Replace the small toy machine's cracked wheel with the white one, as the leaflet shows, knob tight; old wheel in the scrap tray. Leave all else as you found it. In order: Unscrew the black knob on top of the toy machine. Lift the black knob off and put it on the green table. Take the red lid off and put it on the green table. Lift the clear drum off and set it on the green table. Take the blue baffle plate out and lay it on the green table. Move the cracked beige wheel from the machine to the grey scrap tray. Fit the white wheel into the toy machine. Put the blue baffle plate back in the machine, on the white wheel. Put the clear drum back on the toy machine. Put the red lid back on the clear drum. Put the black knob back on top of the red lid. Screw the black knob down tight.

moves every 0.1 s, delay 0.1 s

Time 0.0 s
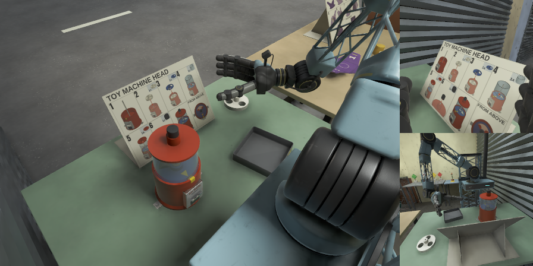C545 R517619437400507503502498600152t500408676i530590678m500590678r470590678e613509394

hold
Ri500503499r500503499
Ri500513494r500513494
Ri500520490r500520490
Ri500528483r500528483
Ri500522485r500522485
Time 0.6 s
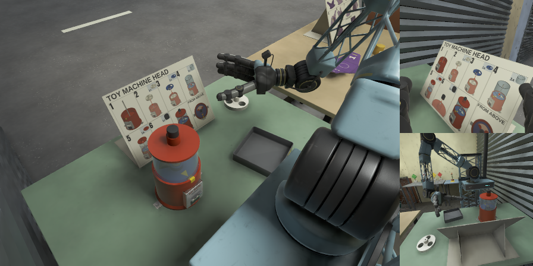C545 R517619437400507503502498600152t500408676i530610668m500590678r470610668e613509394

Ri500512491r500512491
Ri500506495r500506495
Ri500503497r500503497
hold
Ri500503498r500503498e495498502
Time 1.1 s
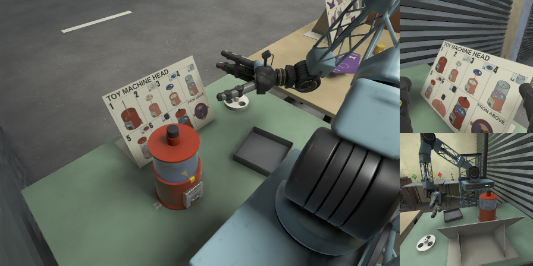C545 R517619437400507503502498600152t500407676i530622659m500590678r470622659e613509394

Ri500504496r500504496e486495505
Ri500503497r500503497e480493507
Ri500501499r500501499e478493508
Re478493508
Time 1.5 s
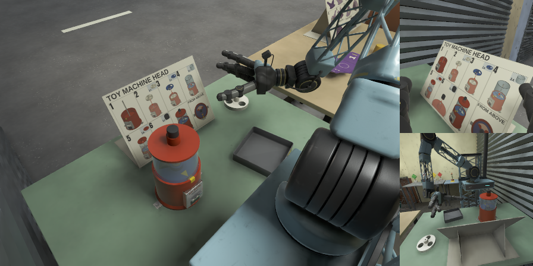C545 R517619437400507503503498600152t500407676i530625657m500590678r470625657e606507396

Re478494508
Re478495508
Re478496507
Re478496507
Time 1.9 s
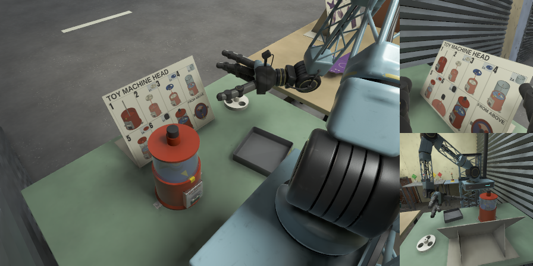C545 R518619437400507503503498600152t500407676i530625657m500590678r470625657e597505399

R499500499e478497507
Re478497508
Re478498507
Re478498507
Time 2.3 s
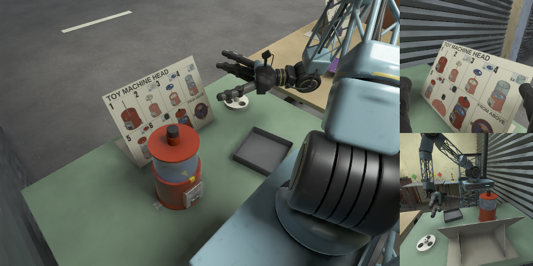C545 R517619437400507503503498600152t500407676i530625657m500590678r470625657e588503402

Re478499507
Re478499507
R498498498500500499500t500504500m500496500
R496496495500500497500t500507500m500493500
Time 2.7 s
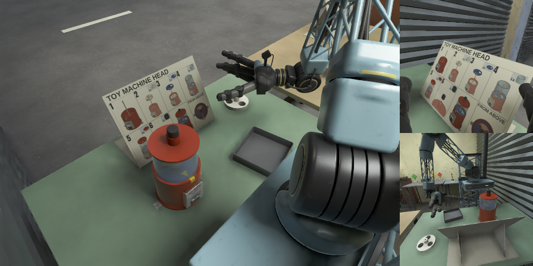C545 R517619437400507503503498600152t500408676i530625657m500590678r470625657e580502404

R494491489500500494500t500510500m500490500e485479485
R490487484500500490500t500510499m500490499
R485483480501499487500t500510499m500490499
R484482477501499485500t500508500m500490500
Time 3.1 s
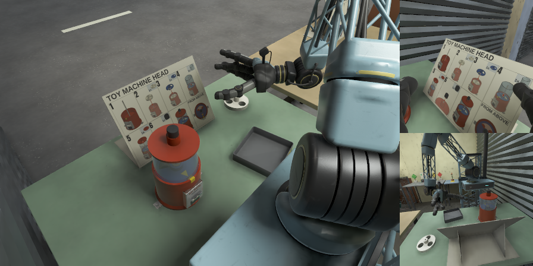C545 R514616432402517503503497600135t500419676i530625657m500577678r470625657e573491394

R484481476500499484500t500507500m500490500
R484481476500500484500t500506500m500489500
R484480476501500485500t500507500m500489500
R484481477501499485500t500507500m500489500
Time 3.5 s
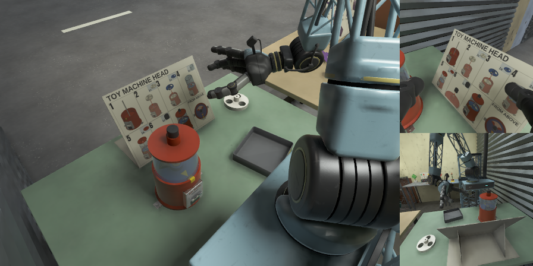C545 R508609422407538503501496600114t500427676i530625657m500565678r470625657e562474372

R484481477500499485500t500508499m500489500
R484481477500499484500t500508499m500488500
R483481476500499484500t500509500m500488500
R482480476500499484500t500509500m500488500
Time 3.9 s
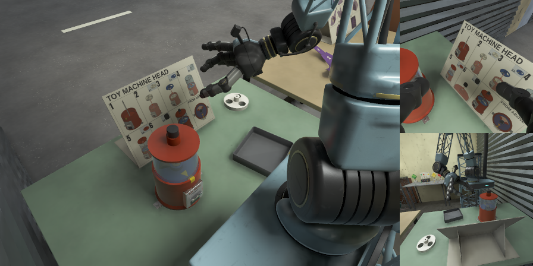C545 R502602412418557503500495600092t500436676i530625657m500551678r470625657e555463346

R482481475500499484500t500509500m500488500
R482480475500499484500t500509500m500495500
R480479473500498483500t500509500m500495500
R479478472500498482500t500510500m500497500
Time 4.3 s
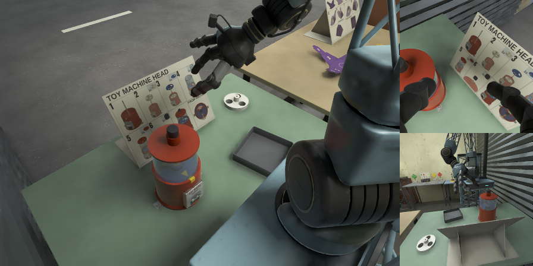C545 R496594402432574502497495600071t500446676i530625657m500540678r470625657e554458319

R479477471500499482500t500511500m500497500
R479478472500499482500t500512500
R479480473500499482500t500506499i500499501m500489498r500499501
R479480473499499482500t500501500i500501500m500499500r500501500
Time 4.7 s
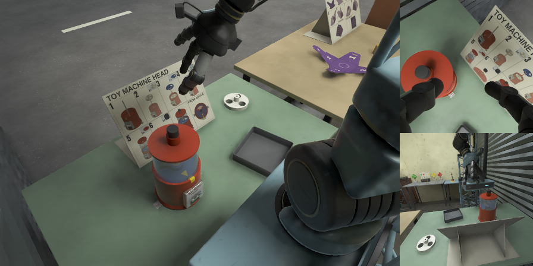C545 R488586390454589502494495600056t500458676i530625657m500537678r470625657e556459299

R478479471499499482500t500501500e506503483
R477478469498498481500t500503500e507502494
R476479468498498480500i500499501r500499501e504500505
R478480472499499482500
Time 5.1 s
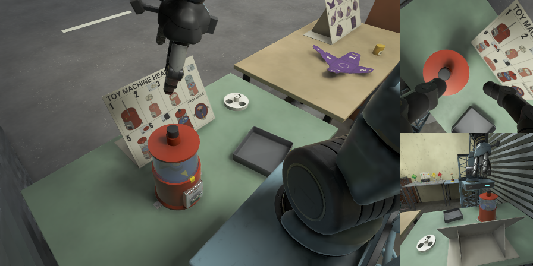C545 R480577378478598501491497600053t500460676i530625657m500536678r470625657e558459295

R482484477499499485500
R488489483499499489500
R492494490498499493500
R496496494499499496500
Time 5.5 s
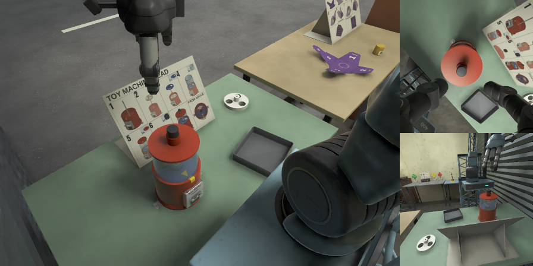C545 R474572369497600501490498599052t500461676i530624657m500536678r470624657e557459297

hold
hold
hold
hold
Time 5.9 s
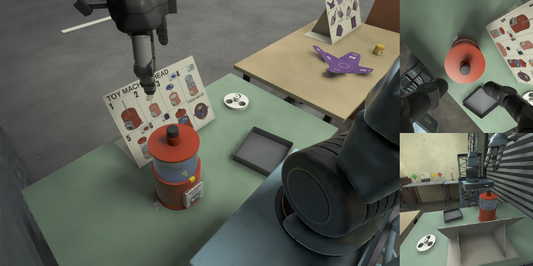C545 R473570368500600501489499599052t500461676i530624657m500536678r470624657e556459298

R499500501
R498500502 B498500500
R497500503 B496500500
R498500503 B495500500
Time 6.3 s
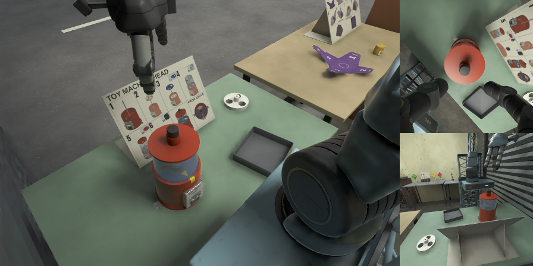C545 R473571368500600500489500599052t500461676i530624657m500536678r470624657e556459299

R497500503 B494500500
R495500505 B493500500
R494500506 B492500500
R494500507 B491500500
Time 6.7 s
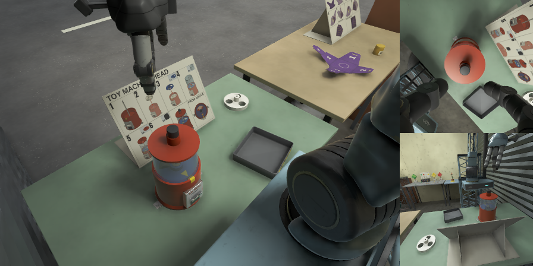C545 R473571368500600500489500599052t500461676i530624657m500536678r470624657e556458300

R492500508 B489500500
R492499508 B488500500
R492500508 B487500500
R491501509 B487500500
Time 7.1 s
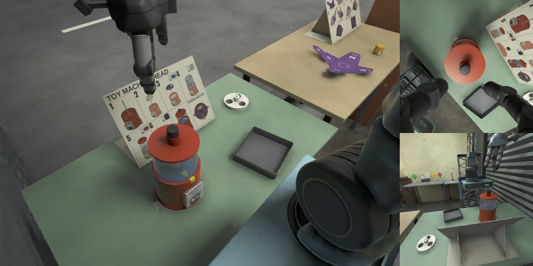C545 R473571368500600500489500599052t500461676i530624657m500536678r470624657e558458301

R490500510 B486500500
R489499511 B485500500
R489500512 B484500500
R489500512 B483500500
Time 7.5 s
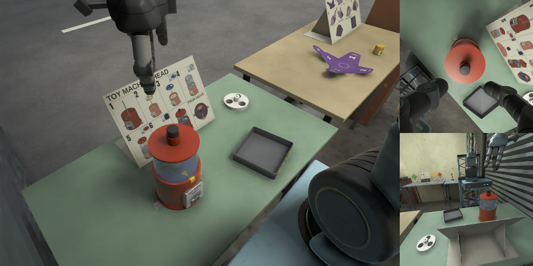C545 R473570368500600500489500599052t500461676i530624657m500536678r470624657e559458303

R489500512 B483500500
R488499512 B483500500
R488500512 B482500500
R487500513 B482500500
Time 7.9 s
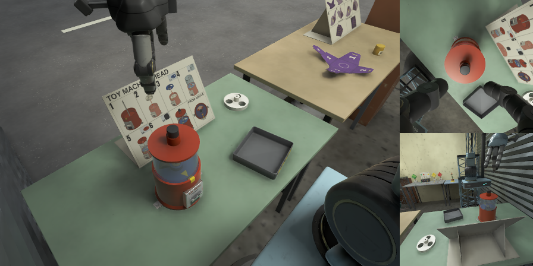C545 R473571368500600500489500599052t500461676i530624657m500536678r470624657e561459305

R488500512 B482500500
R487500513 B482500500
R487501513 B482500500
R488499512 B482500500
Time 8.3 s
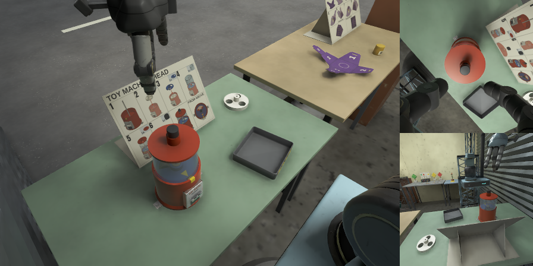C545 R473571368500600500489500599052t500461676i530624657m500536678r470624657e562460307

R488500512 B482500501
R488500512 B482500501
R489500512 B483500500
R489500512 B484500500
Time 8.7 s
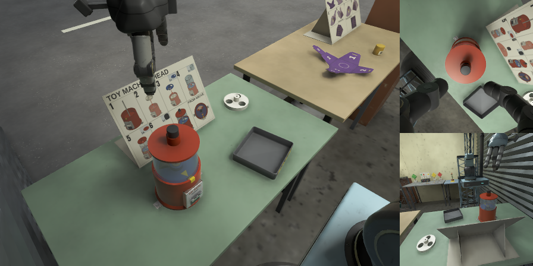C545 R473570367500600500489500599052t500461676i530624657m500536678r470624657e564461308

R490500511 B485500500
R490500510 B485500500
R490500509 B486500500
R490500509 B486500500
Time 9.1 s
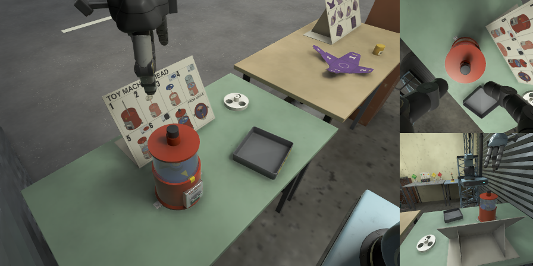C545 R474571367500600500489500599052t500461676i530624657m500536678r470624657e566463309

R491500509 B487500500
R493500508 B488500500
R493500507 B490500500
R493500507 B491500500
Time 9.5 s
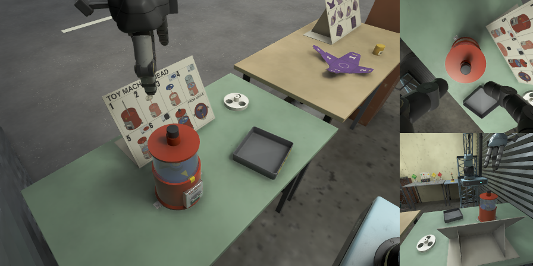C545 R474571367500600500489500599052t500461676i530624657m500536678r470624657e567464309

R494500506 B492500500
R496500505 B493500500
R497500503 B495500500
R497500502 B496500500
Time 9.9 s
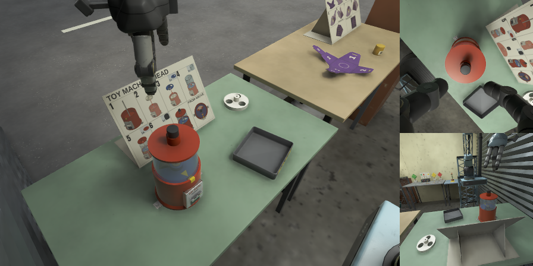C545 R474571367500600500489500599052t500461676i530624657m500536678r470624657e567465310

R498500502
B498500500
hold
hold
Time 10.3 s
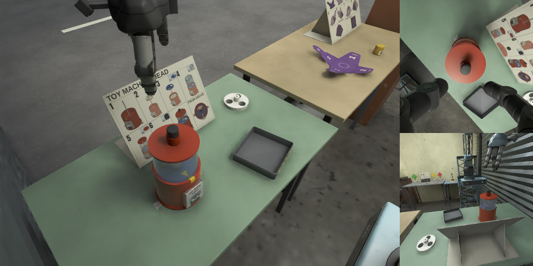C545 R474571367500600500489500599052t500461676i530624657m500536678r470624657e567465310

hold
hold
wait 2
Re499497501
hold
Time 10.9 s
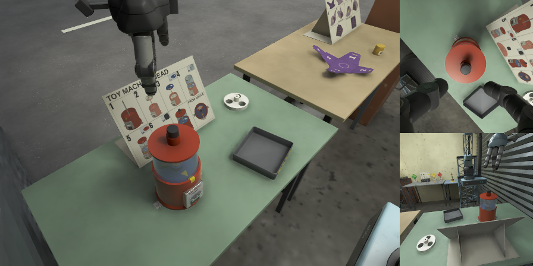C545 R474571367500600501489500599052t500461676i530624657m500536678r470624657e567465310

R500501500e499494502
Re498493503
Re498490503
Re498490504
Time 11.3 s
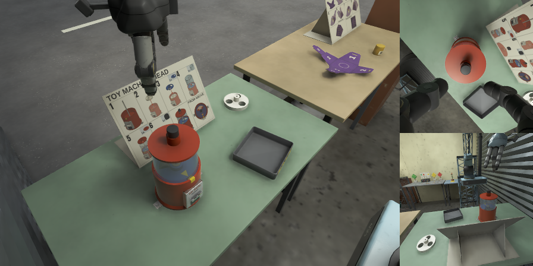C545 R474571367500600500489500599052t500461676i530624657m500536678r470624657e567462311

Re498489504
Re497488504
Re497487505
Re497486505
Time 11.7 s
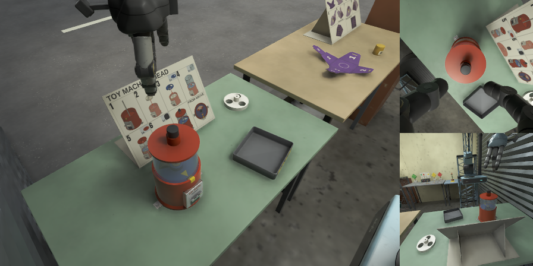C545 R474571367500600500489500599052t500461676i530624657m500536678r470624657e565457312

Re496485506
Re495484506
Re495483507
Re495483508
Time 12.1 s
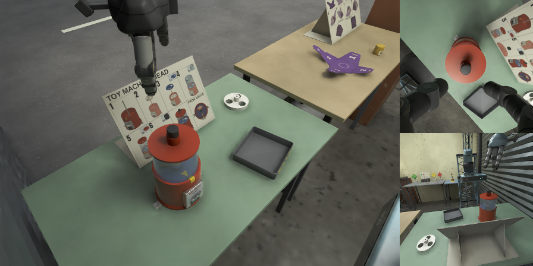C545 R474571367500600500489500599052t500461676i530624657m500536678r470624657e564451315

Re495483508
Re494483508
Re494483508
Re494483508
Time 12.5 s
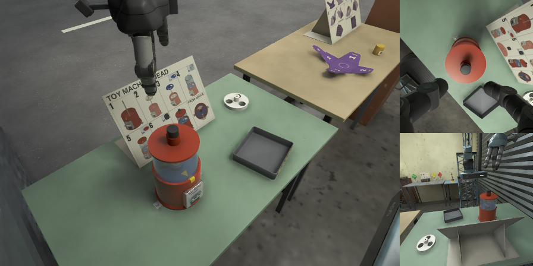C545 R474571367500600500488500599052t500461676i530624657m500536678r470624657e561444318

R500500501e494483508
Re493484509
Re493484509
Re493484508
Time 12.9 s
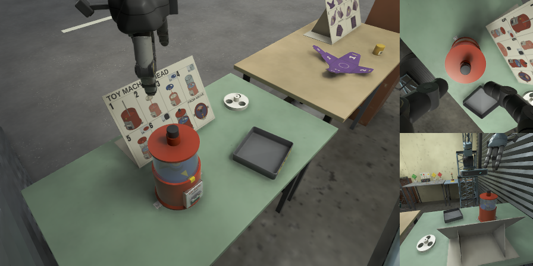C545 R474571367500600500489500599052t500461676i530624657m500536678r470624657e558437322

Re493484508
Re493485509
Re493485509
Re492485509
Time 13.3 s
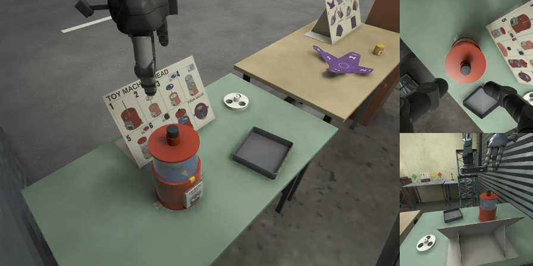C545 R474571367500600500489500599052t500461676i530624657m500536678r470624657e555431326

Re492485509
Re492485509
Re491486509
Re491486509
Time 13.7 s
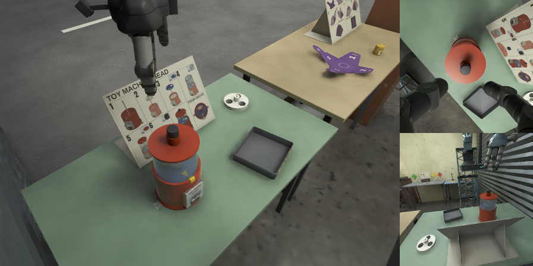C545 R474571367500600500489500599052t500461676i530624657m500536678r470624657e552425329

Re491486509
Re491486509
Re491486509
Re490487509
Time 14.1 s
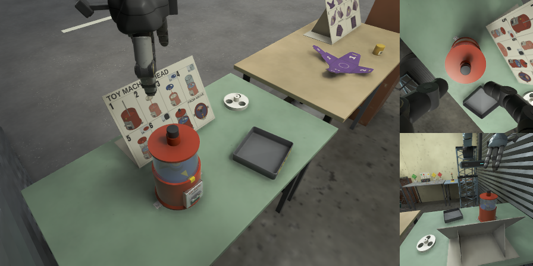C545 R474571367500600500488500599052t500461676i530624657m500536678r470624657e548420333

Re490487508
Re491488507
Re492490506
R500499500e494492505
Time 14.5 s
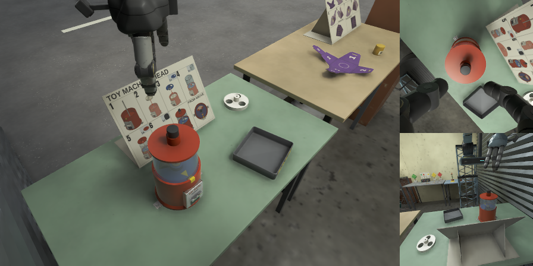C545 R474571367500600500488500599052t500461676i530624657m500536678r470624657e544415336

Re495493505
Re495494504
Re496494503
hold
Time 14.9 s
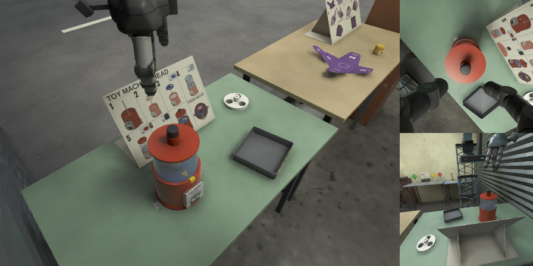C545 R474571367500600500488500599052t500461676i530624657m500536678r470624657e542413338

Re497496502
hold
hold
hold
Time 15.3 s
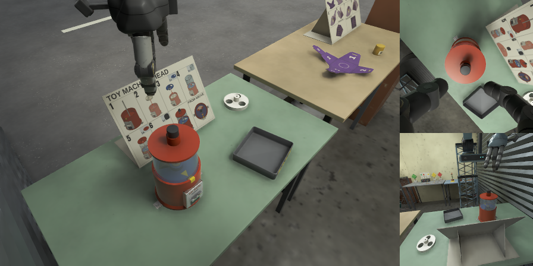C545 R474571367500600500488500599052t500461676i530624657m500536678r470624657e541412339

hold
R501500500500503500500
R501501500500507500500
R501503500500513500500
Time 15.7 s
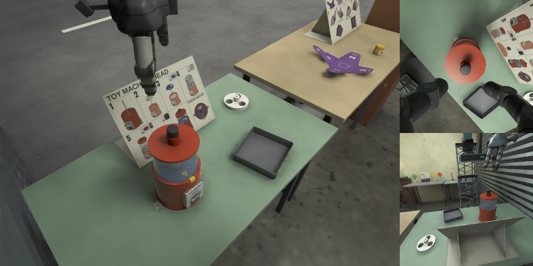C545 R474571367500600501491500600052t500461676i530624657m500536678r470624657e540412338

R501505500500519500500
R502507500500526500500
R503509500500532500500
R503510500500537500500
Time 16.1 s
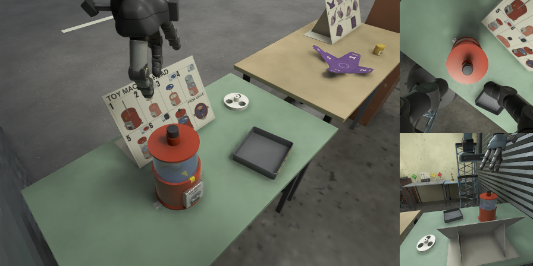C545 R474573367501600500521500598052t500461676i530624657m500536678r470624657e536412335

R503511500500540501500
R503512500500541501500e485503492
R504512501500541500500e484504492
R504512501500541500500e483504491
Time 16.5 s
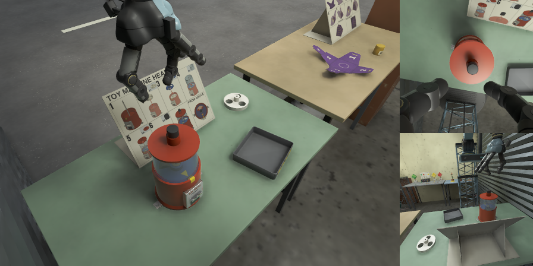C545 R476578367500600500565500576052t500461676i530624657m500536678r470624657e531413332

R504512500500541500500e482505489
R504512500500541500500e483506489
R504511501500541500500e483507489
R504511501500541500500e483507489
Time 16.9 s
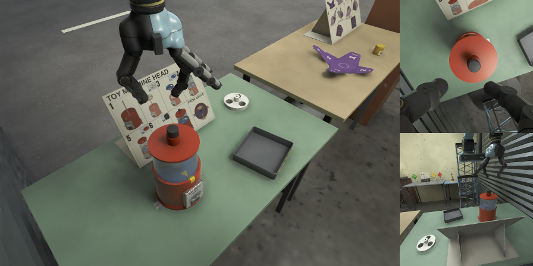C545 R477583368500600500598500519052t500461676i530624657m500536678r470624657e523416327

R503512500500541500500e482507490
R503513500500541500500e482508490
R504512500500541500500
R505512500500541500500e475511480
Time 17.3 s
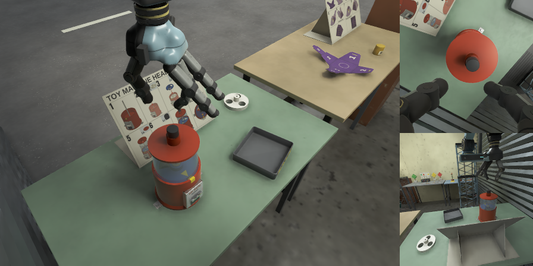C545 R479588368500600500592500461052t500461676i530624657m500536678r470624657e516419323

R505512499500541500500e467515470
R503512499500540500500e461520463
R503512500500540499500e459525460
R503511501500537499500e460528460
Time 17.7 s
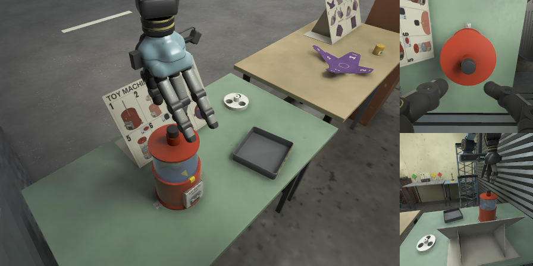C545 R481593368500600500555500416052t500461676i530624657m500536678r470624657e502427310

R502510501500533500500e467527467
R502508500500526500500e473525471
R503507500500521500500e470531465
R502505500501514500500e471532463
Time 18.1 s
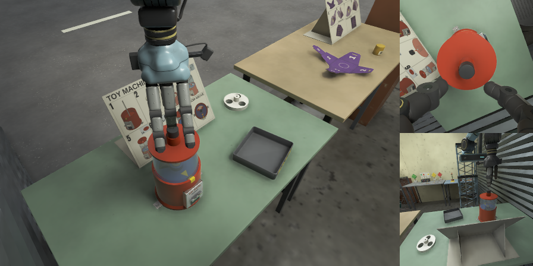C545 R481596368500600499517499401052t500461676i530624657m500536678r470624657e492435300

R500503500501508500500e477528469
Re487517482
R501500501500501500500
hold
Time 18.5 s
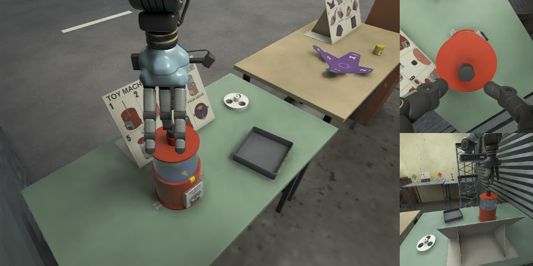C545 R482598368500600500502500400052t500461676i530624657m500536678r470624657e483446288

hold
R500505500t500502500m500497500
R501510500t500505500m500495500
R501515500
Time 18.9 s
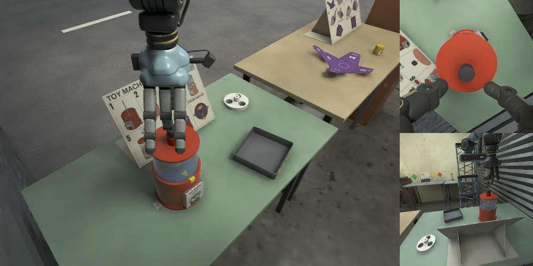C545 R482599368500600500502500400050t500462676i530624657m500535678r470624657e482448288

R501516500t500505500m500495500
R501517499t500504500m500495500
R500516500t500504500m500495500
R500515499t500504500m500495500
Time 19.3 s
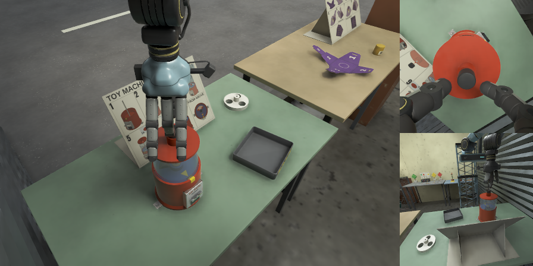C545 R482606368500600500502500400038t500467676i530624657m500529678r470624657e480452291

R501512500t500504500m500495500
R501507500t500504500m500495500
R500502500t500504500m500495500
Rt500504500m500501500
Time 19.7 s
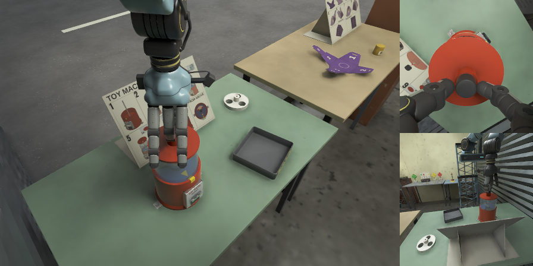C545 R482610368500600500502500400029t500472676i530624657m500524678r470624657e480454292

Rt500499500m500499499
R500500500500499500500t500512496i500498501m500479492r500498501
R500500500500495500500t500526489i500495504m500459479r500495504
R500499500500490500500t500536483i500493506m500448468r500493506e501499501
R500499501500480500500i500492506r500492506
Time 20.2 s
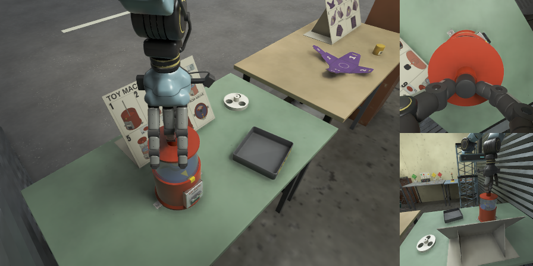C545 R482610368500600500507500400024t500474675i530621660m500521677r470621660e480453293

R500499501500470500500i500492506r500492506
R500498500500461500500i500492506r500492506e507490511
R500498500500456500500i500492505m500449468r500492505
R500498500500454500500i500492505r500492505
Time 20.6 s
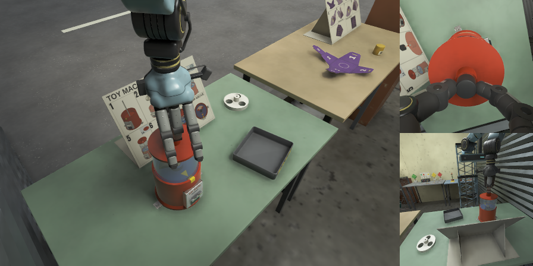C545 R482610368500600500550500413023t500475675i530612667m500522677r470612667e482450297

R500498500500454500500i500492505r500492505e510487515
R500498500500454500500i500492505r500492505
R500498500500453500500
R500498500500452500500
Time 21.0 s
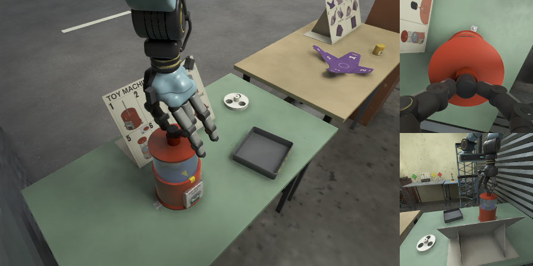C545 R482610368500600500592500462023t500475675i530602673m500522677r470602673e487445304

R500498500500451500500e513488517
R499498500500450500500
R499498500500449500500
R500498500500448500500
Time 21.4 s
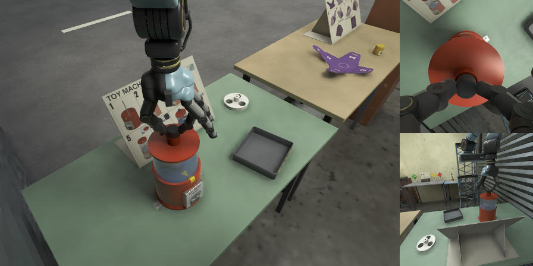C545 R482610368500600500595500531023t500475675i530599675m500522677r470599675e492440312

R500498500500447500500
R500498499500445500500
R500498500500444500500
R500498500500443500500
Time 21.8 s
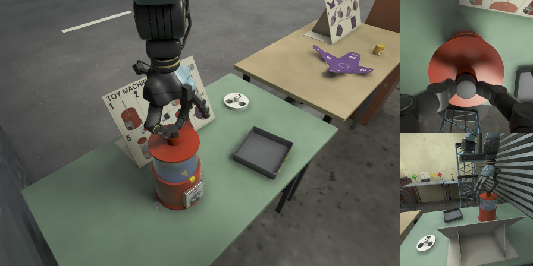C545 R482610368500600500547500588023t500475675i530599675m500522677r470599675e500436323

R500498500500442500500
R500498500500442500500
R500498500500442500500
R500498500500442500500
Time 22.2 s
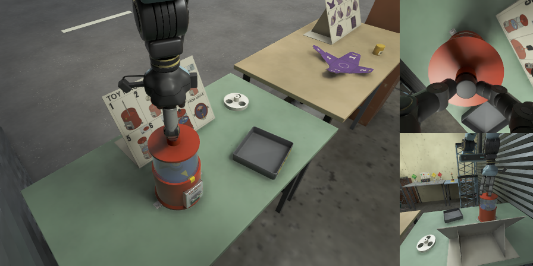C545 R482610368500600500477500597023t500475675i530599675m500522677r470599675e505434330

R500498500500442500500
R500498500500443500500
R500498500500443501500
R500498500500442501500
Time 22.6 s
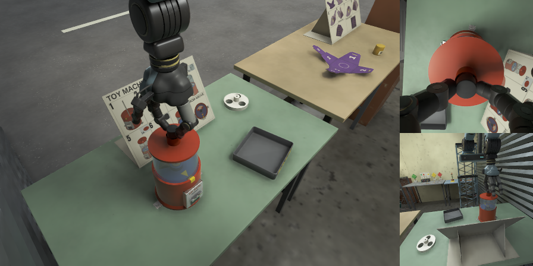C545 R482610368501600500408501539023t500475675i530599675m500522677r470599675e514433340

R500498500501442500500
R500498500501442500500
R500498500500443500500e516500516
R500498500500443500500
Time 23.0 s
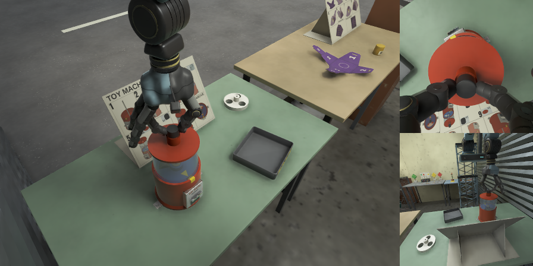C545 R482610368500600501405501468023t500475675i530599675m500522677r470599675e518433345

R500498500500443500500
R500498500500442500500
R500498500500442500500
R499498500500442500500
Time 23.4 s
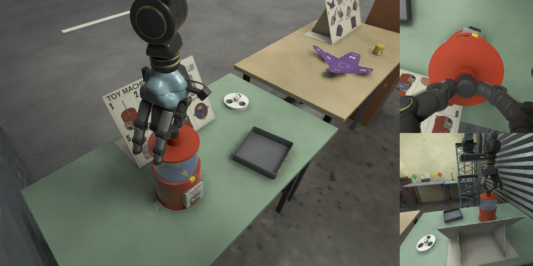C545 R482610368500600500469500405023t500475675i530599675m500522677r470599675e527435355

R499498500500443500500
R499498500500444500500
R499498500500445500500
R499498500500446500500
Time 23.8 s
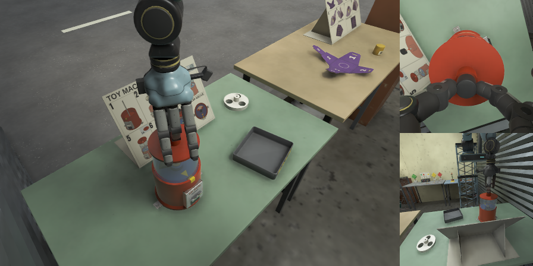C545 R482610368500600500548500412023t500475675i530599675m500522677r470599675e536438364

R499497500500447500500
R499498500500449500500
R499498500500451500500
R499497500500455500500
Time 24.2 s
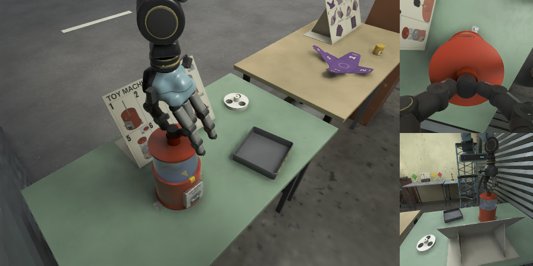C545 R482610368501600501595500468023t500476675i530599675m500522677r470599675e544443373

R500498500499462500500
R500498500499474500500e519512515
R500498500500488501500
R500498500500497501500
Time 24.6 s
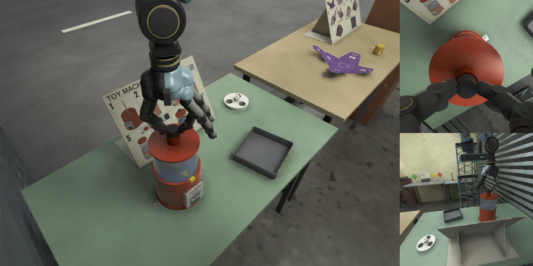C545 R482610368500600500599500516023t500476675i530599675m500522677r470599675e550447378

hold
hold
R499498500500503500500t500519492m500468486
R499498500500504500500t500502499m500496499
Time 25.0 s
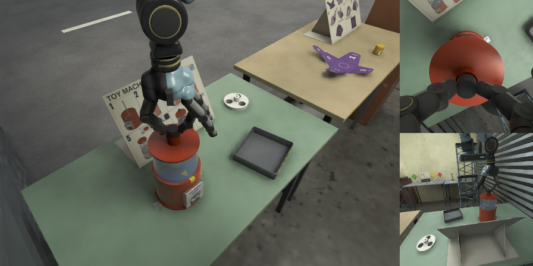C545 R482610368500600500599500517023t500476675i530599675m500522677r470599675e550447378

Rt500499500m500500501
R500498500500503500500m500499500
R501499499500505500500t500499500m500499499
R501500498499509499500t500499500
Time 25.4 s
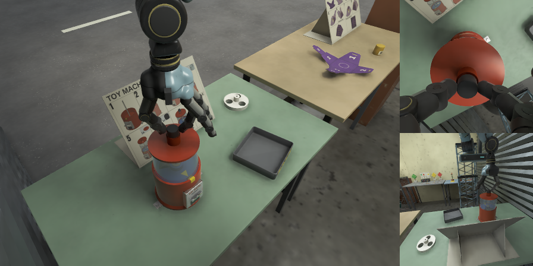C545 R482609368499600501599501513028t500474675i530599675m500526679r470599675e550446377

R500501498499521499500t500495500m500502499e495498497
R500501499500535500500t500493500i500512493m500504499r500512493
R500500500500544500500i500515491m500505499r500515491
R500499499500547500500t500498501i500514491m500503500r500514491
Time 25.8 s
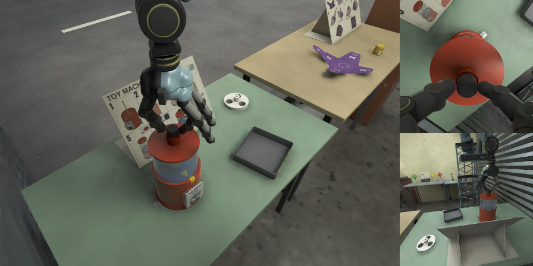C545 R482610368500600500597500478036t500469675i530605672m500528678r470605672e546444374

R500499500500548500500i500510493r500510493
R501500500499549500500i500506495m500500501r500506495
R500500500499551500500i500505496r500505496
R500500500500552500500i500507494m500499500r500507494
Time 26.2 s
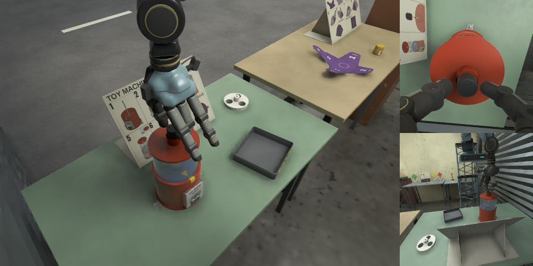C545 R482609368500600500561500420039t500468676i530617663m500530678r470617663e539439367

R500500500500554500500i500506494r500506494
R500499499500556500500
R501499500499557500500i500504497r500503497
R501500500499557500500r500505496
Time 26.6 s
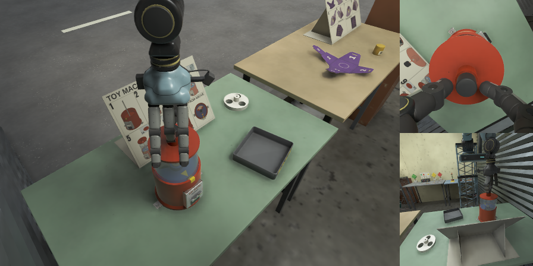C545 R482609368500600500487500401038t500468676i530620661m500530678r470620661e530435358

R500500500500557499500
R500500500500557499500i500501499
R499500500500557500500r500501499
R501500500500557500500
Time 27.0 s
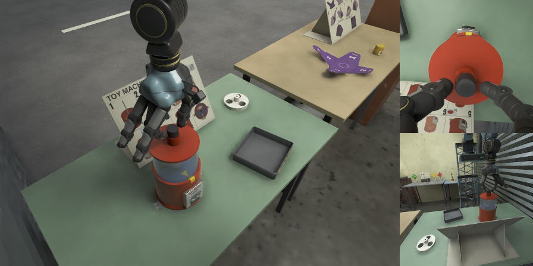C545 R482609368500600500425500434038t500468676i530625657m500530678r470625657e524434351

R501499500500557500500
R500499500500557500500
R500500500499557500500
R500500500499557500500
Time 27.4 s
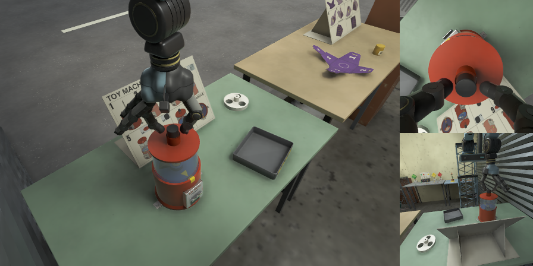C545 R482609368500600500402500521038t500468676i530624657m500530678r470625657e516433342

R501500500500557500500
R500500499500557500500
R500500499500557500500
R500500500500557500500
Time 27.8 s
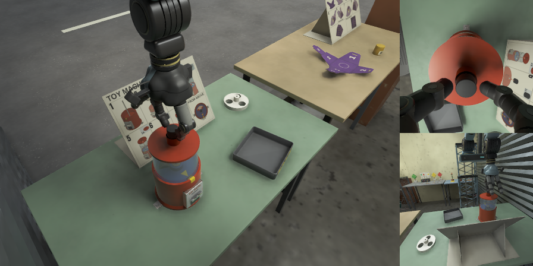C545 R482609368500600500440500580038t500468676i530624657m500530678r470625657e511433336

R500500500500557500500
R500500499500557500500
R500500500500557500500
R500500500500557500500
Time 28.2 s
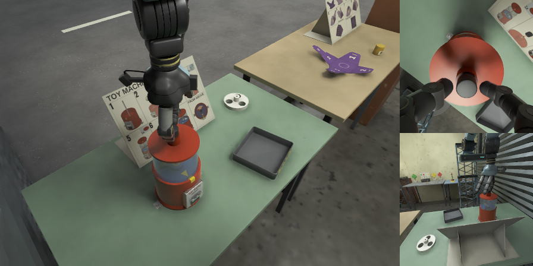C545 R482609368500600500528500596038t500468676i530624657m500530678r470625657e503435326

R500500500500556500500
R500500500500555500500
R500500500500555500500
R501500500500554500500
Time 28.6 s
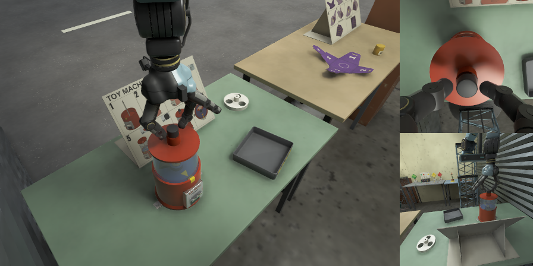C545 R482609368500600500589500546038t500468676i530624657m500530678r470625657e495438316

R500500500500552500500
R500500500500550500500
R500501500499548500500e482515476
R500500500500547500500
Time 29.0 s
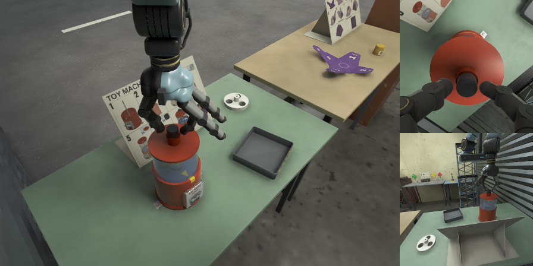C545 R482609368500600500596500474038t500468676i530624657m500530678r470625657e489443306

R500500500500547500500
R500500500500546500500
R501501500500546500500
R501501500500546500500e485519477
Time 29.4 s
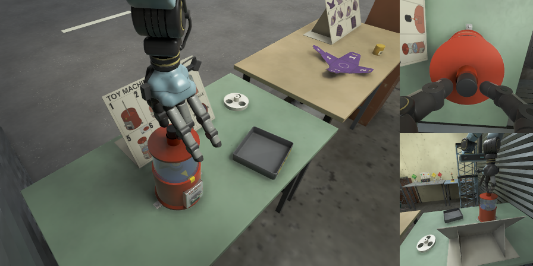C545 R482609368500600500560500420038t500468676i530624657m500530678r470625657e484448299

R500500499500542500500e483524472
R500500499500535500500
R500500500500524500500
R501500502500512500500
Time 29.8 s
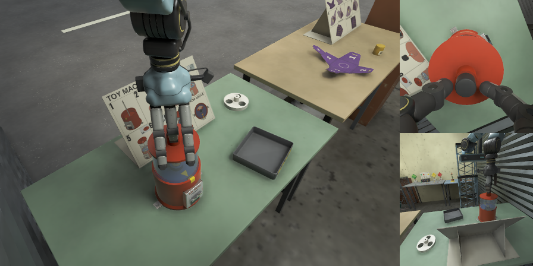C545 R482609368500600500508500400038t500468676i530624657m500530678r470625657e479455290

R501500501
hold
hold
R501500500500498500500t500504500m500496500
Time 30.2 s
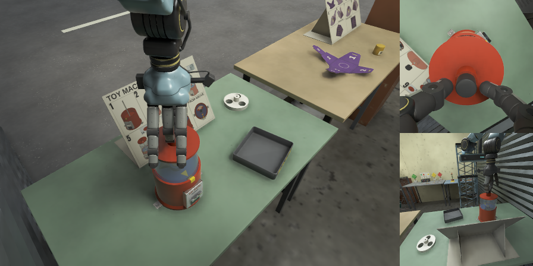C545 R482609368500600500502500400038t500468676i530624657m500530678r470625657e479455290

R500500500500497500500t500505500m500495500
R500500500500497500500t500505500m500495500e499502499
R500500500500497500500t500505500m500495500
R500500500500496500500t500500499m500495500
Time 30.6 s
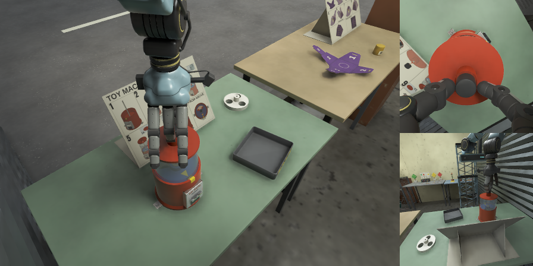C545 R482609368500600500505500400030t500472676i530624657m500526678r470625657e479455290

R500500500500492500500t500502499m500498499
R500500500500480500500t500506498i500497503m500492497r500497503
R500500500500466500500t500511497i500493506m500487495r500493506
R501499501500458500500t500512497i500493506m500485495r500493506e515479524
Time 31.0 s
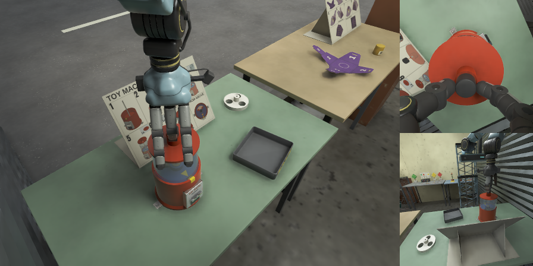C545 R482609368500600500525500403027t500473676i530623658m500523678r470624658e480453293

R500499500500455500500i500492506r500492506
R500499500500454500500i500492506m500485495r500492506
R500499500500452500500i500492506r500492506
R500499500500452500500i500492505r500492505
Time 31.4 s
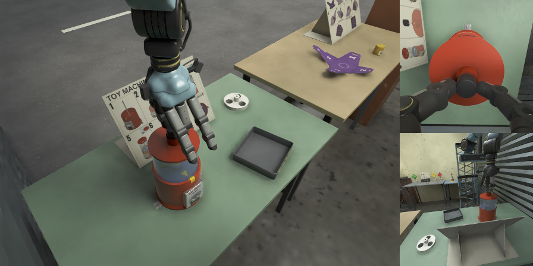C545 R482609368500600500578500438025t500475676i530613666m500523678r470614666e486445302

R500499500500451500500i500492505r500492505
R500499500500450500500i500493504r500493504
R500499500500449500500i500492504r500492504
R500499500500449500500
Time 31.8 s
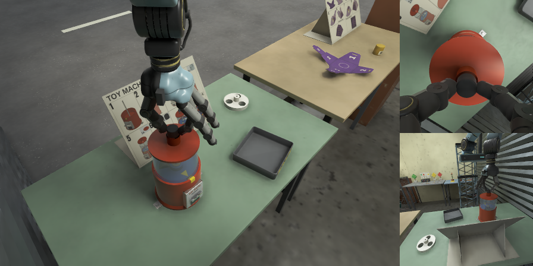C545 R482610368500600500600500504025t500475676i530604672m500523678r470605672e492440311

R500499501500448500500i500494503r500494503
R500499501500446500500i500494503m500484494r500494503
R500499500500445500500
R500499500500444500500
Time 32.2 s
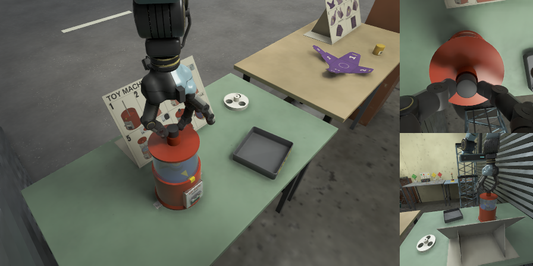C545 R482609368500600500570500571025t500475676i530597676m500524678r470597675e499436321

R500499500500443500500
R500499500500442500500
R500499500500443500500
R500499500500443500500
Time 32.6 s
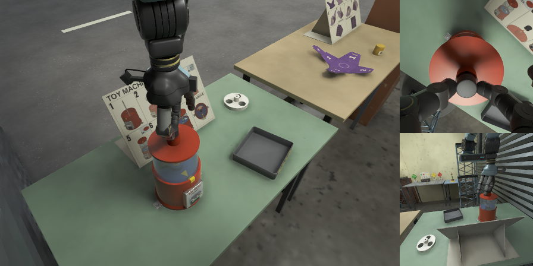C545 R482609368500600500496500600025t500475676i530595676m500523678r470595676e506434330

R500499500500443500500
R500499500500443500500
R500499500500443500500
R500499500500442500500
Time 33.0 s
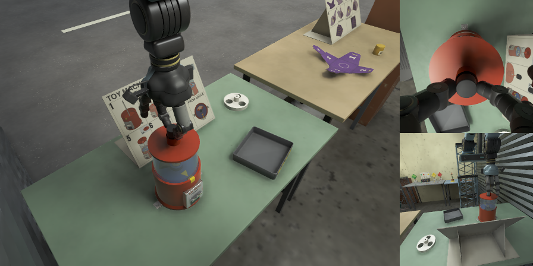C545 R482609368500600500424500565025t500475676i530595676m500523678r470595676e513433338

R499499500500442500500
R500499500500443500500
R500499500500443500500
R500499500500443500500
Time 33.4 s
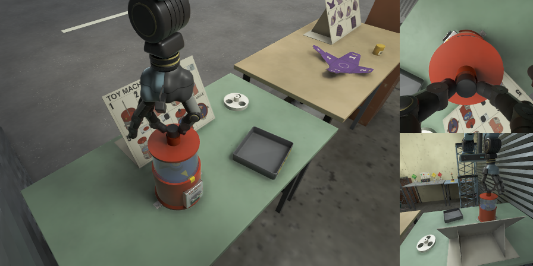C545 R482609368500600500401500488025t500475676i530595676m500523678r470595676e519433346

R500499500500443500500e517502518
R500499500500443500500
R500499500500443500500
R500499500500443500500
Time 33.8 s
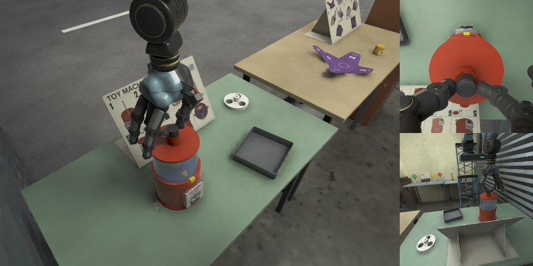C545 R482609368500600500441501419025t500474676i530595676m500523678r470595676e526434354

R500499500500443500500
R500499500500443500500
R500499500500443500500
R500499500500444500500
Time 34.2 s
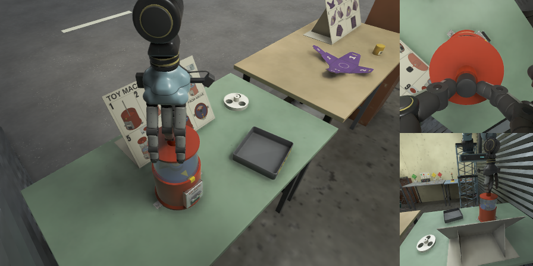C545 R482609368500600500519500402025t500475676i530595676m500523678r470595676e535437363

R500499500500446500500
R500499500500448500500
R501499500500450500500
R501499500500451500500
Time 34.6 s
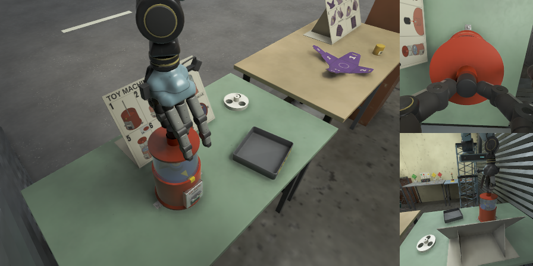C545 R482609368501600500582500442025t500475676i530595676m500523678r470595676e544442372

R500499500500452500500
R500498500500458500500
R500496501500465501500
R500496501500478501500e513505508
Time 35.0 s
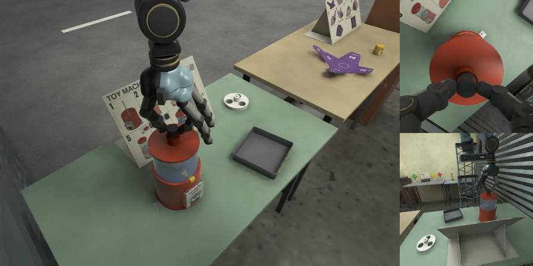C545 R482609368501600500600499496025t500475676i530595676m500523678r470595676e549446376

R500496501500491500500e508503505
hold
hold
R500497500500502500500t500509497m500486495
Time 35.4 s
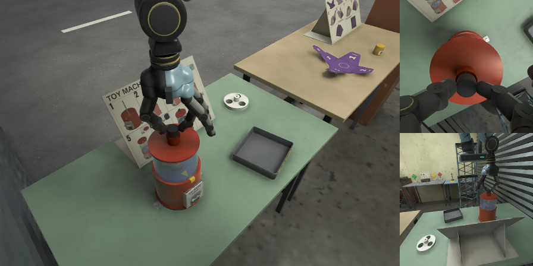C545 R482609368500600500599500516026t500475676i530595676m500523678r470595676e552448379

R500497500500503500500t500504499m500494498
R500498500500504500500t500499500m500501500
R500498500500506501500
R500499500500517501500t500499500
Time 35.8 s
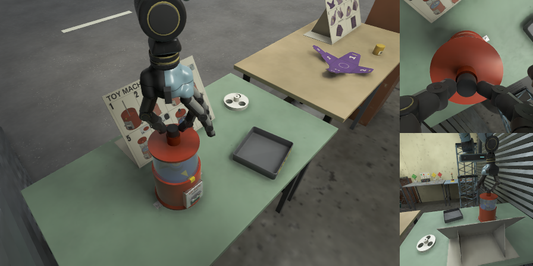C545 R482608368500600500599500512028t500474676i530595676m500525678r470595676e552447378

R501499500500529500500t500499500m500500499
R500500499499539499500t500498500m500501500
R500500499499545500500t500494500i500505497m500505500r500505497
R500500500500549500500t500495499i500517491r500517491
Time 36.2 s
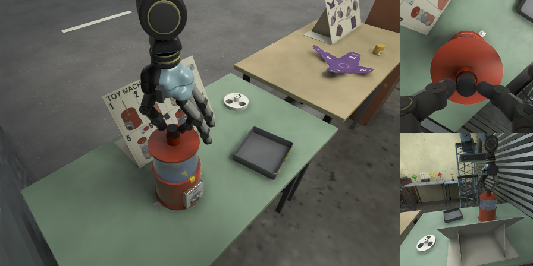C545 R482608368500600500595500469031t500472676i530595676m500526678r470595676e547443374

R500500500500550500500t500497500i500520488r500520488
R499500499500551500500i500516490m500501500r500516490
R500500500500552500500i500513490r500513490
R501500500500553500500i500510492r500510492
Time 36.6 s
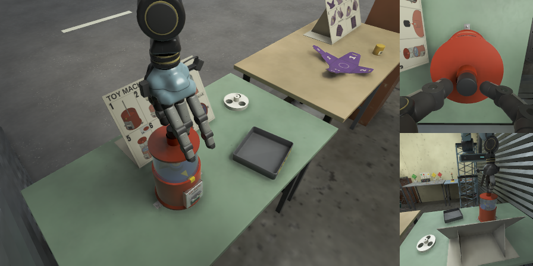C545 R482608368500600500551500414039t500468676i530615665m500530678r470615665e538438366

R500500500499554500500i500508494r500508494
R500500499499555500500
R500500500499555499500i500502498r500502498
R500500500500555499500
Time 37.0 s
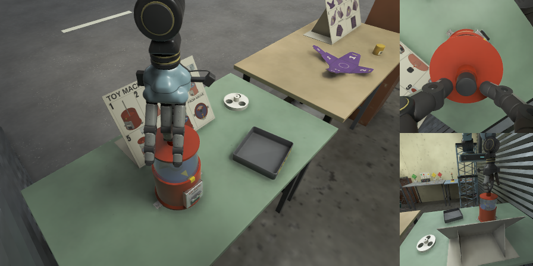C545 R482609368500600500476500403039t500468676i530624657m500530678r470624657e530434357

R500500500500555500500
R500500500500555500500
R501500500500555500500
R500500500500556500500
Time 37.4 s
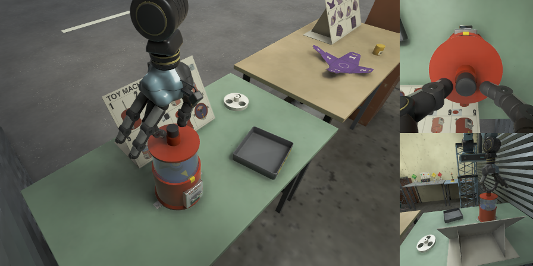C545 R482609368500600500414500449039t500468676i530624657m500530678r470624657e523433349

R500500500500556500500
R500500500500555500500
R501500500499555500500
R501500500499555500500
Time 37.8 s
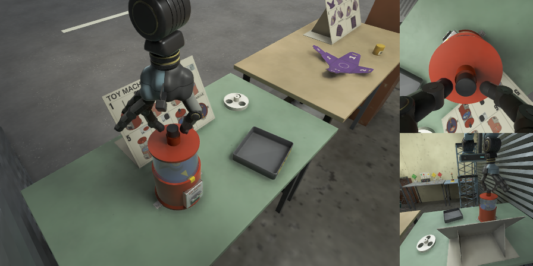C545 R482609368500600500404500527039t500468676i530624657m500530678r470624657e516432342

R500500500500555500500
R500500499500555500500
R500500499500555500500
R500500500500555500500
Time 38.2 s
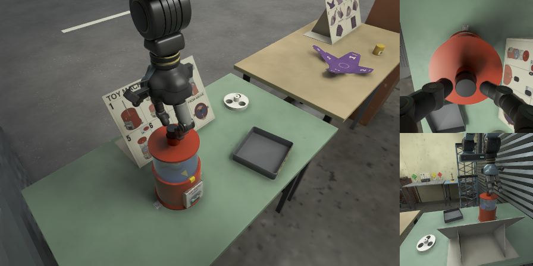C545 R482609368500600500452500588039t500468676i530624657m500530678r470624657e510432335

R500500500500555500500
R500500500500555500500
R500500500500555500500
R500500500500555500500
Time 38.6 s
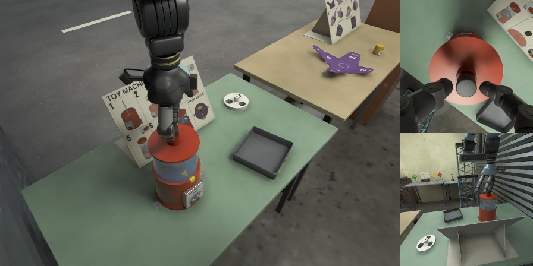C545 R482609368500600500529500596039t500468676i530624657m500530678r470624657e503434326

R500501499499555500500
R500501500500554500500
R500500500500553500500
R500500500500553500500
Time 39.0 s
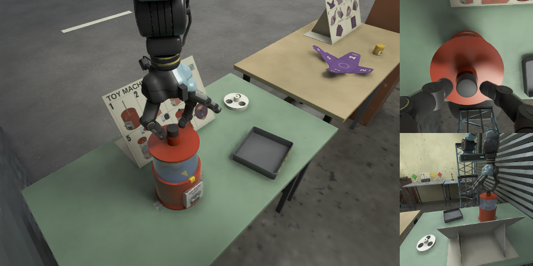C545 R482609368500600500583500556039t500468676i530624657m500530678r470624657e498436319

R501500500500552500500
R500500500500550500500
R500500500500549500500
R501501500500548499500
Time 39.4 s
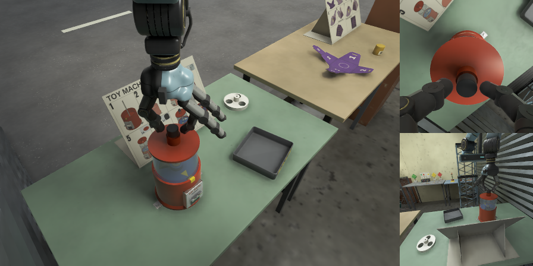C545 R482609368500600500597500476039t500468676i530624657m500530678r470624657e490442307

R501501500500547500500
R500501500500547500500e486515480
R500500500500543500500
R500500500500536500500
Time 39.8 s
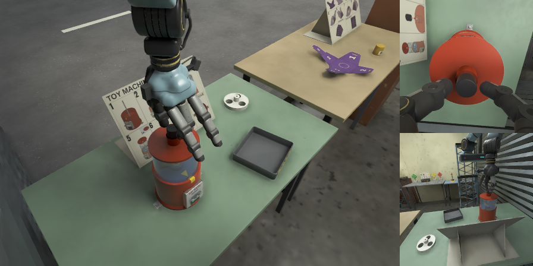C545 R482609368500600500560500420039t500468676i530624657m500530678r470624657e484447299

R500500500500525500500
R501500501500512500500
hold
hold
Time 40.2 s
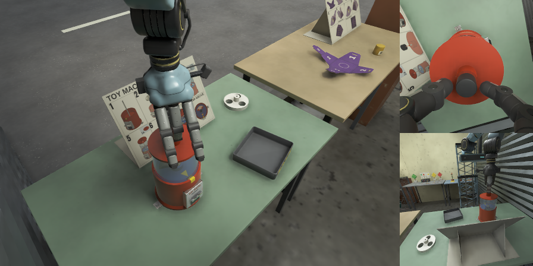C545 R482609368500600500534500406039t500468676i530624657m500530678r470624657e483449297

hold
R500500500500499500500t500504500m500497500
R500500500500497500500t500506500m500495500
hold
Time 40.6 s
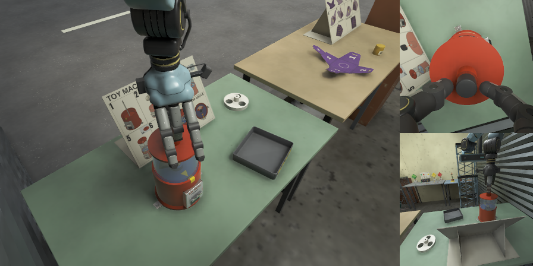C545 R482609368500600500536500407034t500471676i530624657m500528678r470624657e483449297

R500500500500498500500t500506500m500495500
R500500500500496500500t500506500m500495500
R500499500500492500500t500502499m500499499
R500500500500479500500t500508497i500497503m500489496r500497503e503496506
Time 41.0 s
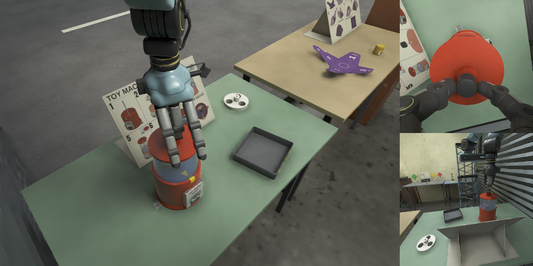C545 R482609368500600500542500409028t500474677i530624657m500525678r470624657e484448298

R500500499500466500500t500515494i500494505m500478491r500494505
R500500500500457500500t500519492i500493506m500471488r500493506
R500499500500453500500i500492506r500492506
R500499500500451500500t500519493i500492506r500492506
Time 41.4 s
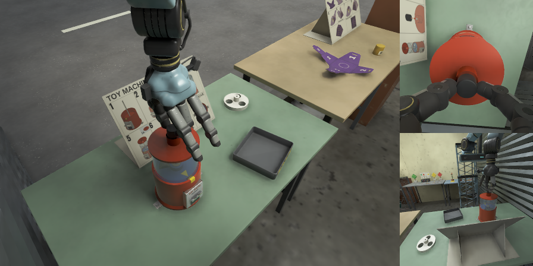C545 R482609368500600500584500445025t500476675i530617663m500523677r470618663e487444304

R500499500500450500500i500492506r500492506e514488518
R501499500500450500500i500492505r500492505
R501499500500449500500i500492505r500492505
R500499500500448500500i500492505r500492505
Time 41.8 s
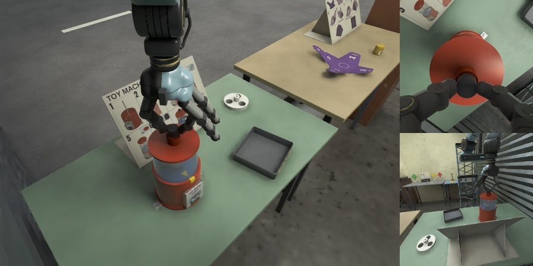C545 R482609368500600500599500514024t500476675i530608669m500523677r470608669e493439312

R500499500500446500500i500492505r500492505
R500499500500445500500i500492504r500492504
R500499500500444500500
R500499501500443500500i500495502r500495502
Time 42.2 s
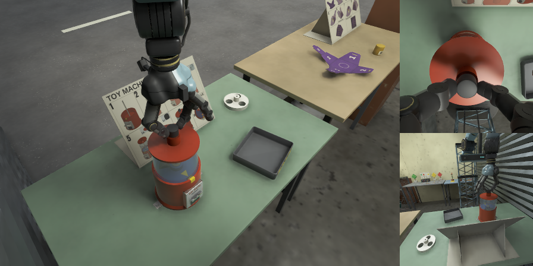C545 R482609368500600500568500573024t500476675i530599674m500524677r470599674e498436320

R500499501500442500500i500496502r500496502
R500499501500442500500
R500499501500443500500
R500499501500443500500
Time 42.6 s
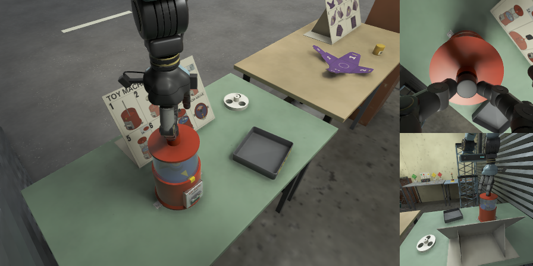C545 R482609368501600500482500598024t500476676i530595676m500523677r470595676e507433331

R500499501500442500500
R499499501500442500500
R499499500500442501500
R499499500500442501500
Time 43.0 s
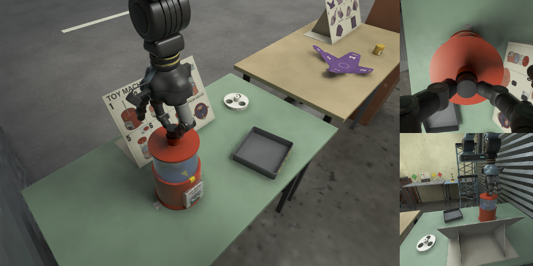C545 R482609368500600500415500553024t500476676i530594677m500523677r470594677e514432340

R499499500500442500500
R499499500500443500500
R499499500500443500500
R500499500500442500500
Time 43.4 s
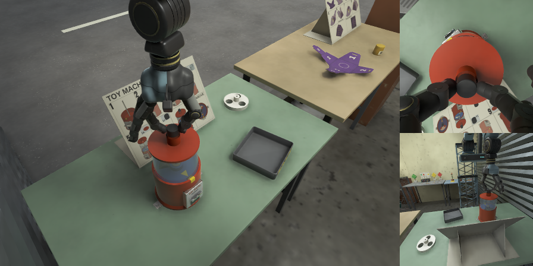C545 R482609368500600500403500474024t500475676i530594677m500523677r470594677e521433348

R500499500501442500500
R500499500500442500500
R500499500500443500500e518504519
R500499500500444500500
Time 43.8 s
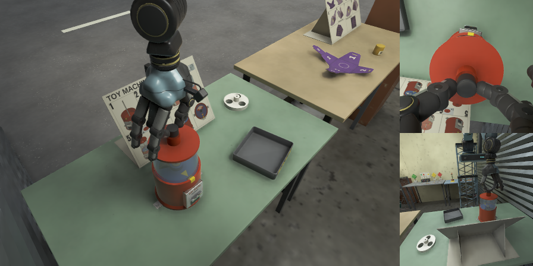C545 R482609368500600500445500416024t500475676i530594677m500523677r470594677e526434354

R500497499500454500500
R500496500500466500500
R500496500500482500500
hold
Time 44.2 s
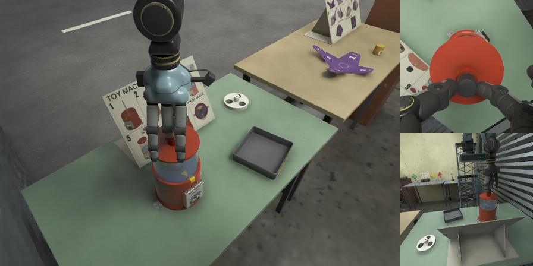C545 R482609368500600500503500400025t500476676i530594677m500524678r470594677e534436361

hold
R500498500500487500500
R500499500500471500500
R500499500500458500500
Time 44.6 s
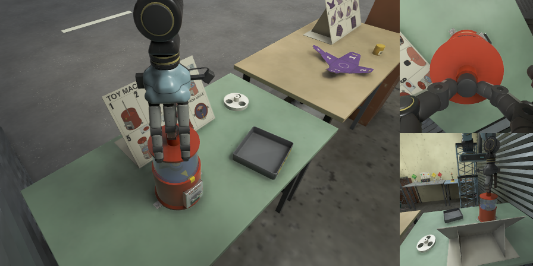C545 R482609368500600500522500403025t500476676i530594677m500524677r470594677e536437364

R500499500500452500500
R500499500501449500500
R501499500501449501500
R501499500500450501500
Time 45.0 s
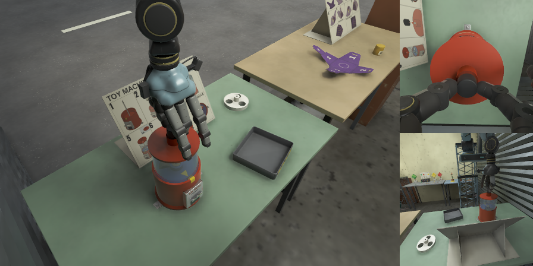C545 R482609368500600500580500440024t500476676i530594677m500524677r470594677e543441371

R500499500500451500500
R500499500500453500500
R501497500500460500500
R501496500500470500500
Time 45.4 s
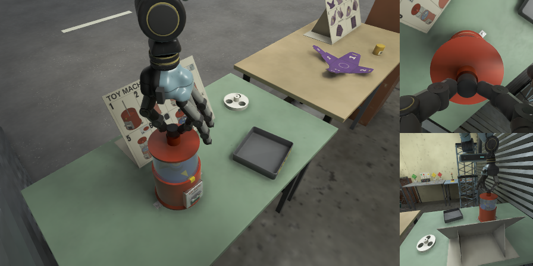C545 R482609368500600500600500501024t500476676i530594677m500523677r470594677e550446377

R500496500500483500500
hold
hold
Rt500518493m500473489
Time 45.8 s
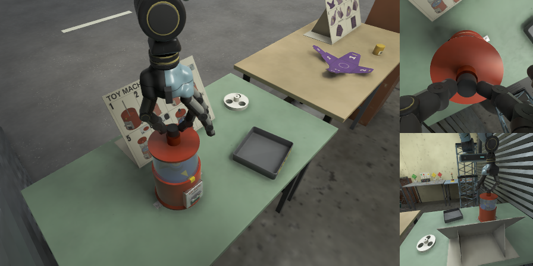C545 R482609368500600500599500517024t500476676i530594677m500523678r470594677e552447379

R500497501500502501500t500509497m500487496
R501497501500503501500t500499500m500500501e503498500
R501497500500503500500m500500499e502499500
R501498500500503500500t500499500m500500499e501499500
R500499500500504500500m500500499e499499499
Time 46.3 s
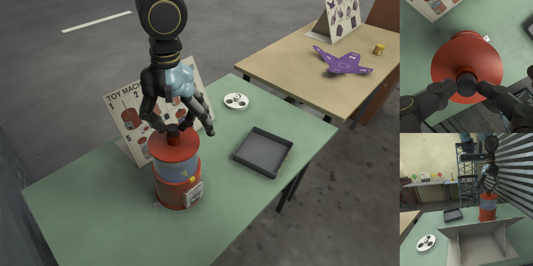C545 R482608368500600500599500513028t500474676i530594677m500525678r470594677e552447379

R500500500500508500500t500499500m500501500e497498498
R500500499500521500500t500495500i500504498m500505500r500504498
R500500499500534500500t500493499i500516491m500506500r500516491
R500500499500543500500t500495499i500517491m500504500r500520488
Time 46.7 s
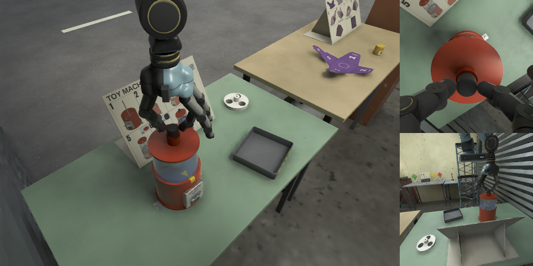C545 R482608368500600500600500499031t500472676i530595676m500527678r470595676e551446378

R500501499500546500500t500498500i500516490m500501500r500516490
R500500500500548500500i500515489m500499500r500514490
R501500500499548500500i500513490r500510493
R500500500499550500500r500508494
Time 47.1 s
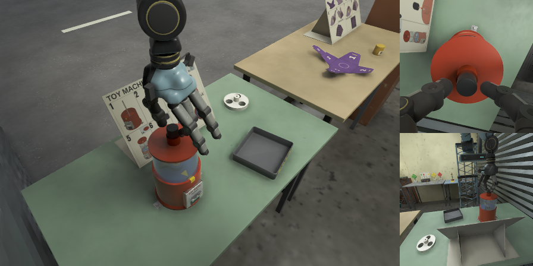C545 R482608368500600500574500433039t500468676i530617663m500530678r470617663e542439369

R500501500499551500500i500505496r500505496
R500500500500551499500
R500500500500551499500
R500500500500552500500r500501499
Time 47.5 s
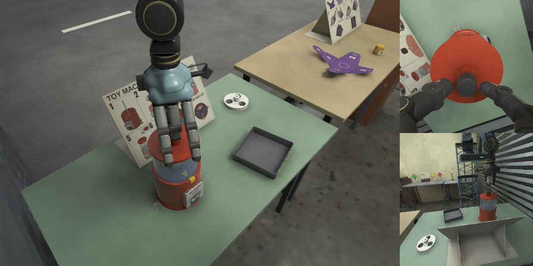C545 R482608368500600500511500401039t500468676i530624657m500530678r470624658e534436361

R500500500500552500500
R500500500500551500500
R500500500500551500500
R501501500499551500500
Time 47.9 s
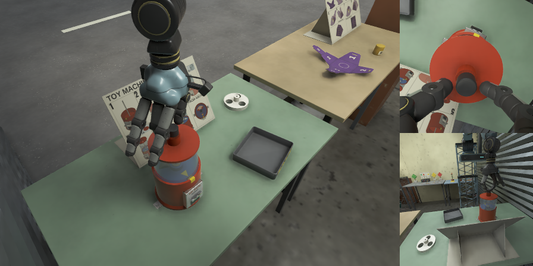C545 R482609368500600500441500419039t500468676i530625657m500530678r470625657e526433353

R501500500499551500500
R501500500500551500500
R500500500500551500500
R499500499500544500500
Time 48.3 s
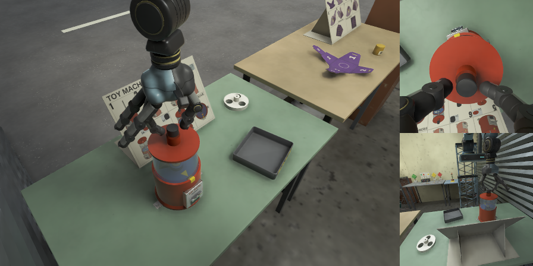C545 R482609368500600500402500480039t500468676i530625657m500530678r470625657e520432346

R500500500500534500500
R500500500500520500500
R501500500500508500500
hold
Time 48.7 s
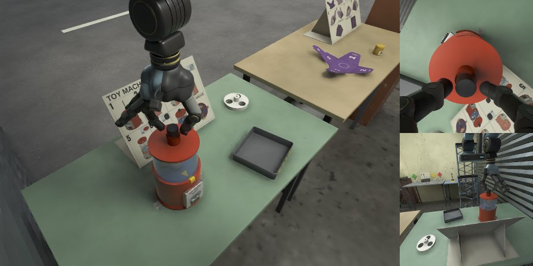C545 R482609368500600500402500522039t500468676i530625657m500530678r470625657e517432343

hold
R500500500500498500500t500501500
R500500500500497500500t500505500m500496500
R500500500500497500500
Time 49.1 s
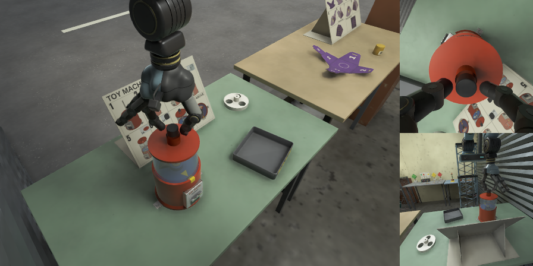C545 R482609368500600500402500522038t500468676i530625657m500530678r470625657e517432343

R500500500500497500500t500505500m500496500
R500500500500496500500t500505500m500496500
R500500500500492500500t500501500m500496500
R500499500500480500500m500496500
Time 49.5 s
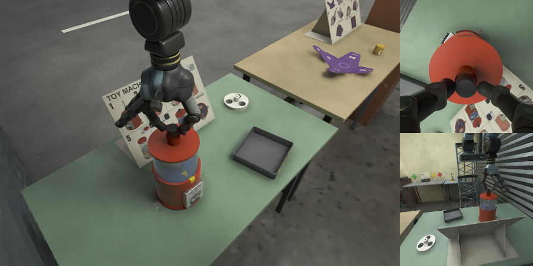C545 R482609368500600500401500516029t500473676i530625657m500525678r470625657e518432344

R500500500500466500500t500505499m500495499
R500500500500453500500t500513496i500496503m500485495r500494505
R500500500500446500500t500520493i500493506m500475490r500493506
R500499501501442500500t500520492i500493506m500472488r500493506
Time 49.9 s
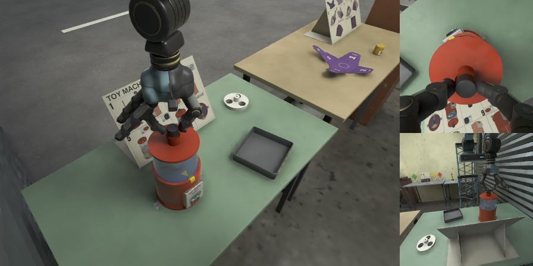C545 R482609368500600500406500465026t500474676i530622659m500523678r470622659e523433350

R500499500501442500500t500521492i500492506m500472488r500492506
R500499500500442500500i500492506r500492506
R500499500500444500500i500492506r500492506
R500497500500454500500i500492505r500492505
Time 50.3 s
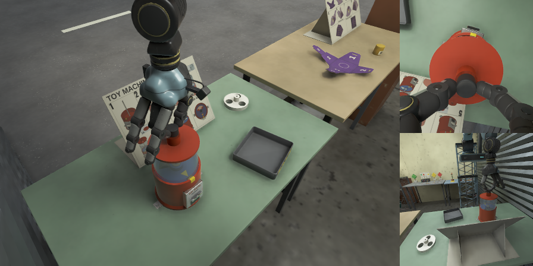C545 R482609368500600500454500411024t500475676i530614666m500523678r470614666e529434356

R499496500500466500500i500492505m500471488r500492505
R499496500500482500500i500493504r500493504
Ri500493504r500493504
hold
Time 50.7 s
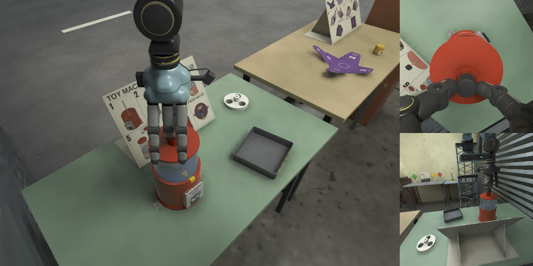C545 R482609368500600500504500400024t500475676i530604672m500523678r470604672e535436363

Ri500495502m500471487r500495502
R500497500500498500500
R500498500500486500500i500497501r500497501
R500499500501473500500t500519493i500496502r500496501
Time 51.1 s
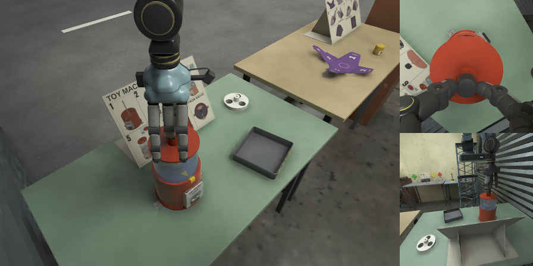C545 R482609368501600500507500400024t500475676i530598675m500523678r470598675e536437364

R500499500501460501500
R500499500500452501500
R500499500500449500500
R500499500500449500500
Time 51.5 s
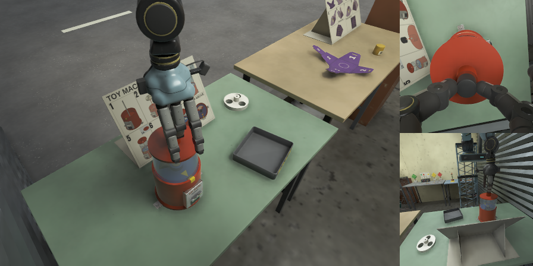C545 R482609368500600500561500421024t500476676i530595677m500523678r470594676e543441371

R500499500501450500500
R500500500500451500500
R500499500500453500500
R500497500500460500500
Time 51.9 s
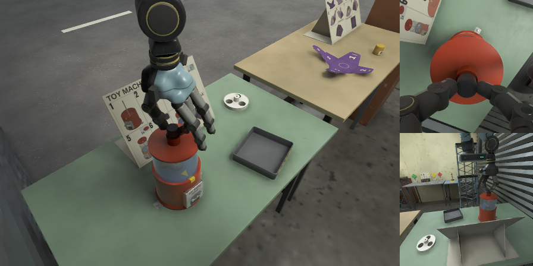C545 R482609368501600500598499480024t500476676i530594677m500523678r470594676e550446377

R500496500500470501500
R500496500500484501500
hold
R500497500500499500500
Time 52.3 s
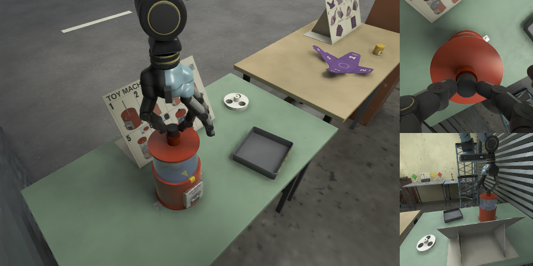C545 R482608368500600500599500516024t500475676i530594677m500523678r470594676e552448379

hold
hold
R500497500500502500500t500514495m500479492
R500497500500503500500t500504499m500494498
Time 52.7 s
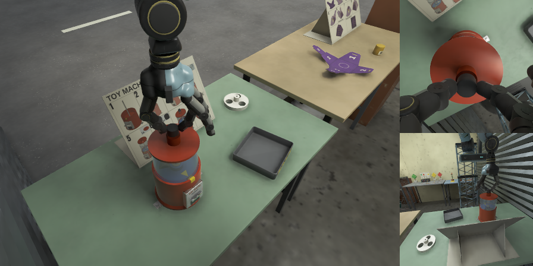C545 R482608368500600500599500516024t500475676i530594677m500523678r470594676e552448379

R500497500500503500500t500499500m500501500
hold
R501498500500504500500t500499500
R501500500500508500500t500499500m500500499
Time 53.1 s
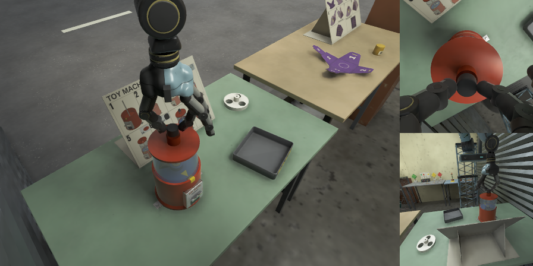C545 R482608368500600500599500513029t500474676i530594677m500526679r470594676e552447379

R500500500500521500500t500496500i500504498m500503500r500504498
R500500499500534500500t500494499i500514493m500506499r500513494
R500500500500543500500i500517491m500505500r500520489e487490488
R500501499500546500500t500497500i500516490m500502500r500522487
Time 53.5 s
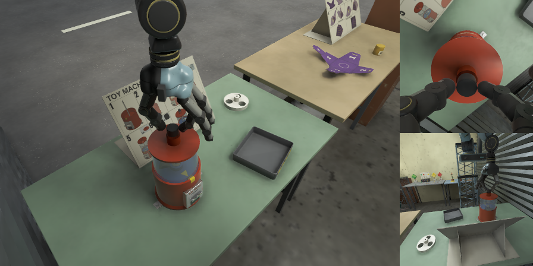C545 R482608368500600500597500478036t500470676i530603673m500529678r470602672e548444375

R500501500500548500500t500499500i500514490r500517488
R500500500500549500500i500512490r500510492
R500500500500550500500i500510492r500504496
R501500500500550500500r500503497
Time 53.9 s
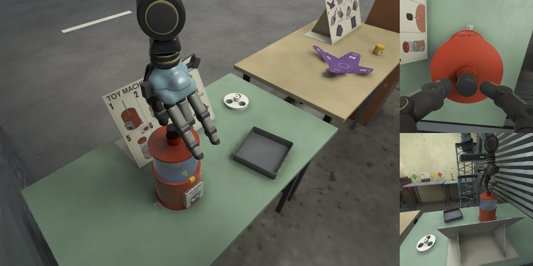C545 R482608368500600500568500426039t500468676i530618662m500530678r470620661e543440370

R501500500499551500500r500503497
R500500500499552500500i500501499
R500500500500552500500r500503497
R500500500500551500500r500503497
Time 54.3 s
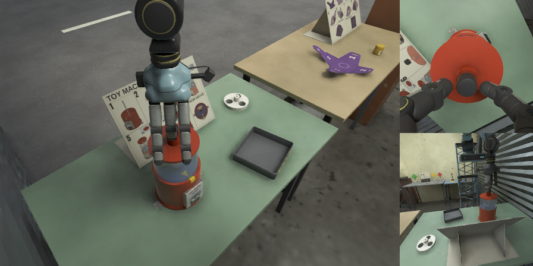C545 R482608368500600500492500400039t500468676i530624657m500530678r470617663e533435360

R499500499500551500500
R500501500499551500500r500505496
R501501500499551500500r500506495
R501500500500552500500
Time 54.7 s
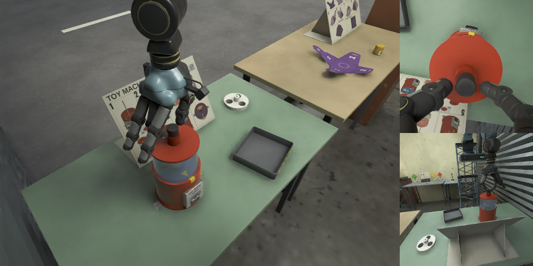C545 R482608368500600500427499432039t500468676i530624657m500530678r470617664e526433353

R500500499500552499500r500505496
R500500499500551499500r500505496
R500500500500544500500r500505496
R500500501500533500500r500503497
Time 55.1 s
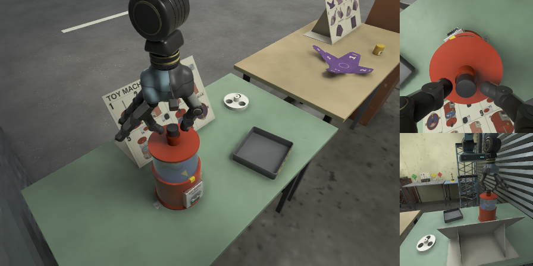C545 R482609368500600500400500498039t500468676i530624657m500530678r470622660e519432345

R500500500500520500500
R500500500
hold
hold
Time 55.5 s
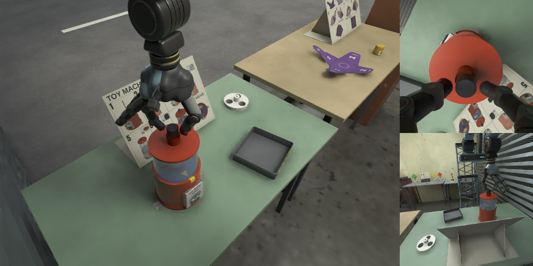C545 R482609368500600500403500524039t500468676i530624657m500530678r470624657e517432343

R500500500500498500500t500501500m500499500
R500500500500497500500t500504500m500496500
R500500500500497500500t500505500m500495500
R500500500500498500500t500505500m500495500
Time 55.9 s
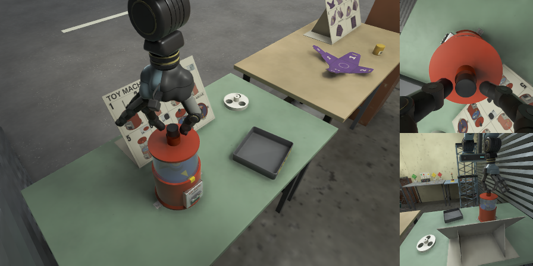C545 R482609368500600500402500521037t500469676i530624657m500529678r470624657e518432344

R500500500500496500500t500505500m500495500
R500500500500492500500t500505500m500495500
R501499500500479500500t500499500m500499500
R500500500500465500500t500507498i500498502m500490497r500498502
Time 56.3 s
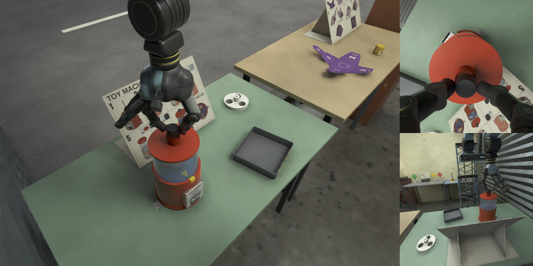C545 R482609368500600500401500515028t500473676i530624657m500524678r470624657e518432344

R500500500500453500500t500514495i500493506m500479492r500493506
R500500500500446500500t500520492m500471487
R501500500500443500500i500492506r500492506
R500499500500442500500t500520493i500492506m500471488r500492506
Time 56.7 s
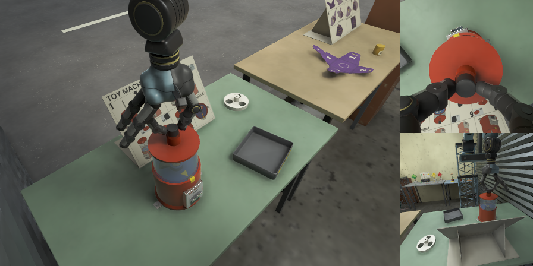C545 R482609368500600500416500446025t500474675i530619662m500522678r470618662e525433352

R500499500500442500500t500519493i500492506r500492506
R500499500500444500500i500492505r500492505
R500497501500454500500i500492505r500492505
R500496501500466500500i500492505r500492505
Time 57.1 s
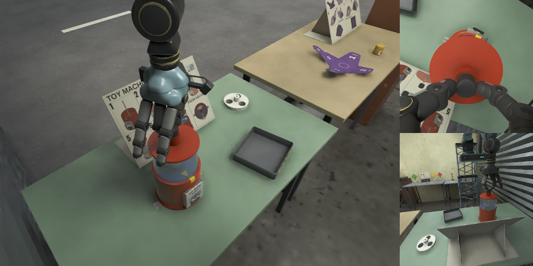C545 R482609368501600500481500402025t500475675i530609669m500522678r470609669e533436361

R500496501500482501500i500492505m500471487r500492505
Ri500492504m500470487r500492504
hold
hold
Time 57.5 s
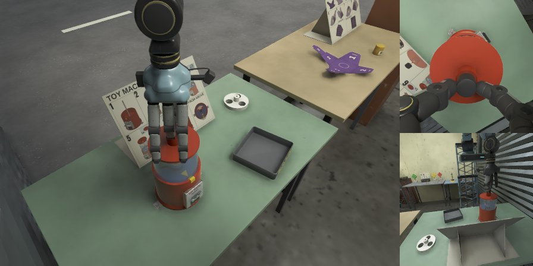C545 R482608368500600500504500400025t500475675i530599674m500523678r470599675e536436363

R500498500501487500500i500496501r500496501
R500499500501472500500
R500500500500459500500
R501501500500452500500
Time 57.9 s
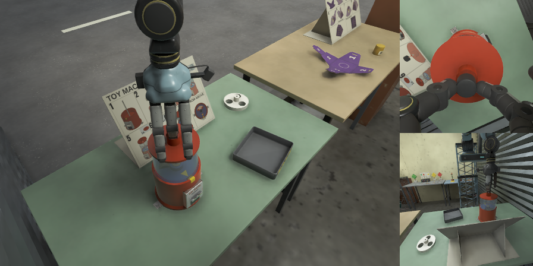C545 R482608368500600500529500404025t500475675i530594676m500523678r470594676e539438367

R500501500500449500500
R500500500501449500500
R500501500500450500500
R500500500500451500500
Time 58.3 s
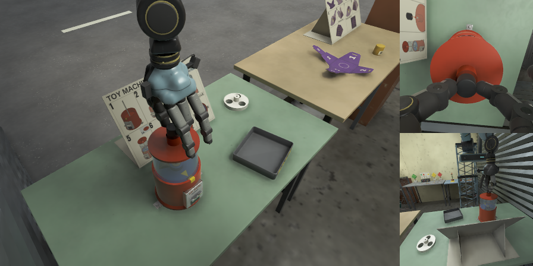C545 R482608368500600500585500448024t500475675i530594676m500523678r470594676e547443374

R500500500500453500500
R500498500500460500500
R500497500500470500500
R500497500500484501500
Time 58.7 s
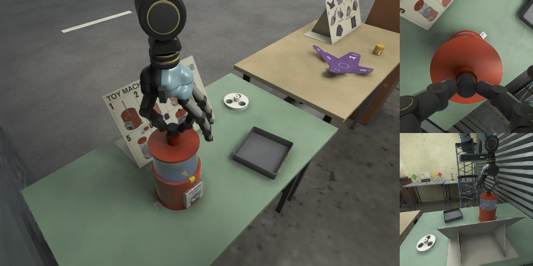C545 R482608368501600500600499507024t500475675i530594676m500523678r470594676e553447379

R500499499500494501500
R500500500
hold
hold
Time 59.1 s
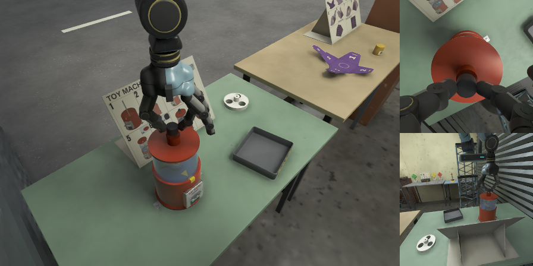C545 R482608368500600500599500517024t500475675i530594676m500523678r470594676e554447380

R500499500
R500496500500501500500
R500491500500503500500
R500487500500508500500
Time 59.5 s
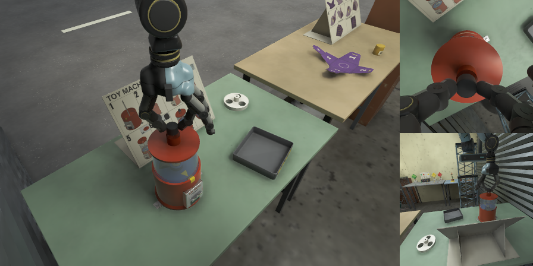C545 R482607368500600500599500516024t500475675i530594676m500523678r470594676e554446379

R501489499500518500500
R500493499500530500500
R500495500500540500500
R499494500499546500500
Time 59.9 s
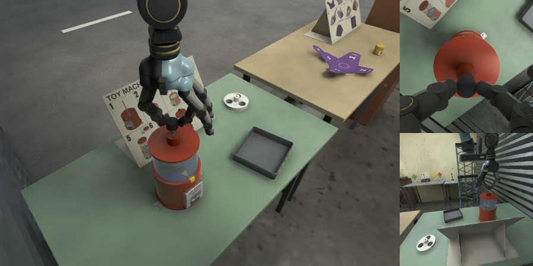C545 R482603368500600500600500491024t500475675i530594676m500523678r470594676e553442376

R500493500499549499500e488485485
R500493500500550500500e487485483
R500494500500551500500e485484481
R500494499500552500500
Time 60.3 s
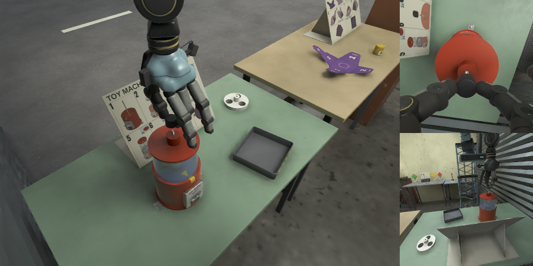C545 R482600368500600500566500424024t500475675i530594676m500523678r470594676e546434367

R497493498500552499500
R493493494499552499500
R481497485500549500500
R471502476500546500500
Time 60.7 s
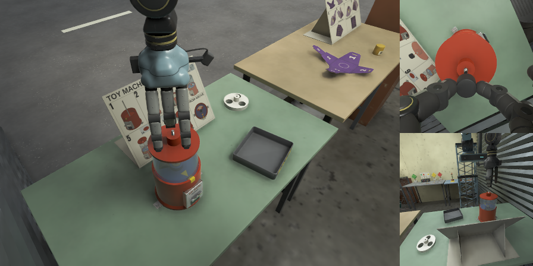C545 R480598367500600500497500400024t500475675i530594676m500523678r470594676e537429357

R465513471500542500500
R465523472500538500500
R467531474500537500500
R467536473500539500500
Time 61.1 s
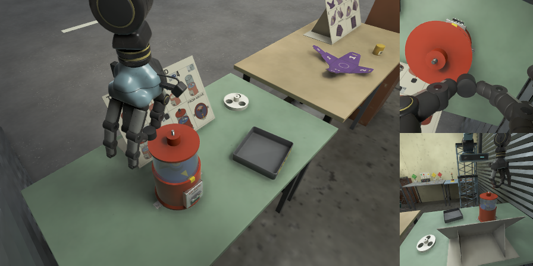C545 R467604355500600500442500419024t500475675i530594676m500523678r470594676e517434345

R469542474500541500500
R473548478500542500500
R481553485500543501500
R490556492500543501500
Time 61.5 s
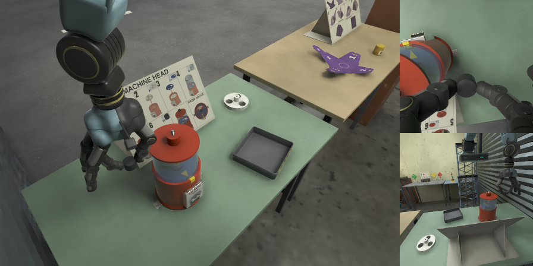C545 R455622346501600500406501465024t500475675i530594676m500523678r470594676e497449334

R496558496500542501500
R499559499500541501500
R501559500500540501500
R502558500500539500500
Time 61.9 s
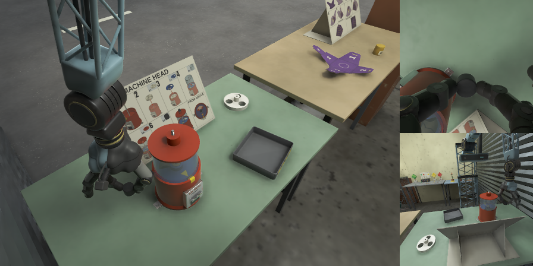C545 R453646344500600500403501524024t500475675i530594676m500523678r470594676e485469331

R501553500501536500500
R501546500501531501500
R501535500500524501500
R501524501500517501500
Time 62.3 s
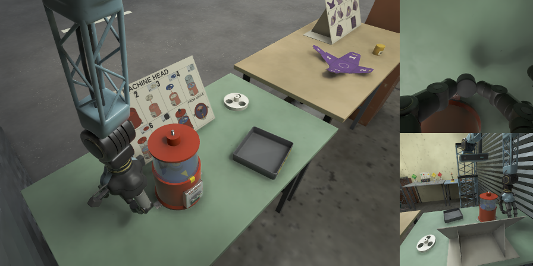C545 R453667344501600500426500567024t500475675i530594676m500523678r470594676e480487329

R501514501500510501500
hold
hold
hold
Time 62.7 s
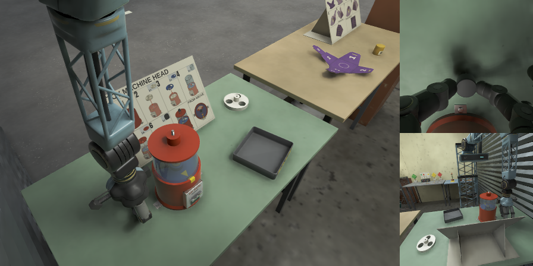C545 R453672344500600500435500576024t500475675i530594676m500523678r470594676e479491329

hold
R500504499
R500507500
R500509500t500517494m500469486
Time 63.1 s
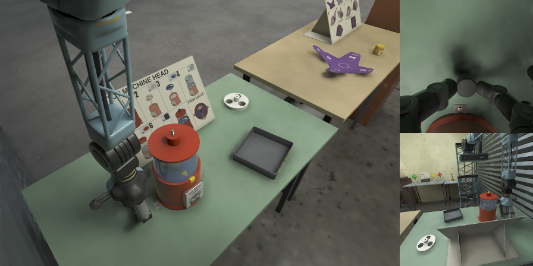C545 R453673344500600500434500575024t500475675i530594676m500523678r470594676e479492329

R500508500
hold
R500503500
hold
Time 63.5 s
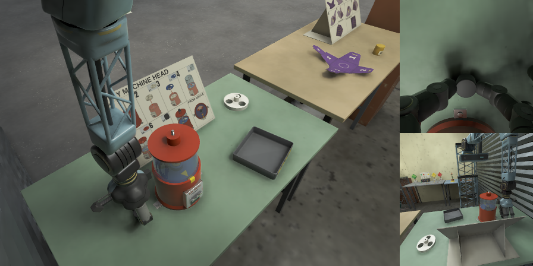C545 R453675344500600500434500575024t500475675i530594676m500522677r470594676e479494329

hold
R500501500t500514495m500478491
R500500500t500505499m500492498
Rt500499500m500500501
Rm500501500
hold
R500499500t500500499m500500499
R500490500t500497500i500504498m500503500r500504498
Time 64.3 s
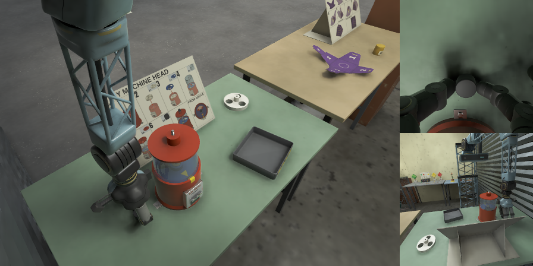C545 R453675344500600500434500575029t500472676i530594676m500525678r470594676e479494329

R500479500500501500500t500493500i500512494m500507500r500512494
R500466501499504502500t500488500i500516491m500511500r500516491
R501457501497508504500t500488500i500520488m500512500r500520488
R502449502495512506500m500509500
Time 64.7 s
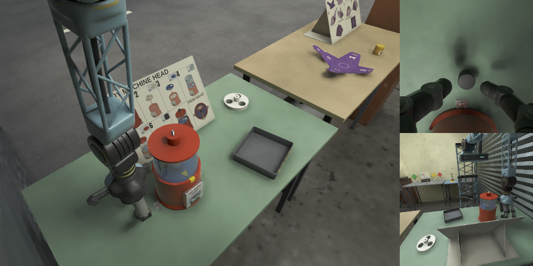C545 R453663344497600499439499579049t500463676i530610668m500534678r470610668e482482332

R503446501494515507500i500510493r500510493
R502444500494516508500i500508494r500508494
R502444500495516509500i500507495r500507495
R503444501495516509500r500505496
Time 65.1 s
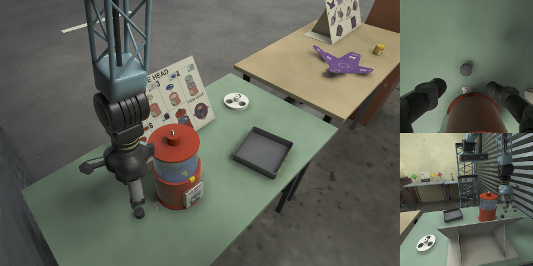C545 R453640344485599494457499590057t500458676i530623659m500539678r470623659e497461343

R505445503495516510500
R509447505496516510500
R514451509497516510500
R520457512497515510500e559471529
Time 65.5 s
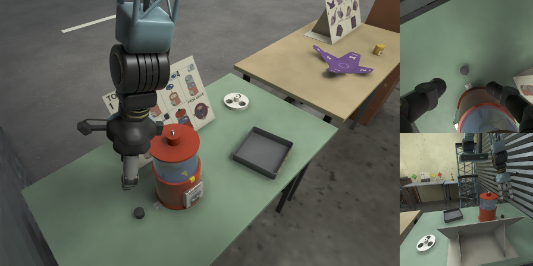C545 R456618346470595495479499598058t500458676i530624657m500539678r470624657e517444355

R524462515498515509500e559476527
R528466517498515510500e559480525
R533470520499517511500e559484524
R534477520500518512500e555491523
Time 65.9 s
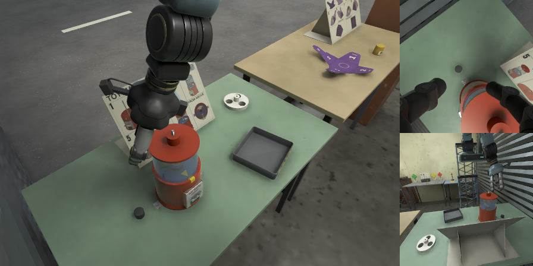C545 R467604353457590501501499600058t500458676i530624657m500539678r470624657e540434364

R533485520501521514500e551502526
R530493517502523515500e543515529
R526501514504524515500
R521506511505524515500
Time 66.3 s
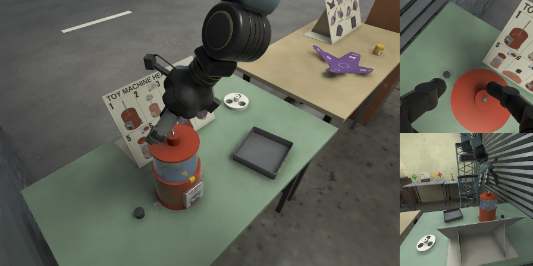C545 R479599361443580519532500595058t500458676i530624657m500539678r470624657e556438374

R517511508507524514500
R514513506507523513500
R511511504507518510500
R507508502505512507500
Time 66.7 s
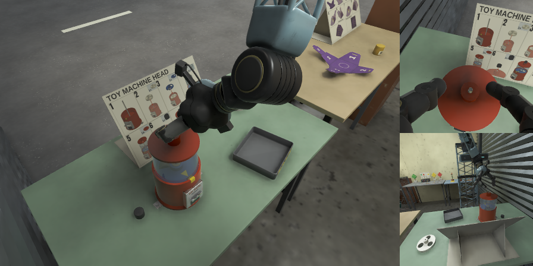C545 R484603364440567543558500581058t500458676i530624657m500539678r470624657e556456385

R504505501503507503500
hold
hold
hold
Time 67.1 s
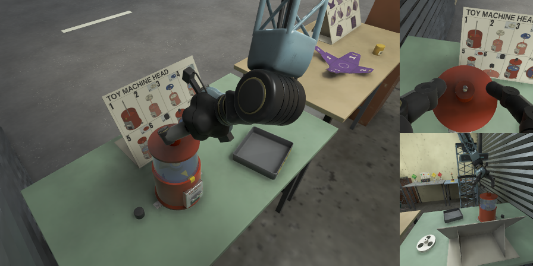C545 R485604365441565548563500577058t500458676i530624657m500539678r470624657e554461386

R498505501t500502500m500498500
R496511502t500505500m500495500
R496516503
R496517504t500505500m500495500
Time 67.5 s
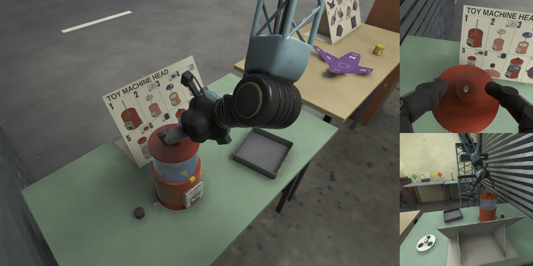C545 R484608365441565548563500577051t500461676i530624657m500536678r470624657e553465388

R497518503t500505500m500495500
R498517502t500505500m500495500
R499516501t500505500m500495500
R499513500t500505500m500495500
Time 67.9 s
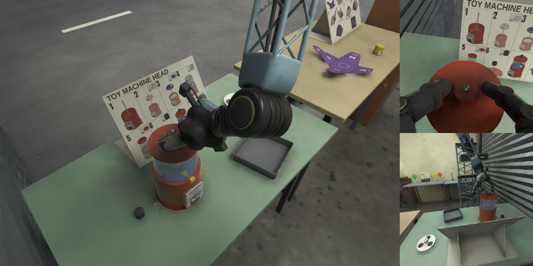C545 R483615367441565548563500577040t500467676i530624657m500530678r470624657e551472389

Rt500505500m500495500
R500502500t500505500m500495500
Rt500505500m500501500
Rt500503499m500495498r500499501
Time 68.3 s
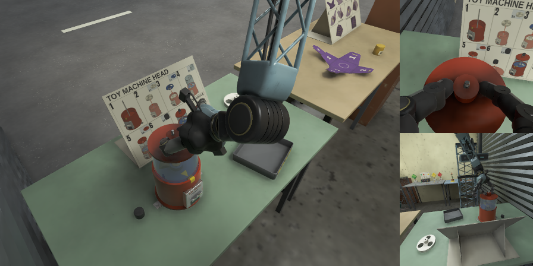C545 R483617366441565548563500578033t500470676i530624657m500527678r470624657e551474390

Rt500508497i500497503m500486495r500494505
Rt500512495i500493506m500477492r500493506
Rt500513496i500491507r500492506
R500499500t500514496i500490508m500479493r500492506
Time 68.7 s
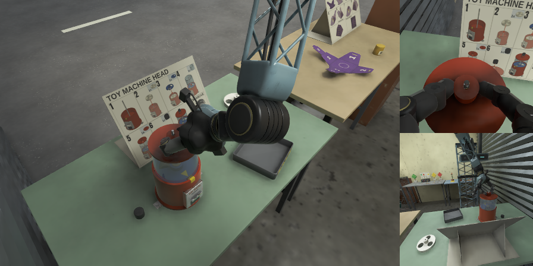C545 R483617366441565548563500577030t500472675i530617664m500525677r470618662e551474390

R500496500i500493505r500492506
R500488500i500496502r500492505
R500477500i500498501r500492505
R500465500i500495503r500492505
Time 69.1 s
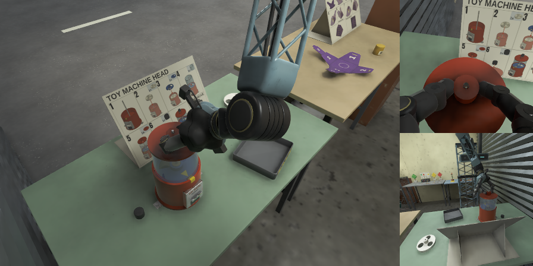C545 R483612367441565548563500577030t500472676i530608670m500525677r470608669e552470389

R498459496i500493504r500492505
R487467484r500492505
R475481468
R467493457i500496502r500496502
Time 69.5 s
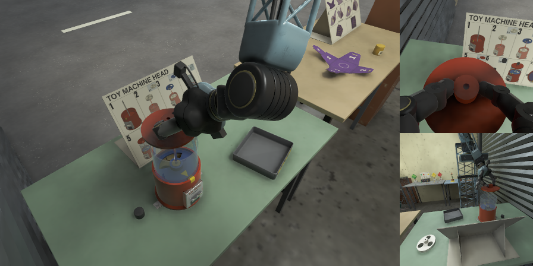C545 R479599360441565548563500578030t500472676i530602673m500525677r470599675e549457382

R467500453
R471508451i500496502
R474516451
R479526453i500497501r500498500
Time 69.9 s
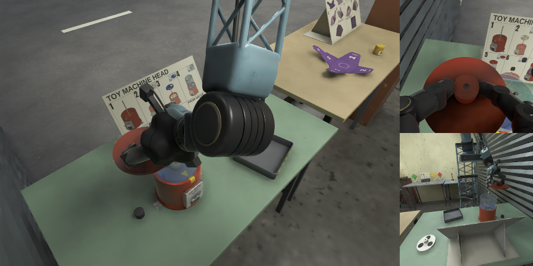C545 R467602341441565548563500577030t500472676i530598675m500525677r470597676e528466376

R484532456500500501500e455553488
R490538458e459560487
R493542461i500498501r500499500
R494546465
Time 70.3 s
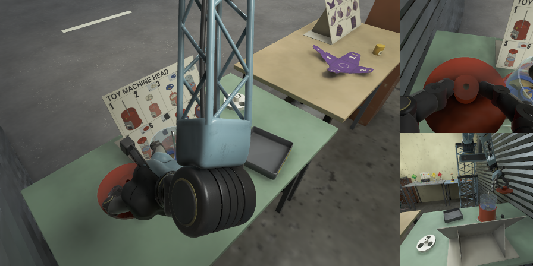C545 R462617324441564549563500577030t500472676i530596676m500525677r470595676e510489370

R495548469
R497551475
R498553480
R498555486
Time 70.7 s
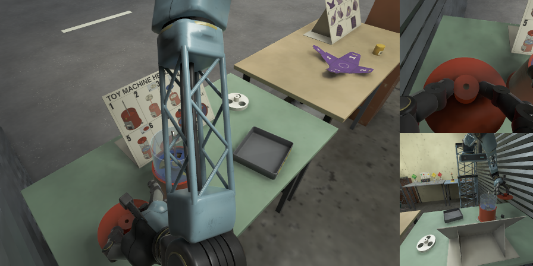C545 R461635314441564549563500577030t500472676i530594677m500525677r470594676e502506363

R499556492
R500555496
R501551499
R501540499
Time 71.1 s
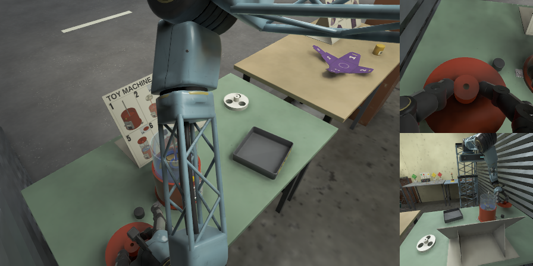C545 R460661310440564549563500577030t500472676i530594677m500525677r470594676e498531356

R501528500
R501514500
hold
hold
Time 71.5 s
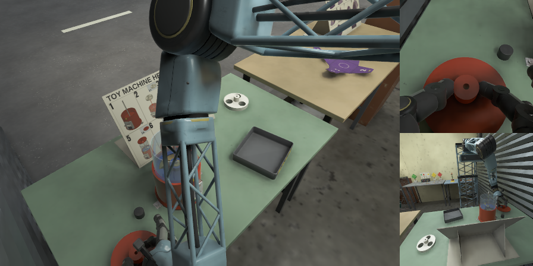C545 R460669310440564548563500578030t500472676i530594677m500525677r470594676e499537354

R500499500
R500500500
R500503500
R500506500
R500508500
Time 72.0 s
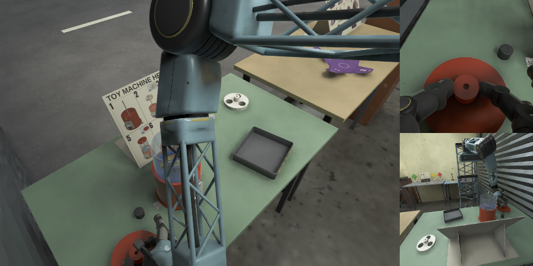C545 R460669310441564548563500578030t500472676i530594677m500525677r470594676e499538354

R500508500
hold
R500501500
hold
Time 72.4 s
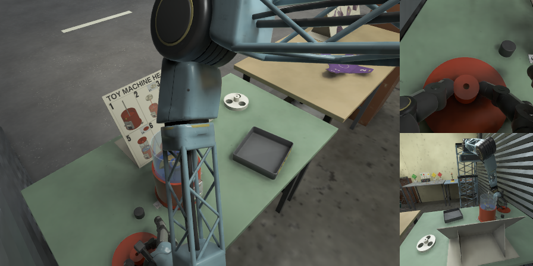C545 R460672310440564548563500578030t500472676i530594677m500525677r470594676e499540353

hold
Rt500507498m500490497
R500500500t500501500m500499500
Rt500499500m500501500
hold
R500500500t500499500
R500498500t500499500i500502499m500501500r500502499
R500489500t500495500i500504498m500505500r500504498
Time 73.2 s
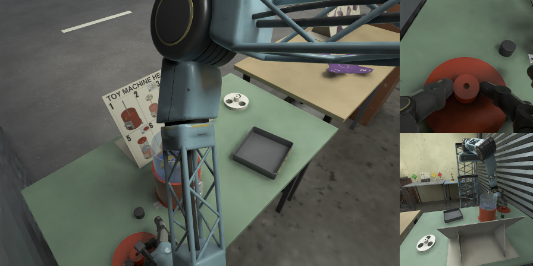C545 R460672310441564548563500578034t500470676i530594677m500527678r470594676e499540353

R501478501t500490500i500516491m500510500r500514493
R505465504500501500500t500488500i500519489m500512500r500522488
R510457508500503500500t500488500i500519488m500512500r500520488
R516453514500505501500t500488500i500515489m500511500r500515490
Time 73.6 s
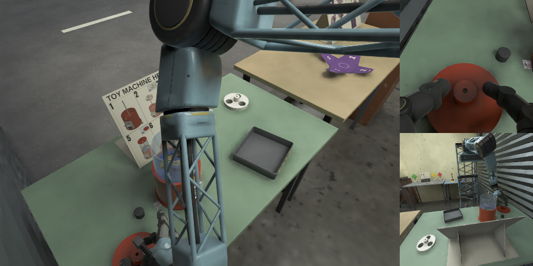C545 R462661311441564549564500577054t500461676i530610668m500538678r470612667e500530358

R523453519501506501500t500488500i500511492m500511500r500509493
R528455523501506501500t500488500i500507494m500512500r500506495
R529456525501506501500t500488500m500512500r500503497
R529457525501506501500t500488500m500512500
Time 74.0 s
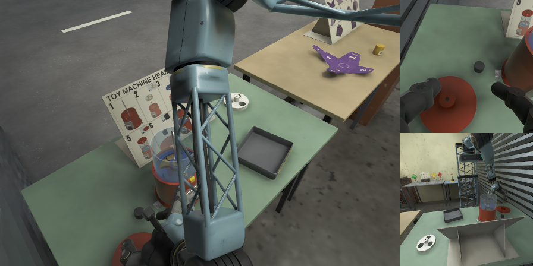C545 R471642319444564553569501572080t500448676i530623658m500551678r470623658e506516367

R530457525502506501500t500487500i500501499m500512500r500503497
R530457525502506500500t500487500m500512500r500503497
R530457526501506500500t500487500m500511500
R528459528501507501500t500487500m500511500
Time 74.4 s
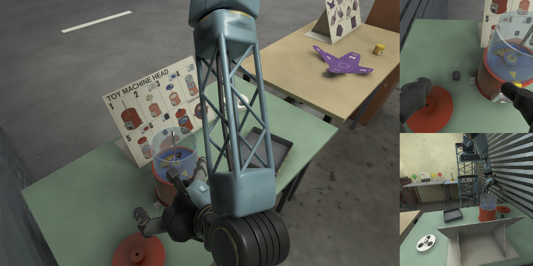C545 R481627328448563558574500567105t500435676i530624657m500564678r470621660e513505374

R525462533501507501500t500486500m500511500
R515471541502508501500t500488500m500512500r500503497
R505481549502508501500t500489500m500511500
R493496550501507501500t500491500m500509500
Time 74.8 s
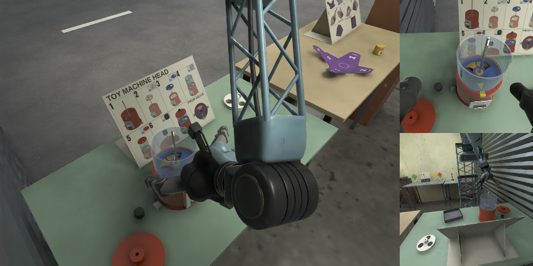C545 R491611345454561564581500559139t500418676i530624657m500580678r470620661e530485383

R485506547501506500500r500503497
R484511535501505500500
R487509524r500503497
R493505511500501500500r500507494
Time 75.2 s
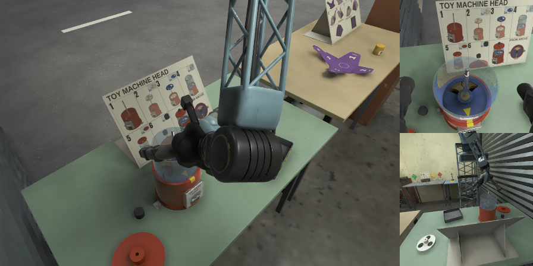C545 R485613362458560568585500552152t500411676i530624657m500587678r470618663e535482385

R498502504
Rr500508493
Rr500503497
Rt500501500m500498500
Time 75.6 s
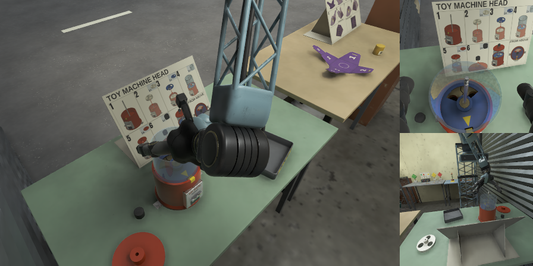C545 R484614364459560568586500552152t500411676i530624657m500587678r470625657e535482385

R500505501t500504500m500495500
R498511503
R497515505t500504500m500496500
R498516504t500503499m500496500
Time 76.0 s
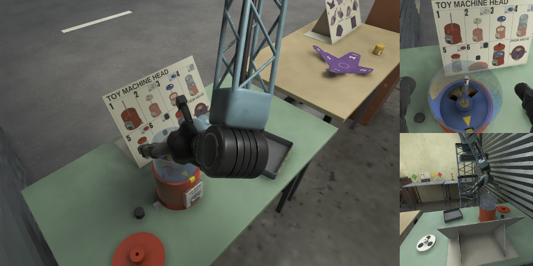C545 R484616364459560568586500552145t500414677i530624657m500583678r470625657e535483385

R498517504t500503499m500496500
R499517503t500503500m500496500
R499516502t500503500m500496500
R500512501t500503500m500496500
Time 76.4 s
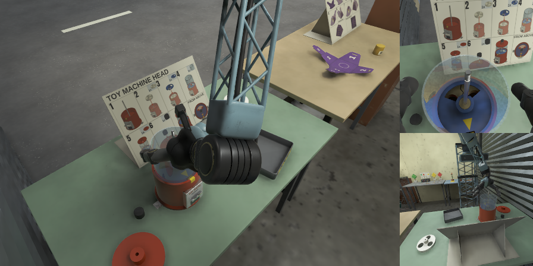C545 R483624366459560568586500552136t500418676i530624657m500577678r470625657e533491386

R500507500t500504500m500496500
Rt500503500m500496500
Rt500503500m500501500
Rt500501501i500500501m500496501r500499501
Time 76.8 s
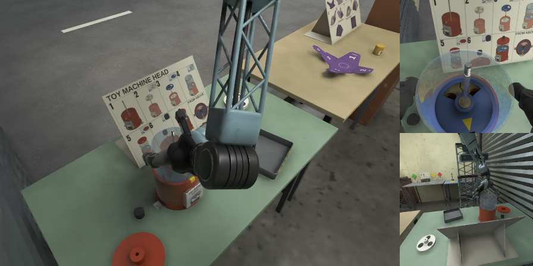C545 R483627366459560568586500552129t500421676i530624657m500574678r470625657e533493386

R500500500t500506502i500495505m500488502r500494505
Rt500511502i500493506m500480502r500493506
Rt500512502i500491508m500480502r500492506
R500499500t500513501i500492507m500480501r500492506
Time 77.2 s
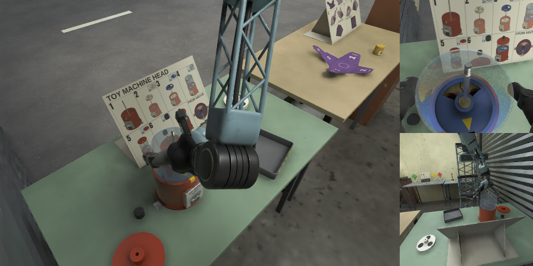C545 R483627366459560568586500552126t500422677i530618663m500572679r470618662e533493386

R500497500i500492506r500492506
R500488500i500493505r500492505
R500478500t500513502i500495503r500492505
R500466500i500499501r500492505
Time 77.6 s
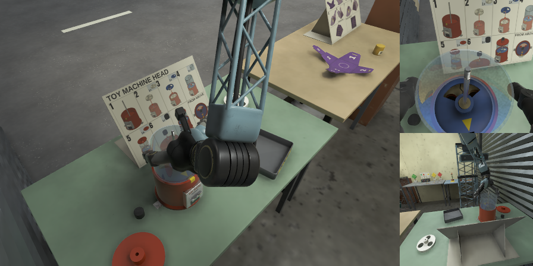C545 R482622366459560568586500552126t500422676i530607671m500572678r470608669e534488386

R501457500r500492505
R500453500r500492505
R500452500r500493504
R499452500e516453490
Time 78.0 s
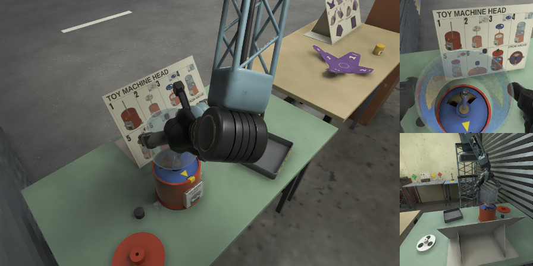C545 R483606366459560568586500552126t500422676i530606671m500571678r470600674e537475384

R500452501e519453489
R502453503
R505455509500499500500
R514469524500498500500
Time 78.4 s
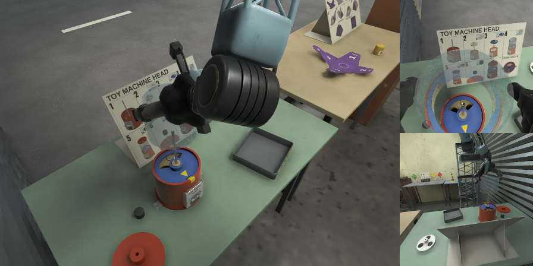C545 R483587367459560568586500552126t500422676i530606671m500571678r470597676e545455380

R523486539500497500500
R527511544500497500500
R524530540500497501500
R520544532500497500500
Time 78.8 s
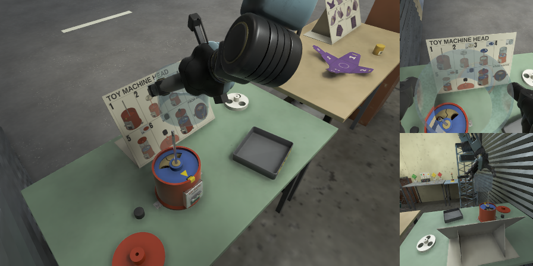C545 R492587383456560566583500555126t500422676i530607671m500571678r470597676e564446382

R517548528500497500500e520546527
R517550525500497500500
R516551524500497500500
R515551524
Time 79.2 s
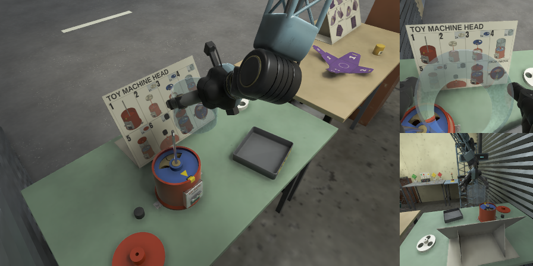C545 R499607395453560564581500559126t500422676i530607671m500571678r470597676e571465392

R514551523500498500500
R515551523500497500500
R515551523500497500500
R515551523500498500500
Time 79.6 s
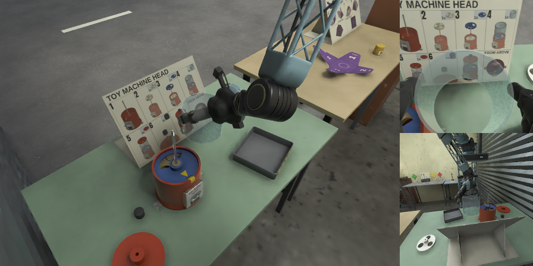C545 R504628404451560563578500562126t500422676i530607671m500571678r470597676e577483398

R515550523500498500500
R515548522500497500500
R514545521
R511536517500498500500
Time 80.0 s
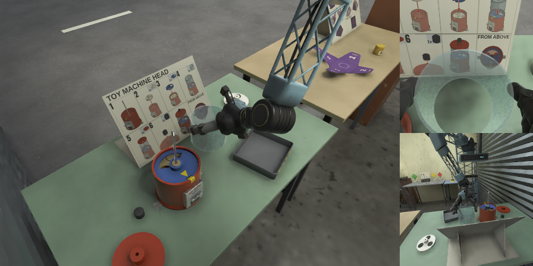C545 R510648414448560561576500565126t500422676i530607671m500571678r470597676e582500401

R507525512
R504512506
hold
hold
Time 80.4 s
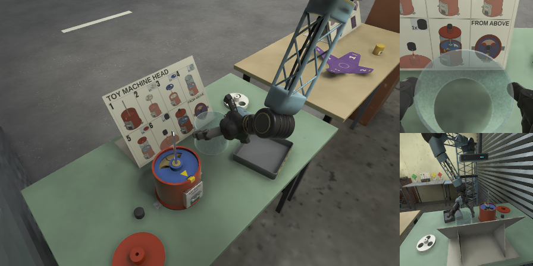C545 R511655417447560561576500566126t500422676i530607671m500571678r470597676e584506401

hold
hold
R500503500
R500507500
R500509499
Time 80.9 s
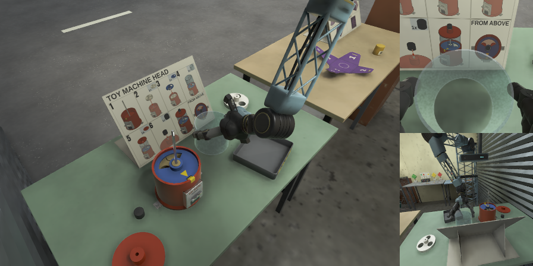C545 R511655417448560561576500565126t500422676i530607671m500571678r470597676e583507401

R500508499
hold
R500501500
hold
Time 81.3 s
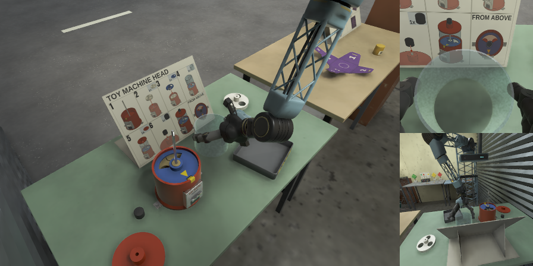C545 R511658417448560561576500565126t500422676i530607671m500571678r470597676e583509401

hold
Rt500507501i500501500m500491501
R500499501t500499500m500500501
Rm500501500
Rt500499500i500500501
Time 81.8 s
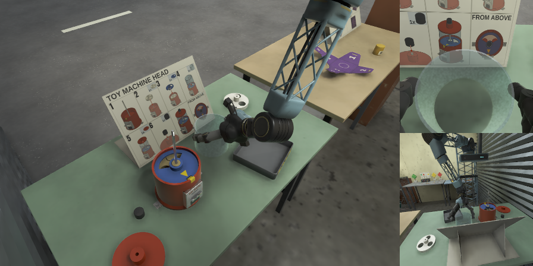C545 R511658417448560561576500565129t500421676i530607671m500573678r470597676e583509401

Rt500499500i500500501
R500498500i500499501m500501500
R500492500t500495501i500501499m500505500r500502499
R500484499t500494501i500510493m500510500r500514492
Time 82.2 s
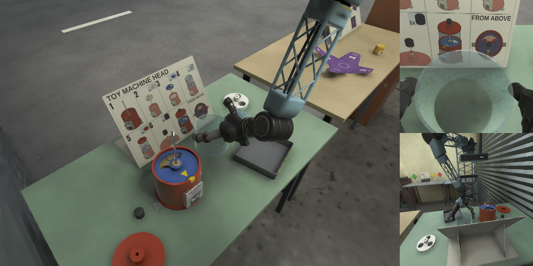C545 R511657417448560561576500565133t500418676i530606671m500575678r470597676e583508401

R500480499t500495500i500514490m500508500r500517490
R500482499i500514489m500504500r500516490
R500489501t500500499i500507494r500513490
R500496500t500501500i500505496r500510492
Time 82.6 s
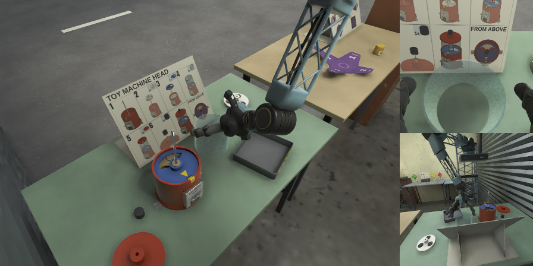C545 R511650417448560561576500565146t500414676i530618663m500583678r470616664e584501401

Ri500505496r500508493
Ri500508493
R501500499t500502500i500505495m500499500r500503497
R506498493500501499500t500505500m500495500
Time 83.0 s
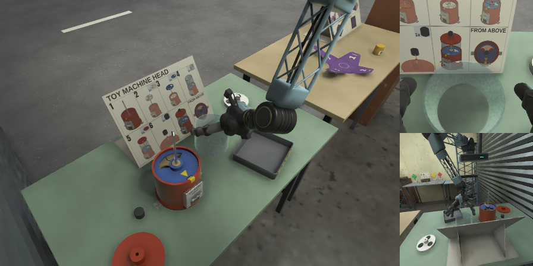C545 R511650417448560561576500565145t500415676i530623658m500583678r470623658e584501401

R513496484500502499500t500508500m500492500
R521493473499504499500t500510500m500490500
R528491463498506498500t500509500m500490500
R531489457498507498500t500507500m500489500
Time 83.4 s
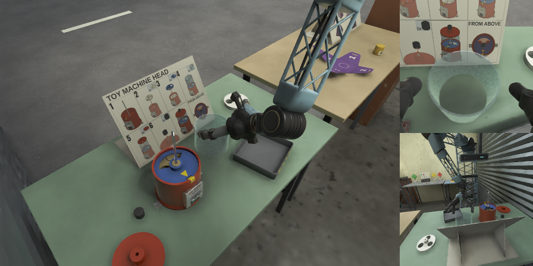C545 R520647407452562562579499561123t500425676i530625657m500572678r470625657e587500401

R528488453498508498500t500506500m500489500
R518486450497509498500t500506500m500489500
R504483448497510498500t500507500m500489500
R486482451497510498500t500508500m500489500
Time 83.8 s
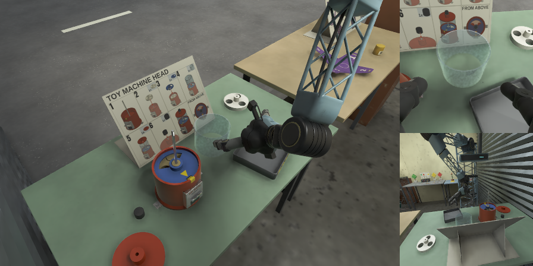C545 R528641387462566565586499551103t500432676i530625656m500558678r470625657e587501401

R470482456497509498500t500508500m500488500
R458482463497508498500t500509500m500488500
R453483466497508498500t500509500m500489500
R451483469498508499500t500509500m500495500
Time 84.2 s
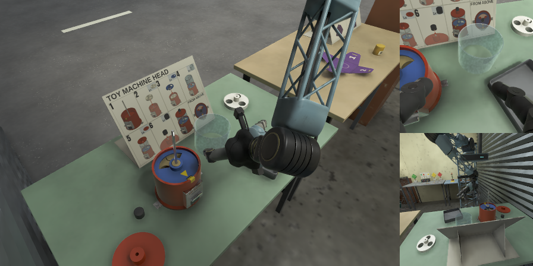C545 R514633371472569566591498541080t500441676i530625656m500545678r470625657e572505400

R451484470498507499500t500509500m500496500
R450486472497507499500t500509500
R449489477497508499500t500509500
R451499490496510499500t500500499i500500501m500497499
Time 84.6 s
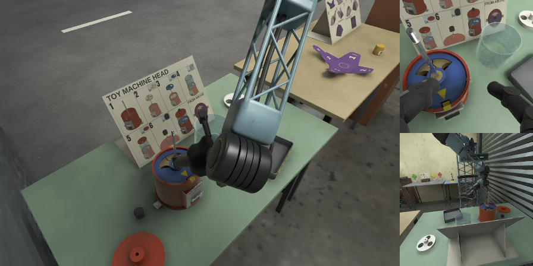C545 R495628360481572566595498530067t500451676i530625656m500541678r470625657e554509396

R457509504496510499500t500504499i500497503m500492498r500497503
R473514514497508499500i500500501m500501500r500500501
R487513516498504500500t500505500m500503501
R496508511t500504500r500501499
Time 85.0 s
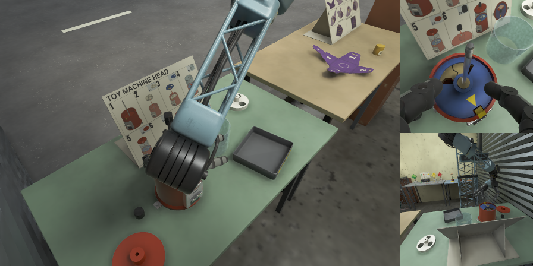C545 R482632363490575565598497519062t500454676i530625657m500539678r470625657e548514393

hold
hold
R500499500500500500500r500503497
hold
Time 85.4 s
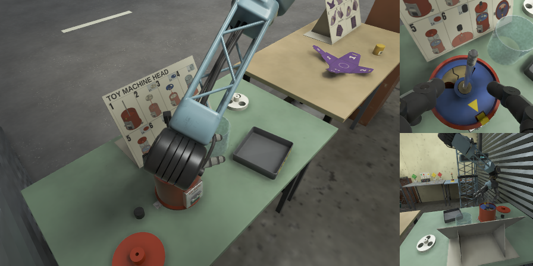C545 R482633364489575565598497519061t500456676i530624658m500541678r470622659e549514393

R500500500
R500501500t500502500m500498500r500502498
R500505501t500505500m500494500
R500510503
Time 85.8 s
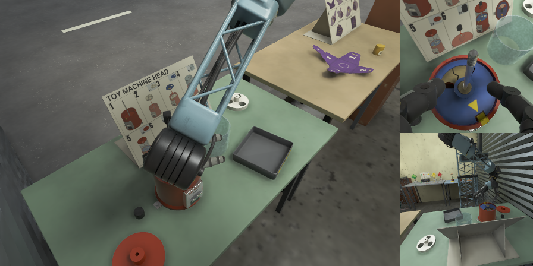C545 R482634364490575565598497519058t500458676i530624658m500539678r470622660e548514393

R500515504t500505500m500494500r500503497
R499517504t500505500m500494500e501515499
R500518504t500505500m500494500e502516499
R500517503t500505500m500494500e499513498
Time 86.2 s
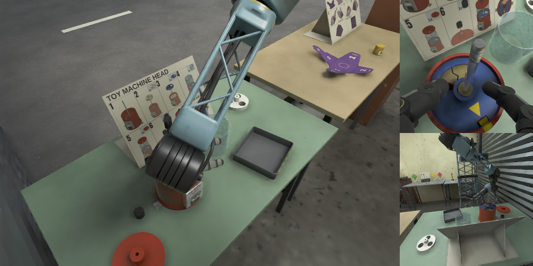C545 R482641366490575565598497519045t500463676i530624658m500532678r470621660e549520393

R500515502t500505500m500494500
R500513500t500505500m500494500
R500507500t500505500m500494500
Rt500502499m500495498
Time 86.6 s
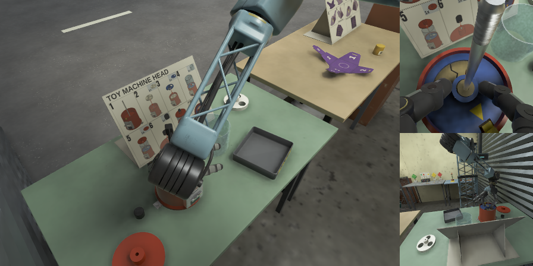C545 R482645366490575565598497519037t500467676i530624658m500527679r470621660e548522392

Rt500508498i500498501m500487496r500501499
Rt500513496i500494505m500479492r500497503
R500501500t500514496i500491507m500477492r500493505
Rt500515496i500493505m500477492r500492506
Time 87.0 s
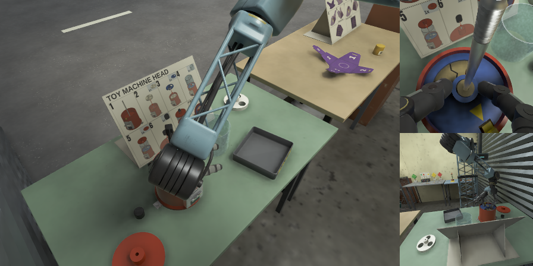C545 R482645366490575565598497519034t500468676i530615665m500526678r470617664e548523392

Ri500495504r500492506
Ri500498501r500492505
Rt500514496r500493505
hold
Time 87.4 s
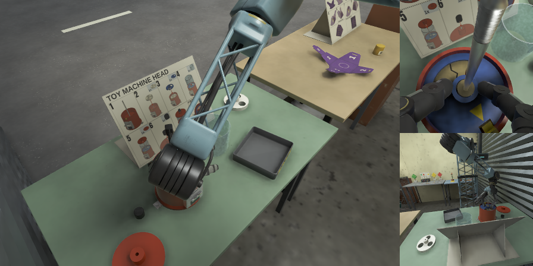C545 R482645366490575565598497519034t500469676i530608670m500526678r470608670e548523392

Ri500496502r500496502
R500500500i500494504r500501499
R500499500i500493504r500502499
R500498500r500498501
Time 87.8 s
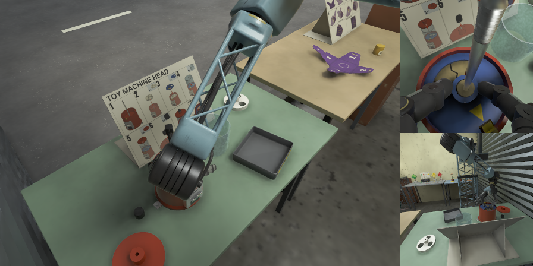C545 R482645366490575565598497519034t500469676i530603673m500526678r470607671e548522392

R500495500i500498501r500497502
R500487500i500498501r500499501
R500478500r500499500
R500466500r500500499
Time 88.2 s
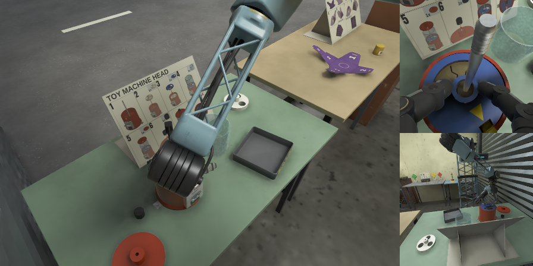C545 R482641366490575565598497519034t500469676i530600674m500526678r470605672e548519393

R500458500e509472505
R500453500i500499500r500497501
R500452500r500494503
R499452500i500498500r500493504
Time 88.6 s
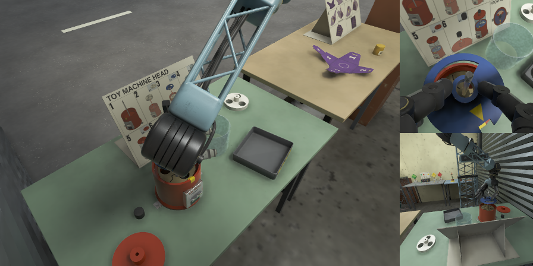C545 R482622366489576565598497519034t500469676i530598675m500526678r470601673e552505395

R499454500i500497501r500494503e509468501
R494459499500499500500
R486466498500496500500
R469478494500492500500
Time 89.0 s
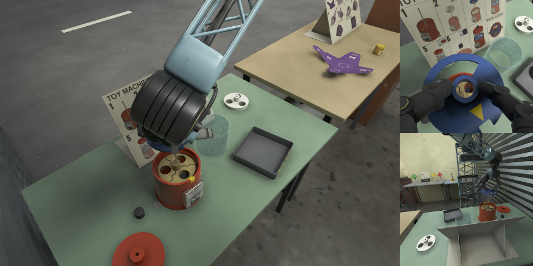C545 R479606366488576564598498522034t500469676i530596676m500526678r470595676e554493395

R453488491500488500500
R445494489500486500500e471496489
R445494489500485500500e473498489
R446497489500484500500e477500491
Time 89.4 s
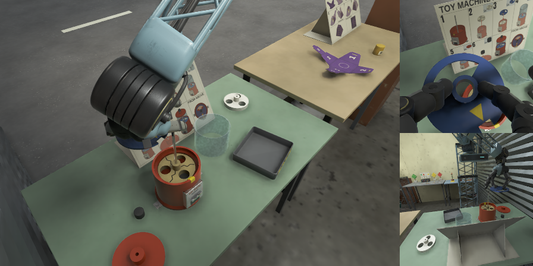C545 R459602361477576561592497539034t500469676i530596676m500526678r470595676e544490391

R447503489500483501500
R451517488500482501500
R457529488500481501500
R469542488500481501500e486528496
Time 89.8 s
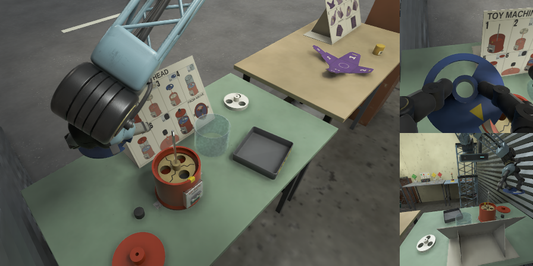C545 R438607356463576554580497560034t500469676i530596676m500526678r470595676e535493387

R479550490500482501500e492533499
R488556491499484501500e496538500
R491557491499485501500
R493558491500485500500e498538499
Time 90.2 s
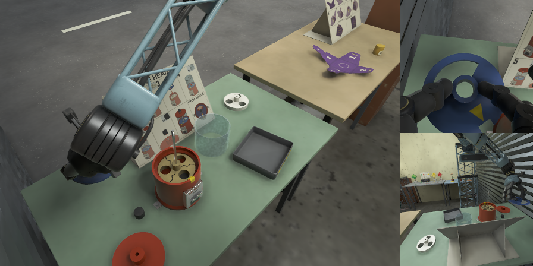C545 R431629351452576544565497576034t500469676i530596676m500526678r470595676e531506386

R493557492500485500500e499539498
R494558492500485500500
R494557491499485501500
R494555491499485501500
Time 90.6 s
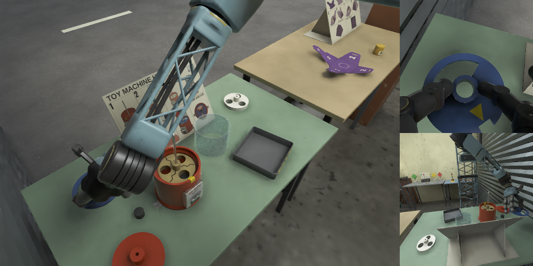C545 R427651347443575533548497588034t500469676i530596676m500526678r470595676e529522384

R494550492499487500500
R496539495500490500500
R498527496500493500500e503521497
R499514498500496500500e504513499
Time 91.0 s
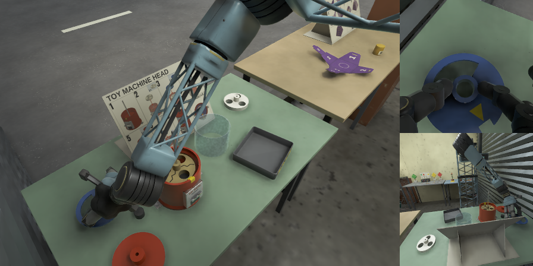C545 R425668345439575524534497594034t500469676i530596676m500526678r470595676e529533381

Re502505500
hold
R501500500
hold
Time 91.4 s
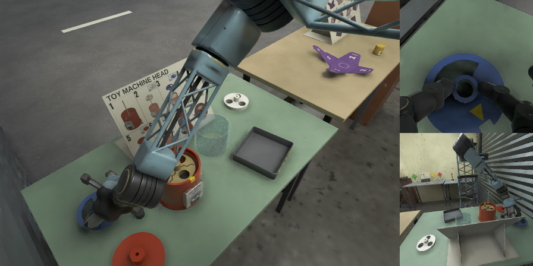C545 R425669344439576524533497594034t500469676i530596676m500526678r470595676e529534381

hold
Ri500509495r500509495
hold
Ri500509495r500509495
Ri500509495r500509495
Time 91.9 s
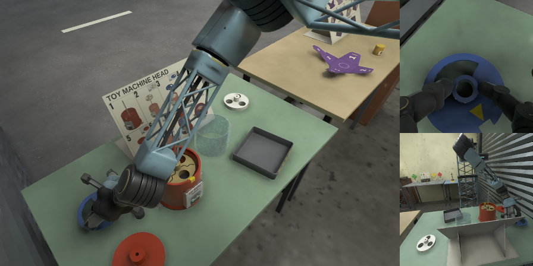C545 R425669344439576524533497594034t500469676i530603672m500526678r470602672e529534381

Ri500509495r500509495
Ri500509494r500509494
Ri500508494r500508494
Ri500508494r500508494
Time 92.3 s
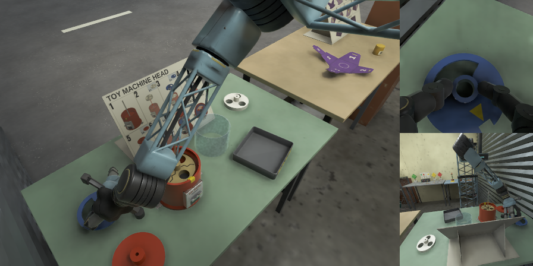C545 R425669344439576524533497594034t500469676i530613666m500526678r470612666e529534381

hold
hold
R500506500
R500512500
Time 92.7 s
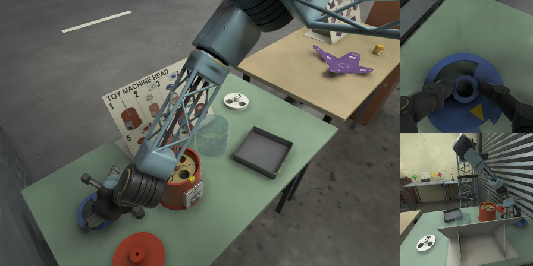C545 R425669345439576524533497594034t500469676i530619661m500526678r470619662e529534381

R500515499
R500513499
R501508499
R501503500
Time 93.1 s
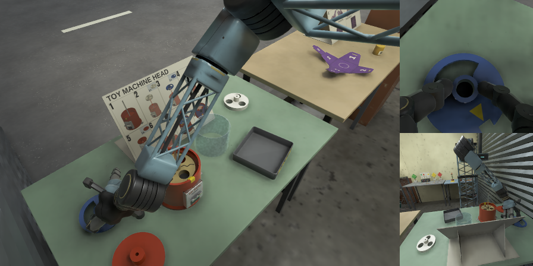C545 R425675344439576524533497594034t500469676i530620661m500526678r470619662e529539380

hold
hold
R500499500t500511497i500504496m500483494r500505496
R499498500t500504499i500501499m500494498r500502499
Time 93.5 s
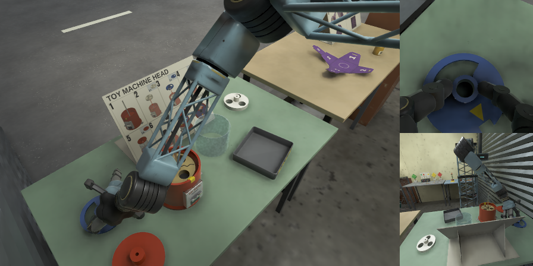C545 R425675344439576524533497594034t500469676i530620660m500526678r470620661e529539380

Rt500499500i500499501m500501500r500499501
Ri500498502
Rt500499500
R501498500t500499500m500500499
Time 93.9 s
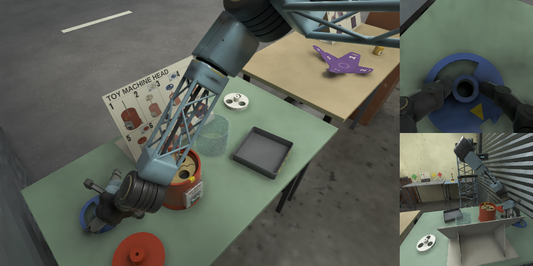C545 R425675344439576524533497594038t500467676i530620661m500528678r470619662e529538380

R501491500t500497500m500502500
R500484500t500493500i500502499m500509500r500502498
R500481500t500493500i500503497r500504497
R500483500t500496500i500503497m500506500r500504496
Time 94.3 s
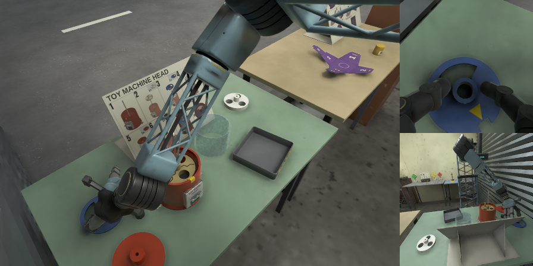C545 R425670344439576524533497594049t500462676i530622659m500534678r470621660e529534381

R500488500t500499500i500502498r500503497
Ri500503497r500502498
Ri500503497
Ri500503497
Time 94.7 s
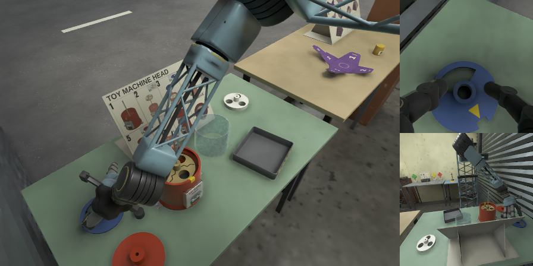C545 R425667344439576524533497594052t500461676i530619662m500536678r470624657e529531382

R500499500t500502500i500506495m500498500
R500490500t500501500
R500478500500501501500t500506499i500504497m500491498r500497503
R500463500500502501500t500502500i500503497m500499500r500501500
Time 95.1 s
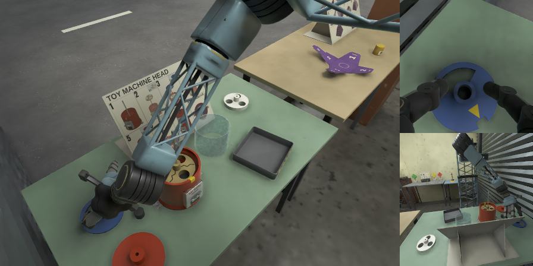C545 R425663344439575524533497594048t500462676i530623658m500533678r470624657e529528383

R501453500500503501500t500505499i500500499m500494499r500499501
R502445501501503502500t500500501i500502498m500503501r500501499e506460508
R507443502501503502500r500501499e511459509
R513444504501504502500e517460511
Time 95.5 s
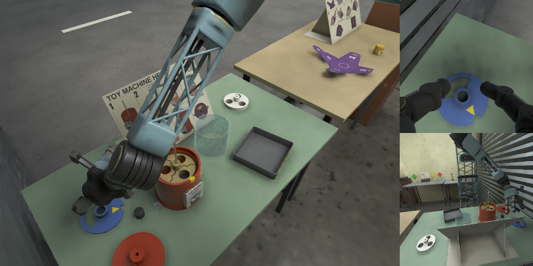C545 R426642345438574527537498593044t500465676i530625657m500532678r470622659e532513386

R520446507500504502500e521460510
R527451508500504502500e528461512
R533454511501504502500e534463513
R539459512501504501500
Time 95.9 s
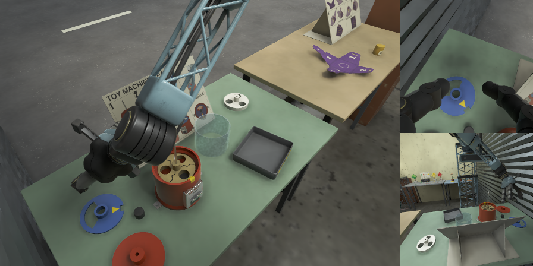C545 R437621348438572531543498590046t500464676i530625657m500534678r470623659e542497391

R542462513501503501500
R544465514501503502500
R545466514500503502500
R545466515500504502500e548469505
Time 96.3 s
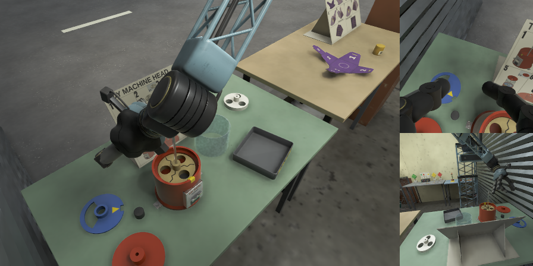C545 R454606354437570534547498588046t500464676i530625657m500534678r470623658e559483395

R544465514501504502500e549469503
R545467514501504502500e550469500
R546471515501504501500e550471498
R546489515501505502500
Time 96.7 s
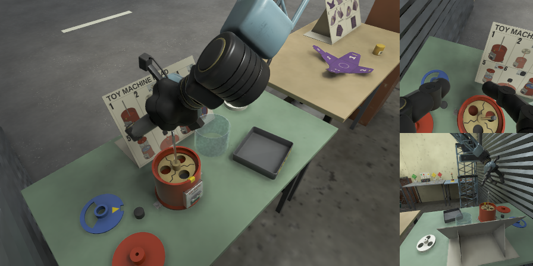C545 R473593360438568538552499586046t500464676i530625657m500534678r470623658e580470395

R542509513501506503500
R529533508501505503500
R514548504502504502500
R504557501501504501500e494569511
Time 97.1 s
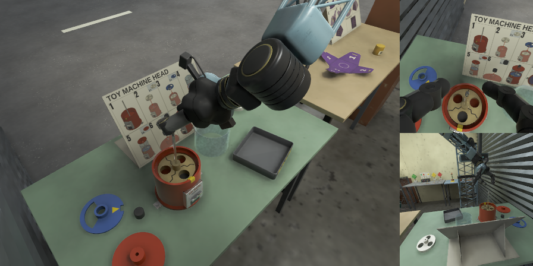C545 R485602365438565543557500582046t500464676i530625657m500534678r470623658e590484399

R501559500501504501500
R501557499501504502500
R501553499501504502500
R500543499
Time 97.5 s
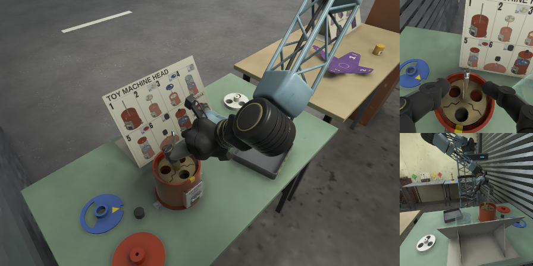C545 R485625365439563548562500579046t500464676i530625657m500534678r470623658e587510401

R500531499501502500500
R500516499
R500506499
hold
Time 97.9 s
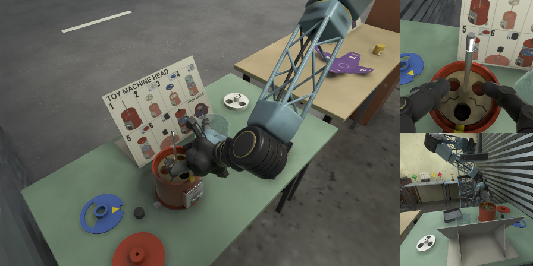C545 R485634364440563549563500578046t500464676i530625657m500534678r470623658e585519401

hold
R498505502t500504499m500497500
R497511503t500506499m500495500
R496515504t500506500
R496516503t500505500m500495500
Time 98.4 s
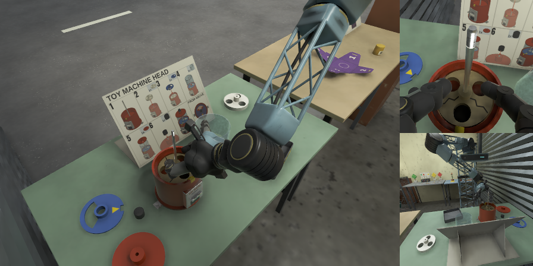C545 R484637365440563549563499578040t500467676i530625657m500530678r470623658e584520401

R497517502t500504500m500495500
R497518502t500505500m500495500e501516498
R498515502t500505500m500495500e502514498
R500513500t500505500m500495500e500512498
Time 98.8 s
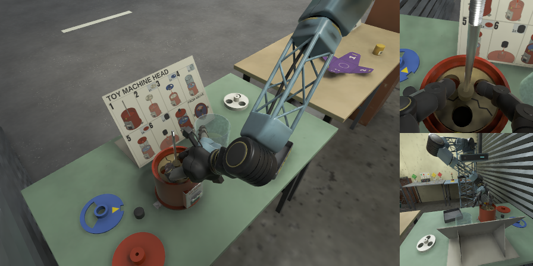C545 R483645366440563549563500578028t500473676i530625657m500524678r470623658e584527400

R500507499t500505500m500495500e499506499
Rt500505500m500495500e499501500
Rt500502499m500497499
R500500500t500506498i500495504m500489496r500499501
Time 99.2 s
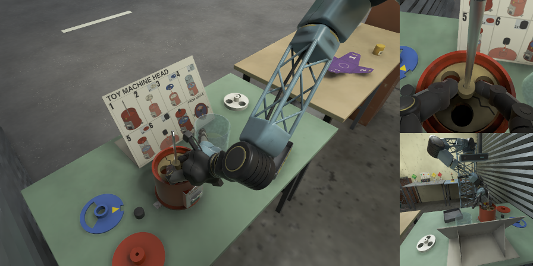C545 R483646366440563549563500578022t500477676i530625657m500522678r470623658e583529399

Rt500511495i500493506m500481492r500495504
R500499500t500514495i500493506m500479491r500491507
R500496500t500514495i500492506m500479492r500491507
R500487500i500492506r500492506
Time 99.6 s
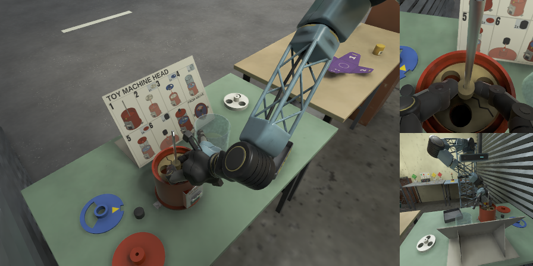C545 R483646366440563549563500578019t500477675i530617663m500519677r470615665e583528399

R500477500i500492506r500492505
R500466500i500492505r500492505
R500457500i500492505r500492505
R500452500i500492505r500492505
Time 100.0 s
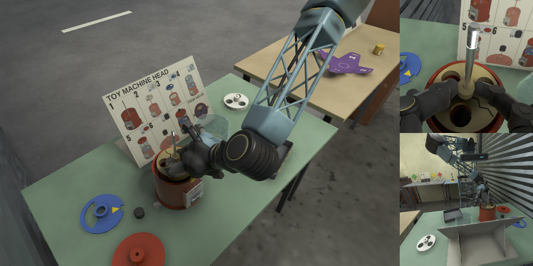C545 R483633366440563549563500578019t500478675i530607670m500519677r470606671e584518401

R500451500i500492505
R500452500i500492504
R500452500e508459499
R500452500
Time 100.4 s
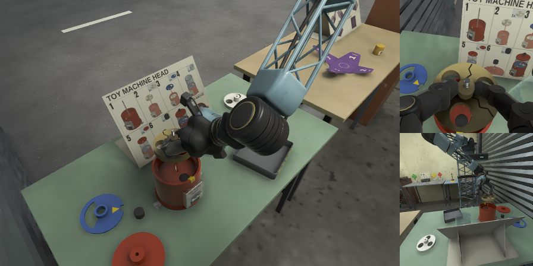C545 R483614366440563549563499578019t500478675i530598675m500519677r470600674e586500401

R501454503500501501500i500497501
R511465514500503501500
R524478526500506500500
R535489535500509500500e540482495
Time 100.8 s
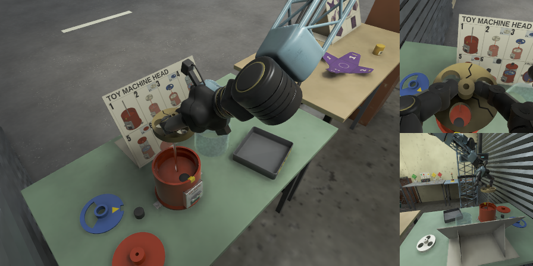C545 R487599372442563552566500575018t500478675i530595676m500519677r470600675e594484399

R539497538500511500500
R542507535500512500500
R544515531500512500500
R544525523500512500500e532524498
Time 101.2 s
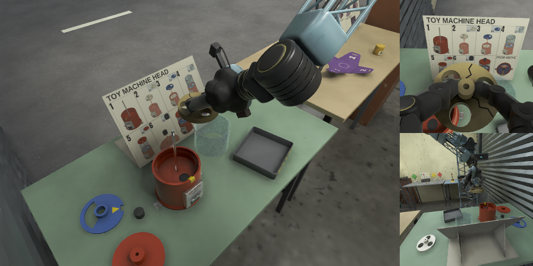C545 R504601386451563560577500563018t500478675i530595676m500519677r470600675e610483398

R543532517501512500500
R540539510501511500500
R539542508500511500500
R538543506500511500500
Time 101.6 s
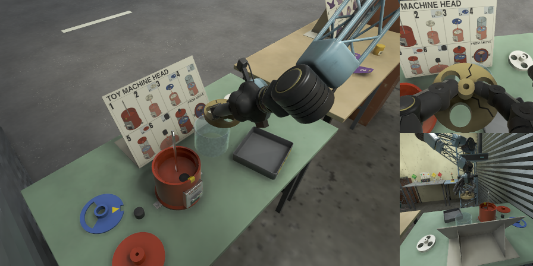C545 R519614392459563566585500552018t500478675i530595676m500519677r470600675e619494398

R539543505500511500500
R538543505500511499500e519542494
R538542506500511499500e520540492
R537542506500510500500e521538490
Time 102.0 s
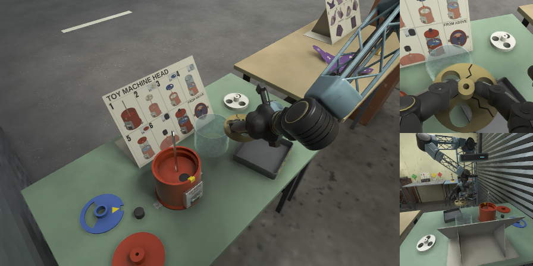C545 R536634396471563572593500537018t500478675i530595676m500519677r470600675e629515396

R538542506500510500500
R536541505500510500500
R534537505500510499500
R526529504500508499500
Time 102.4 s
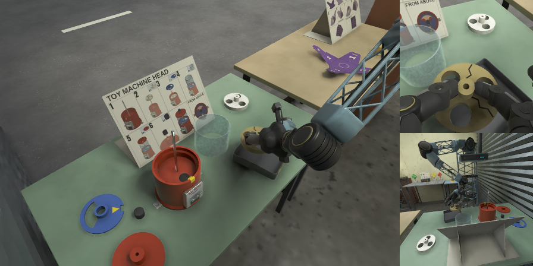C545 R551650398481563576597500524018t500478675i530595676m500519677r470600675e636528391

R519520502500505500500
R509510501
R503503500500501500500
hold
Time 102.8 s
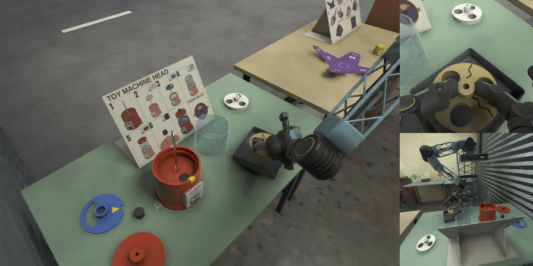C545 R556656399484563576598501519018t500478675i530595676m500519677r470600675e639532390

hold
Rt500514495i500507496m500480492r500504497
Ri500509495r500509495
Ri500509495r500509495
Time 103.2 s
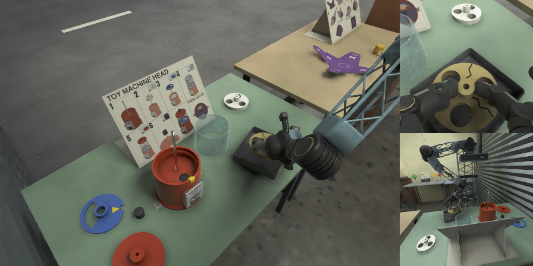C545 R556656399485563576598500519018t500478675i530598674m500519677r470602673e639532390

Ri500509495r500509494
Ri500509495r500506495
Ri500509495r500507495
Ri500509494r500508494
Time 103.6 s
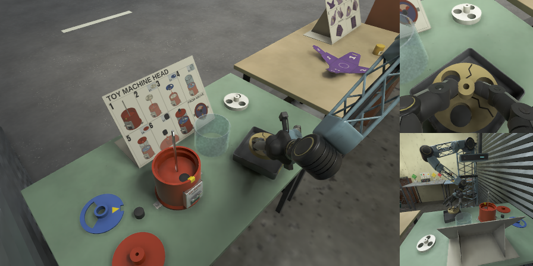C545 R556656399485563576598500519018t500478675i530611667m500519677r470613666e639532390

Ri500508494r500508494
hold
hold
R503505505
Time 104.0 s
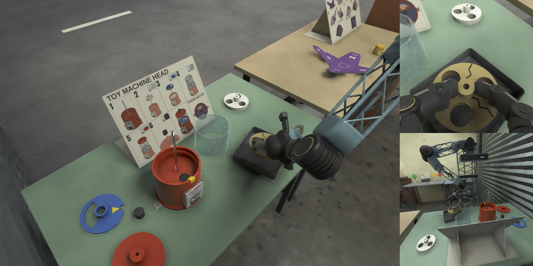C545 R556656399485563576598500519018t500478675i530618662m500519677r470621660e639532390

R505511509500500499500
R506516510
R504519507
R502521504501500500500
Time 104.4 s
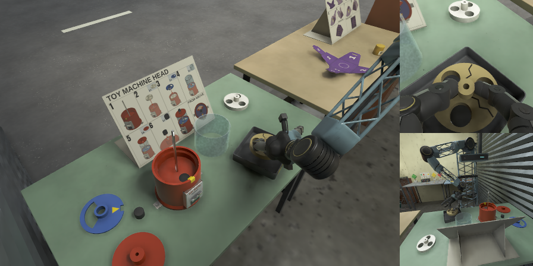C545 R558662403486563576598499519018t500478675i530619662m500519677r470621660e638535389

R500520501
R500517500
R500514499
R500508499
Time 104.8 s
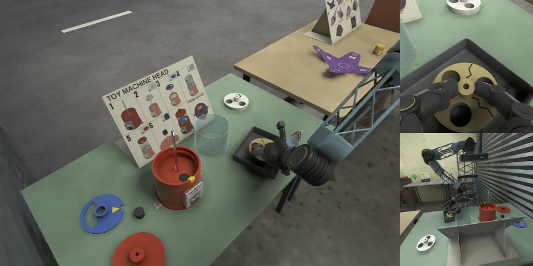C545 R558669403485562577598499519018t500478675i530619662m500519677r470621660e636541388

R500503500
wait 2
R500499500t500507498i500502498m500490497r500502498
Rt500499500i500499500m500499500r500499500
R500499500i500500501m500501500r500499500
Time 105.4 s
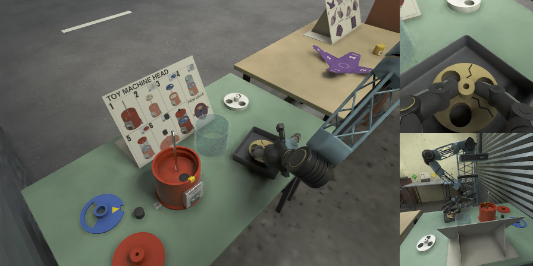C545 R558670403486562577598499519019t500477676i530619661m500520678r470622660e636541388

R500499500i500500501r500500501
Rt500499500
R500498500i500498501m500501500r500500501
R500490500t500495500i500499500m500505500r500500501e504494500
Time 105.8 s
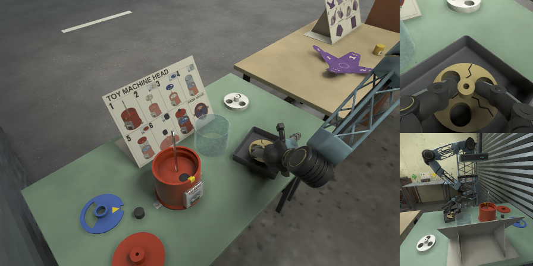C545 R558670403486562577598499519023t500475676i530618663m500522678r470621660e636541388

R500481502t500491500i500501499m500510500r500502499e507486501
R498472510500498500500t500489500i500504496m500511500r500502498
R496470521500495500500t500492500i500506495r500503497
R493477537500493500500t500496500
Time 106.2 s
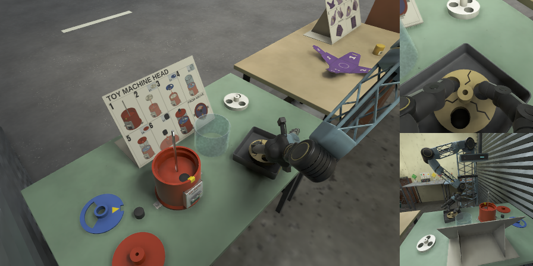C545 R558661406484562577598499521041t500467676i530613666m500531678r470622659e638531390

R491488548500493500500
R490496554500493500500i500506495
R490499554500493500500
R490500554500493501500i500505496
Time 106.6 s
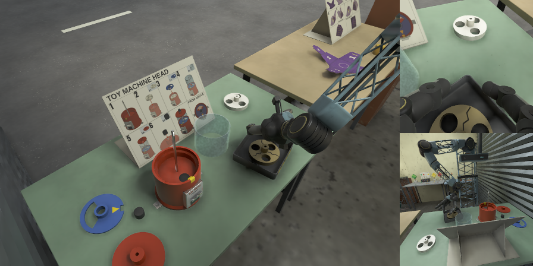C545 R553657425477562575595499530046t500465676i530615665m500534678r470624657e635520393

R490501554500493501500i500506495
R490502554500493500500i500505496
R490502554500493500500i500505496
R490501554500493500500i500505496e491501503
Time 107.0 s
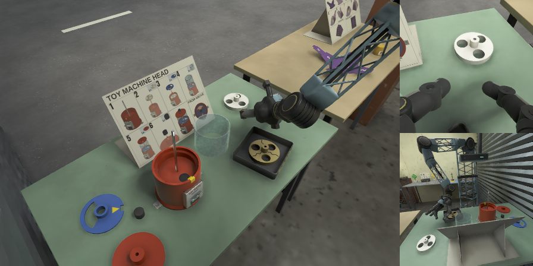C545 R548658447469562572592499539046t500465676i530619662m500534678r470624657e630516395

R490501554500493500500i500505495
R490501552500494500500
R491502547500494500500i500504496
R493502536500495500500i500503497
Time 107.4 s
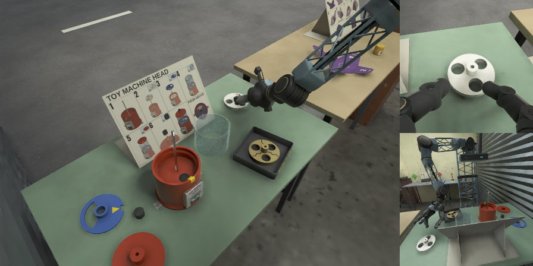C545 R543659469463562569588500548046t500464676i530620661m500534678r470624657e626519396

R496501525500497501500i500503497
R498500513
Ri500503497
Ri500503497
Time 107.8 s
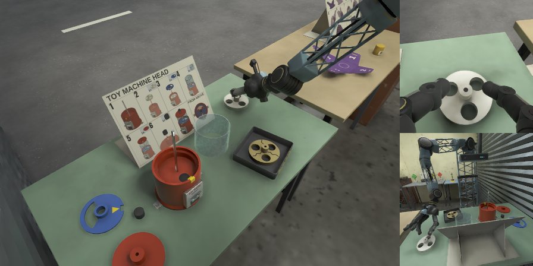C545 R542659478460561568586500551046t500465676i530619662m500534678r470624657e626521396

Ri500503497
Ri500503497
Ri500503497
R499503501t500504500i500508493m500497500
R498508503t500505500m500495500
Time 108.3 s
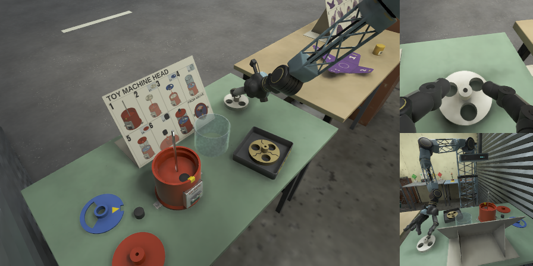C545 R541659478460561568586500551045t500465676i530617664m500533678r470624657e626521396

R497513504t500505500
R497515504t500505500m500495500
R498516504t500505500m500495500
R498518503t500505500m500495500
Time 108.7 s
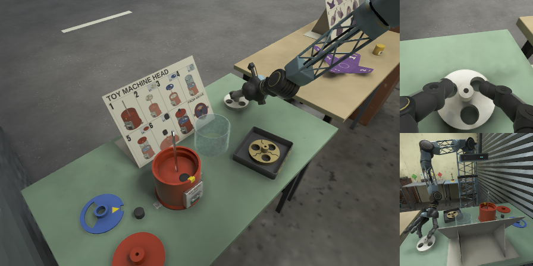C545 R540665480460561568586500551033t500471676i530622660m500527678r470624657e624528396

R499517503t500505500m500495500
R499514501t500505500m500495500
R500509501t500505500m500495500
Rt500505500m500495500
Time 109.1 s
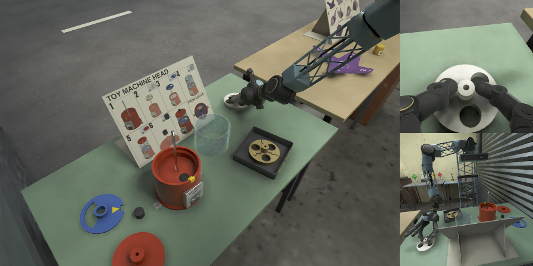C545 R540671481460561568586500551022t500476676i530622660m500522678r470624657e622534395

Rt500502499m500497499
Rt500507497i500500499m500489495r500495504
Rt500512495i500496503m500481492r500493506
Rt500514494i500493506m500479491r500492506
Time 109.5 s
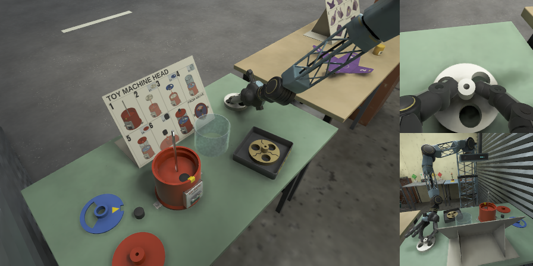C545 R540672481460561568586500551020t500477676i530620661m500520677r470622659e622534395

R500498500t500514495i500494505r500492506
R500492500i500495503r500492506
R500484500i500495503r500492505
R497473494i500497502r500492505
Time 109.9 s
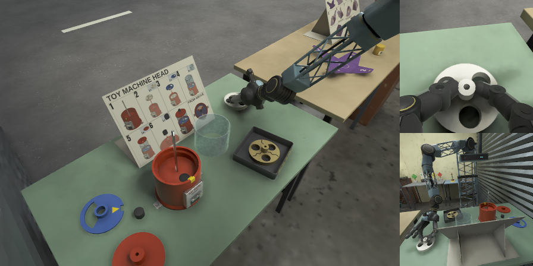C545 R540669481460561568586500551018t500478675i530607671m500520677r470611667e623531395

R492464485r500492505
R486459475m500479492r500492505
R482460468r500492505
R480463463r500491504
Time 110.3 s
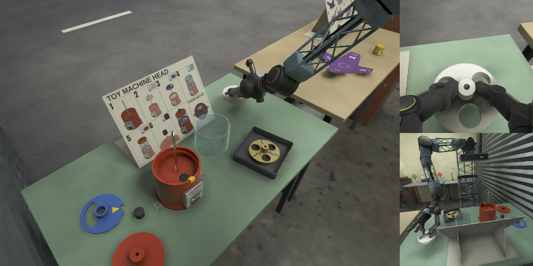C545 R536653472460561568586500551018t500478675i530605672m500520677r470602673e622515397

R478465461
R478466460
R478466460
R478466460500499500500
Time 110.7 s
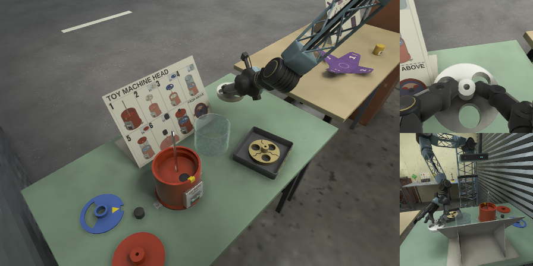C545 R529641458460561568586500551018t500478675i530605672m500520677r470595676e620503398

R477466459
R477466459
R477466460
R477466460
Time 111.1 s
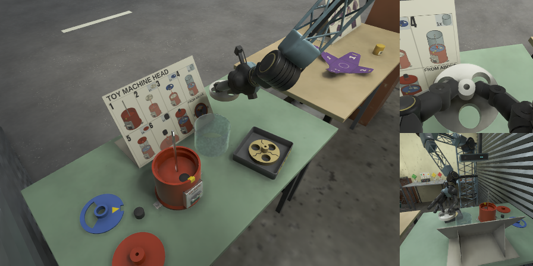C545 R519625439459561568586500551018t500478675i530606672m500520677r470595676e613487398

R477466460
R478466459
R477466460
R477467460
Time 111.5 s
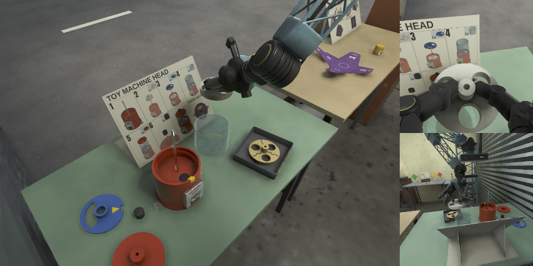C545 R511611422459561568586500551018t500478675i530606672m500520677r470595676e606476397

R477468459
R476472457
R475476455e472489498
R474483453e470498501
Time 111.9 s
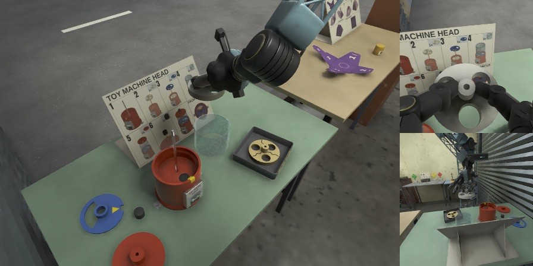C545 R502600405459561568586500551018t500478675i530606672m500520677r470595676e595469395

R473488452
R472495451
R473502451
R473507451
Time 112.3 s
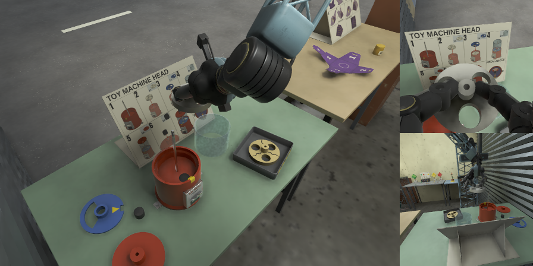C545 R493597387459561568586500551018t500478675i530606672m500520677r470595676e584470396

R475508454
R479508460e459528499
R484507470
R490504482
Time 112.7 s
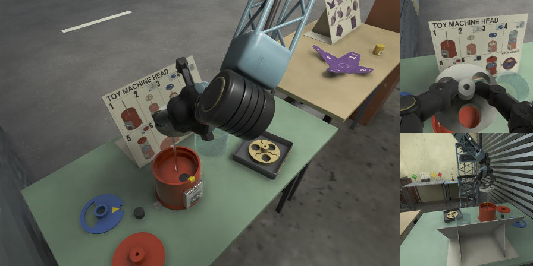C545 R483600368459561568586500551018t500478675i530606672m500520677r470595676e562483395

R496502492
hold
R501500500499500500500
hold
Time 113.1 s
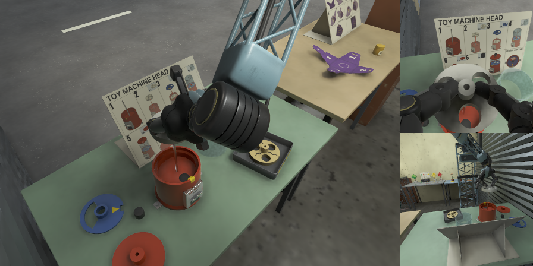C545 R482601366460561568586500551018t500478675i530606672m500520677r470595676e559485395

hold
R499503500
R499507500501500500500
R500510500
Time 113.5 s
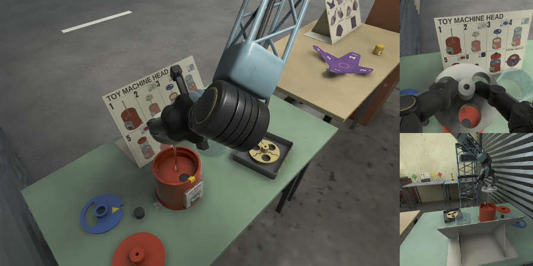C545 R482601366460562567586500551018t500478675i530606672m500520677r470595676e559485395

R500509500
hold
R500501500
hold
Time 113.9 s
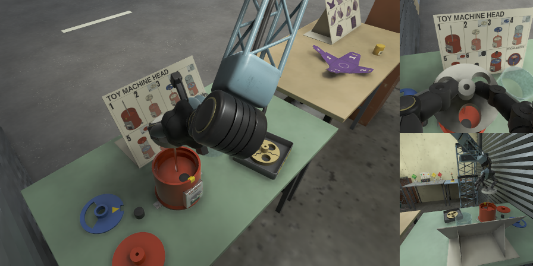C545 R482604366460561568586500551018t500478675i530606672m500520677r470595676e558488395

hold
R500509500
R500520500
R500533499
R500540500
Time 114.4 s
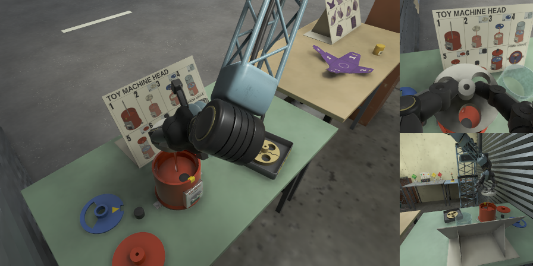C545 R482612366460561568586500551018t500478675i530606672m500520677r470595676e556494395

R501544499e492541500
R500545500
R500544500
R501542500
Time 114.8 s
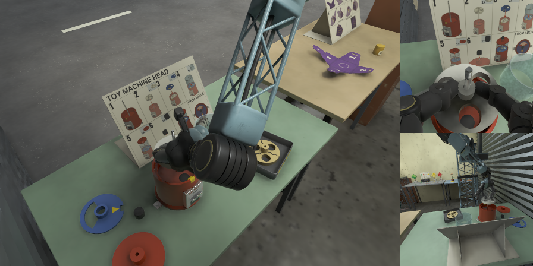C545 R482630366460561568586500551018t500478675i530606672m500520677r470595676e552510395

R501534499
R500525499
R500519500
R500516500
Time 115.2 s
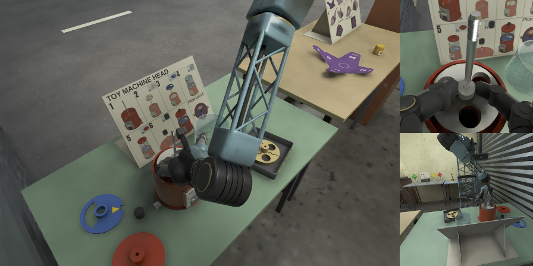C545 R482641366460561568586500551018t500478675i530606672m500520677r470595676e550518394

R501515500
R501513499
R500508499
hold
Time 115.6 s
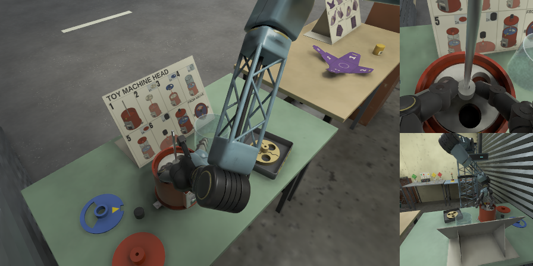C545 R482647366460561568586500551018t500478675i530606672m500520677r470595676e549524393

R500501500
hold
Rt500510497i500502499m500485495
R500500500t500503499i500501500m500495499
R500499500t500499500m500501500
hold
Rt500499500
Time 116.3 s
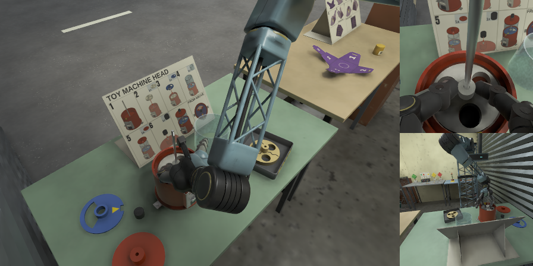C545 R482647366460561568586500551021t500477676i530606672m500522678r470595676e549524393

Rt500499500m500500499
R500498500t500497500i500502499m500502500r500502499
R500489500t500492500i500507495m500507500r500511495
R500478500t500489500i500512491m500511500r500516491
R500464500500498499500t500488500i500513491m500512500r500517490
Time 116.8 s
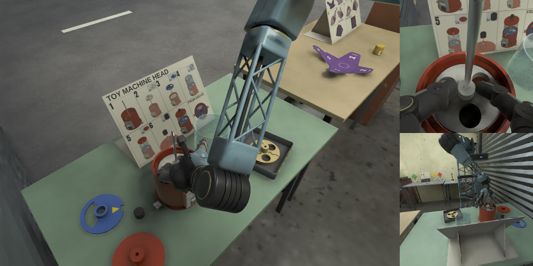C545 R482644366459561568586500551030t500472676i530609670m500526678r470601673e550520393

R500454501499496499500t500488500i500511492m500512500r500516490e513457507
R500446501499495499500t500490500i500508493m500509500r500512492
R502444502499494499500i500505495r500509493
R500443501499493499500r500505496
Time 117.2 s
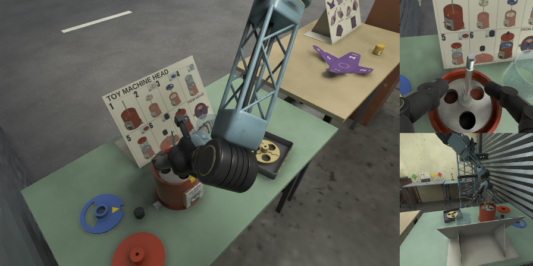C545 R482628366457562566583499555054t500460676i530621661m500538678r470620662e554506396

R499442501498493499500i500502498
R495443499498492499500r500502498
R488447496498491498500e516437488
R473460490498490498500
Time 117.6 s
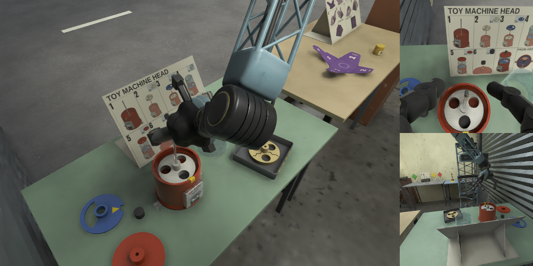C545 R481602366451565558576499565060t500457676i530624657m500541677r470624658e563473393

R460476485498490498500
R451496482498491498500
R450511481499492498500
R450518481499492498500e462520494
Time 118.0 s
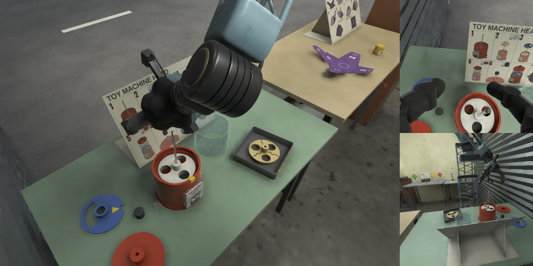C545 R465594359446568550567498574060t500457676i530624657m500541677r470625657e552467388

R451520481499493499500
R452521481498493499500
R453525481498493499500
R456530482499492498500
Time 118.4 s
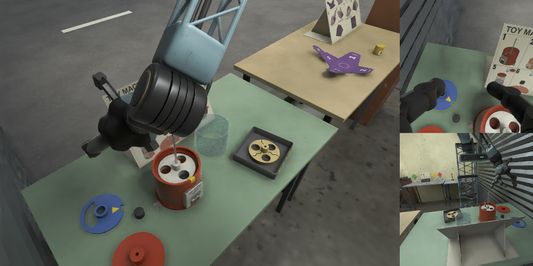C545 R445603351443570544559498580060t500457676i530624657m500541677r470625657e537476384

R461535485499492498500
R469543488499492498500e476537495
R478550492499492499500
R487554495499492499500
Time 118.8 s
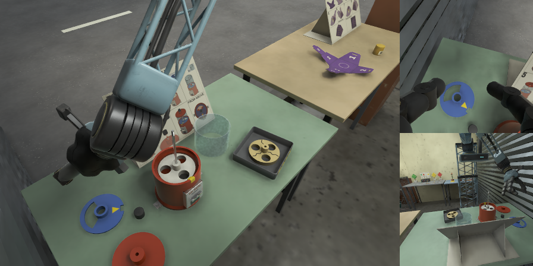C545 R430619344441572537550497586060t500457676i530624657m500541677r470625657e525490381

R495556498499493498500
R499557500499493498500
R502558501499493499500
R502556502499493499500e504545502
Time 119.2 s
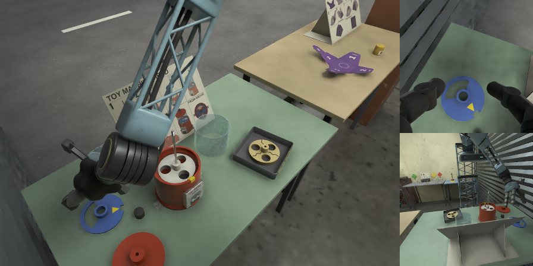C545 R427642343439574530541497591060t500457676i530624657m500541677r470625657e522507380

R502552502499494499500
R502541501499495499500
R502528500500497499500
R502514501500498499500
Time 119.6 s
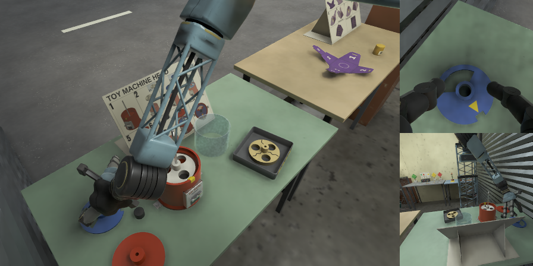C545 R427661343438575524533498594060t500457676i530624657m500541677r470625657e523521380

hold
hold
hold
R498505501t500502500m500499500
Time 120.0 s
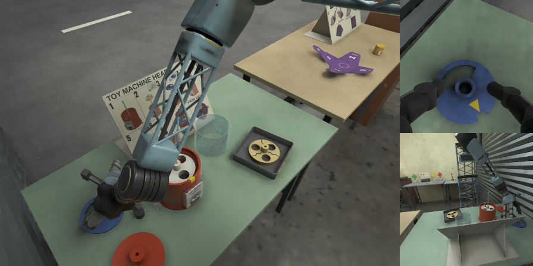C545 R428663343439576523532497595060t500457676i530624657m500541677r470625657e523521380

R497511502t500505500m500496500
R496515502
R496516502t500505500m500496500
R497517501t500505500m500496500
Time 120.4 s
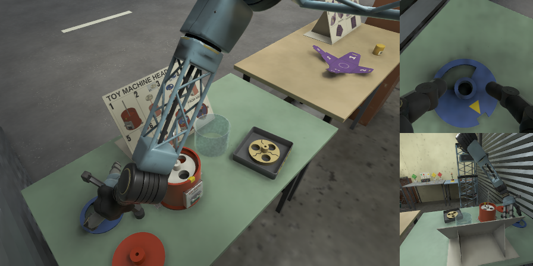C545 R426667344439576523532497595054t500461676i530624657m500538678r470625657e522526378

R498517500t500505500m500496500
R499515500t500505500m500496500
R500512500t500505500m500496500
R500507500t500505500m500496500
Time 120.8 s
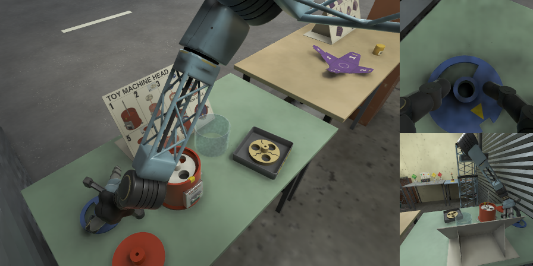C545 R425673344439576523532497595045t500465676i530624657m500534678r470625657e521530377

Rt500505500m500496500
Rt500505500m500496500
Rt500501500m500501500
Rt500505498i500498502m500492498r500498502
Rt500510497i500494505m500484496r500493506
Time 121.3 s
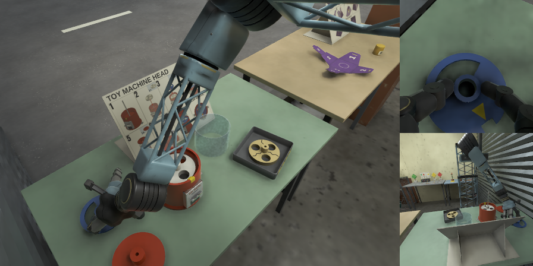C545 R425675344439576523532497595038t500470676i530624657m500531678r470625657e521532377

Rt500514496i500493506m500477493
Rt500513496i500492506m500479493r500492506
Rt500515496i500492506m500479493r500492506
Ri500492506r500492506
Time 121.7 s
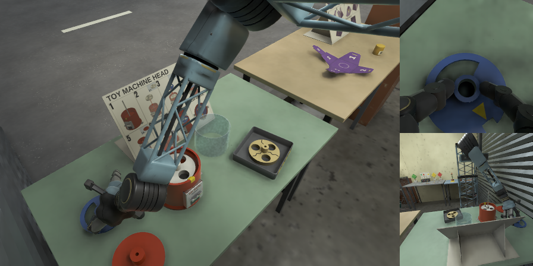C545 R425675344439576523532497595034t500471675i530616664m500528677r470616664e521532377

Ri500492505r500492505
Rt500514496i500492505m500478493r500492505
R500499500i500492505r500492505
R500498500i500492505r500492505
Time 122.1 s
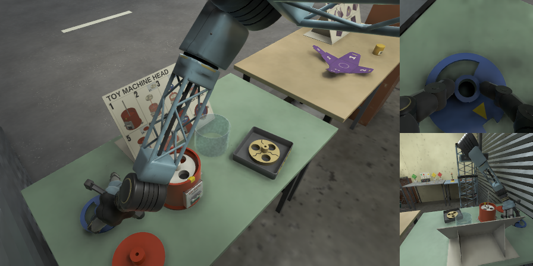C545 R425675344439576523532497595034t500472676i530607670m500529678r470610668e521532376

R500496500i500492504r500492505
R500488500i500493503r500492505
R500478500500502501500
R500465500500506500500i500497502r500496502
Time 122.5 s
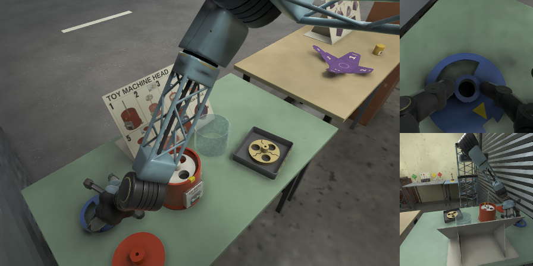C545 R425672344439575523533497595034t500472676i530597675m500529678r470602674e521528378

R501455499499511500500
R502447500500514500500e497463503
R507445501500516500500r500498500e501464504
R511443503500516500500
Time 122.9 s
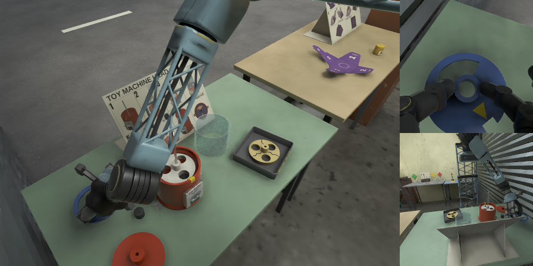C545 R426653344443575532547497588034t500472676i530595676m500529678r470599675e521514379

R515444505500516500500r500497501
R520447507500516500500
R524449509500516500500
R526450510500516499500
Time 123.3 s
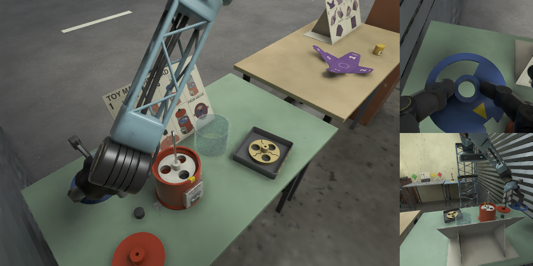C545 R433631347451575544565498576034t500472676i530595677m500529678r470595676e524498381

R528451510501516499500e514467504
R529453510501517500500
R532456511500517500500
R537461514500518500500
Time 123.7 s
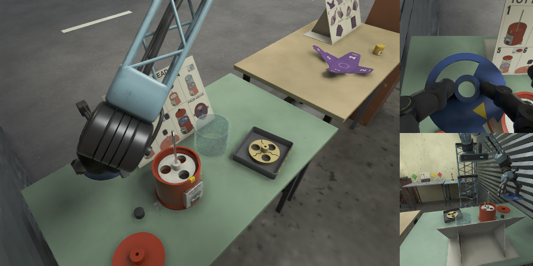C545 R445612352462575554580498559034t500472676i530595677m500529678r470595676e531484383

R543469516500519499500
R548483518500519499500e523489508
R550494519500518499500e524498510
R549503519501517500500e521504510
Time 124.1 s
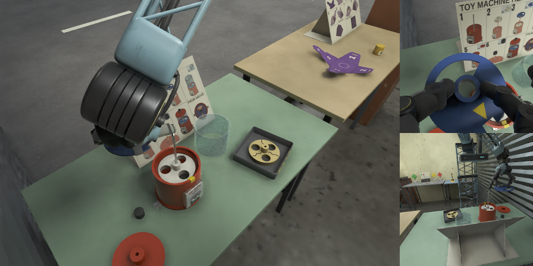C545 R463601359477576561593498537034t500472676i530595677m500529678r470595676e541478387

R545508517501515500500e520506510
R535509513500511499500e515507507
R524507509500508499500e510506505
R512503505
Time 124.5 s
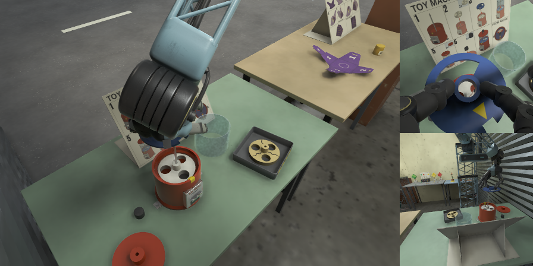C545 R479604366489576564598498520034t500472676i530595677m500529678r470595676e548480390

hold
hold
hold
R500509500500501500500
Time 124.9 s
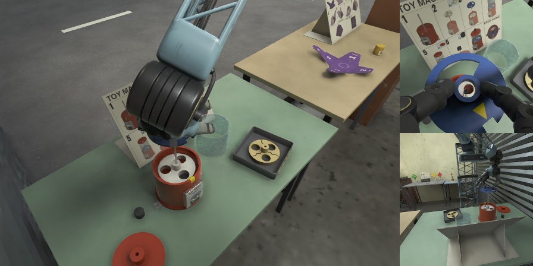C545 R481604366490576565598497518034t500472676i530595677m500529678r470595676e548481391

R500520500500502499500
R499533500500502499500
R498541499500502499500e487537501
R500547499
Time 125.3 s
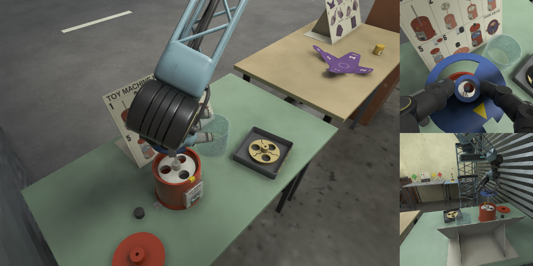C545 R481616366493576565599496515034t500472676i530595677m500529678r470595676e544491391

R500548499
R500546500
R500541500
R500530500
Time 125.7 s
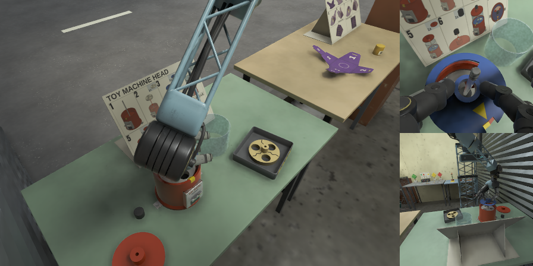C545 R481635366494576565599496514034t500472676i530595677m500529678r470595676e539506390

R501519499e500517500
R501509499
hold
hold
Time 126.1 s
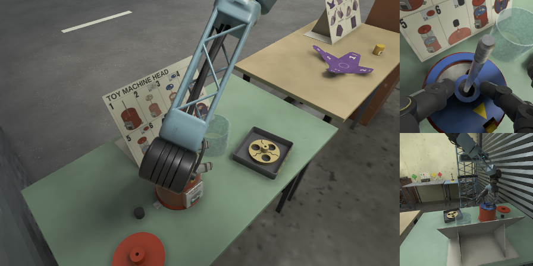C545 R481641366493576565599496514034t500472676i530595677m500529678r470595676e539510389

hold
hold
R500503501499501500500
R500506501
R500508500
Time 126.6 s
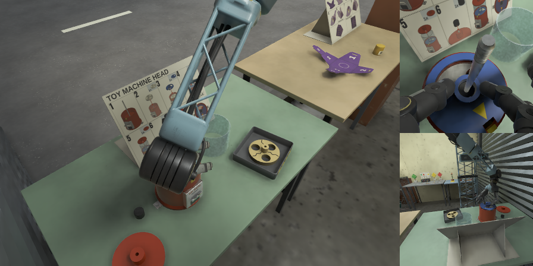C545 R481641366494576564599496514034t500472676i530595677m500529678r470595676e539511390

R500508500
R500508499
R500508500500500501500
R500505500
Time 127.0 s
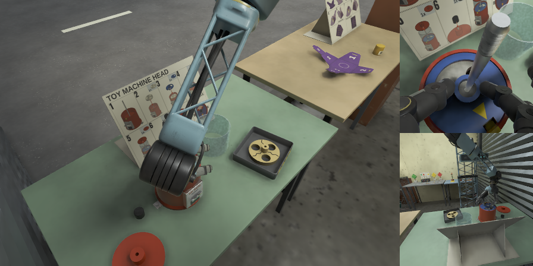C545 R481645366494576564599496514034t500472676i530595677m500529678r470595676e538514389

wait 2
R500500500t500510497m500483495
R500499500t500503499m500494499
Rt500499500m500501500
hold
Rt500499500
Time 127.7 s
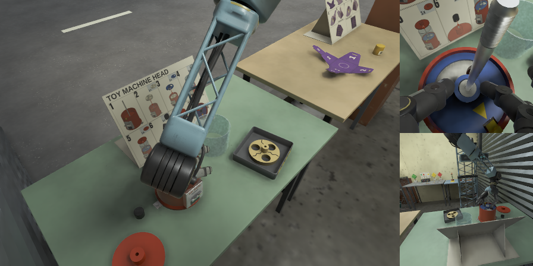C545 R481645366493576564599497514037t500470676i530595677m500531678r470595676e538514389

R500498500m500500499
R500490500t500497500m500502500
R500479499t500491500i500510495m500507500r500510495
R501467494501498500500t500488500i500517491m500510500r500517491
R504462487502496500500t500487500i500521487m500512500r500517490
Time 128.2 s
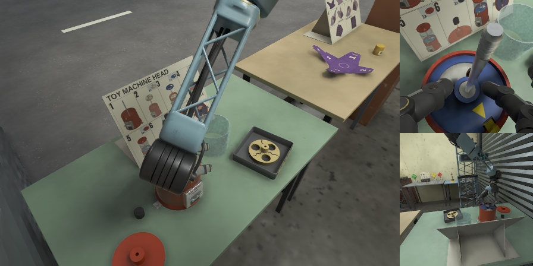C545 R481640366493576564599497514046t500465676i530600674m500535678r470600674e539508390

R516471480503493500500t500488500i500517488m500512500r500516489e504482502
R529484480504492501500t500488500i500510492m500512500r500514490e506494502
R542498494504492501500t500488500i500509493m500512500r500511492
R549504510504492501500t500487500i500508493m500512500r500506495
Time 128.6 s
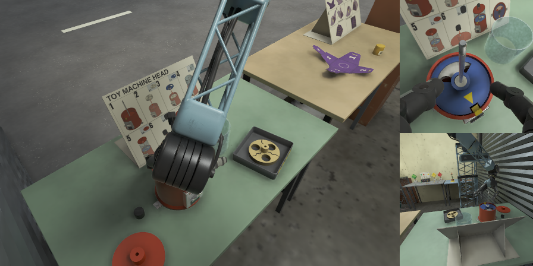C545 R487630360487574566598497522071t500453676i530617664m500547678r470618662e540503390

R553509520503493501500t500487500i500505496m500511500r500502498
R553509523503493501500t500487500i500503497m500511500r500502498
R551509525503493501500t500488500m500511500
R549509526503493501500t500488500i500502498m500512500
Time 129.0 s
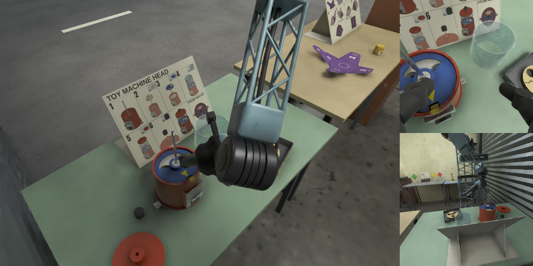C545 R507632366478570568595498532099t500439676i530624658m500561678r470622660e552500395

R546511531503493502500t500488500m500512500
R539513537503492502500t500486500i500504496m500512500
R523513545503492502500t500488500m500511500
R507513550504491502500t500489500m500511500
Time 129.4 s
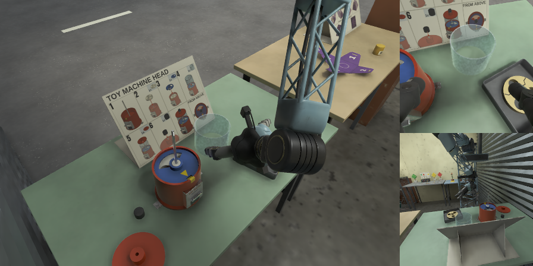C545 R526637382468566568590499544132t500423676i530622659m500578678r470623659e571496399

R490513550503492502500t500490500m500509500
R479512548502493501500i500504496m500504500
R473509545502494501500
R473508540502494502500
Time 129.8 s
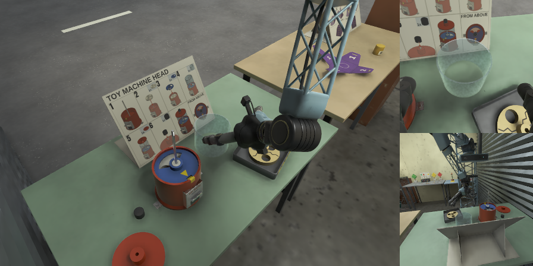C545 R521642402458562566584499554152t500412676i530622660m500588678r470623659e572494399

R479507531502495502500
R485505522501497501500
R492502511
hold
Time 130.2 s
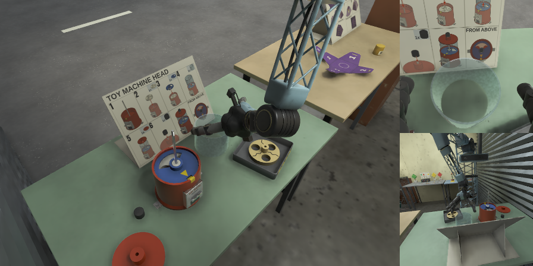C545 R513645413453560565581500559152t500411676i530622660m500587678r470623659e572495399

hold
hold
R498505502t500501500i500503497m500498500r500502498
R497511504t500504500m500495500
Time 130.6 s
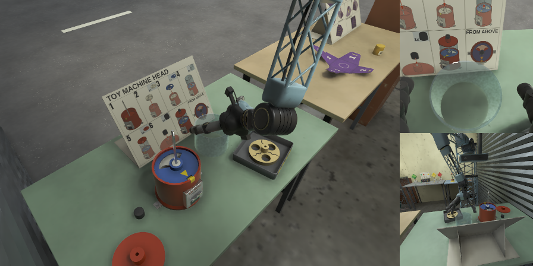C545 R512645414453560565581500558152t500411676i530622660m500587678r470623659e571495399

R498515505
R498517504t500504500m500496500
R498517503t500503500m500496500
R498517502t500503500m500496500
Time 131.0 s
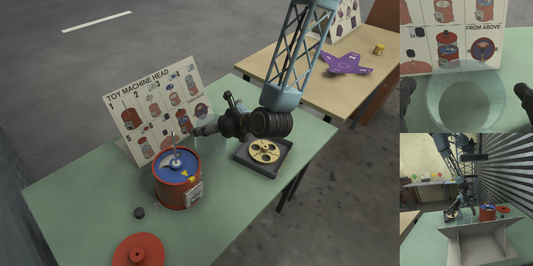C545 R511651416453560565581500558143t500415677i530621660m500581678r470622659e571502400

R500515502t500503499m500496499
R500512501t500503499m500496499
R500507500t500503500m500496500
R500503500t500503500m500494500
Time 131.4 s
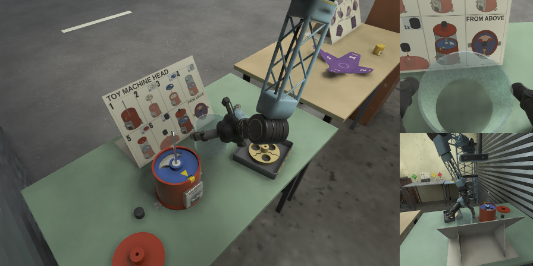C545 R511657416453560565581500558133t500419676i530621660m500576678r470622659e570507400

Rt500504500m500494501
Rm500494500
Rt500502501i500503497m500495501r500502498
Rt500507502i500500499m500487502r500499501
R500499500t500512503i500496503m500480502r500495504
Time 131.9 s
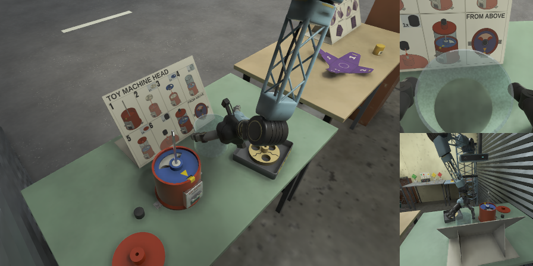C545 R511658416453560565581500558128t500420676i530621661m500572678r470621660e570507400

Rt500513503i500494505m500480502r500492506
R500496500t500515502i500494504m500479501r500491507
R500488500i500496503r500492506
R500478500i500496502r500492505
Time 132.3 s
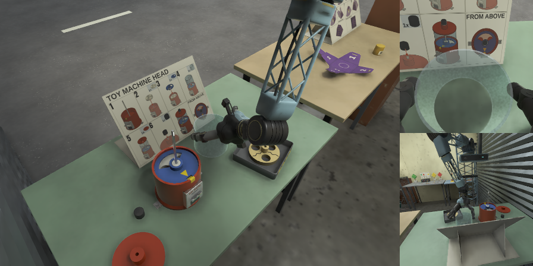C545 R511657416453560565581500558126t500422676i530611668m500571678r470613666e571505400

R498464497i500495503r500496503
R496453493500501500500r500497502
R492447489i500494504r500496502
R489447484500501500500i500494503r500499501
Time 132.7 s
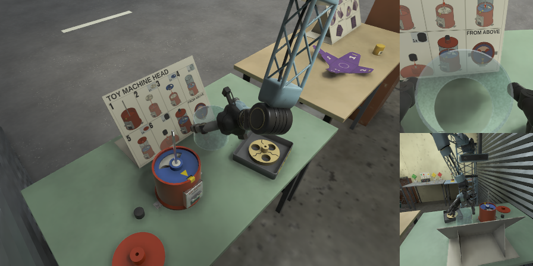C545 R510641414454560565582500558126t500422676i530607671m500571678r470607671e571488398

R487448479500501500500r500499501
R485450476500501500500r500497501e484455486
R484452474500502500500i500496502r500500499e483457485
R482452473e484459483
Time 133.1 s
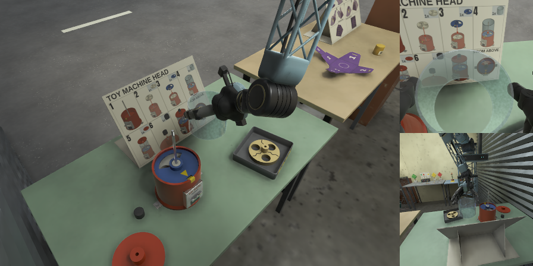C545 R506623407455561566582500557126t500422676i530601674m500571678r470606672e567474394

R482453472i500495502r500507496e485459480
R483453472500501500500
R482454471500502501500
R480455469
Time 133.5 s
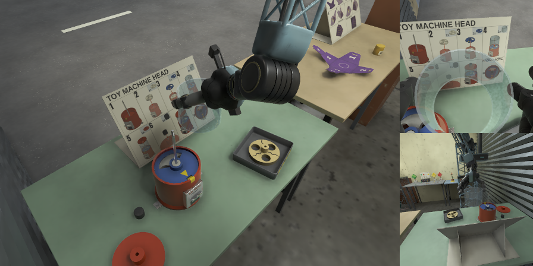C545 R499601394457561567584500555126t500422676i530595676m500571678r470605672e560452384

R478461465500501500500
R476469461500502500500
R473482458
R473494458
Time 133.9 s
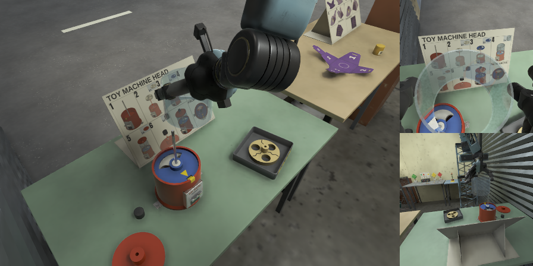C545 R490586379458560568585500552126t500422676i530595676m500571678r470607671e550441374

R479502466501501500500
R486505476
R493505488
hold
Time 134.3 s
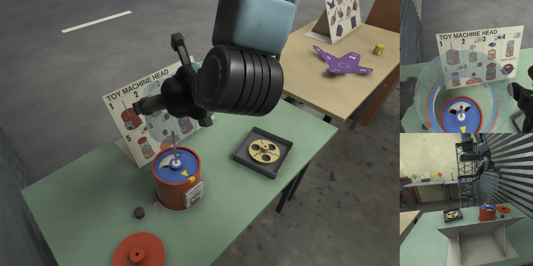C545 R483587366459560569586500552126t500422676i530595676m500571678r470607671e538446371

hold
hold
R500509500
R501520500
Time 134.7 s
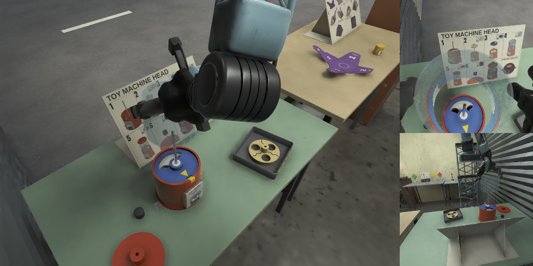C545 R482587366459560569586500552126t500422676i530595676m500571678r470607671e538447372

R501534501
R501543501500500499500
R501548500
R501549500e486554514
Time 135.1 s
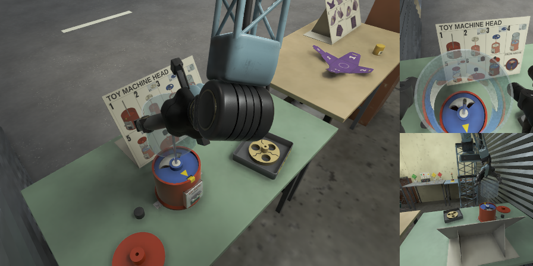C545 R483602367459560569586499552126t500422676i530595676m500571678r470607671e531464377

R501546500
R501540500
R501528499
R501517499
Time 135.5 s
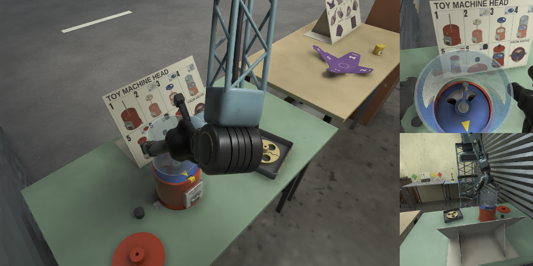C545 R483620367459560569586499552126t500422676i530595676m500571678r470607671e527482380

R501508500
hold
hold
hold
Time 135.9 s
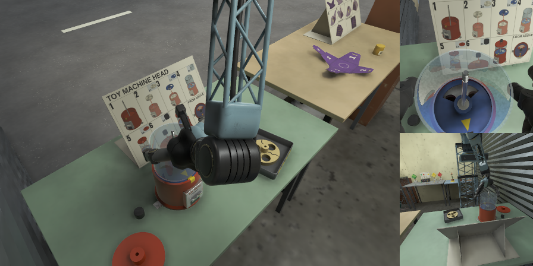C545 R483623366459560569586499552126t500422676i530595676m500571678r470607671e527484381

hold
R500502500
R500505500
R501506500
R501506500
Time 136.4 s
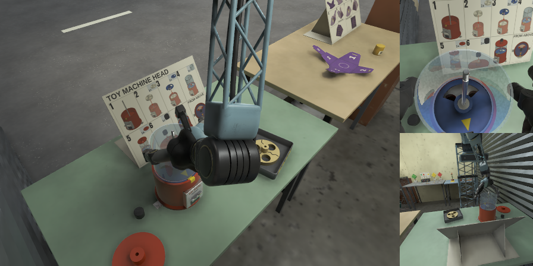C545 R483624366459560569586499552126t500422676i530595676m500571678r470607671e526486381

R500506500
R499506500
R500504500
hold
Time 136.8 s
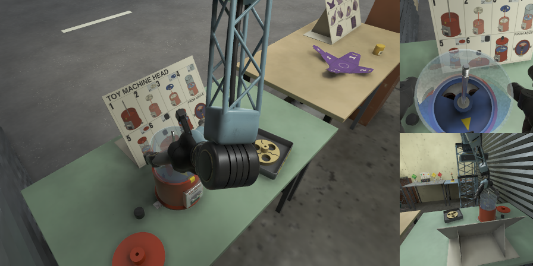C545 R483627367459560569586499552126t500422676i530595676m500571678r470607671e526488381

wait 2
R500500500t500510502i500499500m500484501r500501499
R500499500t500503501i500499500m500495501r500501500
Rt500499500i500501500m500501500
Ri500501500r500501499
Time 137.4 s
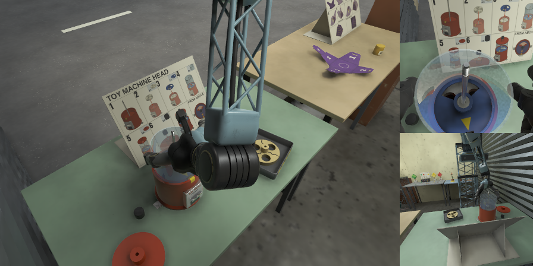C545 R483627366459560569586499552126t500422676i530594676m500571678r470605672e526488381

Rt500499500m500501500
R500498500r500499501
R500491500t500497500m500503500r500498502
R500484500t500494501i500509495m500508500r500506496
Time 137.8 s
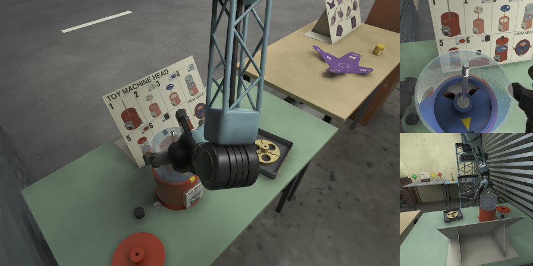C545 R483626367459560569586499552131t500419676i530596676m500573678r470607671e526486381

R500481500t500493500i500517491m500509500r500510493
R500482500t500496500i500520488r500513490
R500489500t500499500i500517488r500512490
Rt500501500i500513490r500509492
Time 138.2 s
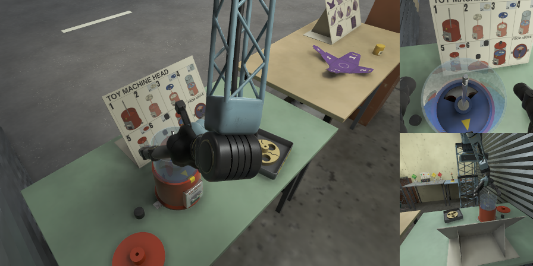C545 R483619366459560569586499552146t500413676i530613666m500583678r470615665e528479380

Rt500502500i500509493
R500500500t500502500i500505496
R501499499t500501500i500502498m500498500r500507494
R505496492500499500500t500504500m500494500
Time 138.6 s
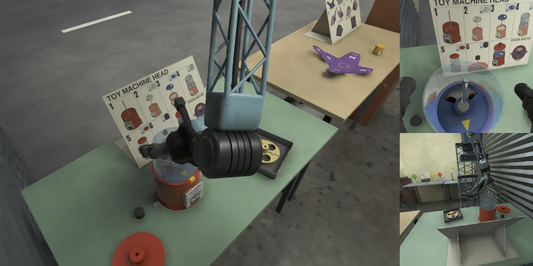C545 R483618367459560569586499552145t500415676i530624658m500583678r470619662e528479380

R510493483500497500500t500507500m500491500
R515489470500495500500t500510500m500490500r500502498
R517489460500494500500t500510500m500489500
R513497452499492500500t500508499m500489500
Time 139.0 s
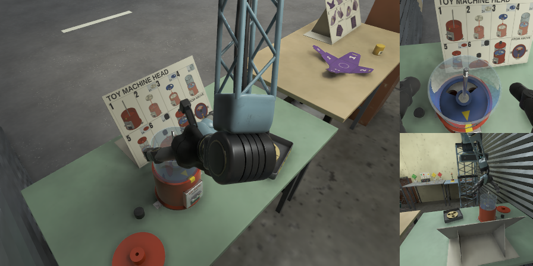C545 R488615358456561566583499556126t500423676i530622660m500572678r470624657e526479379

R505508449499490499500t500506499m500489500
R493521453499490499500t500506499m500489500
R483530459499491500500t500507500m500489500
R477537466499492500500t500508500m500488500
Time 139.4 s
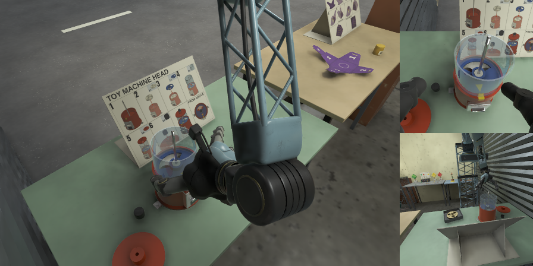C545 R488620338448562559575499566105t500431676i530622660m500559678r470624657e514492373

R475539469499492499500t500509500m500488500
R473540471499493499500t500510500m500488500
R473540471499493499500t500510500m500490500
R473540471499493500500t500509500m500495500
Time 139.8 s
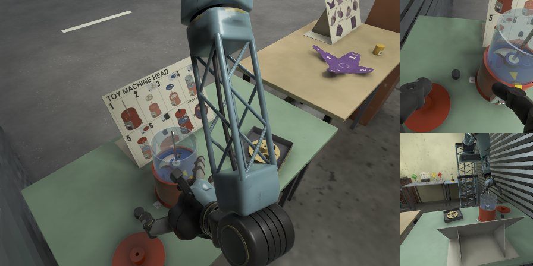C545 R478636325443563553568499574081t500440676i530622660m500545678r470624657e503508365

R474540472499492500500t500509500m500496500
R475538473499492499500t500509500
R476535475499493499500t500511500
R481528480499495499500t500502500m500496500
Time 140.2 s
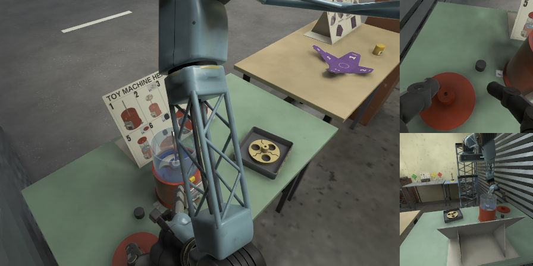C545 R467652314438563547560499580066t500450676i530622660m500540678r470624657e496522355

R487519486499496500500t500504500i500500499m500491499r500496503
R494509493i500503497m500501500r500500499
R498503498499499500500t500501500m500502500r500501499
Rt500504500i500505496m500505501
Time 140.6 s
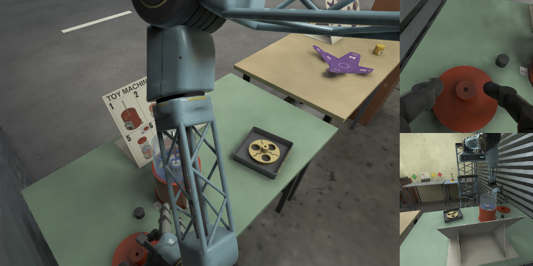C545 R463659308436564543556500583058t500455676i530620661m500536678r470622658e494526352

Ri500505496
R500500500t500501500m500498500
R499505501t500503500m500495500
R497510503t500505500
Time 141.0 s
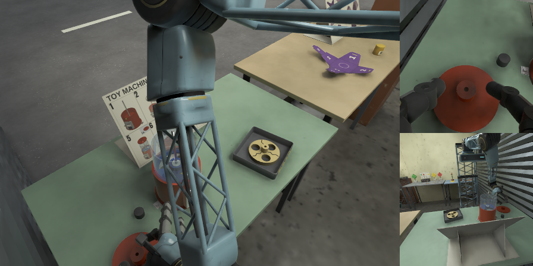C545 R463659309436564543556500583058t500457676i530623658m500538678r470625657e494526352

R496515504m500495500
R496516504t500505500m500495500
R497517503t500505500m500495500
R497517503t500505500m500495500
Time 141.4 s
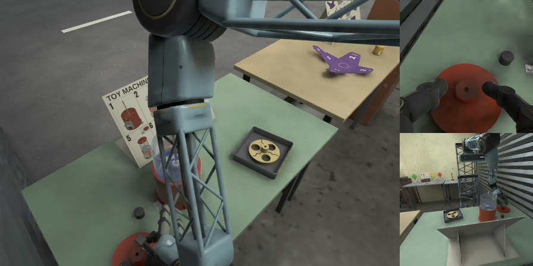C545 R461665310436564543556500583047t500462676i530623658m500532678r470625657e494530351

R499516502t500505500m500495500
R500512501t500505500m500495500
R500507500t500505500m500495500
Rt500505500m500495500
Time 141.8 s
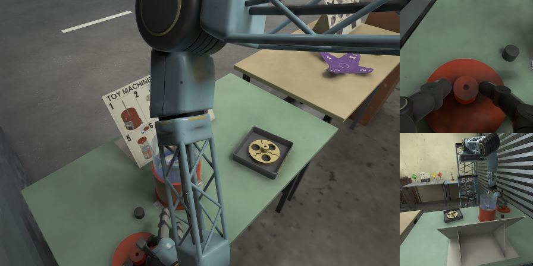C545 R461671311436564543556500583036t500467676i530623658m500527678r470625657e495535350

Rt500505500m500501500
Rt500503499i500501499m500495498
Rt500507497i500498501m500486495r500495505
R500499500t500512496i500494505m500477492r500493506
R500496500t500514496i500492506m500477492r500493506
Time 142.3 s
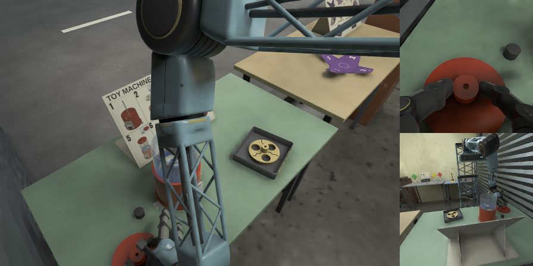C545 R460671310436564543556500583031t500470676i530620661m500524678r470623659e495535350

R500488500t500514496i500493505r500490508
R500478500i500495503r500493505
R500464501i500499501r500495503e498468507
R500453501i500501499r500497502e497457507
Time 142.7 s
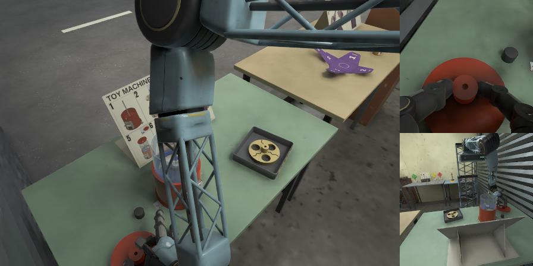C545 R460665310436564543556500583029t500470676i530606672m500523678r470610669e494528352

R500446501e500452509
R500444502
R502444506
R503445511
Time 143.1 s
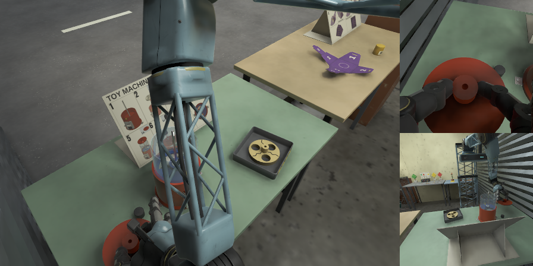C545 R461644311437564543556500583029t500470676i530603673m500523678r470605672e496507356

R504446517
R505448523
R507451528
R508454533
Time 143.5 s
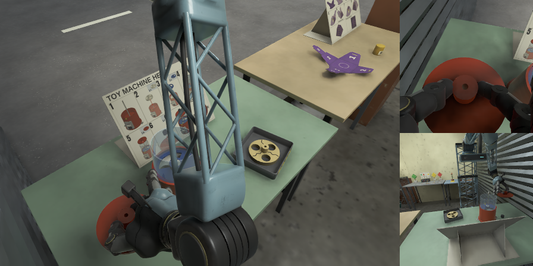C545 R462622319437564543556500583029t500470676i530603674m500523678r470606672e504484363

R510458537
R512462540
R515468544
R519474546
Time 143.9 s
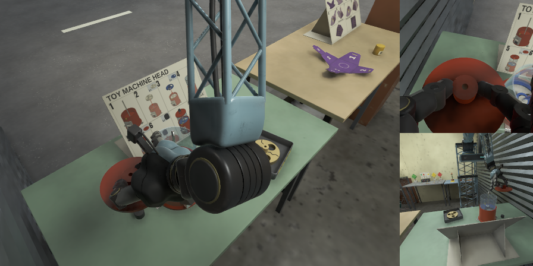C545 R466605334437564543556500583029t500470676i530603674m500523678r470606672e521462369

R523482548
R526489548
R527497547
R527503543
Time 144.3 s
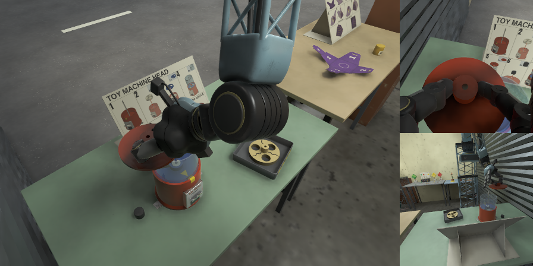C545 R475599354437564543556500583029t500470676i530602674m500523678r470606672e540451376

R522505534
R516504523
R508502511
hold
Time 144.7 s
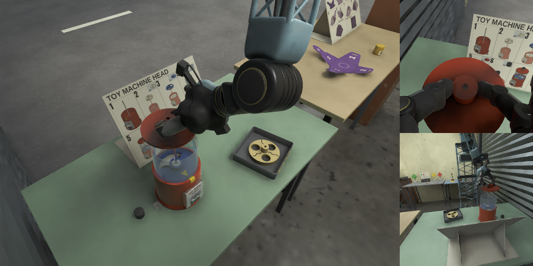C545 R483601366436564543556500583029t500470676i530602674m500523678r470606672e549451380

R500499500
hold
hold
hold
R500504501
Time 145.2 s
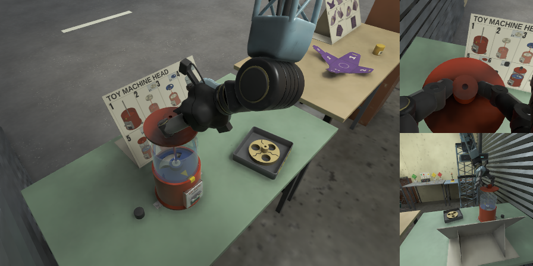C545 R483601367437564543556500583029t500470676i530602674m500523678r470606672e549451380

R501508502
R501509502
R501508501
R501508499
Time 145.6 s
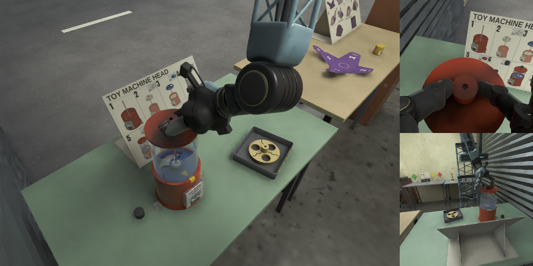C545 R483603367437564543556500583029t500470676i530602674m500523678r470606672e549454381

R500507499
R500504500
hold
hold
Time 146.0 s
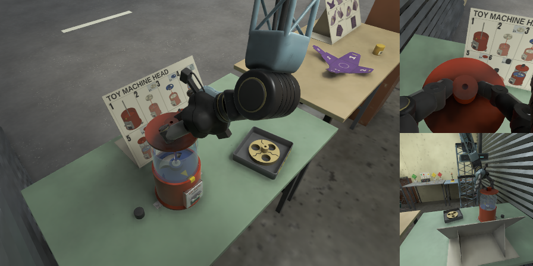C545 R483606367437564543556500583029t500470676i530602674m500523678r470606672e548457382

hold
R500507500
R500514500
R500519500
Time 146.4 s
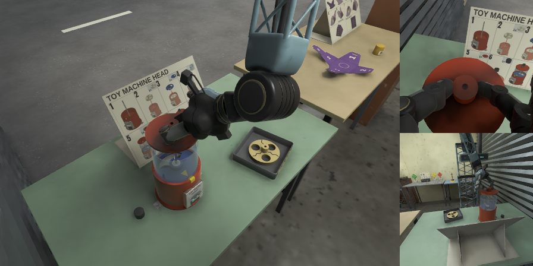C545 R483608367437564543556500583029t500470676i530602674m500523678r470606672e548458383

R500517500
R501514499
R500510499
R500508500
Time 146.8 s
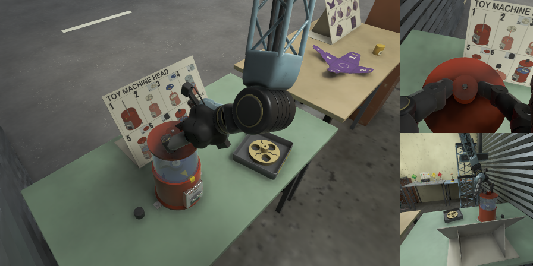C545 R483615367437564543556500583029t500470676i530602674m500523678r470606672e546467386

R500506500
hold
R500501500
hold
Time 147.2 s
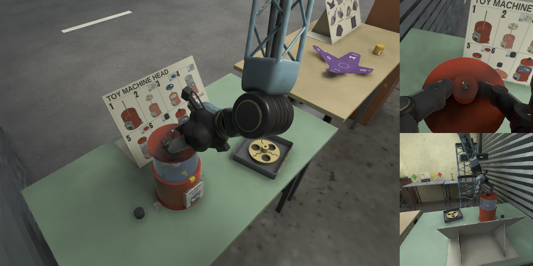C545 R483617367436564543556500583029t500470676i530602674m500523677r470606672e546469386

hold
Rt500511497i500504497m500484495r500502499
R500499500t500504499i500502499m500495499r500501500
Rt500499500i500501500m500501500
R500499500
Rt500499500
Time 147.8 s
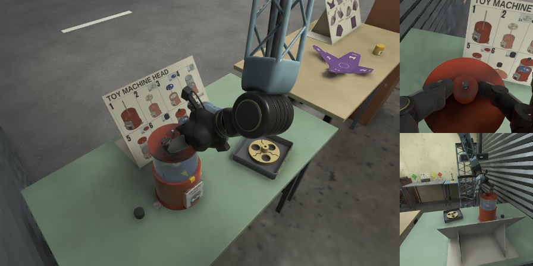C545 R483617367437564543556500583032t500469676i530602674m500525678r470606672e546468386

R500498500t500499500i500499500m500500499
R500490500t500497500i500504498m500504500r500504498
R500481499500499499500t500492500i500511493m500509500r500509494
R497472498498494497500t500491500i500515490m500511500r500512491
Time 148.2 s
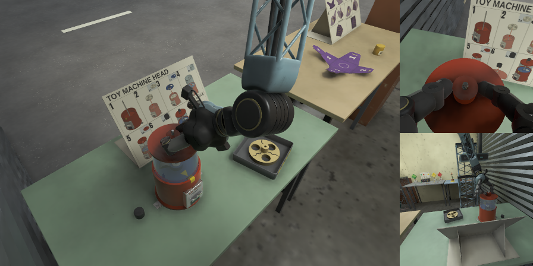C545 R483614367437564543556500583037t500467676i530604673m500527678r470607671e547464385

R491469494496488494500t500494500m500508500r500513490
R480473487495482491500t500498500i500507494
R470481478494478488500i500506495m500501500r500507494
R463492473495476486500i500508493r500505496
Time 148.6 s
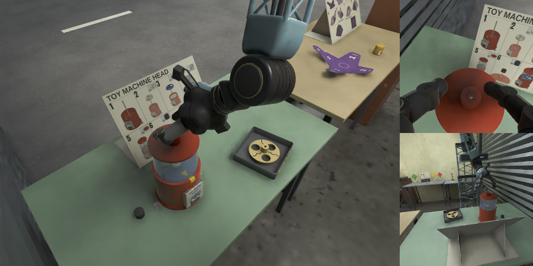C545 R478603363436572528540500592052t500461676i530616665m500537678r470620661e548444375

R461500471496475485500i500510491
R463512473497475485500i500508493
R467522477497475485500i500505496
R472534482499475485500i500504496r500501499
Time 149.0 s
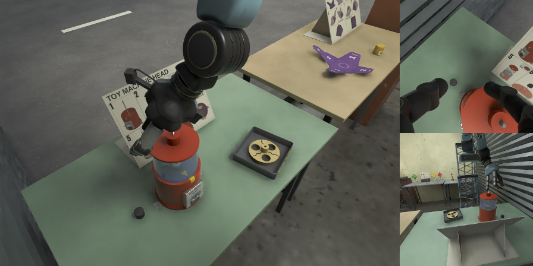C545 R464606351447585504506499600052t500461676i530622659m500537678r470623658e535439365

R477542485501475485500i500501499
R482548488502476486500r500502498
R486551491503476486500
R491553494505476486500
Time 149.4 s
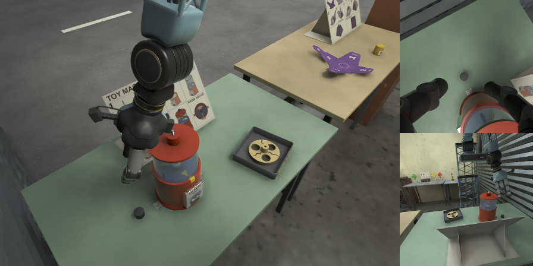C545 R456621345464593491475500597052t500461676i530625657m500537678r470623659e521448361

R493553496507476486500
R495553497508477487500
R497552498508477489500
R499547499508479491500e460539468
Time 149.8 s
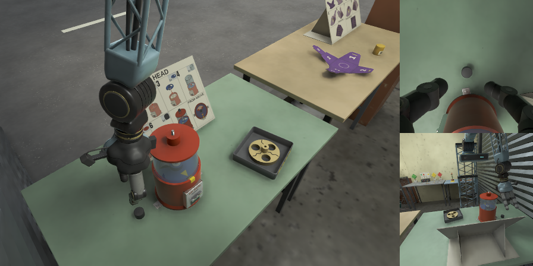C545 R453646343488599491441501581052t500461676i530625657m500537678r470623659e497470349

R499540499508483492500r500503497e465534467
R499529499507488494500
R499519499505492496500
R500509500503495499500
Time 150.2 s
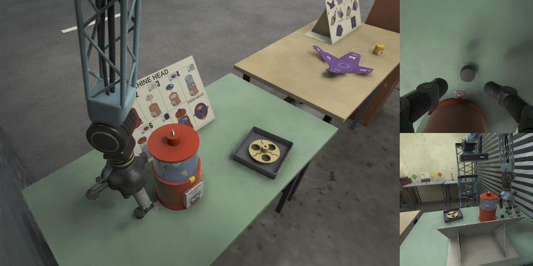C545 R453661343500600498424501565052t500461676i530625657m500537678r470623659e487481339

hold
hold
hold
R500505501t500502500m500499500r500502498
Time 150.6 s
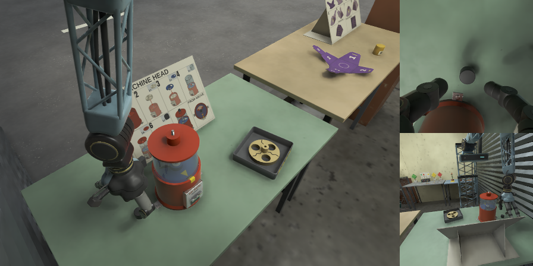C545 R453662343500600500422500563052t500461676i530625657m500537678r470622659e486482338

R500511502t500505500m500495500
R501516502
R501516503t500505500m500495500
R501517502t500505500m500496500
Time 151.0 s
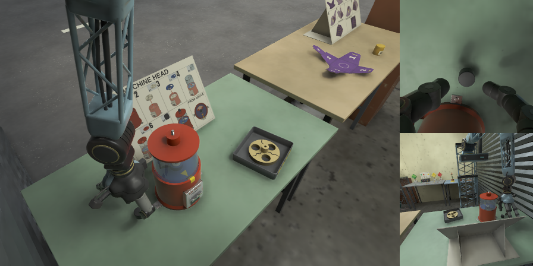C545 R453667344500600500422500563045t500465676i530625657m500532678r470621660e485487338

R501517502t500505500m500496500
R501516501t500505500m500496500
R500512501t500505500m500496500
R500507500t500505500m500496500
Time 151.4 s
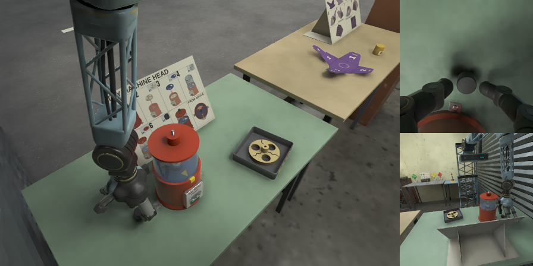C545 R453673345500600500422500563035t500470676i530625657m500528678r470621660e484493339

Rt500505500m500496500
Rt500505500m500496500
Rt500501500m500499500
Rt500505498i500498502m500491497r500502499
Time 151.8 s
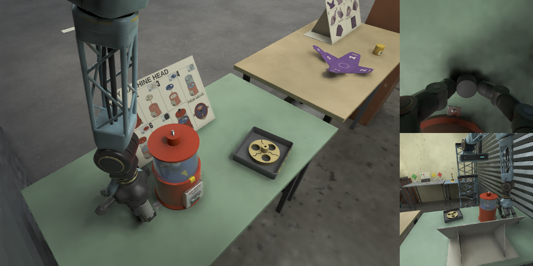C545 R453675345500600500422500563028t500474676i530625657m500526678r470621660e484494338

Rt500510496i500494505m500483494r500498502
Rt500514495i500493506m500478492r500493505
R500499500i500492506r500492506
R500496500t500514495i500492506m500479492r500492506
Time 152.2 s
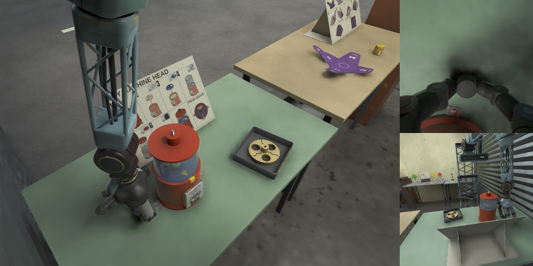C545 R453675345500600500422500563025t500475675i530618663m500523677r470616664e484494338

R500488500i500492506r500492505
R501479500500498500500i500492505r500492505
R501468500500491500500i500492505r500492505
R500459500500484500500i500492505r500492505
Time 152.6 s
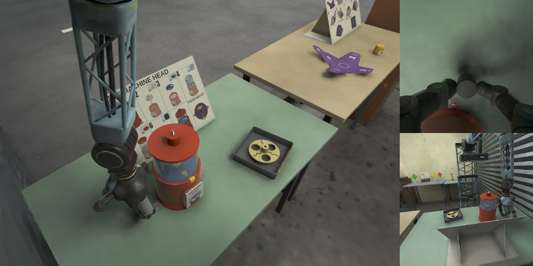C545 R453667345500600500419500559025t500475675i530608670m500523677r470607670e485486338

R500451500500478499500i500492505r500492505
R500446500500475499500
R500443500500474500500
R500443501500474500500e529454514
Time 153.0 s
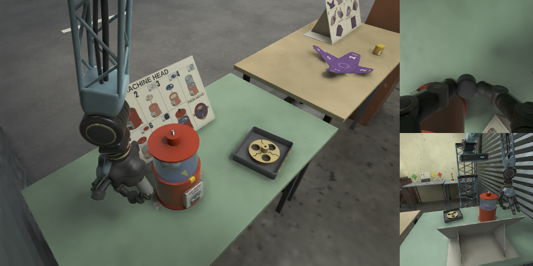C545 R453646345499600500404499529025t500475675i530600674m500523677r470599675e492467341

R502443501500473499500
R504443504500473499500
R509445508499472499500
R516448513499472499500
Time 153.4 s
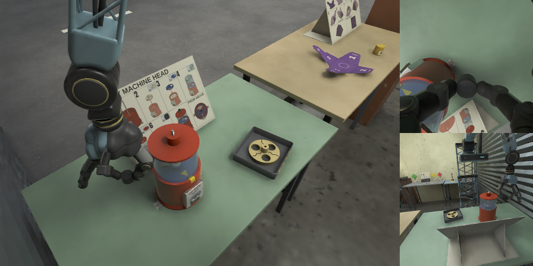C545 R455622346500600501400500491025t500475675i530600675m500523677r470599675e506449347

R524453519500472499500
R529457523500472500500
R531463525500468500500
R532468526499465499500
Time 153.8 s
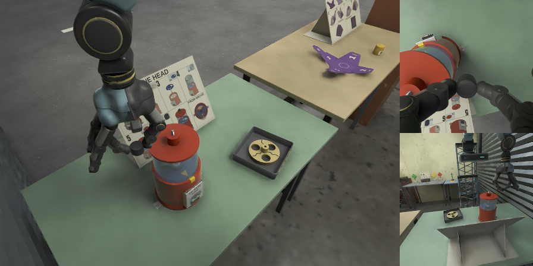C545 R466604354499600501413500451025t500475675i530600675m500523677r470599675e526436356

R528478523499460499500
R521487517500456499500e542502528
R514496511500453499500
R509501508500453500500
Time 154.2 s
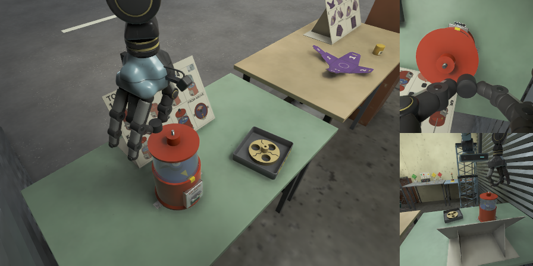C545 R475598362500600500457500410025t500475675i530600675m500523677r470599675e543435367

R506505506500452500500
R506505504500453500500
R505505504500453500500
R505505504501454500500e518517518
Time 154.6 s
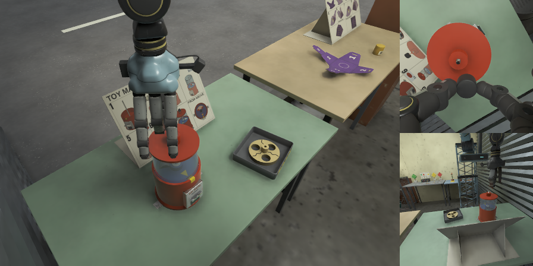C545 R477600364500600500523500403025t500475675i530600675m500523677r470599675e551442375

R505505504501454500500e517517517
R506505504500455500500
R506504504500455500500
R505504504500456500500
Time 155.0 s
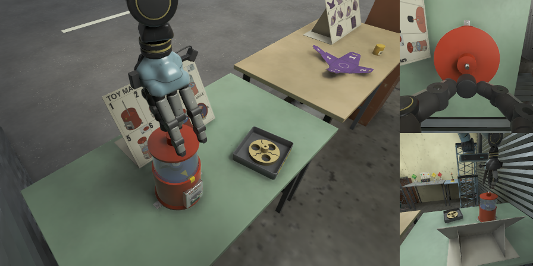C545 R479602366500600500578500437025t500475675i530600675m500523677r470599675e558448381

R505505504500456500500
R505505504500457500500e515516512
R505504504500462500500
R504503502500469501500
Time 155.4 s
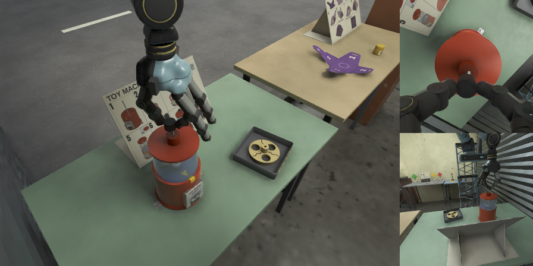C545 R481603368500600500600500492025t500475675i530600675m500523677r470599675e563454386

R503502502501477501500
R501501500500485500500
R501500500500493500500
hold
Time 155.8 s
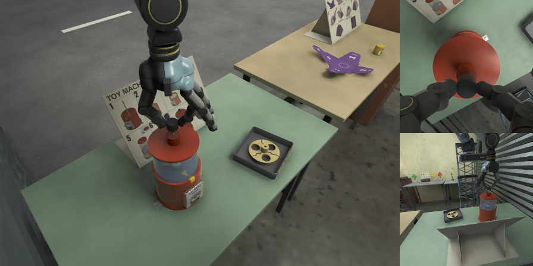C545 R482604368500600500599500516025t500475675i530600675m500523677r470599675e565456387

hold
hold
R499503500
R499507500
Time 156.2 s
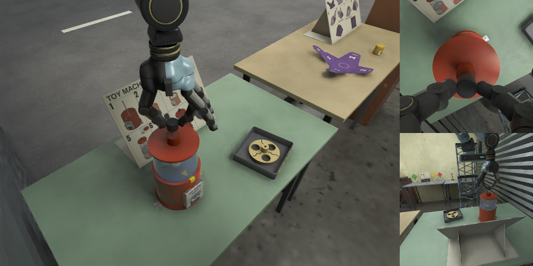C545 R482604368500600500599500516025t500475675i530600675m500523677r470599675e565455387

R499509500
R499508500
R500508500e498508503
R501508500
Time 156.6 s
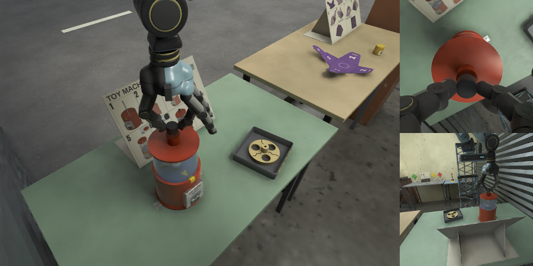C545 R482608368500600500599500516025t500475675i530600675m500523677r470599675e563458388

hold
hold
R500501500
hold
R500501500500501500500
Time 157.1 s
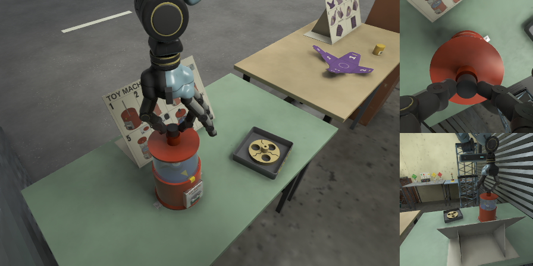C545 R482609368500600500599500516025t500475675i530600675m500523677r470599675e563459388

R500501500500510500500
R500501500500522500500
R500501500500534500500e483483488
R500501500500542500500e478479484
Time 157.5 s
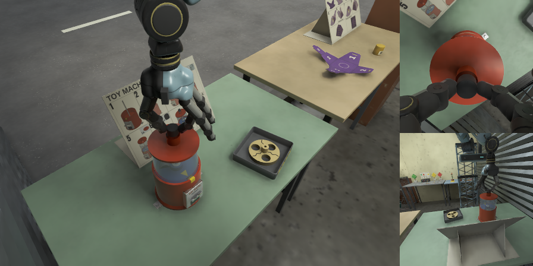C545 R482609368500600500599500489025t500475675i530600675m500523677r470599675e560456386

R499500500500545500500
R499500500499545500500
R500501500499545500500
R500501500500546500500
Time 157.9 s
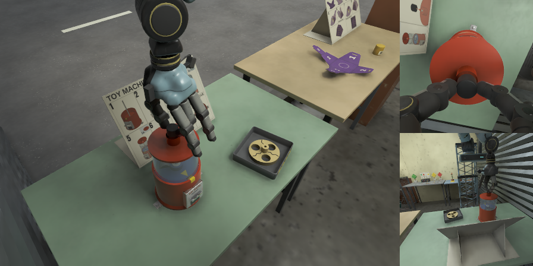C545 R482609368500600500573500432025t500475675i530600675m500523677r470599675e554449381

R500500500500547500500
R499500500499547500500
R499501500499548500500e485491488
R499500500500549500500
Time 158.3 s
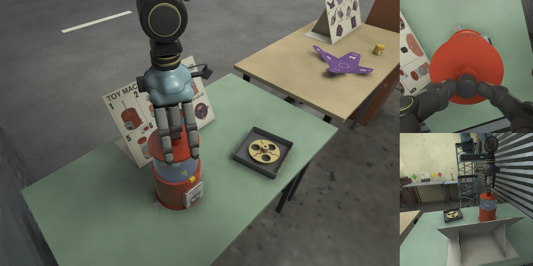C545 R482609368500600500514500401025t500475675i530600675m500523677r470599675e547444375

R499500500500550500500
R499501500499550500500
R499500500499551500500
R499500500500553500500
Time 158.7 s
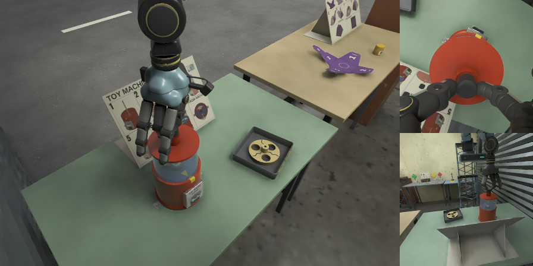C545 R482609368500600500454500411025t500476675i530600675m500523677r470599675e541440369

R499500500500555500500
R499500500500556500500e480492481
R499500500499556500500
R499500500499556500500
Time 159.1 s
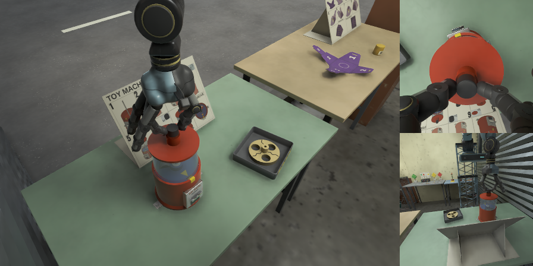C545 R482609368500600500402500480025t500475675i530600675m500523677r470599675e531435359

R499500500500556500500
R499500500500556500500
R499500500500556500500
R499500501500556501500
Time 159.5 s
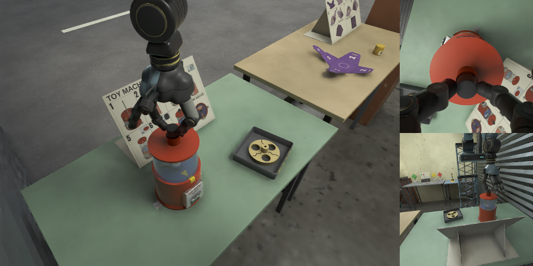C545 R482609368500600500417500556025t500475675i530600675m500523677r470599675e523433351

R499500501500556501500
R500500501500556500500
R500500501500555500500
R499500500500555500500
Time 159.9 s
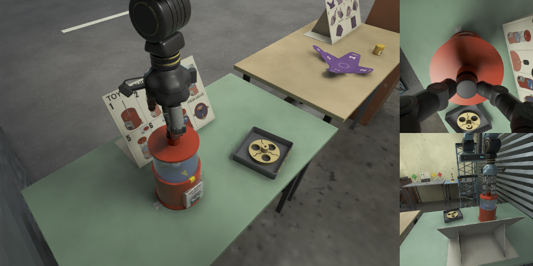C545 R482609368500600500482500598025t500475675i530600675m500523677r470599675e516432343

R500500500500556500500
R500500500500556500500
R500500500500556500500
R500500500500556500500
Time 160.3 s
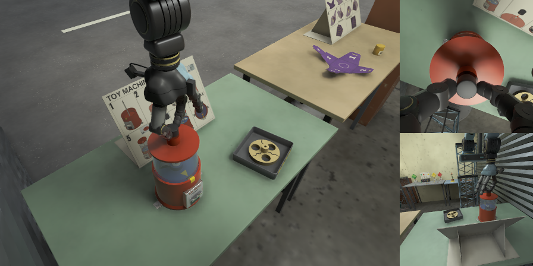C545 R482609368500600500558500581025t500475675i530600675m500523677r470599675e510433335

R500500500500555500500e485503482
R500500500500555500500
R501500500500555500500
R501500500500556500500
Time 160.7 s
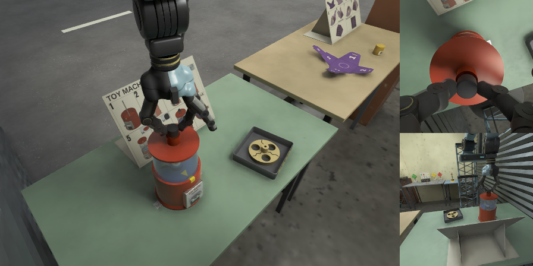C545 R482609368500600500599500515025t500475675i530600675m500523677r470599675e504434327

R500500500500556500500
R500500499500555500500
R500500499500554499500
R500500500500553499500
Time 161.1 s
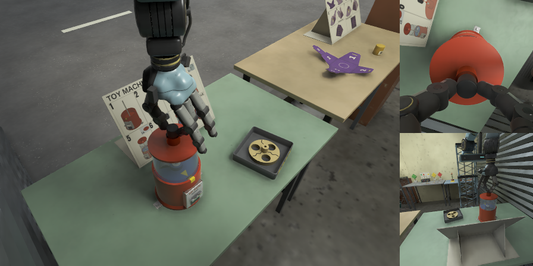C545 R482609368500600500580500440025t500475675i530600675m500523677r470599675e496437317

R500500499500552500500e484510478
R500500499500551500500
R501500500500544500500e482514475
R500500499500535500500e477521467
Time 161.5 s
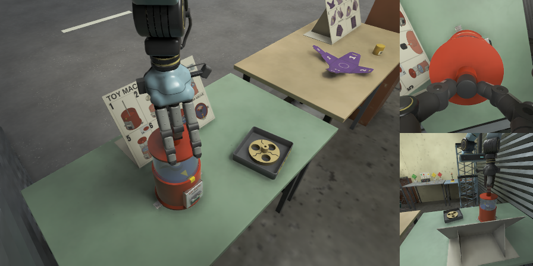C545 R482609368500600500529500404025t500475675i530600675m500523677r470599675e491441310

R500500499500522500500e482518473
hold
hold
hold
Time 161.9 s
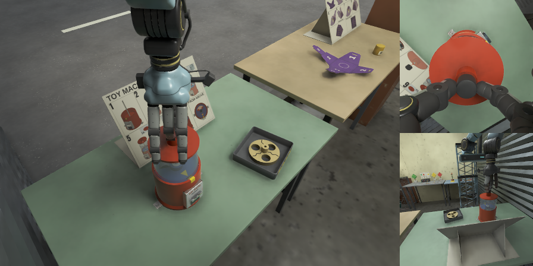C545 R482609368500600500502500400025t500475675i530600675m500523677r470599675e485447300

hold
hold
Rt500509497m500486495
R500500500500498500500t500502499m500497499
R500500500500497500500t500499500m500501500
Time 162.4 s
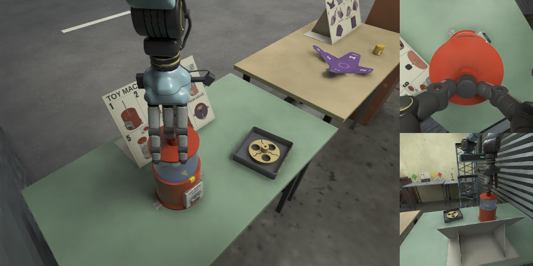C545 R482609368500600500503500400026t500474675i530600675m500524677r470599675e485447300

R500500500500497500500
R500500500500496500500t500499500
R500500500500492500500t500499500m500501500
R500500500500479500500t500497500m500503500
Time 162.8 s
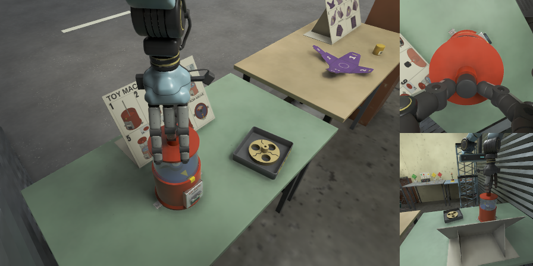C545 R482609368500600500508500400029t500473675i530600675m500525678r470599675e485446301

R500500500500466500500t500496500m500504500
R500500500500457500500m500502500e510490515
R500499500500453500500i500509494m500501500r500510494
R500499500500451500500i500514491m500501500r500515491
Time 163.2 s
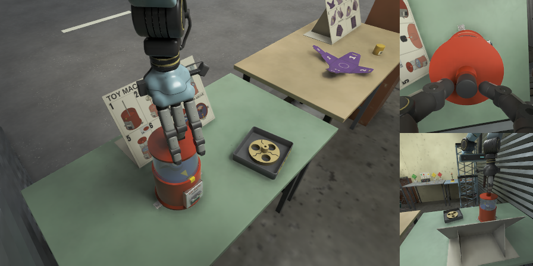C545 R482609368500600500562500421036t500469676i530601674m500528678r470601674e489442307

R501500500500450500500i500519487r500519487
R501500501500448500500i500515489r500514490
R500500500500446500500i500511491r500511491
R500499500500445500500r500507494
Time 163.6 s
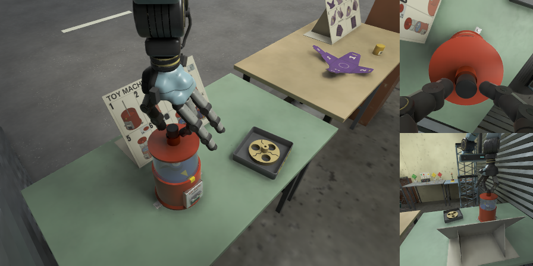C545 R482609368500600500599500484037t500469676i530621660m500529678r470620661e496438317

R500499500500444500500i500504497
R501499500500443500500
R500500500500443500500t500499500r500501499
R500500500500443500500
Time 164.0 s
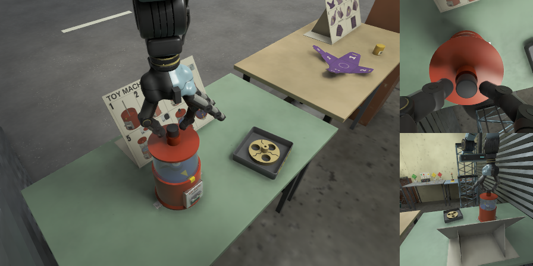C545 R482609368500600500580500560037t500469676i530625657m500529678r470624657e503434326

R500500500500443500500
R500499501500443500500
R501499500500443500500
R501500500500443500500
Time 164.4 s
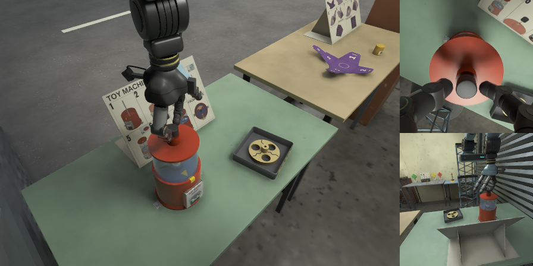C545 R482609368500600500510500600038t500468676i530625657m500529678r470624657e510433334

R500500500500443500500
R500500500500443500500
R500499500500443500500
R501500500500443500500
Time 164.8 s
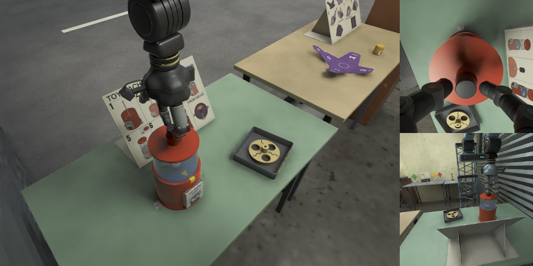C545 R482609368500600500434500575038t500468676i530625657m500529678r470624657e516432342

R501500500500443500500
R500500500500443500500
R500500500500443500500
R500500500500443500500
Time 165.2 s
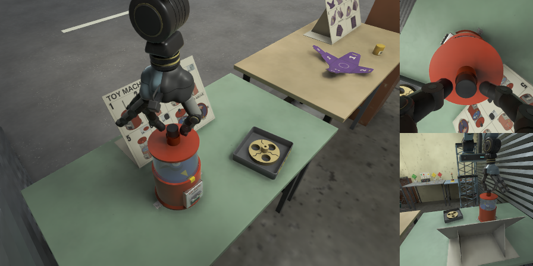C545 R482609368500600500400500502038t500468676i530625657m500529678r470624657e523433350

R501500500500443500500
R501500501500443500500
R500500500500444500500
R500500500500444500500
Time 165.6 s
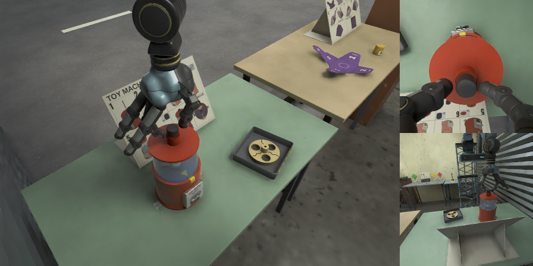C545 R482609368500600500423500436038t500468676i530625657m500529678r470624657e529434357

R500500500500444500500
R500500500500446500500
R500500500500448500500
R500500500501450500500
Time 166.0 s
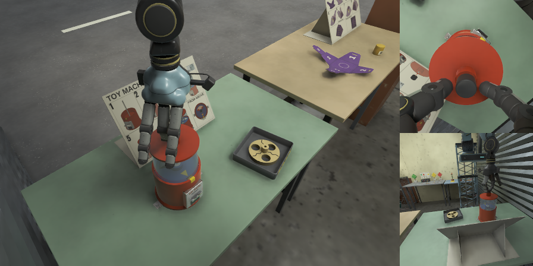C545 R482609368500600500501500400038t500468676i530625657m500529678r470624657e540439368

R500500500500451500500e521513519
R500500500500452500500
R500500501500453500500
R500500500500453500500
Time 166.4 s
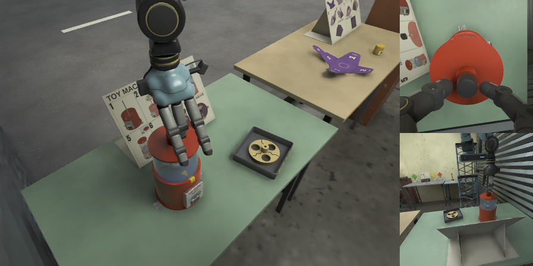C545 R482609368500600500565500424038t500468676i530625657m500529678r470624657e547444375

R500500499500454500500
R500500500500454501500e517513514
R500500500500454501500e523519519
R501500500500458500500e526523521
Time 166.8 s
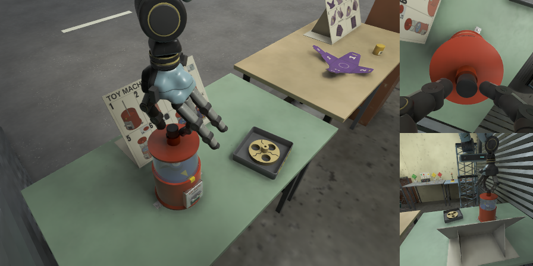C545 R482609368500600500598500480038t500468676i530625657m500529678r470624657e555450381

R501500500500465500500
R500500500500476500500e510510508
hold
R500501500500497500500
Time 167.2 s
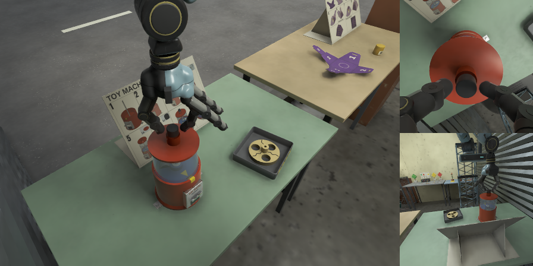C545 R482609368500600500599500516038t500468676i530625657m500529678r470624657e560456386

R500500500
hold
hold
hold
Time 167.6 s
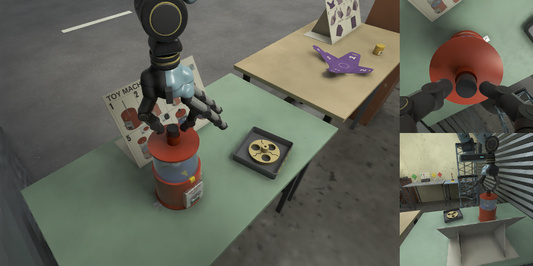C545 R482609368500600500599500517038t500468676i530625657m500529678r470624657e560456386

R500500500500502500500t500501500m500499500
R500500500500503500500t500504500m500496500
R500500500500503500500
R500500500500502500500t500504500m500496500
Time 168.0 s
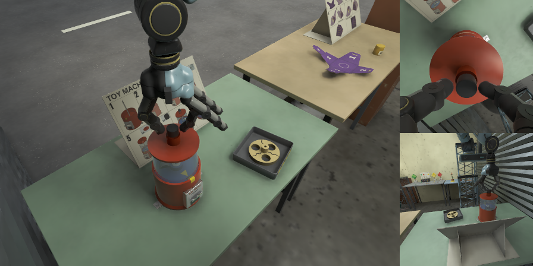C545 R482609368500600500599500513033t500470676i530625657m500526678r470624657e560455386

R500500500500504500500t500504500m500496500
R500500500500508500500t500504500m500496500
R500500500500521500500t500504500m500501500
R500500500500534500500t500501500m500498499
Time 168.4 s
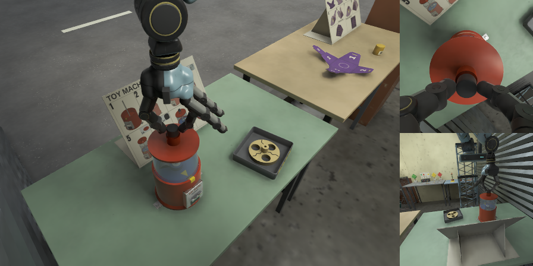C545 R482609368500600500600500505028t500473676i530625657m500525678r470624657e559455385

R500500500500542500500t500504499i500498502m500492498r500496503e479480483
R500500500500545500500t500507497i500494505m500485495r500493506
R500499500500546500500t500509497i500491508m500485495r500492506
R500499500500547500500t500509497i500492507m500485495r500492506
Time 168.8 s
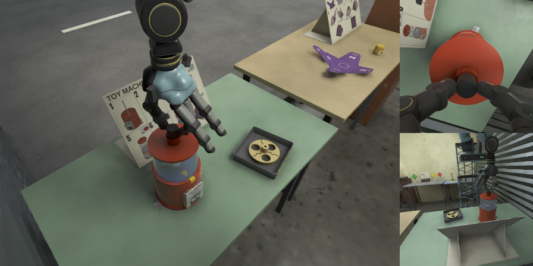C545 R482609368500600500580500441026t500475675i530619662m500524677r470619662e551447378

R500499500500548500500i500492506r500492506
R500499500500549500500i500492506r500492505
R499499500499550500500r500492505
R500500500499550500500i500498501r500492505
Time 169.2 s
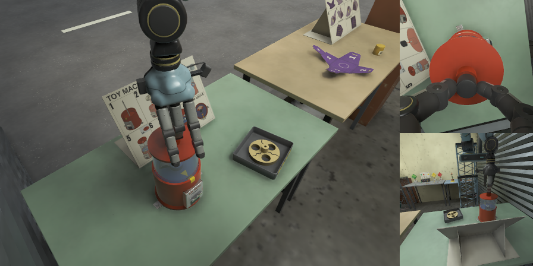C545 R482609368500600500524500403026t500475675i530609670m500524677r470609668e543441371

R500499500500551500500r500492505
R499499500500553500500r500492505
R499499500500554500500i500497502r500491504
R500499500499555500500i500495503r500493503
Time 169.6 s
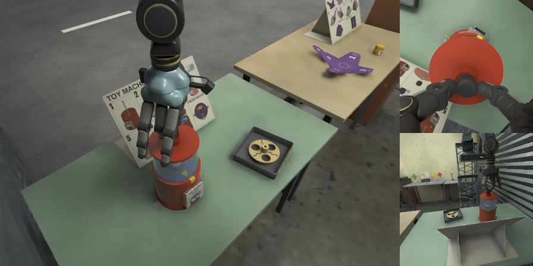C545 R482609368500600500451500413026t500475675i530607670m500523678r470599674e534437362

R500500500499556500500
R500500500499557500500
R500499500500558500500
R500499500500558499500i500498501
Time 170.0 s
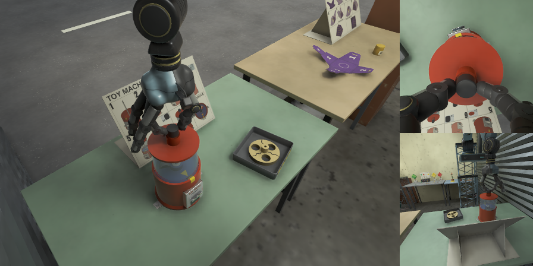C545 R482609368500600500403499476026t500474675i530603673m500523678r470595676e526434354

R500500500500557499500
R500500500500557500500
R500499500500557500500
R500499500500557500500i500498501
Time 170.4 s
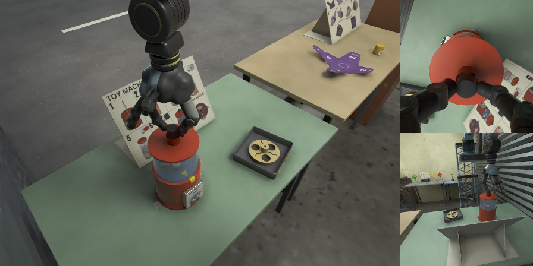C545 R482609368500600500416500555026t500474675i530602674m500523678r470595676e519432345

R500500500500557500500
R500500500500557501500
R500500500500557501500
R500499500500557500500e487501484
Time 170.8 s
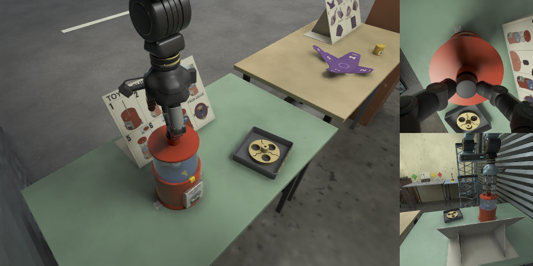C545 R482609368500600500473500596025t500474675i530600674m500523678r470595676e514432340

R500500500499558500500
R500500500500558500500
R500499500500557500500
R500500500500557500500
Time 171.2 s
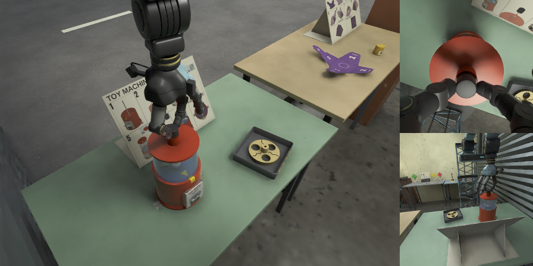C545 R482609368500600500561500579026t500474675i530600674m500523678r470595676e507433331

R500500500500557500500
R500500500500557500500
R500500499500557500500
R500500500500557500500
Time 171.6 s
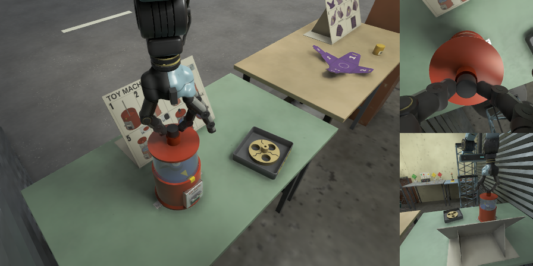C545 R482609368500600500600500510026t500474675i530600674m500523678r470595676e499436321

R500500500500556500500
R500500500500554500500
R500500500500552500500
R500500500499550500500
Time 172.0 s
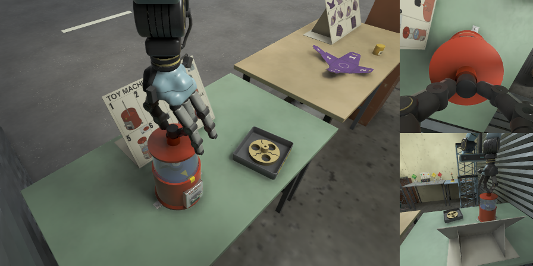C545 R482609368500600500577500437026t500474675i530600674m500523678r470595676e492440311

R500500500499549500500
R500500500500548500500
R500500500500542500500
R500499500500534500500
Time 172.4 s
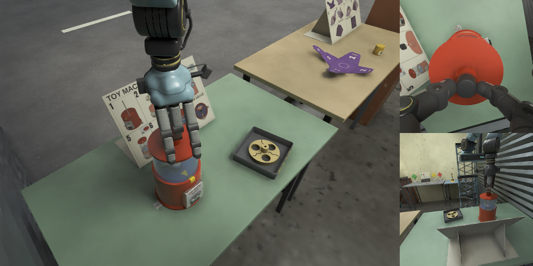C545 R482609368500600500522500402026t500474675i530600674m500523678r470595676e487445303

R499499500500522500500e492508487
hold
hold
hold
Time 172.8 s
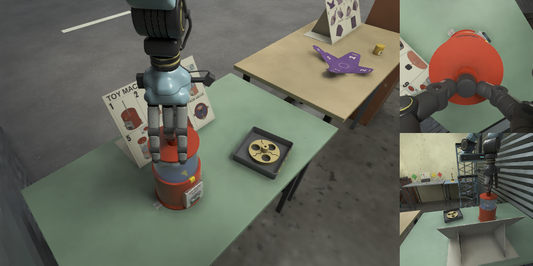C545 R482609368500600500502500400026t500474675i530600674m500523678r470595676e484447300

R500500500500498500500t500506498i500499500m500491497
R500500500500497500500t500501500i500499500m500498500
R500499500500496500500t500499500i500501500m500501500
R500499500500493500500i500501500
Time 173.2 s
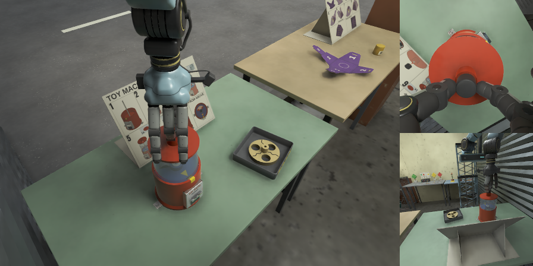C545 R482609368500600500505500400028t500473676i530600675m500524678r470595676e485447300

R500500500500483500500t500499500m500501500
R500500500500471500500t500499500
R500500500500461500500t500496500m500503500
R501500500500455500500
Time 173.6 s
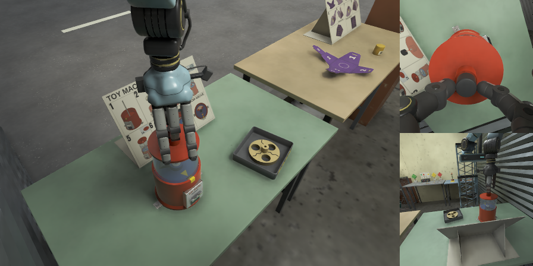C545 R482609368500600500540500408031t500472676i530600675m500526678r470595676e487444304

R500500500500452500500i500502499r500502499
R500500500500451500500i500512492m500502500r500514493
R500499500500450500500i500518488r500520489
R500499500501448500500i500517488
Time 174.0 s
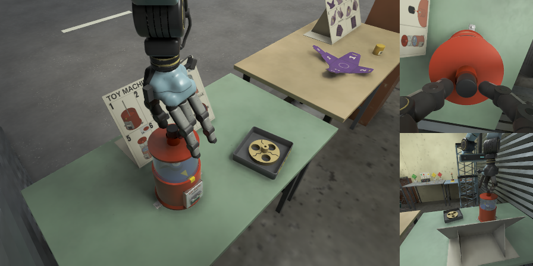C545 R482609368500600500590500456037t500469676i530610669m500529678r470607670e493439313

R501500500501447500500i500513490m500501500r500515489
R500500500500446500500i500508493r500511491
R500500500500446500500
R500500500500445500500i500503497r500505496
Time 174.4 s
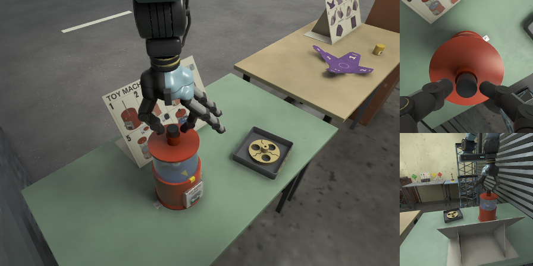C545 R482609368500600500595500531038t500469676i530623658m500530678r470622659e500435322

R500499500500445500500
R500499500500445500500
R501500500500445500500
R501500500500446500500
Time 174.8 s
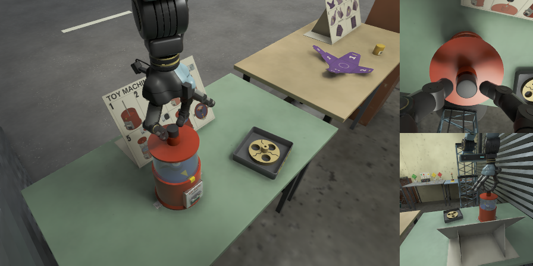C545 R482609368500600500545500589038t500469676i530624657m500530678r470625657e507433331

R500500500500446500500
R500500500500445500500
R500500500500445500500
R501499500500446500500
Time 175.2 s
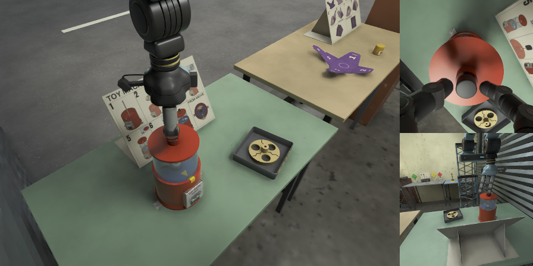C545 R482609368500600500477500597038t500469676i530624657m500530678r470625657e512433337

R501499500500446500500
R500500500500445500500
R500500500500445500500
R500500500500445500500
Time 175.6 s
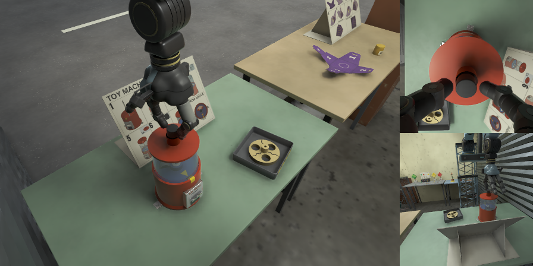C545 R482609368500600500410500544038t500469676i530624657m500530678r470625657e519433346

R500500500500446500500
R500500500500446500500
R501500501500446500500
R501500500500445500500
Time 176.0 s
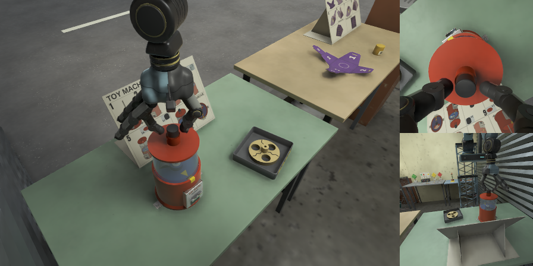C545 R482609368500600500405500468038t500469676i530624657m500530678r470625657e526434354

R500500500500445500500
R500500500501445500500
R500500501501446500500
R501500500500447500500
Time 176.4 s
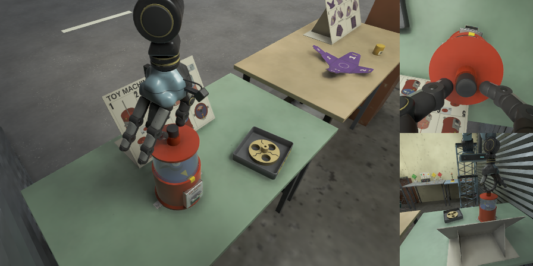C545 R482609368500600500456500410038t500469676i530624657m500530678r470625657e534437362

R500500500500448500500
R500501500500449500500e523513522
R500500500500450500500
R500500500500452500500
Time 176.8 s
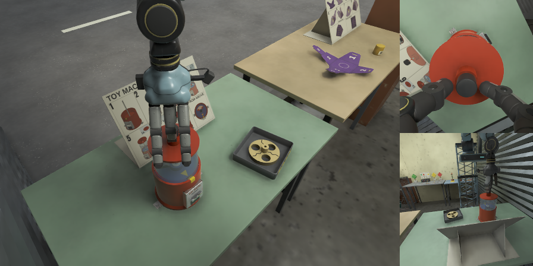C545 R482609368500600500520500402038t500469676i530624657m500530678r470625657e541440369

R500500501500452500500
R500501500500453500500
R500500500500454500500
R500500500500454500500
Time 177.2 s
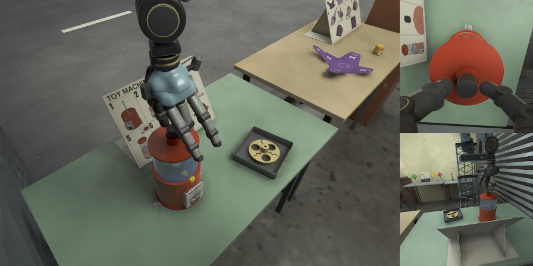C545 R482609368500600500582500443038t500469676i530624657m500530678r470625657e550447378

R500500500500454500500
R500500499500456501500e521518517
R500500499500462501500e525523520
R501500501500470500500
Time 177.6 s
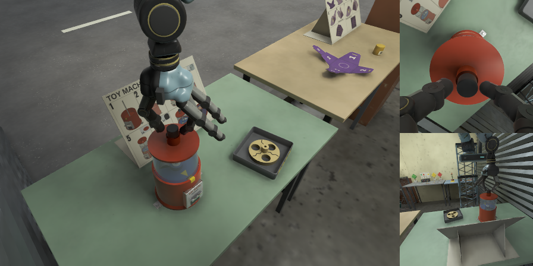C545 R482609368500600500600500495038t500469676i530624657m500530678r470625657e555451382

R501500501500483500500
hold
R500500499
hold
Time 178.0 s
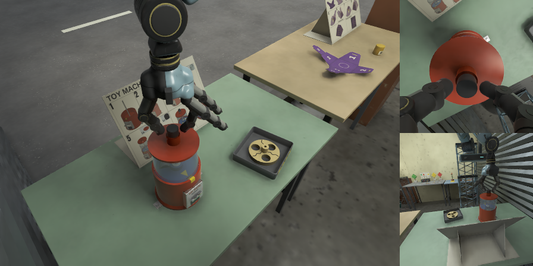C545 R482609368500600500599500516038t500469676i530624657m500530678r470625657e560455386

Rt500502500m500498500
R500500500500501500500t500505500m500495500
R500500500500502500500m500495500
R500500500500503500500t500505500m500495500
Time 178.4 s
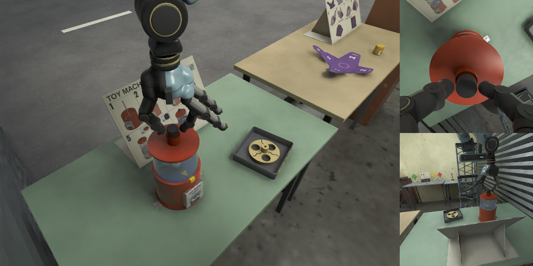C545 R482609368500600500599500515031t500472676i530624657m500526678r470625657e559455386

R500500500500503500500t500505500m500495500
R500500499500504500500t500501499m500497499e502501501
R500500500500508500500t500504498i500497503m500492497r500498502
R501500500500521500500t500507497i500494505m500486495r500494505
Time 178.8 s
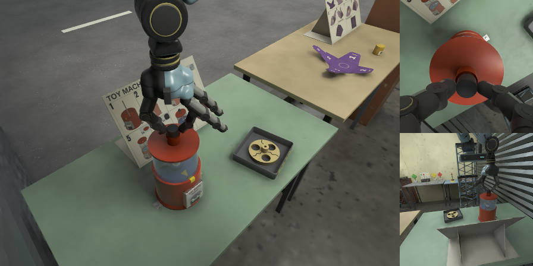C545 R482609368500600500600500508028t500473676i530624657m500524678r470624657e559455386

R500500500500534500500t500509497i500493506m500485495r500491507
R500500499500542500500t500509497i500492506r500492507e477479482
R499499500500545500500i500492506r500492506
R499499500500546500500i500492506r500492506
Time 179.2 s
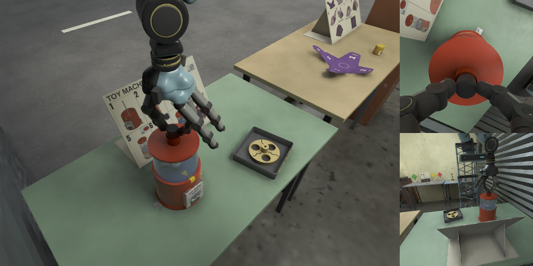C545 R482610368500600500589500455026t500474675i530615664m500523678r470615665e552448380

R499499500500547500500i500492505r500492505
R500499500500548500500i500492505r500492505
R499500500499549500500i500492505r500493504
R499499500499549500500i500492505r500493504
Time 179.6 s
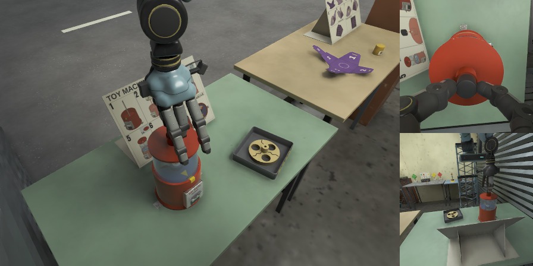C545 R482610368500600500540500409026t500474675i530606671m500523678r470605671e545443373

R500499500500550500500i500492504r500494503
R500500500500552500500i500493503r500495502
R499500500500553500500i500495502r500496502
R499499500499554500500i500496502r500496502
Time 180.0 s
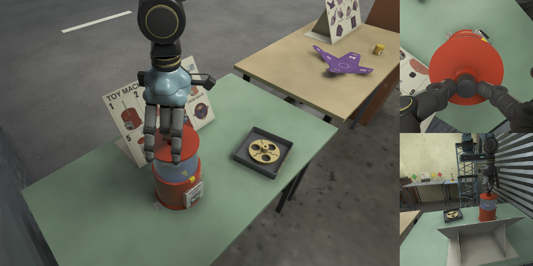C545 R482610368500600500469500405026t500474675i530597675m500523678r470599675e537438365

R499499500499555500500
R500500500499556500500
R500500500500557500500
R500500500500558499500
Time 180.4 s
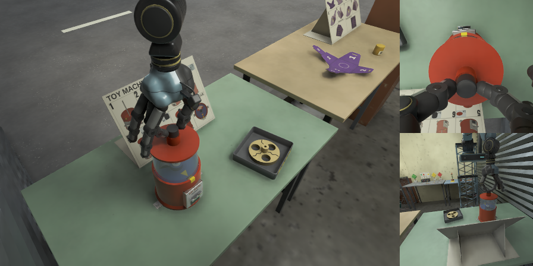C545 R482610368499600500410499456026t500475675i530594676m500523678r470596676e528435356

R500499500500558499500
R500499500499557500500
R500500500500557501500
R500500500500557500500
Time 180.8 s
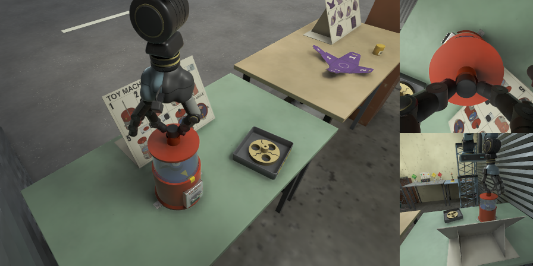C545 R482610368500600500407500536026t500474675i530594677m500523678r470596676e521433348

R500499500500558500500
R500500500500558500500
R500500500500557500500
R500499500500557500500e487500485
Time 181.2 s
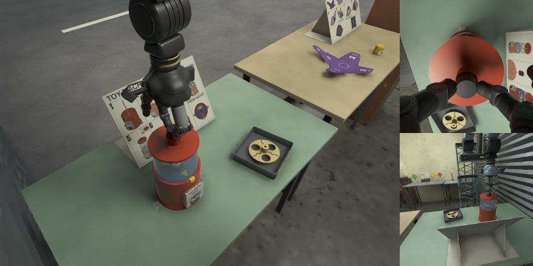C545 R482610368500600500463500593026t500474675i530594677m500523678r470596676e514433340

R500499500500557500500
R500500500500557500500
R500500500500557500500
R500500500500557500500
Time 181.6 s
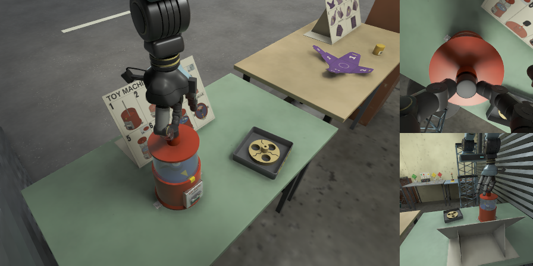C545 R482610368500600500543500590026t500474675i530594677m500523678r470596676e508433333

R501500500500557500500
R500500500500557500500
R500500500500557500500
R500499500500557500500
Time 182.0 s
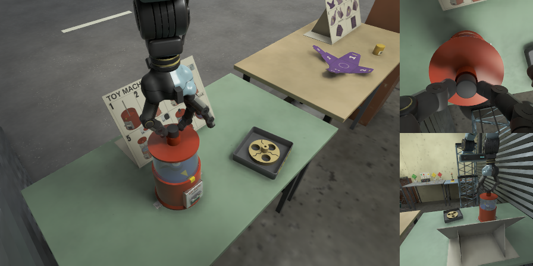C545 R482610368500600500595500530026t500475675i530594677m500523678r470596676e501435324

R500499500500557500500
R500500499500556500500
R500500499500554500500
R500500500500552500500
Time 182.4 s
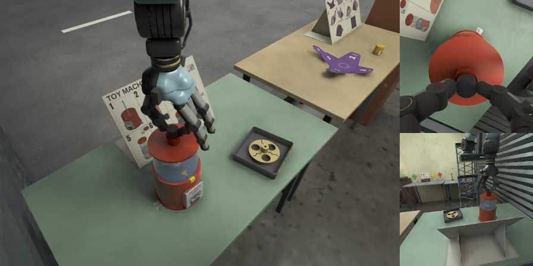C545 R482610368500600500588500452026t500474675i530594677m500523678r470596676e494439314

R500500500500550500500
R500500500500549499500
R500500500500548500500
R500500500500542500500
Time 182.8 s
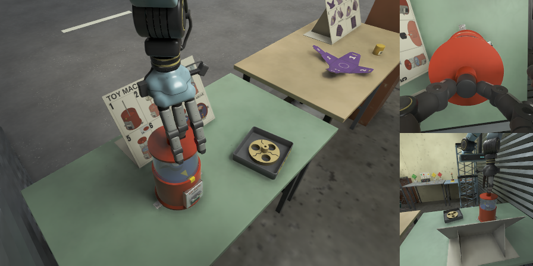C545 R482610368500600500536500407026t500474675i530594677m500523678r470596676e487444305

R500499500500535500500
R499499500500522500500
R500499500500509500500
hold
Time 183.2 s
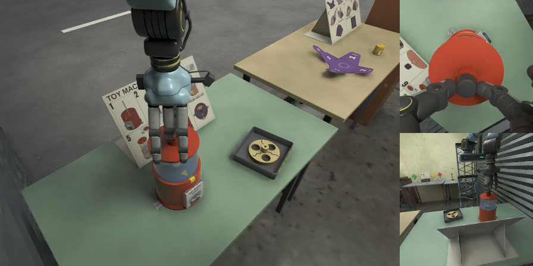C545 R482610368500600500502500400026t500474675i530594677m500523678r470596676e485446301

hold
R499500500500500500500
hold
R500499500t500505499m500490497r500499500
R500499500500498500500t500501500m500498500r500499500
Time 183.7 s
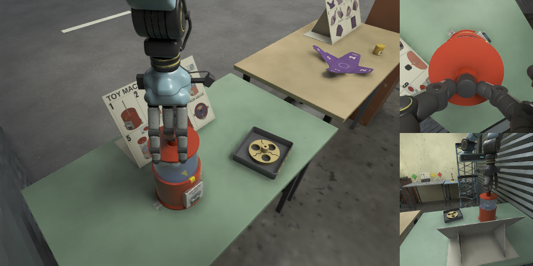C545 R482610368500600500502500400026t500474675i530594677m500523678r470596676e485447301

R500499500500497500500t500499500m500501500r500501500e499501498
R500500500500496500500r500501500
R500500500500492500500t500499499m500500499
R500500500500481500500t500499500m500501500
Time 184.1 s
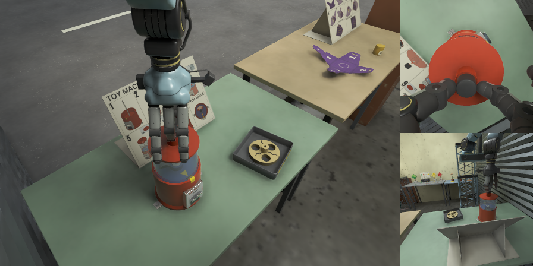C545 R482610368500600500507500400029t500473675i530594677m500525678r470596676e485446301

R500500500500469500500t500496500m500504500
R501500500500459500500
R500500500500454500500i500504498r500503498
R500499501500452500500t500499500i500516491r500515491
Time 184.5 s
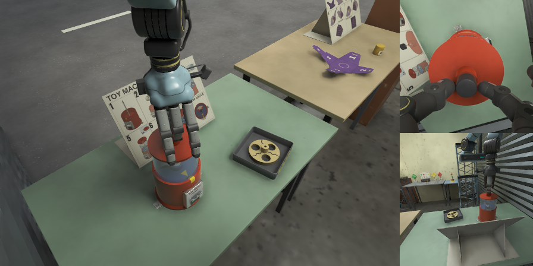C545 R482610368500600500551500414035t500470675i530594677m500528678r470596676e489442307

R500499500500451500500t500499500i500517491m500501500r500517490
R501499500500449500500i500516490r500516490
R501500500500448500500i500514490r500514490
R501500501500447500500i500513490r500512491
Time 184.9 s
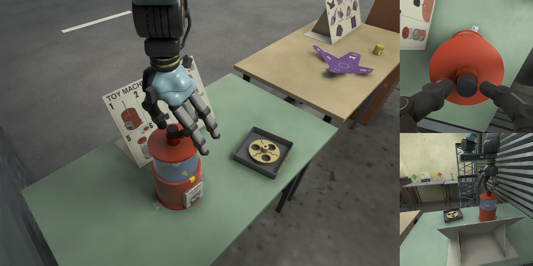C545 R482610368500600500595500468038t500469675i530612667m500529678r470614666e495438316

R499500500500446500500
R500500500500446500500i500506496r500504496
R500500500500446500500
R500499500500445501500r500501499
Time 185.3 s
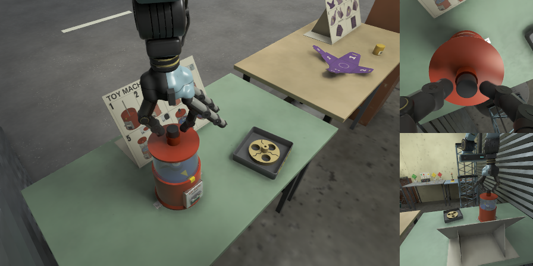C545 R482610368501600500590499544038t500468675i530625657m500530678r470623659e502435326

R500499500500445501500r500503497
R501500500500445500500i500501499r500503497
R501500500500445500500r500505496
R500500500500445500500
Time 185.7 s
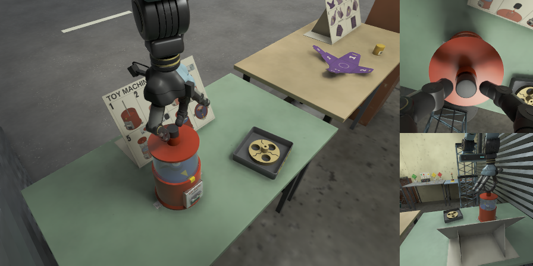C545 R482610368500600500532500595038t500468675i530623658m500530678r470620661e509433334

R500500500500446500500i500502498r500505496
R500500500500446500500
R500500500500446500500
R501499500500445500500
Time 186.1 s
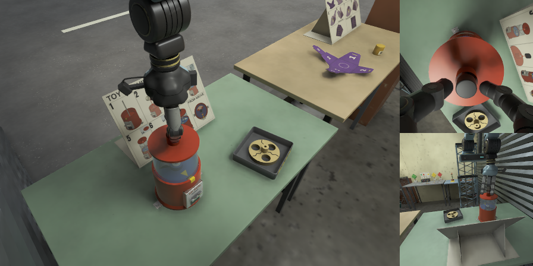C545 R482610368500600500456500590038t500468675i530623659m500530678r470624657e515433342

R501499500500445500500
R501500500500445500500
R500500501500446500500
R500500501500446500500
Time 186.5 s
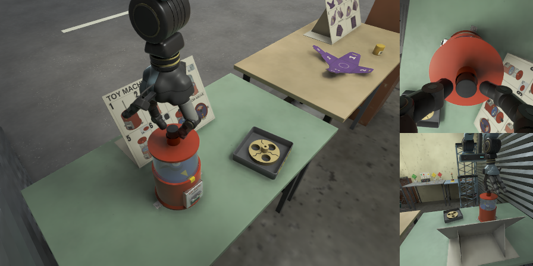C545 R482610368500600500405500531038t500468675i530623659m500530678r470625657e521433349

R500500500500446500500
R501500500500445500500
R500500500500445500500
R500500500500445500500
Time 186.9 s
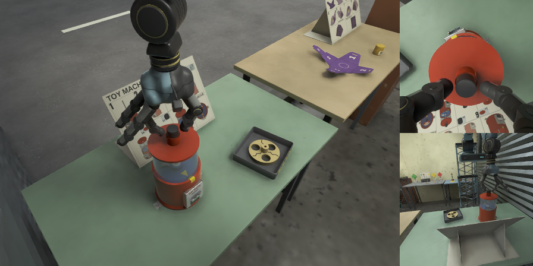C545 R482610368500600500411500455038t500468675i530623659m500530678r470625657e529435357

R500500500500446500500
R500500500500446500500
R500500500500447500500
R500500500500448501500
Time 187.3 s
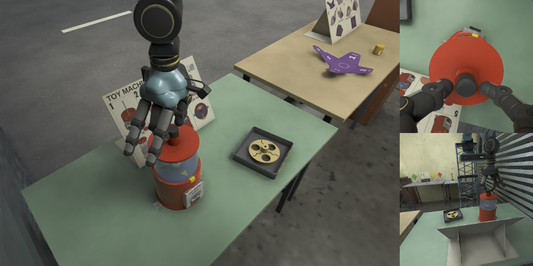C545 R482610368501600500469500405038t500468675i530623659m500530678r470625657e537439366

R500500500500450501500e523512521
R501501500500451500500
R500500500501451500500
R499500500500452500500
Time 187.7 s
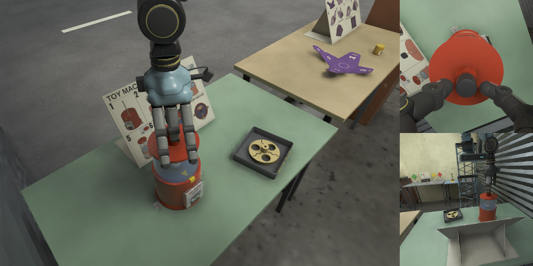C545 R482610368500600500539500408038t500468675i530623659m500530678r470625657e545443374

R500500499500453500500
R501500500500454500500
R500500500500454500500e517513514
R500500500500454500500
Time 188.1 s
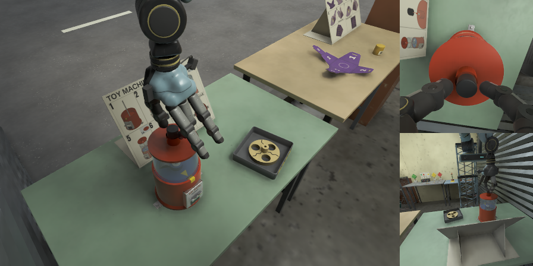C545 R482610368500600500588500453038t500468675i530623659m500530678r470625657e552448379

R500501500500457500500e522520518
R500500500500463501500e523521518
R500500500500473501500
R500500500500485500500
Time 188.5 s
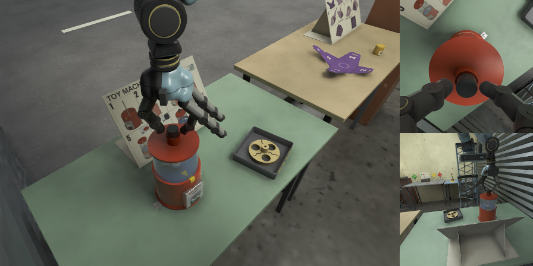C545 R482610368500600500600500508038t500468675i530623659m500530678r470625657e559456386

hold
R500500500
hold
hold
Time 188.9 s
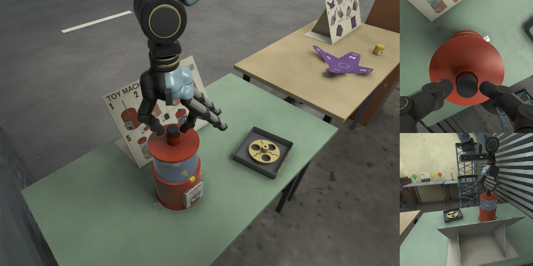C545 R482610368500600500599500517038t500468675i530623659m500530678r470625657e559456386

R500500500500502500500i500502498m500499500
R500500500500503500500t500503501m500495500
R500500500500503500500t500504501
R500500500500502500500t500504500m500495500e502501501
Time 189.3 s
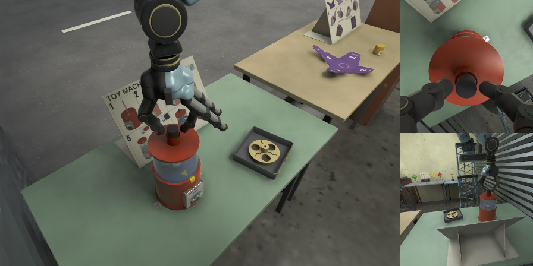C545 R482610368500600500599500514034t500469676i530622659m500527678r470625657e559456386

R500500500500504500500t500505500m500495500e501500500
R500500500500508500500t500506500m500499500e500499499
R500500499500521500500t500501500m500499500
R500500499500534500500t500502499i500501499m500494498r500498502
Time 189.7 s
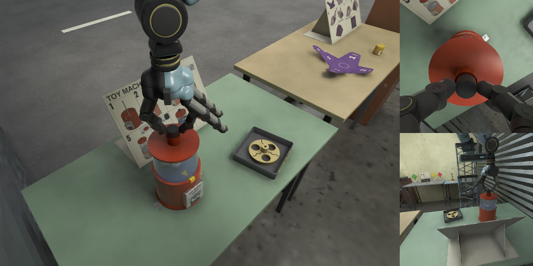C545 R482610368500600500600500505028t500474676i530622659m500525679r470625657e559455385

R500500500500542500500t500503498i500497502m500491497r500494505e489490492
R500500500500544500500t500505498i500495504m500491497r500493506
R500499500500545500500i500495504r500493506e489489491
R500499500500546500500i500498502r500492506
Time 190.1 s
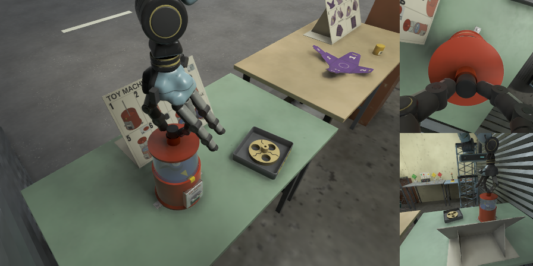C545 R482610368500600500586500448027t500474676i530615665m500524678r470619662e554451381

R500499500500546500500i500499500r500493505
R500499500500546500500
R499500500500547500500i500499501r500495503e486489488
R499499500500548500500i500494504r500495503
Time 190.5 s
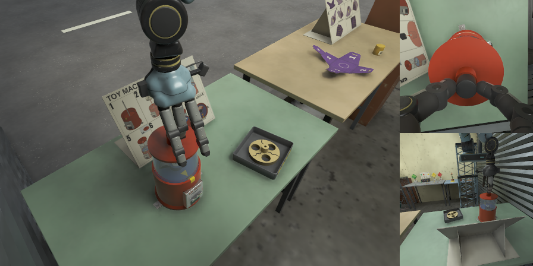C545 R482610368500600500536500407027t500474676i530612667m500524678r470612667e548445376

R500499500499548500500i500494504r500494503
R500499500499549500500i500499500r500495503
R500500500500550500500r500495503
R500500500500551500500
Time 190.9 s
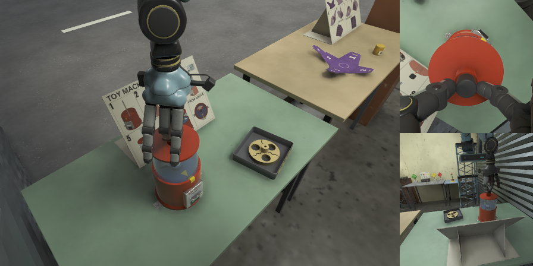C545 R482610368500600500476500403027t500474676i530603673m500524678r470606671e543442371

R500499500500552500500
R500500500499553500500
R500500500499554500500e481492482
R500500500500555500500
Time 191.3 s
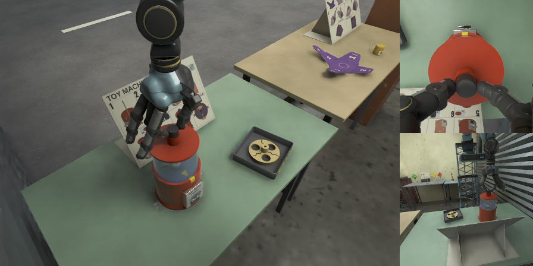C545 R482610368500600500412500453027t500474676i530605672m500524678r470603673e532437361

R500499500500556500500
R500499500500556500500
R500499500499556500500
R500500500499556500500
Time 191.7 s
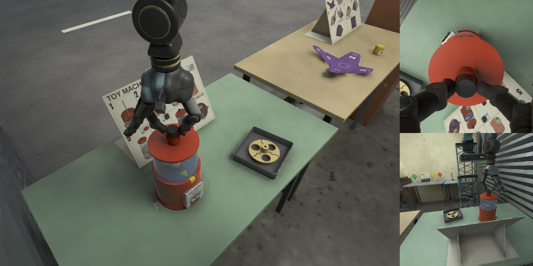C545 R482610368500600500405500530027t500473676i530605672m500523678r470602673e524434352

R500500500500556500500
R500500500500556500500e484498482
R500499500500555500500
R501499500499555500500
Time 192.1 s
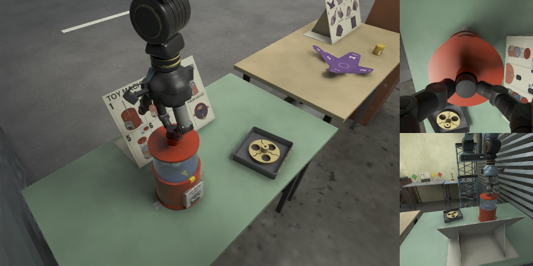C545 R482610368500600500456500590027t500473676i530605672m500523678r470602673e518433345

R500500500500556500500
R500500499500556500500
R500499499500556500500
R500499500500556500500
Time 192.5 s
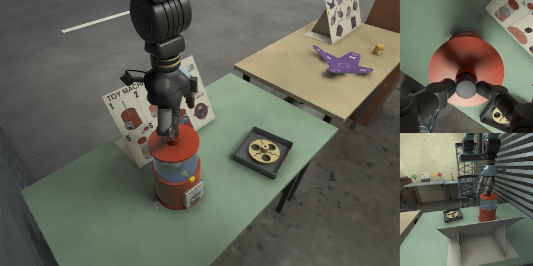C545 R482610368500600500534500594027t500473676i530605672m500523678r470602673e511433337

R500500500500556500500e485502482
R500500500500555500500
R500500500499555500500
R500500500499553500500
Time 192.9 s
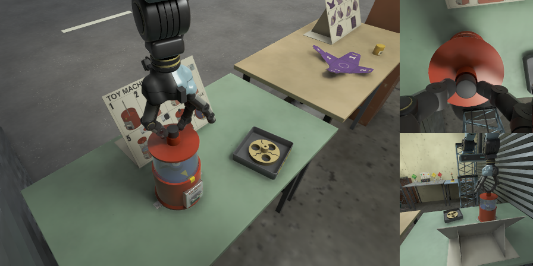C545 R482610368500600500591500542027t500474676i530605672m500524678r470602673e505434330

R500500499500544500500
R500500499500531500500
R500500499500516500500
hold
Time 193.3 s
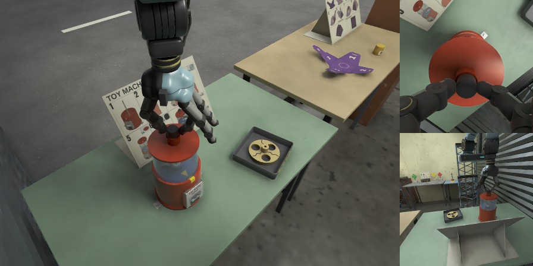C545 R482610368499600500599500487027t500474675i530605672m500524678r470602673e501435325

hold
R500499500500501499500
R500500500500504500500t500511497i500508494m500481494r500503498
R500500500500509500500t500521492m500467485
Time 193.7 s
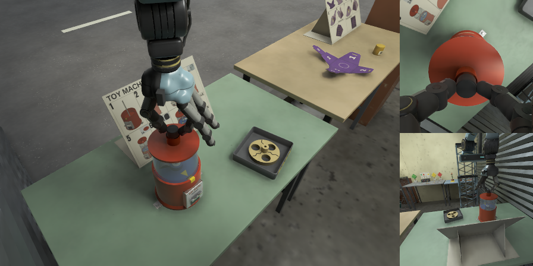C545 R482610368500600500599500484027t500474675i530606672m500524678r470602673e500436324

R500499500500518500500t500530487i500506496m500454475r500499500
R500500500500526500500t500530486i500504497r500495503
R500499500500534500500i500502499r500493504
R500499500500540500500i500501499r500494503
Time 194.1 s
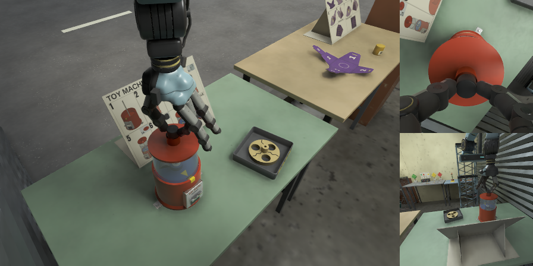C545 R482610368500600500590500457024t500476675i530607671m500522678r470601673e497437319

R500499500500543500500i500501499r500495502
R500499500500542500500
R500499500500535500500t500529487i500497502r500498501
R499499500500525500500i500495503
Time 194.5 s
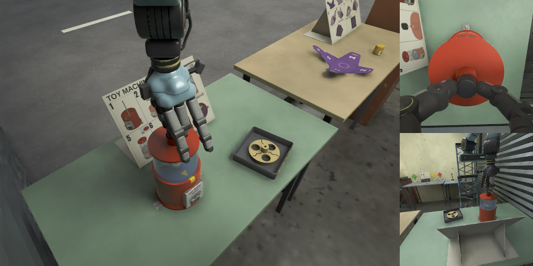C545 R482610368500600500552500414024t500476675i530608670m500523678r470595676e492441312

R498499499500514500500
hold
hold
Ri500498501
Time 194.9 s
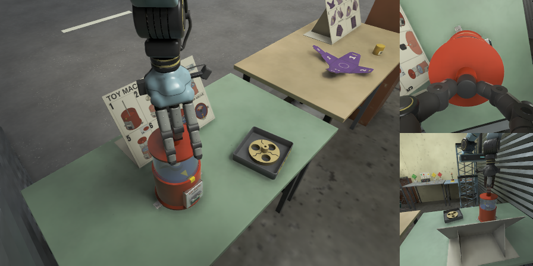C545 R482610368500600500536500407024t500476675i530603673m500523678r470595676e491442310

Rt500522491m500464483
R499499499500499500500t500508498i500499500m500487496
R499499500500498500500t500499500i500501499m500500501
R499500500500498500500i500502499m500501500
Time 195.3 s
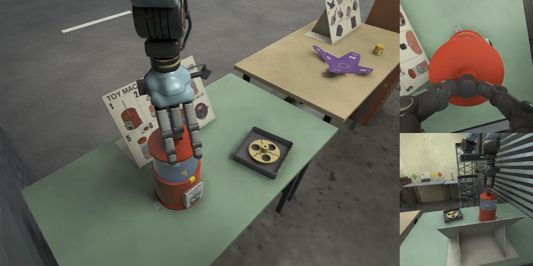C545 R482610368500600500538500407025t500475675i530601674m500523678r470595676e491441310

R500500500500498500500
R500500500500496500500t500499500m500500499
R500500500500492500500t500497500m500501499
R500500500500480500500t500494500i500507496m500504499r500510495
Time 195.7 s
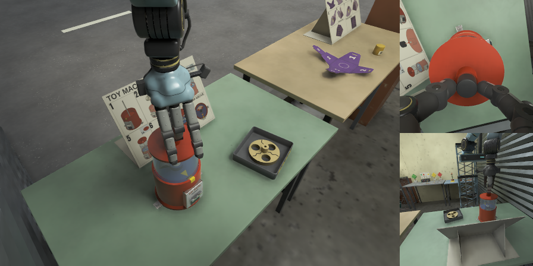C545 R482610368500600500542500409029t500473676i530604673m500526678r470595676e491441310

R501500500500466500500t500494500i500513491m500505499r500519490
R501500500500454500500t500497500i500512492m500503500r500520488
R501500500500448500500r500515490
R500499500500445500500i500506495r500510492
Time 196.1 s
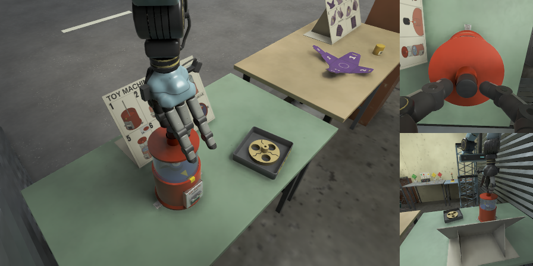C545 R482610368500600500581500442038t500468676i530613666m500530678r470613666e496438318

R500499500500444500500i500505496r500509492e522490528
R500500500500453500500i500505496
R500500500500465500500i500505496r500504496
R500500499500481500500i500505496
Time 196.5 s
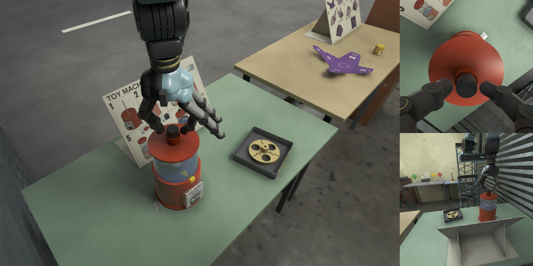C545 R482610368500600500600500510038t500468676i530618663m500530678r470623658e503435327

R500499499500493500500i500505495
Ri500505496r500501500
R501500501i500505496
hold
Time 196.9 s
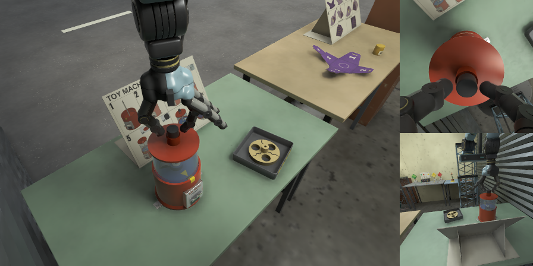C545 R482610368500600500598500521038t500468676i530621661m500530678r470625656e504434327

Ri500503497
Rt500503500m500497500
R500500500t500504500m500496500
R500500500500501500500t500504500m500496500
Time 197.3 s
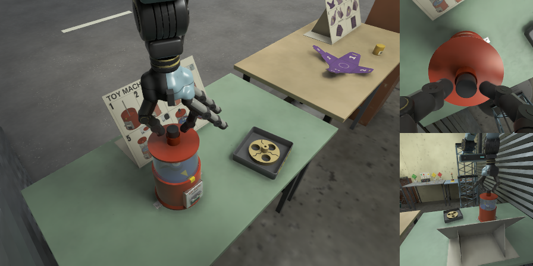C545 R482610368500600500598500521034t500470676i530625657m500528678r470625657e504435328

Rt500504500m500496500
R500500500500502500500t500504500m500496500
R500500500500503500500t500504500m500496500
R500500500500506500500t500503499i500499501m500494498
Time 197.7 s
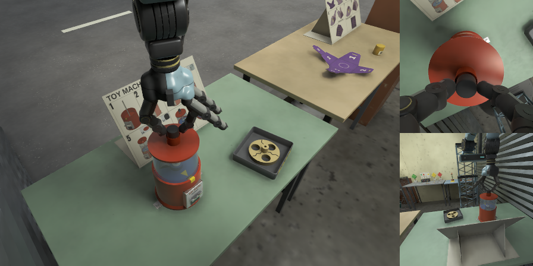C545 R482610368500600500598500518028t500473676i530625657m500525678r470625657e503435327

R500500500500513501500t500515495i500494505m500477491r500497503
R500500500500521501500t500525489i500493506m500461481r500493506
R500499500499530500500t500529486i500492506m500456476r500492507
R500499500499532500500t500530486i500492506m500456476r500492506
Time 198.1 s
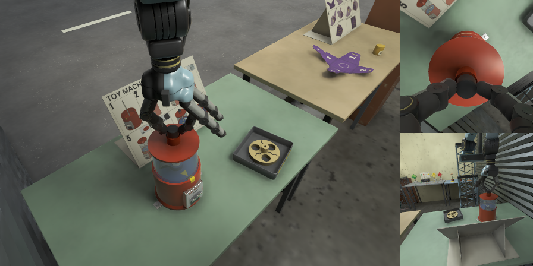C545 R482610369500600500600500491024t500475675i530618662m500522677r470619662e501435325

R500499498500528500500t500529487i500492506r500492506
R500499500500519500500i500492505r500492506
Ri500492505r500492505
R500499500500503500500i500492505r500493505
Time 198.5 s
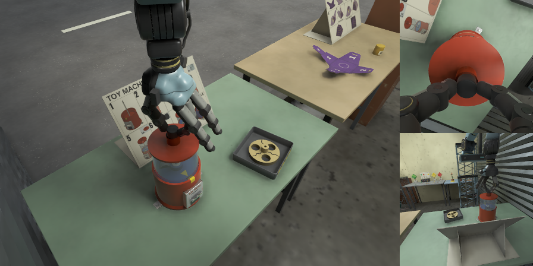C545 R482610368500600500593500464024t500476675i530608669m500523677r470610669e499437321

Ri500492505r500496502
Ri500492505r500496502
Ri500492504r500500499
Rt500523491i500496502m500463483r500505497
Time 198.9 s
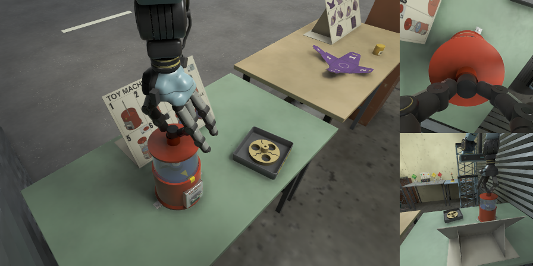C545 R482610368500600500593500464024t500476675i530599675m500523677r470600675e499437321

R500498500t500509497i500501499m500485495r500506497
R500497500t500499500i500505498m500499500r500503498
Rm500500499
Rt500499500m500500499
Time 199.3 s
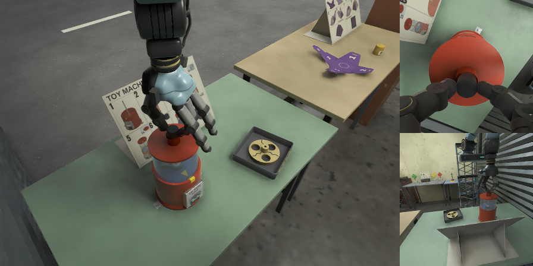C545 R482610368500600500593500464028t500474675i530602673m500525678r470604672e499436321

Rr500498501
R501498500t500498500i500501499m500501500r500500501
R501491500t500493500i500507495m500506500r500507496
R502481499t500487500i500513492m500511500r500512491
R508470493t500486500i500516489m500512500
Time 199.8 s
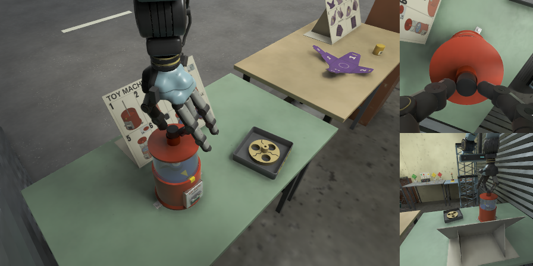C545 R482607368500600500593500463035t500470675i530606671m500529678r470605672e500433319

R515464486t500487500i500514490m500512500
R522464480t500489500i500506495m500511500r500515488
R527468477i500505496
R524476479i500505496
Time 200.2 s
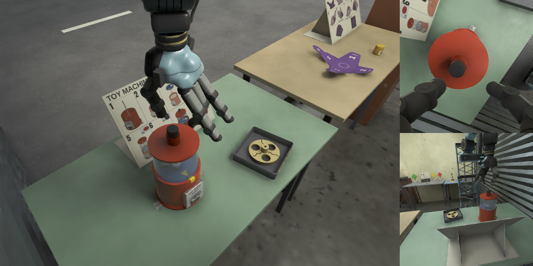C545 R487595364499600500593501463061t500457675i530619662m500541678r470612667e506423313

R518483485i500505496r500508493
R510492492
Rr500503497
hold
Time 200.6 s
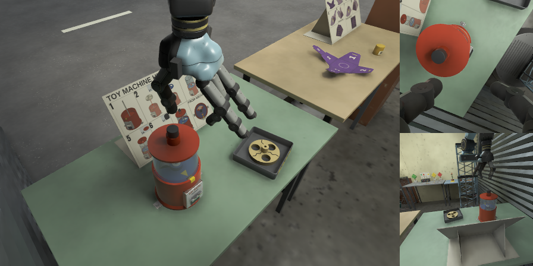C545 R495587357499600500593501463069t500453675i530624658m500545678r470624657e513415308

Ri500501499
Rr500503497
hold
hold
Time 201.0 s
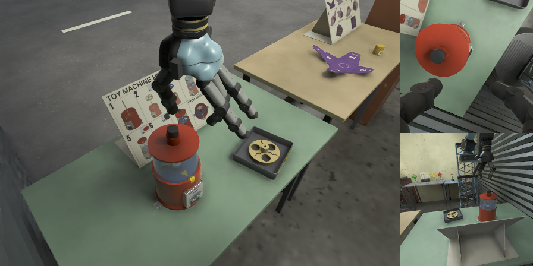C545 R495587357500600500593500463070t500453675i530624657m500545678r470622660e513415308

hold
hold
hold
hold
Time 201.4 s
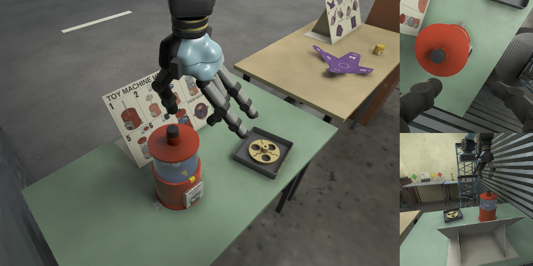C545 R495587357500600500593500463070t500453675i530625657m500545678r470622659e513415308

hold
hold
hold
hold
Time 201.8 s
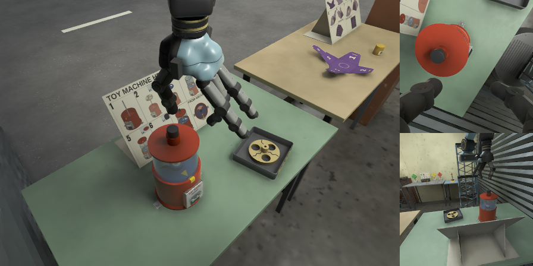C545 R495588357500600500593500463070t500453675i530625657m500545678r470622659e513415308

done
